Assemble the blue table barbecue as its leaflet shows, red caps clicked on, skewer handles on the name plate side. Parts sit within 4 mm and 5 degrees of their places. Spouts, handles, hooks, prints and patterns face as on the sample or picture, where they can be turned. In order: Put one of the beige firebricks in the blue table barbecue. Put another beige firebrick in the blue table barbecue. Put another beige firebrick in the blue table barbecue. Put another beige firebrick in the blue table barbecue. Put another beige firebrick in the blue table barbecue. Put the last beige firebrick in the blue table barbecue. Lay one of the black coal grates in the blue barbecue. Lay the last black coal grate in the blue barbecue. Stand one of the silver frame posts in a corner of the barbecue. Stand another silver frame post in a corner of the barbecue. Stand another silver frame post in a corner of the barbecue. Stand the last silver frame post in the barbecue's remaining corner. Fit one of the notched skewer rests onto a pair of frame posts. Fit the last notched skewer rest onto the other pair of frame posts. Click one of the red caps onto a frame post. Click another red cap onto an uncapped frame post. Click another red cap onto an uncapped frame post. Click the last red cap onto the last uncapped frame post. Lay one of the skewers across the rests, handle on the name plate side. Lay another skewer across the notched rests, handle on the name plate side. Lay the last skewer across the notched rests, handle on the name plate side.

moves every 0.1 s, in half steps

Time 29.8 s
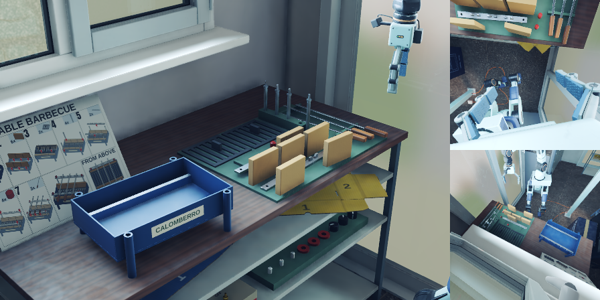C526 R612654670500600499540501592138e645563591

hold
B503501500
B512502500
B523504500
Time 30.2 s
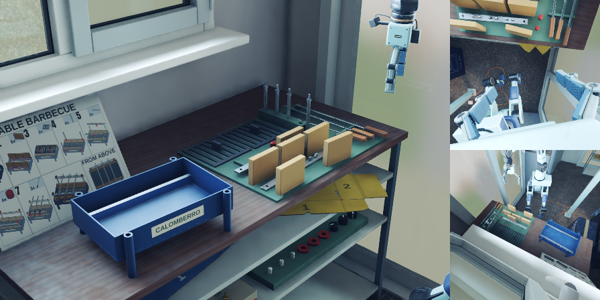C526 R609654671500600499540501592138e643563591

B535506500
B544509500
B552510500
B558511500
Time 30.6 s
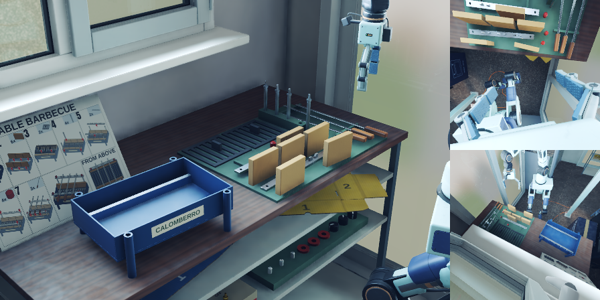C526 R592654674500600499540501592138e625563595

B563512500
B564512500
B563512500
B560511500
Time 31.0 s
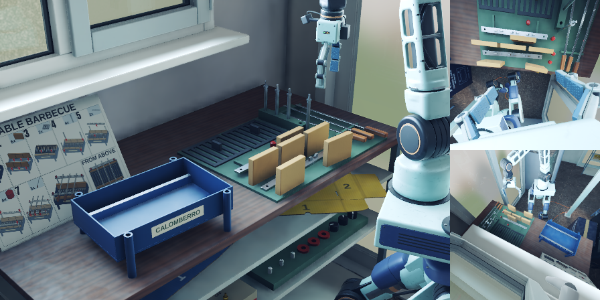C526 R561654681500600499540501592138e597563601

B555510500
B548509500
B539507500
B529505500
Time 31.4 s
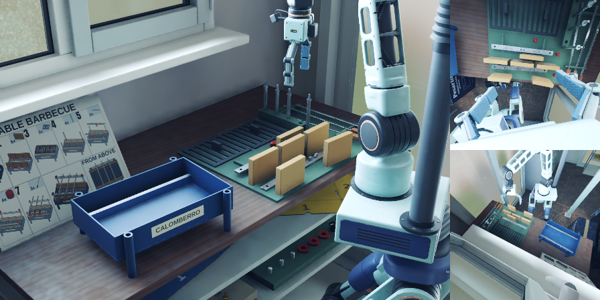C526 R541654686500600499540501592138e575563606

B518504500
B507502500
hold
hold
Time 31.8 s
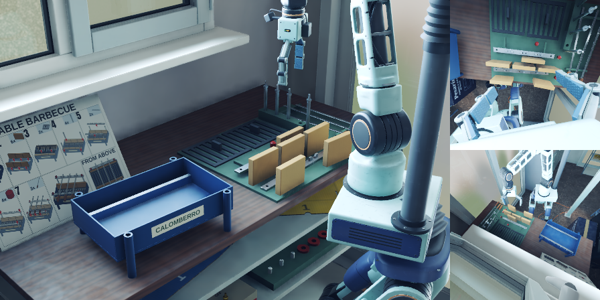C526 R538654686500600499540501592138e571563607

hold
hold
hold
R506506506500492500460
R513514510500484500460
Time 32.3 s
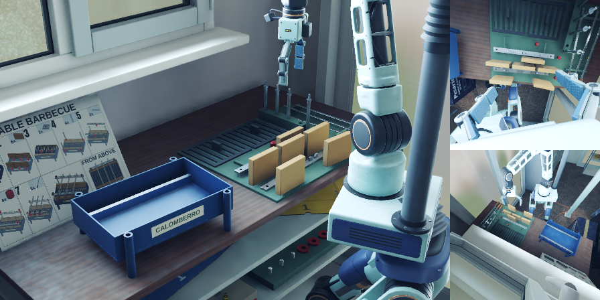C526 R539655687500600499537501593138e571563608

R519522515500474500460
R522528517500466500460
R525530520500464500460
R525530520500464500460
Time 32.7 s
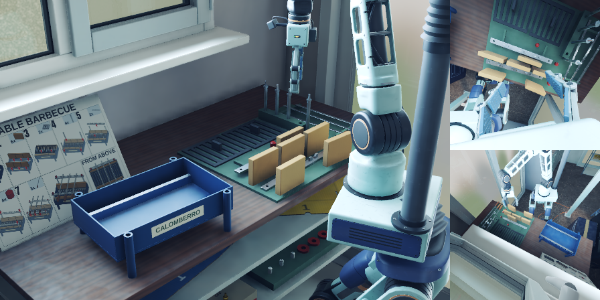C526 R543660690500600499515501599093e571564611

R526530522500464500460
R526530522501464499461
R526530522501462499500
R525530520500464500500
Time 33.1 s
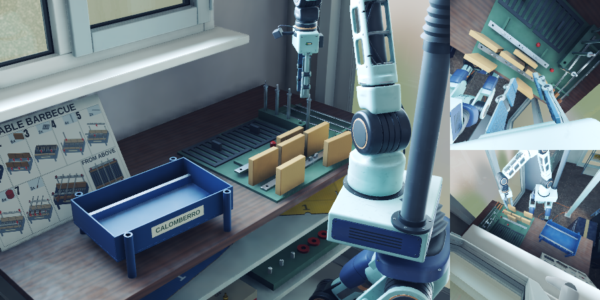C526 R549667695500600499486501599040e572566616

R526530522500464500500
R526530522500462500500
R525530520500464500500
R526530522501464501500
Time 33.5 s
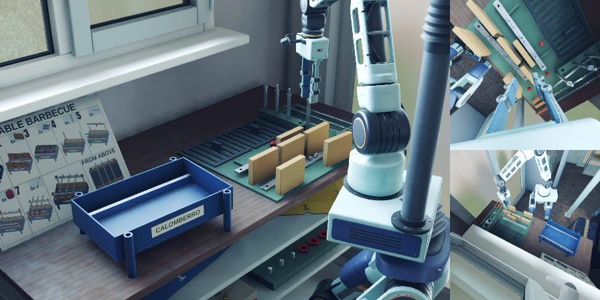C526 R555674700500600499460501591040e573568622

R526530522503462500500
R526530522501464499500
R522532520500466500500
R519532517500472500500
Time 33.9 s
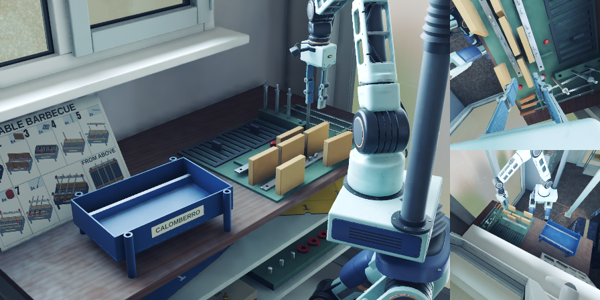C526 R560680704500600499439501579040e576571627

R514536512500482500500
R507538504500490500500
R503528503
R500516500
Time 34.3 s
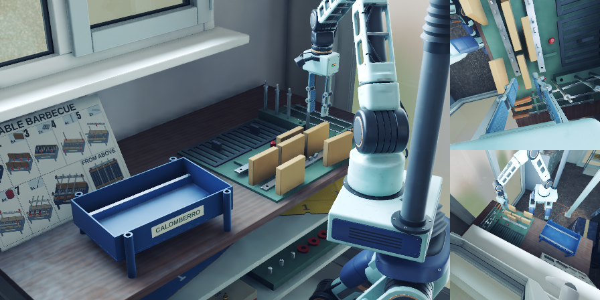C526 R562688706500600499429501570040e577573632

hold
hold
hold
hold
hold
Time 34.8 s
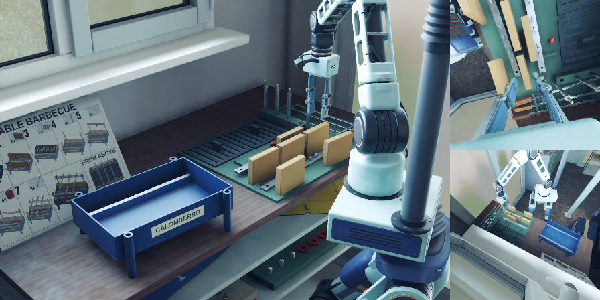C526 R562689706500600499429501571040e577574632

R500522500
R499544499
R500556497
R501552499503498500500
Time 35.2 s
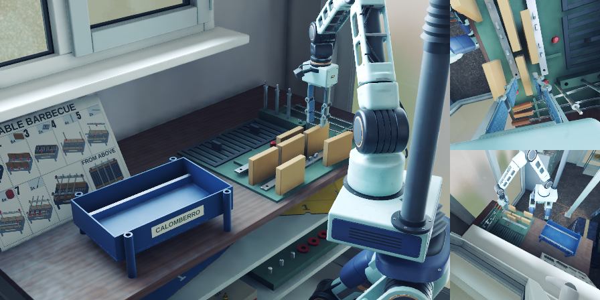C526 R562697706500600499429501571040e576576635

R500542500
R500528500500500500500
R500512500
R500502500
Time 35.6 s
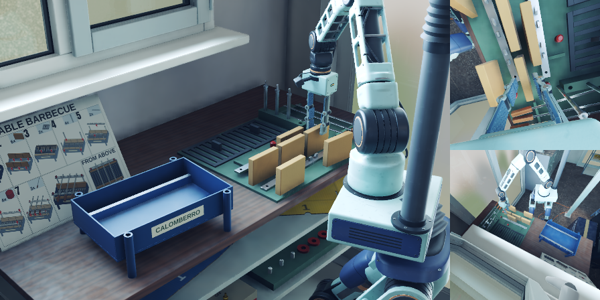C526 R562704706500600499429500570040e576578638

R500500500500500500460
hold
hold
hold
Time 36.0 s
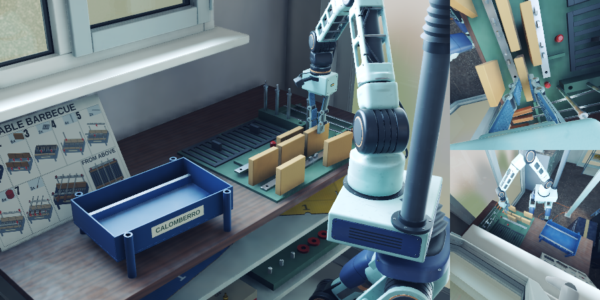C526 R562704706500600499429500570019e576578638

hold
hold
hold
hold
R499476499
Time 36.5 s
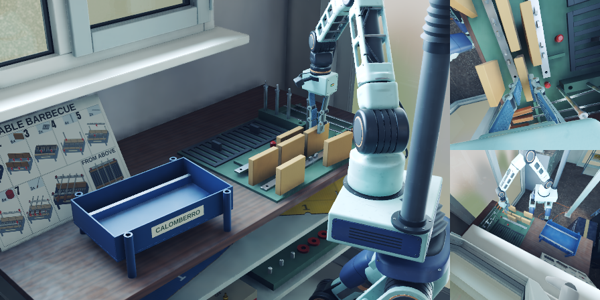C526 R562703705500600499429501570019e576578638

R499448499
R500418500
R499398499500502500500
R490390493
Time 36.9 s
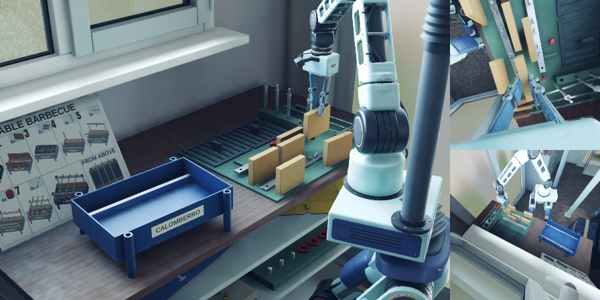C526 R562685705500600499429500571019e577573631

R478392485
R458408471500502500500
R440428458
R422454447500502500500
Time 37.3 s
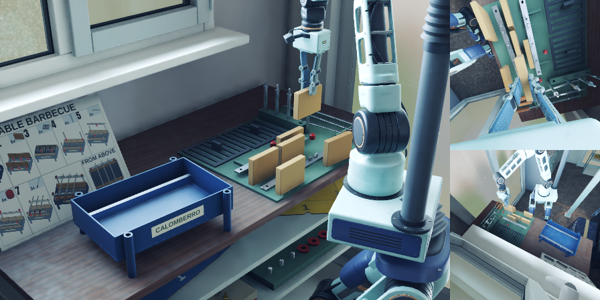C526 R553668699500600500430500571019e575567619

R414478442
R408492439
R409498440500502500500
R409500440
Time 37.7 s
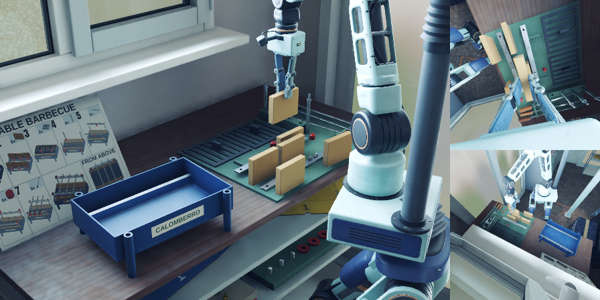C526 R531665685501600500431501572019e571564612

R411500439500502503500
R408500439
R408500439499502501500
R409500440
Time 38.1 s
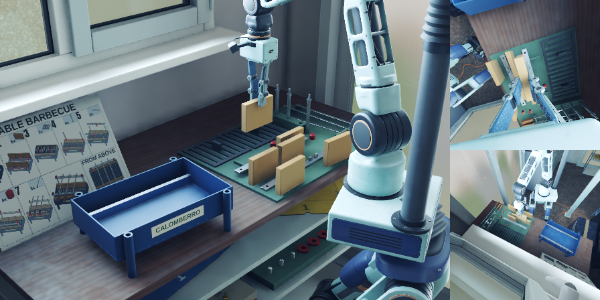C526 R511666671500600500432500574019e566564609

R409500440
R411498439499502501500
R409498440
R411500439
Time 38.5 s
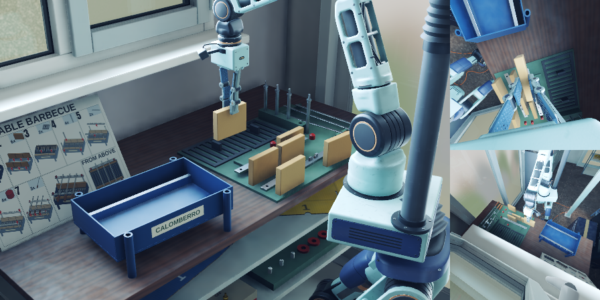C526 R491666658501600499433501574019e559566609

R409498440501502501500
R408498439
R408498439
R411500439499502501500
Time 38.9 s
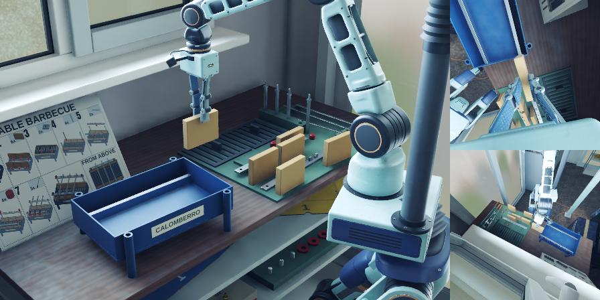C526 R471666645501600500434500575019e549569610

R411500439
R414502442
R422506447500502503500
R446518463
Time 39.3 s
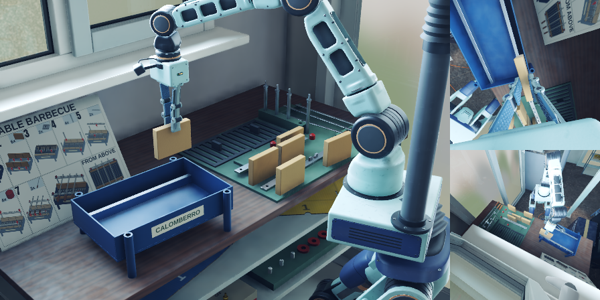C526 R454668634501600500435501576019e536576609

R471528481
R490524496
R499512499
R500504500
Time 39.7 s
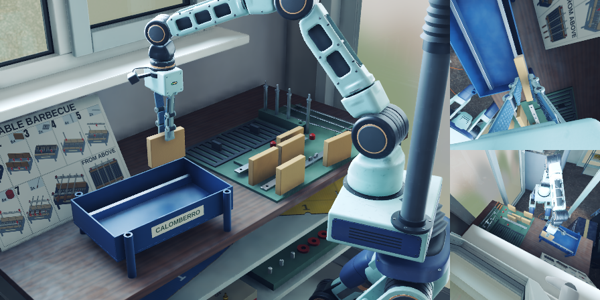C526 R450673631500600500435500576019e533578610

hold
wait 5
R503496500
hold
hold
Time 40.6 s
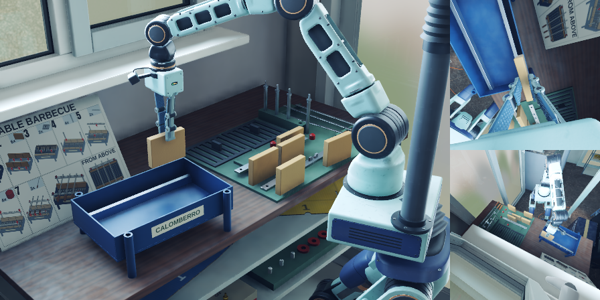C526 R450673631500600500435500576019e533578610

hold
R504514499499500499500
R506532497
R504544499
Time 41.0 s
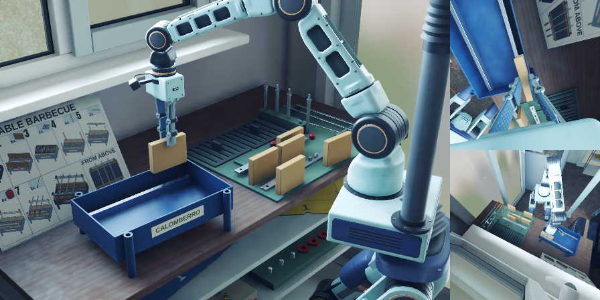C526 R451678631500600499435501576019e532579610

R501544499
R500544500
R500542500
R500534500
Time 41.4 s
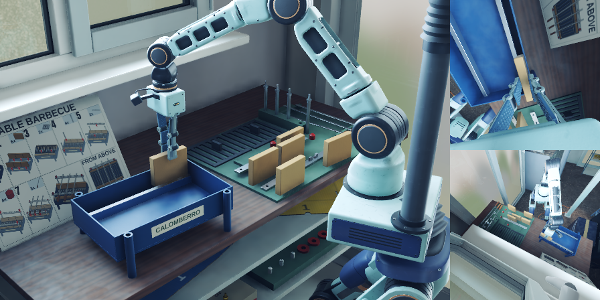C526 R451688631500600499435501576019e530581612

R500522500
R500518500
R501514499
R501508499
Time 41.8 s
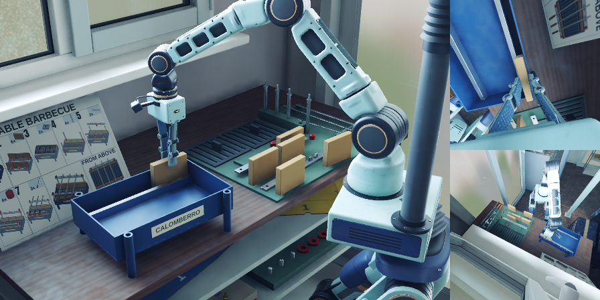C526 R451693631500600499435501576019e528583612

R500500500
hold
hold
R500502500500500500512
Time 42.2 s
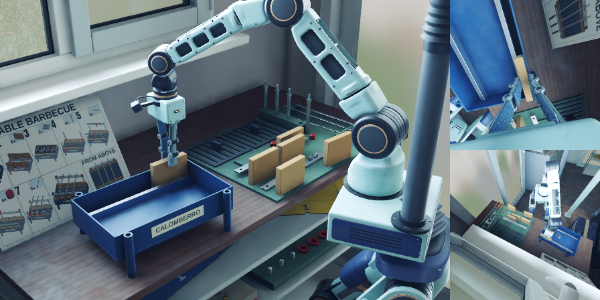C526 R451693631500600499435501576019e528583612

hold
hold
hold
hold
hold
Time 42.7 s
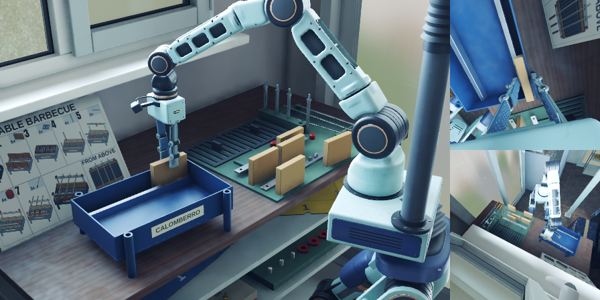C526 R451693631501600499435501576031e528583613

R500488500
R500466500
R508450503
R522448509
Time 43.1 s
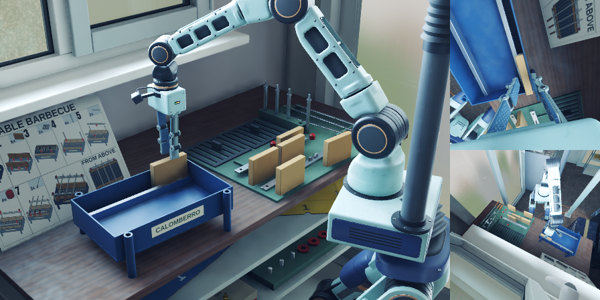C526 R452685631500600499435501576031e530581612

R545464521499500499508
R570488533
R587504539
R595508542501502499500
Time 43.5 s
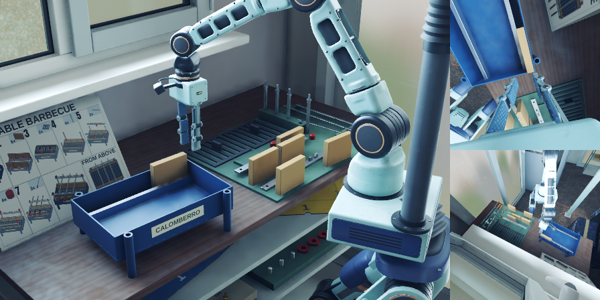C526 R466682637500600499435501576039e541574611

R598510545
R598510545
R597508543
R597508543
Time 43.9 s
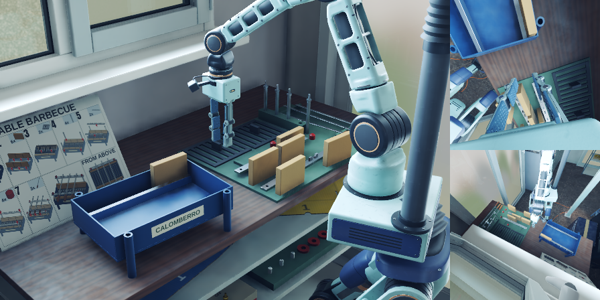C526 R490684648500600499436501577039e553568610

R595510542
R594510543
R595510544
R598508545
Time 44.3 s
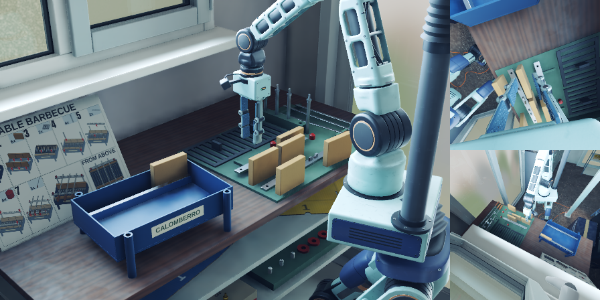C526 R511687657500600499436501577039e562565609

R597508543499502499500
R597508543
R598510545
R597510543
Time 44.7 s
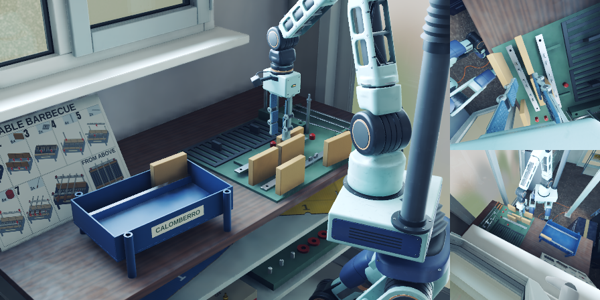C526 R530688666500600499436501577039e569563609

R597510543
R595508544
R597508543
R597508543501502499500
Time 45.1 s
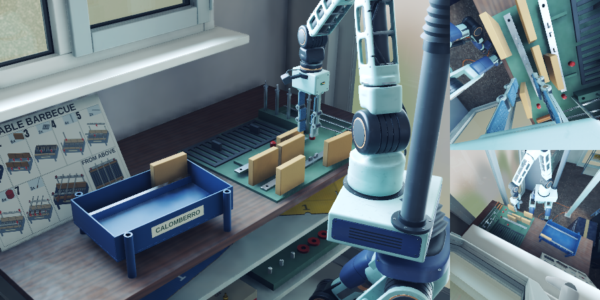C526 R554691676500600498436501577039e574564612

R594510543
R594510543e529510527
R587508539e529510527
R569506531
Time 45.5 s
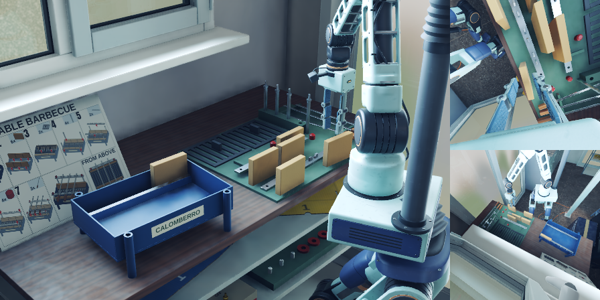C526 R574693685500600499437501578039e580566617

R545504521
R524502510
R511500503
hold
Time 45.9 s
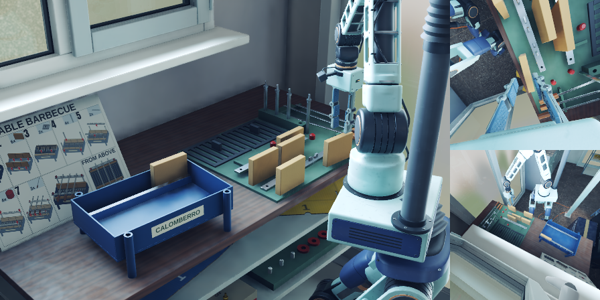C526 R579693687500600499437501578039e582566620

hold
hold
hold
hold
R497516506
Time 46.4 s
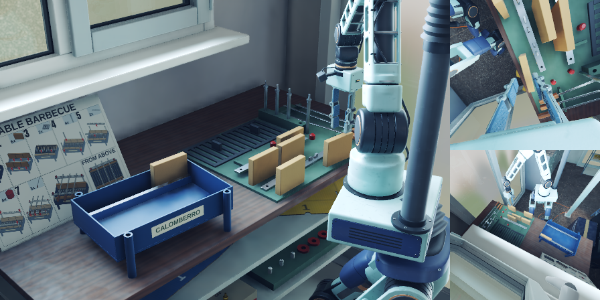C526 R578693687501600499437501578039e582566619

R494532508
R496540507
R498538504
R499530501
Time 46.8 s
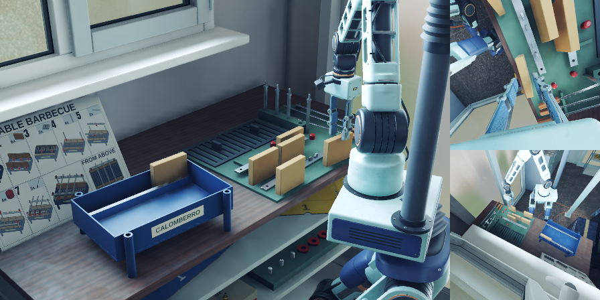C526 R578701688501600499437501578039e582569625

R500520500
R500510500
R500504500
hold
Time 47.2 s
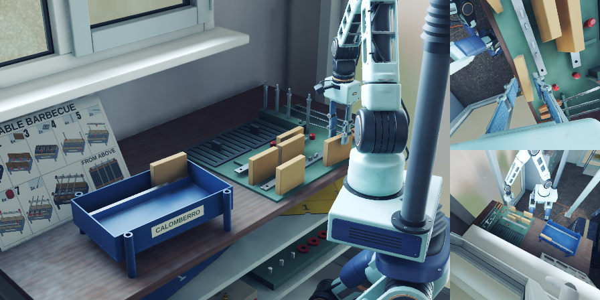C526 R577704688501600499437501578039e582570627

R500500500500500500461
hold
hold
hold
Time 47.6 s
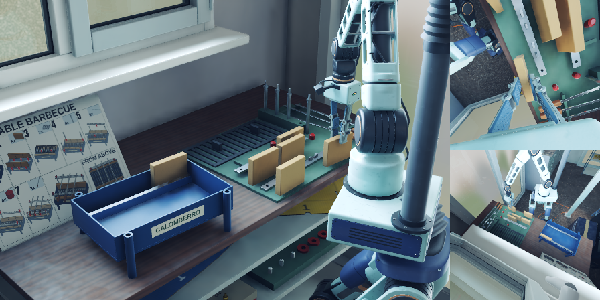C526 R577704688501600499437501578019e582570627

hold
hold
hold
hold
R500478500
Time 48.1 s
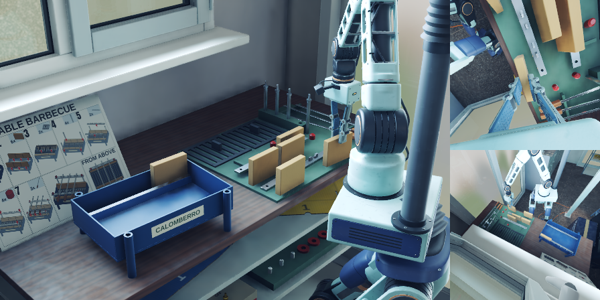C526 R577704688501600499437501578019e582570627

R499452499
R496424496
R489408488
R475404477
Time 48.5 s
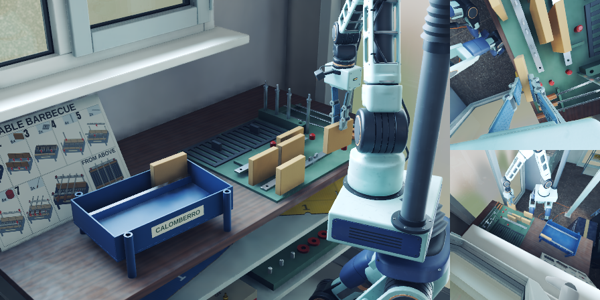C526 R576689687501600499437501578019e582565617

R458414462
R443436446
R436458436
R429476429
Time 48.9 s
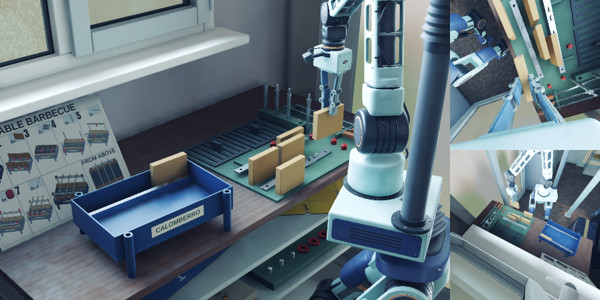C526 R565674677501600500437501578019e579560601

R425488428
R422492428
R424494429
R427494429499498501500
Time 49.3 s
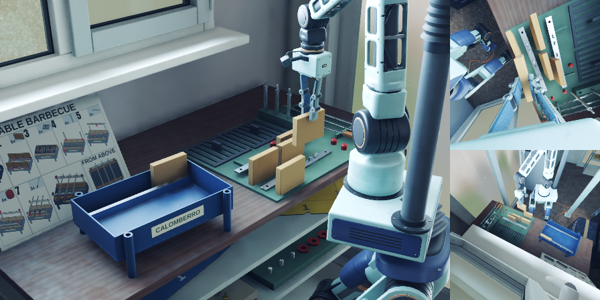C526 R548672661501600500437501578019e578559590

R427492429
R425492428
R425494428
R427492429
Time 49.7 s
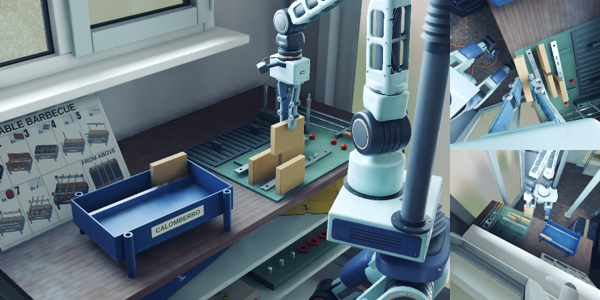C526 R534671647501600500436501577019e578558584

R425492428
R424492429
R424492429
R425492428
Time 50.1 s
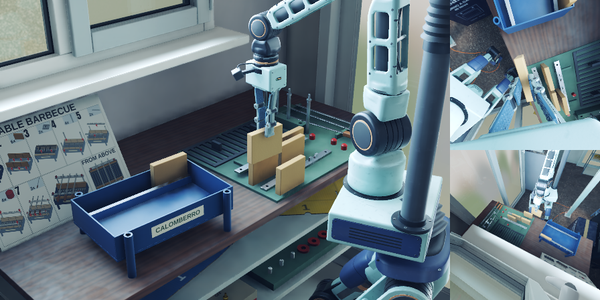C526 R515670629501600500436501577019e577558583

R425494428500498503500
R424492429
R425492428
R425492428
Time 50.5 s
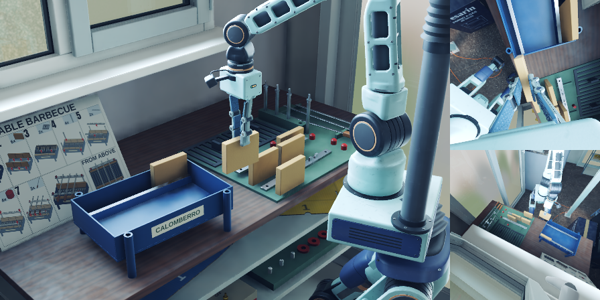C526 R499668613501600500436501577019e573559586

R425494428
R431496433
R439502442e457512536
R458516460
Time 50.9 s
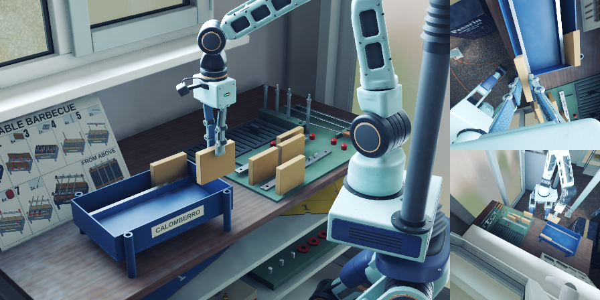C526 R483668598501600500436501577019e563561594

R478528480
R492524491
R500512500499500501500
hold
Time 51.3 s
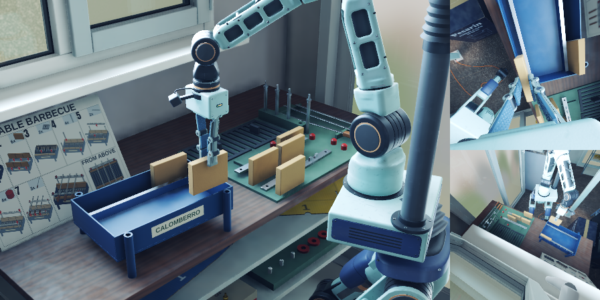C526 R480673595500600499436501577019e559562597

hold
R500498500
hold
hold
R504514499500498500500
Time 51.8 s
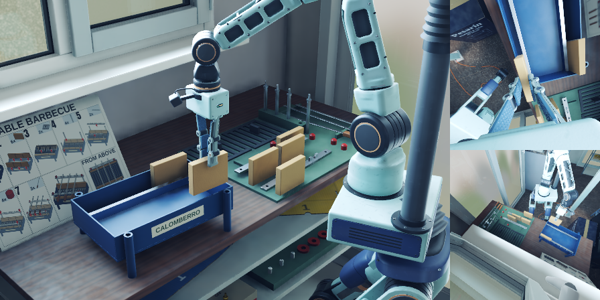C526 R480673596500600499436501577019e559562597

R509532497
R506544497
R501544499
R501546499
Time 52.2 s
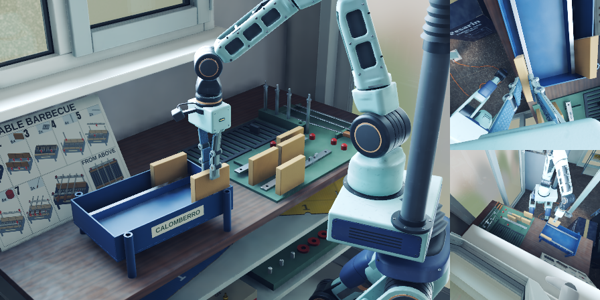C526 R481683595500600499435501576019e555564599

R501544501
R500534500
R500524500
R500518500
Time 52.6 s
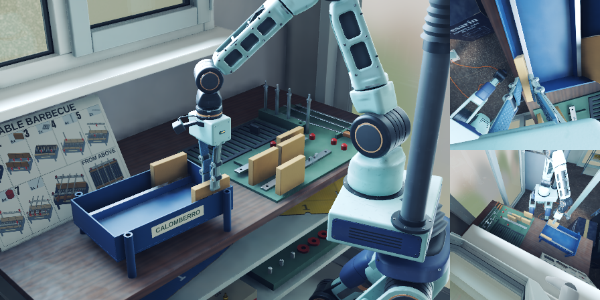C526 R481691595500600499435501576019e551566602

R500514500
R500506500
hold
hold
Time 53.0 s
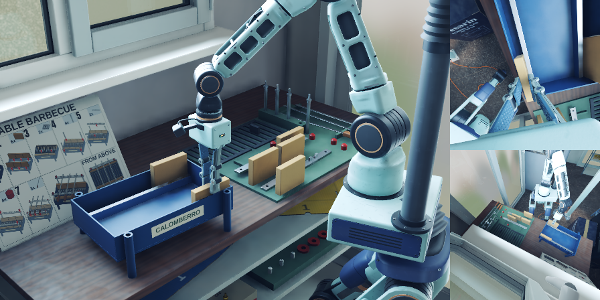C526 R481692595500600499435501576019e550567603

R501500499500500500512
hold
hold
hold
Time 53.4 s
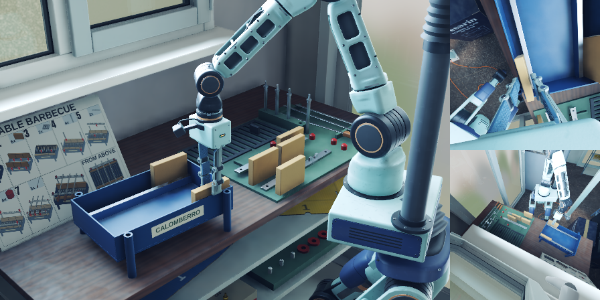C526 R481692595500600499435501576031e550566602

R500490500
R500470500
R506454506
R514450514
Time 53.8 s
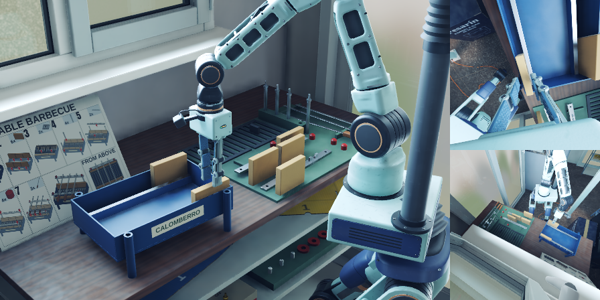C526 R482685596500600499435501576031e554565600

R532466530501498499508
R551490548
R564508561499496499500
R571516565
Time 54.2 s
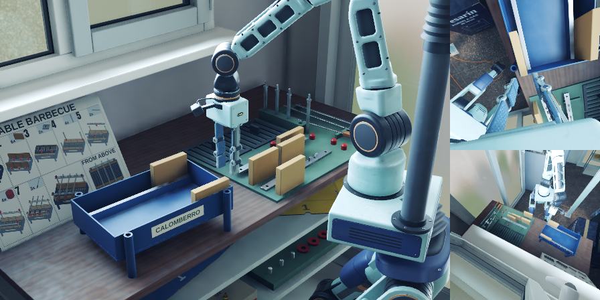C526 R494683607500600499433501575039e563561596

R575518569500496500500
R575516569501496499500
R575516569501496499500
R574516568501496499500
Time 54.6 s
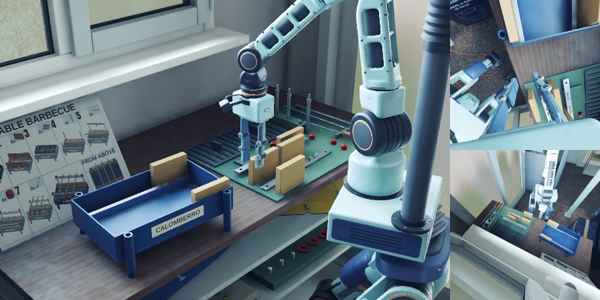C526 R510687622500600499431501573039e570560593

R575514569501496499500
R575514569501496499500
R574516568500496497500
R574516568501496499500
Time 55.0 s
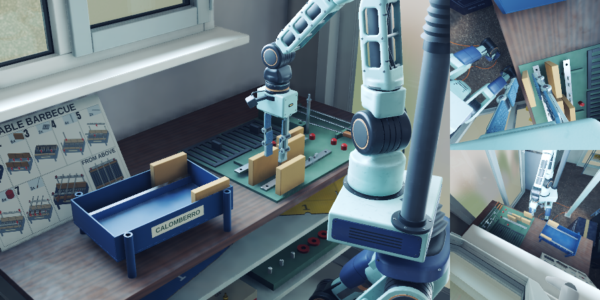C526 R527690637500600499429501570039e573559594

R565514559
R551510545501498499500
R533506532
R517504517501498499500
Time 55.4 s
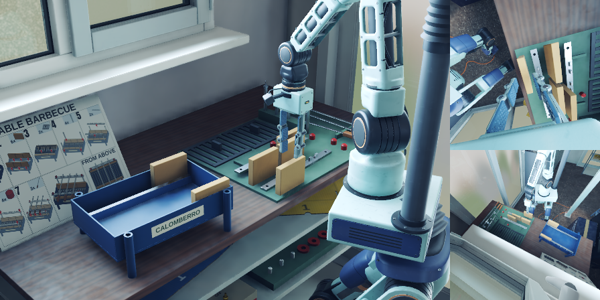C526 R537693646500600499428501569039e575560597

R507502507
hold
hold
hold
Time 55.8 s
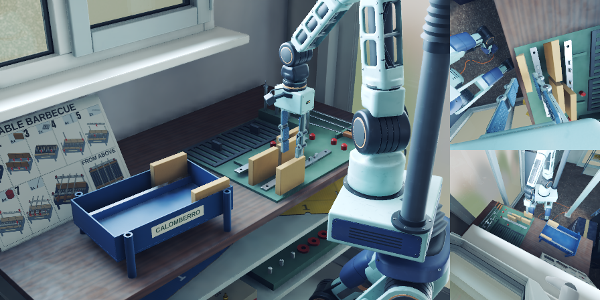C526 R537693647501600499428501569039e575560598

hold
hold
R500516500
R499532499
R499540499499502501500
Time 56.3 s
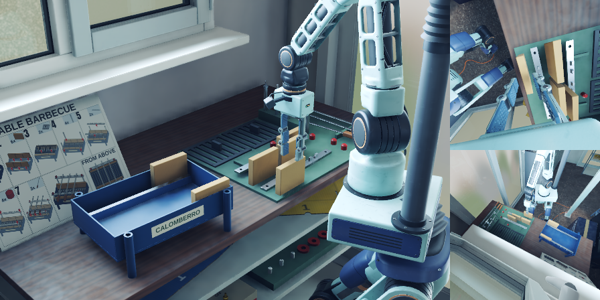C526 R537696646501600499428501569039e574560601

R499536499e498510538
R500528500500500500500
R500520500
R500510500
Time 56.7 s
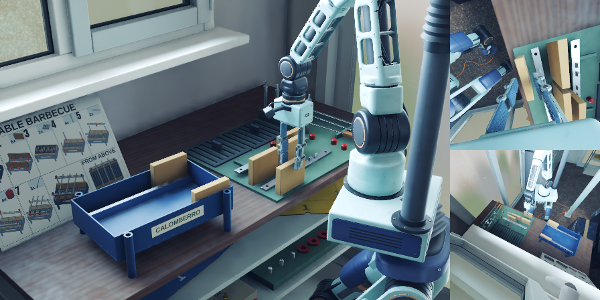C526 R537703646500600499428501569039e573562608

hold
R500500500
R500500500500500500461
hold
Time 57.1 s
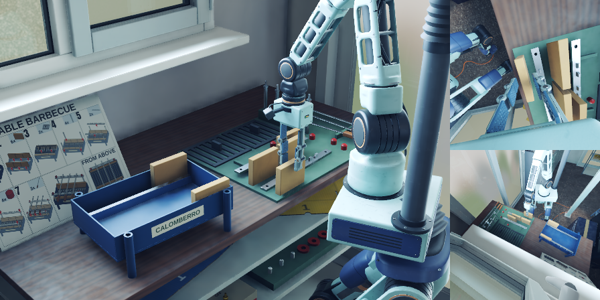C526 R537703646500600499428501569039e573562608

R500500500
hold
hold
hold
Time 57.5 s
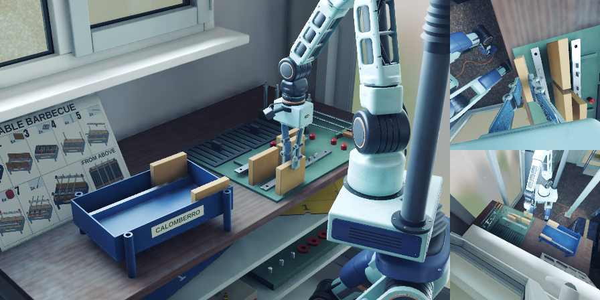C526 R537703646500600499428501569019e573562608

hold
hold
R500476500
R499450499
R493422498
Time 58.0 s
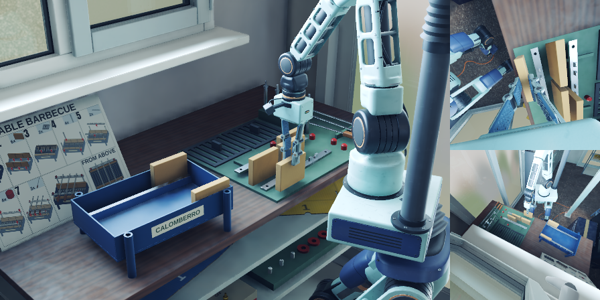C526 R537698646500600499428501569019e574561603

R483402497500502500500
R465398489
R444412482500502500500
R424434476
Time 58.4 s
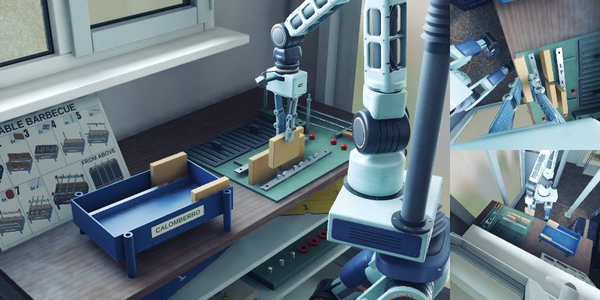C526 R532680644501600499429501570019e576558588

R409450471501502501500
R402468470501504501500
R399480470
R396484469499502501500
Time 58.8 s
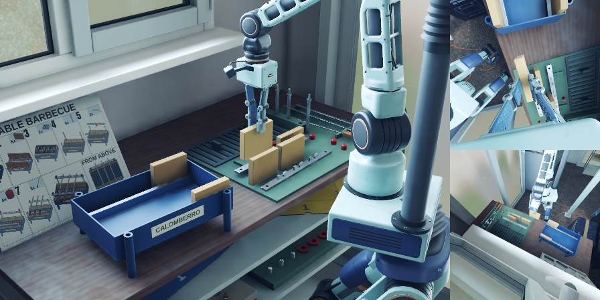C526 R509670637501600500430501572019e573559593

R396484467
R396482467500502503500
R396482467
R399482467500502503500
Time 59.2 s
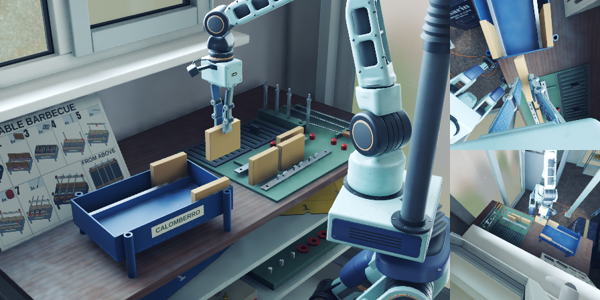C526 R486667630501600499431501573019e562563604

R399484467
R397484468500502503500
R397482468500504503500
R396480467
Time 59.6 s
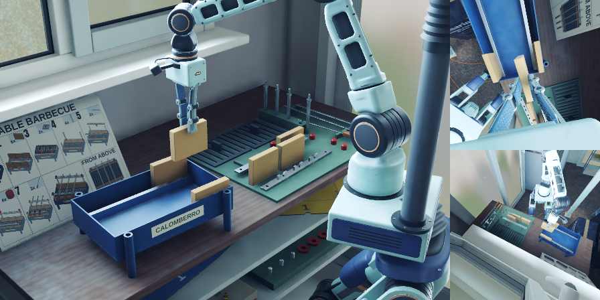C526 R463663623501600499433501574019e547570611

R397482465499502501500
R397482465
R399486467500502503500
R406504471
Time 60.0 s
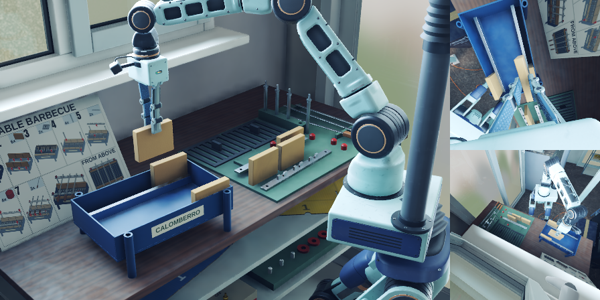C526 R441660616502600499434502575019e527583612

R421528476500502503500
R448544486500502503500
R475548494
R493534498
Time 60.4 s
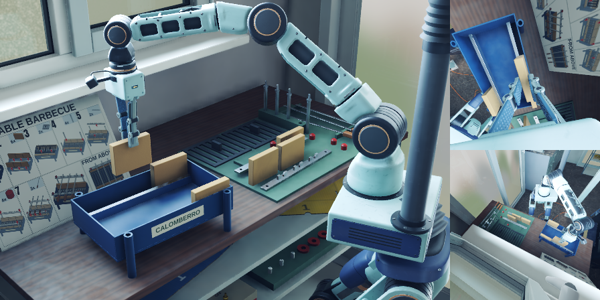C526 R429668612501600499435502576019e516593610

R499516499
hold
R501498501
hold
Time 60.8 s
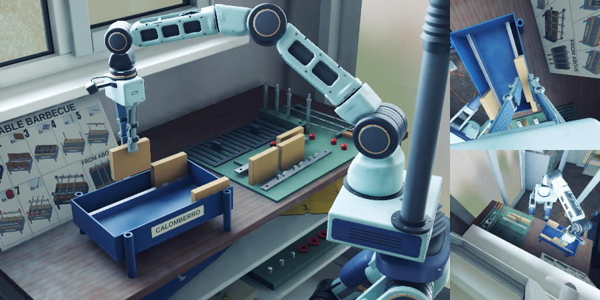C526 R428672612501600499435501576019e516593610

hold
hold
R501516499500502500500
R504534499
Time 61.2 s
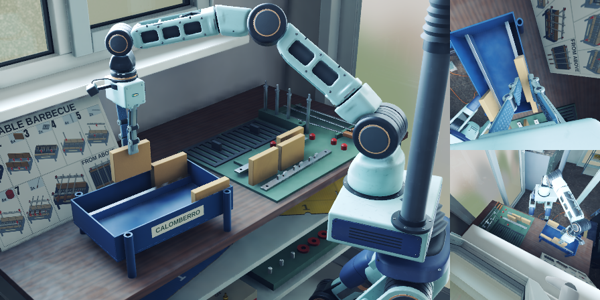C526 R428675612500600499436501577019e516593610

R503546500e497512514
R501546501
R501550501
R500546500
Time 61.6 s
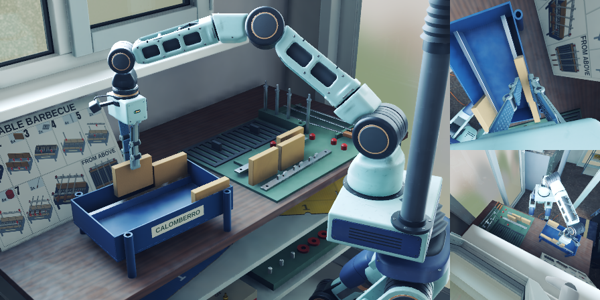C526 R429686612500600499436501577019e515596613

R500536500
R500526500
R500518500
R500514500
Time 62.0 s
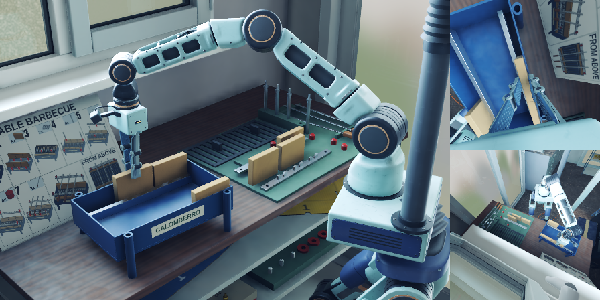C526 R429692612500600499436501577019e514598613

R500508500
hold
hold
R501502501499500499512
hold
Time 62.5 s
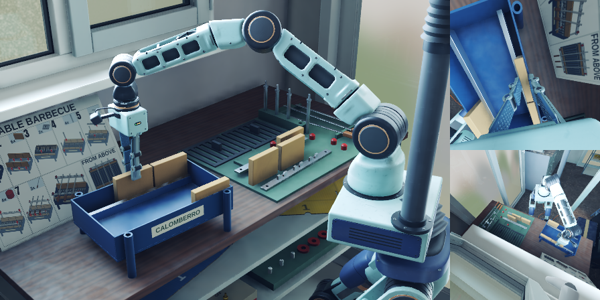C526 R429693612501600499436501577022e514599614

hold
hold
R500488497
R500466500
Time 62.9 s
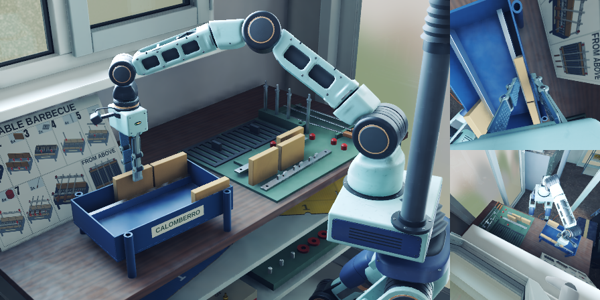C526 R429692612501600498436502577031e514599613

R506444503
R517430509
R538438519500500500508
R566466534500498500500
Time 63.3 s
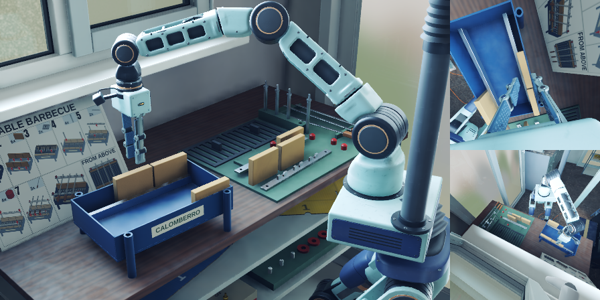C526 R433679614501600499436502577033e519591613

R582494546
R589510550500498500500
R592518550
R594520549500496497500
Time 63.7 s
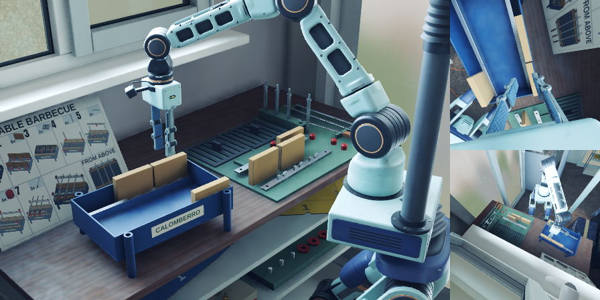C526 R452680624500600499434501576039e535580617

R594520549
R591518549
R592518550500498500500e561474508
R592520550
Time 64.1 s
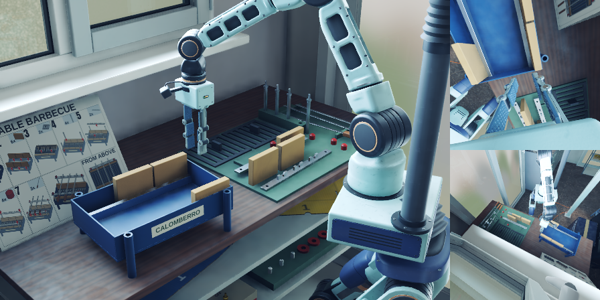C526 R472684635500600499433501574039e549573619

R592520550500498497500
R591518549500496497500
R592518550
R592518550501498499500
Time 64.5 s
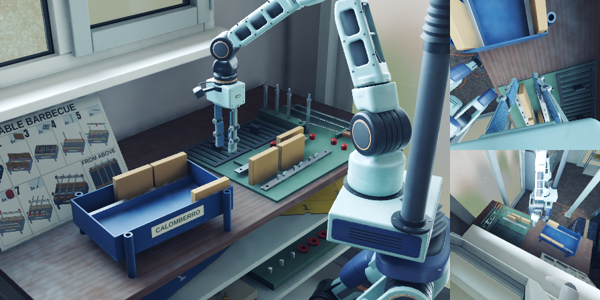C526 R490688645500600499431501573039e561569618

R591518549501498499500
R590518547
R581516544499498499500
R564514535
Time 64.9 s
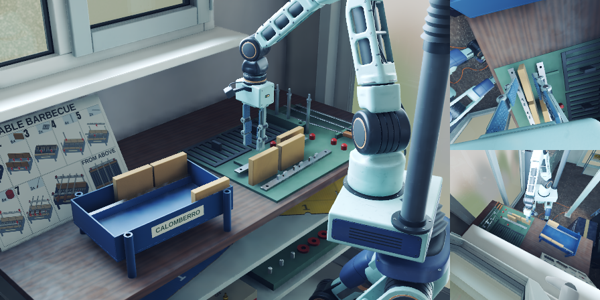C526 R512692656500600499430501572039e569567617

R543510522501498499500
R524504513
R511502506
hold
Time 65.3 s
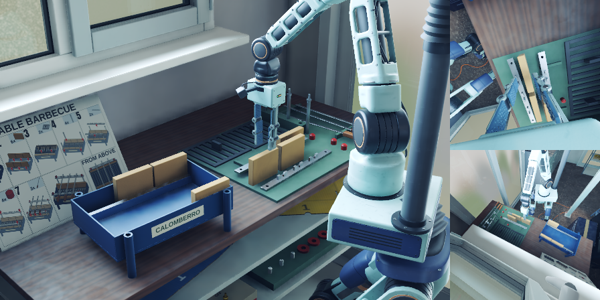C526 R519693660500600499430501571039e571566617

hold
hold
hold
hold
R497514503
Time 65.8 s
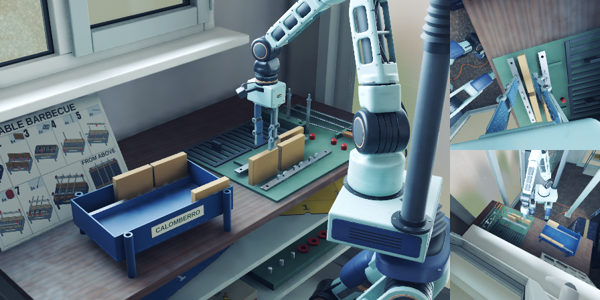C526 R519693660500600499430501571039e571566617

R494530503500498500500
R494536503
R496534501
R499528501
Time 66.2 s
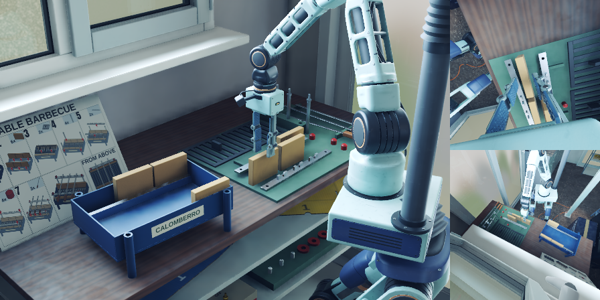C526 R518700660501600499429501570039e569569623

R500520500
R501510499
R500502500
hold
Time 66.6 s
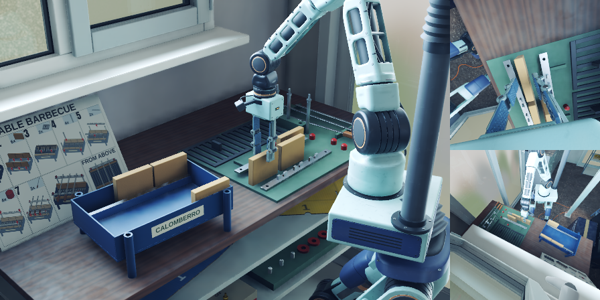C526 R518703660500600499429501570039e568570624

R500500500499500501461
hold
R500500500500500500500
hold
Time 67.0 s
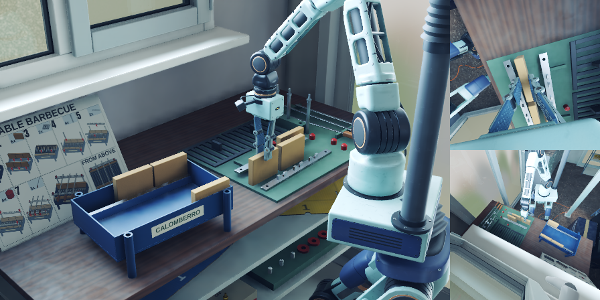C526 R518703660500600499429501570019e568570624

hold
hold
hold
hold
R500476500
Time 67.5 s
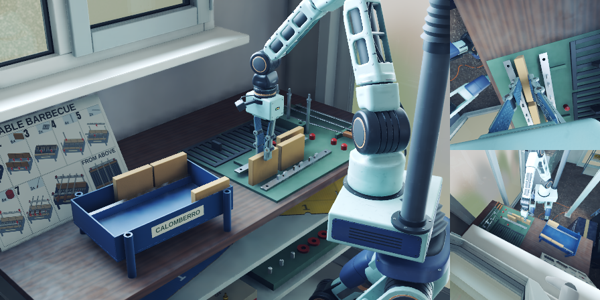C526 R518703660500600499429501570019e568570624

R499448499
R494420494
R490402487500502500500
R479400470
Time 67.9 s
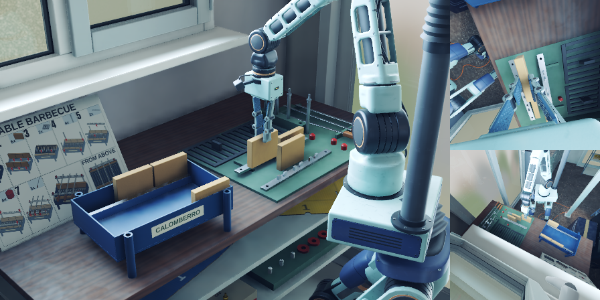C526 R516685658500600499430501571019e572565614

R467410451500502500500
R453432434
R445450422500502500500
R441466415500502500500
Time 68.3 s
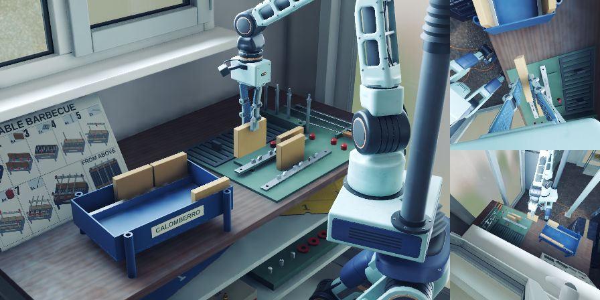C526 R506671643500600499431501572019e572561601

R438478412500502500500
R437482411499502501500
R437482411499502501500e487502498
R438480412499502501500e483504505
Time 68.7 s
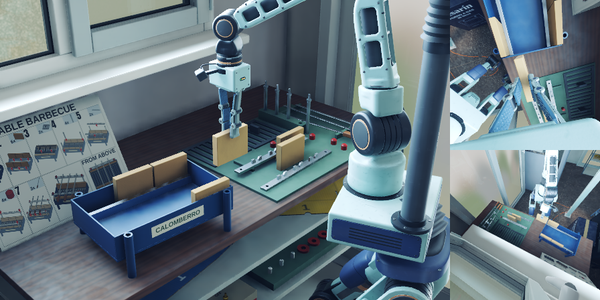C526 R492667623501600499432501573019e569561598

R438482412499502501500e477504508
R437482411499502501500
R438482412
R440480414499502501500
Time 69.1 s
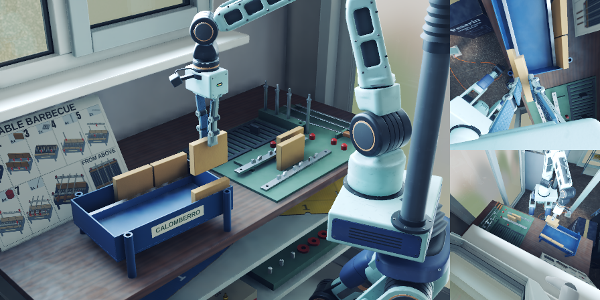C526 R478664604501600499433501574019e562562601

R438480412500504503500
R438482412
R438486412499502501500
R442504420
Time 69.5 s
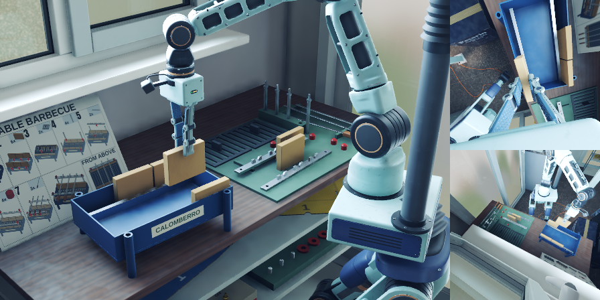C526 R466661587501600500435501576019e549566602

R453526434499502501500
R470542457
R485548478
R496536493
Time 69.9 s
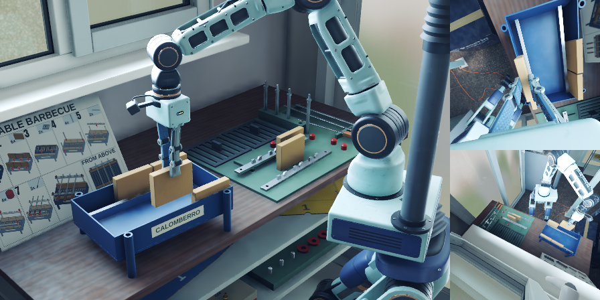C526 R459669576501600500435501576019e539572602

R500518500
R501504501
hold
hold
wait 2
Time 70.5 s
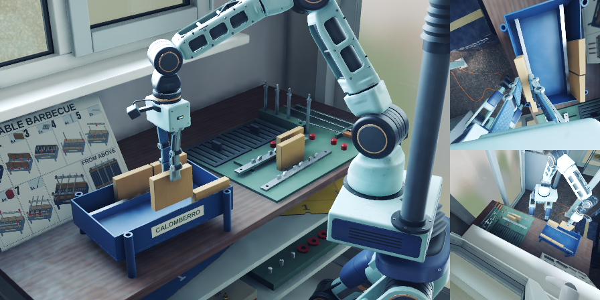C526 R459672576500600499435501576019e538572602

R504514499
R507532499
R506544500
R501546499
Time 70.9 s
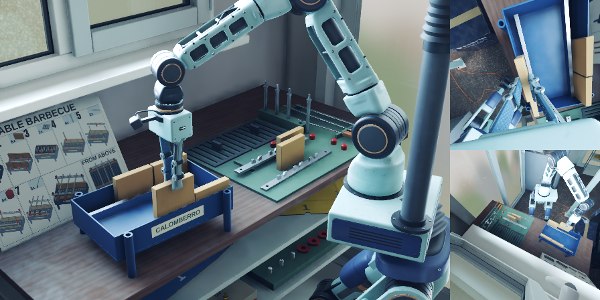C526 R459680576500600499435501576019e536573603

R499546499
R500544500e479518512
R501534501e483516511
R500524500
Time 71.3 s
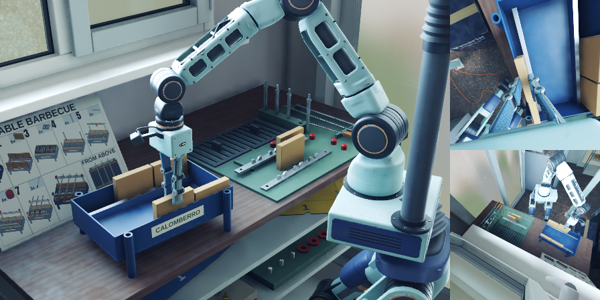C526 R459689576500600499435501576019e532577605

R500516500
R500514500
hold
hold
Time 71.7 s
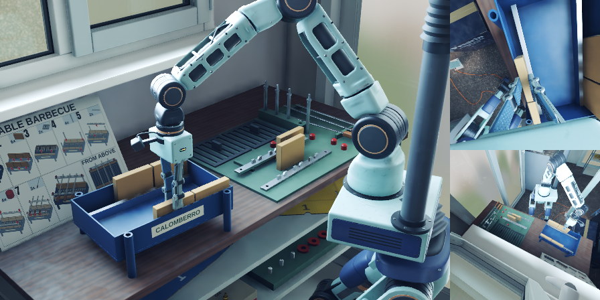C526 R459692576500600499435501576019e531578605

hold
R500500500500500500512
hold
hold
hold
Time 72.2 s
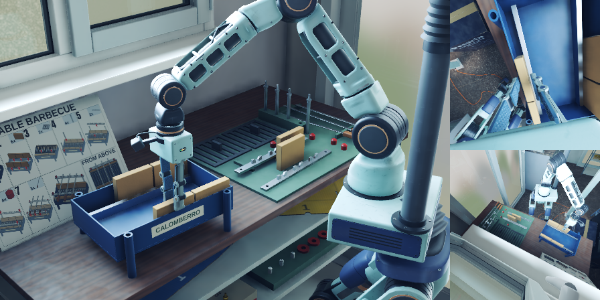C526 R459692576500600499435501576031e531578605

R500496500
R500478500
R503458503
R512448513
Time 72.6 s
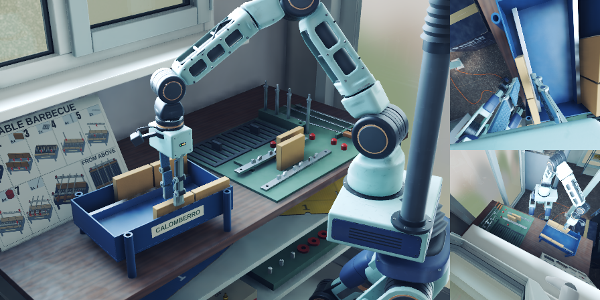C526 R459687576500600499435500576031e533576604

R525454529499500499493
R540474553
R554494573
R562504582501498499500
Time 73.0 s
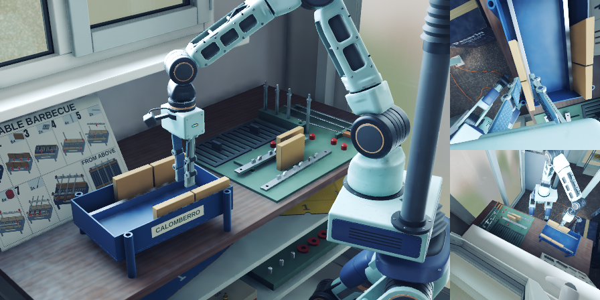C526 R468681587500600499435501576024e544570606

R566506583
R565506585501498499500
R565504585e554484507
R565504585500498497500
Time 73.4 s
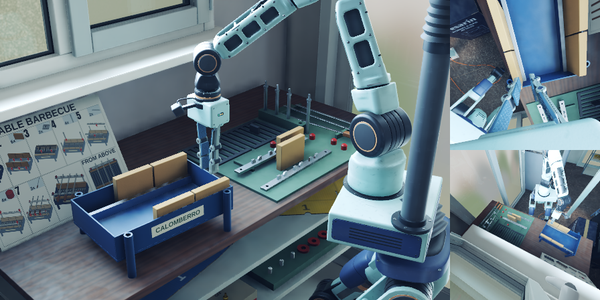C526 R482682605500600499434501575024e557565607

R565506585
R565506585500498500500
R565504585500498500500
R565504585501498499500
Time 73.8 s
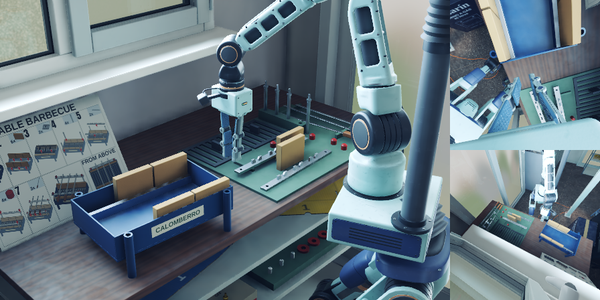C526 R496683624500600498433501574024e567563606

R565506585
R566504586501498499500
R566504586
R565506585501498499500
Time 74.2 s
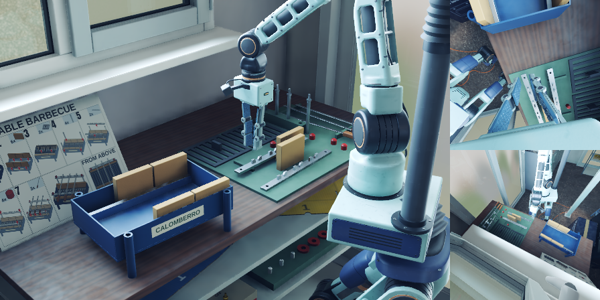C526 R511684643500600498432501573024e572562607

R563506583501498499500e524506525
R565504585501498499500e525508529
R565504585501498499500e523508530
R565504582
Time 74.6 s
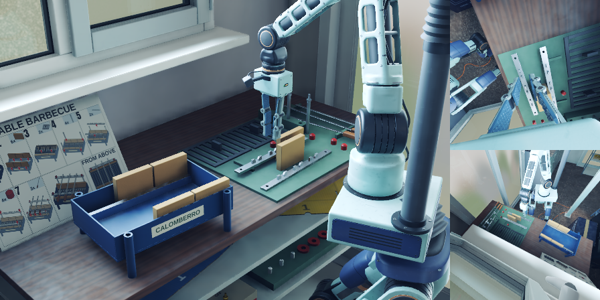C526 R525685661500600499430501572024e577564613

R563504583501498499500
R559508579
R555512572501498499500
R539524549
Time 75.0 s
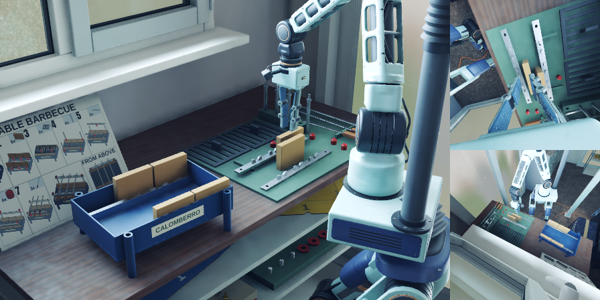C526 R538687679500600498429501571024e582567621

R519532526
R507526510
R501514501
hold
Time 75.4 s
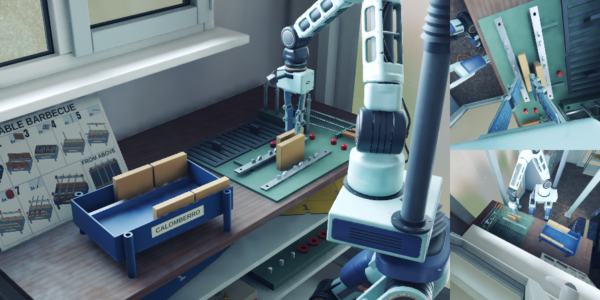C526 R541693682501600499429501571024e583570626

R500502500500500500500
R500500500
hold
hold
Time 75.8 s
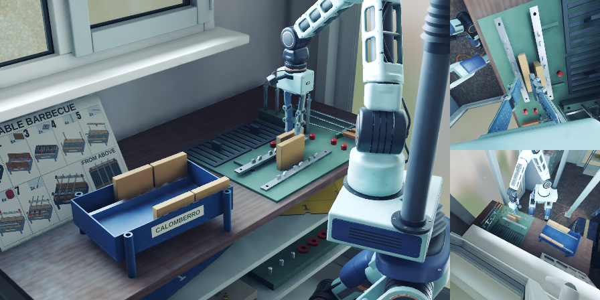C526 R541693682501600499429501571024e583570626

R496512501
R493524504500498503500
R493528504
R497526503
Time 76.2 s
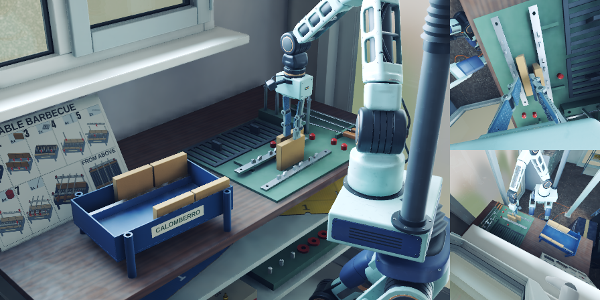C526 R540697683500600499429501570024e583572629

R499522501
R500522500
R500522500
R500518500
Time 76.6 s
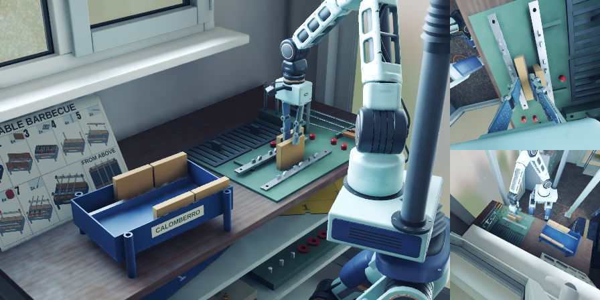C526 R540703683500600499429501570024e582574632

R500510500
hold
R499502499
R499502499500500500476
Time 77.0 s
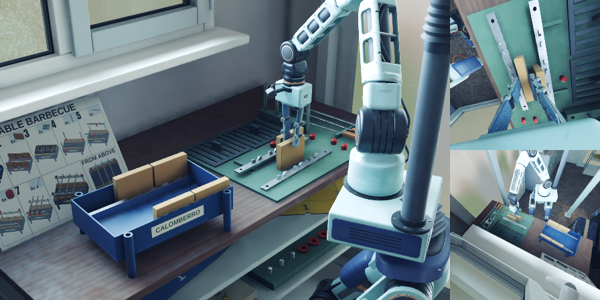C526 R540703683500600499429500570024e582574633

hold
hold
hold
hold
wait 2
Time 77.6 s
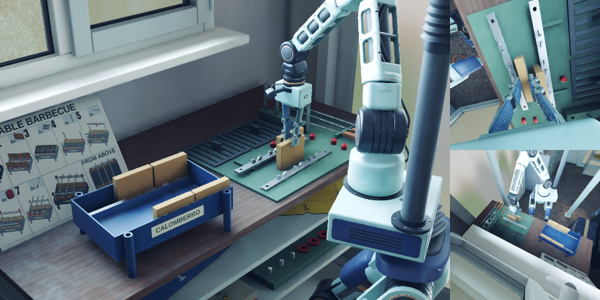C526 R540704683500600499429500570019e582574633

R500476500
R500450500
R496420496
R490402487500502500500
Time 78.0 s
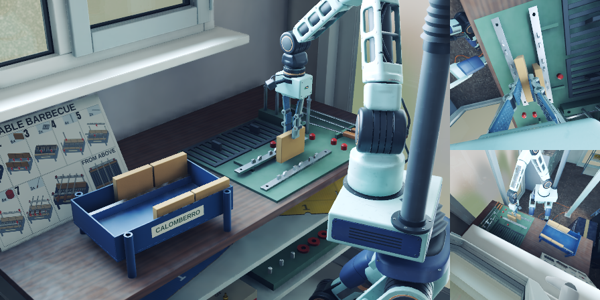C526 R540694682499600499429500570019e583570627

R477400470
R461412454500502500500
R448434437
R439456425500502500500
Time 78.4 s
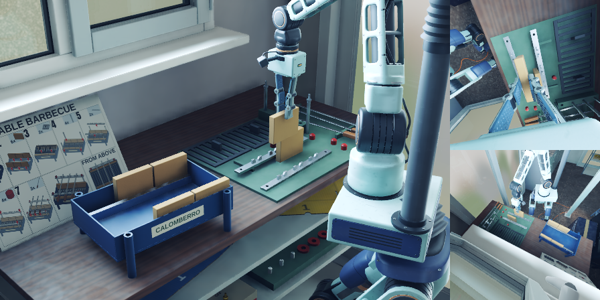C526 R532675673499600499430500571019e580563612

R434474419e487486457
R431484416
R432488418
R431488416499502501500
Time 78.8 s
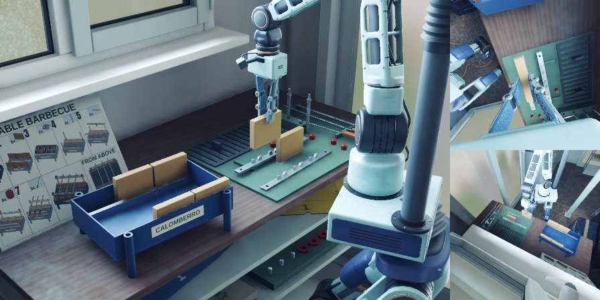C526 R517671655500600500430500572019e576561603

R432488415
R432488418
R432488418499502501500
R431488416
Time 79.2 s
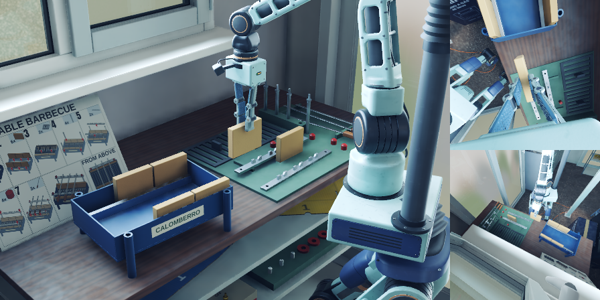C526 R504669639500600499431500572019e572560600

R431488416
R432488418
R431486416499502501500
R431486416
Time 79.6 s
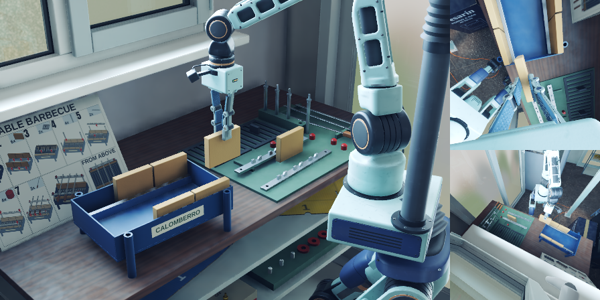C526 R487666618500600499432501573019e566562602

R431488416
R431488416500502503500e451518522
R431486416
R432486415
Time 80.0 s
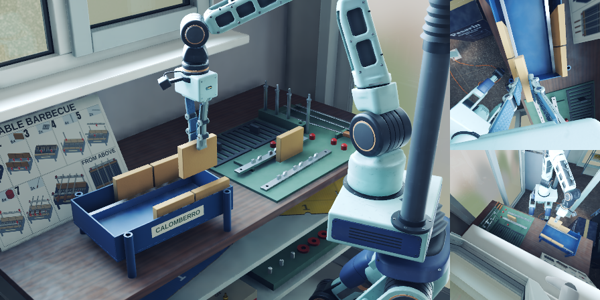C526 R473664602500600500433500574019e555566606

R432488415
R431488416499502501500
R431486416
R431486416
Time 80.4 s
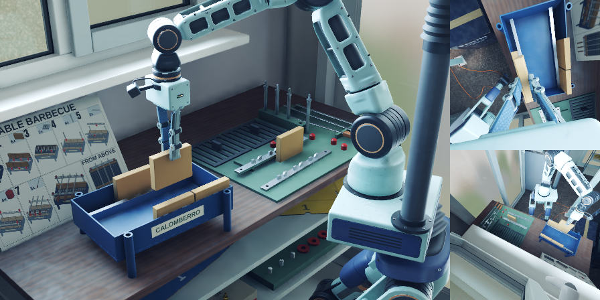C526 R458662584500600500434500575019e539572605

R431486416499502501500
R432490418
R438510424
R449532435498502504500
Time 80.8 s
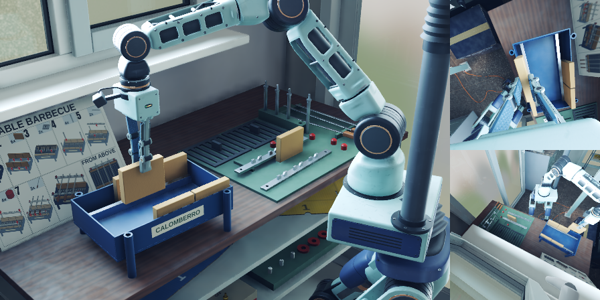C526 R442661564501600500435501576019e523582597

R467548460
R485550481
R494534497
R499516501
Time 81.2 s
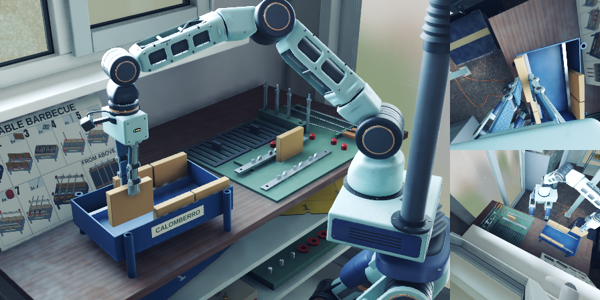C526 R437672558499600499435500576019e517587595

R501504501
hold
hold
hold
hold
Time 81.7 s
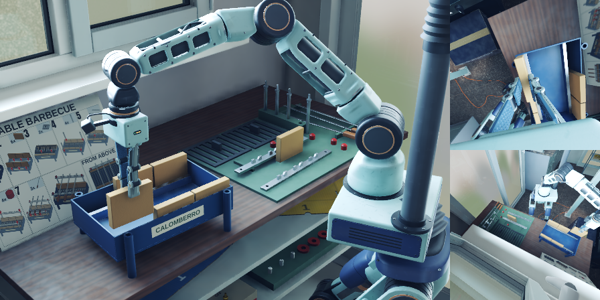C526 R437673558499600499435500576019e517587595

R504514499501500499500e493510504
R506532497503500497500e487514504
R504544499e487514501
R501546499
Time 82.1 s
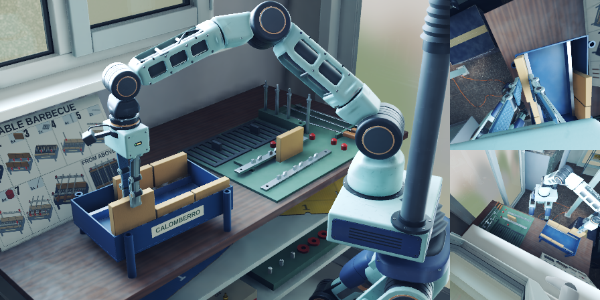C526 R437679557500600500435500576019e515589595

R503548500
R500544500
R500536500
R500524500
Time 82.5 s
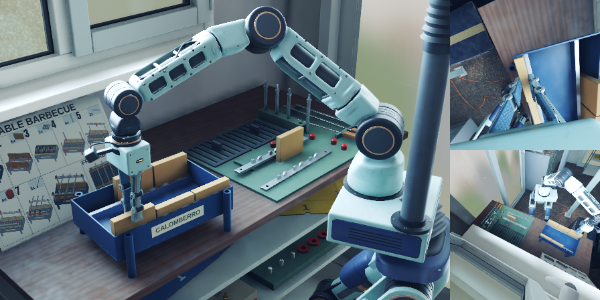C526 R437690557500600500435500576019e513592596

R501518499
R501514499
R500508500
hold
R501498501
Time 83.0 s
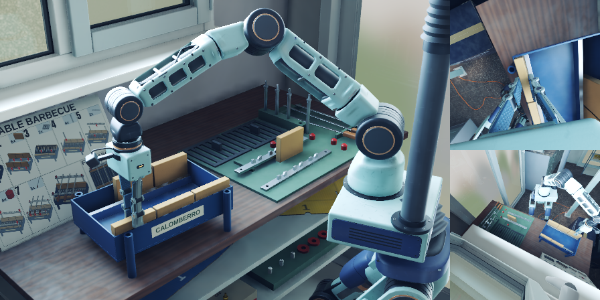C526 R438693557500600500435500576019e512594596

hold
R500500500500500500512
R500500500
hold
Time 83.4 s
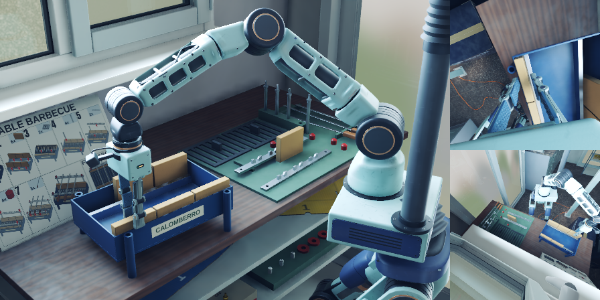C526 R438693557500600500435500576031e512593596

hold
R500496500
R500476500
R503456503
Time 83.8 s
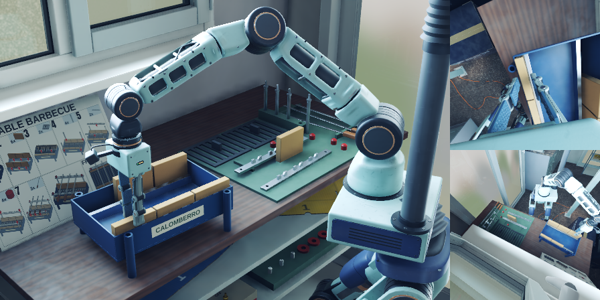C526 R438691557500600500435500576031e512593596

R512448516
R523454533499500501508
R540474556497500503500
R556494576497498503500
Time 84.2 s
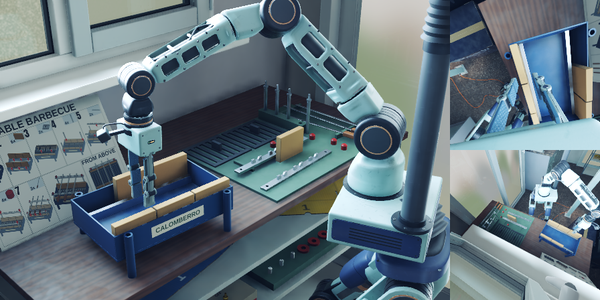C526 R443681564499600499435500576039e521585600

R565502585496498501500e570456555
R565502588494500503500e572462552
R566504589496500504500e576464541
R566504586497498503500e576468533
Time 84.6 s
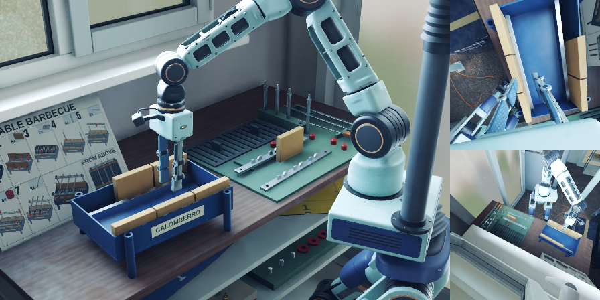C526 R459682586495600495434500575039e538575611

R565504588497498503500
R565504590496498501500
R566504589496498501500
R566504586497500503500
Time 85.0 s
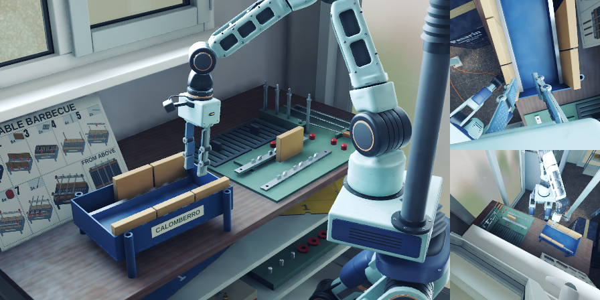C526 R473683605492599492433500574039e554570615

R566504586497500503500
R565504588496498501500e560492520
R565504588496498501500e558496522
R566504589496500504500
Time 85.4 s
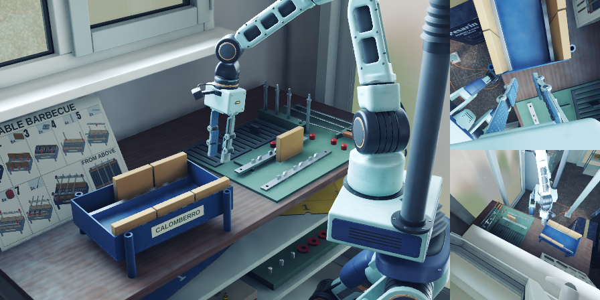C526 R488683624489599489433501574039e568567618

R565504588496500504500
R565504588497498503500
R565504588496498501500
R566502586497498503500
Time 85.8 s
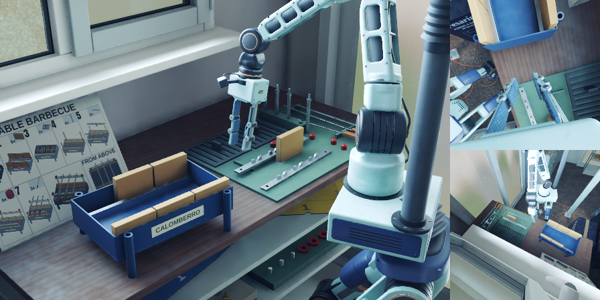C526 R502684644485598485432501573039e579568623

R566504589497498503500e550518532
R565502588497500503500
R565504588494500503500
R563504586496498504500
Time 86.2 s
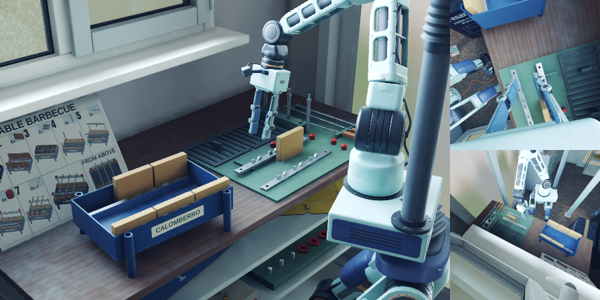C526 R517685663482597481431501572039e590573630

R565504588497498503500
R565502588497500503500
R563502586497500503500
R563504586497498503500
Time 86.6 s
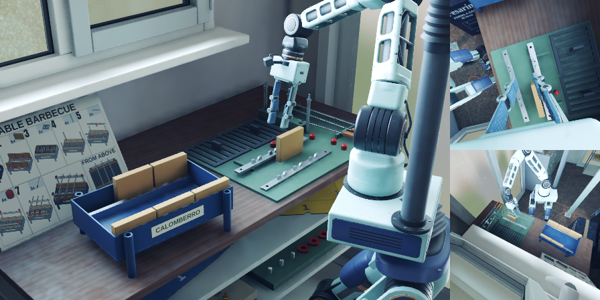C526 R531685682479595478430501572039e599580638

R560506583496498504500
R556510576e530546537
R540522553499500501500e522540532
R521532530499500501500e512530524
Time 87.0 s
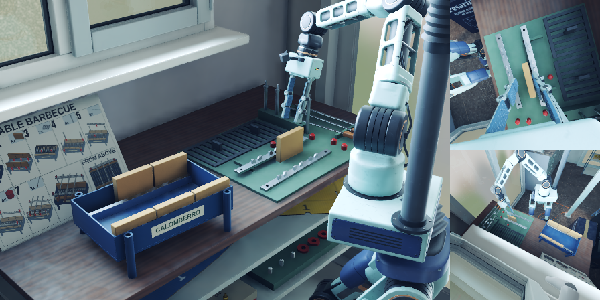C526 R542689696477594475430502571039e605590646

R508528511e503516514
R500516503
R499506499
hold
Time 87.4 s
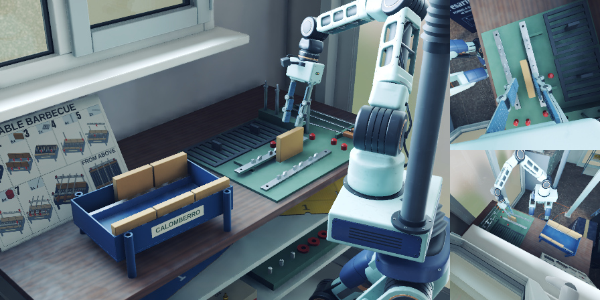C526 R542692697477594475430502571039e606592648

hold
hold
hold
R496516501500500503500
R494532503500498506500
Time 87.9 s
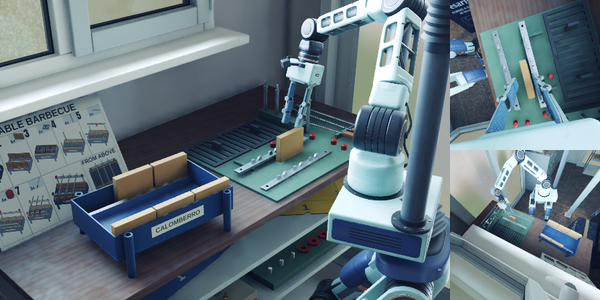C526 R542693697476594476430501571039e606593648

R494540503
R497536503
R499530501
R500520500
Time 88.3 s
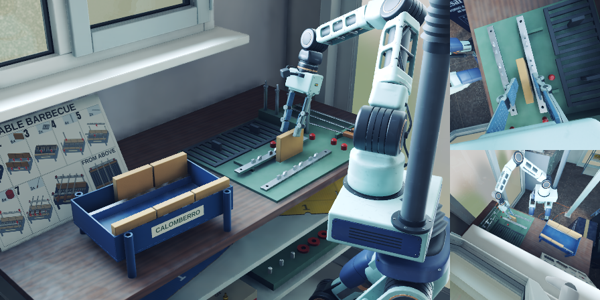C526 R541702698475594475429500571039e606597651

R500510500
hold
hold
R500500500500500500461
hold
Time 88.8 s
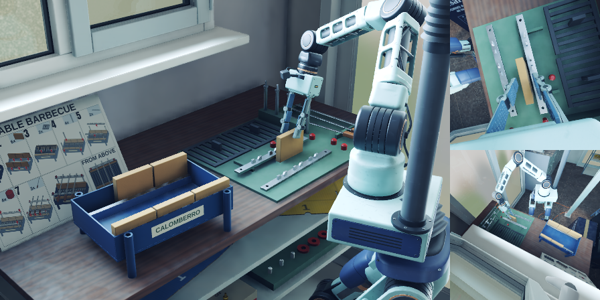C526 R541703698475594475429500571039e606597652

hold
hold
hold
hold
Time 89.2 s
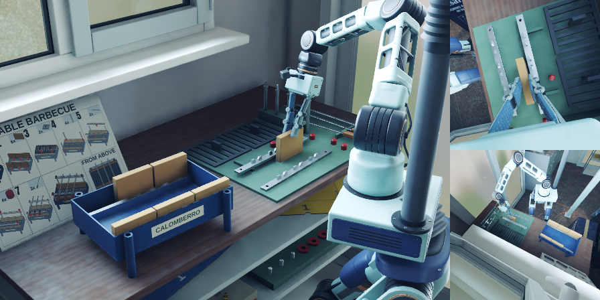C526 R541703698475594475429500571019e606597652

hold
hold
R501476499
R501448499
R500418500500502500500
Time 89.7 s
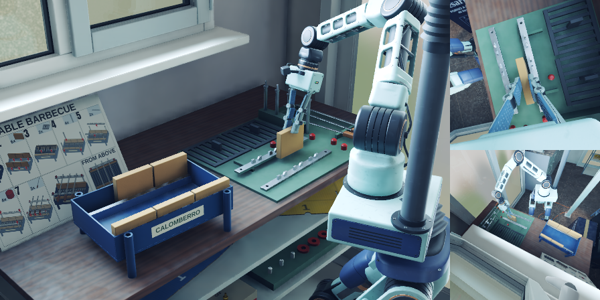C526 R541697698475594475429500571019e606595650

R497398500
R490388493
R479394481
R461408468e487464466
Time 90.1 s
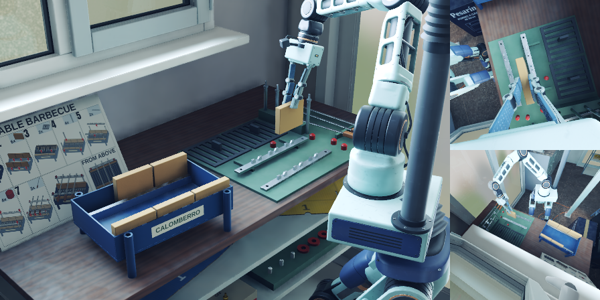C526 R539675696475594476430500571019e604585642

R443426455500502500500
R426452443
R416472436
R414486433499500501500
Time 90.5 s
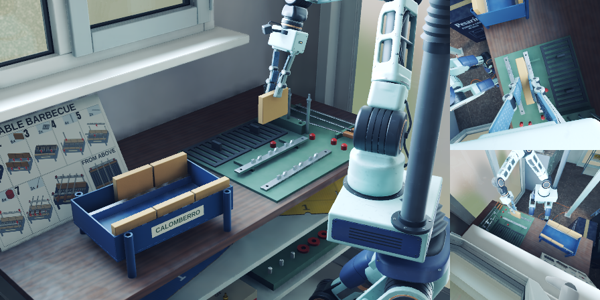C526 R524663684475594476431500572019e598578636

R414492433500502503500
R414494433
R414494433
R412494432
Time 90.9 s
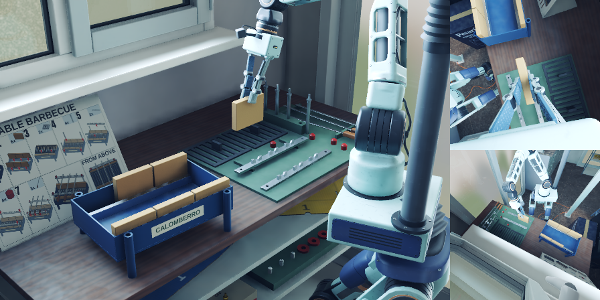C526 R507662671474594476431499573019e589574632

R415494432499502501500
R412492432
R414492433500502500500e456500500
R414492433
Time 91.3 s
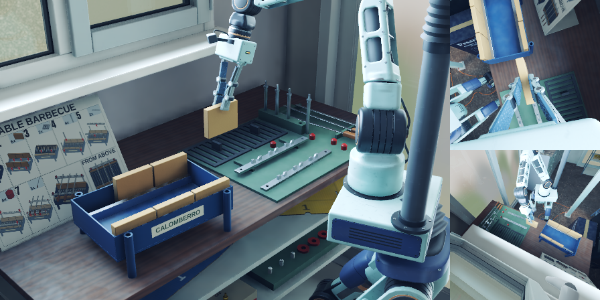C526 R485661654475594476432500574019e579573631

R414494433
R414494433500502503500
R414494433
R414492433
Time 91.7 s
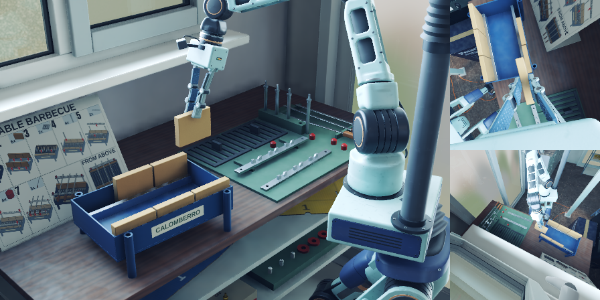C526 R466660640474594477433500574019e566574631

R412492432
R414492433500502503500
R414492433
R412492432500502503500
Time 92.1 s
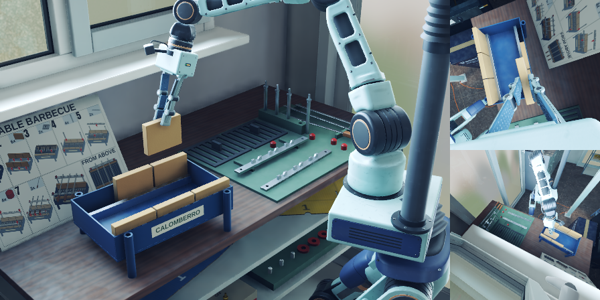C526 R449659627474594477433500575019e551578629

R414492433
R415490432
R412490432500502503500
R414494433
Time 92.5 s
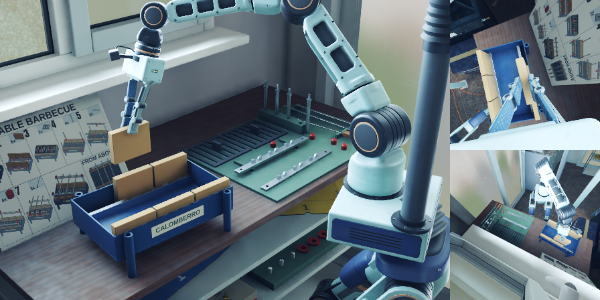C526 R430658612474594477434500575019e534584624

R415496432499502501500
R421514437
R432534449500502503500
R455550468
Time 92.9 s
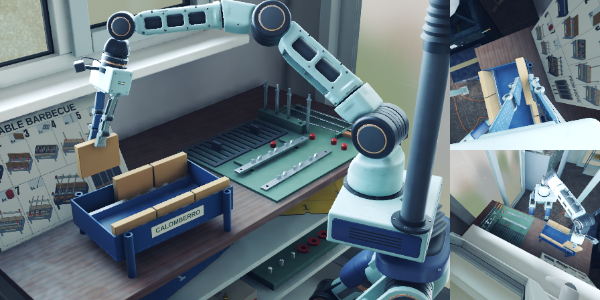C526 R410662596474594478435500576019e517595615

R479552487e483526505
R493536498
R499518501
hold
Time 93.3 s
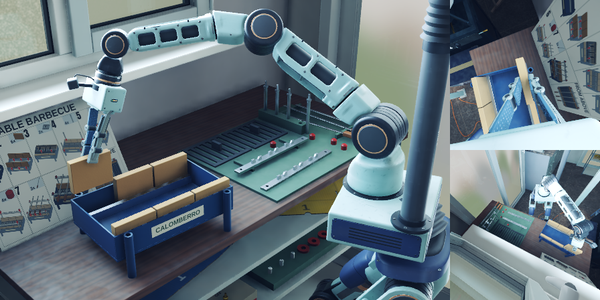C526 R407671594473594478435500576019e514599616

hold
hold
hold
hold
R506516500
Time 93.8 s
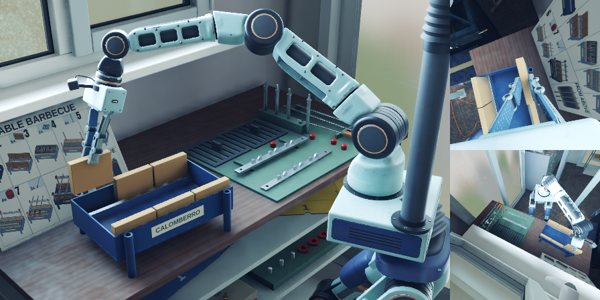C526 R407671594473594478435500576019e514599616

R507534499500500497500
R506546500
R501550499
R501550501
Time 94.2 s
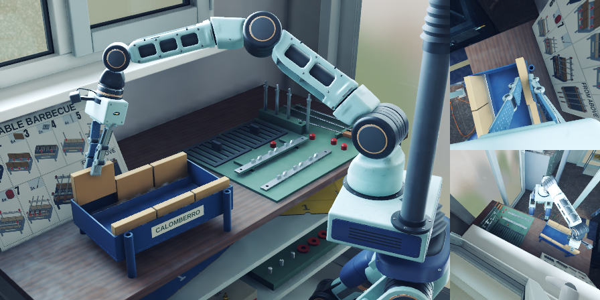C526 R408680594474594478435500576019e513601617

R501548501
R500538500
R500526500
R501520499
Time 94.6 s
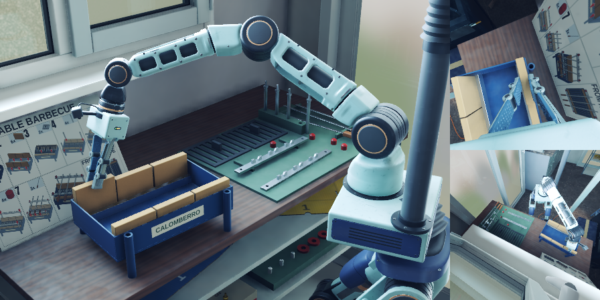C526 R408689594474594478436500576019e512604618

R500518500
R500508500
hold
hold
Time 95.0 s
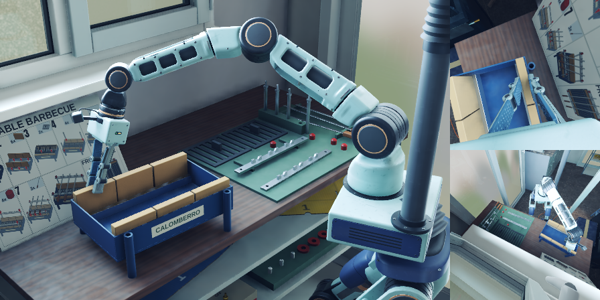C526 R408692594474594478436500576019e512605618

R501498501
R501500501500500500512
hold
R500500500
hold
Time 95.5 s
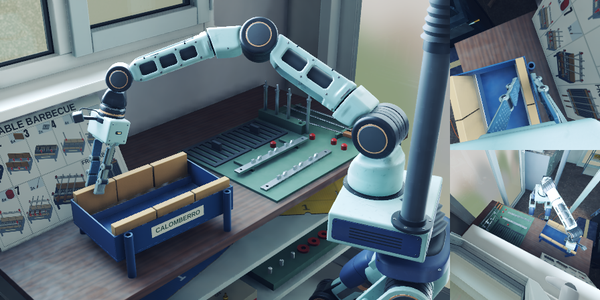C526 R408692594474594478436500576031e512605618

R500498500
R500480500
R500460500
R503446503500504500500
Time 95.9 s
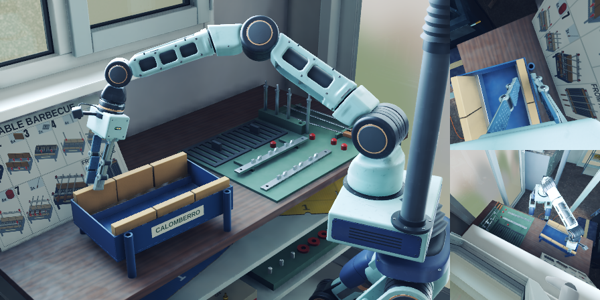C526 R408687594474594478436500576031e512603618

R510444510500508500500
R523448530501512499500
R539460552503516497500
R552482575500522497500
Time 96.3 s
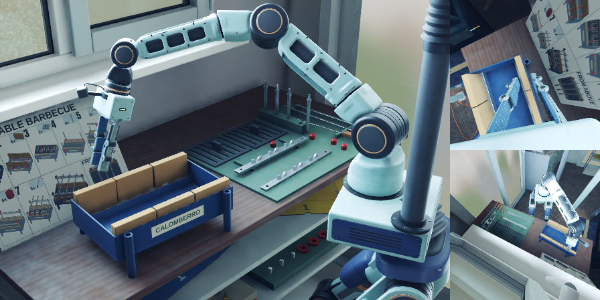C526 R413677601473594481443500582031e519595619

R562504585500524497500e557464537
R565516588502526496500
R565516588502526496500
R565516588502524496500
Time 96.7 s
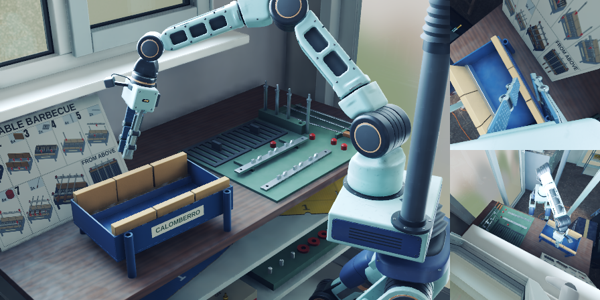C526 R427679619472595487460500592031e532587625

R565516588502524496500
R563518586502524496500
R565516588500524497500
R565516588500526497500
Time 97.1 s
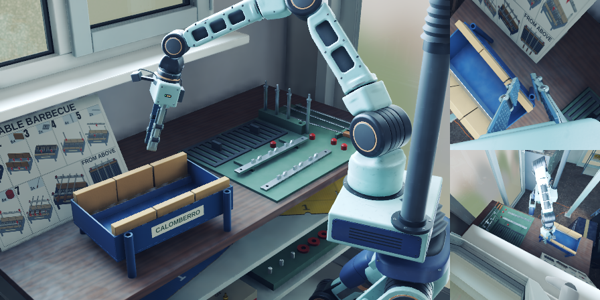C526 R441682639472596493477500597031e542582628

R565516588500526494500
R563516586500524494500e532496519
R565516588502524496500e534498521
R565514588502524496500
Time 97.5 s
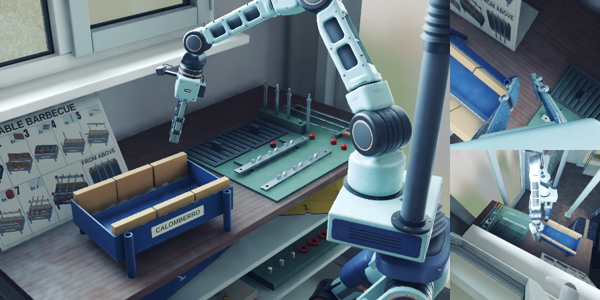C526 R455686658474596498496501600031e550581632

R565514588500524497500
R565516588500526497500
R563516586500526497500
R563516586500524494500
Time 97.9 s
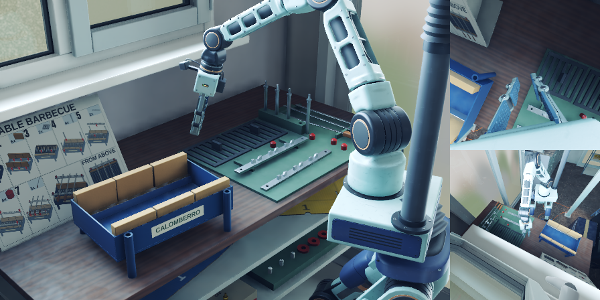C526 R470689677476597503516501599031e556581636

R565516588500524494500
R566516589500526497500
R565514585500524497500
R563514586500524497500
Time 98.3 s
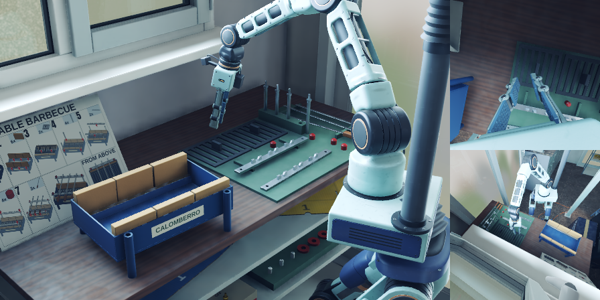C526 R484693696480598506534501594031e559584641

R565516588500526497500
R565516588500526497500e516528534
R563514586500524497500
R563516586500524497500
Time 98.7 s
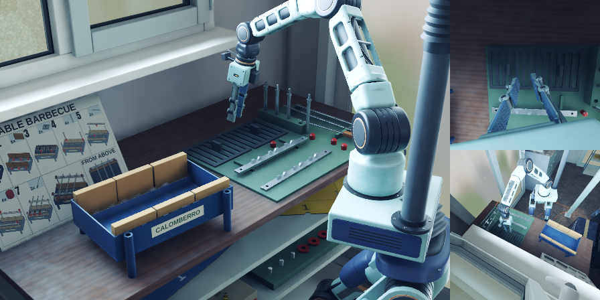C526 R497696713483598509549501587031e563590648

R563516586500524497500
R560518583500524497500
R556520576499524499500
R540530553499520499500
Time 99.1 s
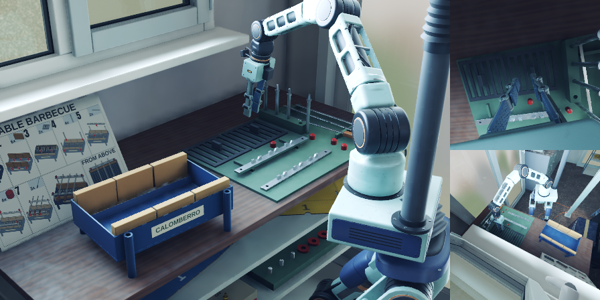C526 R512700733487599510566501575031e565599655

R519536529500512497500
R507528510501506499500
R500514503
R500506500
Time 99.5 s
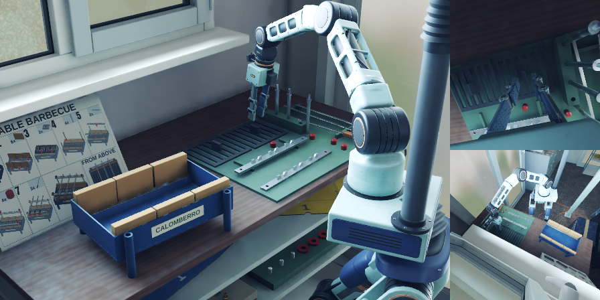C526 R515706737488599511571501571031e564604658

hold
R500500500
hold
hold
R499516499
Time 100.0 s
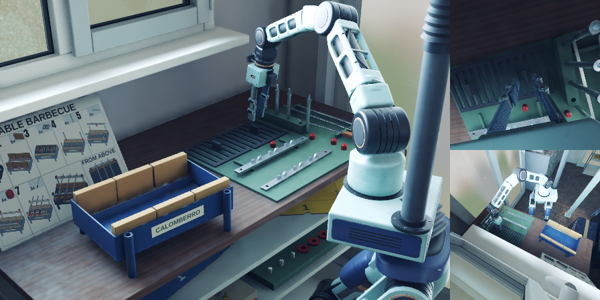C526 R515706737488599511570500571031e564604658

R496532498500502500500
R496544498
R497544500
R500536500
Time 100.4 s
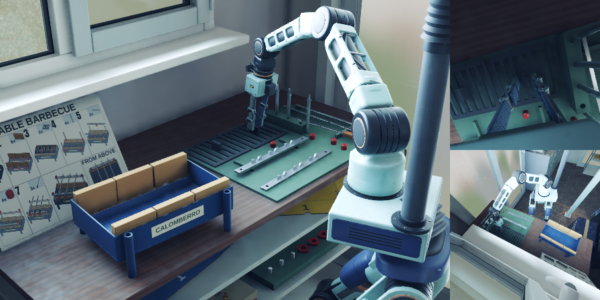C526 R514716737488599511571500570031e563608660

R499526501
R500516500
R500510500
hold
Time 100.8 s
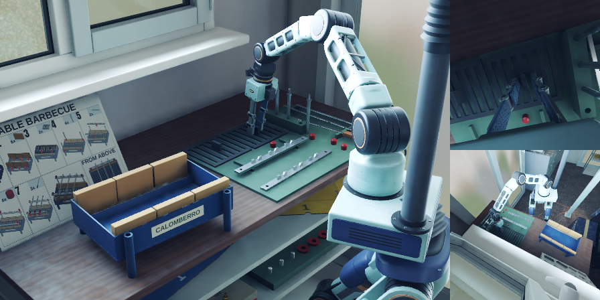C526 R514719737488599511571500570031e562610661

hold
R500500500501500501469
hold
R500498500500500500500
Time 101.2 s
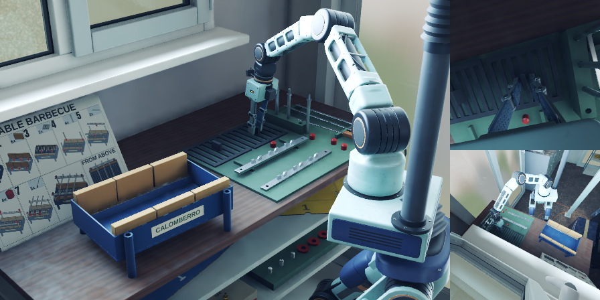C526 R514719737488599512571500570018e563609661

hold
R500500500
hold
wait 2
R500476500
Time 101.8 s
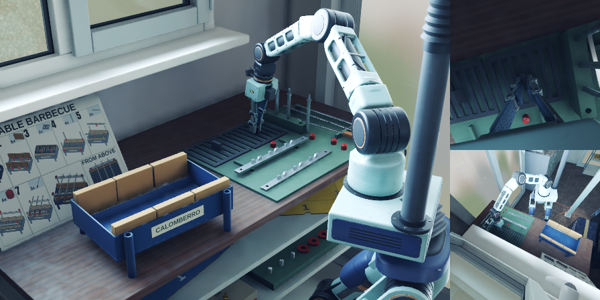C526 R514719737488599512571500571011e562609661

R499450499
R496412496
R493388484
R485388464501502501500e509434463
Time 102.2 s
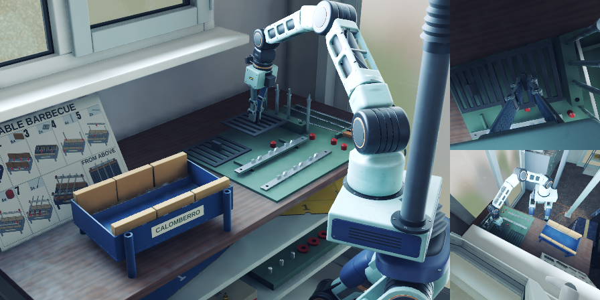C526 R513704735488599511571501570011e563601656

R477404444
R469430424500502500500
R465450412
R460468403
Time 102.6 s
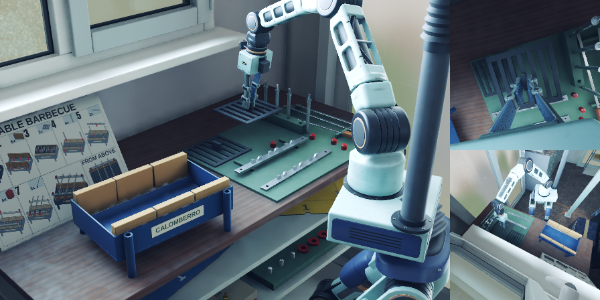C526 R508690723488599512572500569011e563587645

R460478400500502500500
R460482400
R461482399
R458482399499500501500
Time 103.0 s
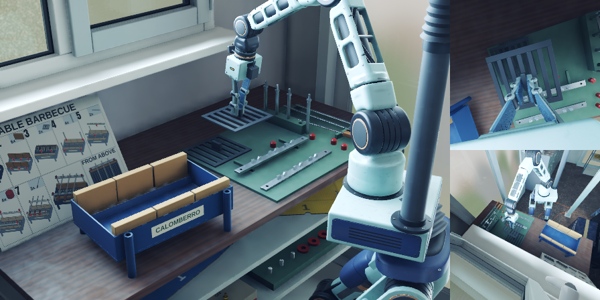C526 R498686698488599513573500568011e560577632

R458484399499502501500
R460484400e492476455
R460482400499502499500e492478457
R460482400
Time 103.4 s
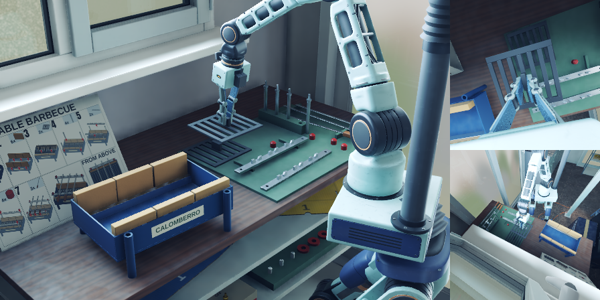C526 R488684676489599513574500567011e558571621

R458482399
R460482400499500501500
R461482402499502501500
R460484400
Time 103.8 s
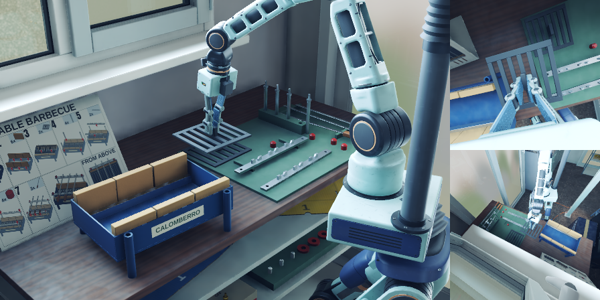C526 R479681654489599512575500566011e556567611

R460484400
R458484399500500500500
R460482400501502501500
R460482400500502503500
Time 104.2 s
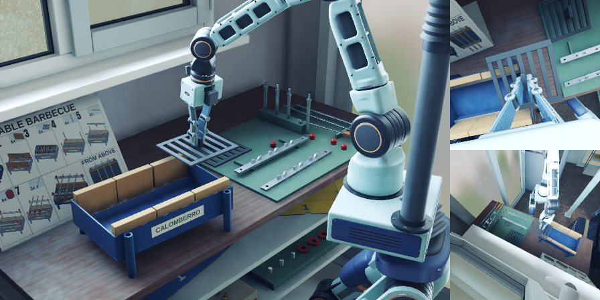C526 R470679632489599513576499565011e552566604

R461482402
R461486404
R466492416
R477508442499502501500
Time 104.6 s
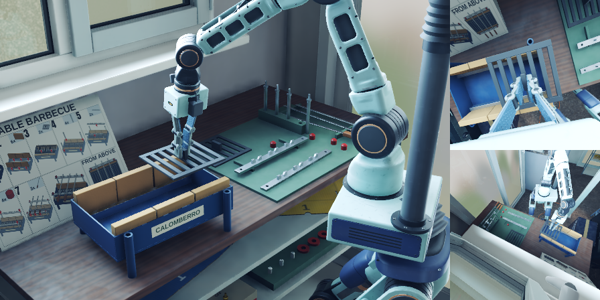C526 R461677612489599513576500565011e547567598

R488520470e479512507
R496520490e486510511
R500508497e493506504
R501498499e497502500
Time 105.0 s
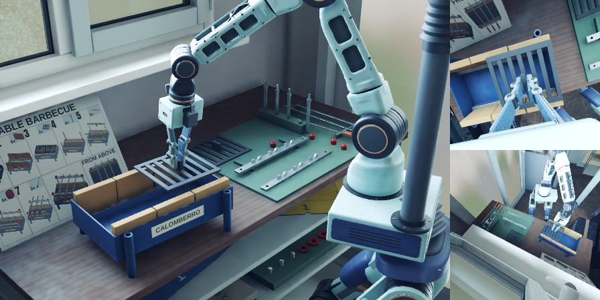C526 R459682608489599513577500564011e544568600

Re499500499
hold
hold
hold
R507508499500500500500
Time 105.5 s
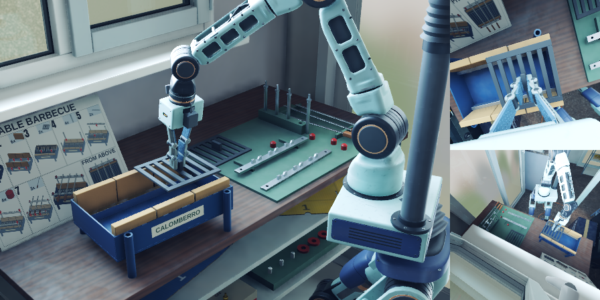C526 R459682608489599512577500564011e544569600

R511526497501498499500
R509538497
R503540497
R501540499
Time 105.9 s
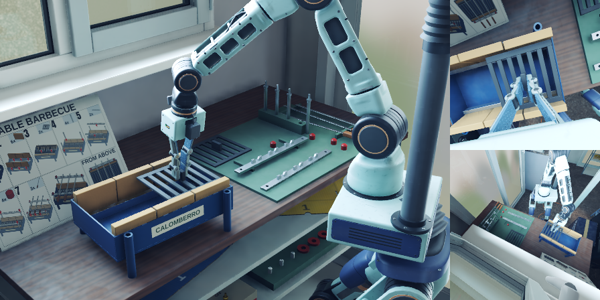C526 R461691607490599513576500565011e540570600

R503538500
R503528500
R501518499
R500512500
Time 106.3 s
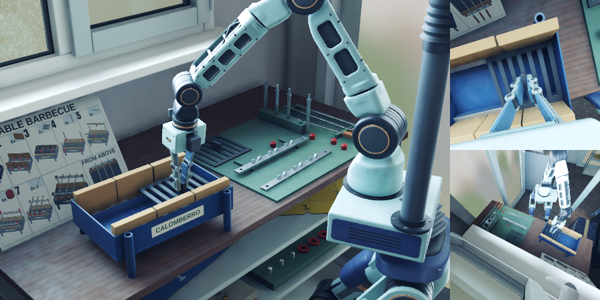C526 R461699608490599513576500565011e536573601

R500510500
R501502499
hold
hold
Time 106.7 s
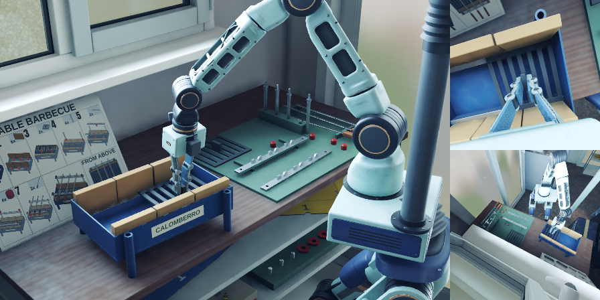C526 R461701608490599513576499565011e535574601

hold
R501500499500500500511
hold
hold
hold
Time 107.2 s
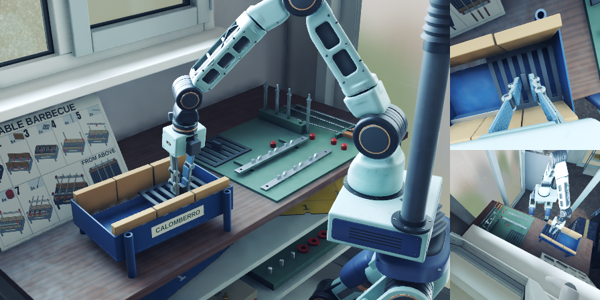C526 R461701607490599513576500565022e535574601

R501502501
hold
R500490500
R500468500
R501442504499500499500
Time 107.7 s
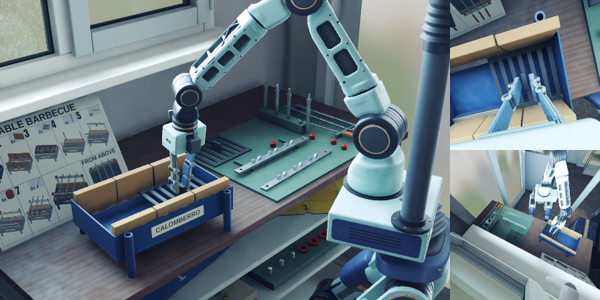C526 R461698607490599513576500565023e537573601

R504422510
R506418530499500499508
R513428554497498497500
R517454581496498496500
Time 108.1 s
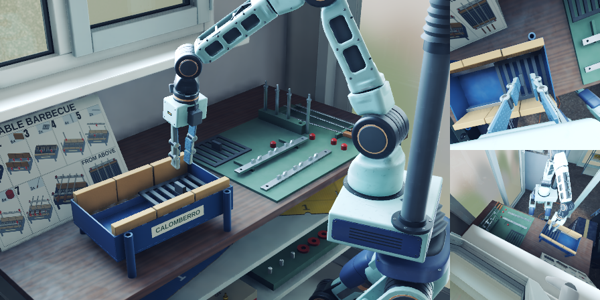C526 R462682614491599512576500565031e546568601

R519484595496498496500
R522504601496496496500
R522514604e503514550
R522518604497498497500
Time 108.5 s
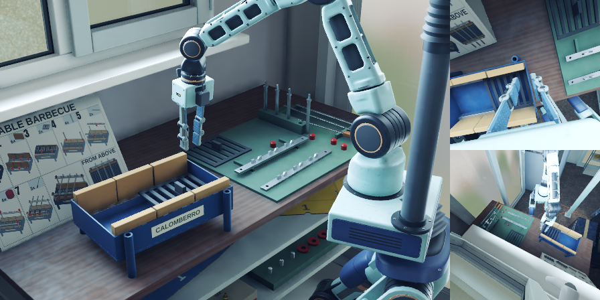C526 R467681636493599508574500567031e548570610

R522518604497498497500
R520516602497498497500
R520516602497498497500
R522518601499498496500
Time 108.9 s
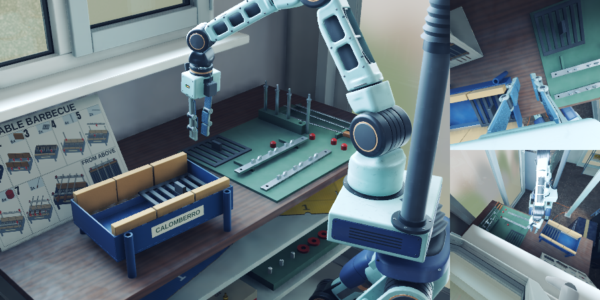C526 R471684656495600505573501568031e547575621

R522518601499498496500
R522516601499498499500
R522516604499498499500e500542558
R522516604497498497500e499550559
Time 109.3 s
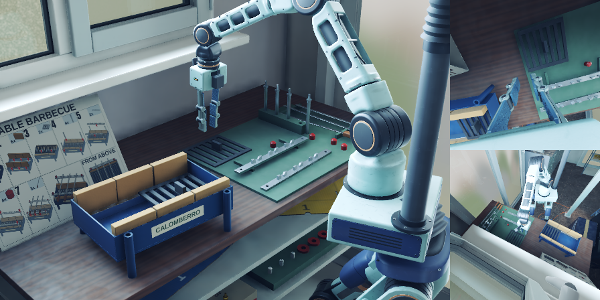C526 R477688681497600502572500569031e547584633

R520518602497498497500e493554556
R519532592499498496500e490560554
R517552581500498497500e486564549
R510562560499498499500
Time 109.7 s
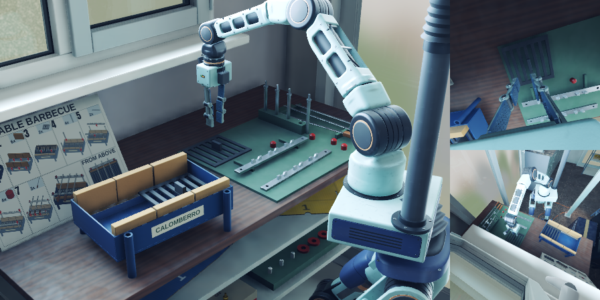C526 R481694699500600500571500570031e544597646

R506560533
R503544511501498499500
R500526503
R499512501
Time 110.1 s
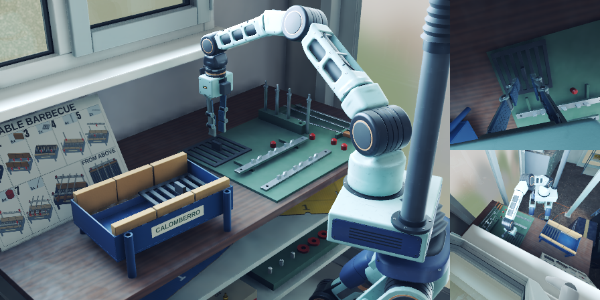C526 R482706706501600499570500571031e542605650

hold
hold
hold
hold
hold
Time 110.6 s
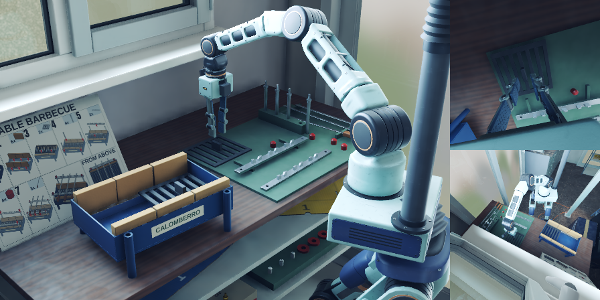C526 R482706706501600500570500571031e542604650

R499516499499502501500
R497532497
R497544497
R496546498
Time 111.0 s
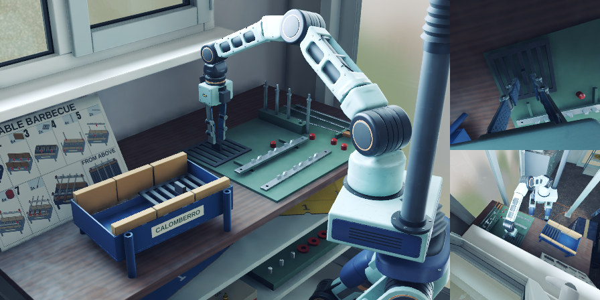C526 R482713705500600499571501571031e541607651

R497538500
R500526500501500501500
R500516500
R500508500
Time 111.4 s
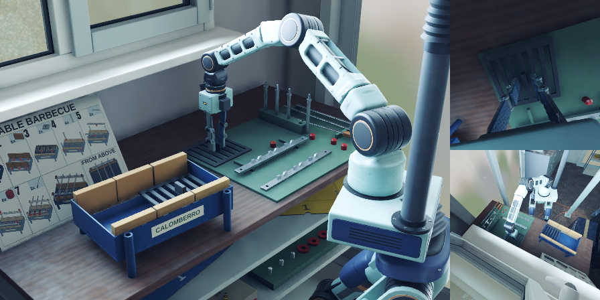C526 R482718705500600499571501571031e541610652

R500504500
hold
hold
R500500500500500500469
hold
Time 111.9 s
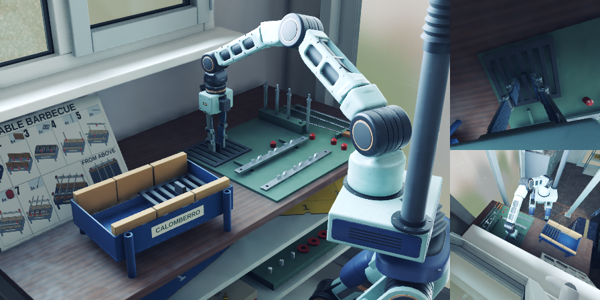C526 R482719705500600499571501571030e541610652

hold
hold
hold
hold
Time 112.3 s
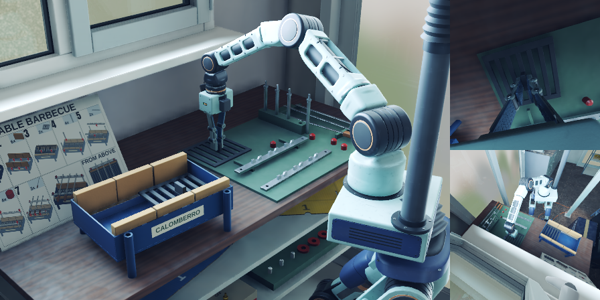C526 R482719705500600499571501571011e541610652

hold
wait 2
R500476500
R500452500
R499412501501502501500
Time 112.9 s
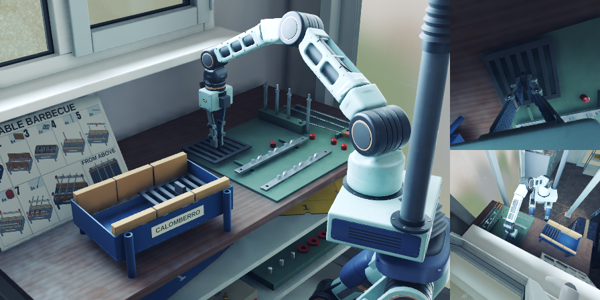C526 R482714705500600499571501571011e541608651

R499380501501502501500
R497372494
R492382483
R484398460501502501500e512452472
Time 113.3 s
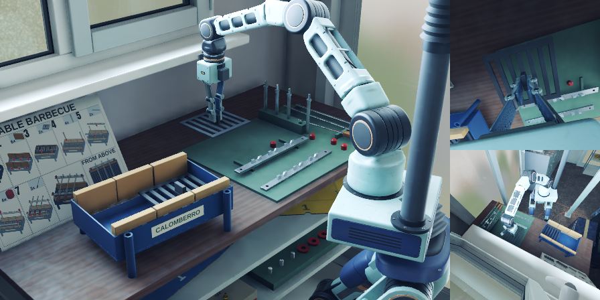C526 R481693704500600499571501570011e543598646

R474412441e508452465
R469436422500502500500
R462456409
R460474403
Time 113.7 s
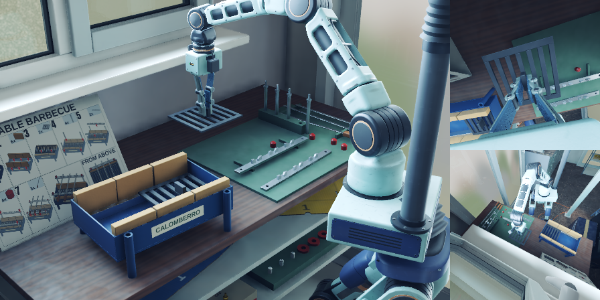C526 R473680685500600499573500569011e543589637

R458482404499502501500
R460486403
R461486404
R460486403500500500500
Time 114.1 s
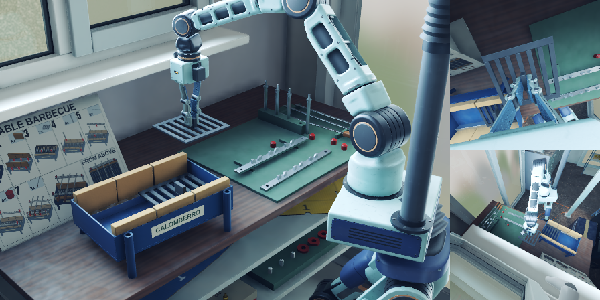C526 R463679664500600499573501568011e540583628

R458486402
R460486403
R461484404500502503500e485492470
R461486404e484494471
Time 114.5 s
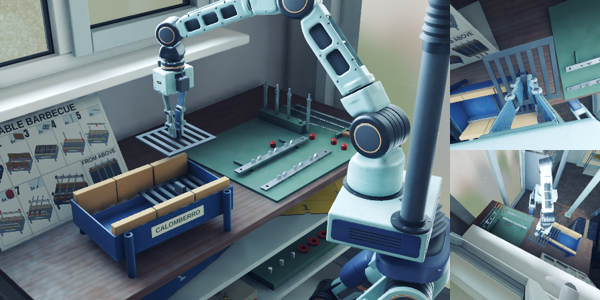C526 R455678646500600499574500567011e536581620

R461486402
R460486403499500501500
R460484403
R461486404
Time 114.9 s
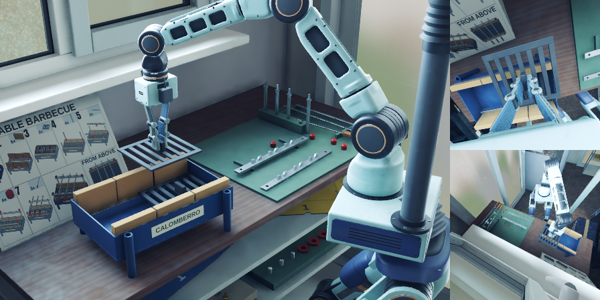C526 R445677622500600499575501566011e530581612

R460486403499502501500
R460486403
R460486403
R460486403499500501500
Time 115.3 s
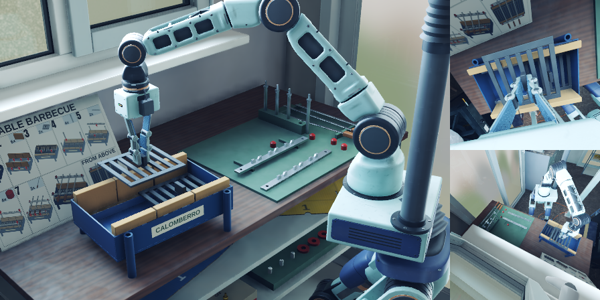C526 R436677600500600499576501565011e523584604

R461486404
R464490410500502503500e463524467
R468494420e465526470
R477508447499500501500e475522477
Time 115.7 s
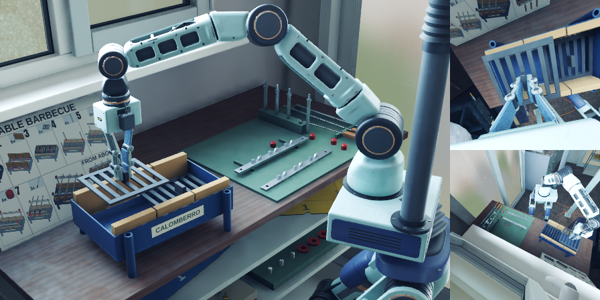C526 R428677583500600499576501565011e515590596

R489518474
R499516493
R503504500
hold
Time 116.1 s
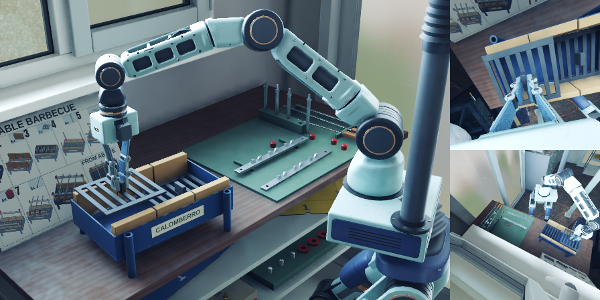C526 R427682580500600499576501565011e512592595

hold
hold
R501488499
hold
hold
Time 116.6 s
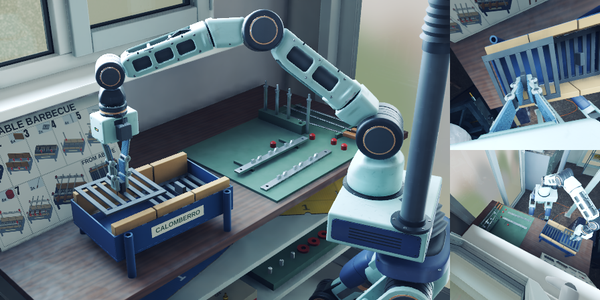C526 R426682580500600499576501565011e512592595

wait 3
R504488502
hold
R503486500
R501488499500502500500
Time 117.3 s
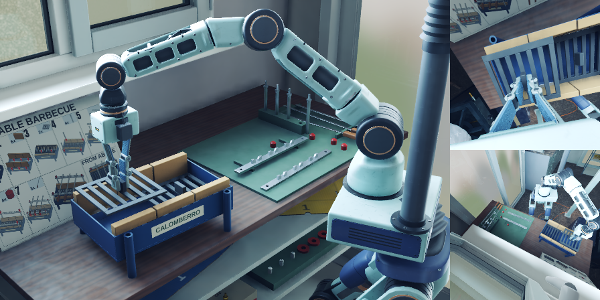C526 R427682580500600499576501565011e513592595

hold
R503492500
R507504499503500500500
R511520497
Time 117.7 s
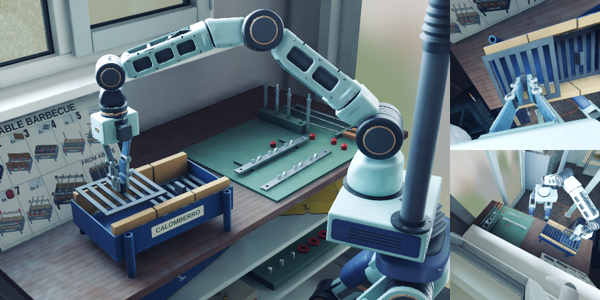C526 R427683580500600499577500564011e512592594

R509534497
R504538502
R501538501
R501536499
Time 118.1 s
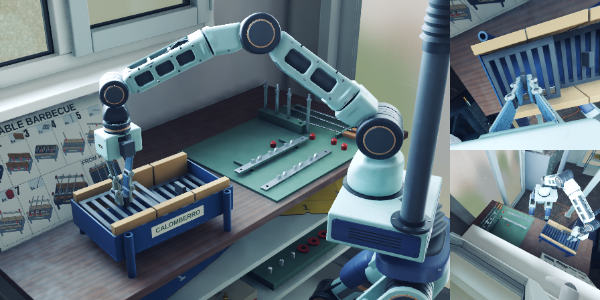C526 R428694580500600500577500564011e511594595

R501526499
R501516501
R501508501
R503506500
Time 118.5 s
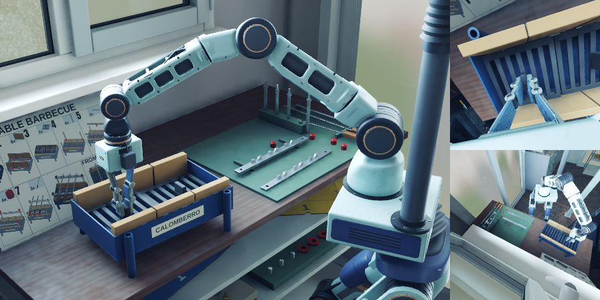C526 R428701580500600500577500564011e509597595

hold
hold
hold
R500498500500500500511
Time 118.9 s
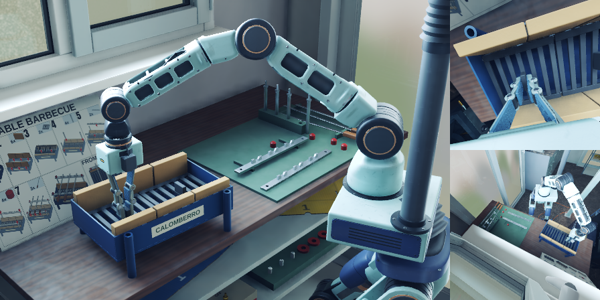C526 R428702580500600500577500564012e509597595

hold
hold
hold
R503490500
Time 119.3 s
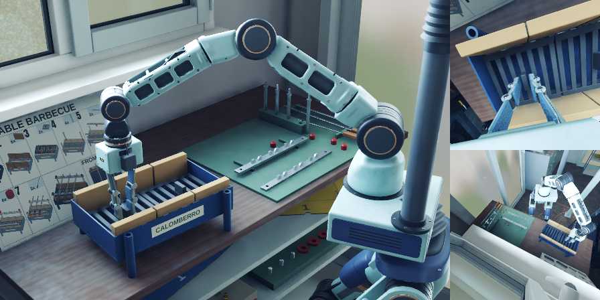C526 R428701580500600500577500564023e508597595

R503466500
R510450507
R521446522501498501500
R536458543504496502504
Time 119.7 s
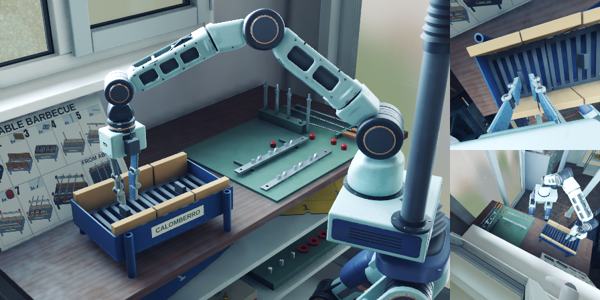C526 R431691583499600501576500565023e513592595

R555476566504492502500e553450535
R568490579504490502500e561448541
R570494585504492504500e566450534
R570494582504492504500
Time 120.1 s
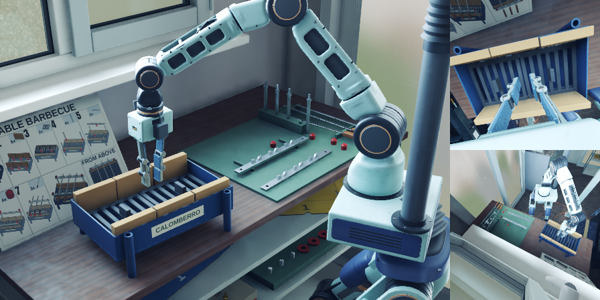C526 R444689598496600503572500569027e526580602

R572492584506490503500
R570492585506490503500
R572494584506492503500
R573494585504492502500
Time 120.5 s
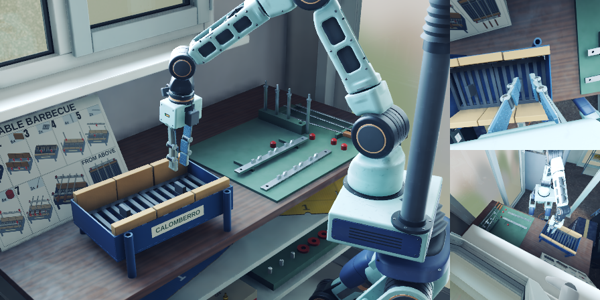C526 R462687618492599507567500575027e541572606

R572492584504490502500
R570492585504490504500
R572494584504492504500
R572494584506492503500
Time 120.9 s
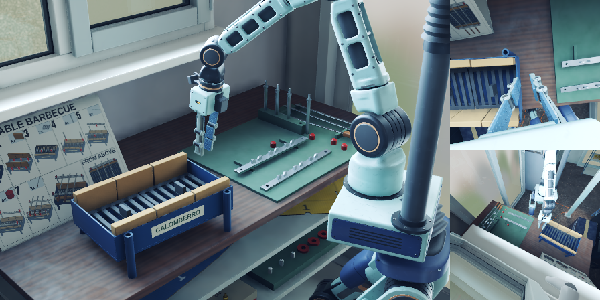C526 R478685637488599509561500579027e554566607

R569494584506490503500e551488510
R572492584504490504500
R573492585504492504500
R569494581503492503500
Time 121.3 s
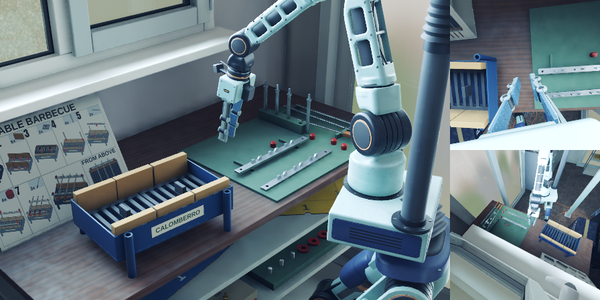C526 R493684655483598511555500583027e565564608

R569494584503490503500
R570494585504490504500
R572492584504490504500
R572492584504490504500
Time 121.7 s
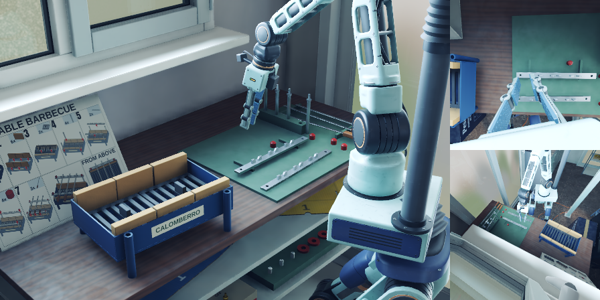C526 R509682674478597512549501587027e572564611

R572494584504490504500
R572494584504492504500
R570494582504492504500e540512536
R570492585504490504500
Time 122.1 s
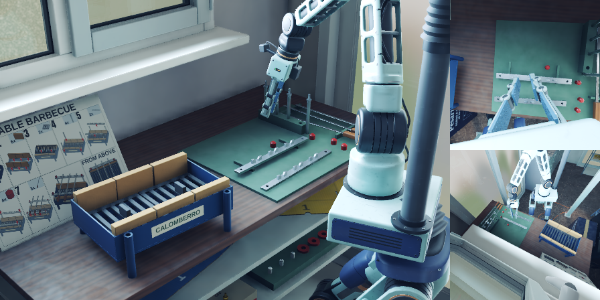C526 R525681692473596512543500590027e580566618

R570492585503490506500
R570494582503490506500
R572494584504492504500
R569494584504492504500
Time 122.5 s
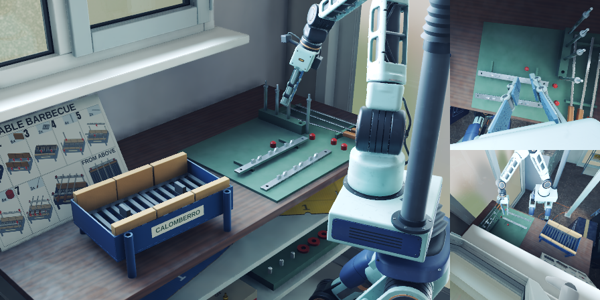C526 R540679711468594512536500593027e589571628

R569492584503490506500
R572492584503490506500
R572494584503492506500
R563494575503494506500
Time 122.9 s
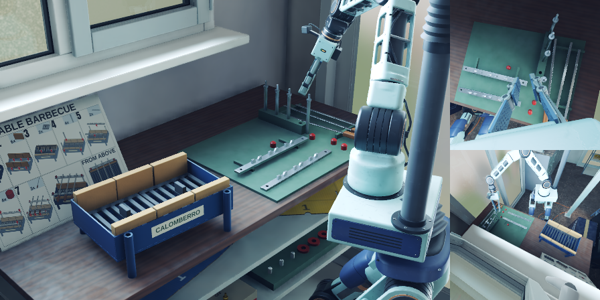C526 R554678727464593511530501595027e598580639

R551496562501494504500
R534496542503496503500
R516498523
R505498509
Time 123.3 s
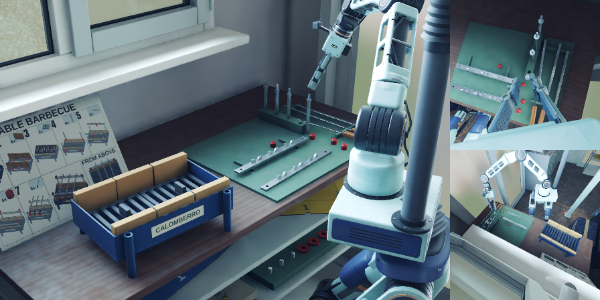C526 R563677737461591511527500596027e603588645

hold
hold
R500500500500498500500
hold
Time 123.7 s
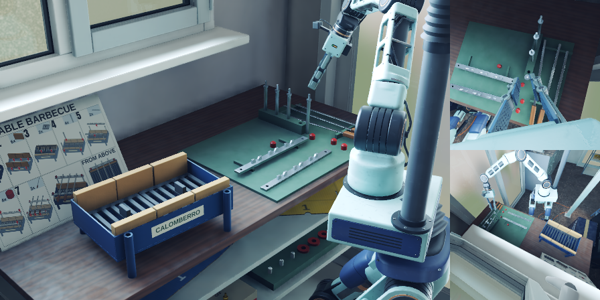C526 R563677737461591511526500596027e603588645

R500500500500500500500
hold
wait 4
R497502500
hold
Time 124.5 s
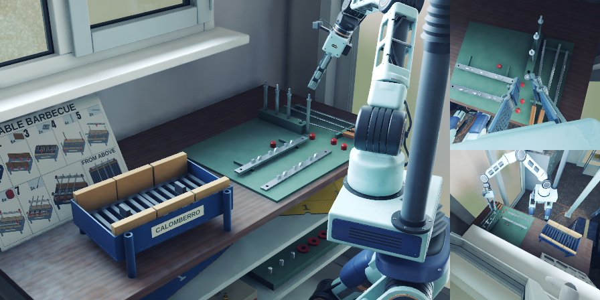C526 R563677737461591511526500596027e603588645

hold
hold
R493520507
R486540511499498501500
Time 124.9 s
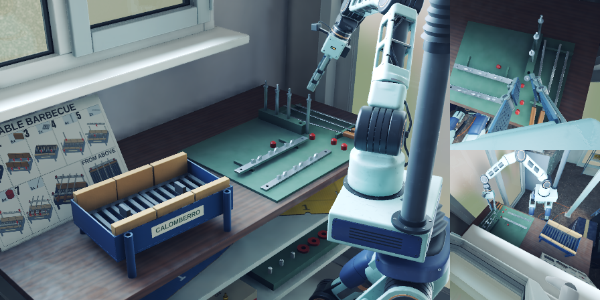C526 R561680738461591510526500597027e602589646

R489548508
R497540506
R499528501
R500516500
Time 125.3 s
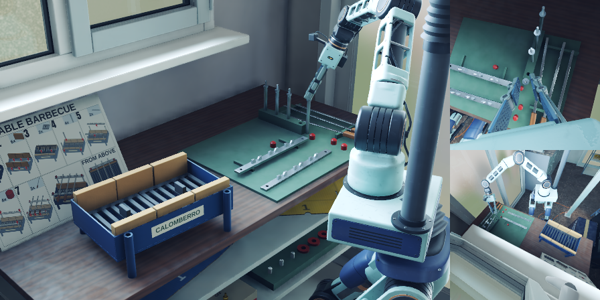C526 R560688738460591509525501597027e602593650

hold
hold
R500500500500500500473
hold
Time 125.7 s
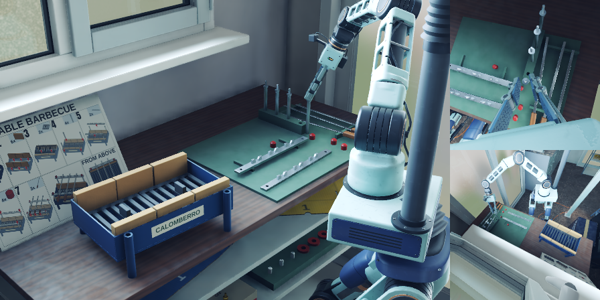C526 R560688738460591510525501597024e602593650

hold
hold
hold
hold
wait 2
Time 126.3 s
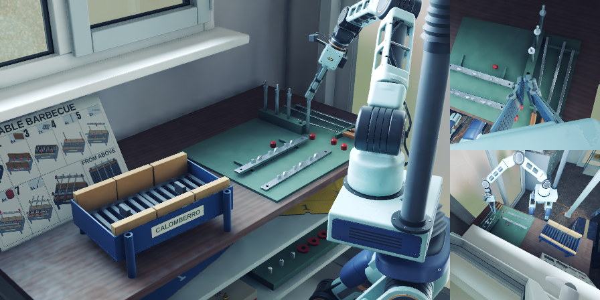C526 R560688738460591510525501597006e602593650

R500476500
R499450499e502486487
R496430496
R487426490
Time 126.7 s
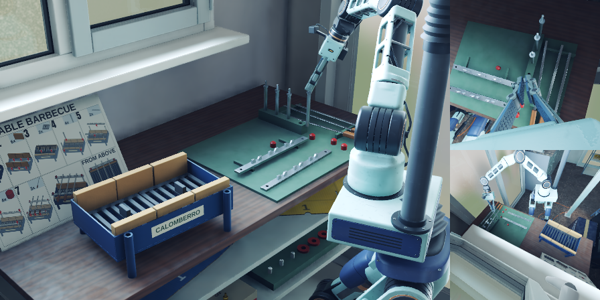C526 R560679738460591510526501597006e602590647

R465444470
R443464449
R428478436
R421484429
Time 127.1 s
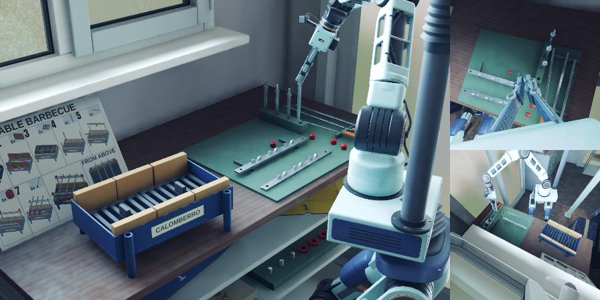C526 R549670729460591510526500597006e598581639

R417486425499498501500
R418486426
R418486426
R417486427
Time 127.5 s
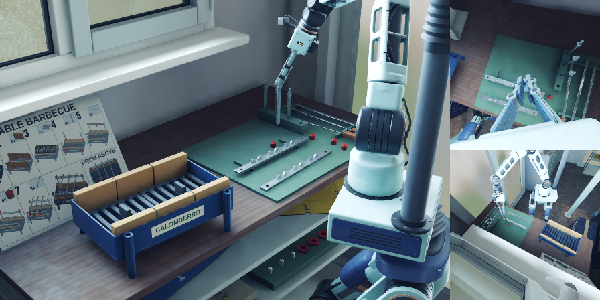C526 R531667712460591510525501597006e591572629

R418486429
R418486426
R418484426500498500500
R418484426
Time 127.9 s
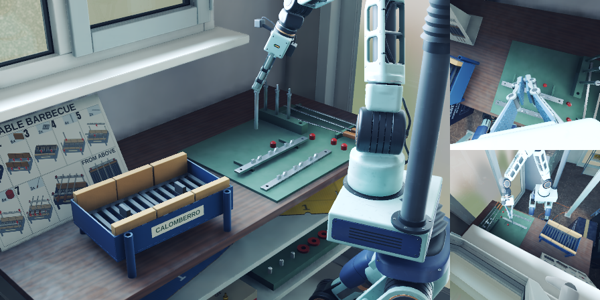C526 R512664696460591509525501597006e583567620

R418486429
R418486429
R420486428e481492477
R420486428499498501500
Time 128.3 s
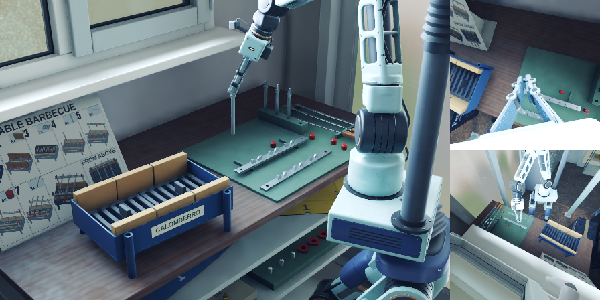C526 R496661682461591509524501597006e577564613

R418484429
R417484427
R418486426501498501500
R420486428
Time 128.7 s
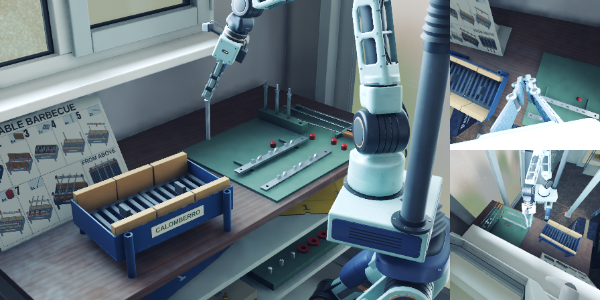C526 R476658664460591509523501597006e571563610

R418484429
R417484427
R418486426
R420484428
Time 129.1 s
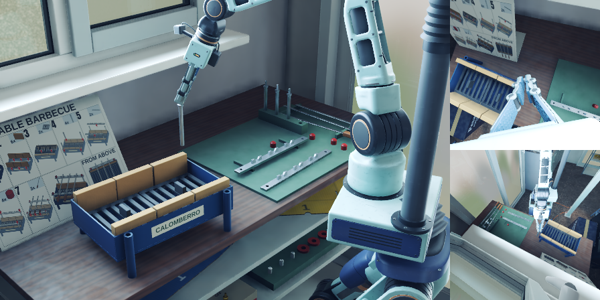C526 R458655648461591509523500597006e563564609

R417484427500498503500
R418486429
R418486429
R420484428
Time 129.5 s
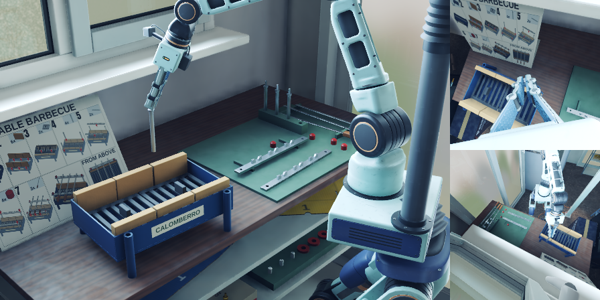C526 R439652633460591509522500597006e552568609

R418484426
R418484426499498501500
R417484427
R418486429
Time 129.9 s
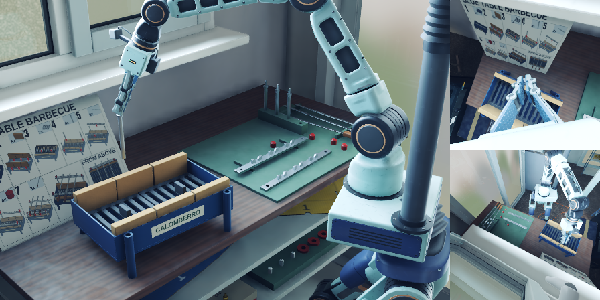C526 R423649618461592508522501598006e536575607

R418486426
R418488426500498503500
R425506436
R436526445
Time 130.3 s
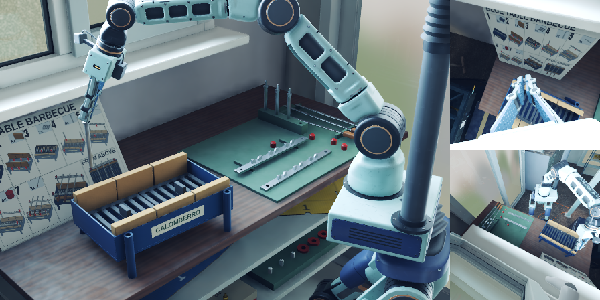C526 R404648601461592508521501598006e519586600

R457544464e462538489
R478552483
R493538496
R499520499
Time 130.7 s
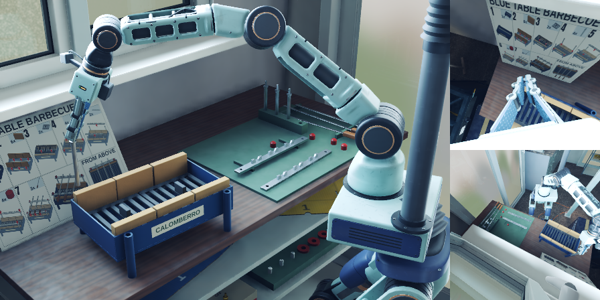C526 R397658596460591508521501598006e514592599

R501504501
hold
hold
hold
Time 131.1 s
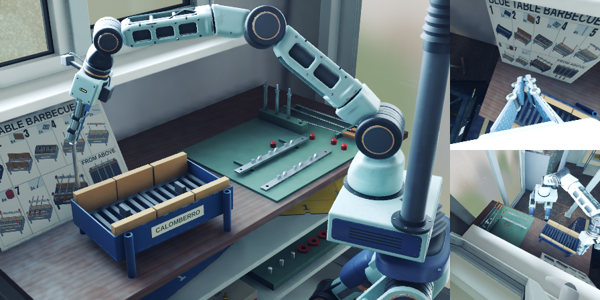C526 R397658596460591508521501598006e514592599

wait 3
R500500497
R502502493
R502502490
R500502489501500499500
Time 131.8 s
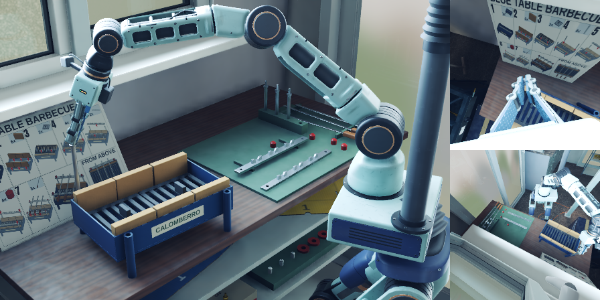C526 R398659594460591508521501598006e514591598

R502502490
R502504490
R502504493
R500506494
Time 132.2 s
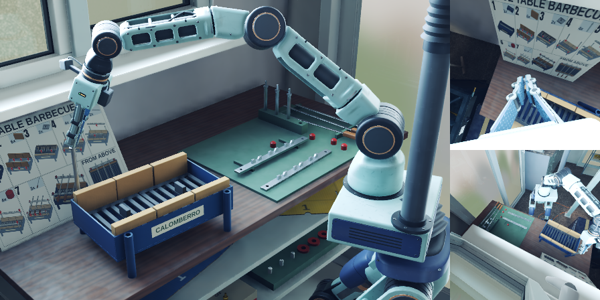C526 R398660592460591508521500598006e513592597

R500508497
R501510499
R500510500
R500510500
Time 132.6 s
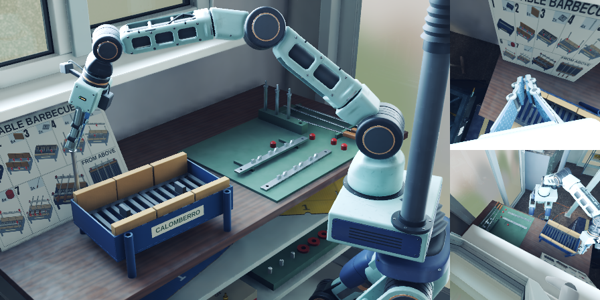C526 R398662592460591508521500598006e513592597

R500510500
R500510500
R500510500
R500510500
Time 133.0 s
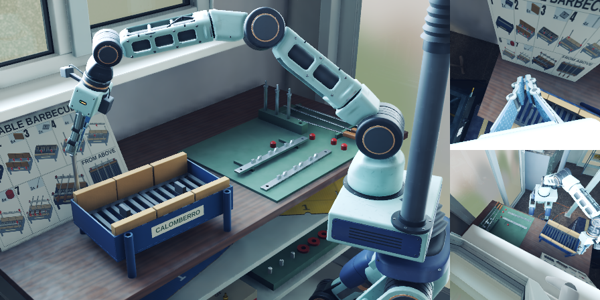C526 R398665592460591508521500598006e513592597

R500508500
R500508500
R501510499
R501510499
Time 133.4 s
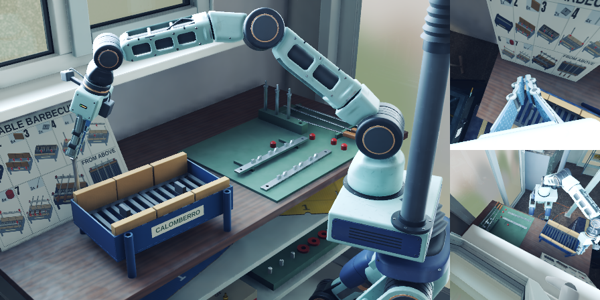C526 R398667592461592508521500598006e513592597

R500508500
R500510500
R500512500
R500510500
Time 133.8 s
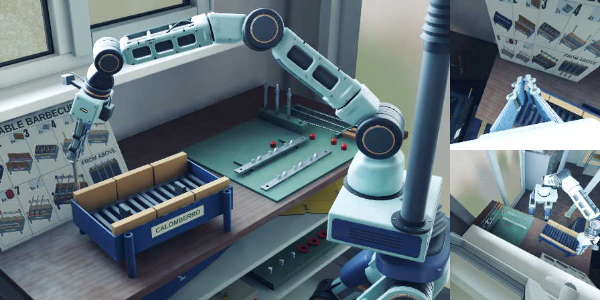C526 R398669592460591508521500598006e512593598

R500510500
R500510500
R500510500
R500508500
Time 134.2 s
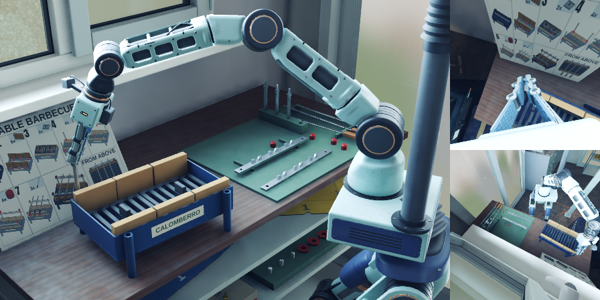C526 R398671592460591508521500598006e512593598

R501508499
hold
R500500500
hold
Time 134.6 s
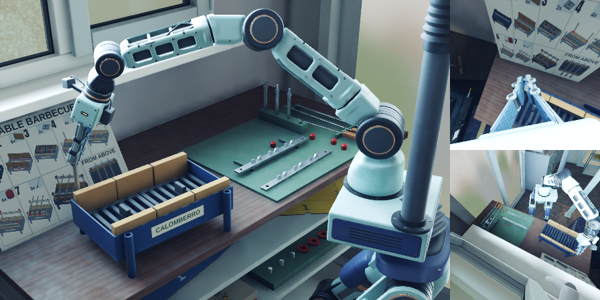C526 R398671592460591508521500598006e512593598

hold
hold
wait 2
R501502499500500500517
hold
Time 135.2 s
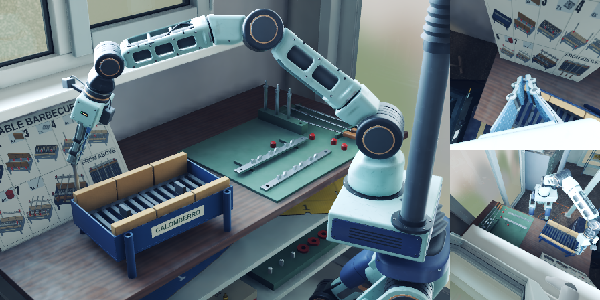C526 R398671592460591508521500598009e512593598

R500500500
hold
R501498501
R500478500
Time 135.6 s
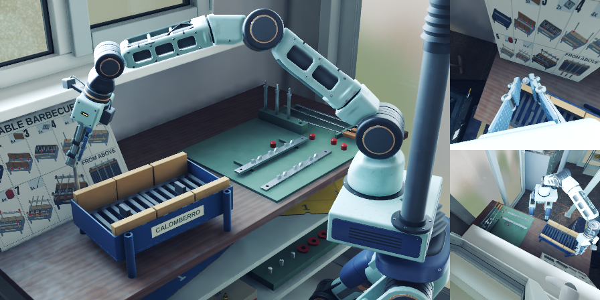C526 R398671592460591508521500598023e512593598

R501456501
R512450513
R526458527500502497504
R546478550500506497500
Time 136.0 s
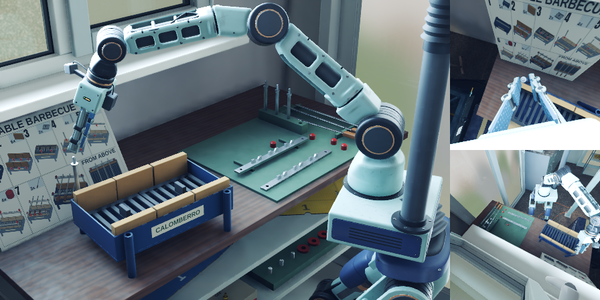C526 R401662595461592509522500598026e516589598

R562498568499508499500
R572506581499508499500
R575508581500508497500
R573510579500508497500
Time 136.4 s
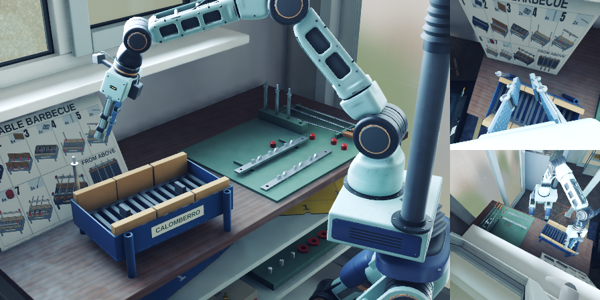C526 R416662611462592510527500596027e529579605

R573510579499508496500
R573510582499508496500e550476527
R573510579499508496500e550480524
R573510579500510497500e548480518
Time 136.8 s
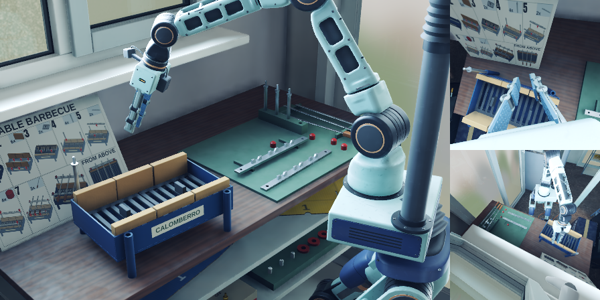C526 R432664629464593512533501594027e541573610

R573508579500510497500
R573508579500508497500
R575510581499508496500
R573510582499508496500
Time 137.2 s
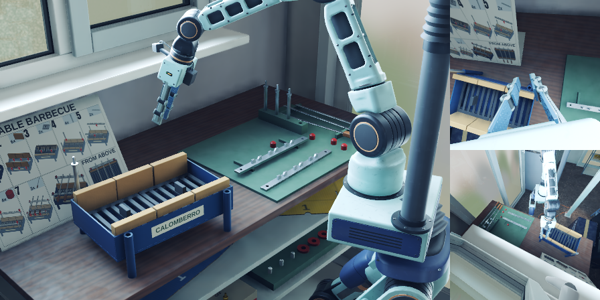C526 R448666646467593514539501592027e551569613

R572510581499508496500
R575510581500508497500
R573508579500508497500
R573508579500510497500
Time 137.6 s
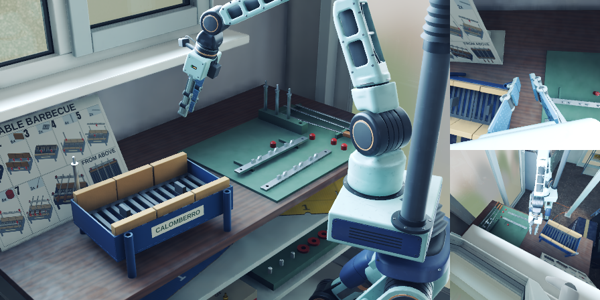C526 R464668664469594515545501589027e559568615

R573510579500510497500
R575510581500508497500e529504525
R573508579499508496500
R573508582499508496500
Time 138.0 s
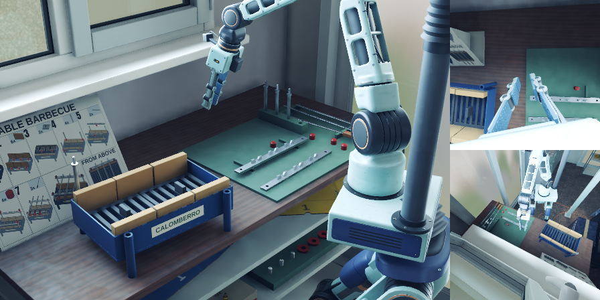C526 R479670679471594516550500587027e565568620

R572508581500508497500
R575508581500510497500
R573510579499510499500
R570510579499508499500
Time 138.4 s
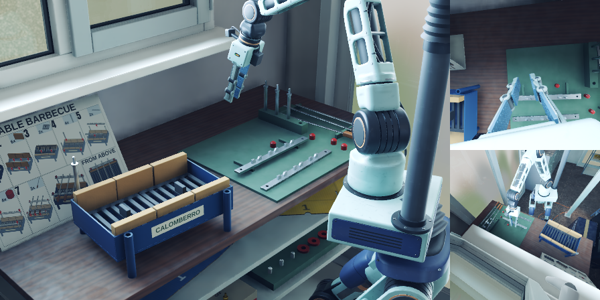C526 R497672699474595517556500583027e570571626

R575510581500508497500
R575508581500508497500
R572508578500508497500e526524539
R573508579500508497500
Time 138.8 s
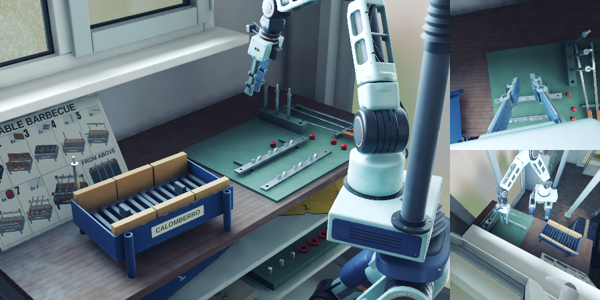C526 R513674716477596518561500579027e575576634

R575508581499508499500
R572508581500508500500
R572510581501510499500
R573508579500510497500
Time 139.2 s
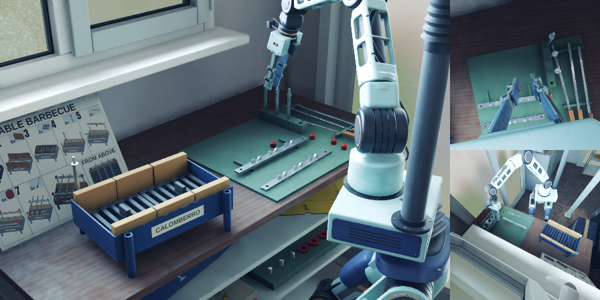C526 R530676734479596518566500575027e579583644

R572508578500508497500
R561508566500506497500
R546506550500506500500
R528502532501504499500
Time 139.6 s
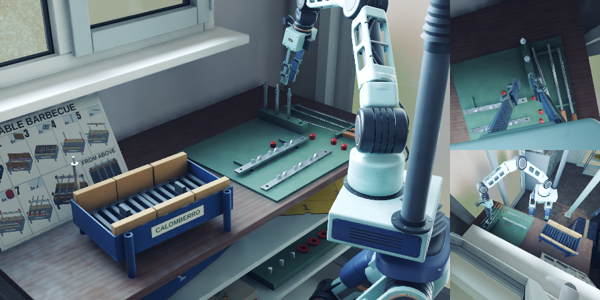C526 R543677748481596518569501572027e582593653

R515500516501502499500
R503500506
hold
hold
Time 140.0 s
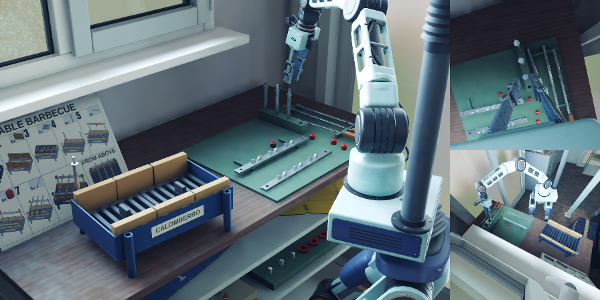C526 R545678751481597518570500571027e582594654

hold
hold
hold
R499520501500502503500
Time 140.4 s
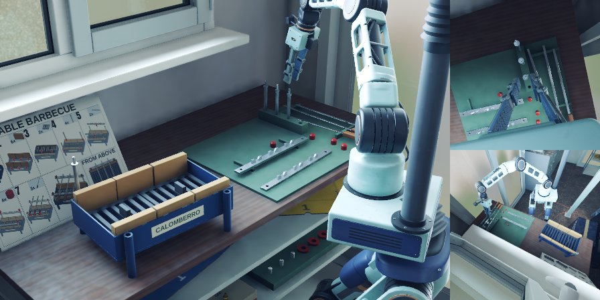C526 R545678751481596519570500571027e582594654

R494540503
R497548503
R499538501
R500526500
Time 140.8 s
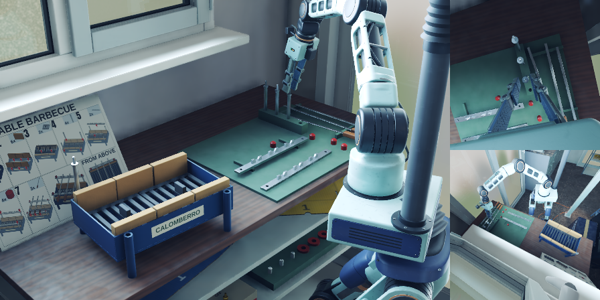C526 R544687751481596519571501571027e582597656

R500514500
R499506501
hold
R500500500
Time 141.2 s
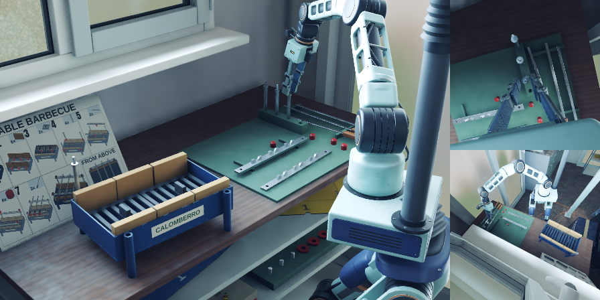C526 R544689751480596519571501571027e582597656

R501500499499500501473
hold
R500500500
hold
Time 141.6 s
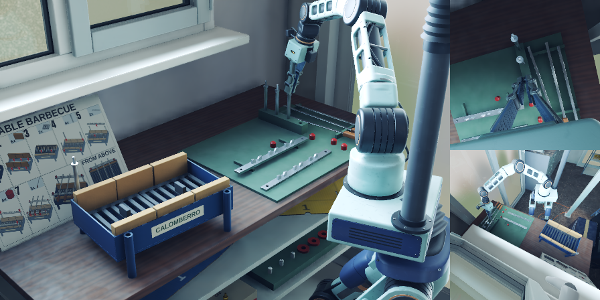C526 R544689751480596518571501571007e582598656

hold
hold
hold
hold
R500474500
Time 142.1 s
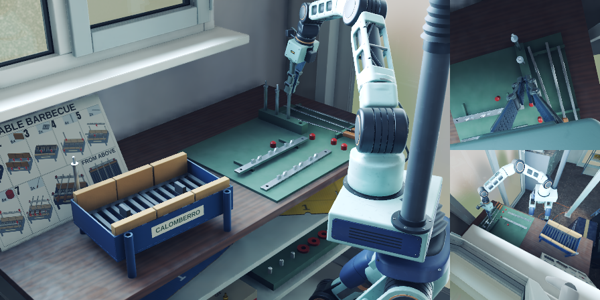C526 R544689751480596518571501571006e582598656

R500450500
R497428494
R490426484
R478442460
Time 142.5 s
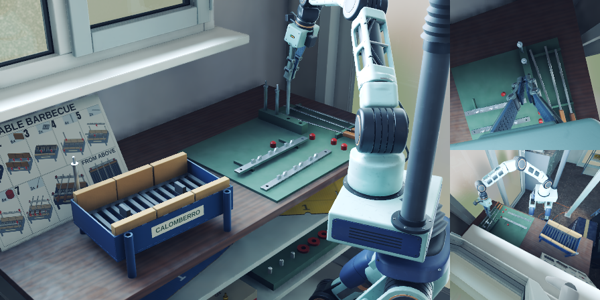C526 R543675750480596518571501571006e582593653

R465466431e503440448
R455480413e501436438
R452484407500498500500
R450488404
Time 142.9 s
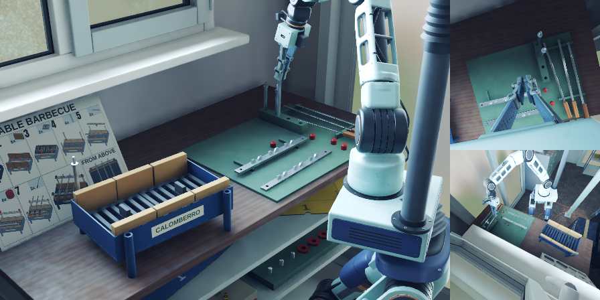C526 R533669730480596519570501571006e581579640

R448488400
R450486401
R447486401
R450486404
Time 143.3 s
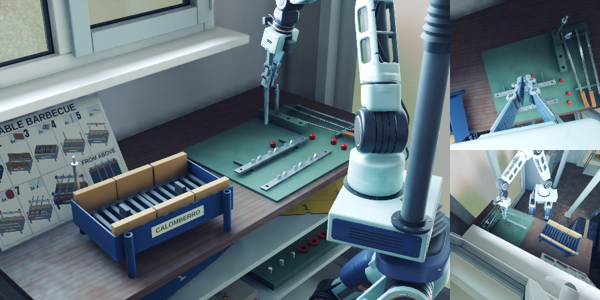C526 R521666708480596519570501571006e577569624

R448486403
R450486401
R450486404
R450486404499498501500
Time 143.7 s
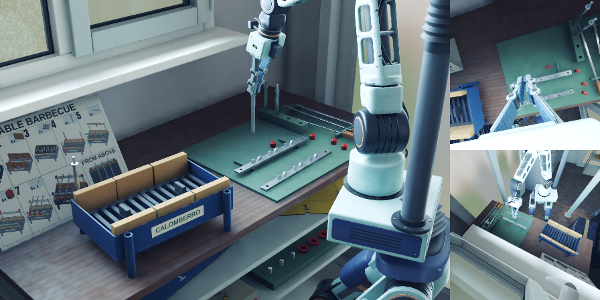C526 R511664689480596519570501571006e574563610

R448486403
R450488404
R450488404499498499500
R450486404
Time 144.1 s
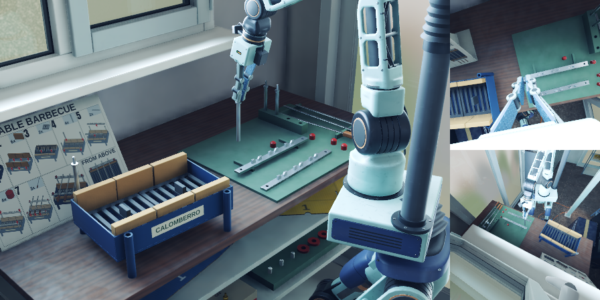C526 R498660665480596519569500572006e573560598

R450486404
R448486403
R448486403
R448486403499498501500
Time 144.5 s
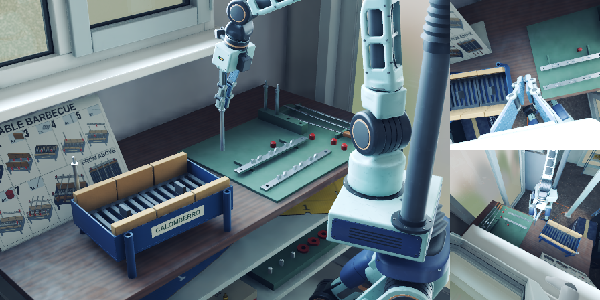C526 R487657644480596519569500572006e573559590

R450488404
R448488406
R447486404
R450486404
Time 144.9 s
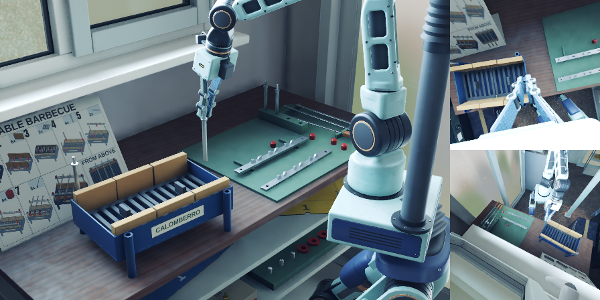C526 R476654623480596519569500573006e571559588

R448486403
R447486404499498501500e473506521
R448488403e466508525
R450486404e457510522
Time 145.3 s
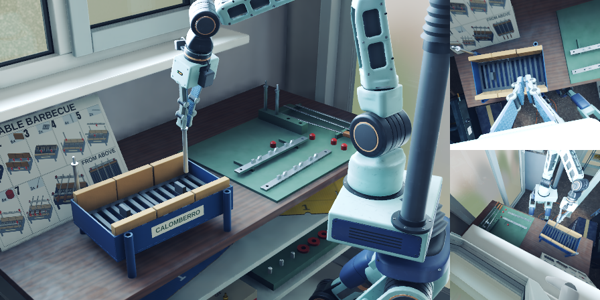C526 R464651601480596518568500573006e565560592

R448486403e449514519
R448486403e442518514
R448486403499498501500e436522506
R447486401e431526497
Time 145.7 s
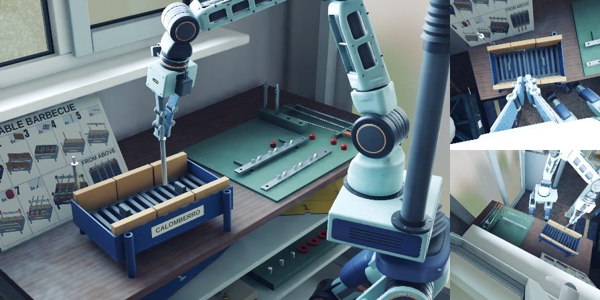C526 R453648580480596518568500573006e551564595

R448486403e428528489
R448486403e427532479
R450490404e430536470
R454508411500498503500e434538466
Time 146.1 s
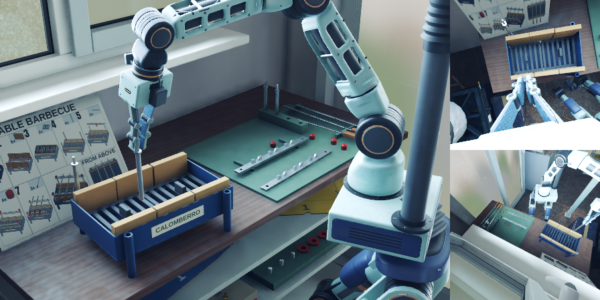C526 R441646559480596518568500574006e534572590

R459530426
R474548453
R486552477
R496538493
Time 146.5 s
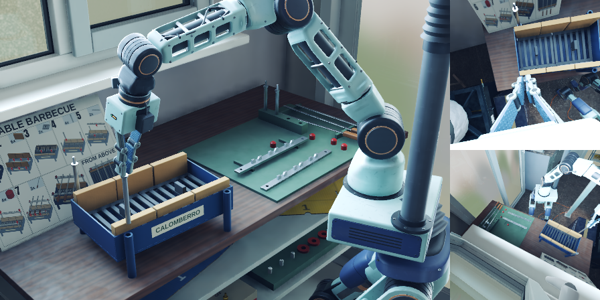C526 R436656549479596518567501574006e525578585

R499520499
R500506500
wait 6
R501500499
R500502494
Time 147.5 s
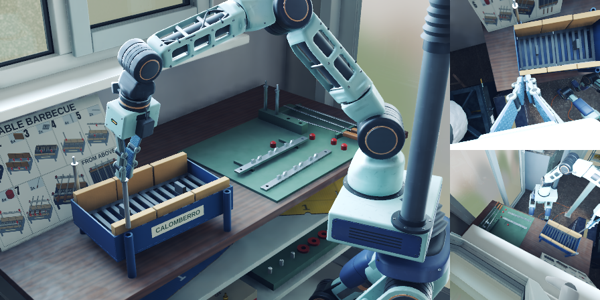C526 R436658549479596518567501574006e524579585

R499504490
R499506490499500499500
R499506490
R499506493
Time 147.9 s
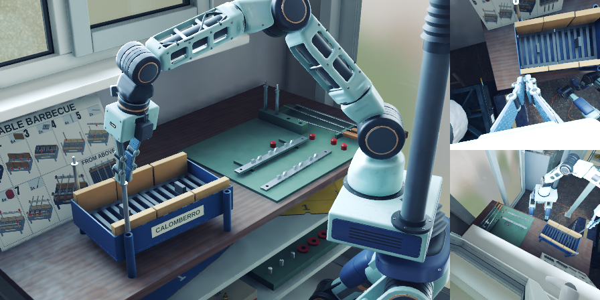C526 R436659548480596517567501574006e523580584

R500508494
R500510497
R500510500
R501510501
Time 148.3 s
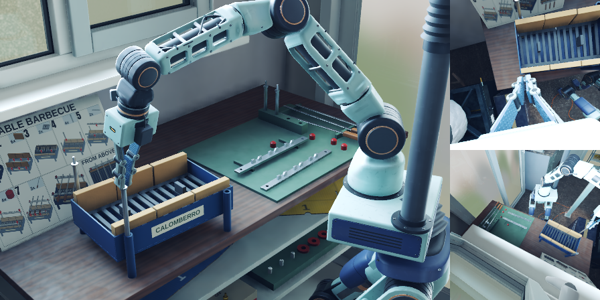C526 R436661547480596517567501574006e522580584

R500510500
R500510500
R500510500
R500510500
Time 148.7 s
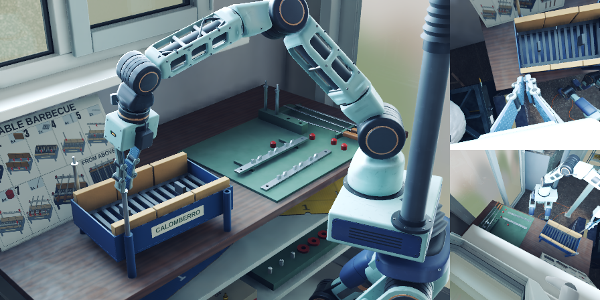C526 R436664547480596517567501574006e522581584

R500510500
R500510500
R500510500
R500510500
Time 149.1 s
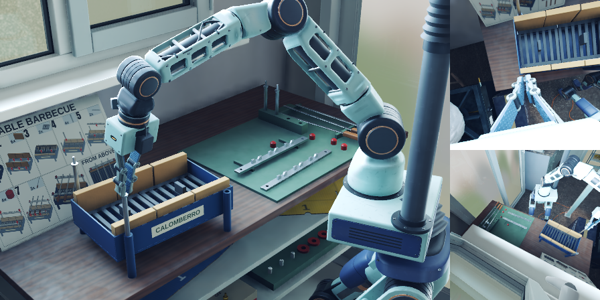C526 R436666547480596517567501574006e521581584

R500510500
R500510500
R501510499
R501510499
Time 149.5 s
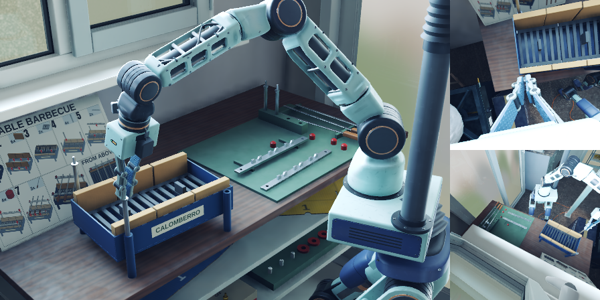C526 R436669547480596517567501574006e521582584

R500510500
R500510500
R500510500
R500510500
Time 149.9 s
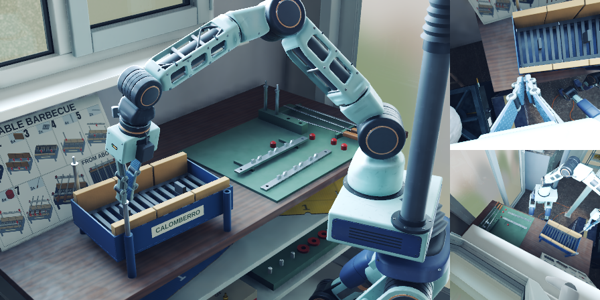C526 R436671546480596517567501574006e521582584

R500508500
R500500500
hold
hold
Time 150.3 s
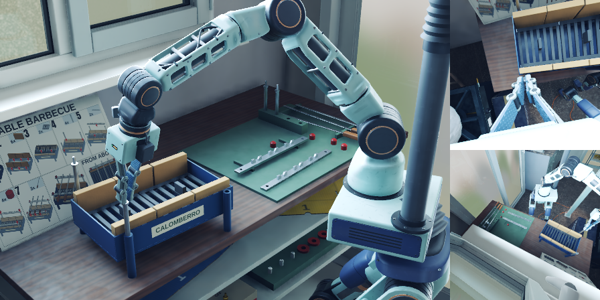C526 R436671546480596517567501574006e521582584

hold
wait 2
R500500500500500500517
hold
hold
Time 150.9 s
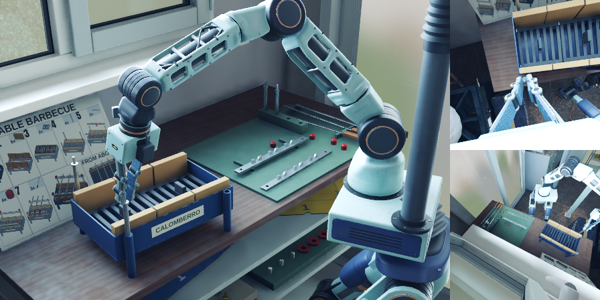C526 R436671546479596517567501574012e521582584

hold
hold
R500482500
R500460503
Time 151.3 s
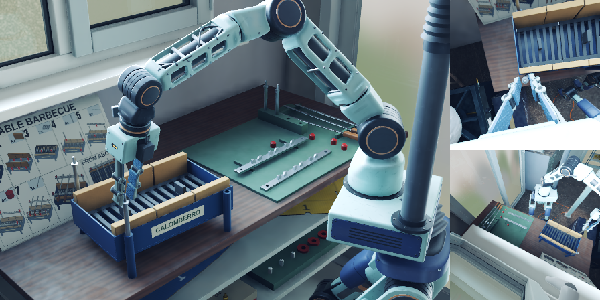C526 R436670546480596517567501574023e521582584

R507450513
R515454530501500499504
R527474557
R538496580501500501500
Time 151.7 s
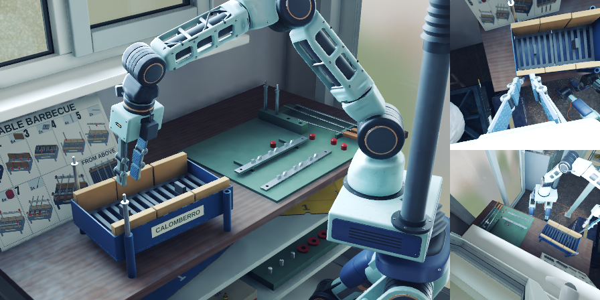C526 R439661553480596518567500574027e527576587

R542506596e560462542
R545508596e560468539
R543508597503502500500
R546508597
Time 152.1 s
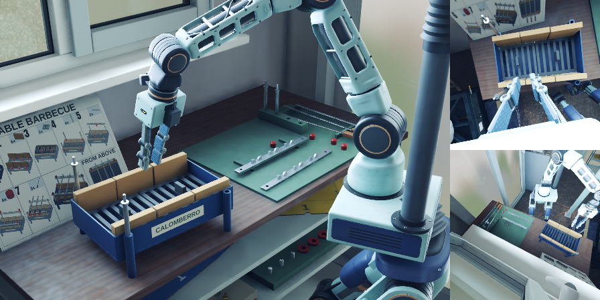C526 R449662574478596519567501574027e542568594

R546508597
R545508599
R543508597503500500500
R545508599
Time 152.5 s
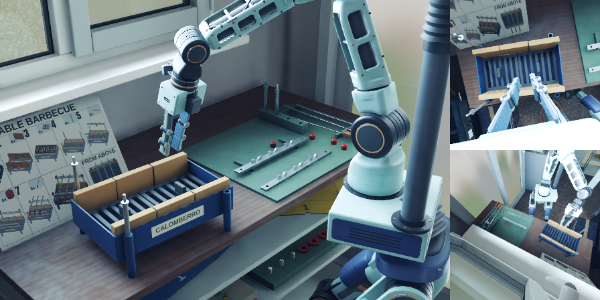C526 R459664596477595520567501574027e555563596

R545508596503502500500
R545508596e540490501
R545508596e535492502
R543506597501500501500e530494499
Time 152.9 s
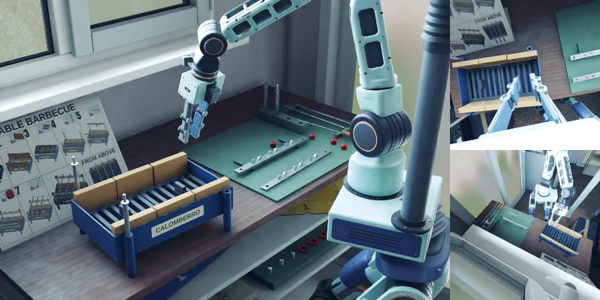C526 R469665617477595521568501573027e564561595

R545506596
R546508597503502500500
R543508597503502500500
R545508599
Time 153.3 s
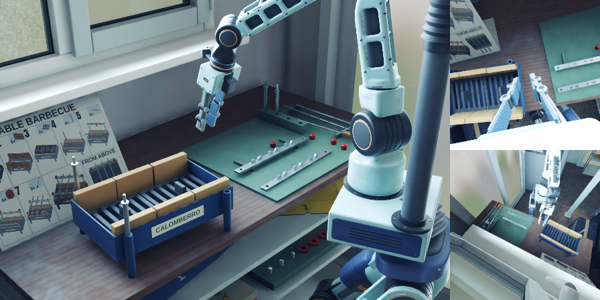C526 R479667638476595522568501573027e569560596

R546508597503500500500
R545508596
R545508596503502500500
R545506599
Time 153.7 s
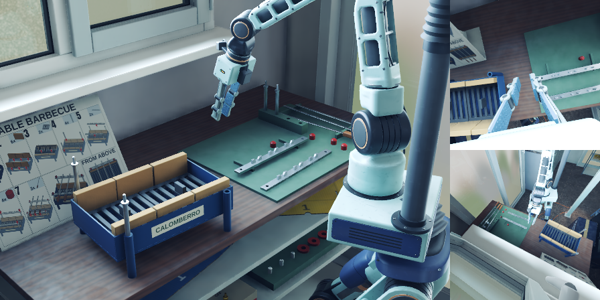C526 R487669657476594522568500573027e571561601

R545506596503502503500e513508543
R546508597e517512547
R545508599
R542508596503500500500
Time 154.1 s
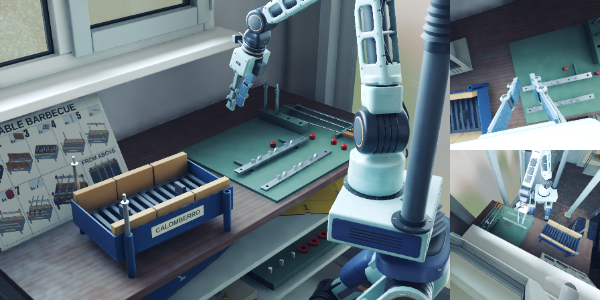C526 R499671681475594523569501572027e574564612

R543506594
R546506597
R545508599503502503500
R543508597
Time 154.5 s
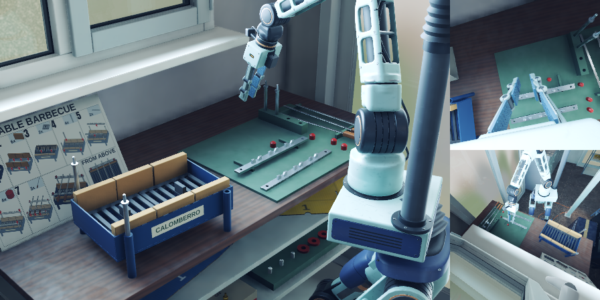C526 R508672703474593525569500572027e577568623

R545506596
R545506596503500500500e523536558
R545508596
R543508597504502502500
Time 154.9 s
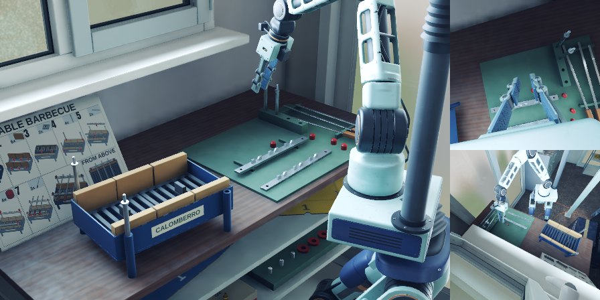C526 R519674724473593525569500572027e582577636

R543508597
R542506596
R543506594
R543508594503500503500
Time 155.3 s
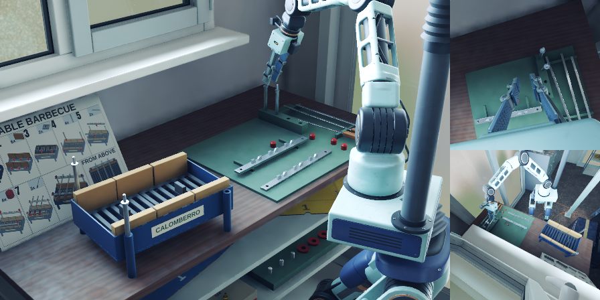C526 R528676745473593526570500572027e584588649

R536506581
R528504564504502502500
R516502540
R508500523
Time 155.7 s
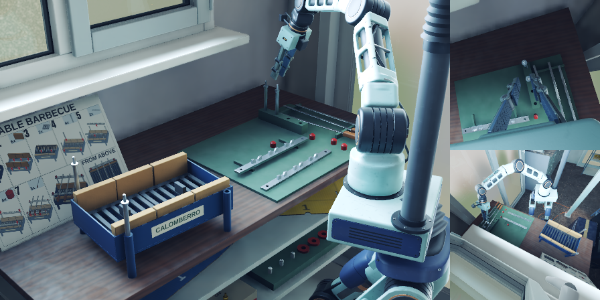C526 R535677758472592528570500571027e584599657

R503500509
hold
R500500500
hold
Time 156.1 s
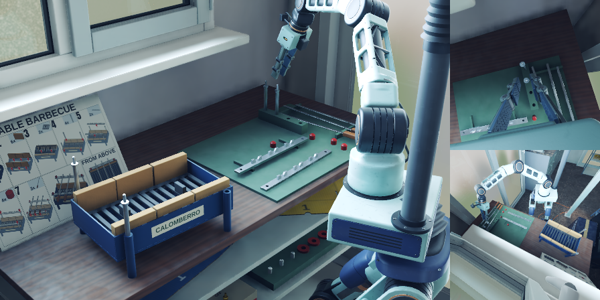C526 R535677760472592528570500571027e584600658

hold
R500522500499500501500
R500542500
R499550501
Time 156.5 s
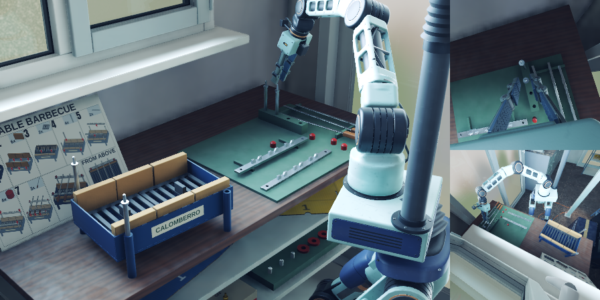C526 R535682760471592528570501571027e585602659

R499538501
R500526500501500501500
R500516500
R500506500
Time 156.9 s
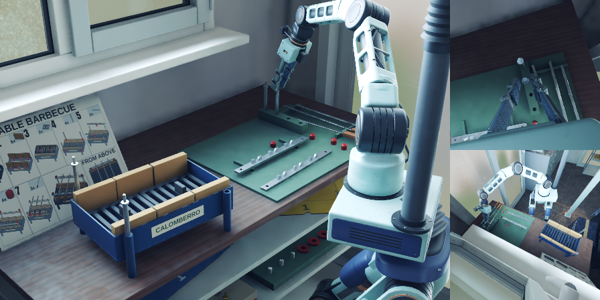C526 R535688760471591528570501571027e585603660

hold
hold
R500500500500500500473
R500500500
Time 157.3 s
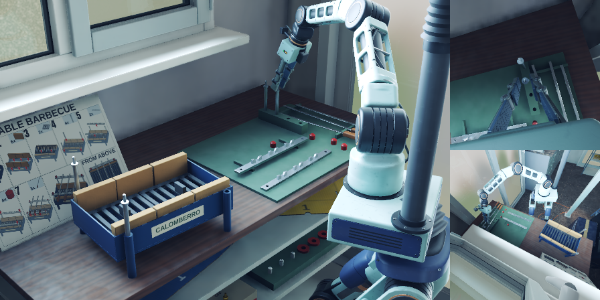C526 R535688760471591528570501571027e585603660

hold
hold
hold
hold
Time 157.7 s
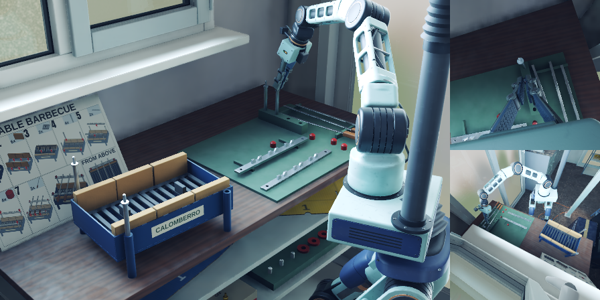C526 R535688760471591528570501571006e585603660

hold
hold
R500478500e504498499
R499454499e503490494
R499432496
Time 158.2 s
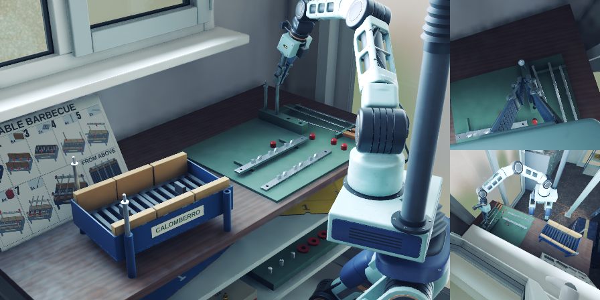C526 R535682760471591528570501571006e586602659

R493428490
R479444470
R464464445
R452480427
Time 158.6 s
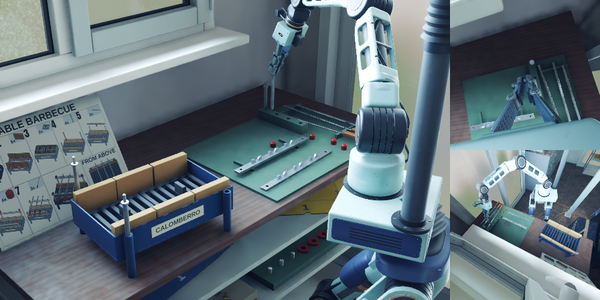C526 R529671752471591529570500571006e585593653

R447486418
R444490413497498500500
R442490411
R441490412
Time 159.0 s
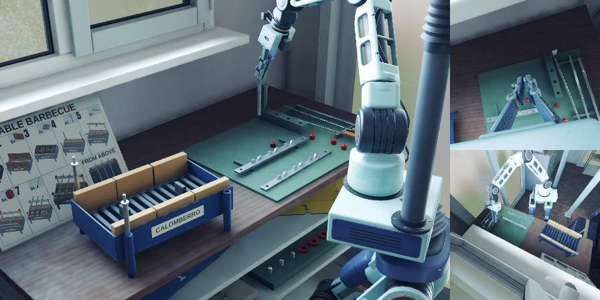C526 R517669733471591528570501571006e581581641

R442490414e487462454
R442490414499498501500
R445490414
R444490413
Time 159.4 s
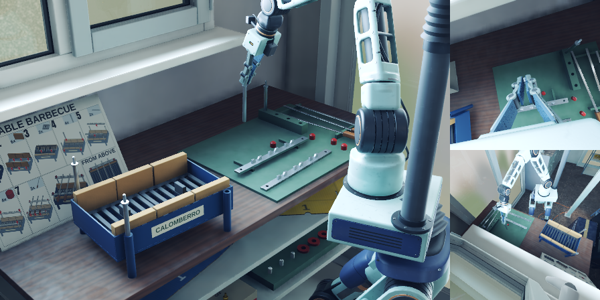C526 R504666714470591528569501572006e578573631

R441490412
R441490412500498500500
R444488415
R442488414
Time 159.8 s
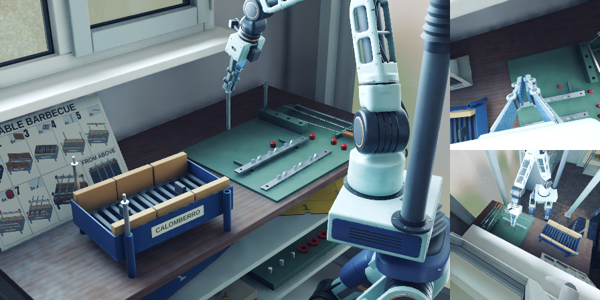C526 R491664695470591528569501572006e572567620

R441490412
R442490414497498500500
R442488414
R442490414500498500500
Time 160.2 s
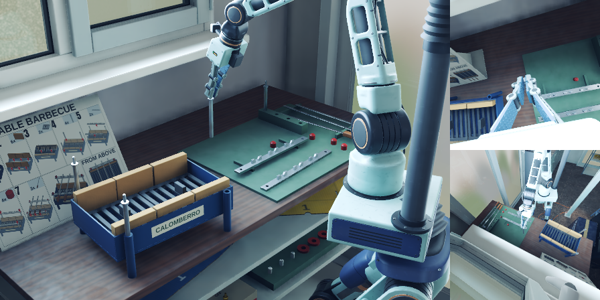C526 R480662678470592527568501573006e567564612

R442490414e486494477
R442490414499498501500
R442490414
R441488412499498501500
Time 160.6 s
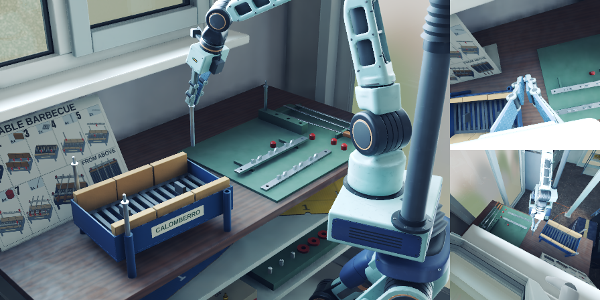C526 R465660657470592527568501574006e563564607

R447490418
R455492433
R467494451
R479496470499498501500
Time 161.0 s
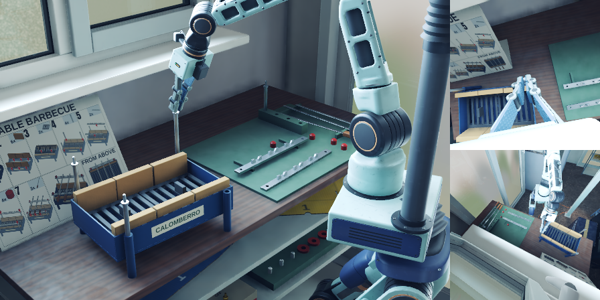C526 R456658643470592526567501574006e559564604

R489496486
R496498496
hold
hold
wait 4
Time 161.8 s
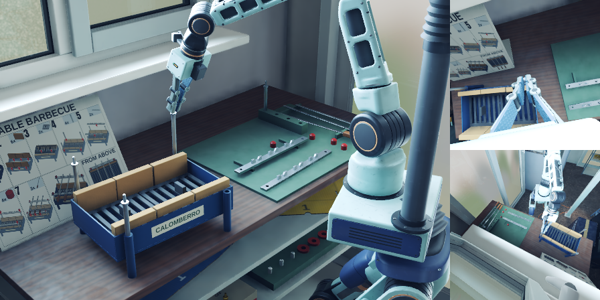C526 R455658642469592526567502574006e558564604

R499500499501500499500
R497502494
R495504491
R495504491
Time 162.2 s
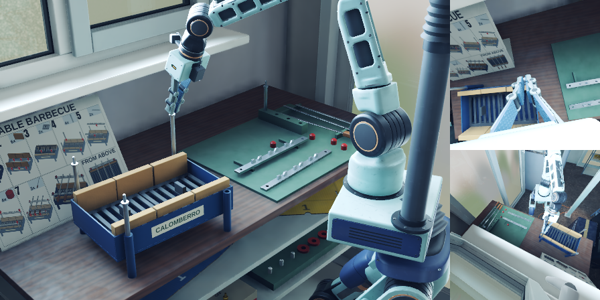C526 R455659641470592526567501574006e557564604

R496504493501500499500
R497506494
R499508496
R500510500
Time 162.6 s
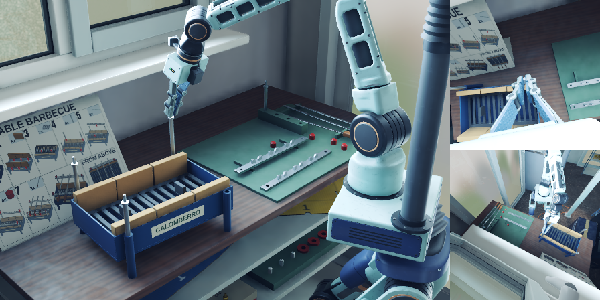C526 R454660640470592527567500574006e556565604

R500510500
R500510500
R500510500
R500508500
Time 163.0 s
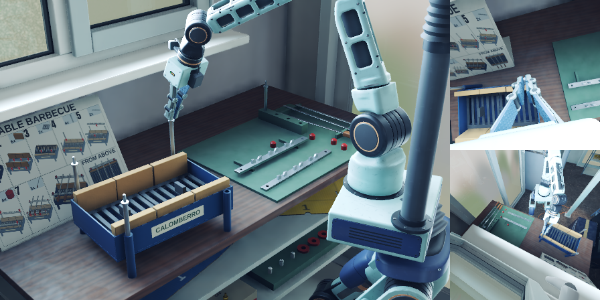C526 R454663640470592527567500574006e555565605

R500510500
R500510500
R500510500
R500510500
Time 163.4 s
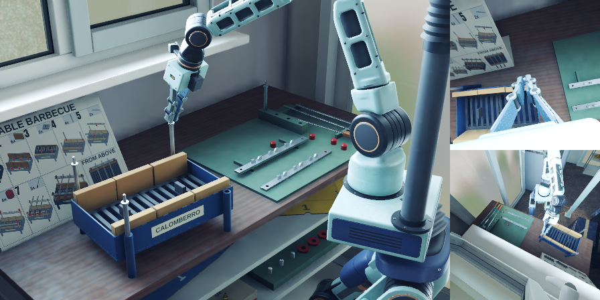C526 R454665640470592527567500574006e555565605

R500510500
R500510500
R500510500
R500510500
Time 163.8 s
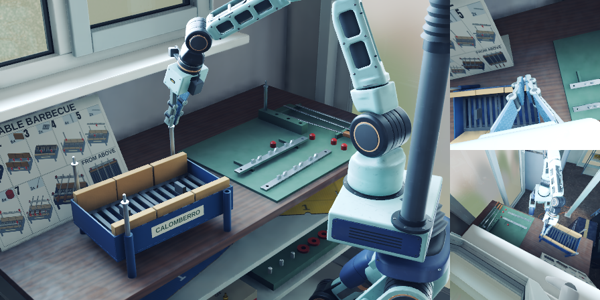C526 R454667640470592527567500574006e554566606

R500510500
R501510501
R501510501
R500508500
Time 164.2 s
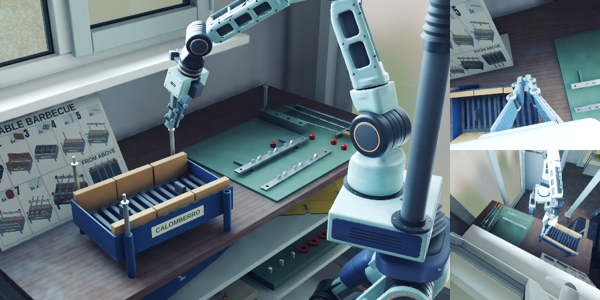C526 R454670640470592527567500574006e553566606

R500510500
R500510500
R501508499
R500500500
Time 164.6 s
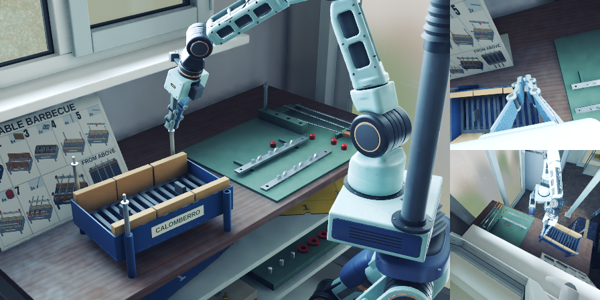C526 R454670640470591527567500574006e553566606

hold
hold
hold
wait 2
R500500500500500500517
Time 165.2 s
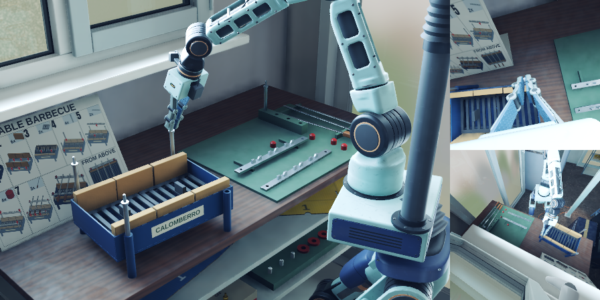C526 R454670640470592527567500574006e552566606

hold
hold
R503500500
R503498500
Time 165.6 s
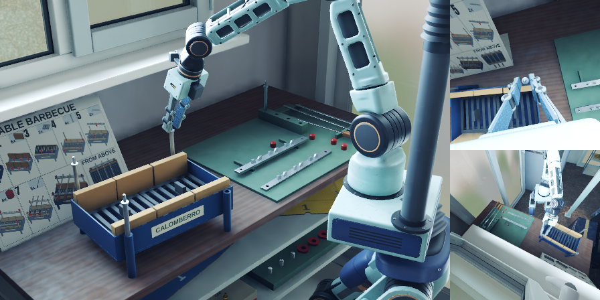C526 R454670640470592527567500574023e553566606

R500480500
R499460501
R507452513500502500500
R516456529500504500504
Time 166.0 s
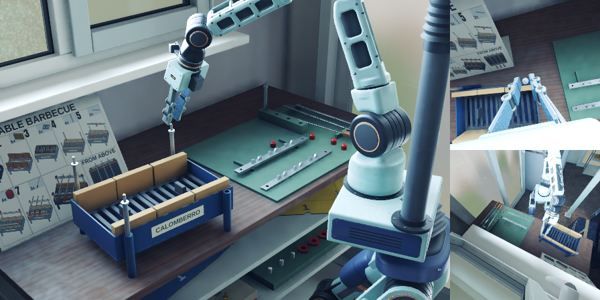C526 R455664641470592527567500574023e555565605

R529476553500506500500
R539498573500510500500
R546512586500512500500
R550514590500512500500
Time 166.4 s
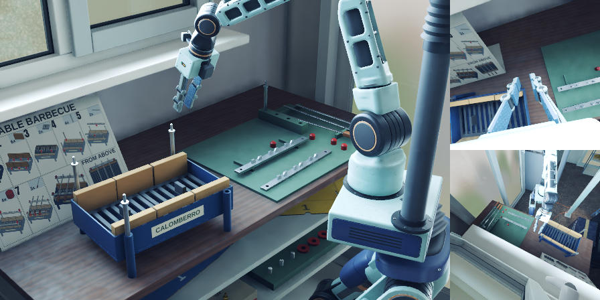C526 R462661656472592529572500569027e559564606

R552514592500512500500
R550514590500512500500
R549512592501512499500e512508533
R548510590500510500500
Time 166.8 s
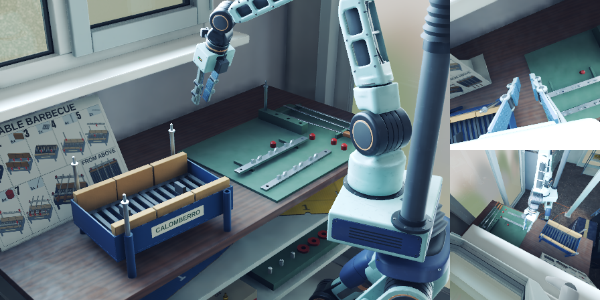C526 R474664676475592531578500563027e562566612

R549512592500512500500
R550512590501512499500
R549512592501512499500
R550512593501512501500
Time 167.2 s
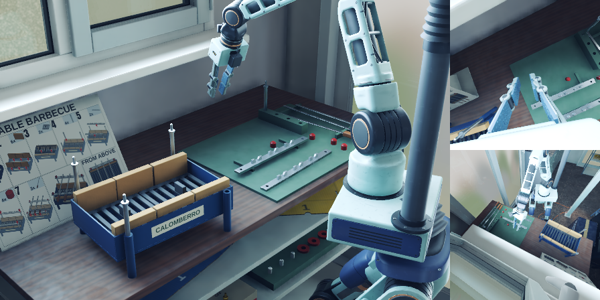C526 R485667696478592533583500556027e563569620

R550514590501512501500
R550512590500512500500
R548512590500512500500e510526548
R550512590503512500500e510530548
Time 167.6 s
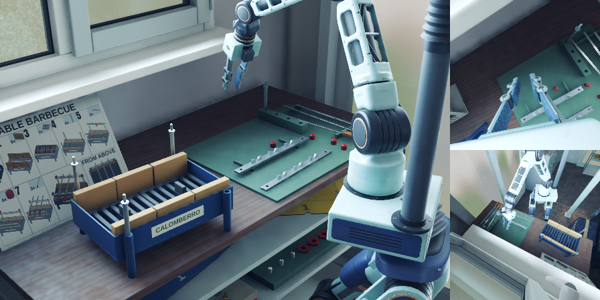C526 R496670716481592534588501548027e565574630

R550512590503512500500
R548512590500512500500
R549512592500512500500
R549512592501510501500
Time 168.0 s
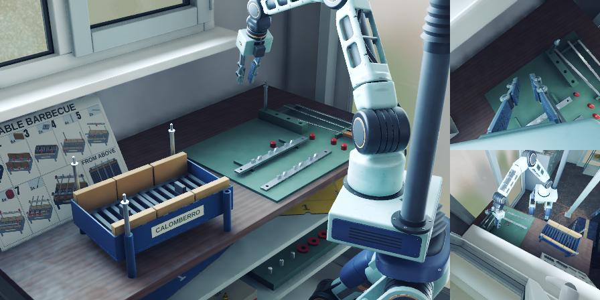C526 R507673736484592536592501540027e567582641

R550512590503510500500
R550512590501512499500
R548512590500512500500
R548512587501512501500
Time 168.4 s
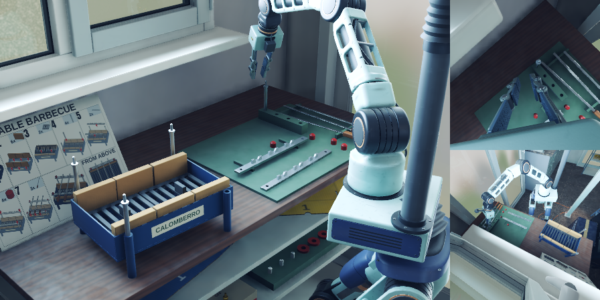C526 R518676756487592537595501532027e567595652

R539510573503510500500
R529506556503508500500
R516504534
R510502519
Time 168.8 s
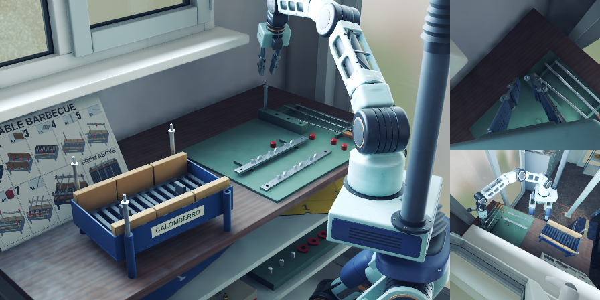C526 R525678768489592538596501526027e566606660

hold
R500498503
hold
R500500500
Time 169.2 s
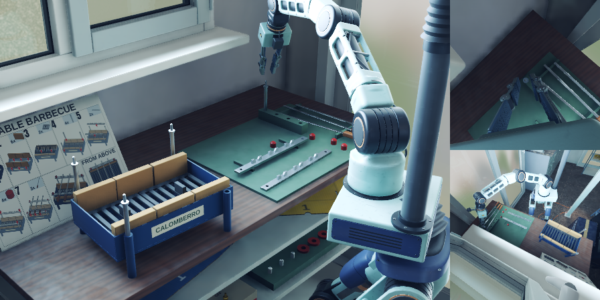C526 R526677769489592538596501526027e566607660

hold
hold
hold
R497522500500502500500
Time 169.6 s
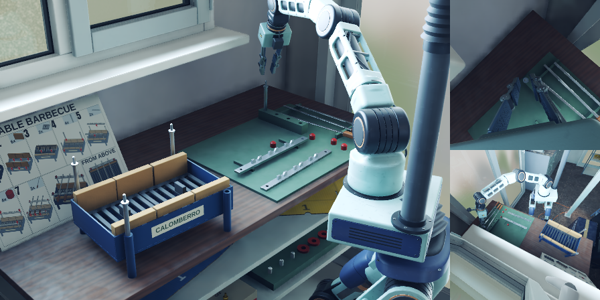C526 R526678769489592539597501526027e566607660

R493542501
R494548503
R499540501
R500528500
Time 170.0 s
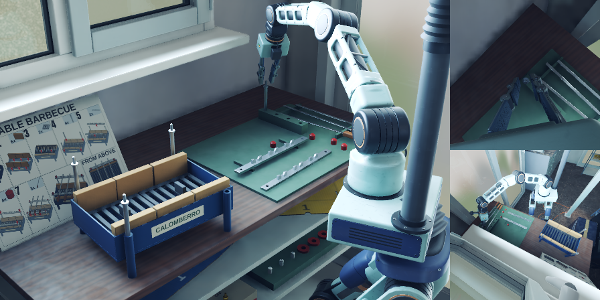C526 R525687769489592538597501526027e565609661

R500516500
hold
hold
R500500500500500500473
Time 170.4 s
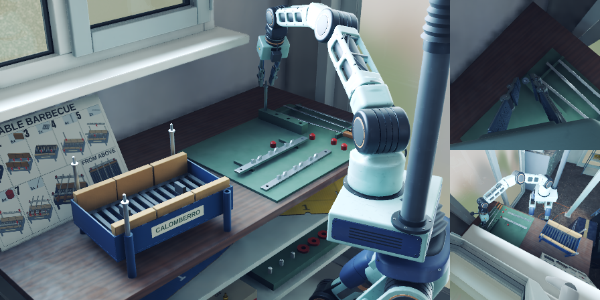C526 R525689769489592539597501526027e565610661

hold
hold
hold
hold
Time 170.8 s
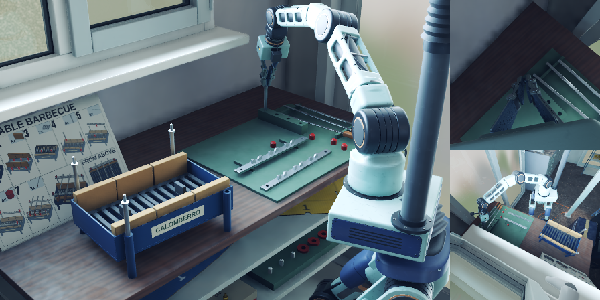C526 R525689769489592539597501526006e565610661

hold
hold
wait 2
Re489496497
Re476494492
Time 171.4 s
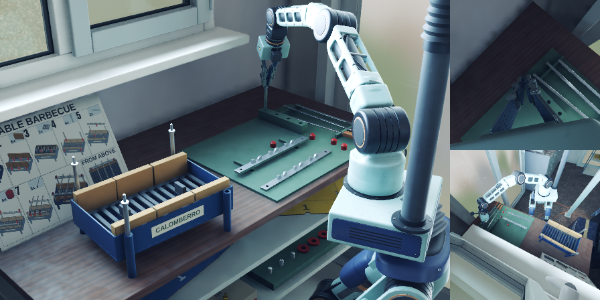C526 R525689769489592539597501526006e564609661

Re471494489
Re468496489
Re469498491
Re469502491
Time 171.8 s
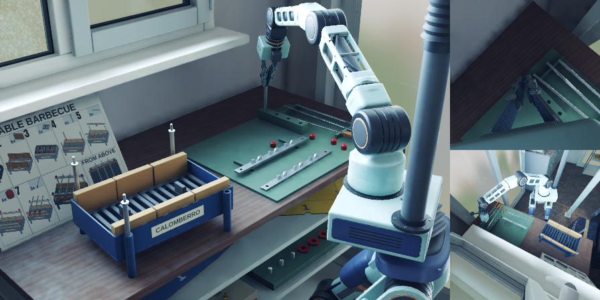C526 R525689769489592538597501526006e558609659

Re469504491
Re469504491
Re470506492
R501498499e470506492
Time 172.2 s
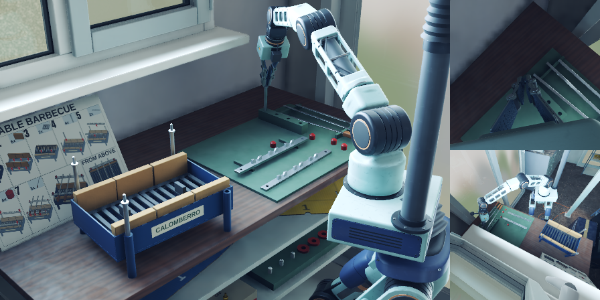C526 R525689769489592539597501526006e552610657

Re470508492
R500494500e472510494
R500476500e485502495
R499452499e499492496
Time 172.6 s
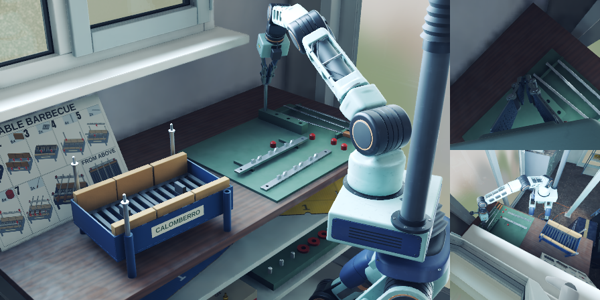C526 R525687769489592538597500526006e546611656

R500430494e504480493
R499426484e502468484
R494442456
R487464426
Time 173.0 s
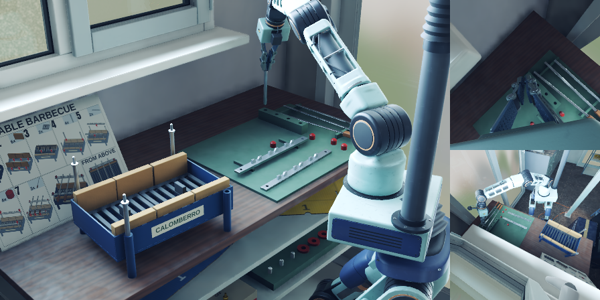C526 R524672763489591539597500526006e546602651

R482476403
R481482394497500500500
R482484392
R482486392497500500500
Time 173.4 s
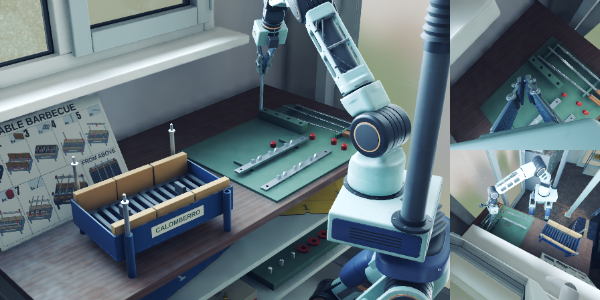C526 R519667740489591539597500526006e543583631

R482486392497498500500
R482484392
R482484392
R481486394
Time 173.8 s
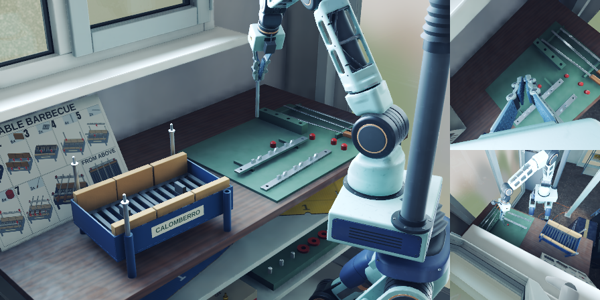C526 R515664716488591539596501527006e546571611

R481486396e526464423
R482484395e534468426
R481484394497498500500
R481484394
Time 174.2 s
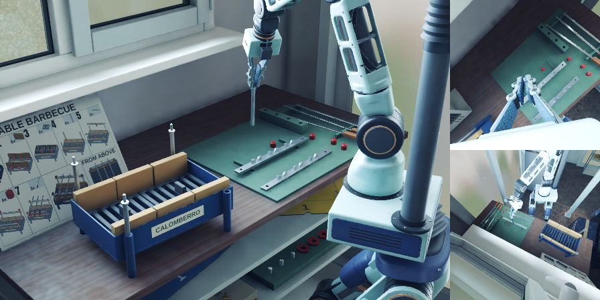C526 R511660693488591539596501528006e555563595

R481484394
R481484394
R482484395
R481482394497500500500
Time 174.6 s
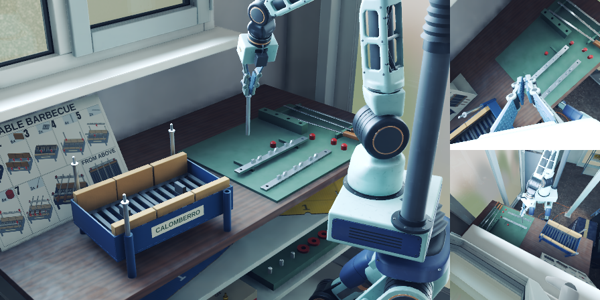C526 R506657669488591539596501528006e573559587

R480480395
R481482396
R481482394499498499500
R481482394
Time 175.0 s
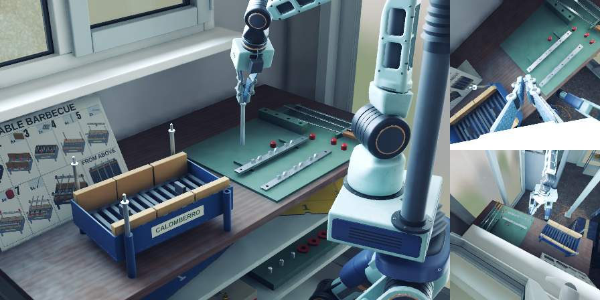C526 R502653646488592538596501529006e587558588

R481480394
R480482395e515502507
R480482395
R478482393
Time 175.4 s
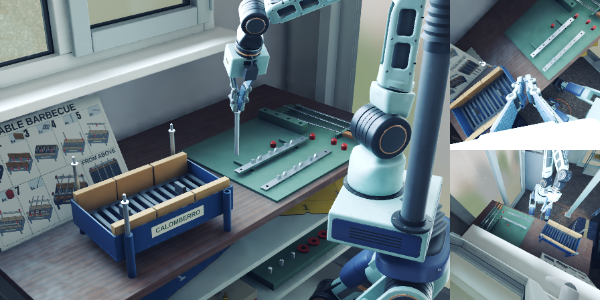C526 R498649623488592538596501529006e591559589

R480482392
R481486394500498500500
R482506403
R483528419
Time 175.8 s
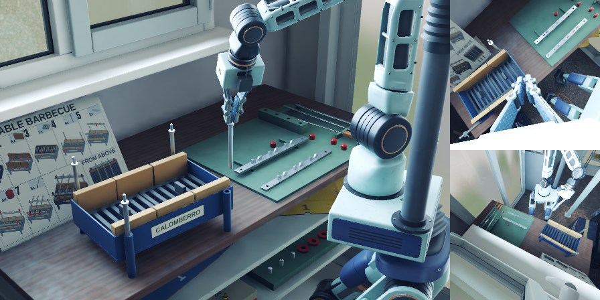C526 R494649601487591539595501530006e588558587

R487546446
R495550474
R499538490
R500520497
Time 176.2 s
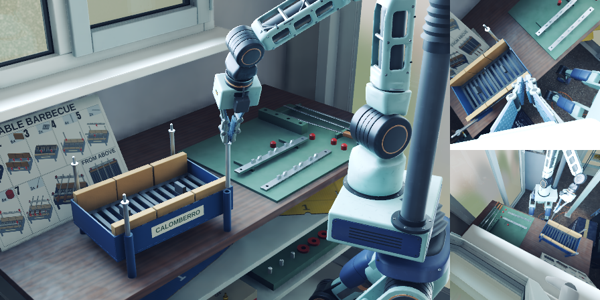C526 R493658595487591538595501530006e582558584

R500508500
hold
hold
hold
R500498500
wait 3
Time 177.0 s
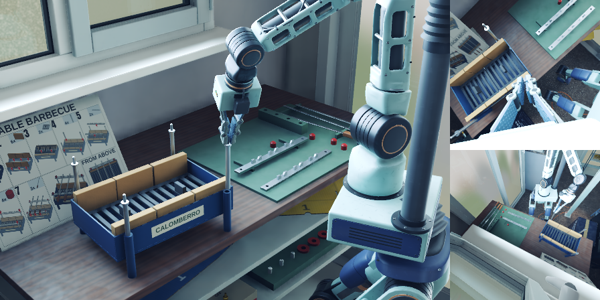C526 R493659595487592538595501530006e581558584

R497500497
R494502494501500499500
R496506493
R499510496
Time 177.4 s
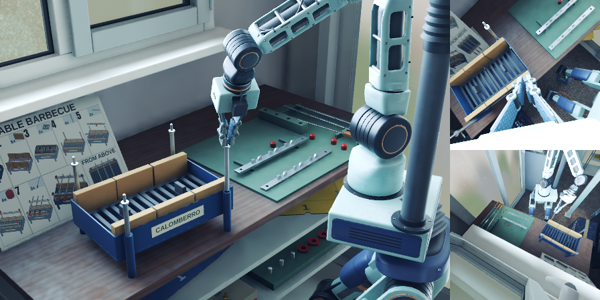C526 R492660594488591539595500530006e579558583

R500510500
R500510500
R500510500
R500510500
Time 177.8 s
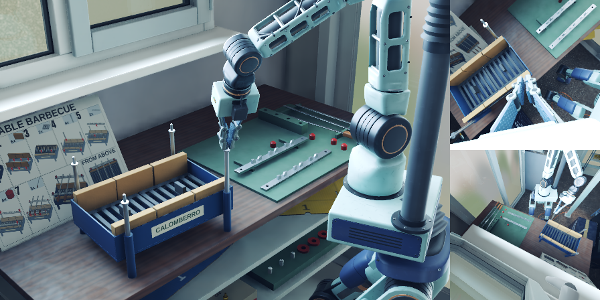C526 R492662594488591539595500530006e578558582

R500510500
R500510500
R500510500
R500512500
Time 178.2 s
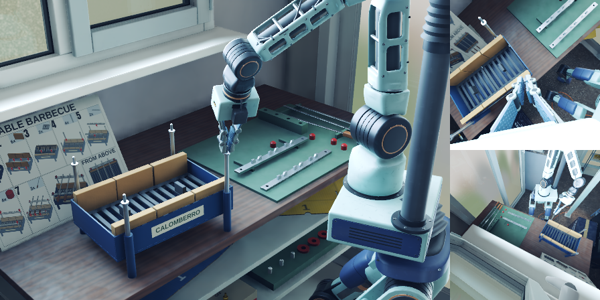C526 R492664594488591539595500530006e577558582

R500512500
R500510500
R500510500
R500510500
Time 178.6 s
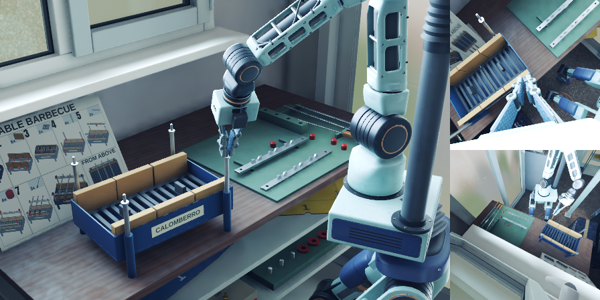C526 R492667594488591539595500530006e576558581

R500510500
R500510500
R500510500
R500510500
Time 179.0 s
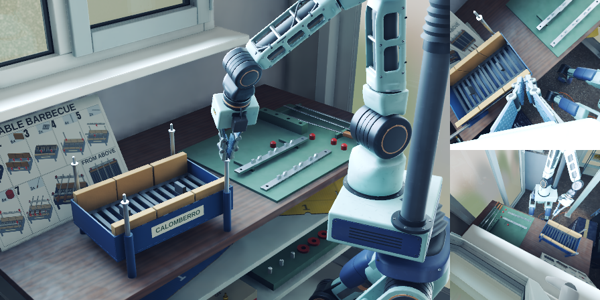C526 R492669594488591539595500530006e574558580

R500510500
R500510500
hold
R500500500
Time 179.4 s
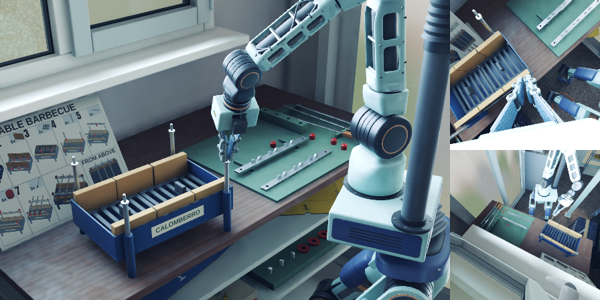C526 R492670594488591539595500530006e574558580

hold
hold
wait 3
R500500500500500500517
hold
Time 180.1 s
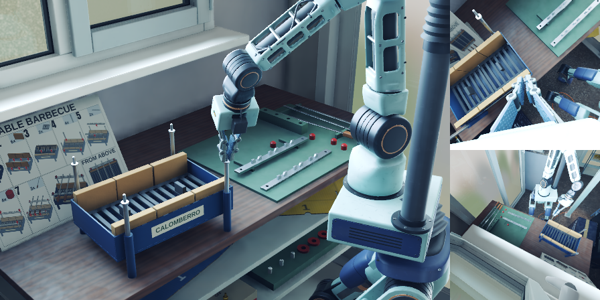C526 R492670594488591539595500530007e574558580

hold
hold
hold
hold
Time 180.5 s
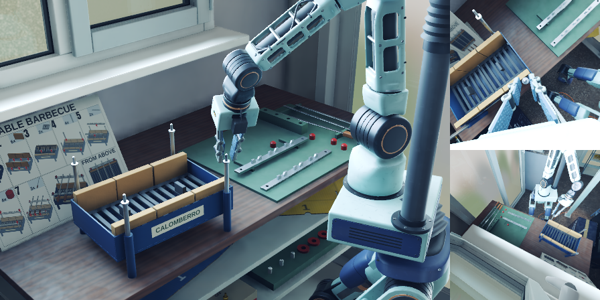C526 R492670594488591539595500530023e574558580

R500490500
R501468499
R503456506
R507460519496504498500
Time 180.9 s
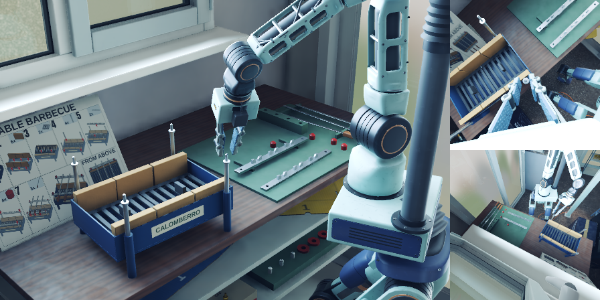C526 R492664594488591539595500530023e577558582

R513478537494512497520
R521508560492520497500
R527532577489524497500
R531542587486526497500
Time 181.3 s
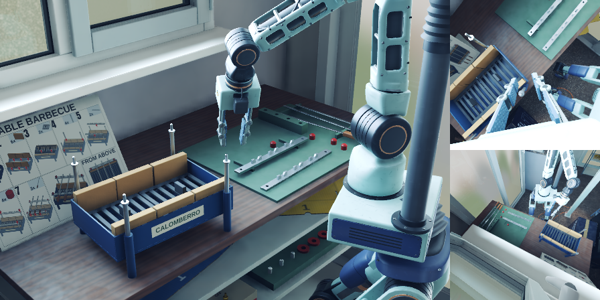C526 R497665607495594533599500517043e579558584

R532542588487528498500
R533544593486530500500
R533544590486528500500
R533542590487528501500
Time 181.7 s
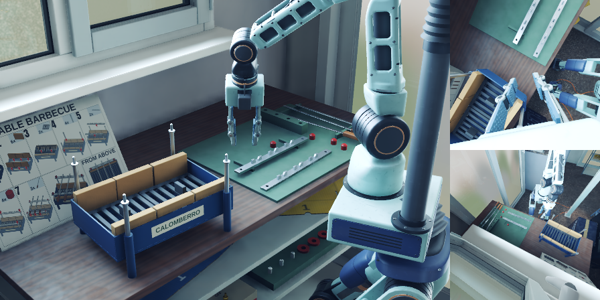C526 R504675626502597523600499496043e573558584

R532542591487530501500
R531542593487530504500
R531542593487528504500
R533540593487528504500
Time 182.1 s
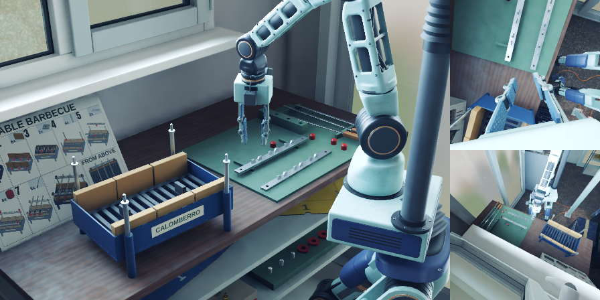C526 R511684647503599511596500473043e559561589

R533542593487528504500
R532542591489528505500
R532542591490528507500
R532542591490528507500
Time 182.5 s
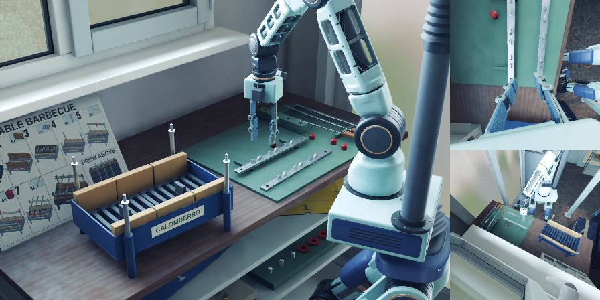C526 R519694667501600500588499453043e545569603

R532542591490528507500
R531542593491528508500
R528538584491526508500
R524532568493522507500
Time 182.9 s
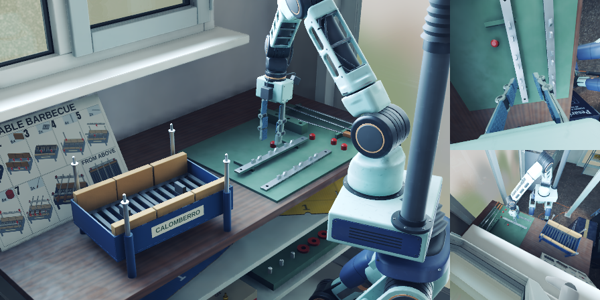C526 R525703687495600492577499436043e540579623

R517522547497516506500
R508510526498508504500
R503504511
hold
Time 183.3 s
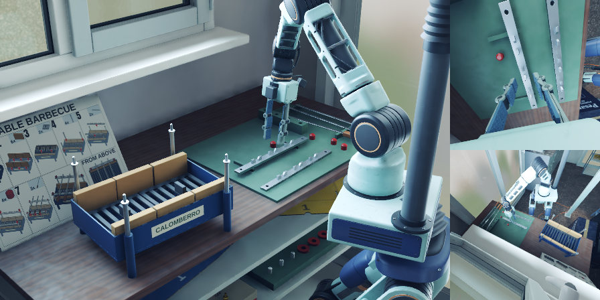C526 R528706693491599490572499430043e541584630

hold
hold
hold
hold
R500522500500502500500
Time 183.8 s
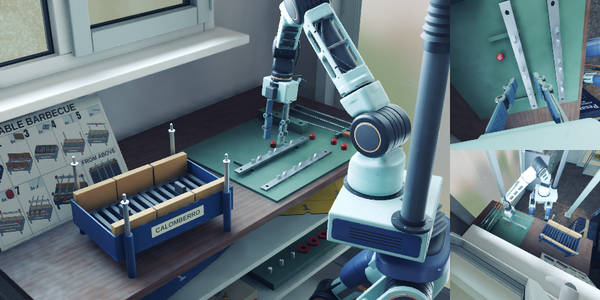C526 R528707694491599490571500430043e541584630

R500544500
R500550500499502501500
R500542500
R500530500
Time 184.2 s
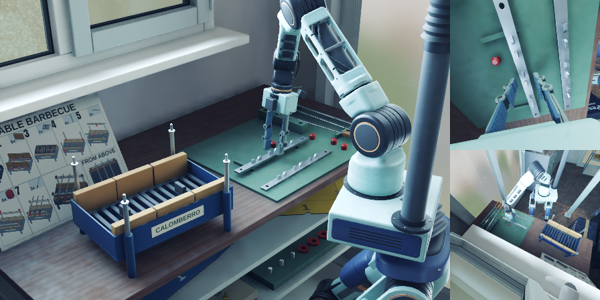C526 R528716694490599490571499429043e539588634

R500516500
R500506500
hold
hold
R500500500500500500460
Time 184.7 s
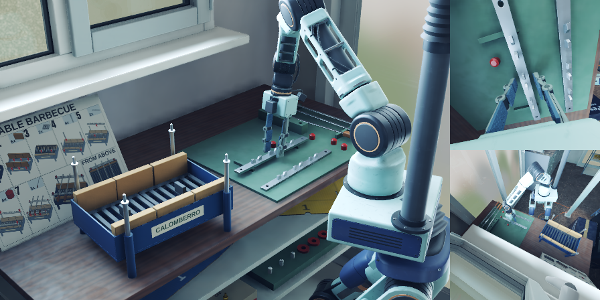C526 R528718694490599490571500429043e539589635

R500500500500500500460
R500500500500500500460
R500500500500500500464
hold
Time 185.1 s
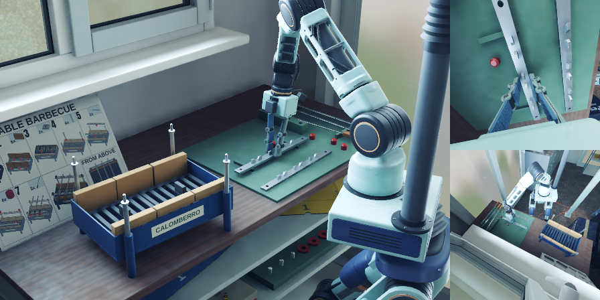C526 R528718694490599490571500429023e539589635

hold
hold
hold
R500476500
R501448499
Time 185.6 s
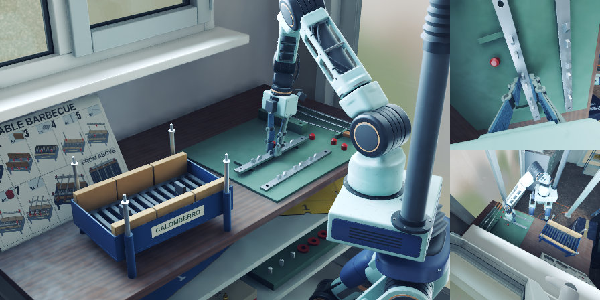C526 R528716694490599490571500429023e539589634

R501420499
R500404500
R499394499
R499392499500502500500
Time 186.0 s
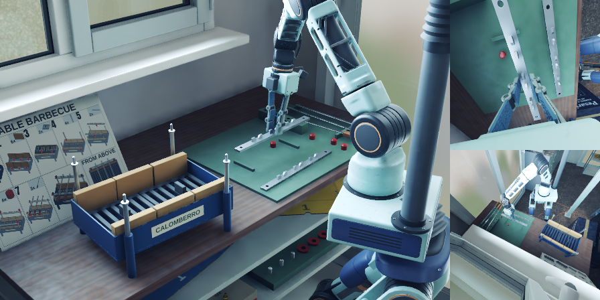C526 R528696693490599490571500429023e543580626

R492394494
R482396484
R464408471499502499500
R444422459
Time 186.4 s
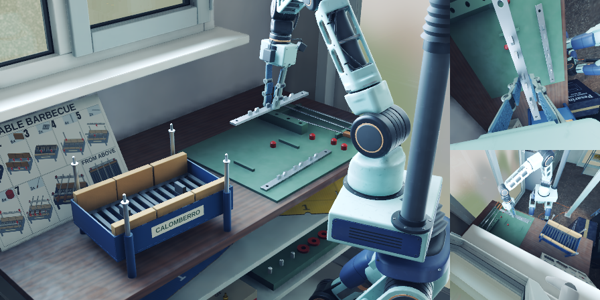C526 R524674690490599491569500428023e548572616

R429442449
R421460440499502501500
R415476437
R414482436
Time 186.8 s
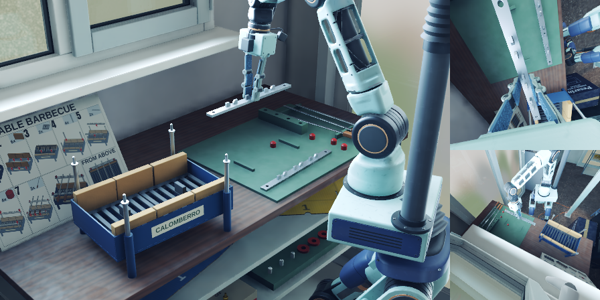C526 R506664678490599490568500427023e547569607

R414484436e482498467
R414484436499502501500
R414484436
R415484437
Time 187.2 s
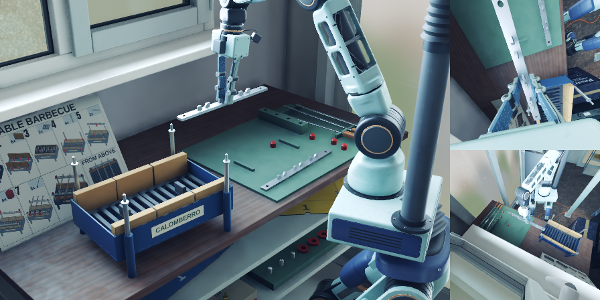C526 R487660664490599490568500426023e543569600

R415484437500502500500
R415484437
R414484436
R414484436500502503500
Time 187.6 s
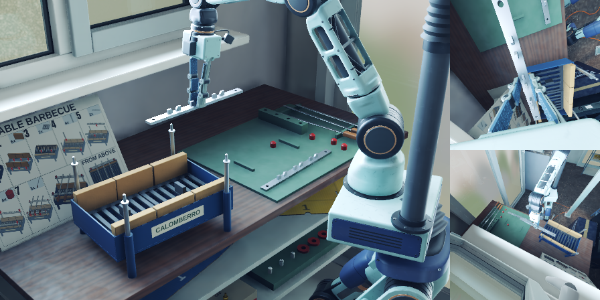C526 R468657650491599491567499426023e537571596

R415484437
R414482436
R414484436499502501500
R414484436
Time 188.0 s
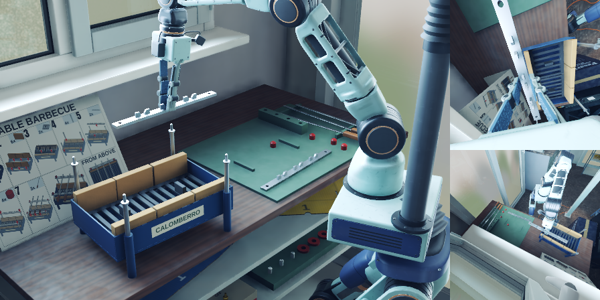C526 R449653636490599491566500425023e529576592

R414484436
R416488439
R423508443500502500500
R433528450
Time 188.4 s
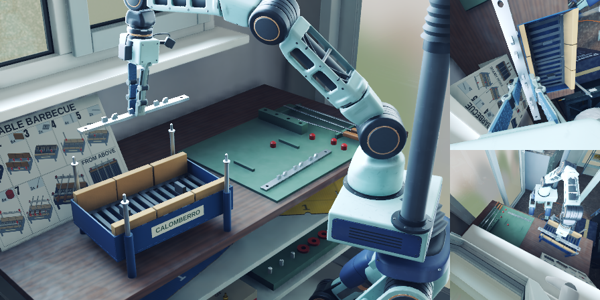C526 R433651624490599491565500424023e517586591

R457546469499502501500
R478552485
R493536496
R500518500
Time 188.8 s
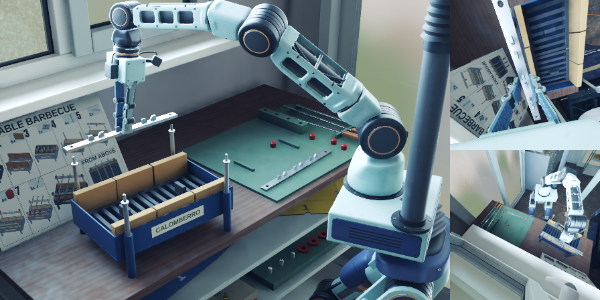C526 R424661618490599491564499423023e513591590

hold
hold
R500498500
hold
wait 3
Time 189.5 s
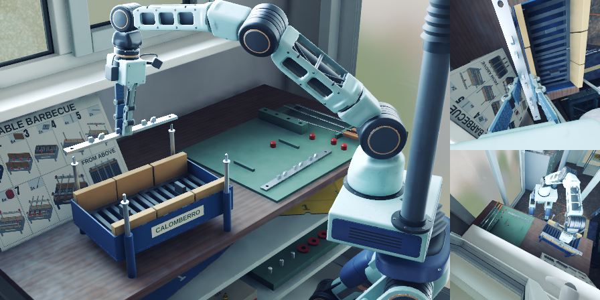C526 R424663618490599491564499423023e513590590

R501502499
R503504497501500499500
R503506497503500497500
R501508499
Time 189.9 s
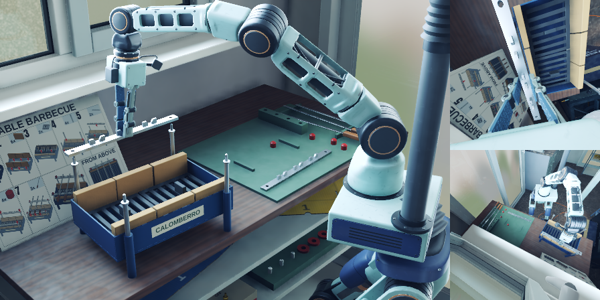C526 R425664617491599492564500423023e513590589

R501508499501500499500
R501510499
R500510500
R500510500
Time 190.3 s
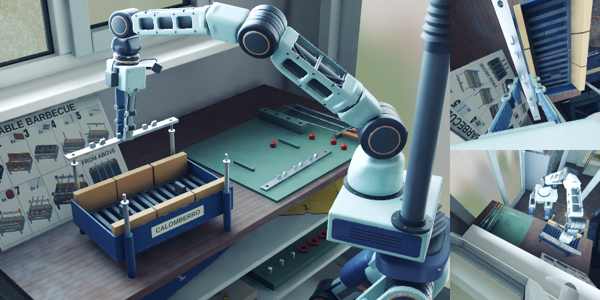C526 R425666617491599492564500423023e512591588

R501510499
R501512499
R500510500
R500510500
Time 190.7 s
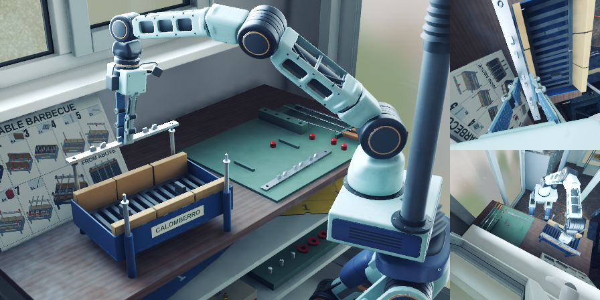C526 R425668617491599492564500423023e512591588

R500510500
R500510500
R500510500
R500510500
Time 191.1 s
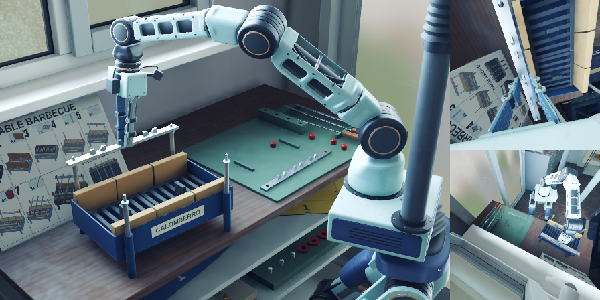C526 R425671617490599492564500423023e512591588

R500510500
hold
R500500500501500499500
hold
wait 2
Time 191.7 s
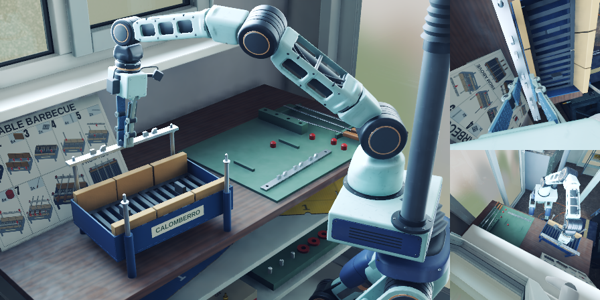C526 R425671617490599492564500424023e512591588

hold
hold
R500502500502500496512
hold
R500500500
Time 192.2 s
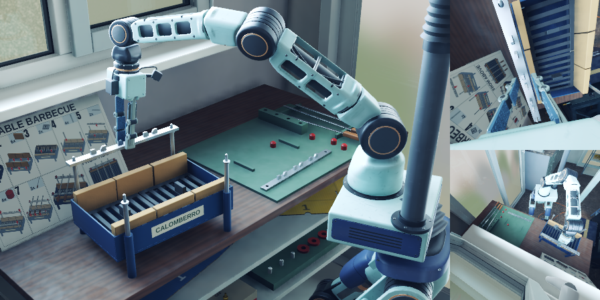C526 R425671617492599492564499424035e511592588

hold
R500488500
R500468500
R504442502
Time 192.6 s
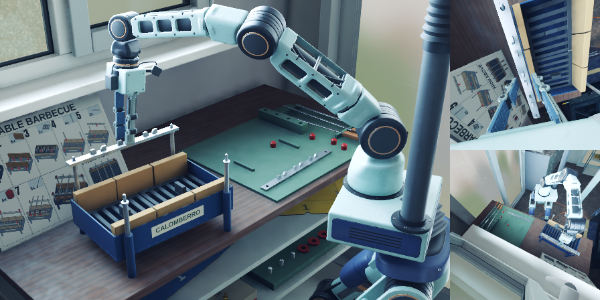C526 R425666617492599492564499424035e512591588

R511418506500498500500
R529418513501498499508
R555442525501498499500
R576476536501498499500
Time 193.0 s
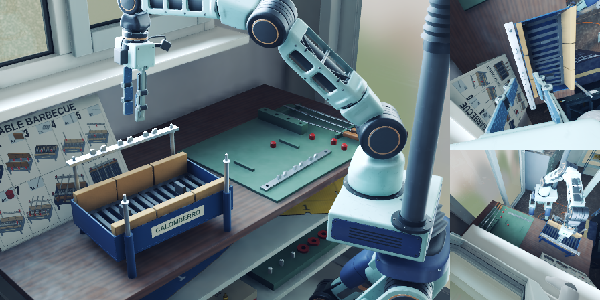C526 R434652621492599493566500424043e518585589

R588506543502498496500
R592528544502496496500
R591536543
R594536543503498497500
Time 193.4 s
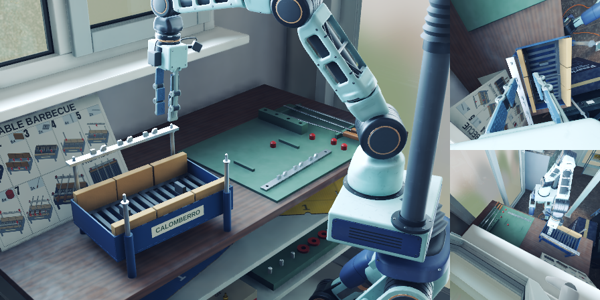C526 R454657630494600494567500426043e531574589

R594536543502498496500
R591538543502498496500
R591538546503498497500
R592536544503496497500
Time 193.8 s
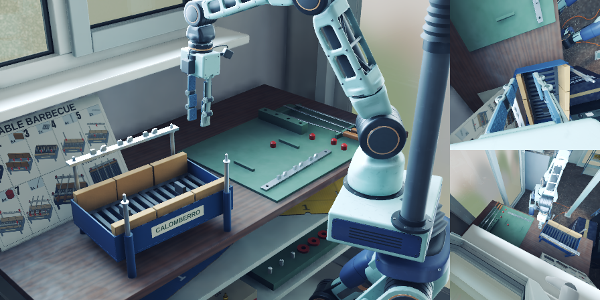C526 R472665639496600495568500427043e541568590

R591536543502496496500
R592538544502498496500
R591536543503498497500
R592536544503498497500
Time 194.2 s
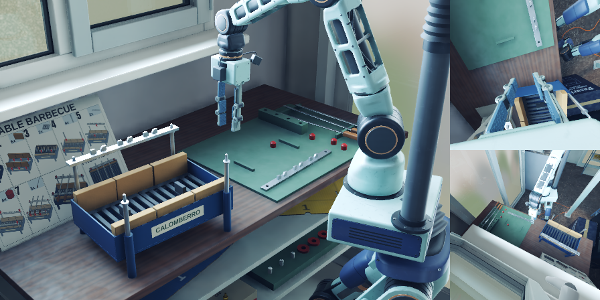C526 R492673648497600496570499428043e549565592

R591536543502498496500
R592538544502498496500
R592538544503498497500
R591536543503498497500
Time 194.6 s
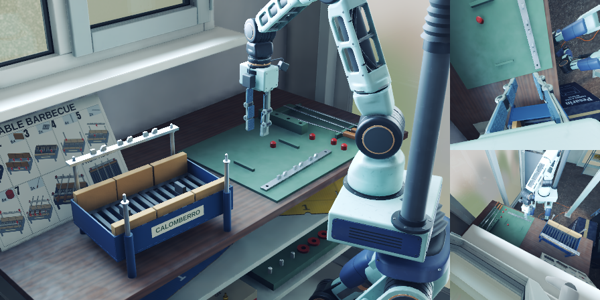C526 R515682659499600498571499430043e553564596

R592536544503498497500
R591536543503498497500
R591538543503498497500
R585546540502496496500
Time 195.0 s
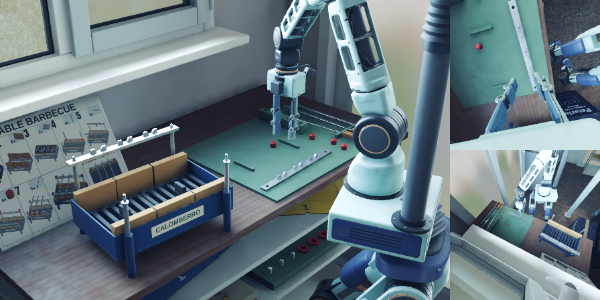C526 R536690668501600499572499431043e554565602

R573562536
R553572527503498497500
R532568516
R514550506
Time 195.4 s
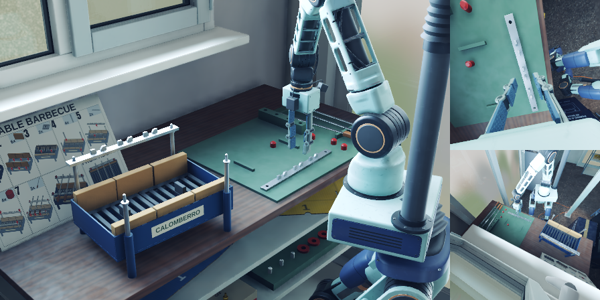C526 R546705673502600499574498432043e550570612

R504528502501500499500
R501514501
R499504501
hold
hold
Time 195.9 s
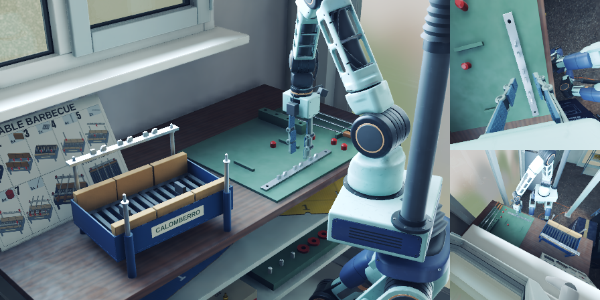C526 R546708673503600500574498432043e548571615

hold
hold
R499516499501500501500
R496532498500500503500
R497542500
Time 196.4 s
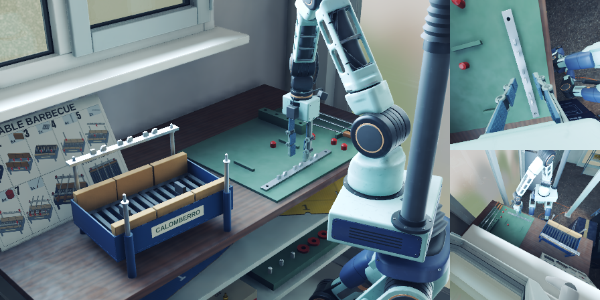C526 R546710673502600500574499432043e547573617

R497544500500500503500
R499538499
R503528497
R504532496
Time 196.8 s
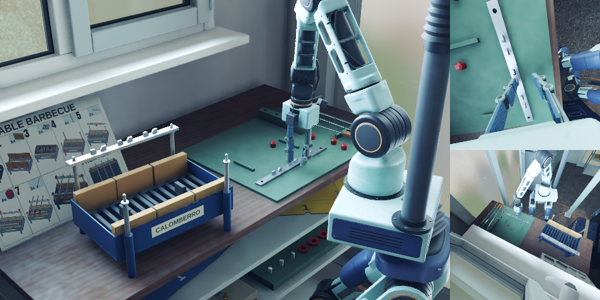C526 R545716674499600502574502432044e547575621

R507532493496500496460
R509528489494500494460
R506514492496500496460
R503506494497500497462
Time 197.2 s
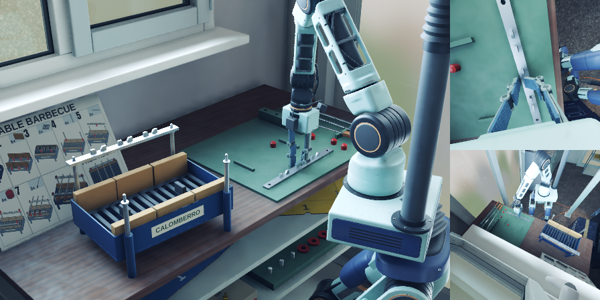C526 R545720673500600500573500432026e546577623

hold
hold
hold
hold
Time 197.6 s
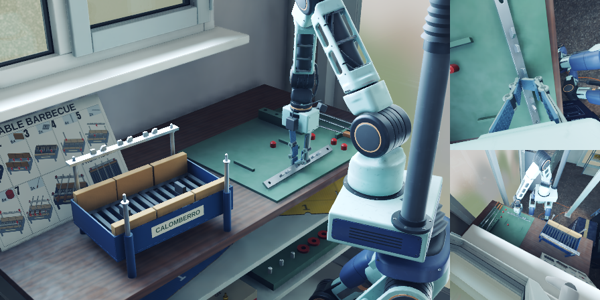C526 R545720673500600500573500432018e546577623

R500480497
R496454493
R488424484
R479410473500502500500
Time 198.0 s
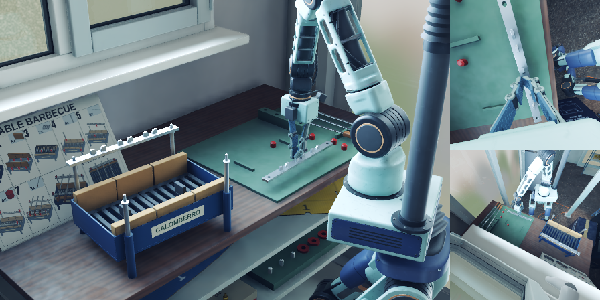C526 R544708671500600500573500432009e548572616

R467410457
R456422442500502500500
R450440437499502499500
R467468457
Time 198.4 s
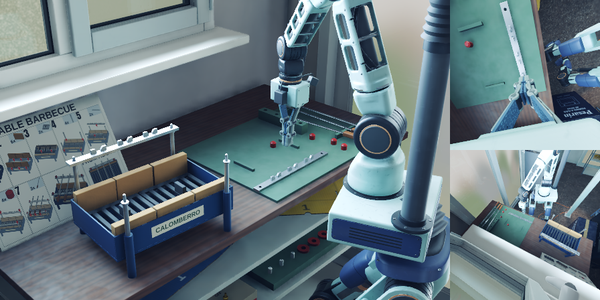C526 R534692659500600501572500431000e557563599

hold
hold
hold
hold
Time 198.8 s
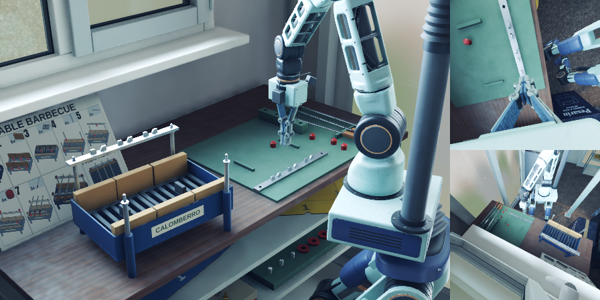C526 R534692659501600500572500431000e557563598

R508512514500500500540
R519528532500502500540
R527544549500502500540
R530554554500502500537
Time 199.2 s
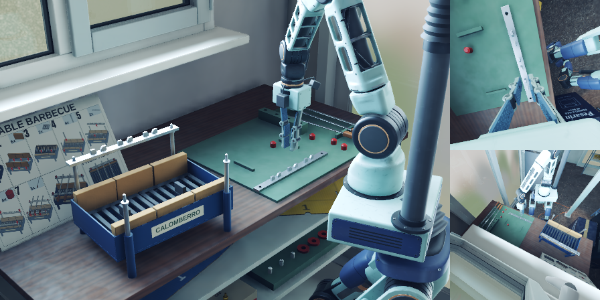C526 R538699666501600500572499430026e552566604

R523556544
R515550524500500500500
R507534510
R501518501
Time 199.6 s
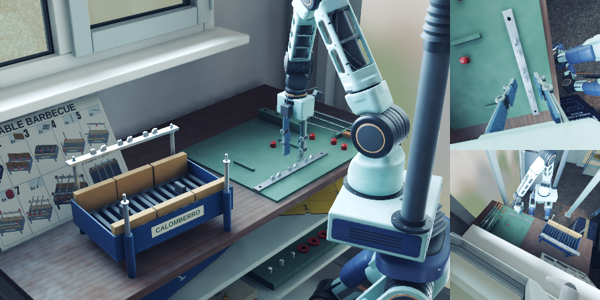C526 R541709671501600499571499430044e547572614

R499506499
hold
R500500500
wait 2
R500520500
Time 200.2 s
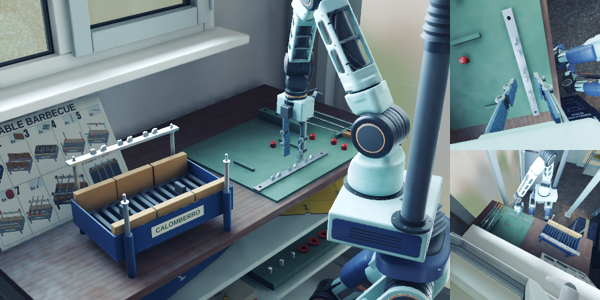C526 R541709671501600499571499430044e546572614

R500542500
R501548501
R501540501
R500526500
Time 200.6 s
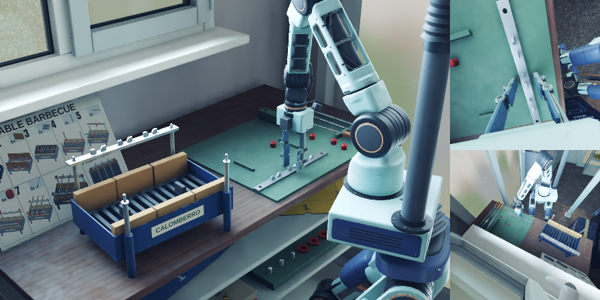C526 R541719671501600499571499430044e543576621

R499514501
R499506499
hold
hold
R500500500500500500460
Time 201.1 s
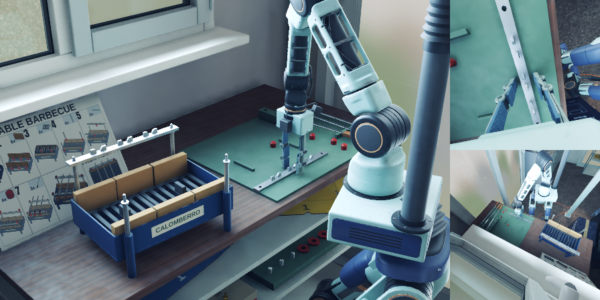C526 R541721671501600499571499430044e543577622

R500500500500500500460
R500500500500500500460
hold
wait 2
R500500500500500500465
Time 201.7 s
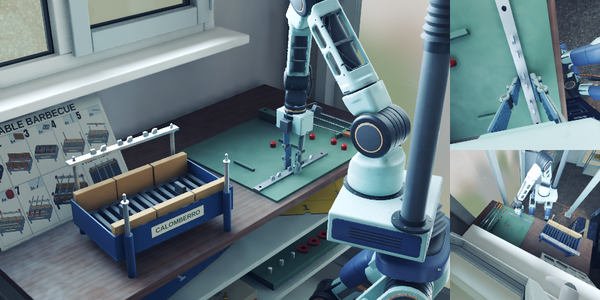C526 R541721671501600499571499430023e543577622

hold
hold
hold
R499478499
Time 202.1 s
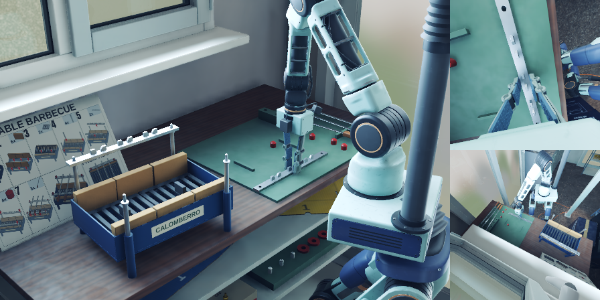C526 R541721671501600499571499430023e543577622

R496452496500502500500
R489426486
R481410474
R470410457
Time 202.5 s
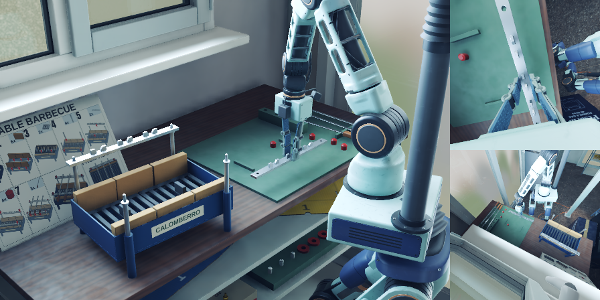C526 R539705668500600500571500429023e548570610

R460422444500502500500
R449436435
R445446428497502500500
R441452424
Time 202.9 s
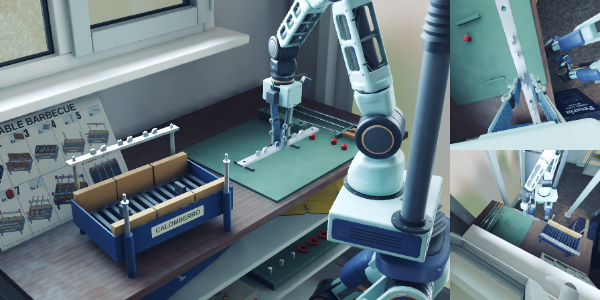C526 R528690655500600500570500428023e557562595

R439454422
R439454422499502501500
R441454424
R441454424497502500500
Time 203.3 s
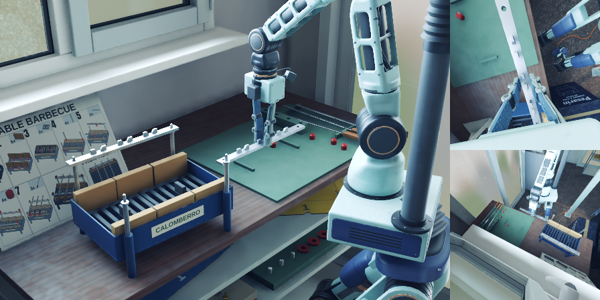C526 R515680638500600500569500428023e567559588

R439454422
R439454422499502501500
R441454424499502501500
R439452422
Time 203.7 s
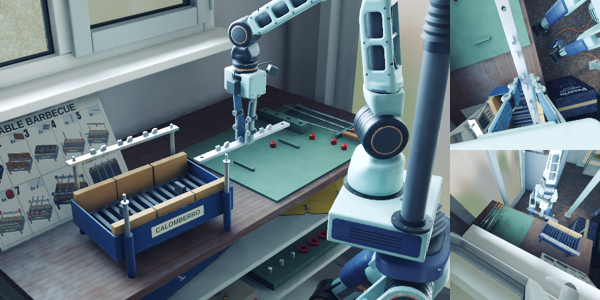C526 R502670621500600500568500426023e571559585

R439452422
R441454424499502501500
R441454424
R439454422500502500500
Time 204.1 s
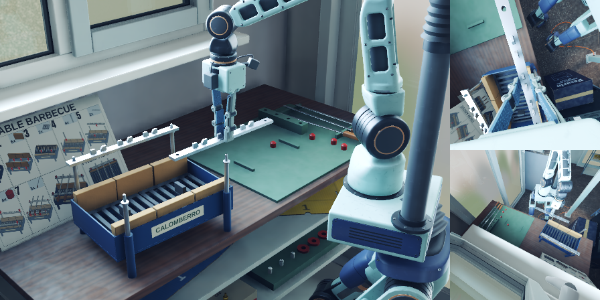C526 R490661606500600500567500426023e568559583

R439454425
R439454425499502501500
R439456422
R439470422499502501500
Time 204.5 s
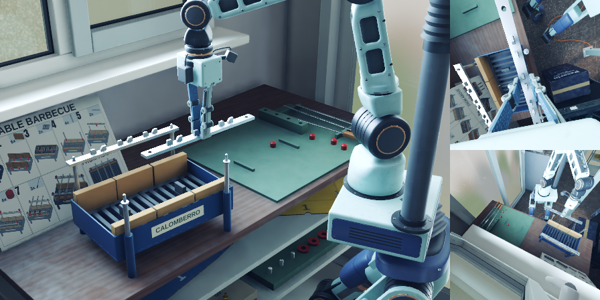C526 R476651589500600500566500425023e561560579

R441490424
R452524438500502500500
R466556455
R479564476499502501500e471512481
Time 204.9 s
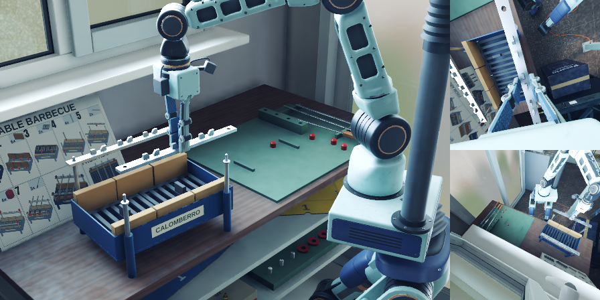C526 R465652574501600500565500424023e550564574

R492554491e483508485
R499534499
R501518501
R501506501
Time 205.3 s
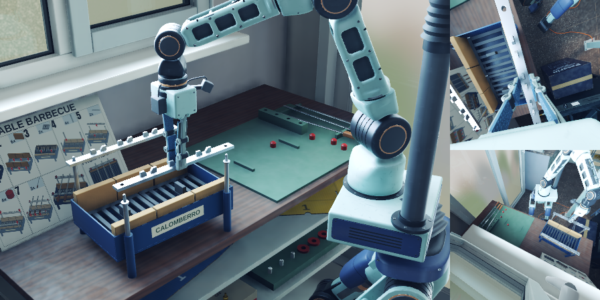C526 R463663572500600500564500424023e547565572

hold
hold
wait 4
R501502499
R501506499
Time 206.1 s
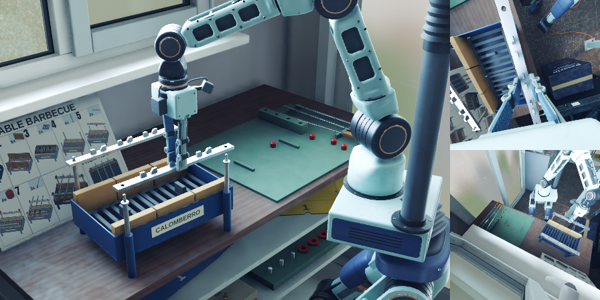C526 R463663572500600500564500423023e547565572

R502508496500498500500
R502508496501498499500
R501510499
R500510500
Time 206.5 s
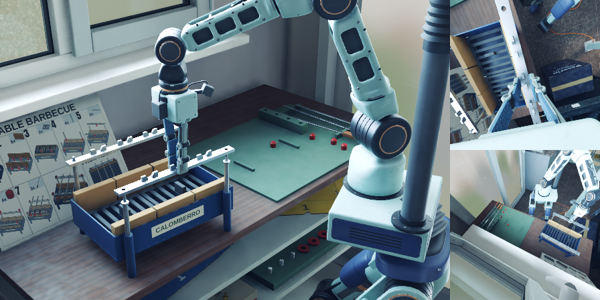C526 R463665571501600500565500424023e546566571

R500510500
R500510500
R500510500
R501510501
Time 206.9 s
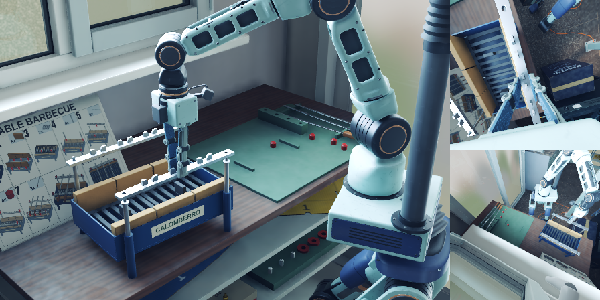C526 R463667571501600500565500424023e546566571

R500510500
R500508500
R500508500
R500510500
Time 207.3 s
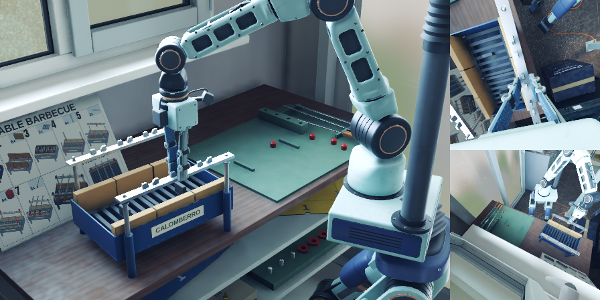C526 R463670571501600500565500424023e545566571

R500510500
R500510500
R501506499
R500500500
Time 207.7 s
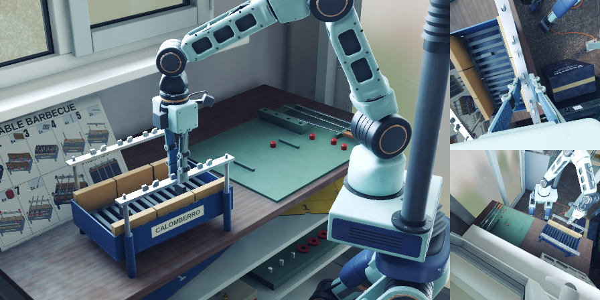C526 R463671571501600500565500424023e545567571

hold
hold
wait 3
R500500500500500500513
hold
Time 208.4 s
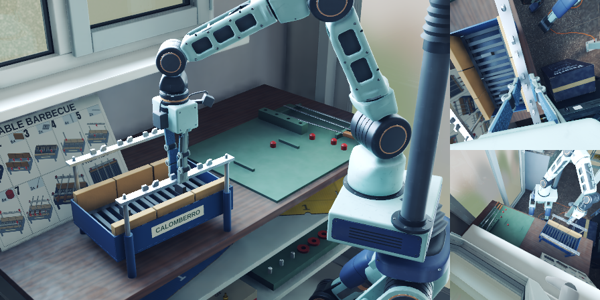C526 R463671571501600500565500424023e545567571

hold
hold
hold
R501486499
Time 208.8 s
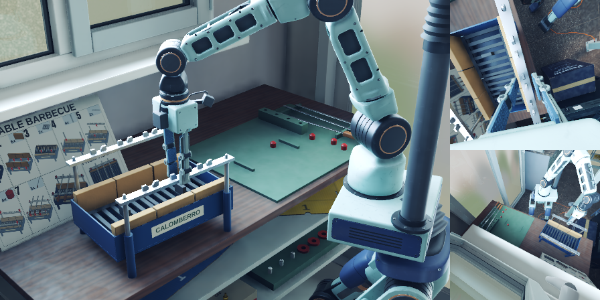C526 R463671571501600500565500424036e545567571

R501466499
R501446504
R505438511501498499504
R515450530503494497500
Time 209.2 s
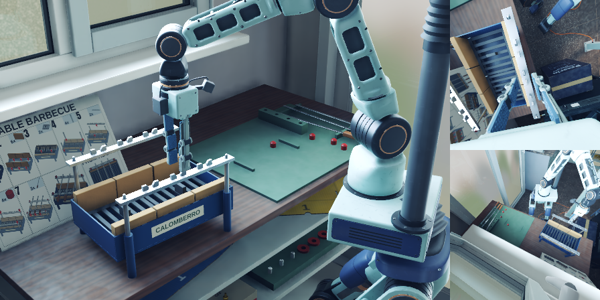C526 R464661572501600501566500424036e548565572

R523468553504492496500
R531496573504490493500
R539518587504490493500
R542530590506490494500
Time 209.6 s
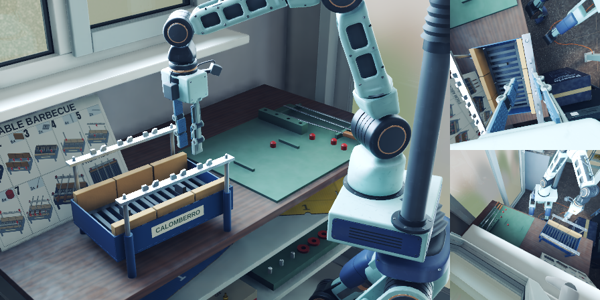C526 R469658585504600503570499429040e552563576

R542532590506488494500
R542534593506488494500
R542534593506490494500
R543532591507490496500
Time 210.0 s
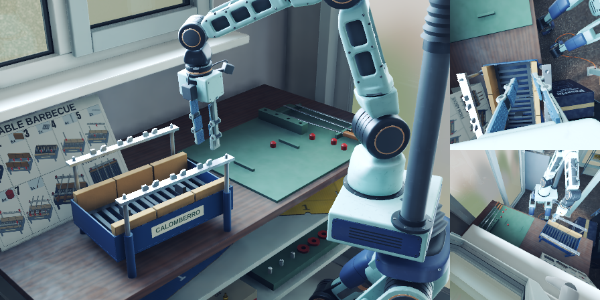C526 R480666607508599508576499436040e554562580

R542532590507490496500
R540532591509488495500
R540532591509490495500
R541532589507490496500
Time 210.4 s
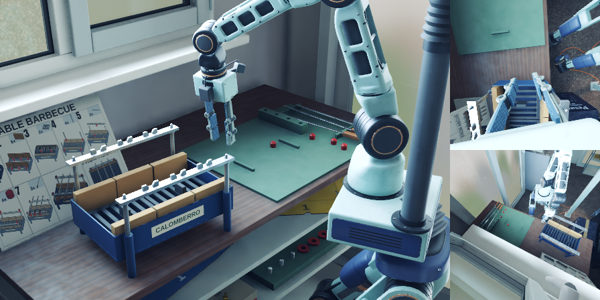C526 R489673628511598514581499442040e553563584

R542532590507488496500
R540532591507488496500
R540532591507490496500
R542532593507490496500
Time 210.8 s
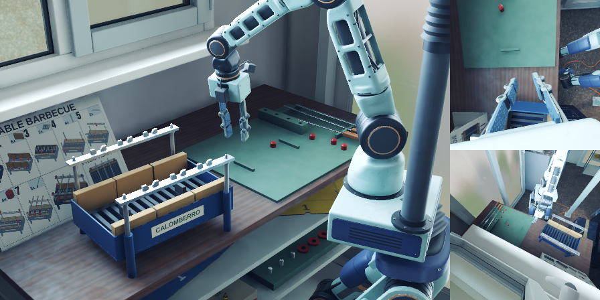C526 R498679645512598518586499448040e549564588

R543532591509490497500
R542532590509490497500
R540530591509488497500
R539530593509488497500
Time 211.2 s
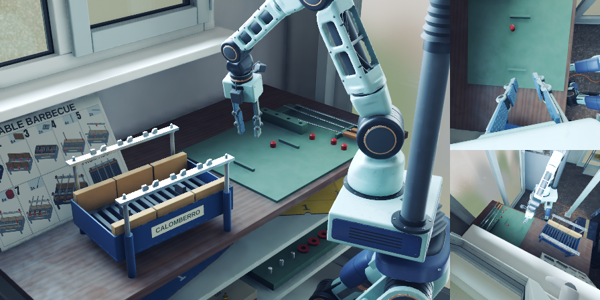C526 R508688668513596525590499456040e544567596

R540532591509490497500
R542532590509490497500
R540530591509488497500
R540530591509488497500
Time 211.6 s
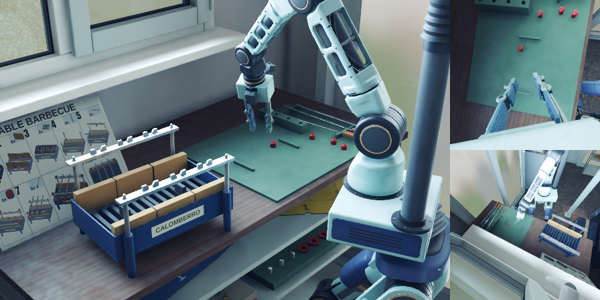C526 R518695688513594531593499464040e540572606

R540532591509490497500
R538532589509490497500
R535534583509490497500
R524538560507492499500
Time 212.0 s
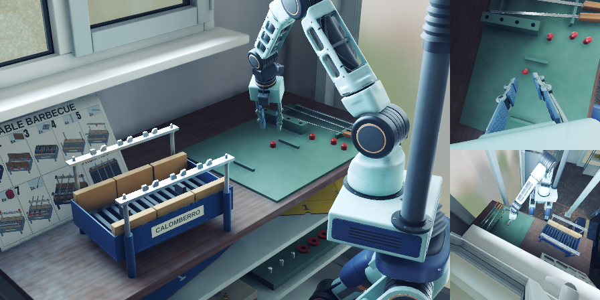C526 R526702707512592536596498471040e538579619

R513540534506494500500
R504530510504496502500
R501518501
hold
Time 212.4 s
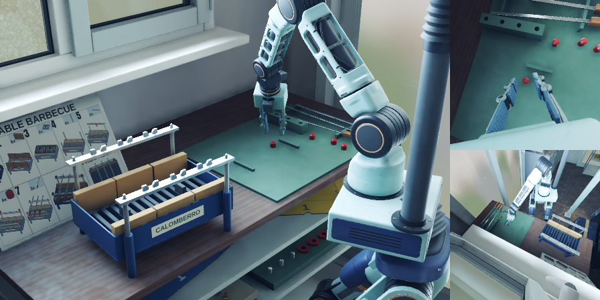C526 R529709712511591539597499474040e536582624

hold
hold
R500500500
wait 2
R497522500
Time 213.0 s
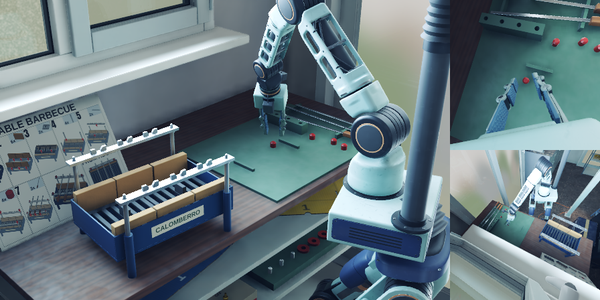C526 R528710712511591539597500474040e536583624

R496542501500498500500
R499546501
R500538500
R499526499
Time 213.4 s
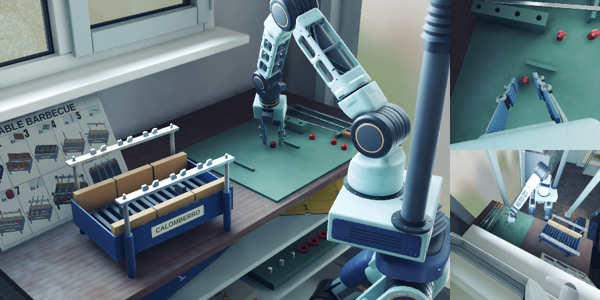C526 R528719712511591539597499475040e533588627

R499516501
R500506500
hold
hold
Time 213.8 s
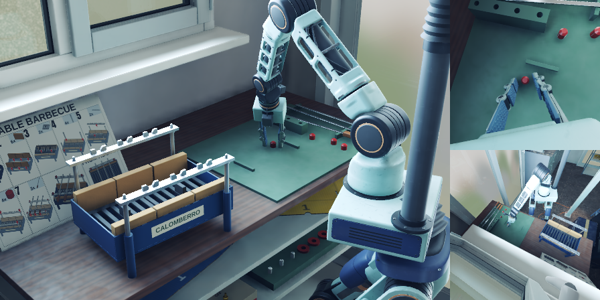C526 R528720712511591539597500475040e532589628

R500500500500500500460
hold
hold
hold
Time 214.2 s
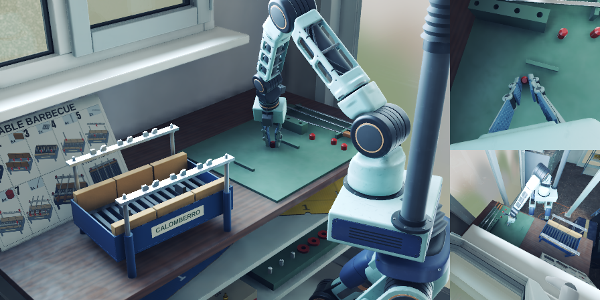C526 R528720712511591539597500475019e532589628

hold
hold
hold
hold
R500476500500498500500
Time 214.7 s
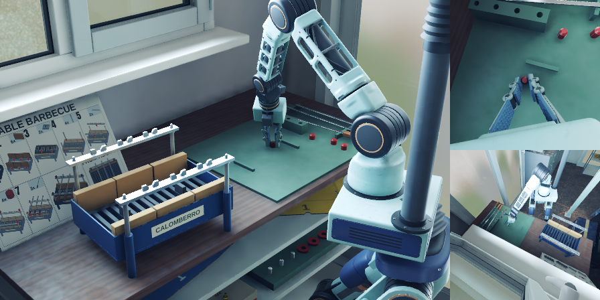C526 R528720712511591539597499475018e532589628

R500448500500496500500
R501420499500492500500
R501404499500490500500
R500394500500490500500
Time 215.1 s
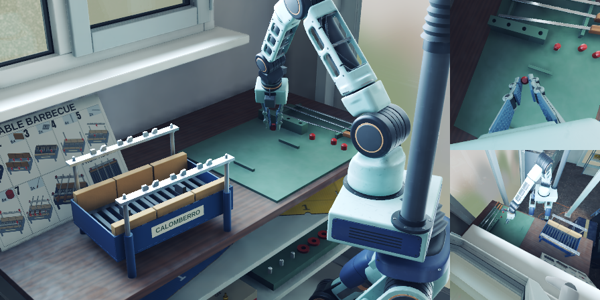C526 R528701712508591540598500481018e540579622

R499394499499490499500
R490396493499488499500
R481398483500486500500
R465410467500484500500
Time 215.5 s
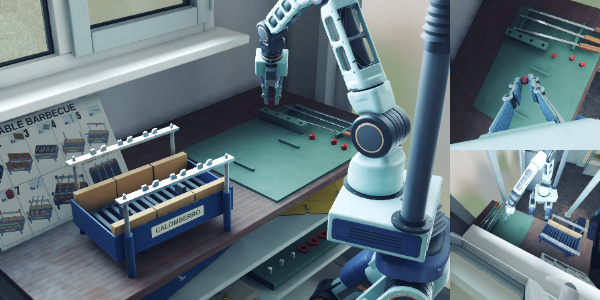C526 R525678709504591541600500492018e551569612

R450424454500482500500
R435446441499480499500
R426464432499480499500
R421478429500480500500
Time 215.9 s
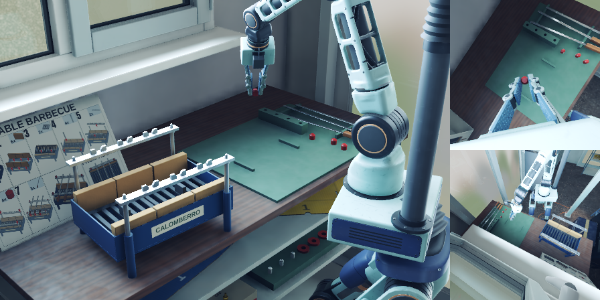C526 R512668697499591541600499505018e556564602

R422486428500480500500
R421488426499480501500
R421486426499480501500
R420486428499480501500
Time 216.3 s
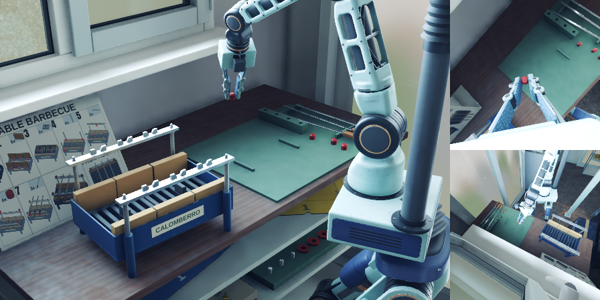C526 R495665681492591540598499520018e557563596

R420488428500480500500
R421488426500480500500
R420486425499480501500
R421486426499480501500
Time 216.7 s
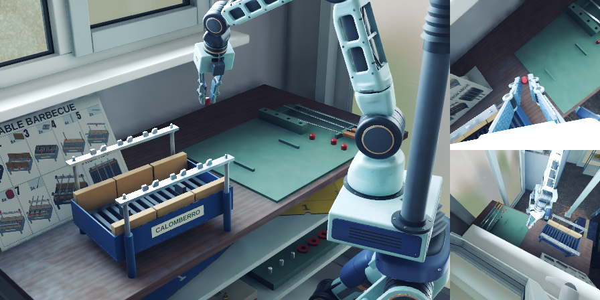C526 R475661663486591538593500536018e555563593

R421488426500478500500
R421488426500478500500
R422486428500480500500
R420486428499480501500
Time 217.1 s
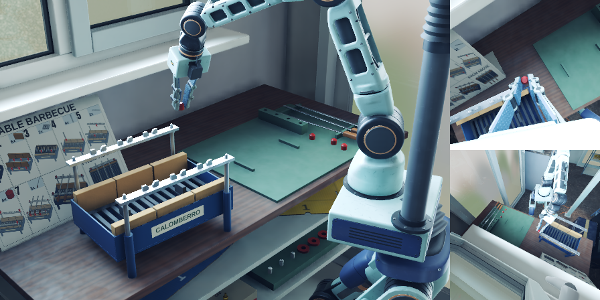C526 R457658647480591535586499550018e549564591

R421486426499480501500
R421488426500480500500
R421486426500480500500
R421486426499480501500
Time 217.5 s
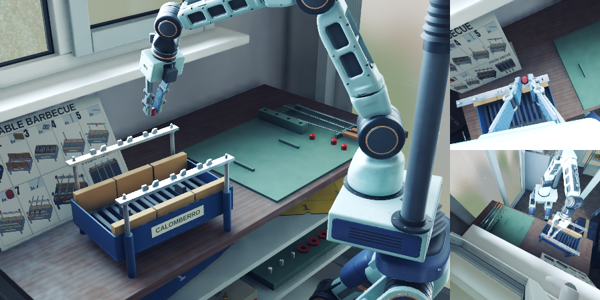C526 R440655631476592532578499563018e541568589

R420486425499478501500
R420488428501478501500
R420488425501480501500
R421486426499480501500
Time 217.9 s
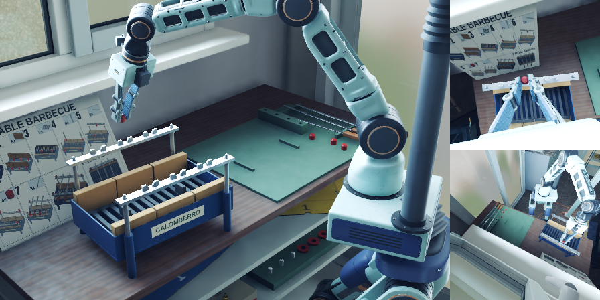C526 R422652614471592527567499574018e531574586

R421486426499480501500
R421486429500480503500
R421492426501480501500
R429510435501480501500
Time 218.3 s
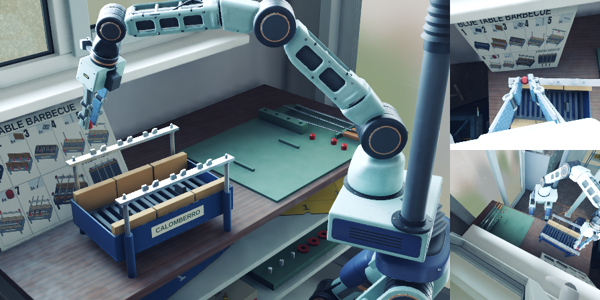C526 R405650598467592522555499583018e518584583

R439532442499478501500
R461546465499484501500
R481550483500488503500
R493538493
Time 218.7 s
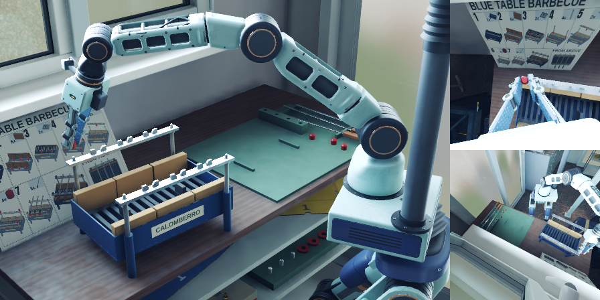C526 R398661591464592519545500589018e511592581

R499520499
hold
hold
hold
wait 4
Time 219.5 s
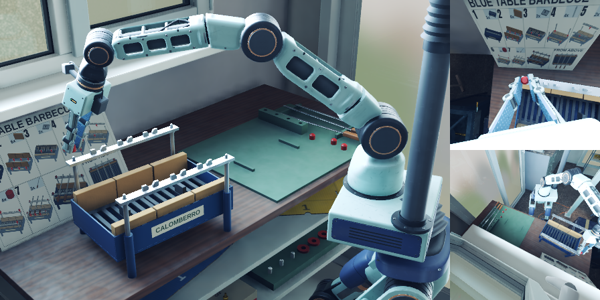C526 R398662591464591518545500589018e511592582

R501504501
R501508501
R501508501499498499500
R501508501
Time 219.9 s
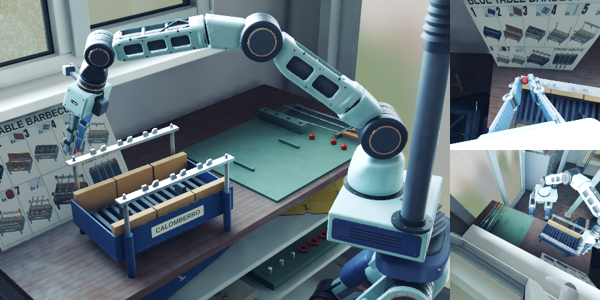C526 R398663592464592518544500590018e511592582

R501510501500500500500e500500508
R501512501
R501510501
R500510500
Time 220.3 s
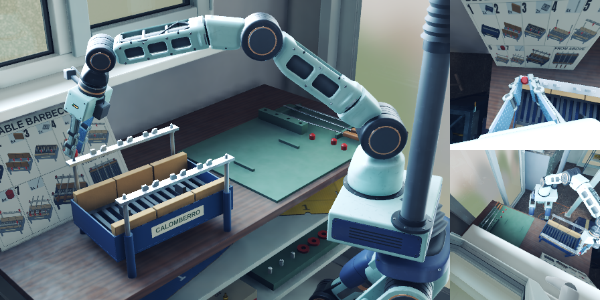C526 R398666592464592518545500589018e511592583

R499510499
R500512500
R500512500
R500510500
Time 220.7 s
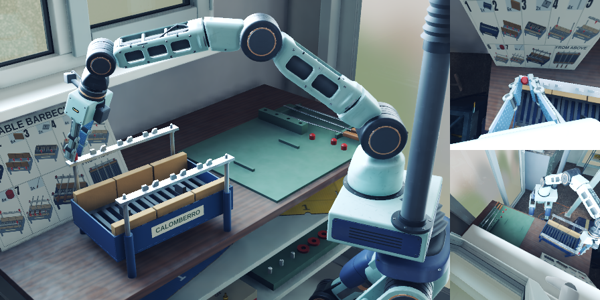C526 R398668592464592518545500589018e511592583

R501510499
R501514499
R500518500
R500522500
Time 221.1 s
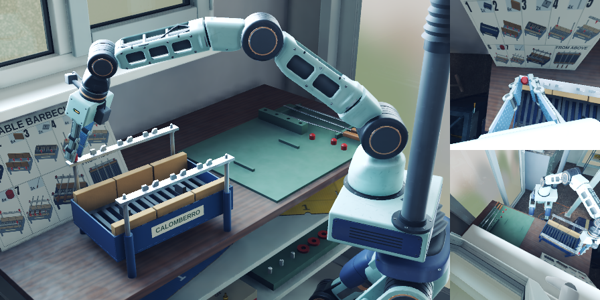C526 R398668592463591518545500589018e511592583

R500526500
R500530500
R501534499
R501540499
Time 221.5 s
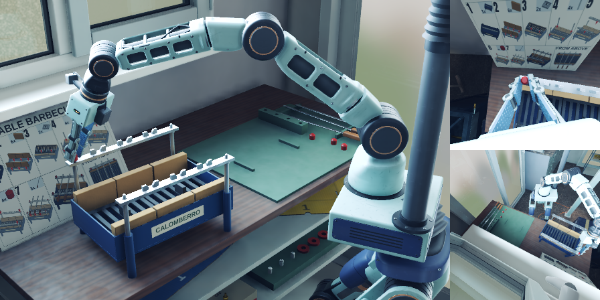C526 R398668592462591518545501589018e511592583

R501544499
R503548500
R503550500
hold
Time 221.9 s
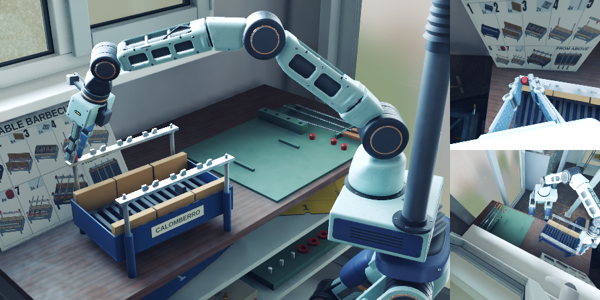C526 R398669592461590519545501590018e512591583

R494506500500500500500
hold
hold
hold
hold
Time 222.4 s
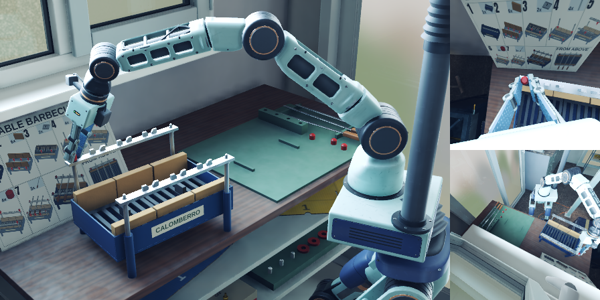C526 R397669592461590519545500590018e512591582

hold
R500500500500500500500
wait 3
R500502500500500500515
hold
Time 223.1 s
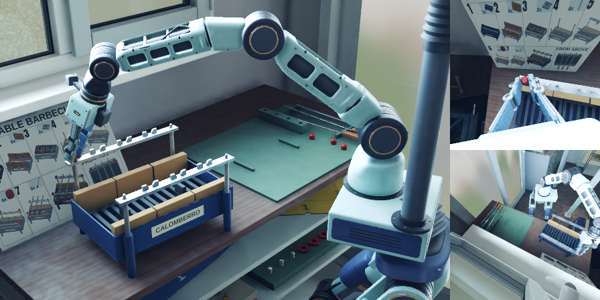C526 R398669592461590519544500590020e512591582

hold
hold
R500498500
R499482501
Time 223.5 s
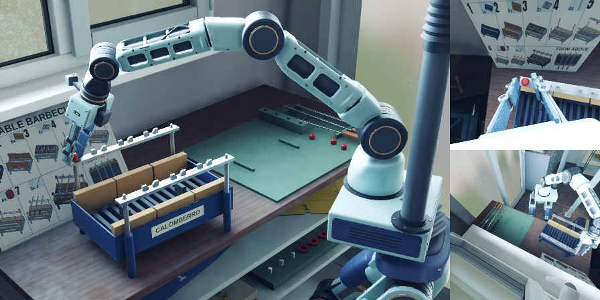C526 R397669592461590519544500590033e512591582

R499460501499500499500
R507434504
R518420510499500499506
R540428525499500496500
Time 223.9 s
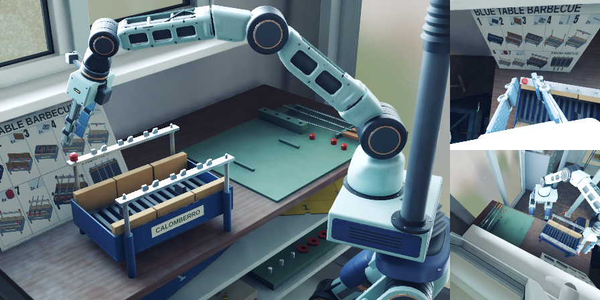C526 R400654594462591518544501590039e514588583

R561452538497502494500
R577486548496502493500
R587512553497500494500
R588528554497500494500
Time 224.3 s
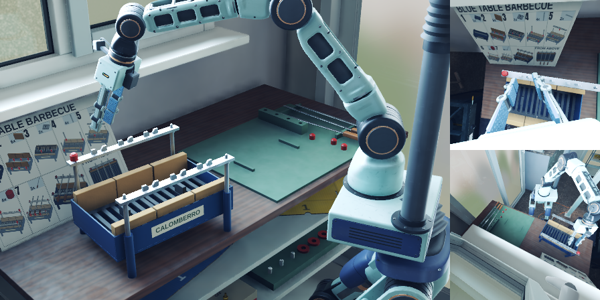C526 R417652604466592516545501589039e527577588

R587530553497502494500
R587530556497502491500
R587532556497500491500
R587532553497500494500
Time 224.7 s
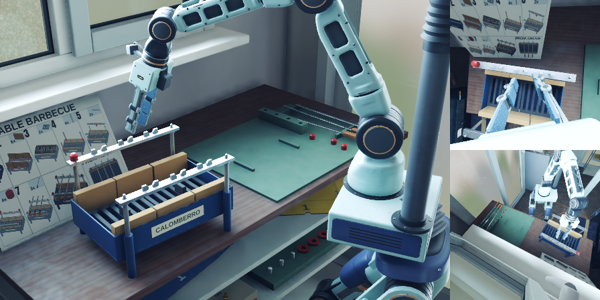C526 R436659616470594514545501589039e540569592

R587530553497502494500
R588530554497502491500
R585530554497500491500
R587532553497500494500
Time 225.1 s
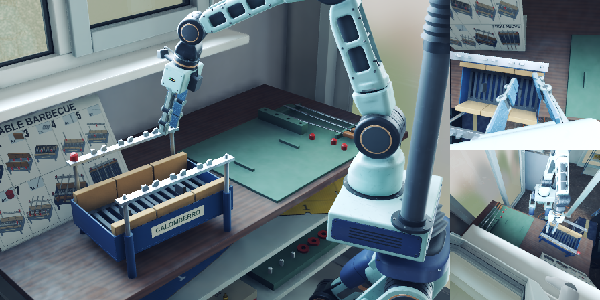C526 R453665626473596513546501589039e551564594

R588532554497502494500
R587530556499502493500
R587530556499500493500
R587530553497500494500
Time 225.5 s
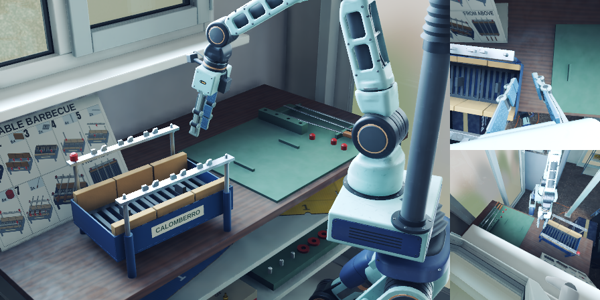C526 R473672638477597511546501589039e559562595

R587530553496502493500
R588532554497502491500
R585530554499500493500
R585530554499500493500
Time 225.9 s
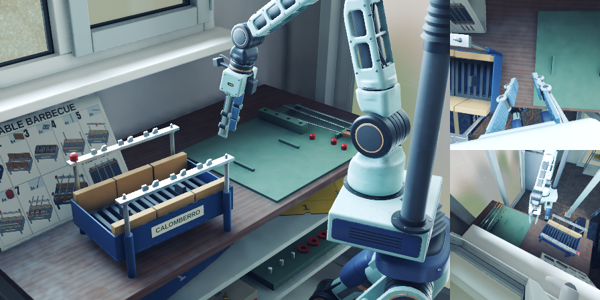C526 R494679651482598509547501588039e563561597

R588530554497502494500
R588532554497502494500
R587530556499502493500
R585530554499500493500
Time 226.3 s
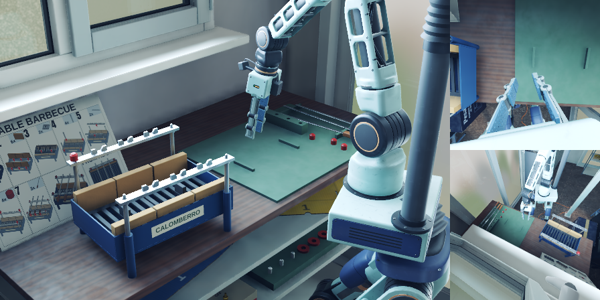C526 R514686663486599507548501588039e565562601

R588530554497500494500
R587530553497502494500
R585530554499502493500
R585530554499500493500
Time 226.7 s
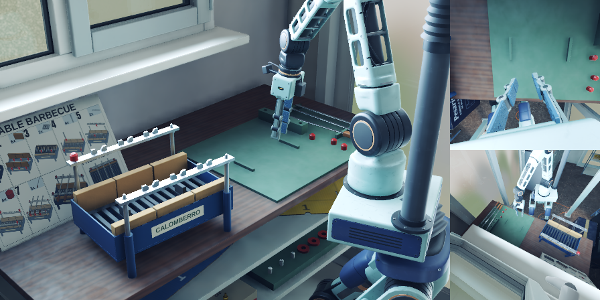C526 R533692675490599505548501588039e566564609

R588530554497500494500
R588530554497502494500
R588530554499502493500
R587530553499500493500
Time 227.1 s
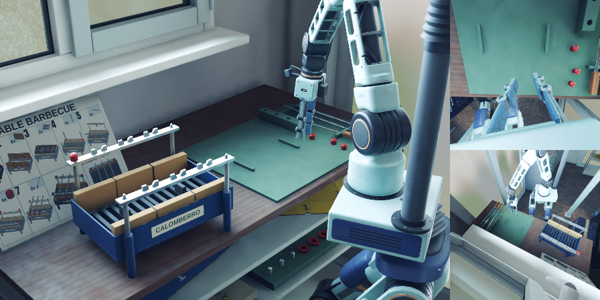C526 R552699687494600502549501587039e568568620

R587528553499500493500
R588530554499502493500
R585530554499502496500
R585528554499500496500
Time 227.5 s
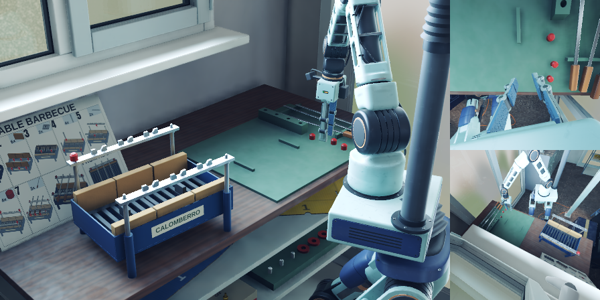C526 R571706699497600500549501587039e572574632

R582528551499500493500
R571524543
R554518534500502497500
R534510521500502497500
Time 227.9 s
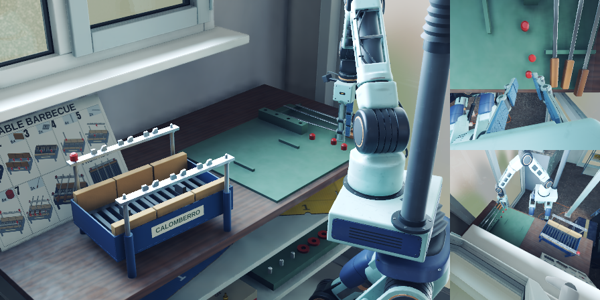C526 R585710706500600499550501587039e577581642

R517506512
hold
hold
hold
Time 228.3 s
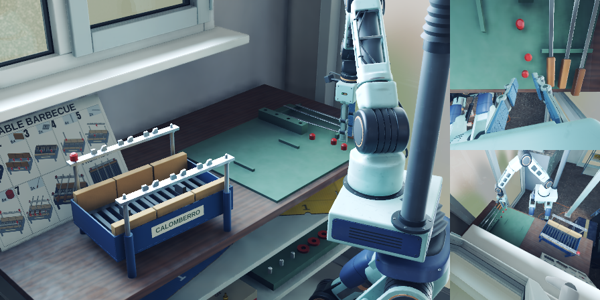C526 R587711708501600499550501587039e577582643

hold
hold
R498518504
R497536506
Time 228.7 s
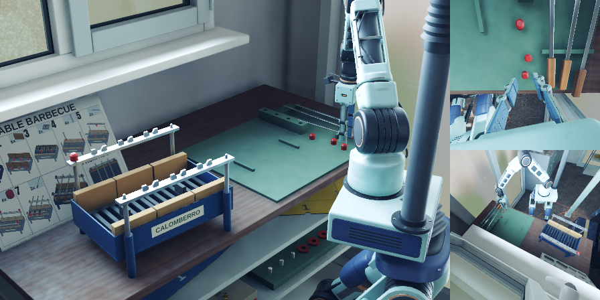C526 R587712708501600499550500587039e577583644

R497542503
R499534501501498501500
R500522500
R500512500
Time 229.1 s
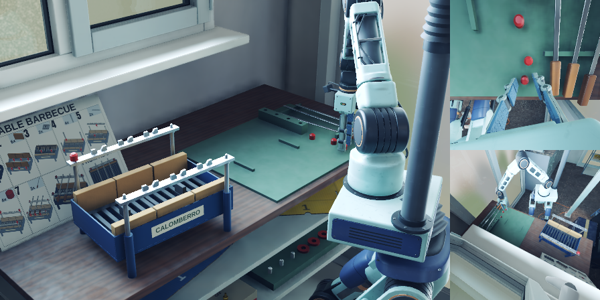C526 R587720709500600499549500587039e577587647

R500506500
R500502500
R500500500
R500500500500502500461
R500500500
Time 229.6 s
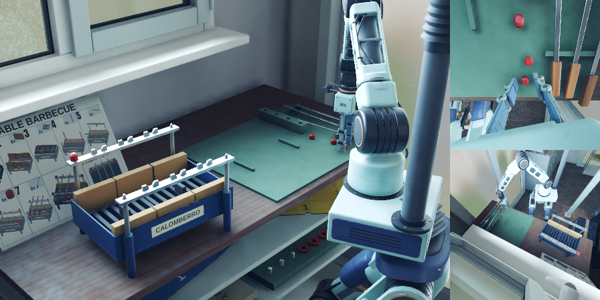C526 R586721709500600500550500587039e577587648

R500500500500500500500
hold
hold
hold
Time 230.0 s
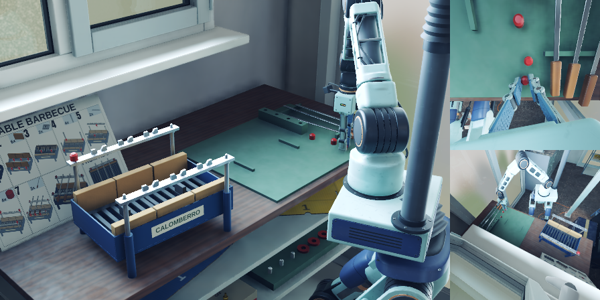C526 R586721709500600500550500587019e577587648

hold
hold
R500476500
R499448499
R494420494
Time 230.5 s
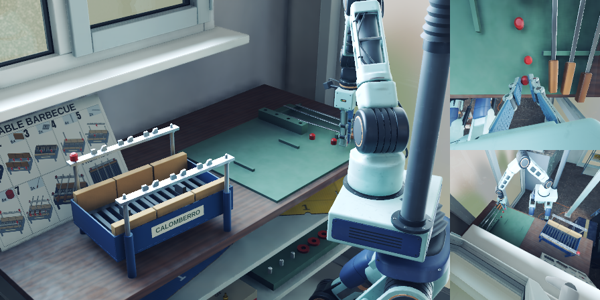C526 R586715709500600500550500587019e577584645

R488406487
R474404473
R461414457
R446432441
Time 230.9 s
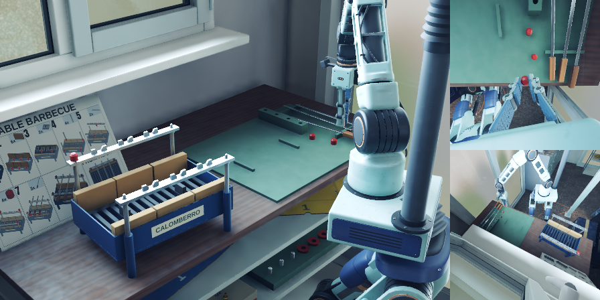C526 R581695703500600500550500587019e575573631

R434448431497498500500
R429466426
R427476423
R424480421499500501500
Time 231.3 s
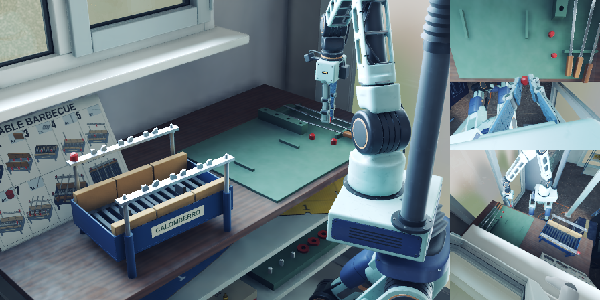C526 R566686687501600500549500587019e572565615

R422480422
R425480422
R425480422499498501500
R424480421
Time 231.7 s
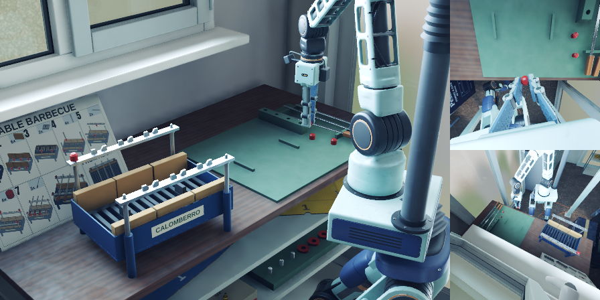C526 R549681670500600500549499587019e573561601

R425480422
R427480423
R425478422
R425478422
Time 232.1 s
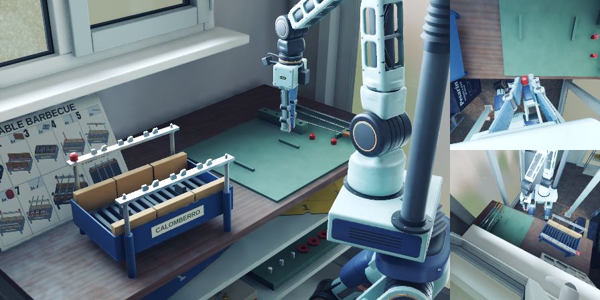C526 R532677653501600501548499588019e575559591

R425480422
R425480422499498501500
R425480422
R425478422
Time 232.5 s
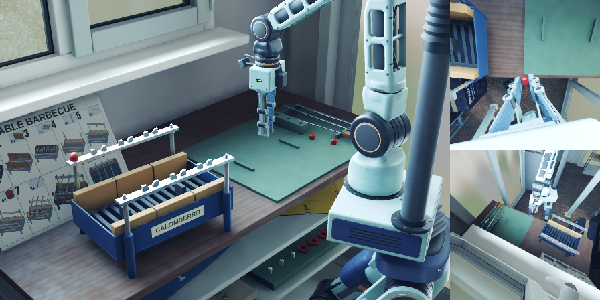C526 R516672635501600501548499588019e576558586

R424478423
R425480422
R424480423497498503500
R424478421
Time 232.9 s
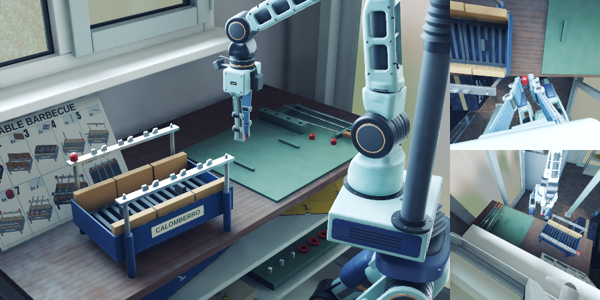C526 R501668620500600501547499588019e572559586

R425478422
R425478422
R424480423
R424480423
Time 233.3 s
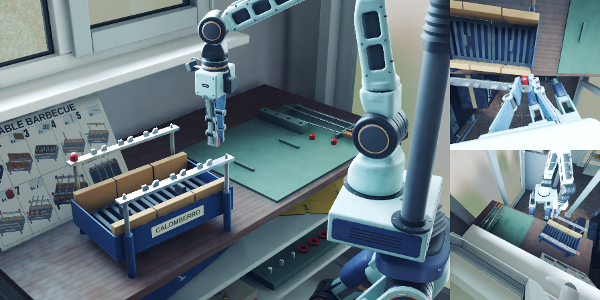C526 R485663603500600500547500588019e564560588

R425480422
R427480421499498501500
R425478422
R425478422e435526504
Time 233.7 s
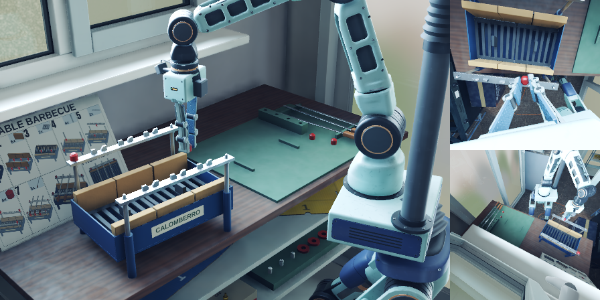C526 R468658586500600500546500589019e551564589

R425478422
R425480425
R425480422499498501500
R425480422
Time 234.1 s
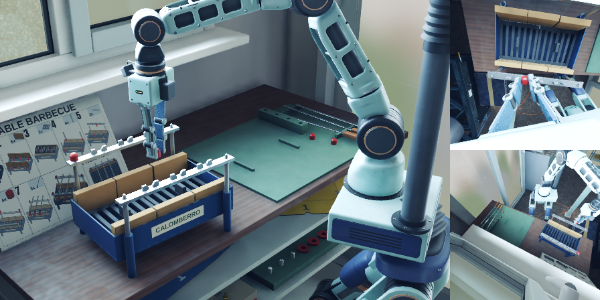C526 R449653567501600500546500589019e535572587

R427484423
R431500428
R440524438
R460544461
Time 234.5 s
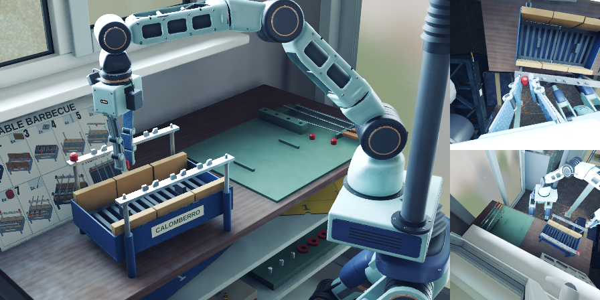C526 R435654551501600500546500589019e518584579

R481552483
R494538494
R499520499
hold
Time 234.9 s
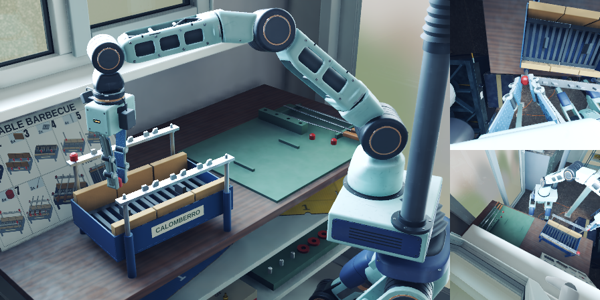C526 R432662549500600499546500589019e516587578

hold
R500500500
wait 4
R501502499
R506504497
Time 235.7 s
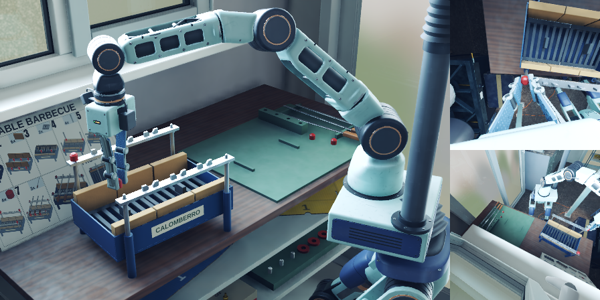C526 R432662549500600499546501589019e516587578

R507504496
R510506496
R510506496501498499500
R507506496
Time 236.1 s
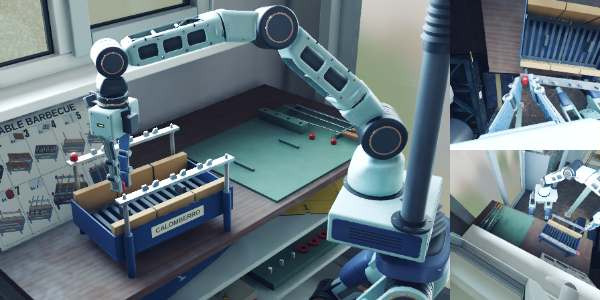C526 R434663548500600500545500589019e517586578

R507508496
R506508497
R504508499
R503512500
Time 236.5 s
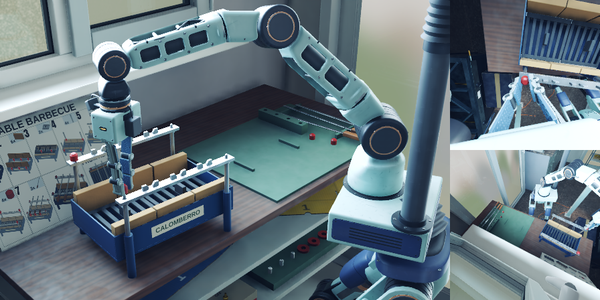C526 R435665547500600500545500589019e517585578

R500512500
R500510500
R500512500
R500512500
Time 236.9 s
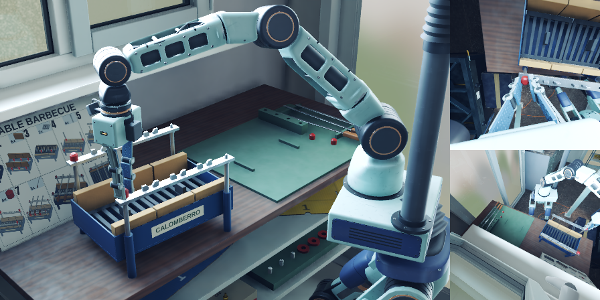C526 R435667547500600500545500589019e517585578

R500512500
R500512500
R500518500
R500522500
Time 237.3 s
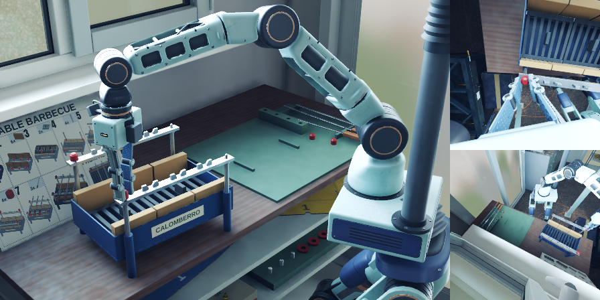C526 R435668547500600500545500589019e517585578

R500526500
R500530500
R500536500
R500540500
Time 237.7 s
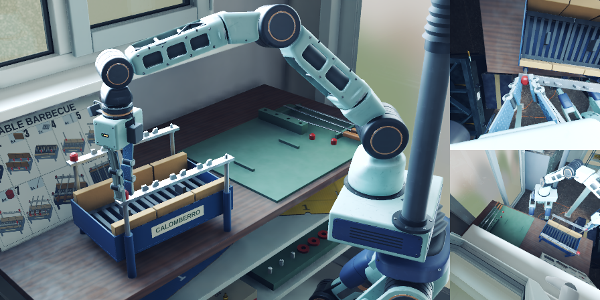C526 R435669547499600500545501589019e517585578

R500544500
R500544500
R500542500
R497504500500500497500
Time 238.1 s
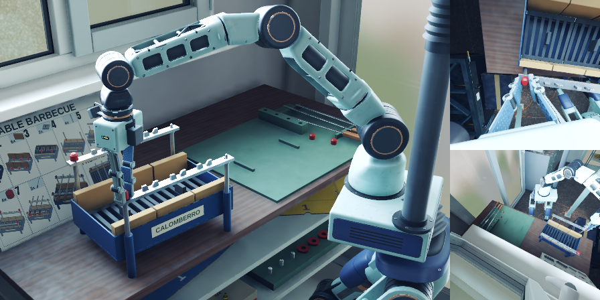C526 R435670547499600500545500589019e517586578

hold
hold
hold
hold
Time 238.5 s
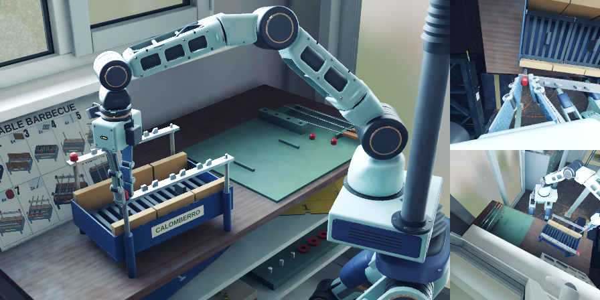C526 R435670547500600500545500589019e517586578

hold
R500500500
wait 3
R500500500500500500515
hold
hold
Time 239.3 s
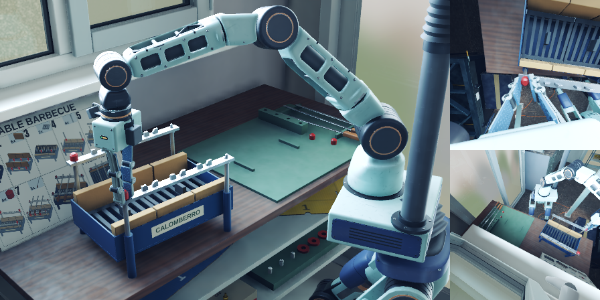C526 R435670547500600500545500589025e517586578

hold
hold
hold
R500496500
R500478500
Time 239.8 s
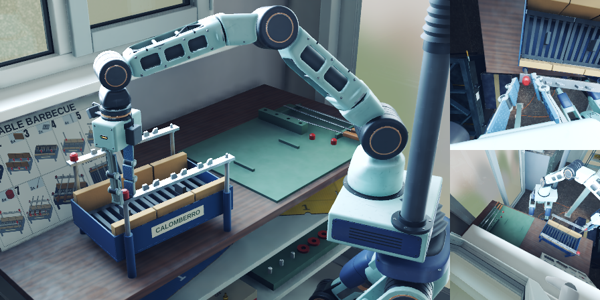C526 R435669547500600500545500589034e517586578

R504454504499500499500
R514438514
R523440533500502500506
R538466555
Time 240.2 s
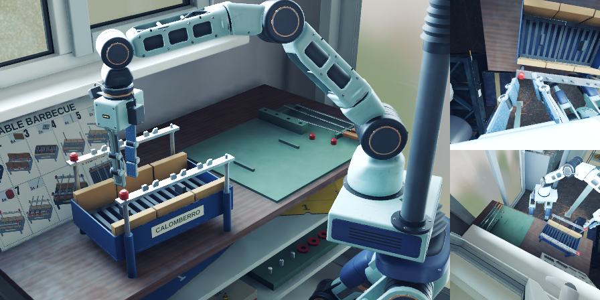C526 R438658551500600500545500589037e521582579

R551494573
R558514583
R560522583
R560524586
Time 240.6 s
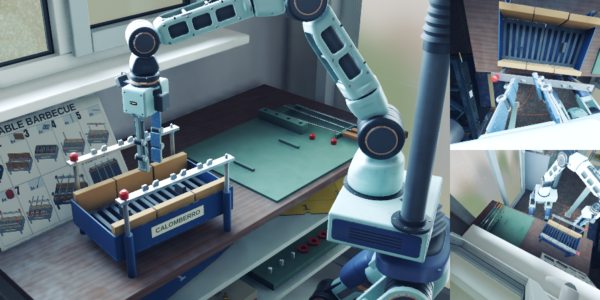C526 R448658565500600499546500589040e535571587

R559524585
R560524586501502499500
R560524583
R559524585
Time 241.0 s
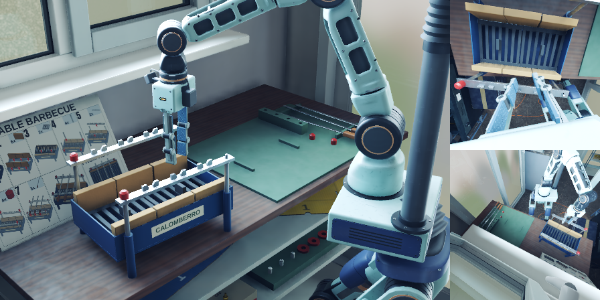C526 R463664586500600500546500589040e547566591

R560524586
R559524585
R560524583500502497500
R559524585
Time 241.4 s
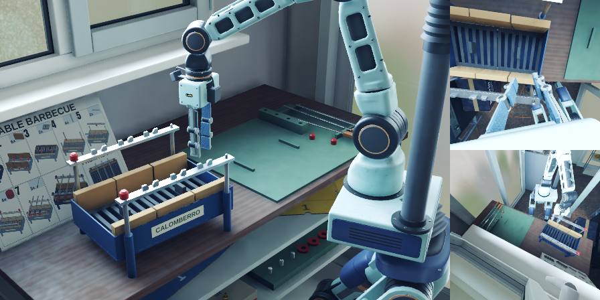C526 R477670605500600499547501588040e556563593

R559524585
R560522583
R560522583
R560524586
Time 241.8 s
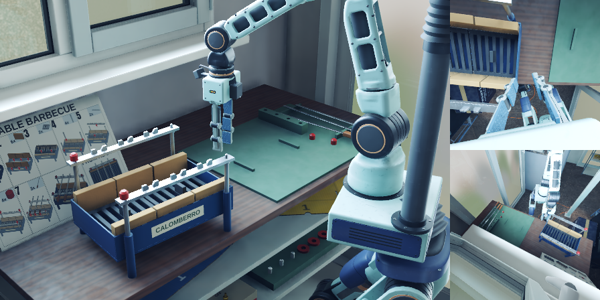C526 R490675624501600499547501588040e561562595

R559524585
R559524585501502499500
R559524585
R559524585
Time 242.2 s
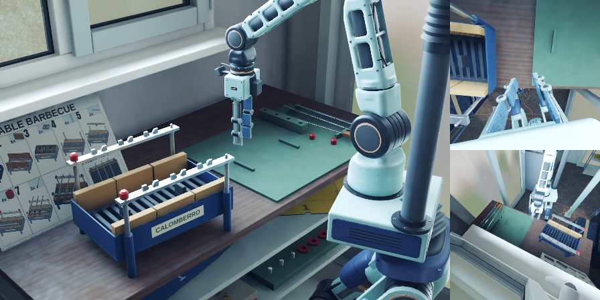C526 R502680640501600499548501588040e563562599

R560522583
R560524583e506508538
R560524586
R560524586501502499500
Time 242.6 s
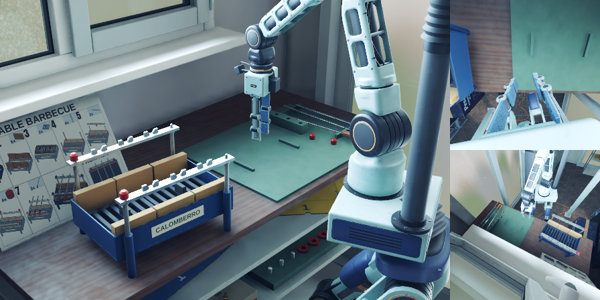C526 R517686661501600499548501588040e564564608

R559522585
R558522583
R560524586
R560524586
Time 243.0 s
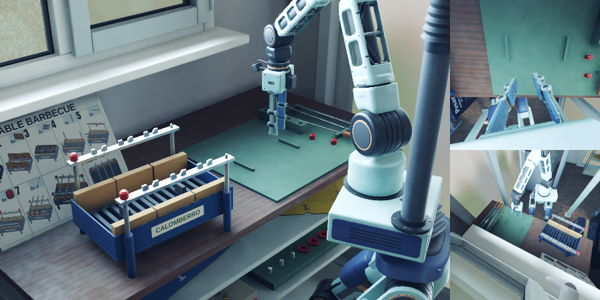C526 R530691680501600499548501587040e564568618

R560522583
R560522583501502499500
R559524585
R559524585
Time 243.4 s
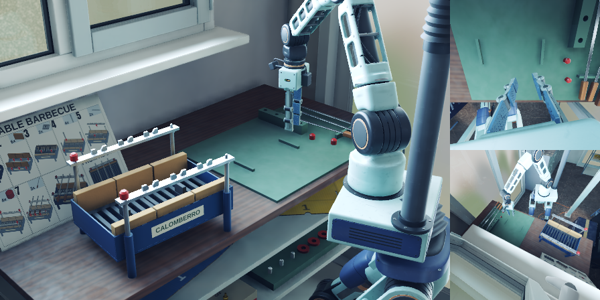C526 R542695696501600498549501587040e566575631

R559522585
R559522585
R558524583
R556526579503502500500
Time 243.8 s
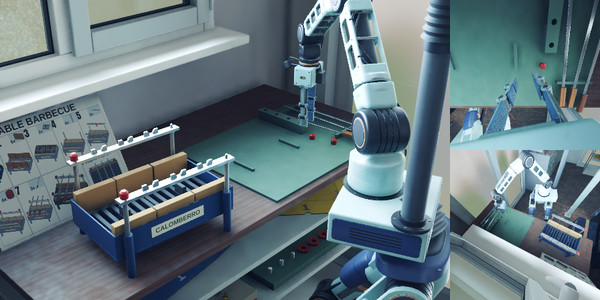C526 R557701717501600498549501587040e570584644

R548530568
R532536545
R515536522
R504524507
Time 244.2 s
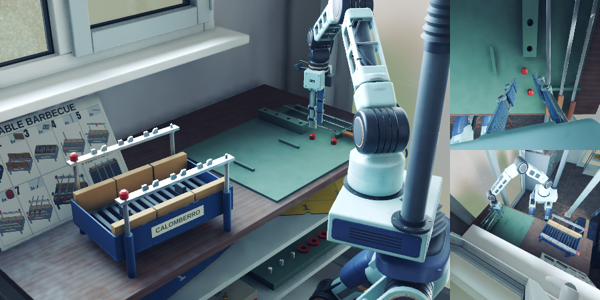C526 R564709727501600499550501587040e573593652

R501512501501500499500
hold
hold
hold
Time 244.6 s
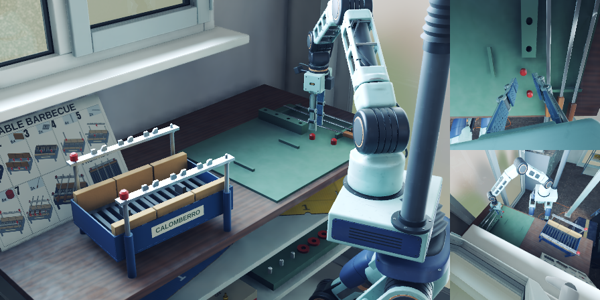C526 R565710727501600499550500587040e573594653

hold
hold
R491520503500500503500
R486538505
R489544505
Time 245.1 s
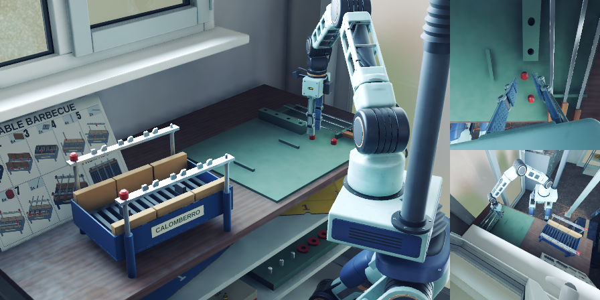C526 R563716728500600499550501587040e573596655

R494536503501500501500
R497526500
R500514500
R499506499
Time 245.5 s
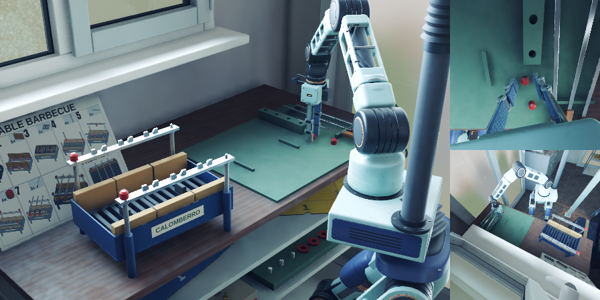C526 R562721728500600500550500587040e572599657

R500502500
hold
R500500500500500500460
R500500500
hold
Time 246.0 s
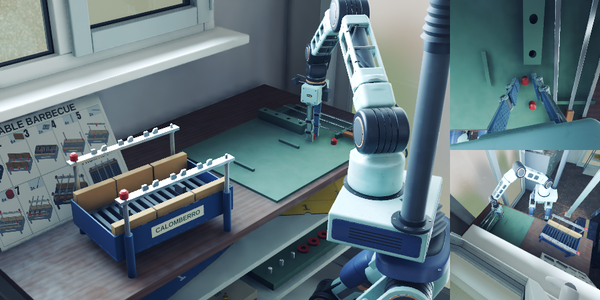C526 R562721728500600500550500587028e572599657

hold
hold
hold
hold
hold
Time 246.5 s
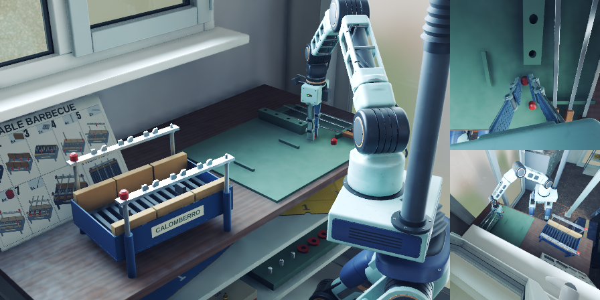C526 R562721728500600500550500587018e572599657

R494478497
R486458488
R464448471
R443452455
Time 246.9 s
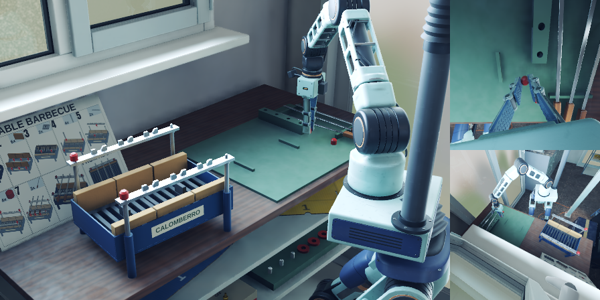C526 R557712724500600500550500587018e571594653

R428456445499498499500
R423460440
R423460440499498501500
R422460439
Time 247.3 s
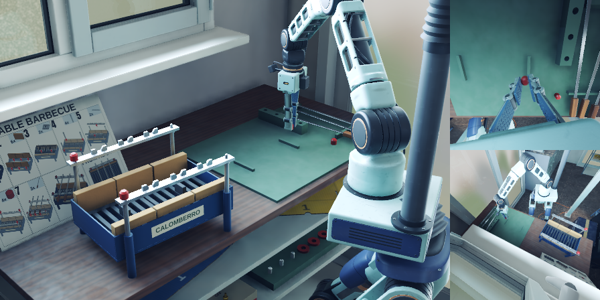C526 R542704713500600500549500587018e564584642

R422460439
R423460440
R422458439
R422460439
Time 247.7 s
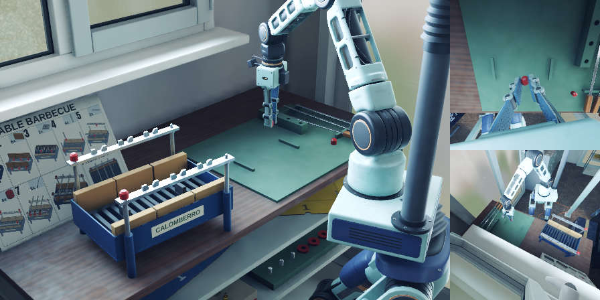C526 R525695699500600500549500587018e558577632

R423460440499498501500
R422460442
R421460440
R423460440499498499500
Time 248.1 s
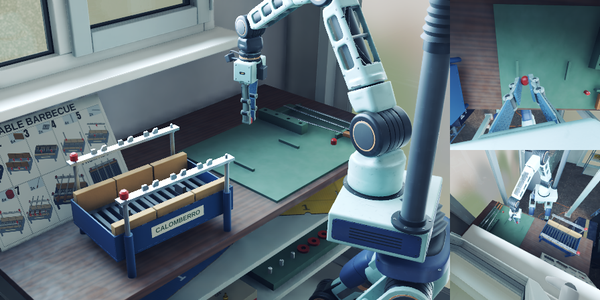C526 R505685685500600500548500588018e554574623

R422458439
R421460440
R421462440
R421460440
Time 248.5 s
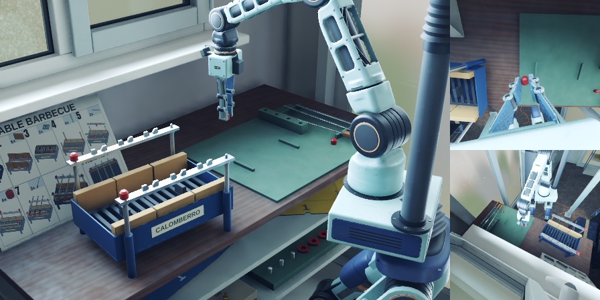C526 R488676671500600500547500588018e549572617

R422458439500498503500
R422458439e482504487
R423460440
R423462440
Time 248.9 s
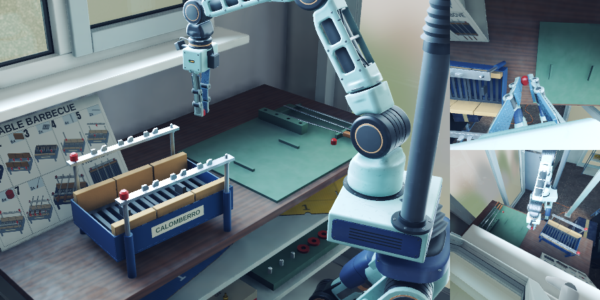C526 R471667658500600500547500588018e544573613

R422460439500498500500
R423460440
R429466446
R439478453
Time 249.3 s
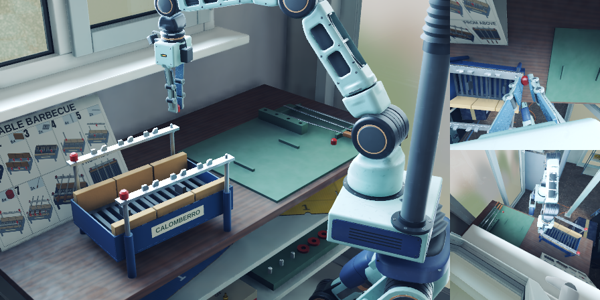C526 R454659646500600500546500589018e536576610

R458500468499498501500
R475518482
R489522494
R497514497
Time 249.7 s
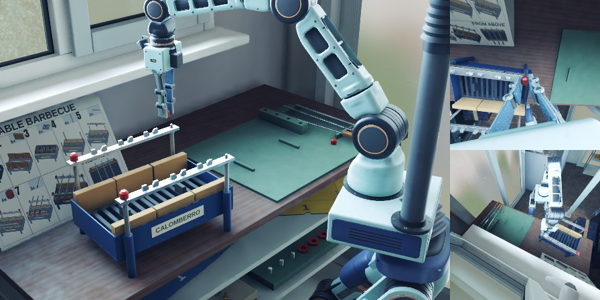C526 R449662642500600500545500589018e531579610

R501506499
hold
hold
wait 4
R501502499
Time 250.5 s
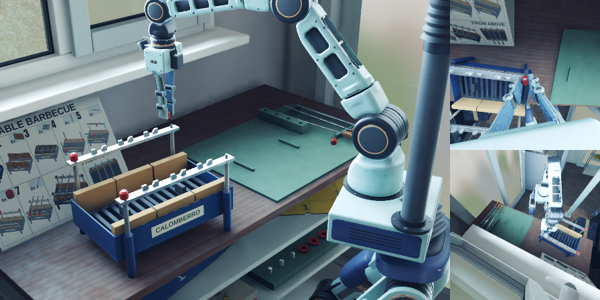C526 R450662642500600500545501589018e531579610

R504504499
R507504496
R510506496
R510506496499500499500
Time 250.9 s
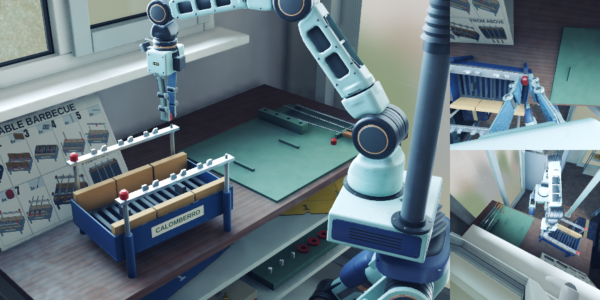C526 R451663641500600500545501589018e533578609

R507506496
R506508497
R504510499
R503510500
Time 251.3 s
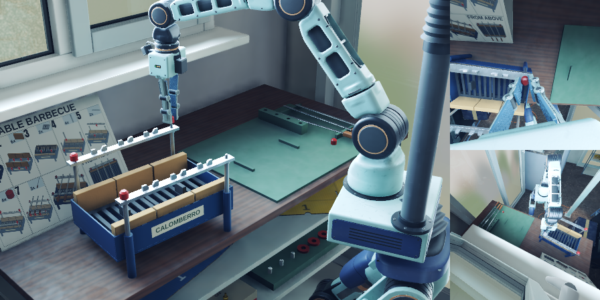C526 R452665641500600499545501589018e533578609

R501510499
R501510499
R500512500
R499512501
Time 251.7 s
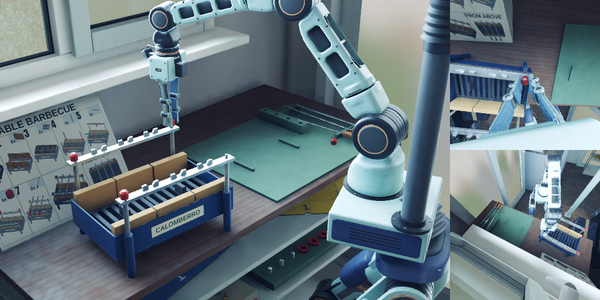C526 R453667641500600499545501589018e533578609

R500512500
R500510500
R500512500
R500516500
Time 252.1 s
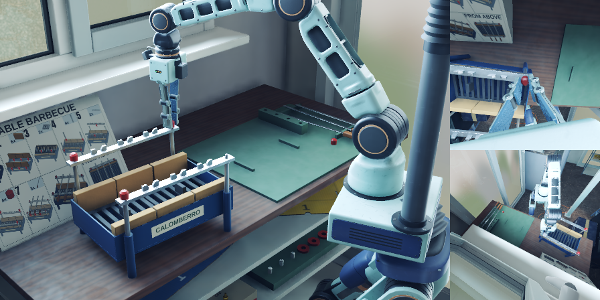C526 R453668641500600499545501589018e533578609

R501520499
R500524500
R500528500
R500534500
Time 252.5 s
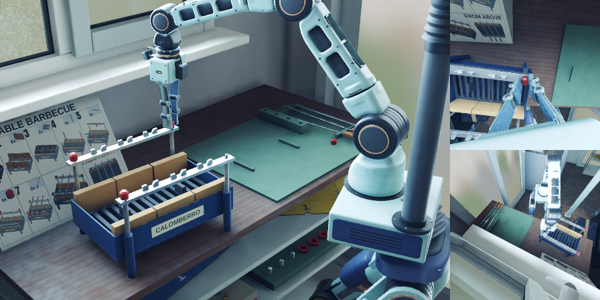C526 R452669641499600500545501589018e533578609

R501538499
R501542499
R496502501499500499500
hold
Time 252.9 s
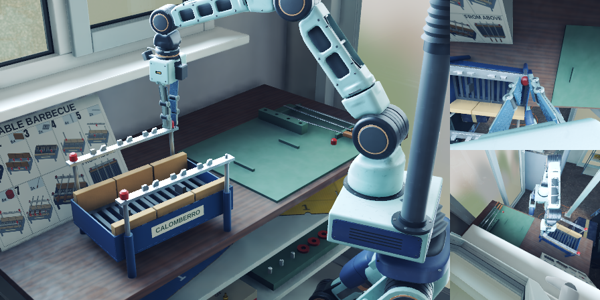C526 R452669641499600499545501589018e533578609

R499502501500500500500
hold
hold
hold
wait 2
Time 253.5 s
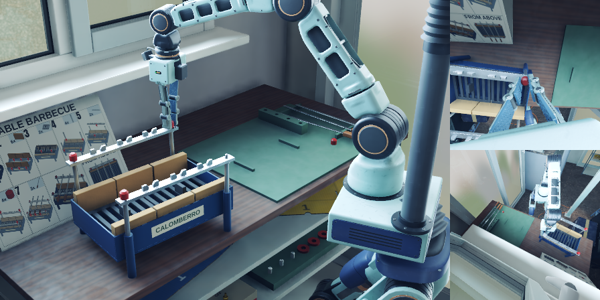C526 R452669641499600500545501589018e533578609

hold
hold
hold
hold
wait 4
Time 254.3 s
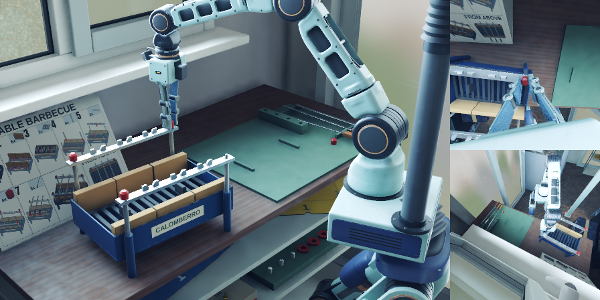C526 R452669641499600500545501589018e533578609

hold
hold
R500502500500500500516
hold
hold
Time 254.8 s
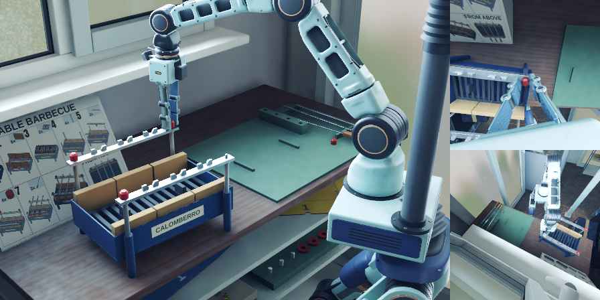C526 R452669641499600499545501589031e533578609

hold
hold
hold
R500490500
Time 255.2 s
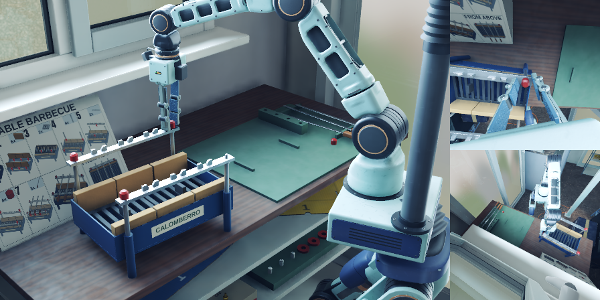C526 R452669641499600500545501589034e533578609

R500472500
R501454501500502500500
R508442506500504500500
R525450515500510500506
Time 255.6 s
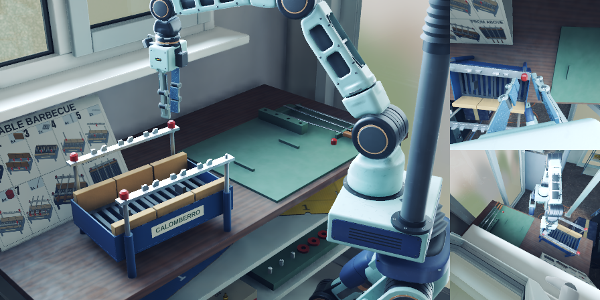C526 R453660642499600500547501589034e535577608

R546470528500514500500
R566498540500518500500
R578520547500520500500
R585534551499520499500
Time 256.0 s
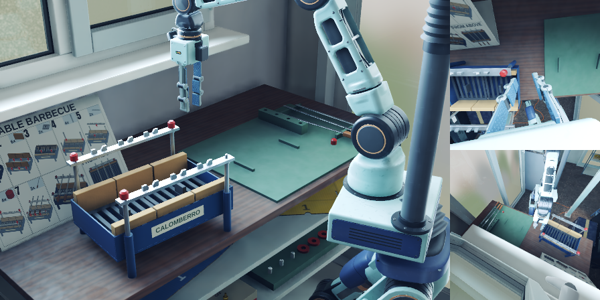C526 R468659651498600500559501581040e543571608

R585540554500520497500
R584540553500520497500
R585538551500520500500
R585538551500520500500
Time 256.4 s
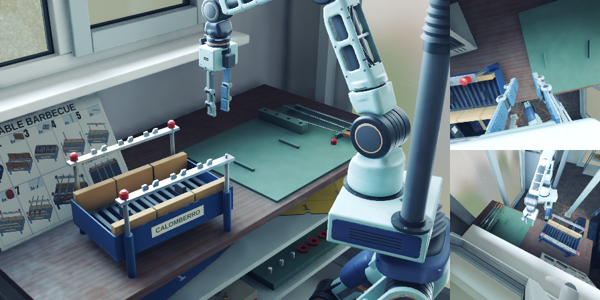C526 R485667661499600500570501572040e551568609

R584538553501522499500
R584540553501522499500
R585538551499520499500
R585538551499520499500
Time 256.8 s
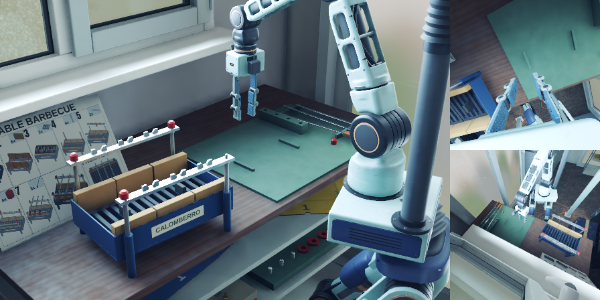C526 R506677674499600499581501558040e556567611

R584540553501520499500
R584540553501520499500
R585538551500520500500
R587538553500520500500
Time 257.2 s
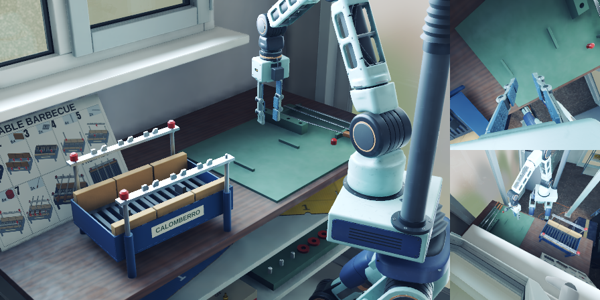C526 R525685685499600499589501545040e559569617

R587538553501522499500
R582538551501520499500
R585538551500520497500
R585538554501520499500
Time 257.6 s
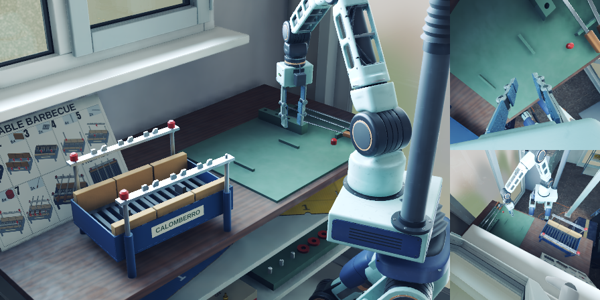C526 R544694697500600499595500530040e561572625

R584538553500520500500
R585536551500520500500
R584538553501522499500
R585538551501522499500
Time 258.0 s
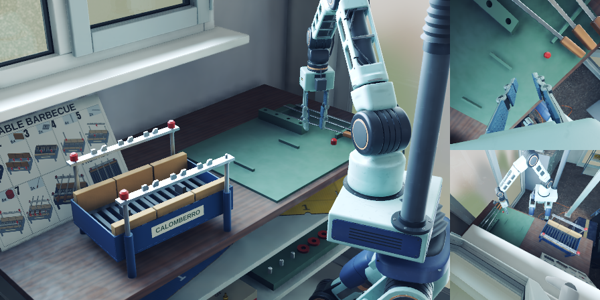C526 R563703708500600499599500514040e566579636

R584538550501520499500
R577534545501518499500
R561528538500514500500
R540518525500510500500
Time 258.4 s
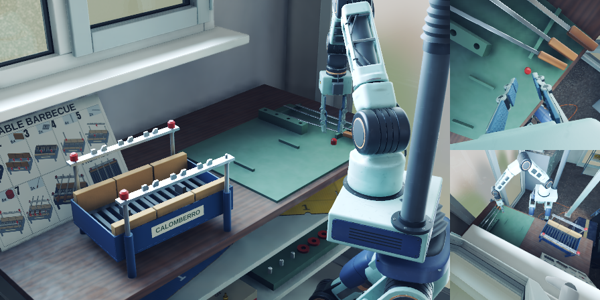C526 R578709717500600498600500502040e571586646

R522510515501506499500
R508502506
hold
hold
hold
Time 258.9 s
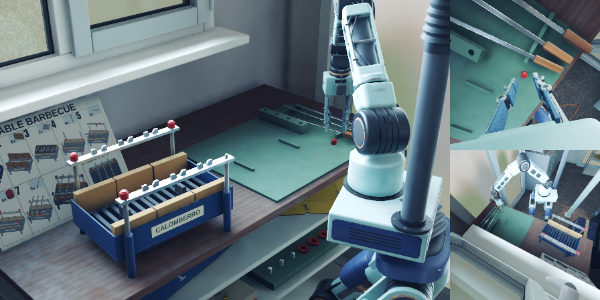C526 R580710718501600499600499500040e572588648

hold
hold
R499522501501500501500
R496542501
R496546501
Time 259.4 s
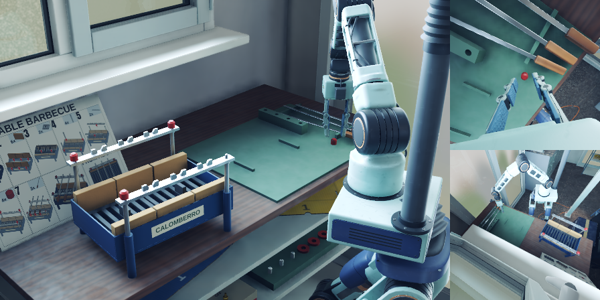C526 R579715718500600500600500500040e572590649

R499536501
R501524501
R500516500
hold
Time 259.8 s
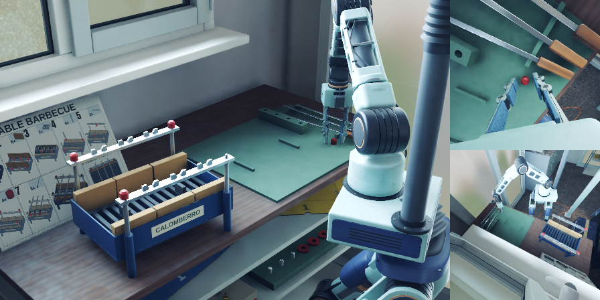C526 R579721719500600500600500500040e572593652

hold
R500498500500500500460
hold
hold
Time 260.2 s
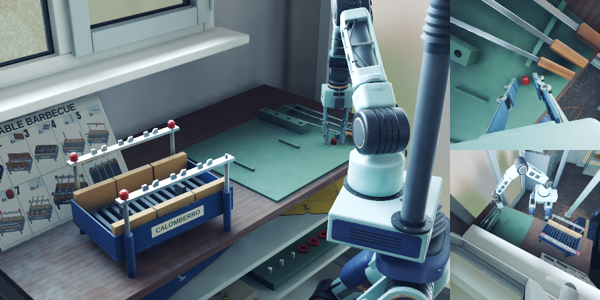C526 R579721718500600500600500500034e572593652

hold
hold
hold
hold
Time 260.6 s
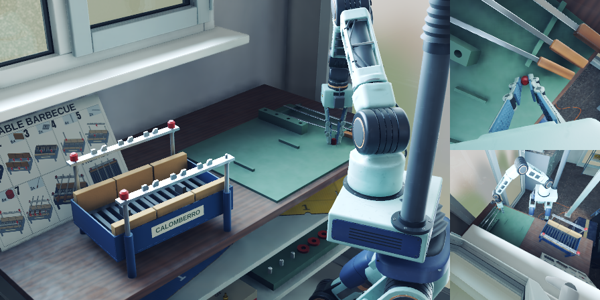C526 R579721718500600500600500500019e572593652

hold
R497480494
R492460486
R474452464
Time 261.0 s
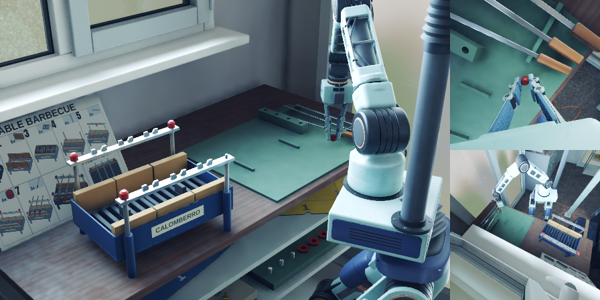C526 R578716717500600500600500500019e571590649

R457458441
R445460425e486446439
R441464421499498501500e487448437
R441466421
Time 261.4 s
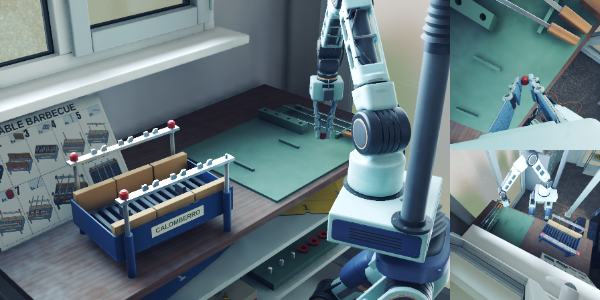C526 R566707700500600501600500501019e568578636

R441466421
R442466420
R441466418
R442466420497498500500
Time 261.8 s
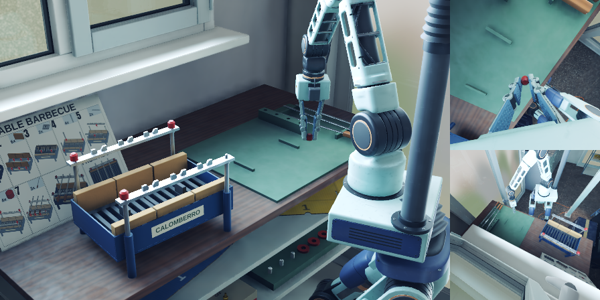C526 R553699682500600500600500501019e565569621

R442466420
R441466421
R441466421
R441466421499498501500
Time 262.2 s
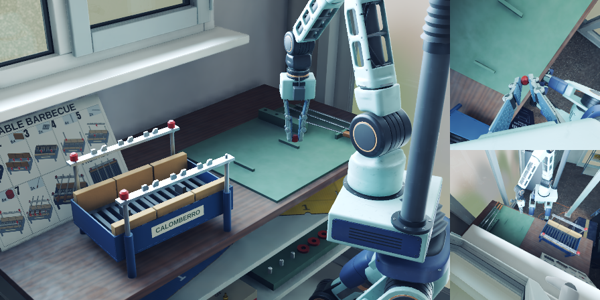C526 R540691665500600500600500502019e566563606

R442466420
R442466420
R441466421
R441466421
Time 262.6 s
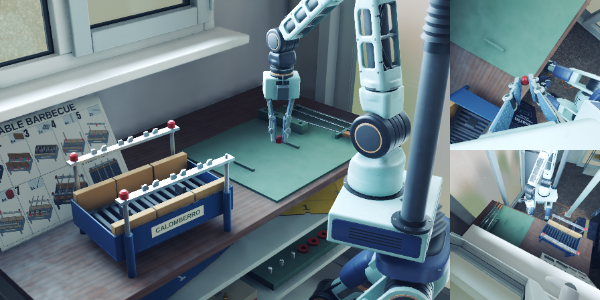C526 R527683647500600501600500503019e571560594

R442466420499498501500
R441466418
R441466421
R441466421
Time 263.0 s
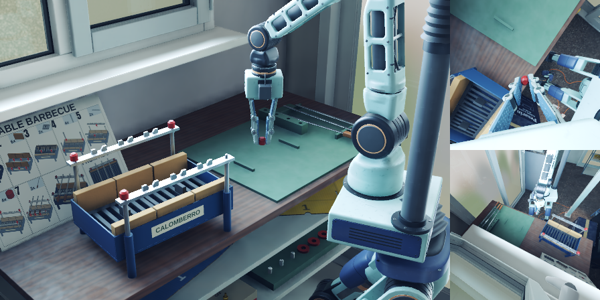C526 R514676630500600501600500504019e575559587

R441466421
R441466421497498500500
R442466422
R442466422
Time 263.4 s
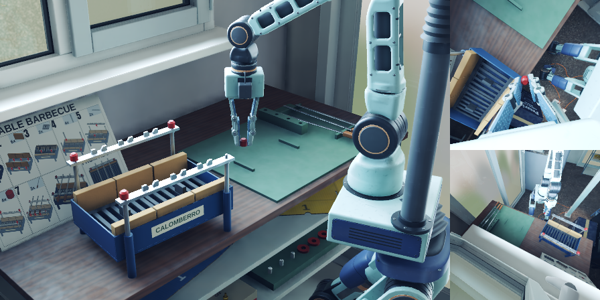C526 R501668612500600500600500505019e575559584

R444466424
R453472437499498501500
R466480453
R479488473
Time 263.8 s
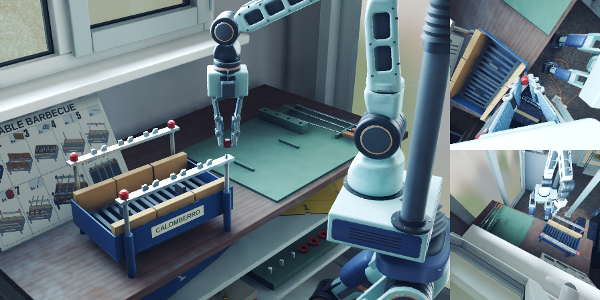C526 R491662599500600500600500506019e572559584

R489496488
R496498496
hold
hold
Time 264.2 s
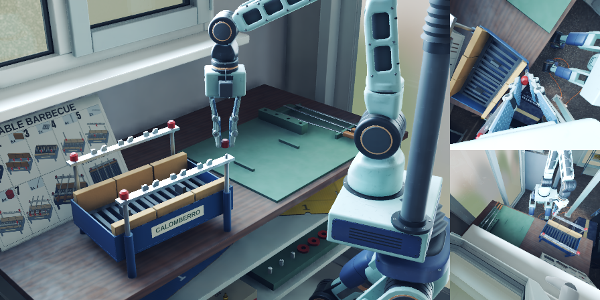C526 R491662599500600500600500505019e572559584

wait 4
R500502497
R500504494
R502506493
R503506492
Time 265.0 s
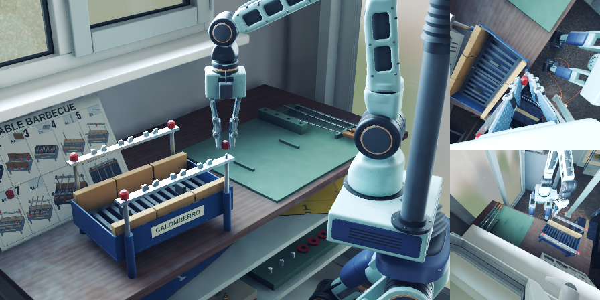C526 R491663598500600500600500505019e572559584

R502504490
R502506490501500499500
R503508494
R502510496
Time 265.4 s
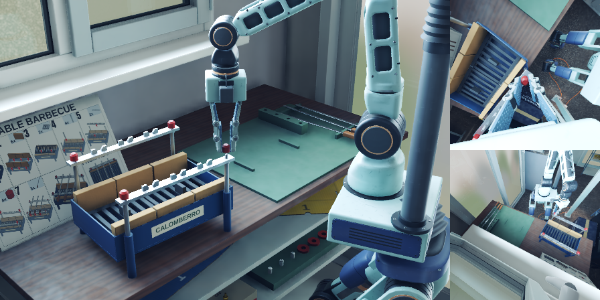C526 R491664596500600500600500505019e571559584

R501510499
R500510500
R500510500
R500510500
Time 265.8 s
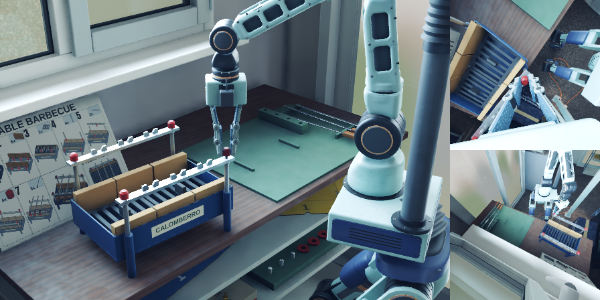C526 R491666595501600500600499505019e571559584

R500510500
R500510500
R500510500
R500514500
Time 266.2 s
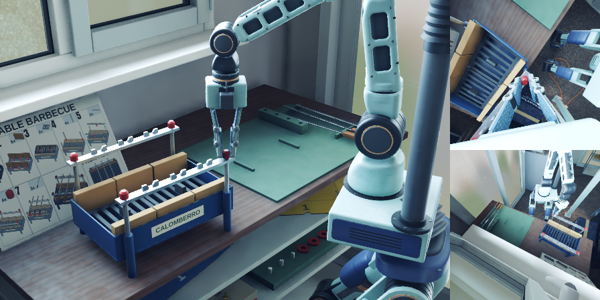C526 R491668595500600500600500505019e570559584

R501518501
R501522501
R500526500
R500530500
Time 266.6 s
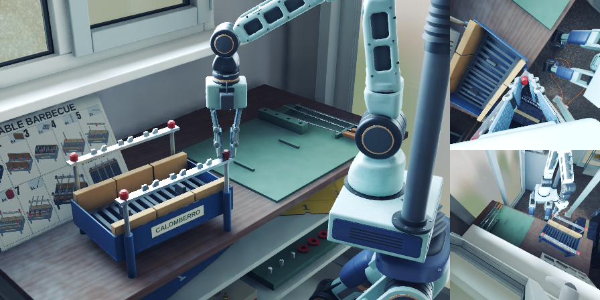C526 R491668596500600500600500505019e570559584

R501534499
R501536499
R501536499
R499502501
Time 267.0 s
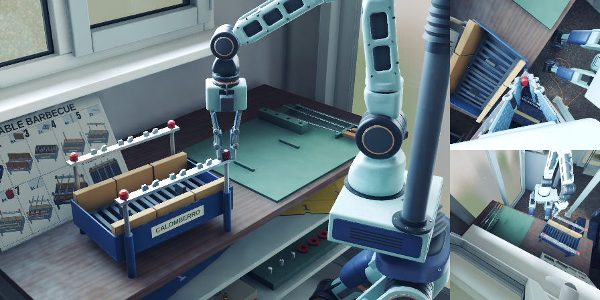C526 R491669596500600501600500505019e569559584

hold
R500502500
hold
hold
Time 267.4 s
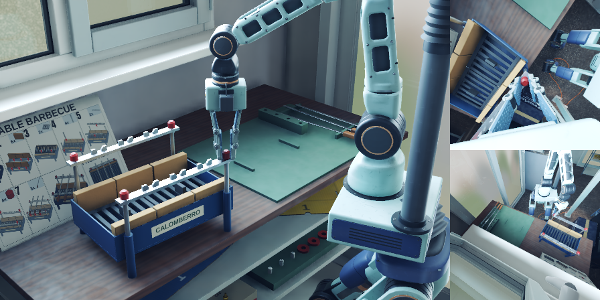C526 R491669596501600500600499505019e569559584

hold
R500502500500500500515
R501502499
hold
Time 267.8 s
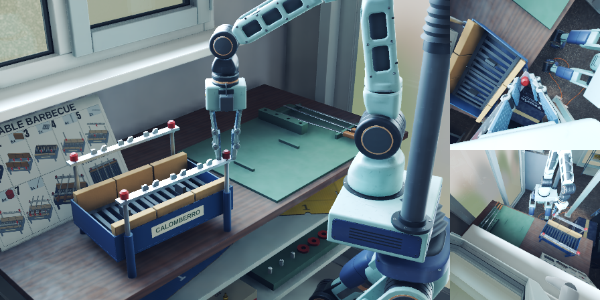C526 R491669595500600500600499505031e569559584

hold
hold
hold
R500496500
R501480501
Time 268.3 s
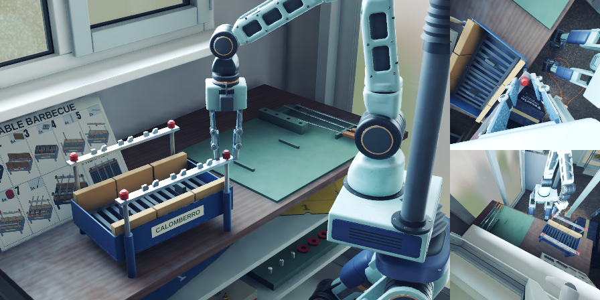C526 R491669595501600500600499505034e569559584

R500468500
R501470499
R501478499497500500500
hold
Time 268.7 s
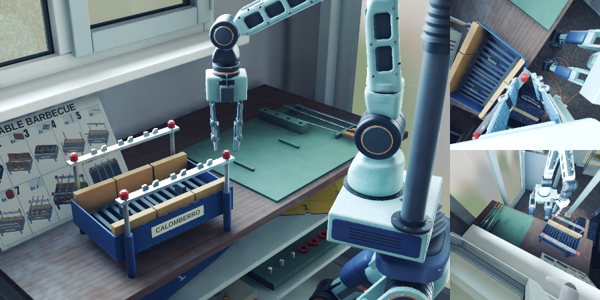C526 R492663595500600500600500505034e572559583

R500498500500500500500
hold
R500500500500500500466
hold
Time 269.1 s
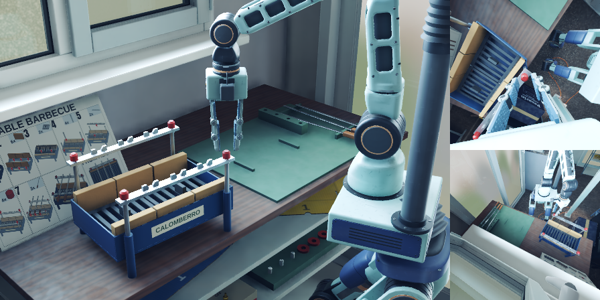C526 R492663595500600499600500505032e572559583

hold
hold
hold
hold
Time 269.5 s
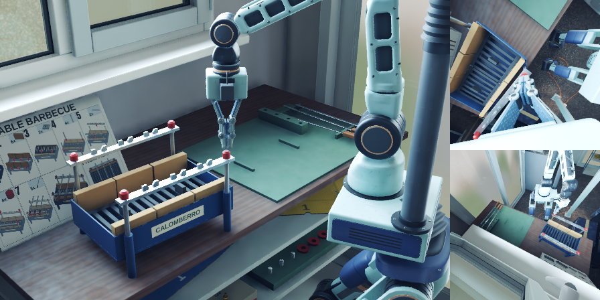C526 R492663595500600499600500505000e572559583

hold
hold
R500502500
R500506500
R500510500
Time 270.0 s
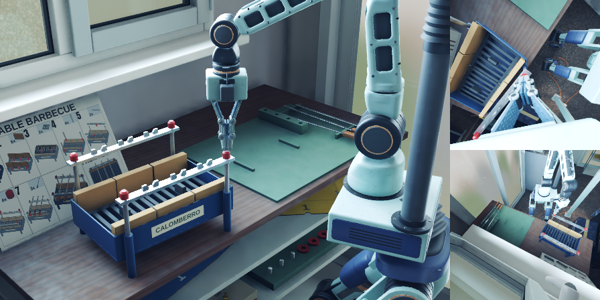C526 R492663595500600499600500505000e572559583

R500512500
R500510500
R500510500
R500512500
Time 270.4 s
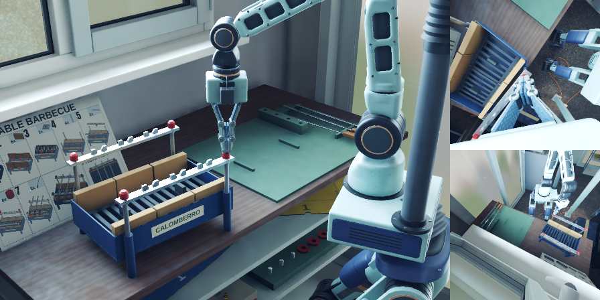C526 R492665595500600499600500505000e571559584

R500516500
R501520499
R501524499
R503528500
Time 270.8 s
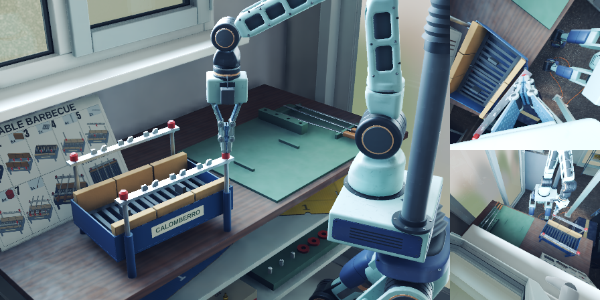C526 R491665595499600500600501505000e571559584

R503532500
R503538500
R503542500
R497502500500500500500
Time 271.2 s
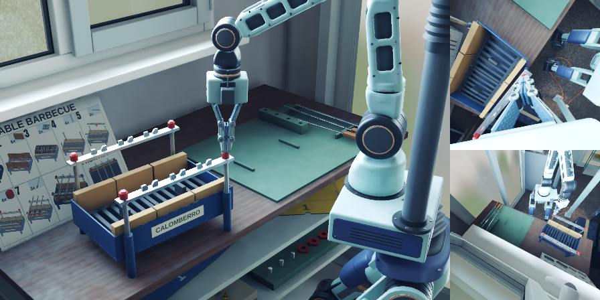C526 R491665596498600500600502505000e571559584

hold
hold
hold
hold
hold
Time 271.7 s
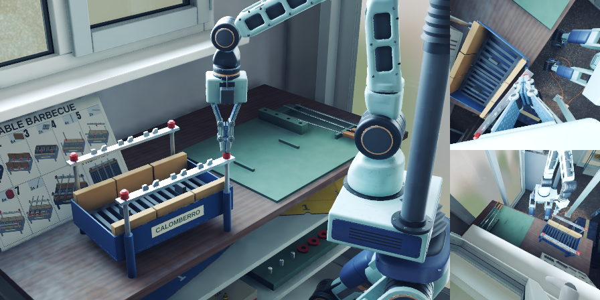C526 R491665595498600500600502505000e572559583

R500506500
R499510501
R500516500
R500522500
R501528499
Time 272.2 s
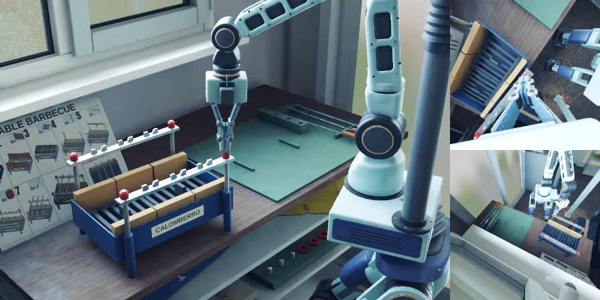C526 R490665596498600500600502505000e572559584

R501532499
R503534500
R503536500
hold
hold
hold
R503538500
hold
R503536500
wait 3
R504538499
hold
hold
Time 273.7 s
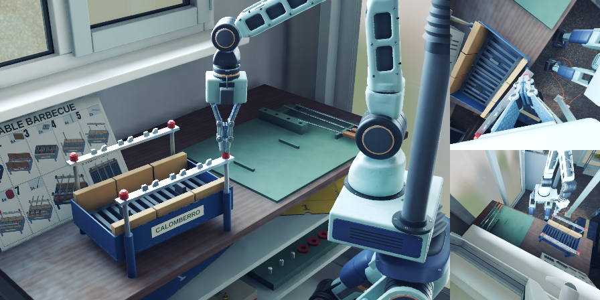C526 R490665596497600500600503505000e571559584

R503536500
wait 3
R500508500
R503510500
R501512499
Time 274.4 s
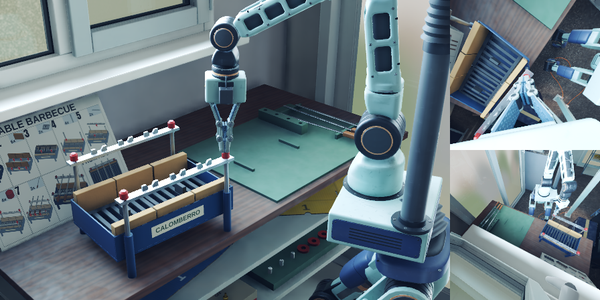C526 R490665596498600500600502505000e572559584

hold
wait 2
R501510501
R500506500
hold
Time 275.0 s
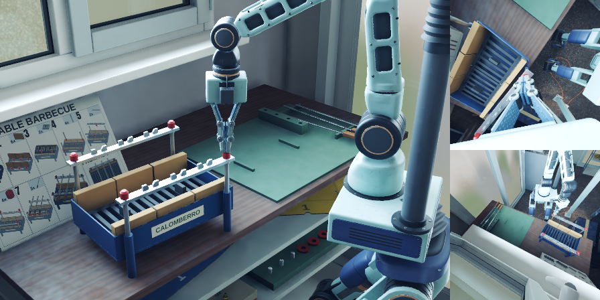C526 R491665596499600500600501505000e572559583

R500506500
hold
hold
R500504500
R500502500
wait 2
R503480503
R505462509500498500530
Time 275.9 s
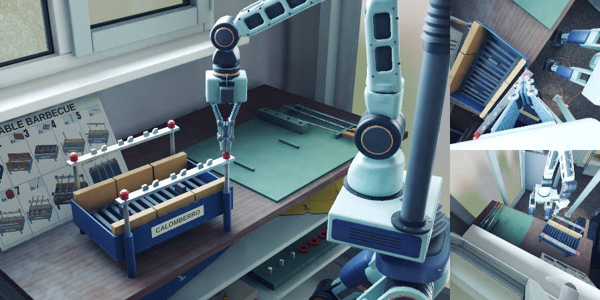C526 R491663596499600500600501505000e573559583

R515468527500496500500
R527492549500492500500
R541514569499488499500
R552526583501486499500
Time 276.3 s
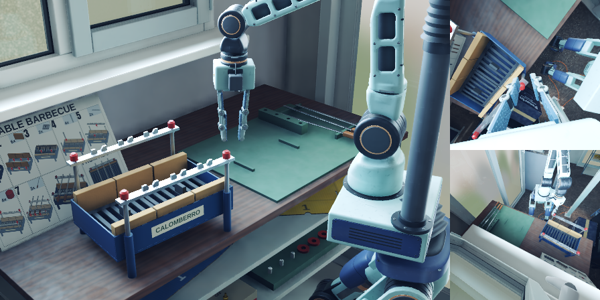C526 R497661606499600499599501511030e577558583

R555532589501486499500
R553532590501486499500
R553534590501484499500
R556534590501484499500
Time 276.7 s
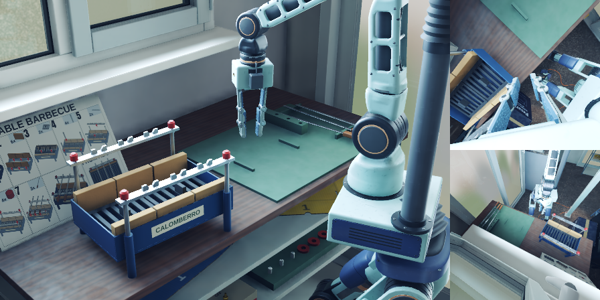C526 R507667623499600499598501521030e577558584

R555534592501484499500
R553532590501484499500
R553532590501486499500
R553532590503486500500
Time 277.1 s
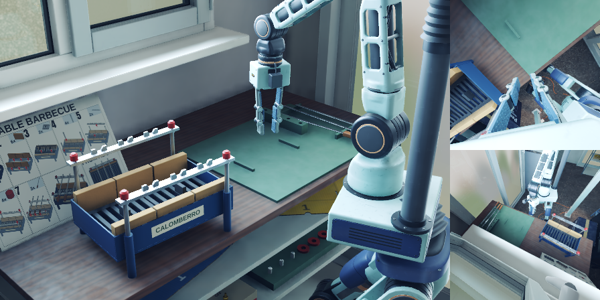C526 R520674643500600498595501533030e573559590

R553532590503484500500
R553532590501484499500
R553532590501484499500
R555532592501486499500
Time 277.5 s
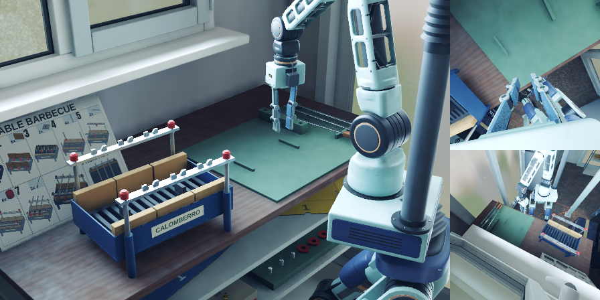C526 R533682665500600498590501545030e567562601

R555532592503486500500
R553534590503484500500
R553532590501484499500
R555532592501484499500
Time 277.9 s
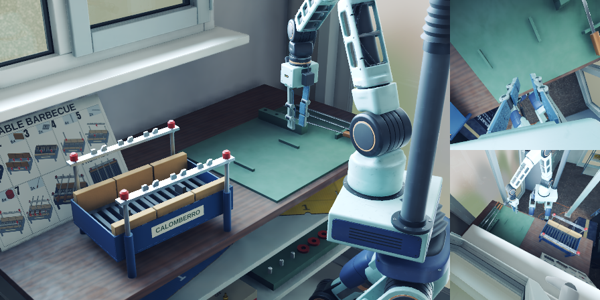C526 R544688683500600498585501553030e563568617

R553532590503486500500
R552532589503486500500
R553532590501484499500
R553532590503484497500
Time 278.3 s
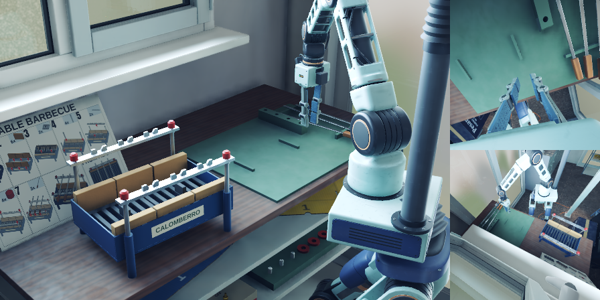C526 R558697705500600498577501564030e564577634

R553532590504486499500
R553532590503486500500
R555532592503484500500
R553530587501484499500
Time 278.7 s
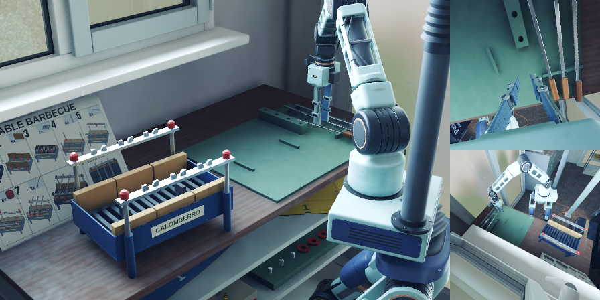C526 R568703723500600499570501571030e569590649

R544526574501488499500
R533520557503492500500
R519512534503494500500
R510506519
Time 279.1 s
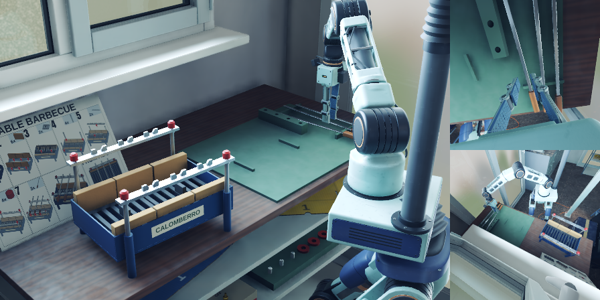C526 R577709738501600499563500577030e573601658

hold
hold
R500498500
hold
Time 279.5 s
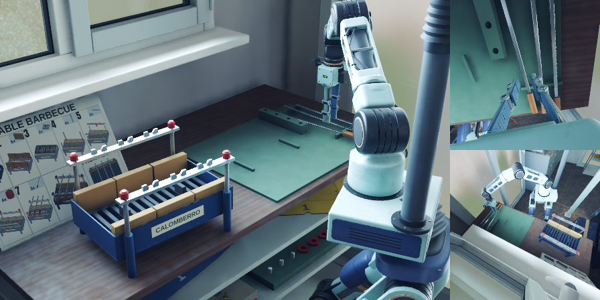C526 R578709739501600499563500578030e574602658

hold
hold
R497520500
R496540501500500503500
R496546501
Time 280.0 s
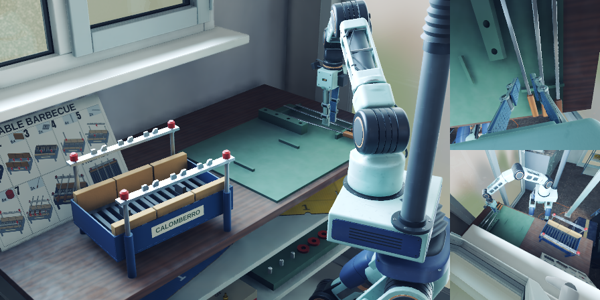C526 R577713739500600499563500578030e574604660

R500536500
R499524499
R499514499
R500506500
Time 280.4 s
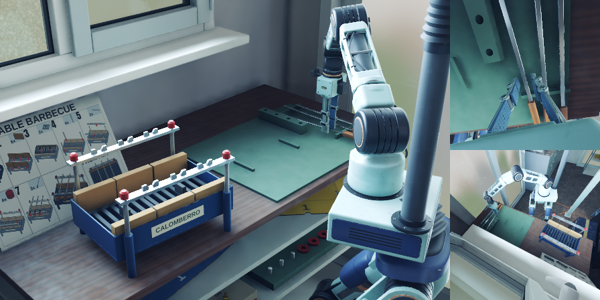C526 R577719739500600499563501577030e574607661

hold
R500500500500500500470
R500500500
hold
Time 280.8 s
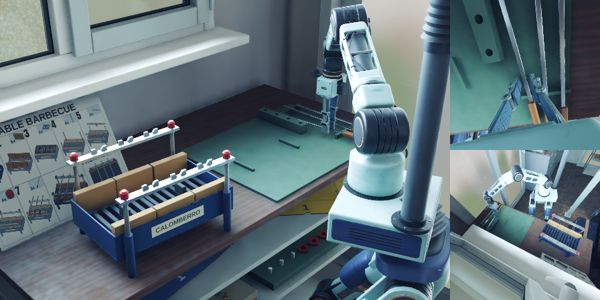C526 R577719739500600499563501577018e574607661

hold
hold
hold
hold
hold
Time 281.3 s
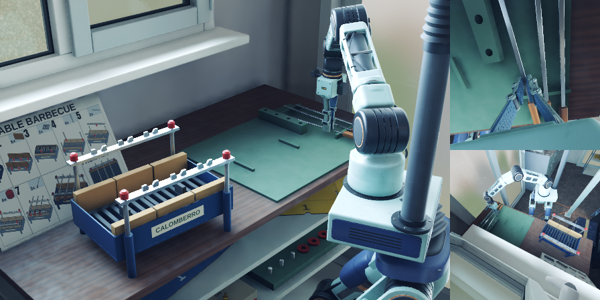C526 R577719739500600499563501577009e574607661

R499476499
R497450494
R488424484500502500500
R477412470
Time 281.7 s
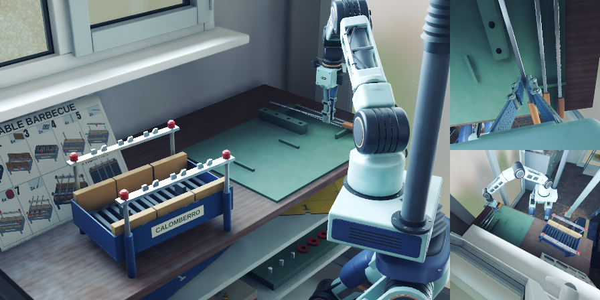C526 R575707736500600500564500577009e573601658

R463416450500502500500
R452432435
R442450425499502501500
R438466418497504500500
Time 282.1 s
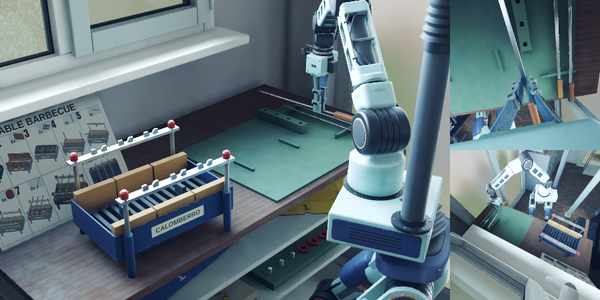C526 R564694722500600500565500576009e569585644

R437472417
R435472415499502501500
R435474415499502501500
R434474414
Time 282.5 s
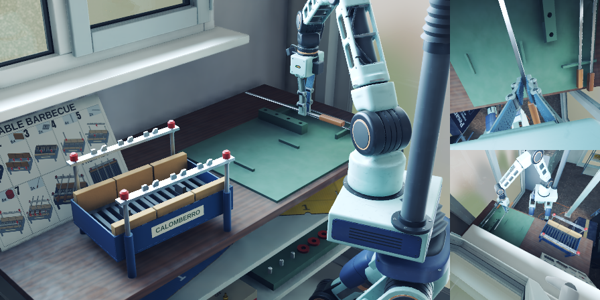C526 R552688705500600500566500575009e564574629

R435472415497502500500
R437472417
R435472415499502501500
R435474415499502501500
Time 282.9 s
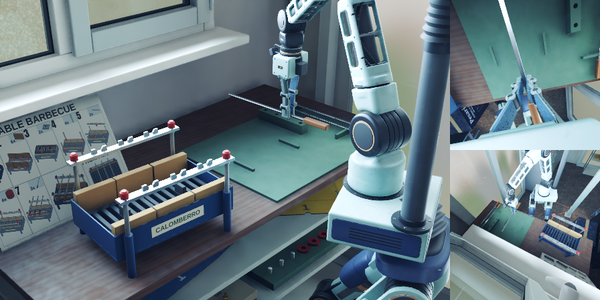C526 R536682685500600500568500574009e563567615

R435472415499502501500
R437472417499502501500
R435472415499502501500
R437474417499502501500
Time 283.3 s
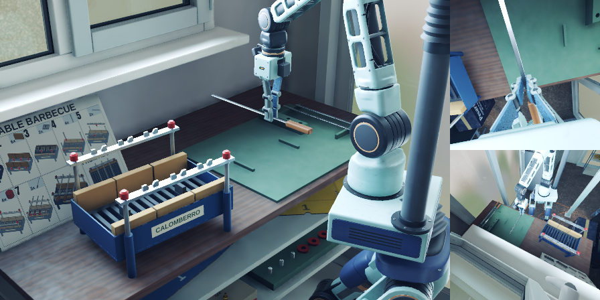C526 R523676668500600500569500572009e565563603

R435474415499502501500
R437472417
R437472417499502501500
R435472418
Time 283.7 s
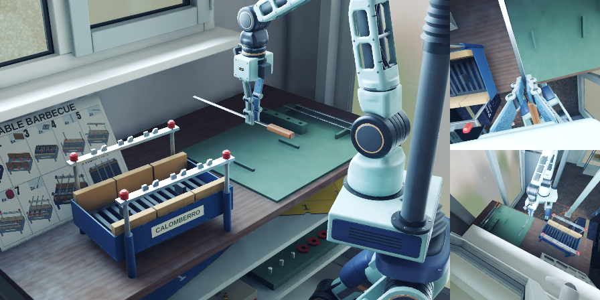C526 R507670647500600500570500571009e567561595

R434472417499502499500
R435472418499502501500
R437474417499502501500
R438472415499502501500
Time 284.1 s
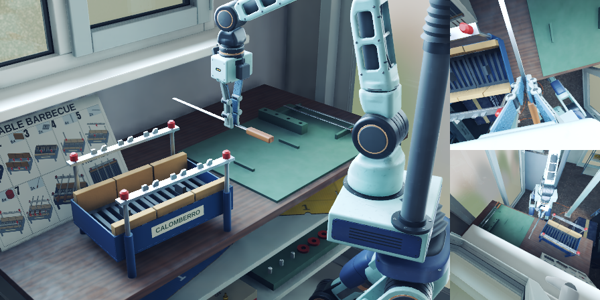C526 R495664631500600500571500570009e566560591

R437474417499502501500
R434472417499502501500
R435472418
R437472417499502501500
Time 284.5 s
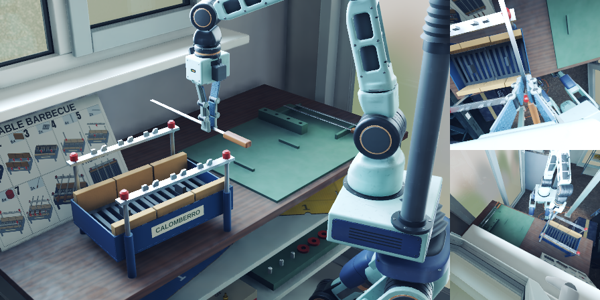C526 R479658611500600500573500569009e561561589

R437472417
R437472417499502501500
R437474417
R435474415501502501500
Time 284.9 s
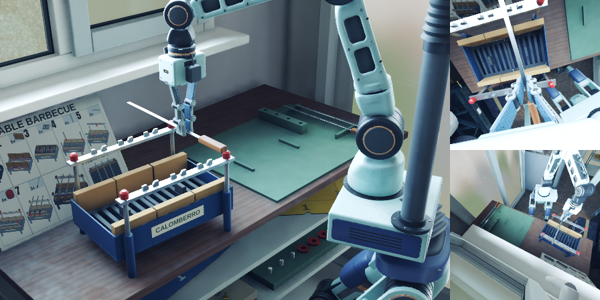C526 R464651592500600499574500567009e552563588

R434472417501502501500
R437476417499502501500
R437490417499502501500
R437508419499502501500
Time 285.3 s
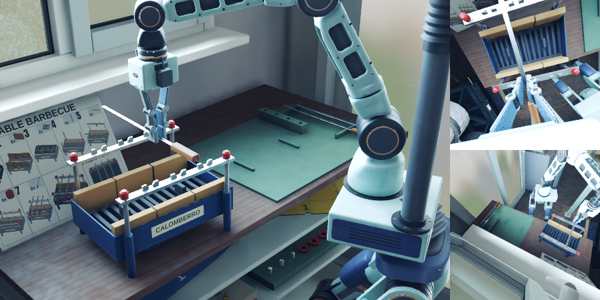C526 R450648574500600500575500566009e539569585

R448540434499502501500
R463566453500502503500
R479568473500502503500
R492556491
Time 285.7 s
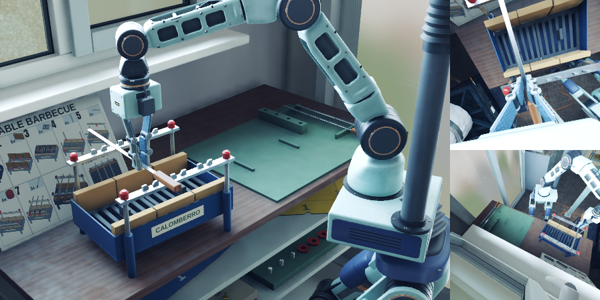C526 R443661564500600500576500565009e529575581

R499538499
R499518501
hold
R501500501
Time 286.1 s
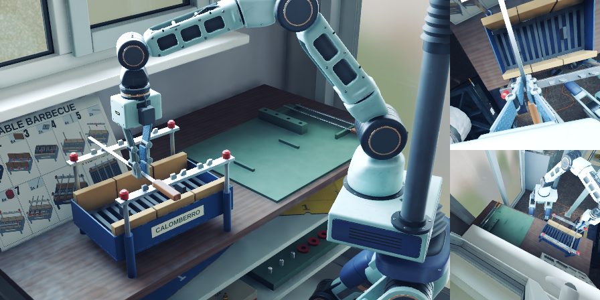C526 R443665564500600499576501565009e528576581

hold
hold
hold
R503512500
R506522500501500499500
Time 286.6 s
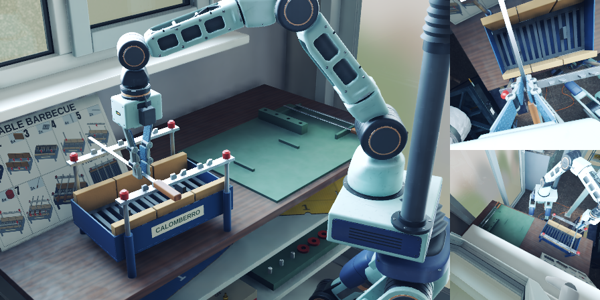C526 R443665564500600499576501565009e528576581

R503524500
R500518500
R500516500
R500514500
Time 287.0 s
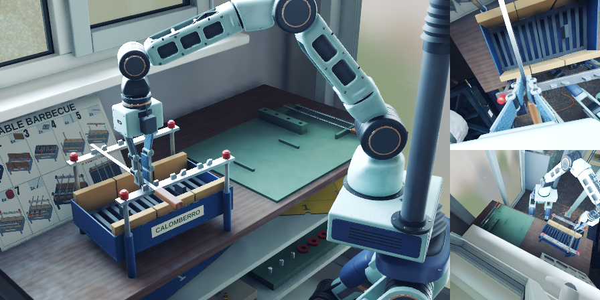C526 R443671564501600500576500565009e527577581

R500508500
hold
hold
R500502500500500500513
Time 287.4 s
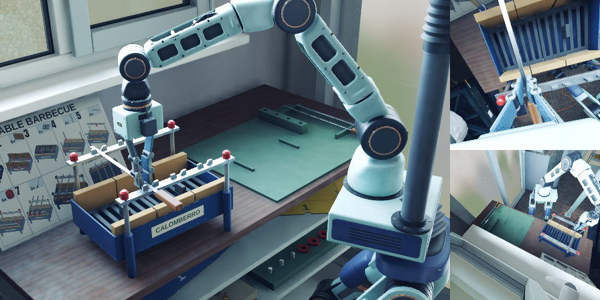C526 R443672564500600500576500565009e527577581

hold
R500500500
hold
R500486500
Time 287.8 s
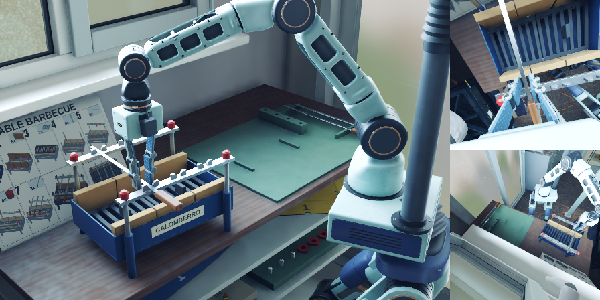C526 R444672564501600500576500565022e527577581

R500466500
R506452506
R515452519
R532470539499500499508
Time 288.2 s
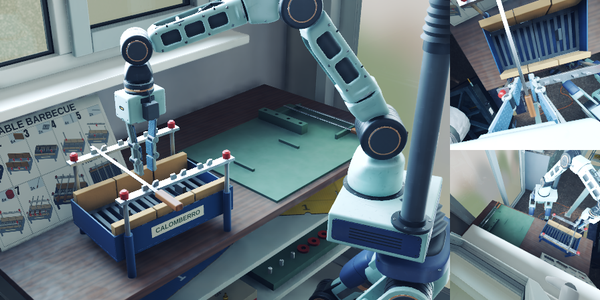C526 R446662567500600500576500565022e530574581

R547498560
R558516575500498500500
R562522579
R565522582
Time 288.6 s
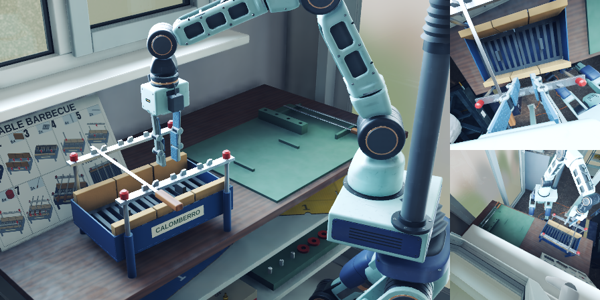C526 R459665583500600499576500565030e541568586

R566522583
R566522583
R565522582501498499500
R565522582
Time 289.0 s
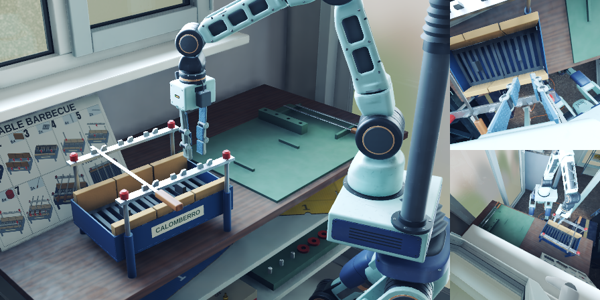C526 R473670602500600499575500566030e552564589

R566522583
R563522581
R563522583501498499500
R563522583
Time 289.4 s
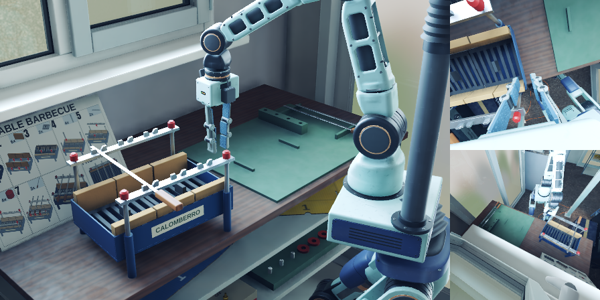C526 R488675620500600499574500567030e559562592

R566522583
R565522582
R565522582
R565522582501498499500
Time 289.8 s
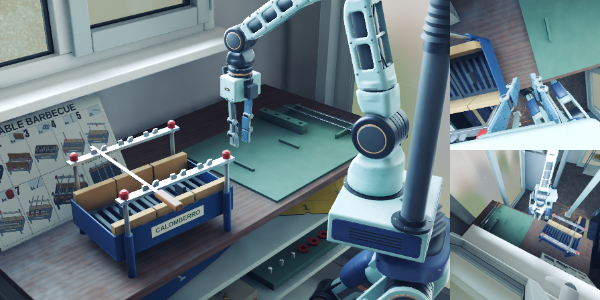C526 R502680638500600499574500567030e562561595

R565522582
R563522581
R565522582
R565522582e502508540
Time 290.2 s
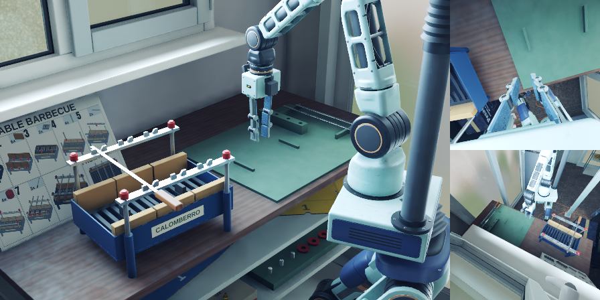C526 R517685656500600499574500568030e562562601

R566522583501498499500
R565522582
R563522583
R563522583
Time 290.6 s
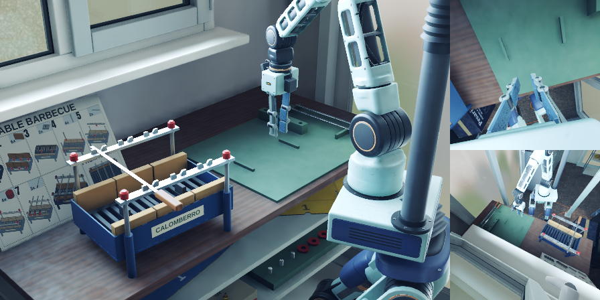C526 R531690674501600499573500568030e562565611

R565520582
R566520583501498499500
R566522583
R566522583
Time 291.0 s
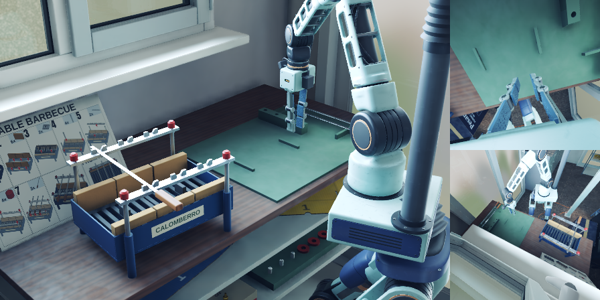C526 R544694691501600499572500569030e563571623

R565522582
R565522582
R563522581503498500500
R563520581
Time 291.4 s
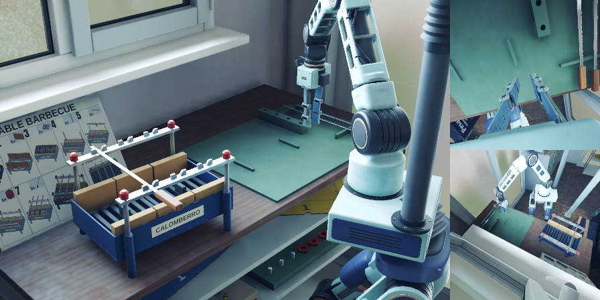C526 R558699709501600499572500569030e567579637

R565520582
R563522583501498499500
R565522582
R565522582
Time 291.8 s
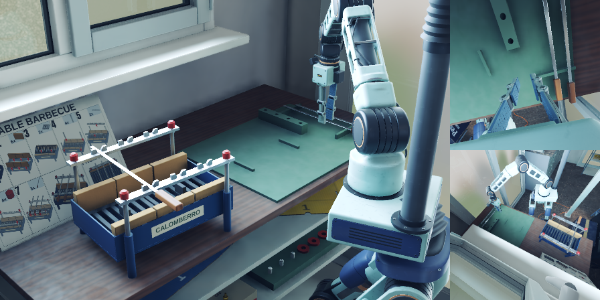C526 R575705729501600499571500570030e573590650

R565522582
R558520575
R545516559
R530510540503498500500
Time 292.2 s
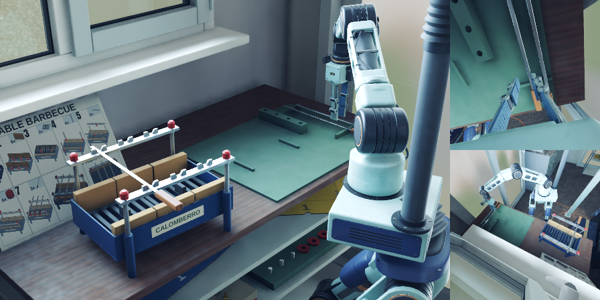C526 R586709743500600499571500570030e580606661

R516504523
R507500510
hold
hold
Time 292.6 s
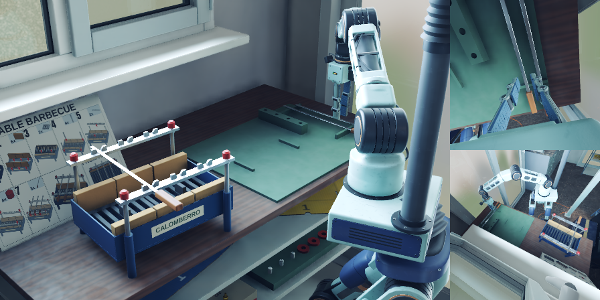C526 R588709745500600500570500571030e581609663

hold
R500500500
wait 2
R496520501
R490540504499500501500
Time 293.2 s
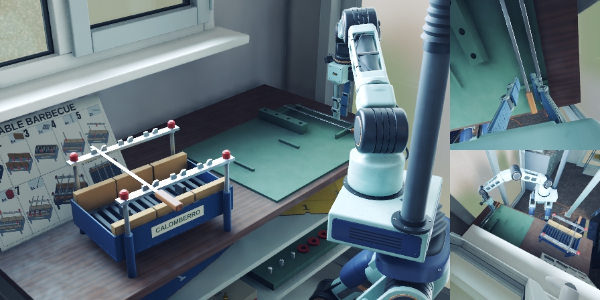C526 R587710746500600500570500571030e581609663

R491544503
R497536503
R499524501
R500516500
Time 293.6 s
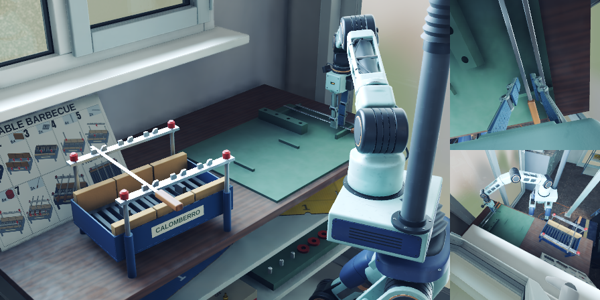C526 R586718746500600499570501571030e581614665

hold
hold
hold
R500500500500502500470
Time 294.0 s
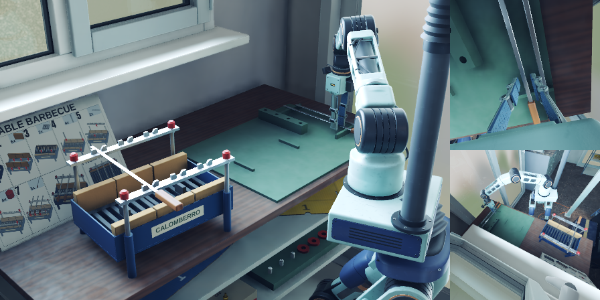C526 R586719746500600499570501571030e581614665

hold
hold
hold
hold
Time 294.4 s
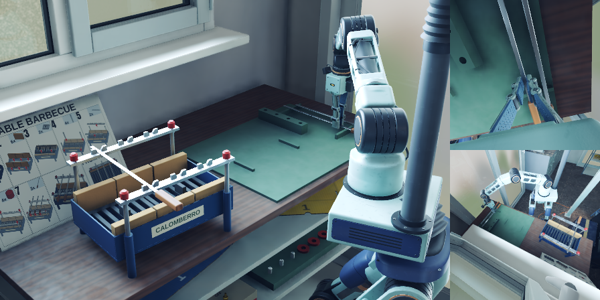C526 R586719746500600499571501570009e581615665

hold
hold
hold
R494478494
R488456484
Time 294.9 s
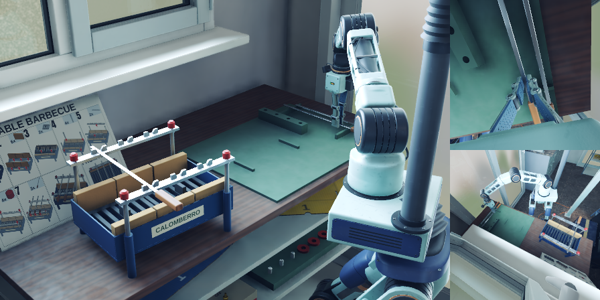C526 R586718745500600499571501570009e581613665

R471450461
R453456440
R442460425
R438464418
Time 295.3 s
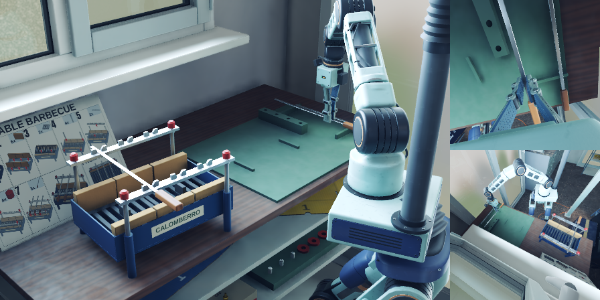C526 R575707732500600500571500570009e575597655

R438466415497502500500
R438466418
R438466418
R438466418499502501500
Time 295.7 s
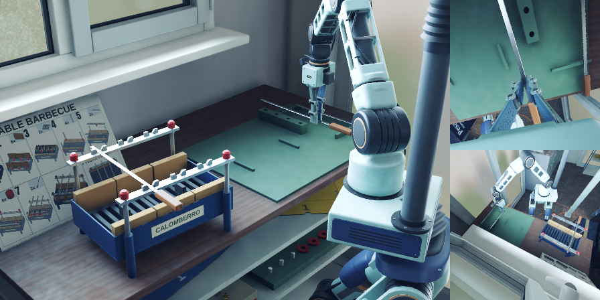C526 R561700713501600500572500570009e569582641

R438464418
R437466419
R435466418
R438466418
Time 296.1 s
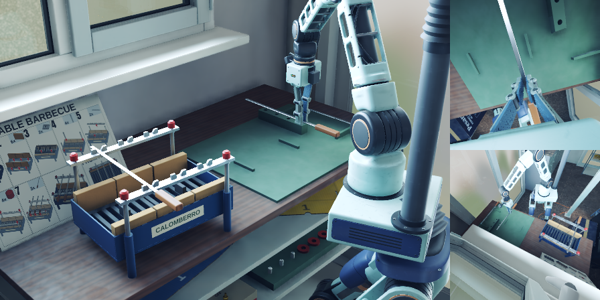C526 R547692695500600500572500569009e565572627

R439466419499502501500
R438466418
R437466417
R438466418
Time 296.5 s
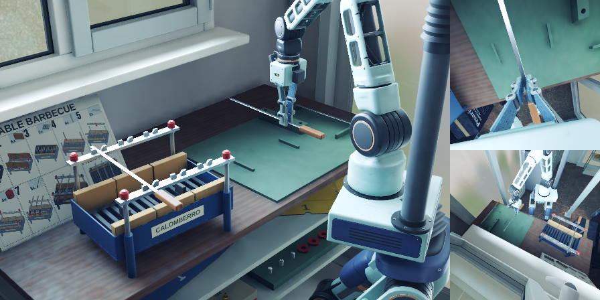C526 R535685680500600500573500568009e564565612

R438466418
R435466418499502501500
R435464418
R438464418
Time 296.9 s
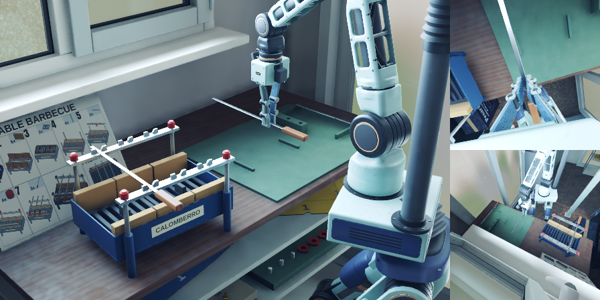C526 R521678661500600500574500567009e566561600

R438466418
R438466418
R438466418497502500500
R438466418
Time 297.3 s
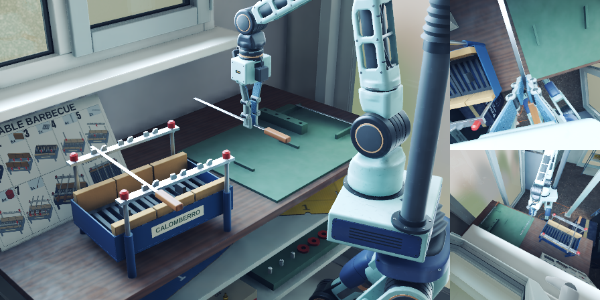C526 R506669641501600500574500567009e568560593

R437466419
R437466419
R437466419500502503500
R438466418
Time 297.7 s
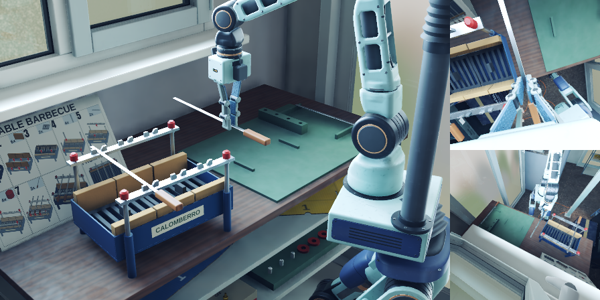C526 R492662623500600500575500566009e567560590

R438464418
R438466421
R438466418
R437466417499502501500
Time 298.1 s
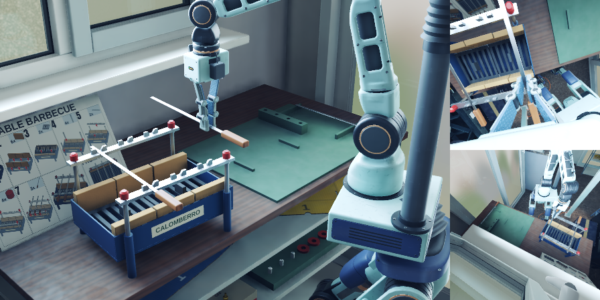C526 R480655607500600500575500566009e563560588

R438466418
R438468418
R438482418
R438502421
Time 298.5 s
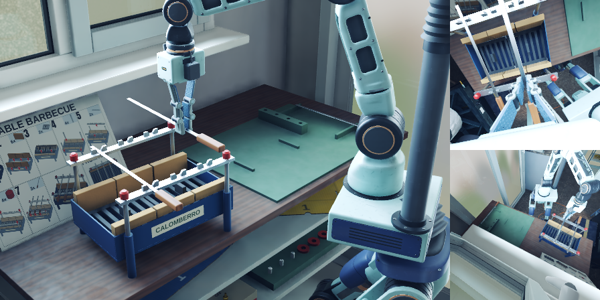C526 R464649587500600500576500565009e553563588

R448536434499502501500
R463564453
R479568473
R492556489
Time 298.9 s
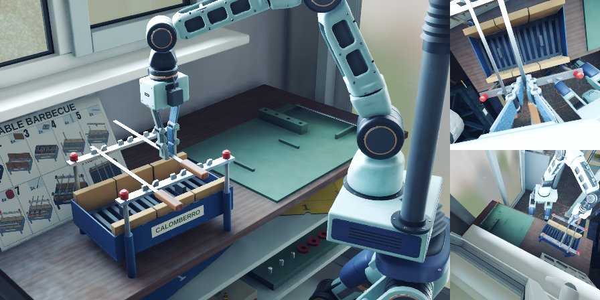C526 R457661578500600499576500564009e542567587

R499536499
R501518501
hold
hold
hold
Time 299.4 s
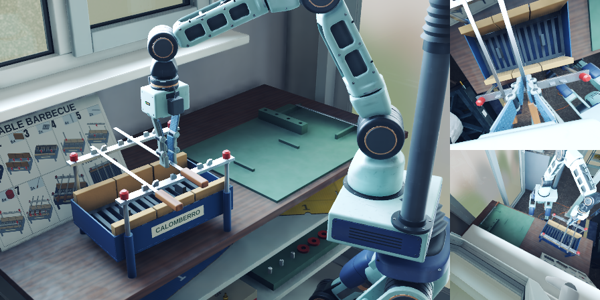C526 R457665578500600499576501564009e541568587

R500500500
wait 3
R506510497501500499500
R510522496
R507524496
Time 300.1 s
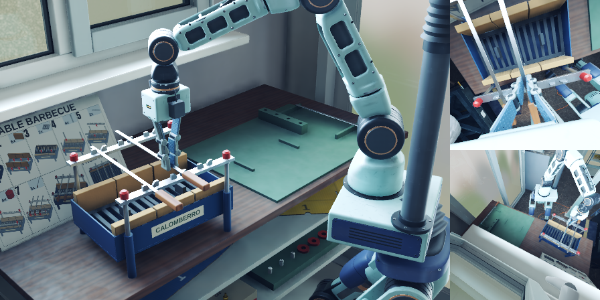C526 R458668577501600500576500564009e541568587

R503518497
R501516499
R500514500
R499508501
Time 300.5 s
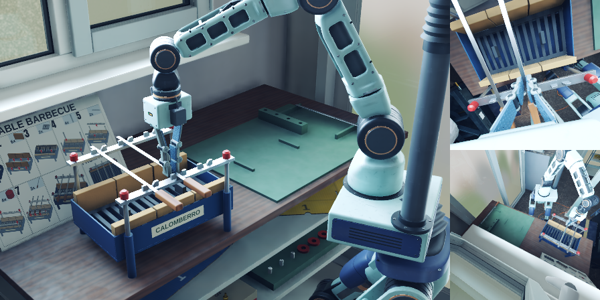C526 R459671577500600500576500564009e540568587

hold
R500500500
hold
R500502500500500500513
hold
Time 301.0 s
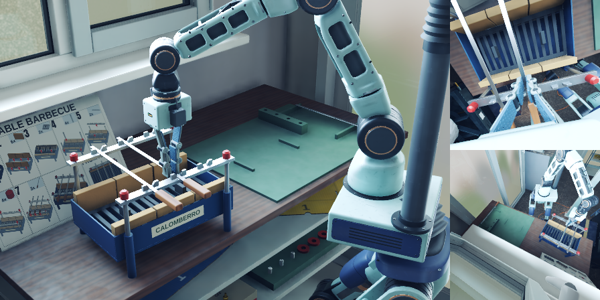C526 R458672577501600500576500564009e540569587

R500500500
hold
R500496500
R500478500
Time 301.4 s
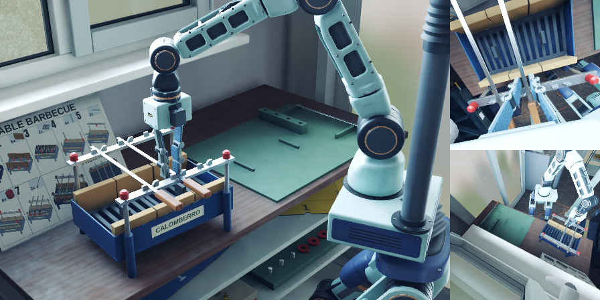C526 R458672577501600500576500564022e540569587

R501456501
R511450512
R523460527501500499508
R540484550503500500500
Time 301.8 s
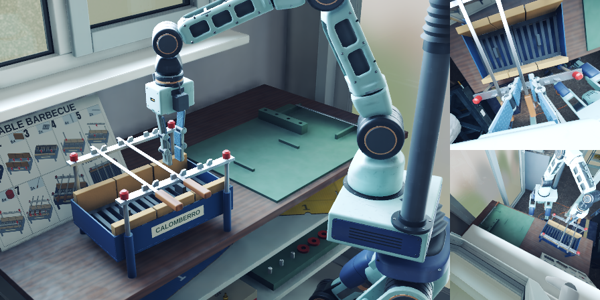C526 R461662580501600500576499564022e545566587

R554508570501498501500
R562520582501498501500
R563524583
R566524583503500500500
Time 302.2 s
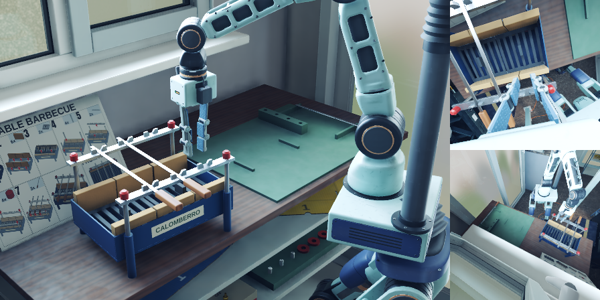C526 R474666597499600501576500565030e556562588

R565522582503498500500
R566522583503498500500
R565524585501498501500
R565522585
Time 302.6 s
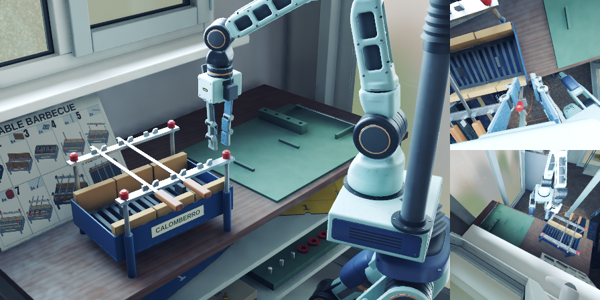C526 R488671615498600502575500566030e565560589

R566522583503500500500
R566524583504498502500
R566522583504498502500
R566522583
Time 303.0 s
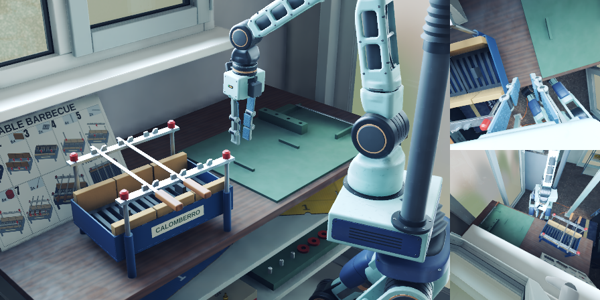C526 R503676633496600503574501567030e569559590

R565524585503500500500
R565524585503498500500
R565522582503498500500
R565522582504500502500
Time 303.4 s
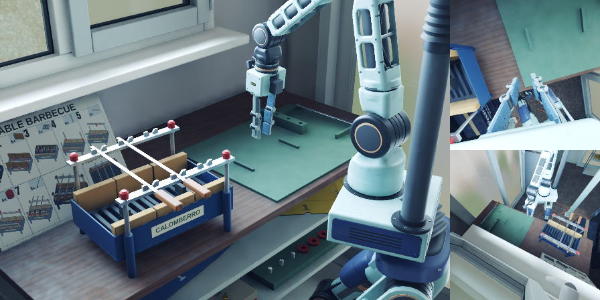C526 R518681652495600504573501568030e569560595

R566522583
R566522583503498500500
R563522583e499512545
R565522585504498502500e502514551
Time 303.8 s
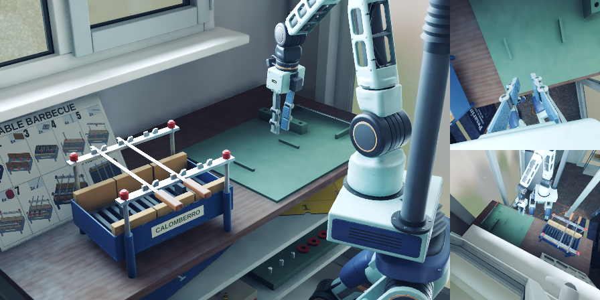C526 R532686670494600505573501569030e568562604

R566522586
R566522583
R566522583503498500500
R566522583504498502500
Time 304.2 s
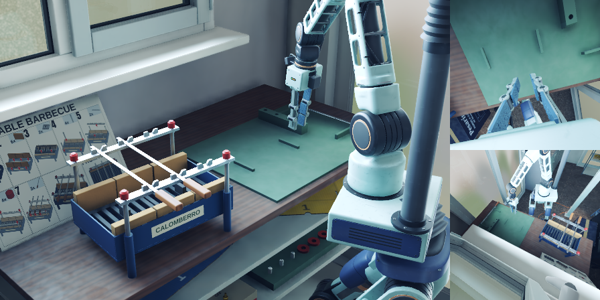C526 R547691689493600507572501569030e568566616

R566522583
R565522585504500502500
R565522585
R566522583504498502500
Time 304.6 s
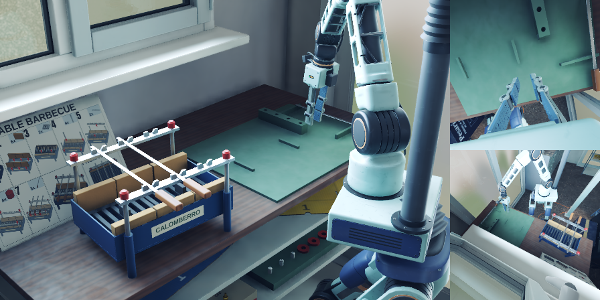C526 R561696707491599508572501570030e572573630

R566522583
R565522585
R563522583503500500500
R565522585504498502500
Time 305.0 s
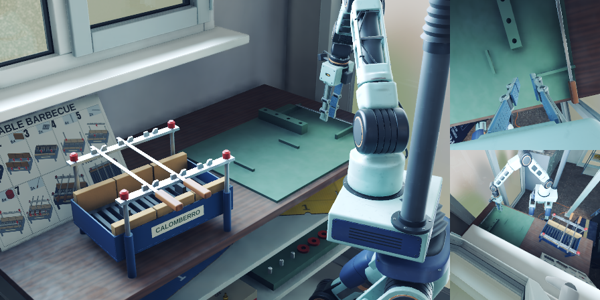C526 R576701726490599509571501571030e578584645

R566522583
R565522582504500502500
R561522581504500502500
R551518568504498502500
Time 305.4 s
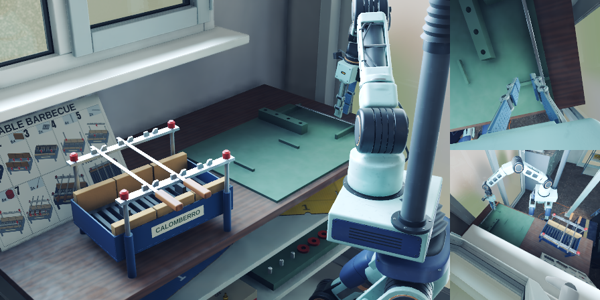C526 R590706744489599510570501571030e586599657

R540514553
R523506533
R511502517
R504500507
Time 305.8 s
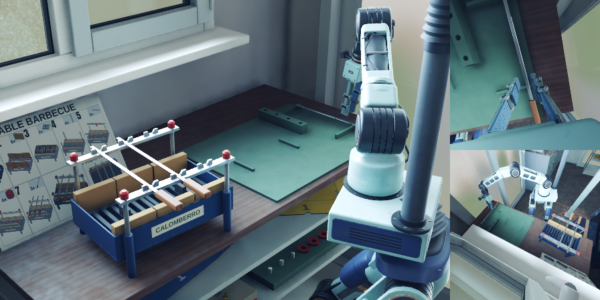C526 R596708752488599511569500572030e590608662

hold
hold
hold
hold
hold
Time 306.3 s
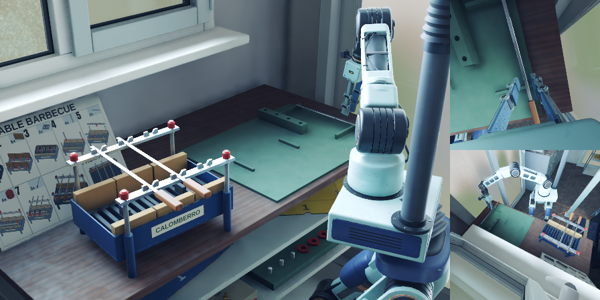C526 R596708752488599512570500572030e590608662

R494520503
R490540504500500503500
R491548503
R497540503
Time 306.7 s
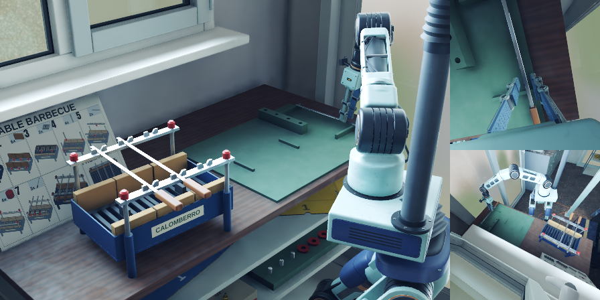C526 R595716752487598512570501572030e591612664

R497526500
R500514500
R500506500
hold
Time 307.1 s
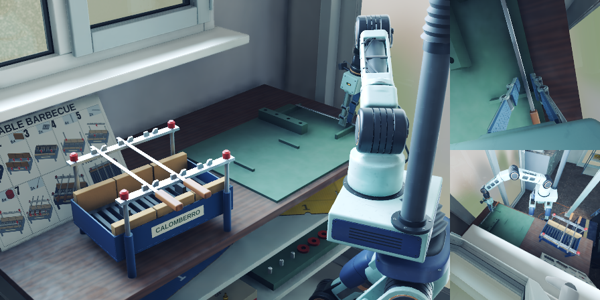C526 R595719752487598512570501572030e591614664

R500500500
R500500500500500500470
hold
hold
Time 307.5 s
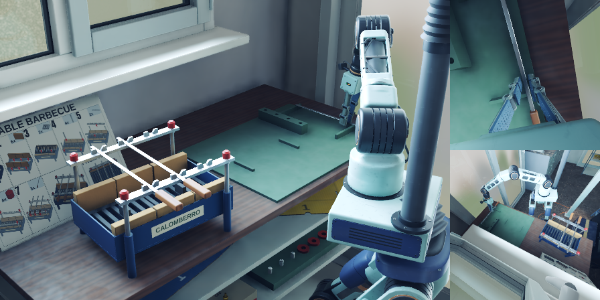C526 R595719752487598512570501572014e591614664

hold
hold
hold
hold
hold
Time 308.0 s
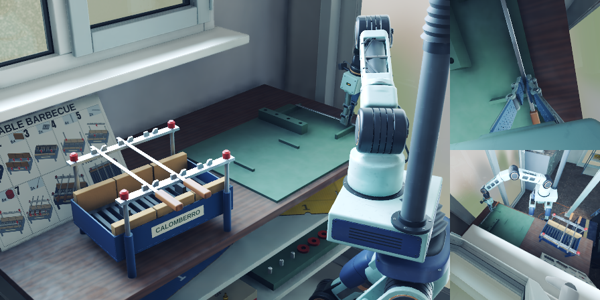C526 R595719752487598512570501572009e591614664

R496478493
R490458484
R471450464
R453458440
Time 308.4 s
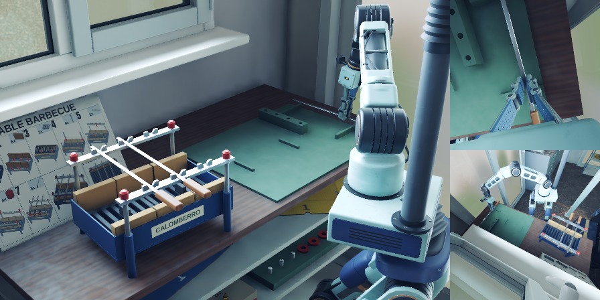C526 R590711747487598512570500572009e589606661

R441464424500502500500
R437466419
R437468419
R437470419497500500500
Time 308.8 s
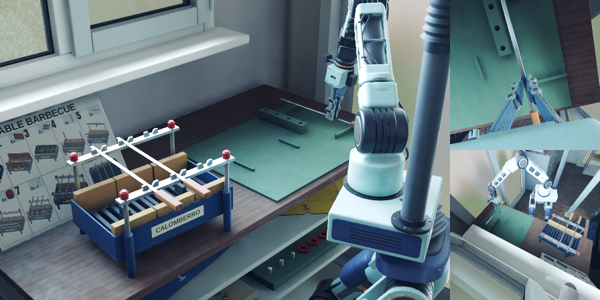C526 R577704729487598513570500571009e582587648

R438470418497502500500
R437470419
R437470419
R437470419499502501500
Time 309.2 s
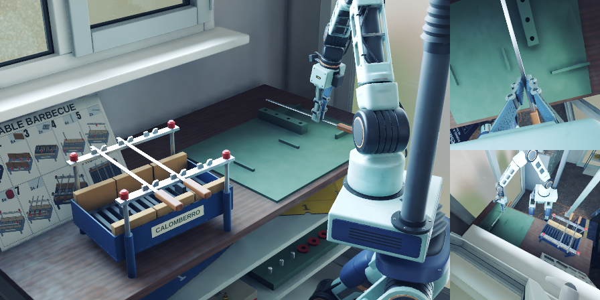C526 R563697712488598513571500570009e575575634

R437468419
R438468418
R437470419
R437470419497502500500
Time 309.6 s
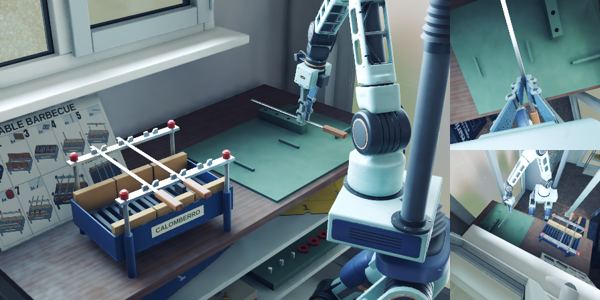C526 R548690694488598513572500569009e571567619

R437470419
R438470421
R437468419499500501500
R437468419
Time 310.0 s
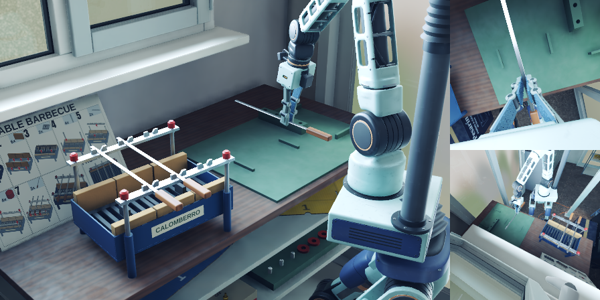C526 R534683676488598513573499569009e571562604

R437470419499502501500
R437470419
R437470419
R437468419499500501500
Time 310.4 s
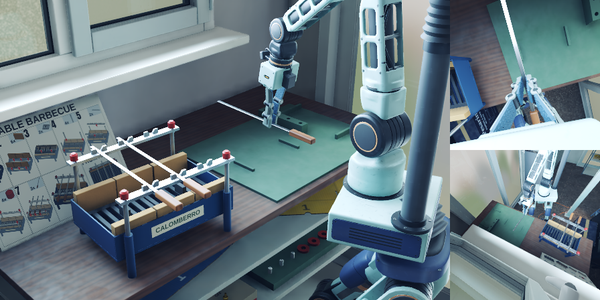C526 R520676658488598513574500568009e574559592

R437468419
R437470419499502501500
R437470419
R438468421
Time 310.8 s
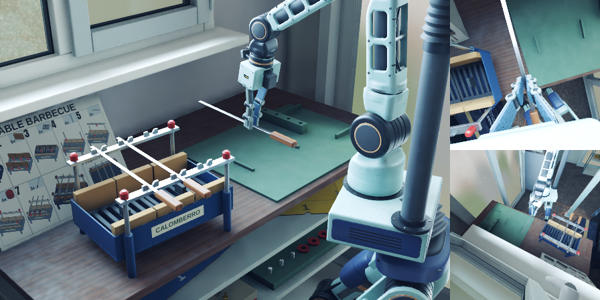C526 R507670641489598513574500567009e577558585

R437468419
R435468418499502501500
R437470419
R437470422
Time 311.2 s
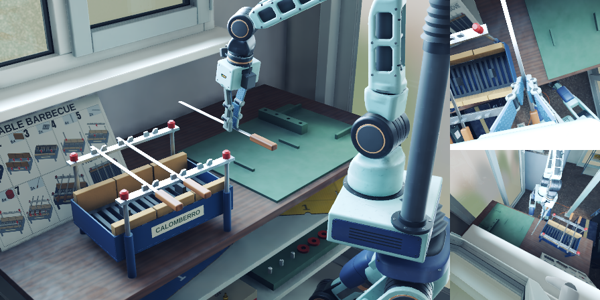C526 R492663623489598513575500566009e576558583

R435470421499500501500
R437470419499502501500
R437470419
R438474421
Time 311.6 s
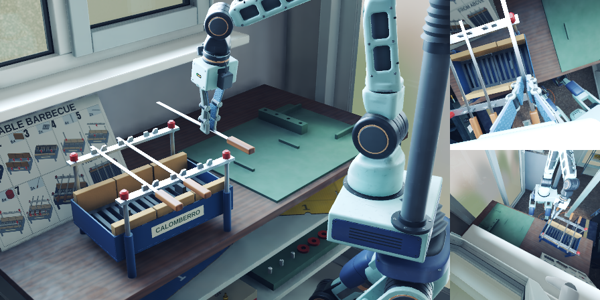C526 R478656605489598513576500565009e571559584

R445494428499500501500
R455520441
R470540463499500501500
R483548483
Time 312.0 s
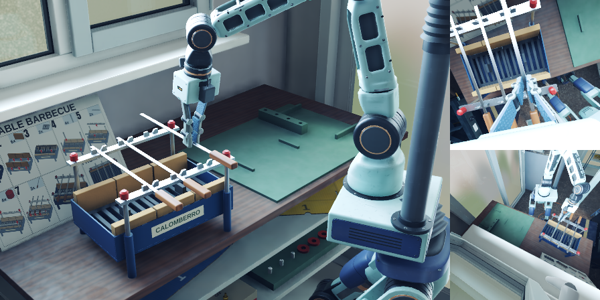C526 R470661594489599513576500565009e561561587

R494536494
R499518499
hold
R501502501500502500500
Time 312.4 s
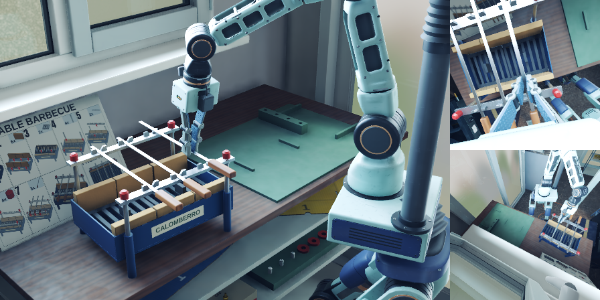C526 R469665594488598513576501565009e559561588

hold
hold
R500498500
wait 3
R504510499
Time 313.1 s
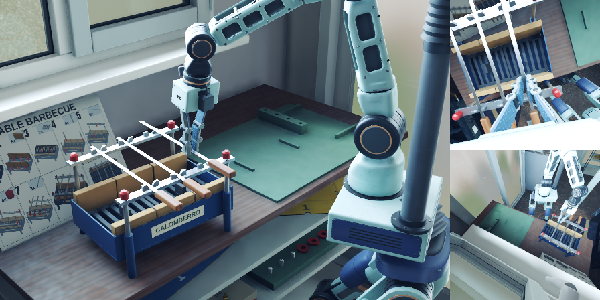C526 R469665594488598513577501564009e559561588

R507518496
R506520497500498500500
R503516500
R499514501
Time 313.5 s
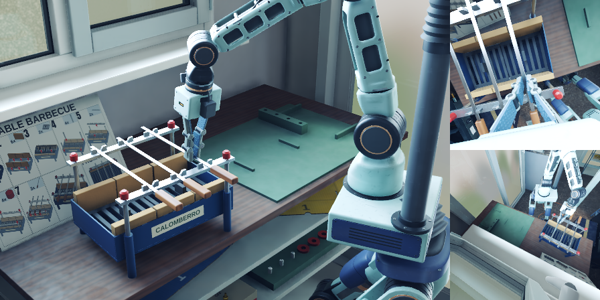C526 R470669593488599513576501565009e558562588

R500514500
hold
hold
hold
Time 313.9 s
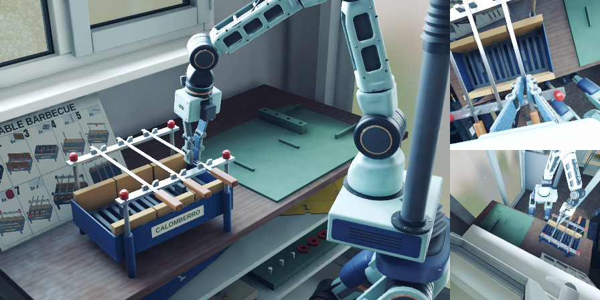C526 R470671593489599513576501565009e557562588

R499500501500500500513
hold
hold
hold
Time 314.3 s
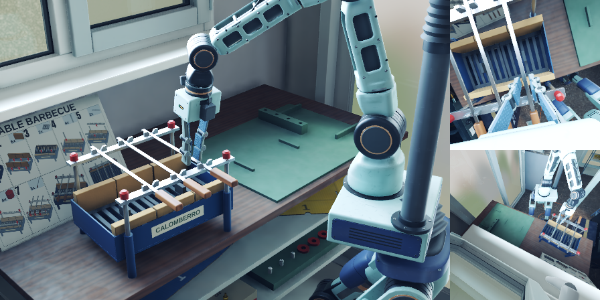C526 R470671594489599513576501565022e557562588

R501496499
R501476499
R503454500
R518440507
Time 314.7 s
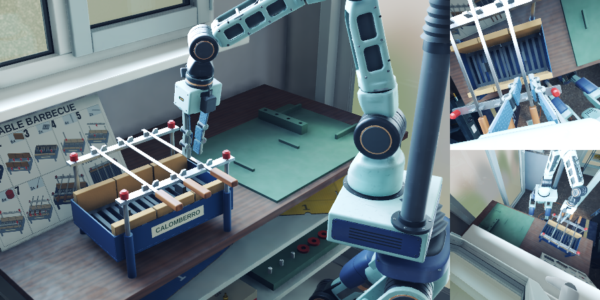C526 R471664594488599513576501565022e560561587

R532440513
R527462510
R510488504
R500500500500500497500
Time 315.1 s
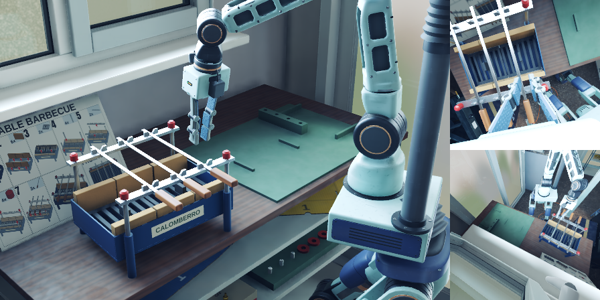C526 R475657595488599513576501565022e567559585

Re495500491
hold
hold
Re500500492
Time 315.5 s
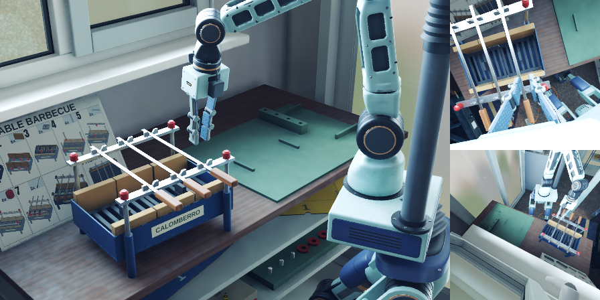C526 R475657595489599513576500565022e567559583

hold
hold
Re499500490
hold
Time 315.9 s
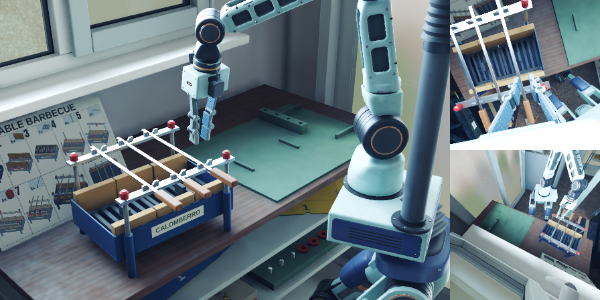C526 R475657596489599513576500565022e567559582

R501500499499500501540
R532490516499502501540
R570476530500500500540
R579470530500500500540
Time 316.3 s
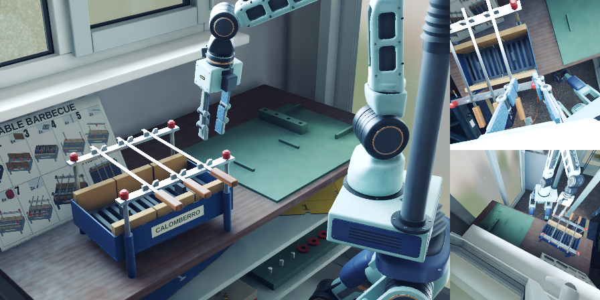C526 R483655598489599513576501565040e575558582

R564476527500500500531e567500521
R539486518
R521494508500500497500
R508498503
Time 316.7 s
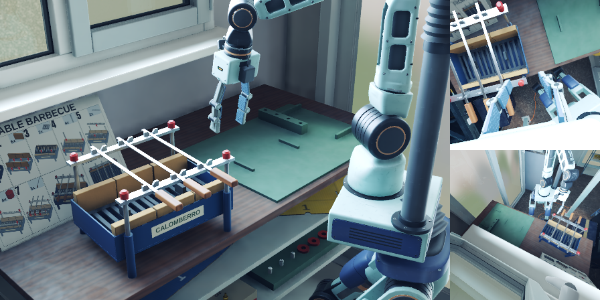C526 R493651602489599513576500565070e586558586

hold
hold
hold
hold
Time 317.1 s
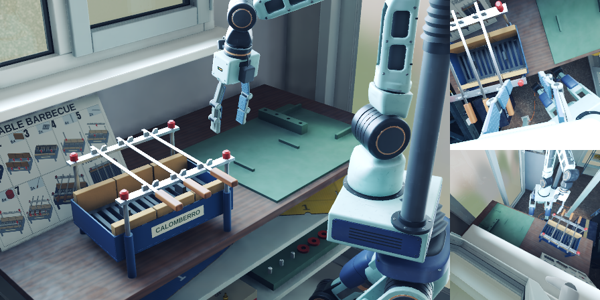C526 R493651602489599513576500565070e586558585

hold
hold
hold
hold
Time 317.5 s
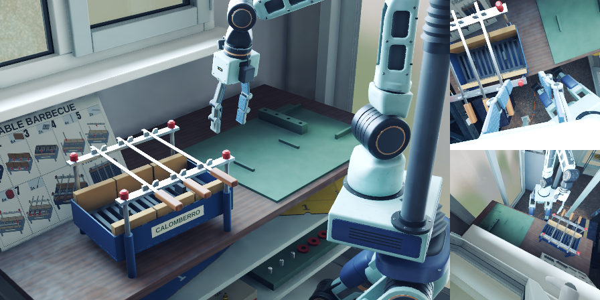C526 R493651602489599513576500565070e586558585

done
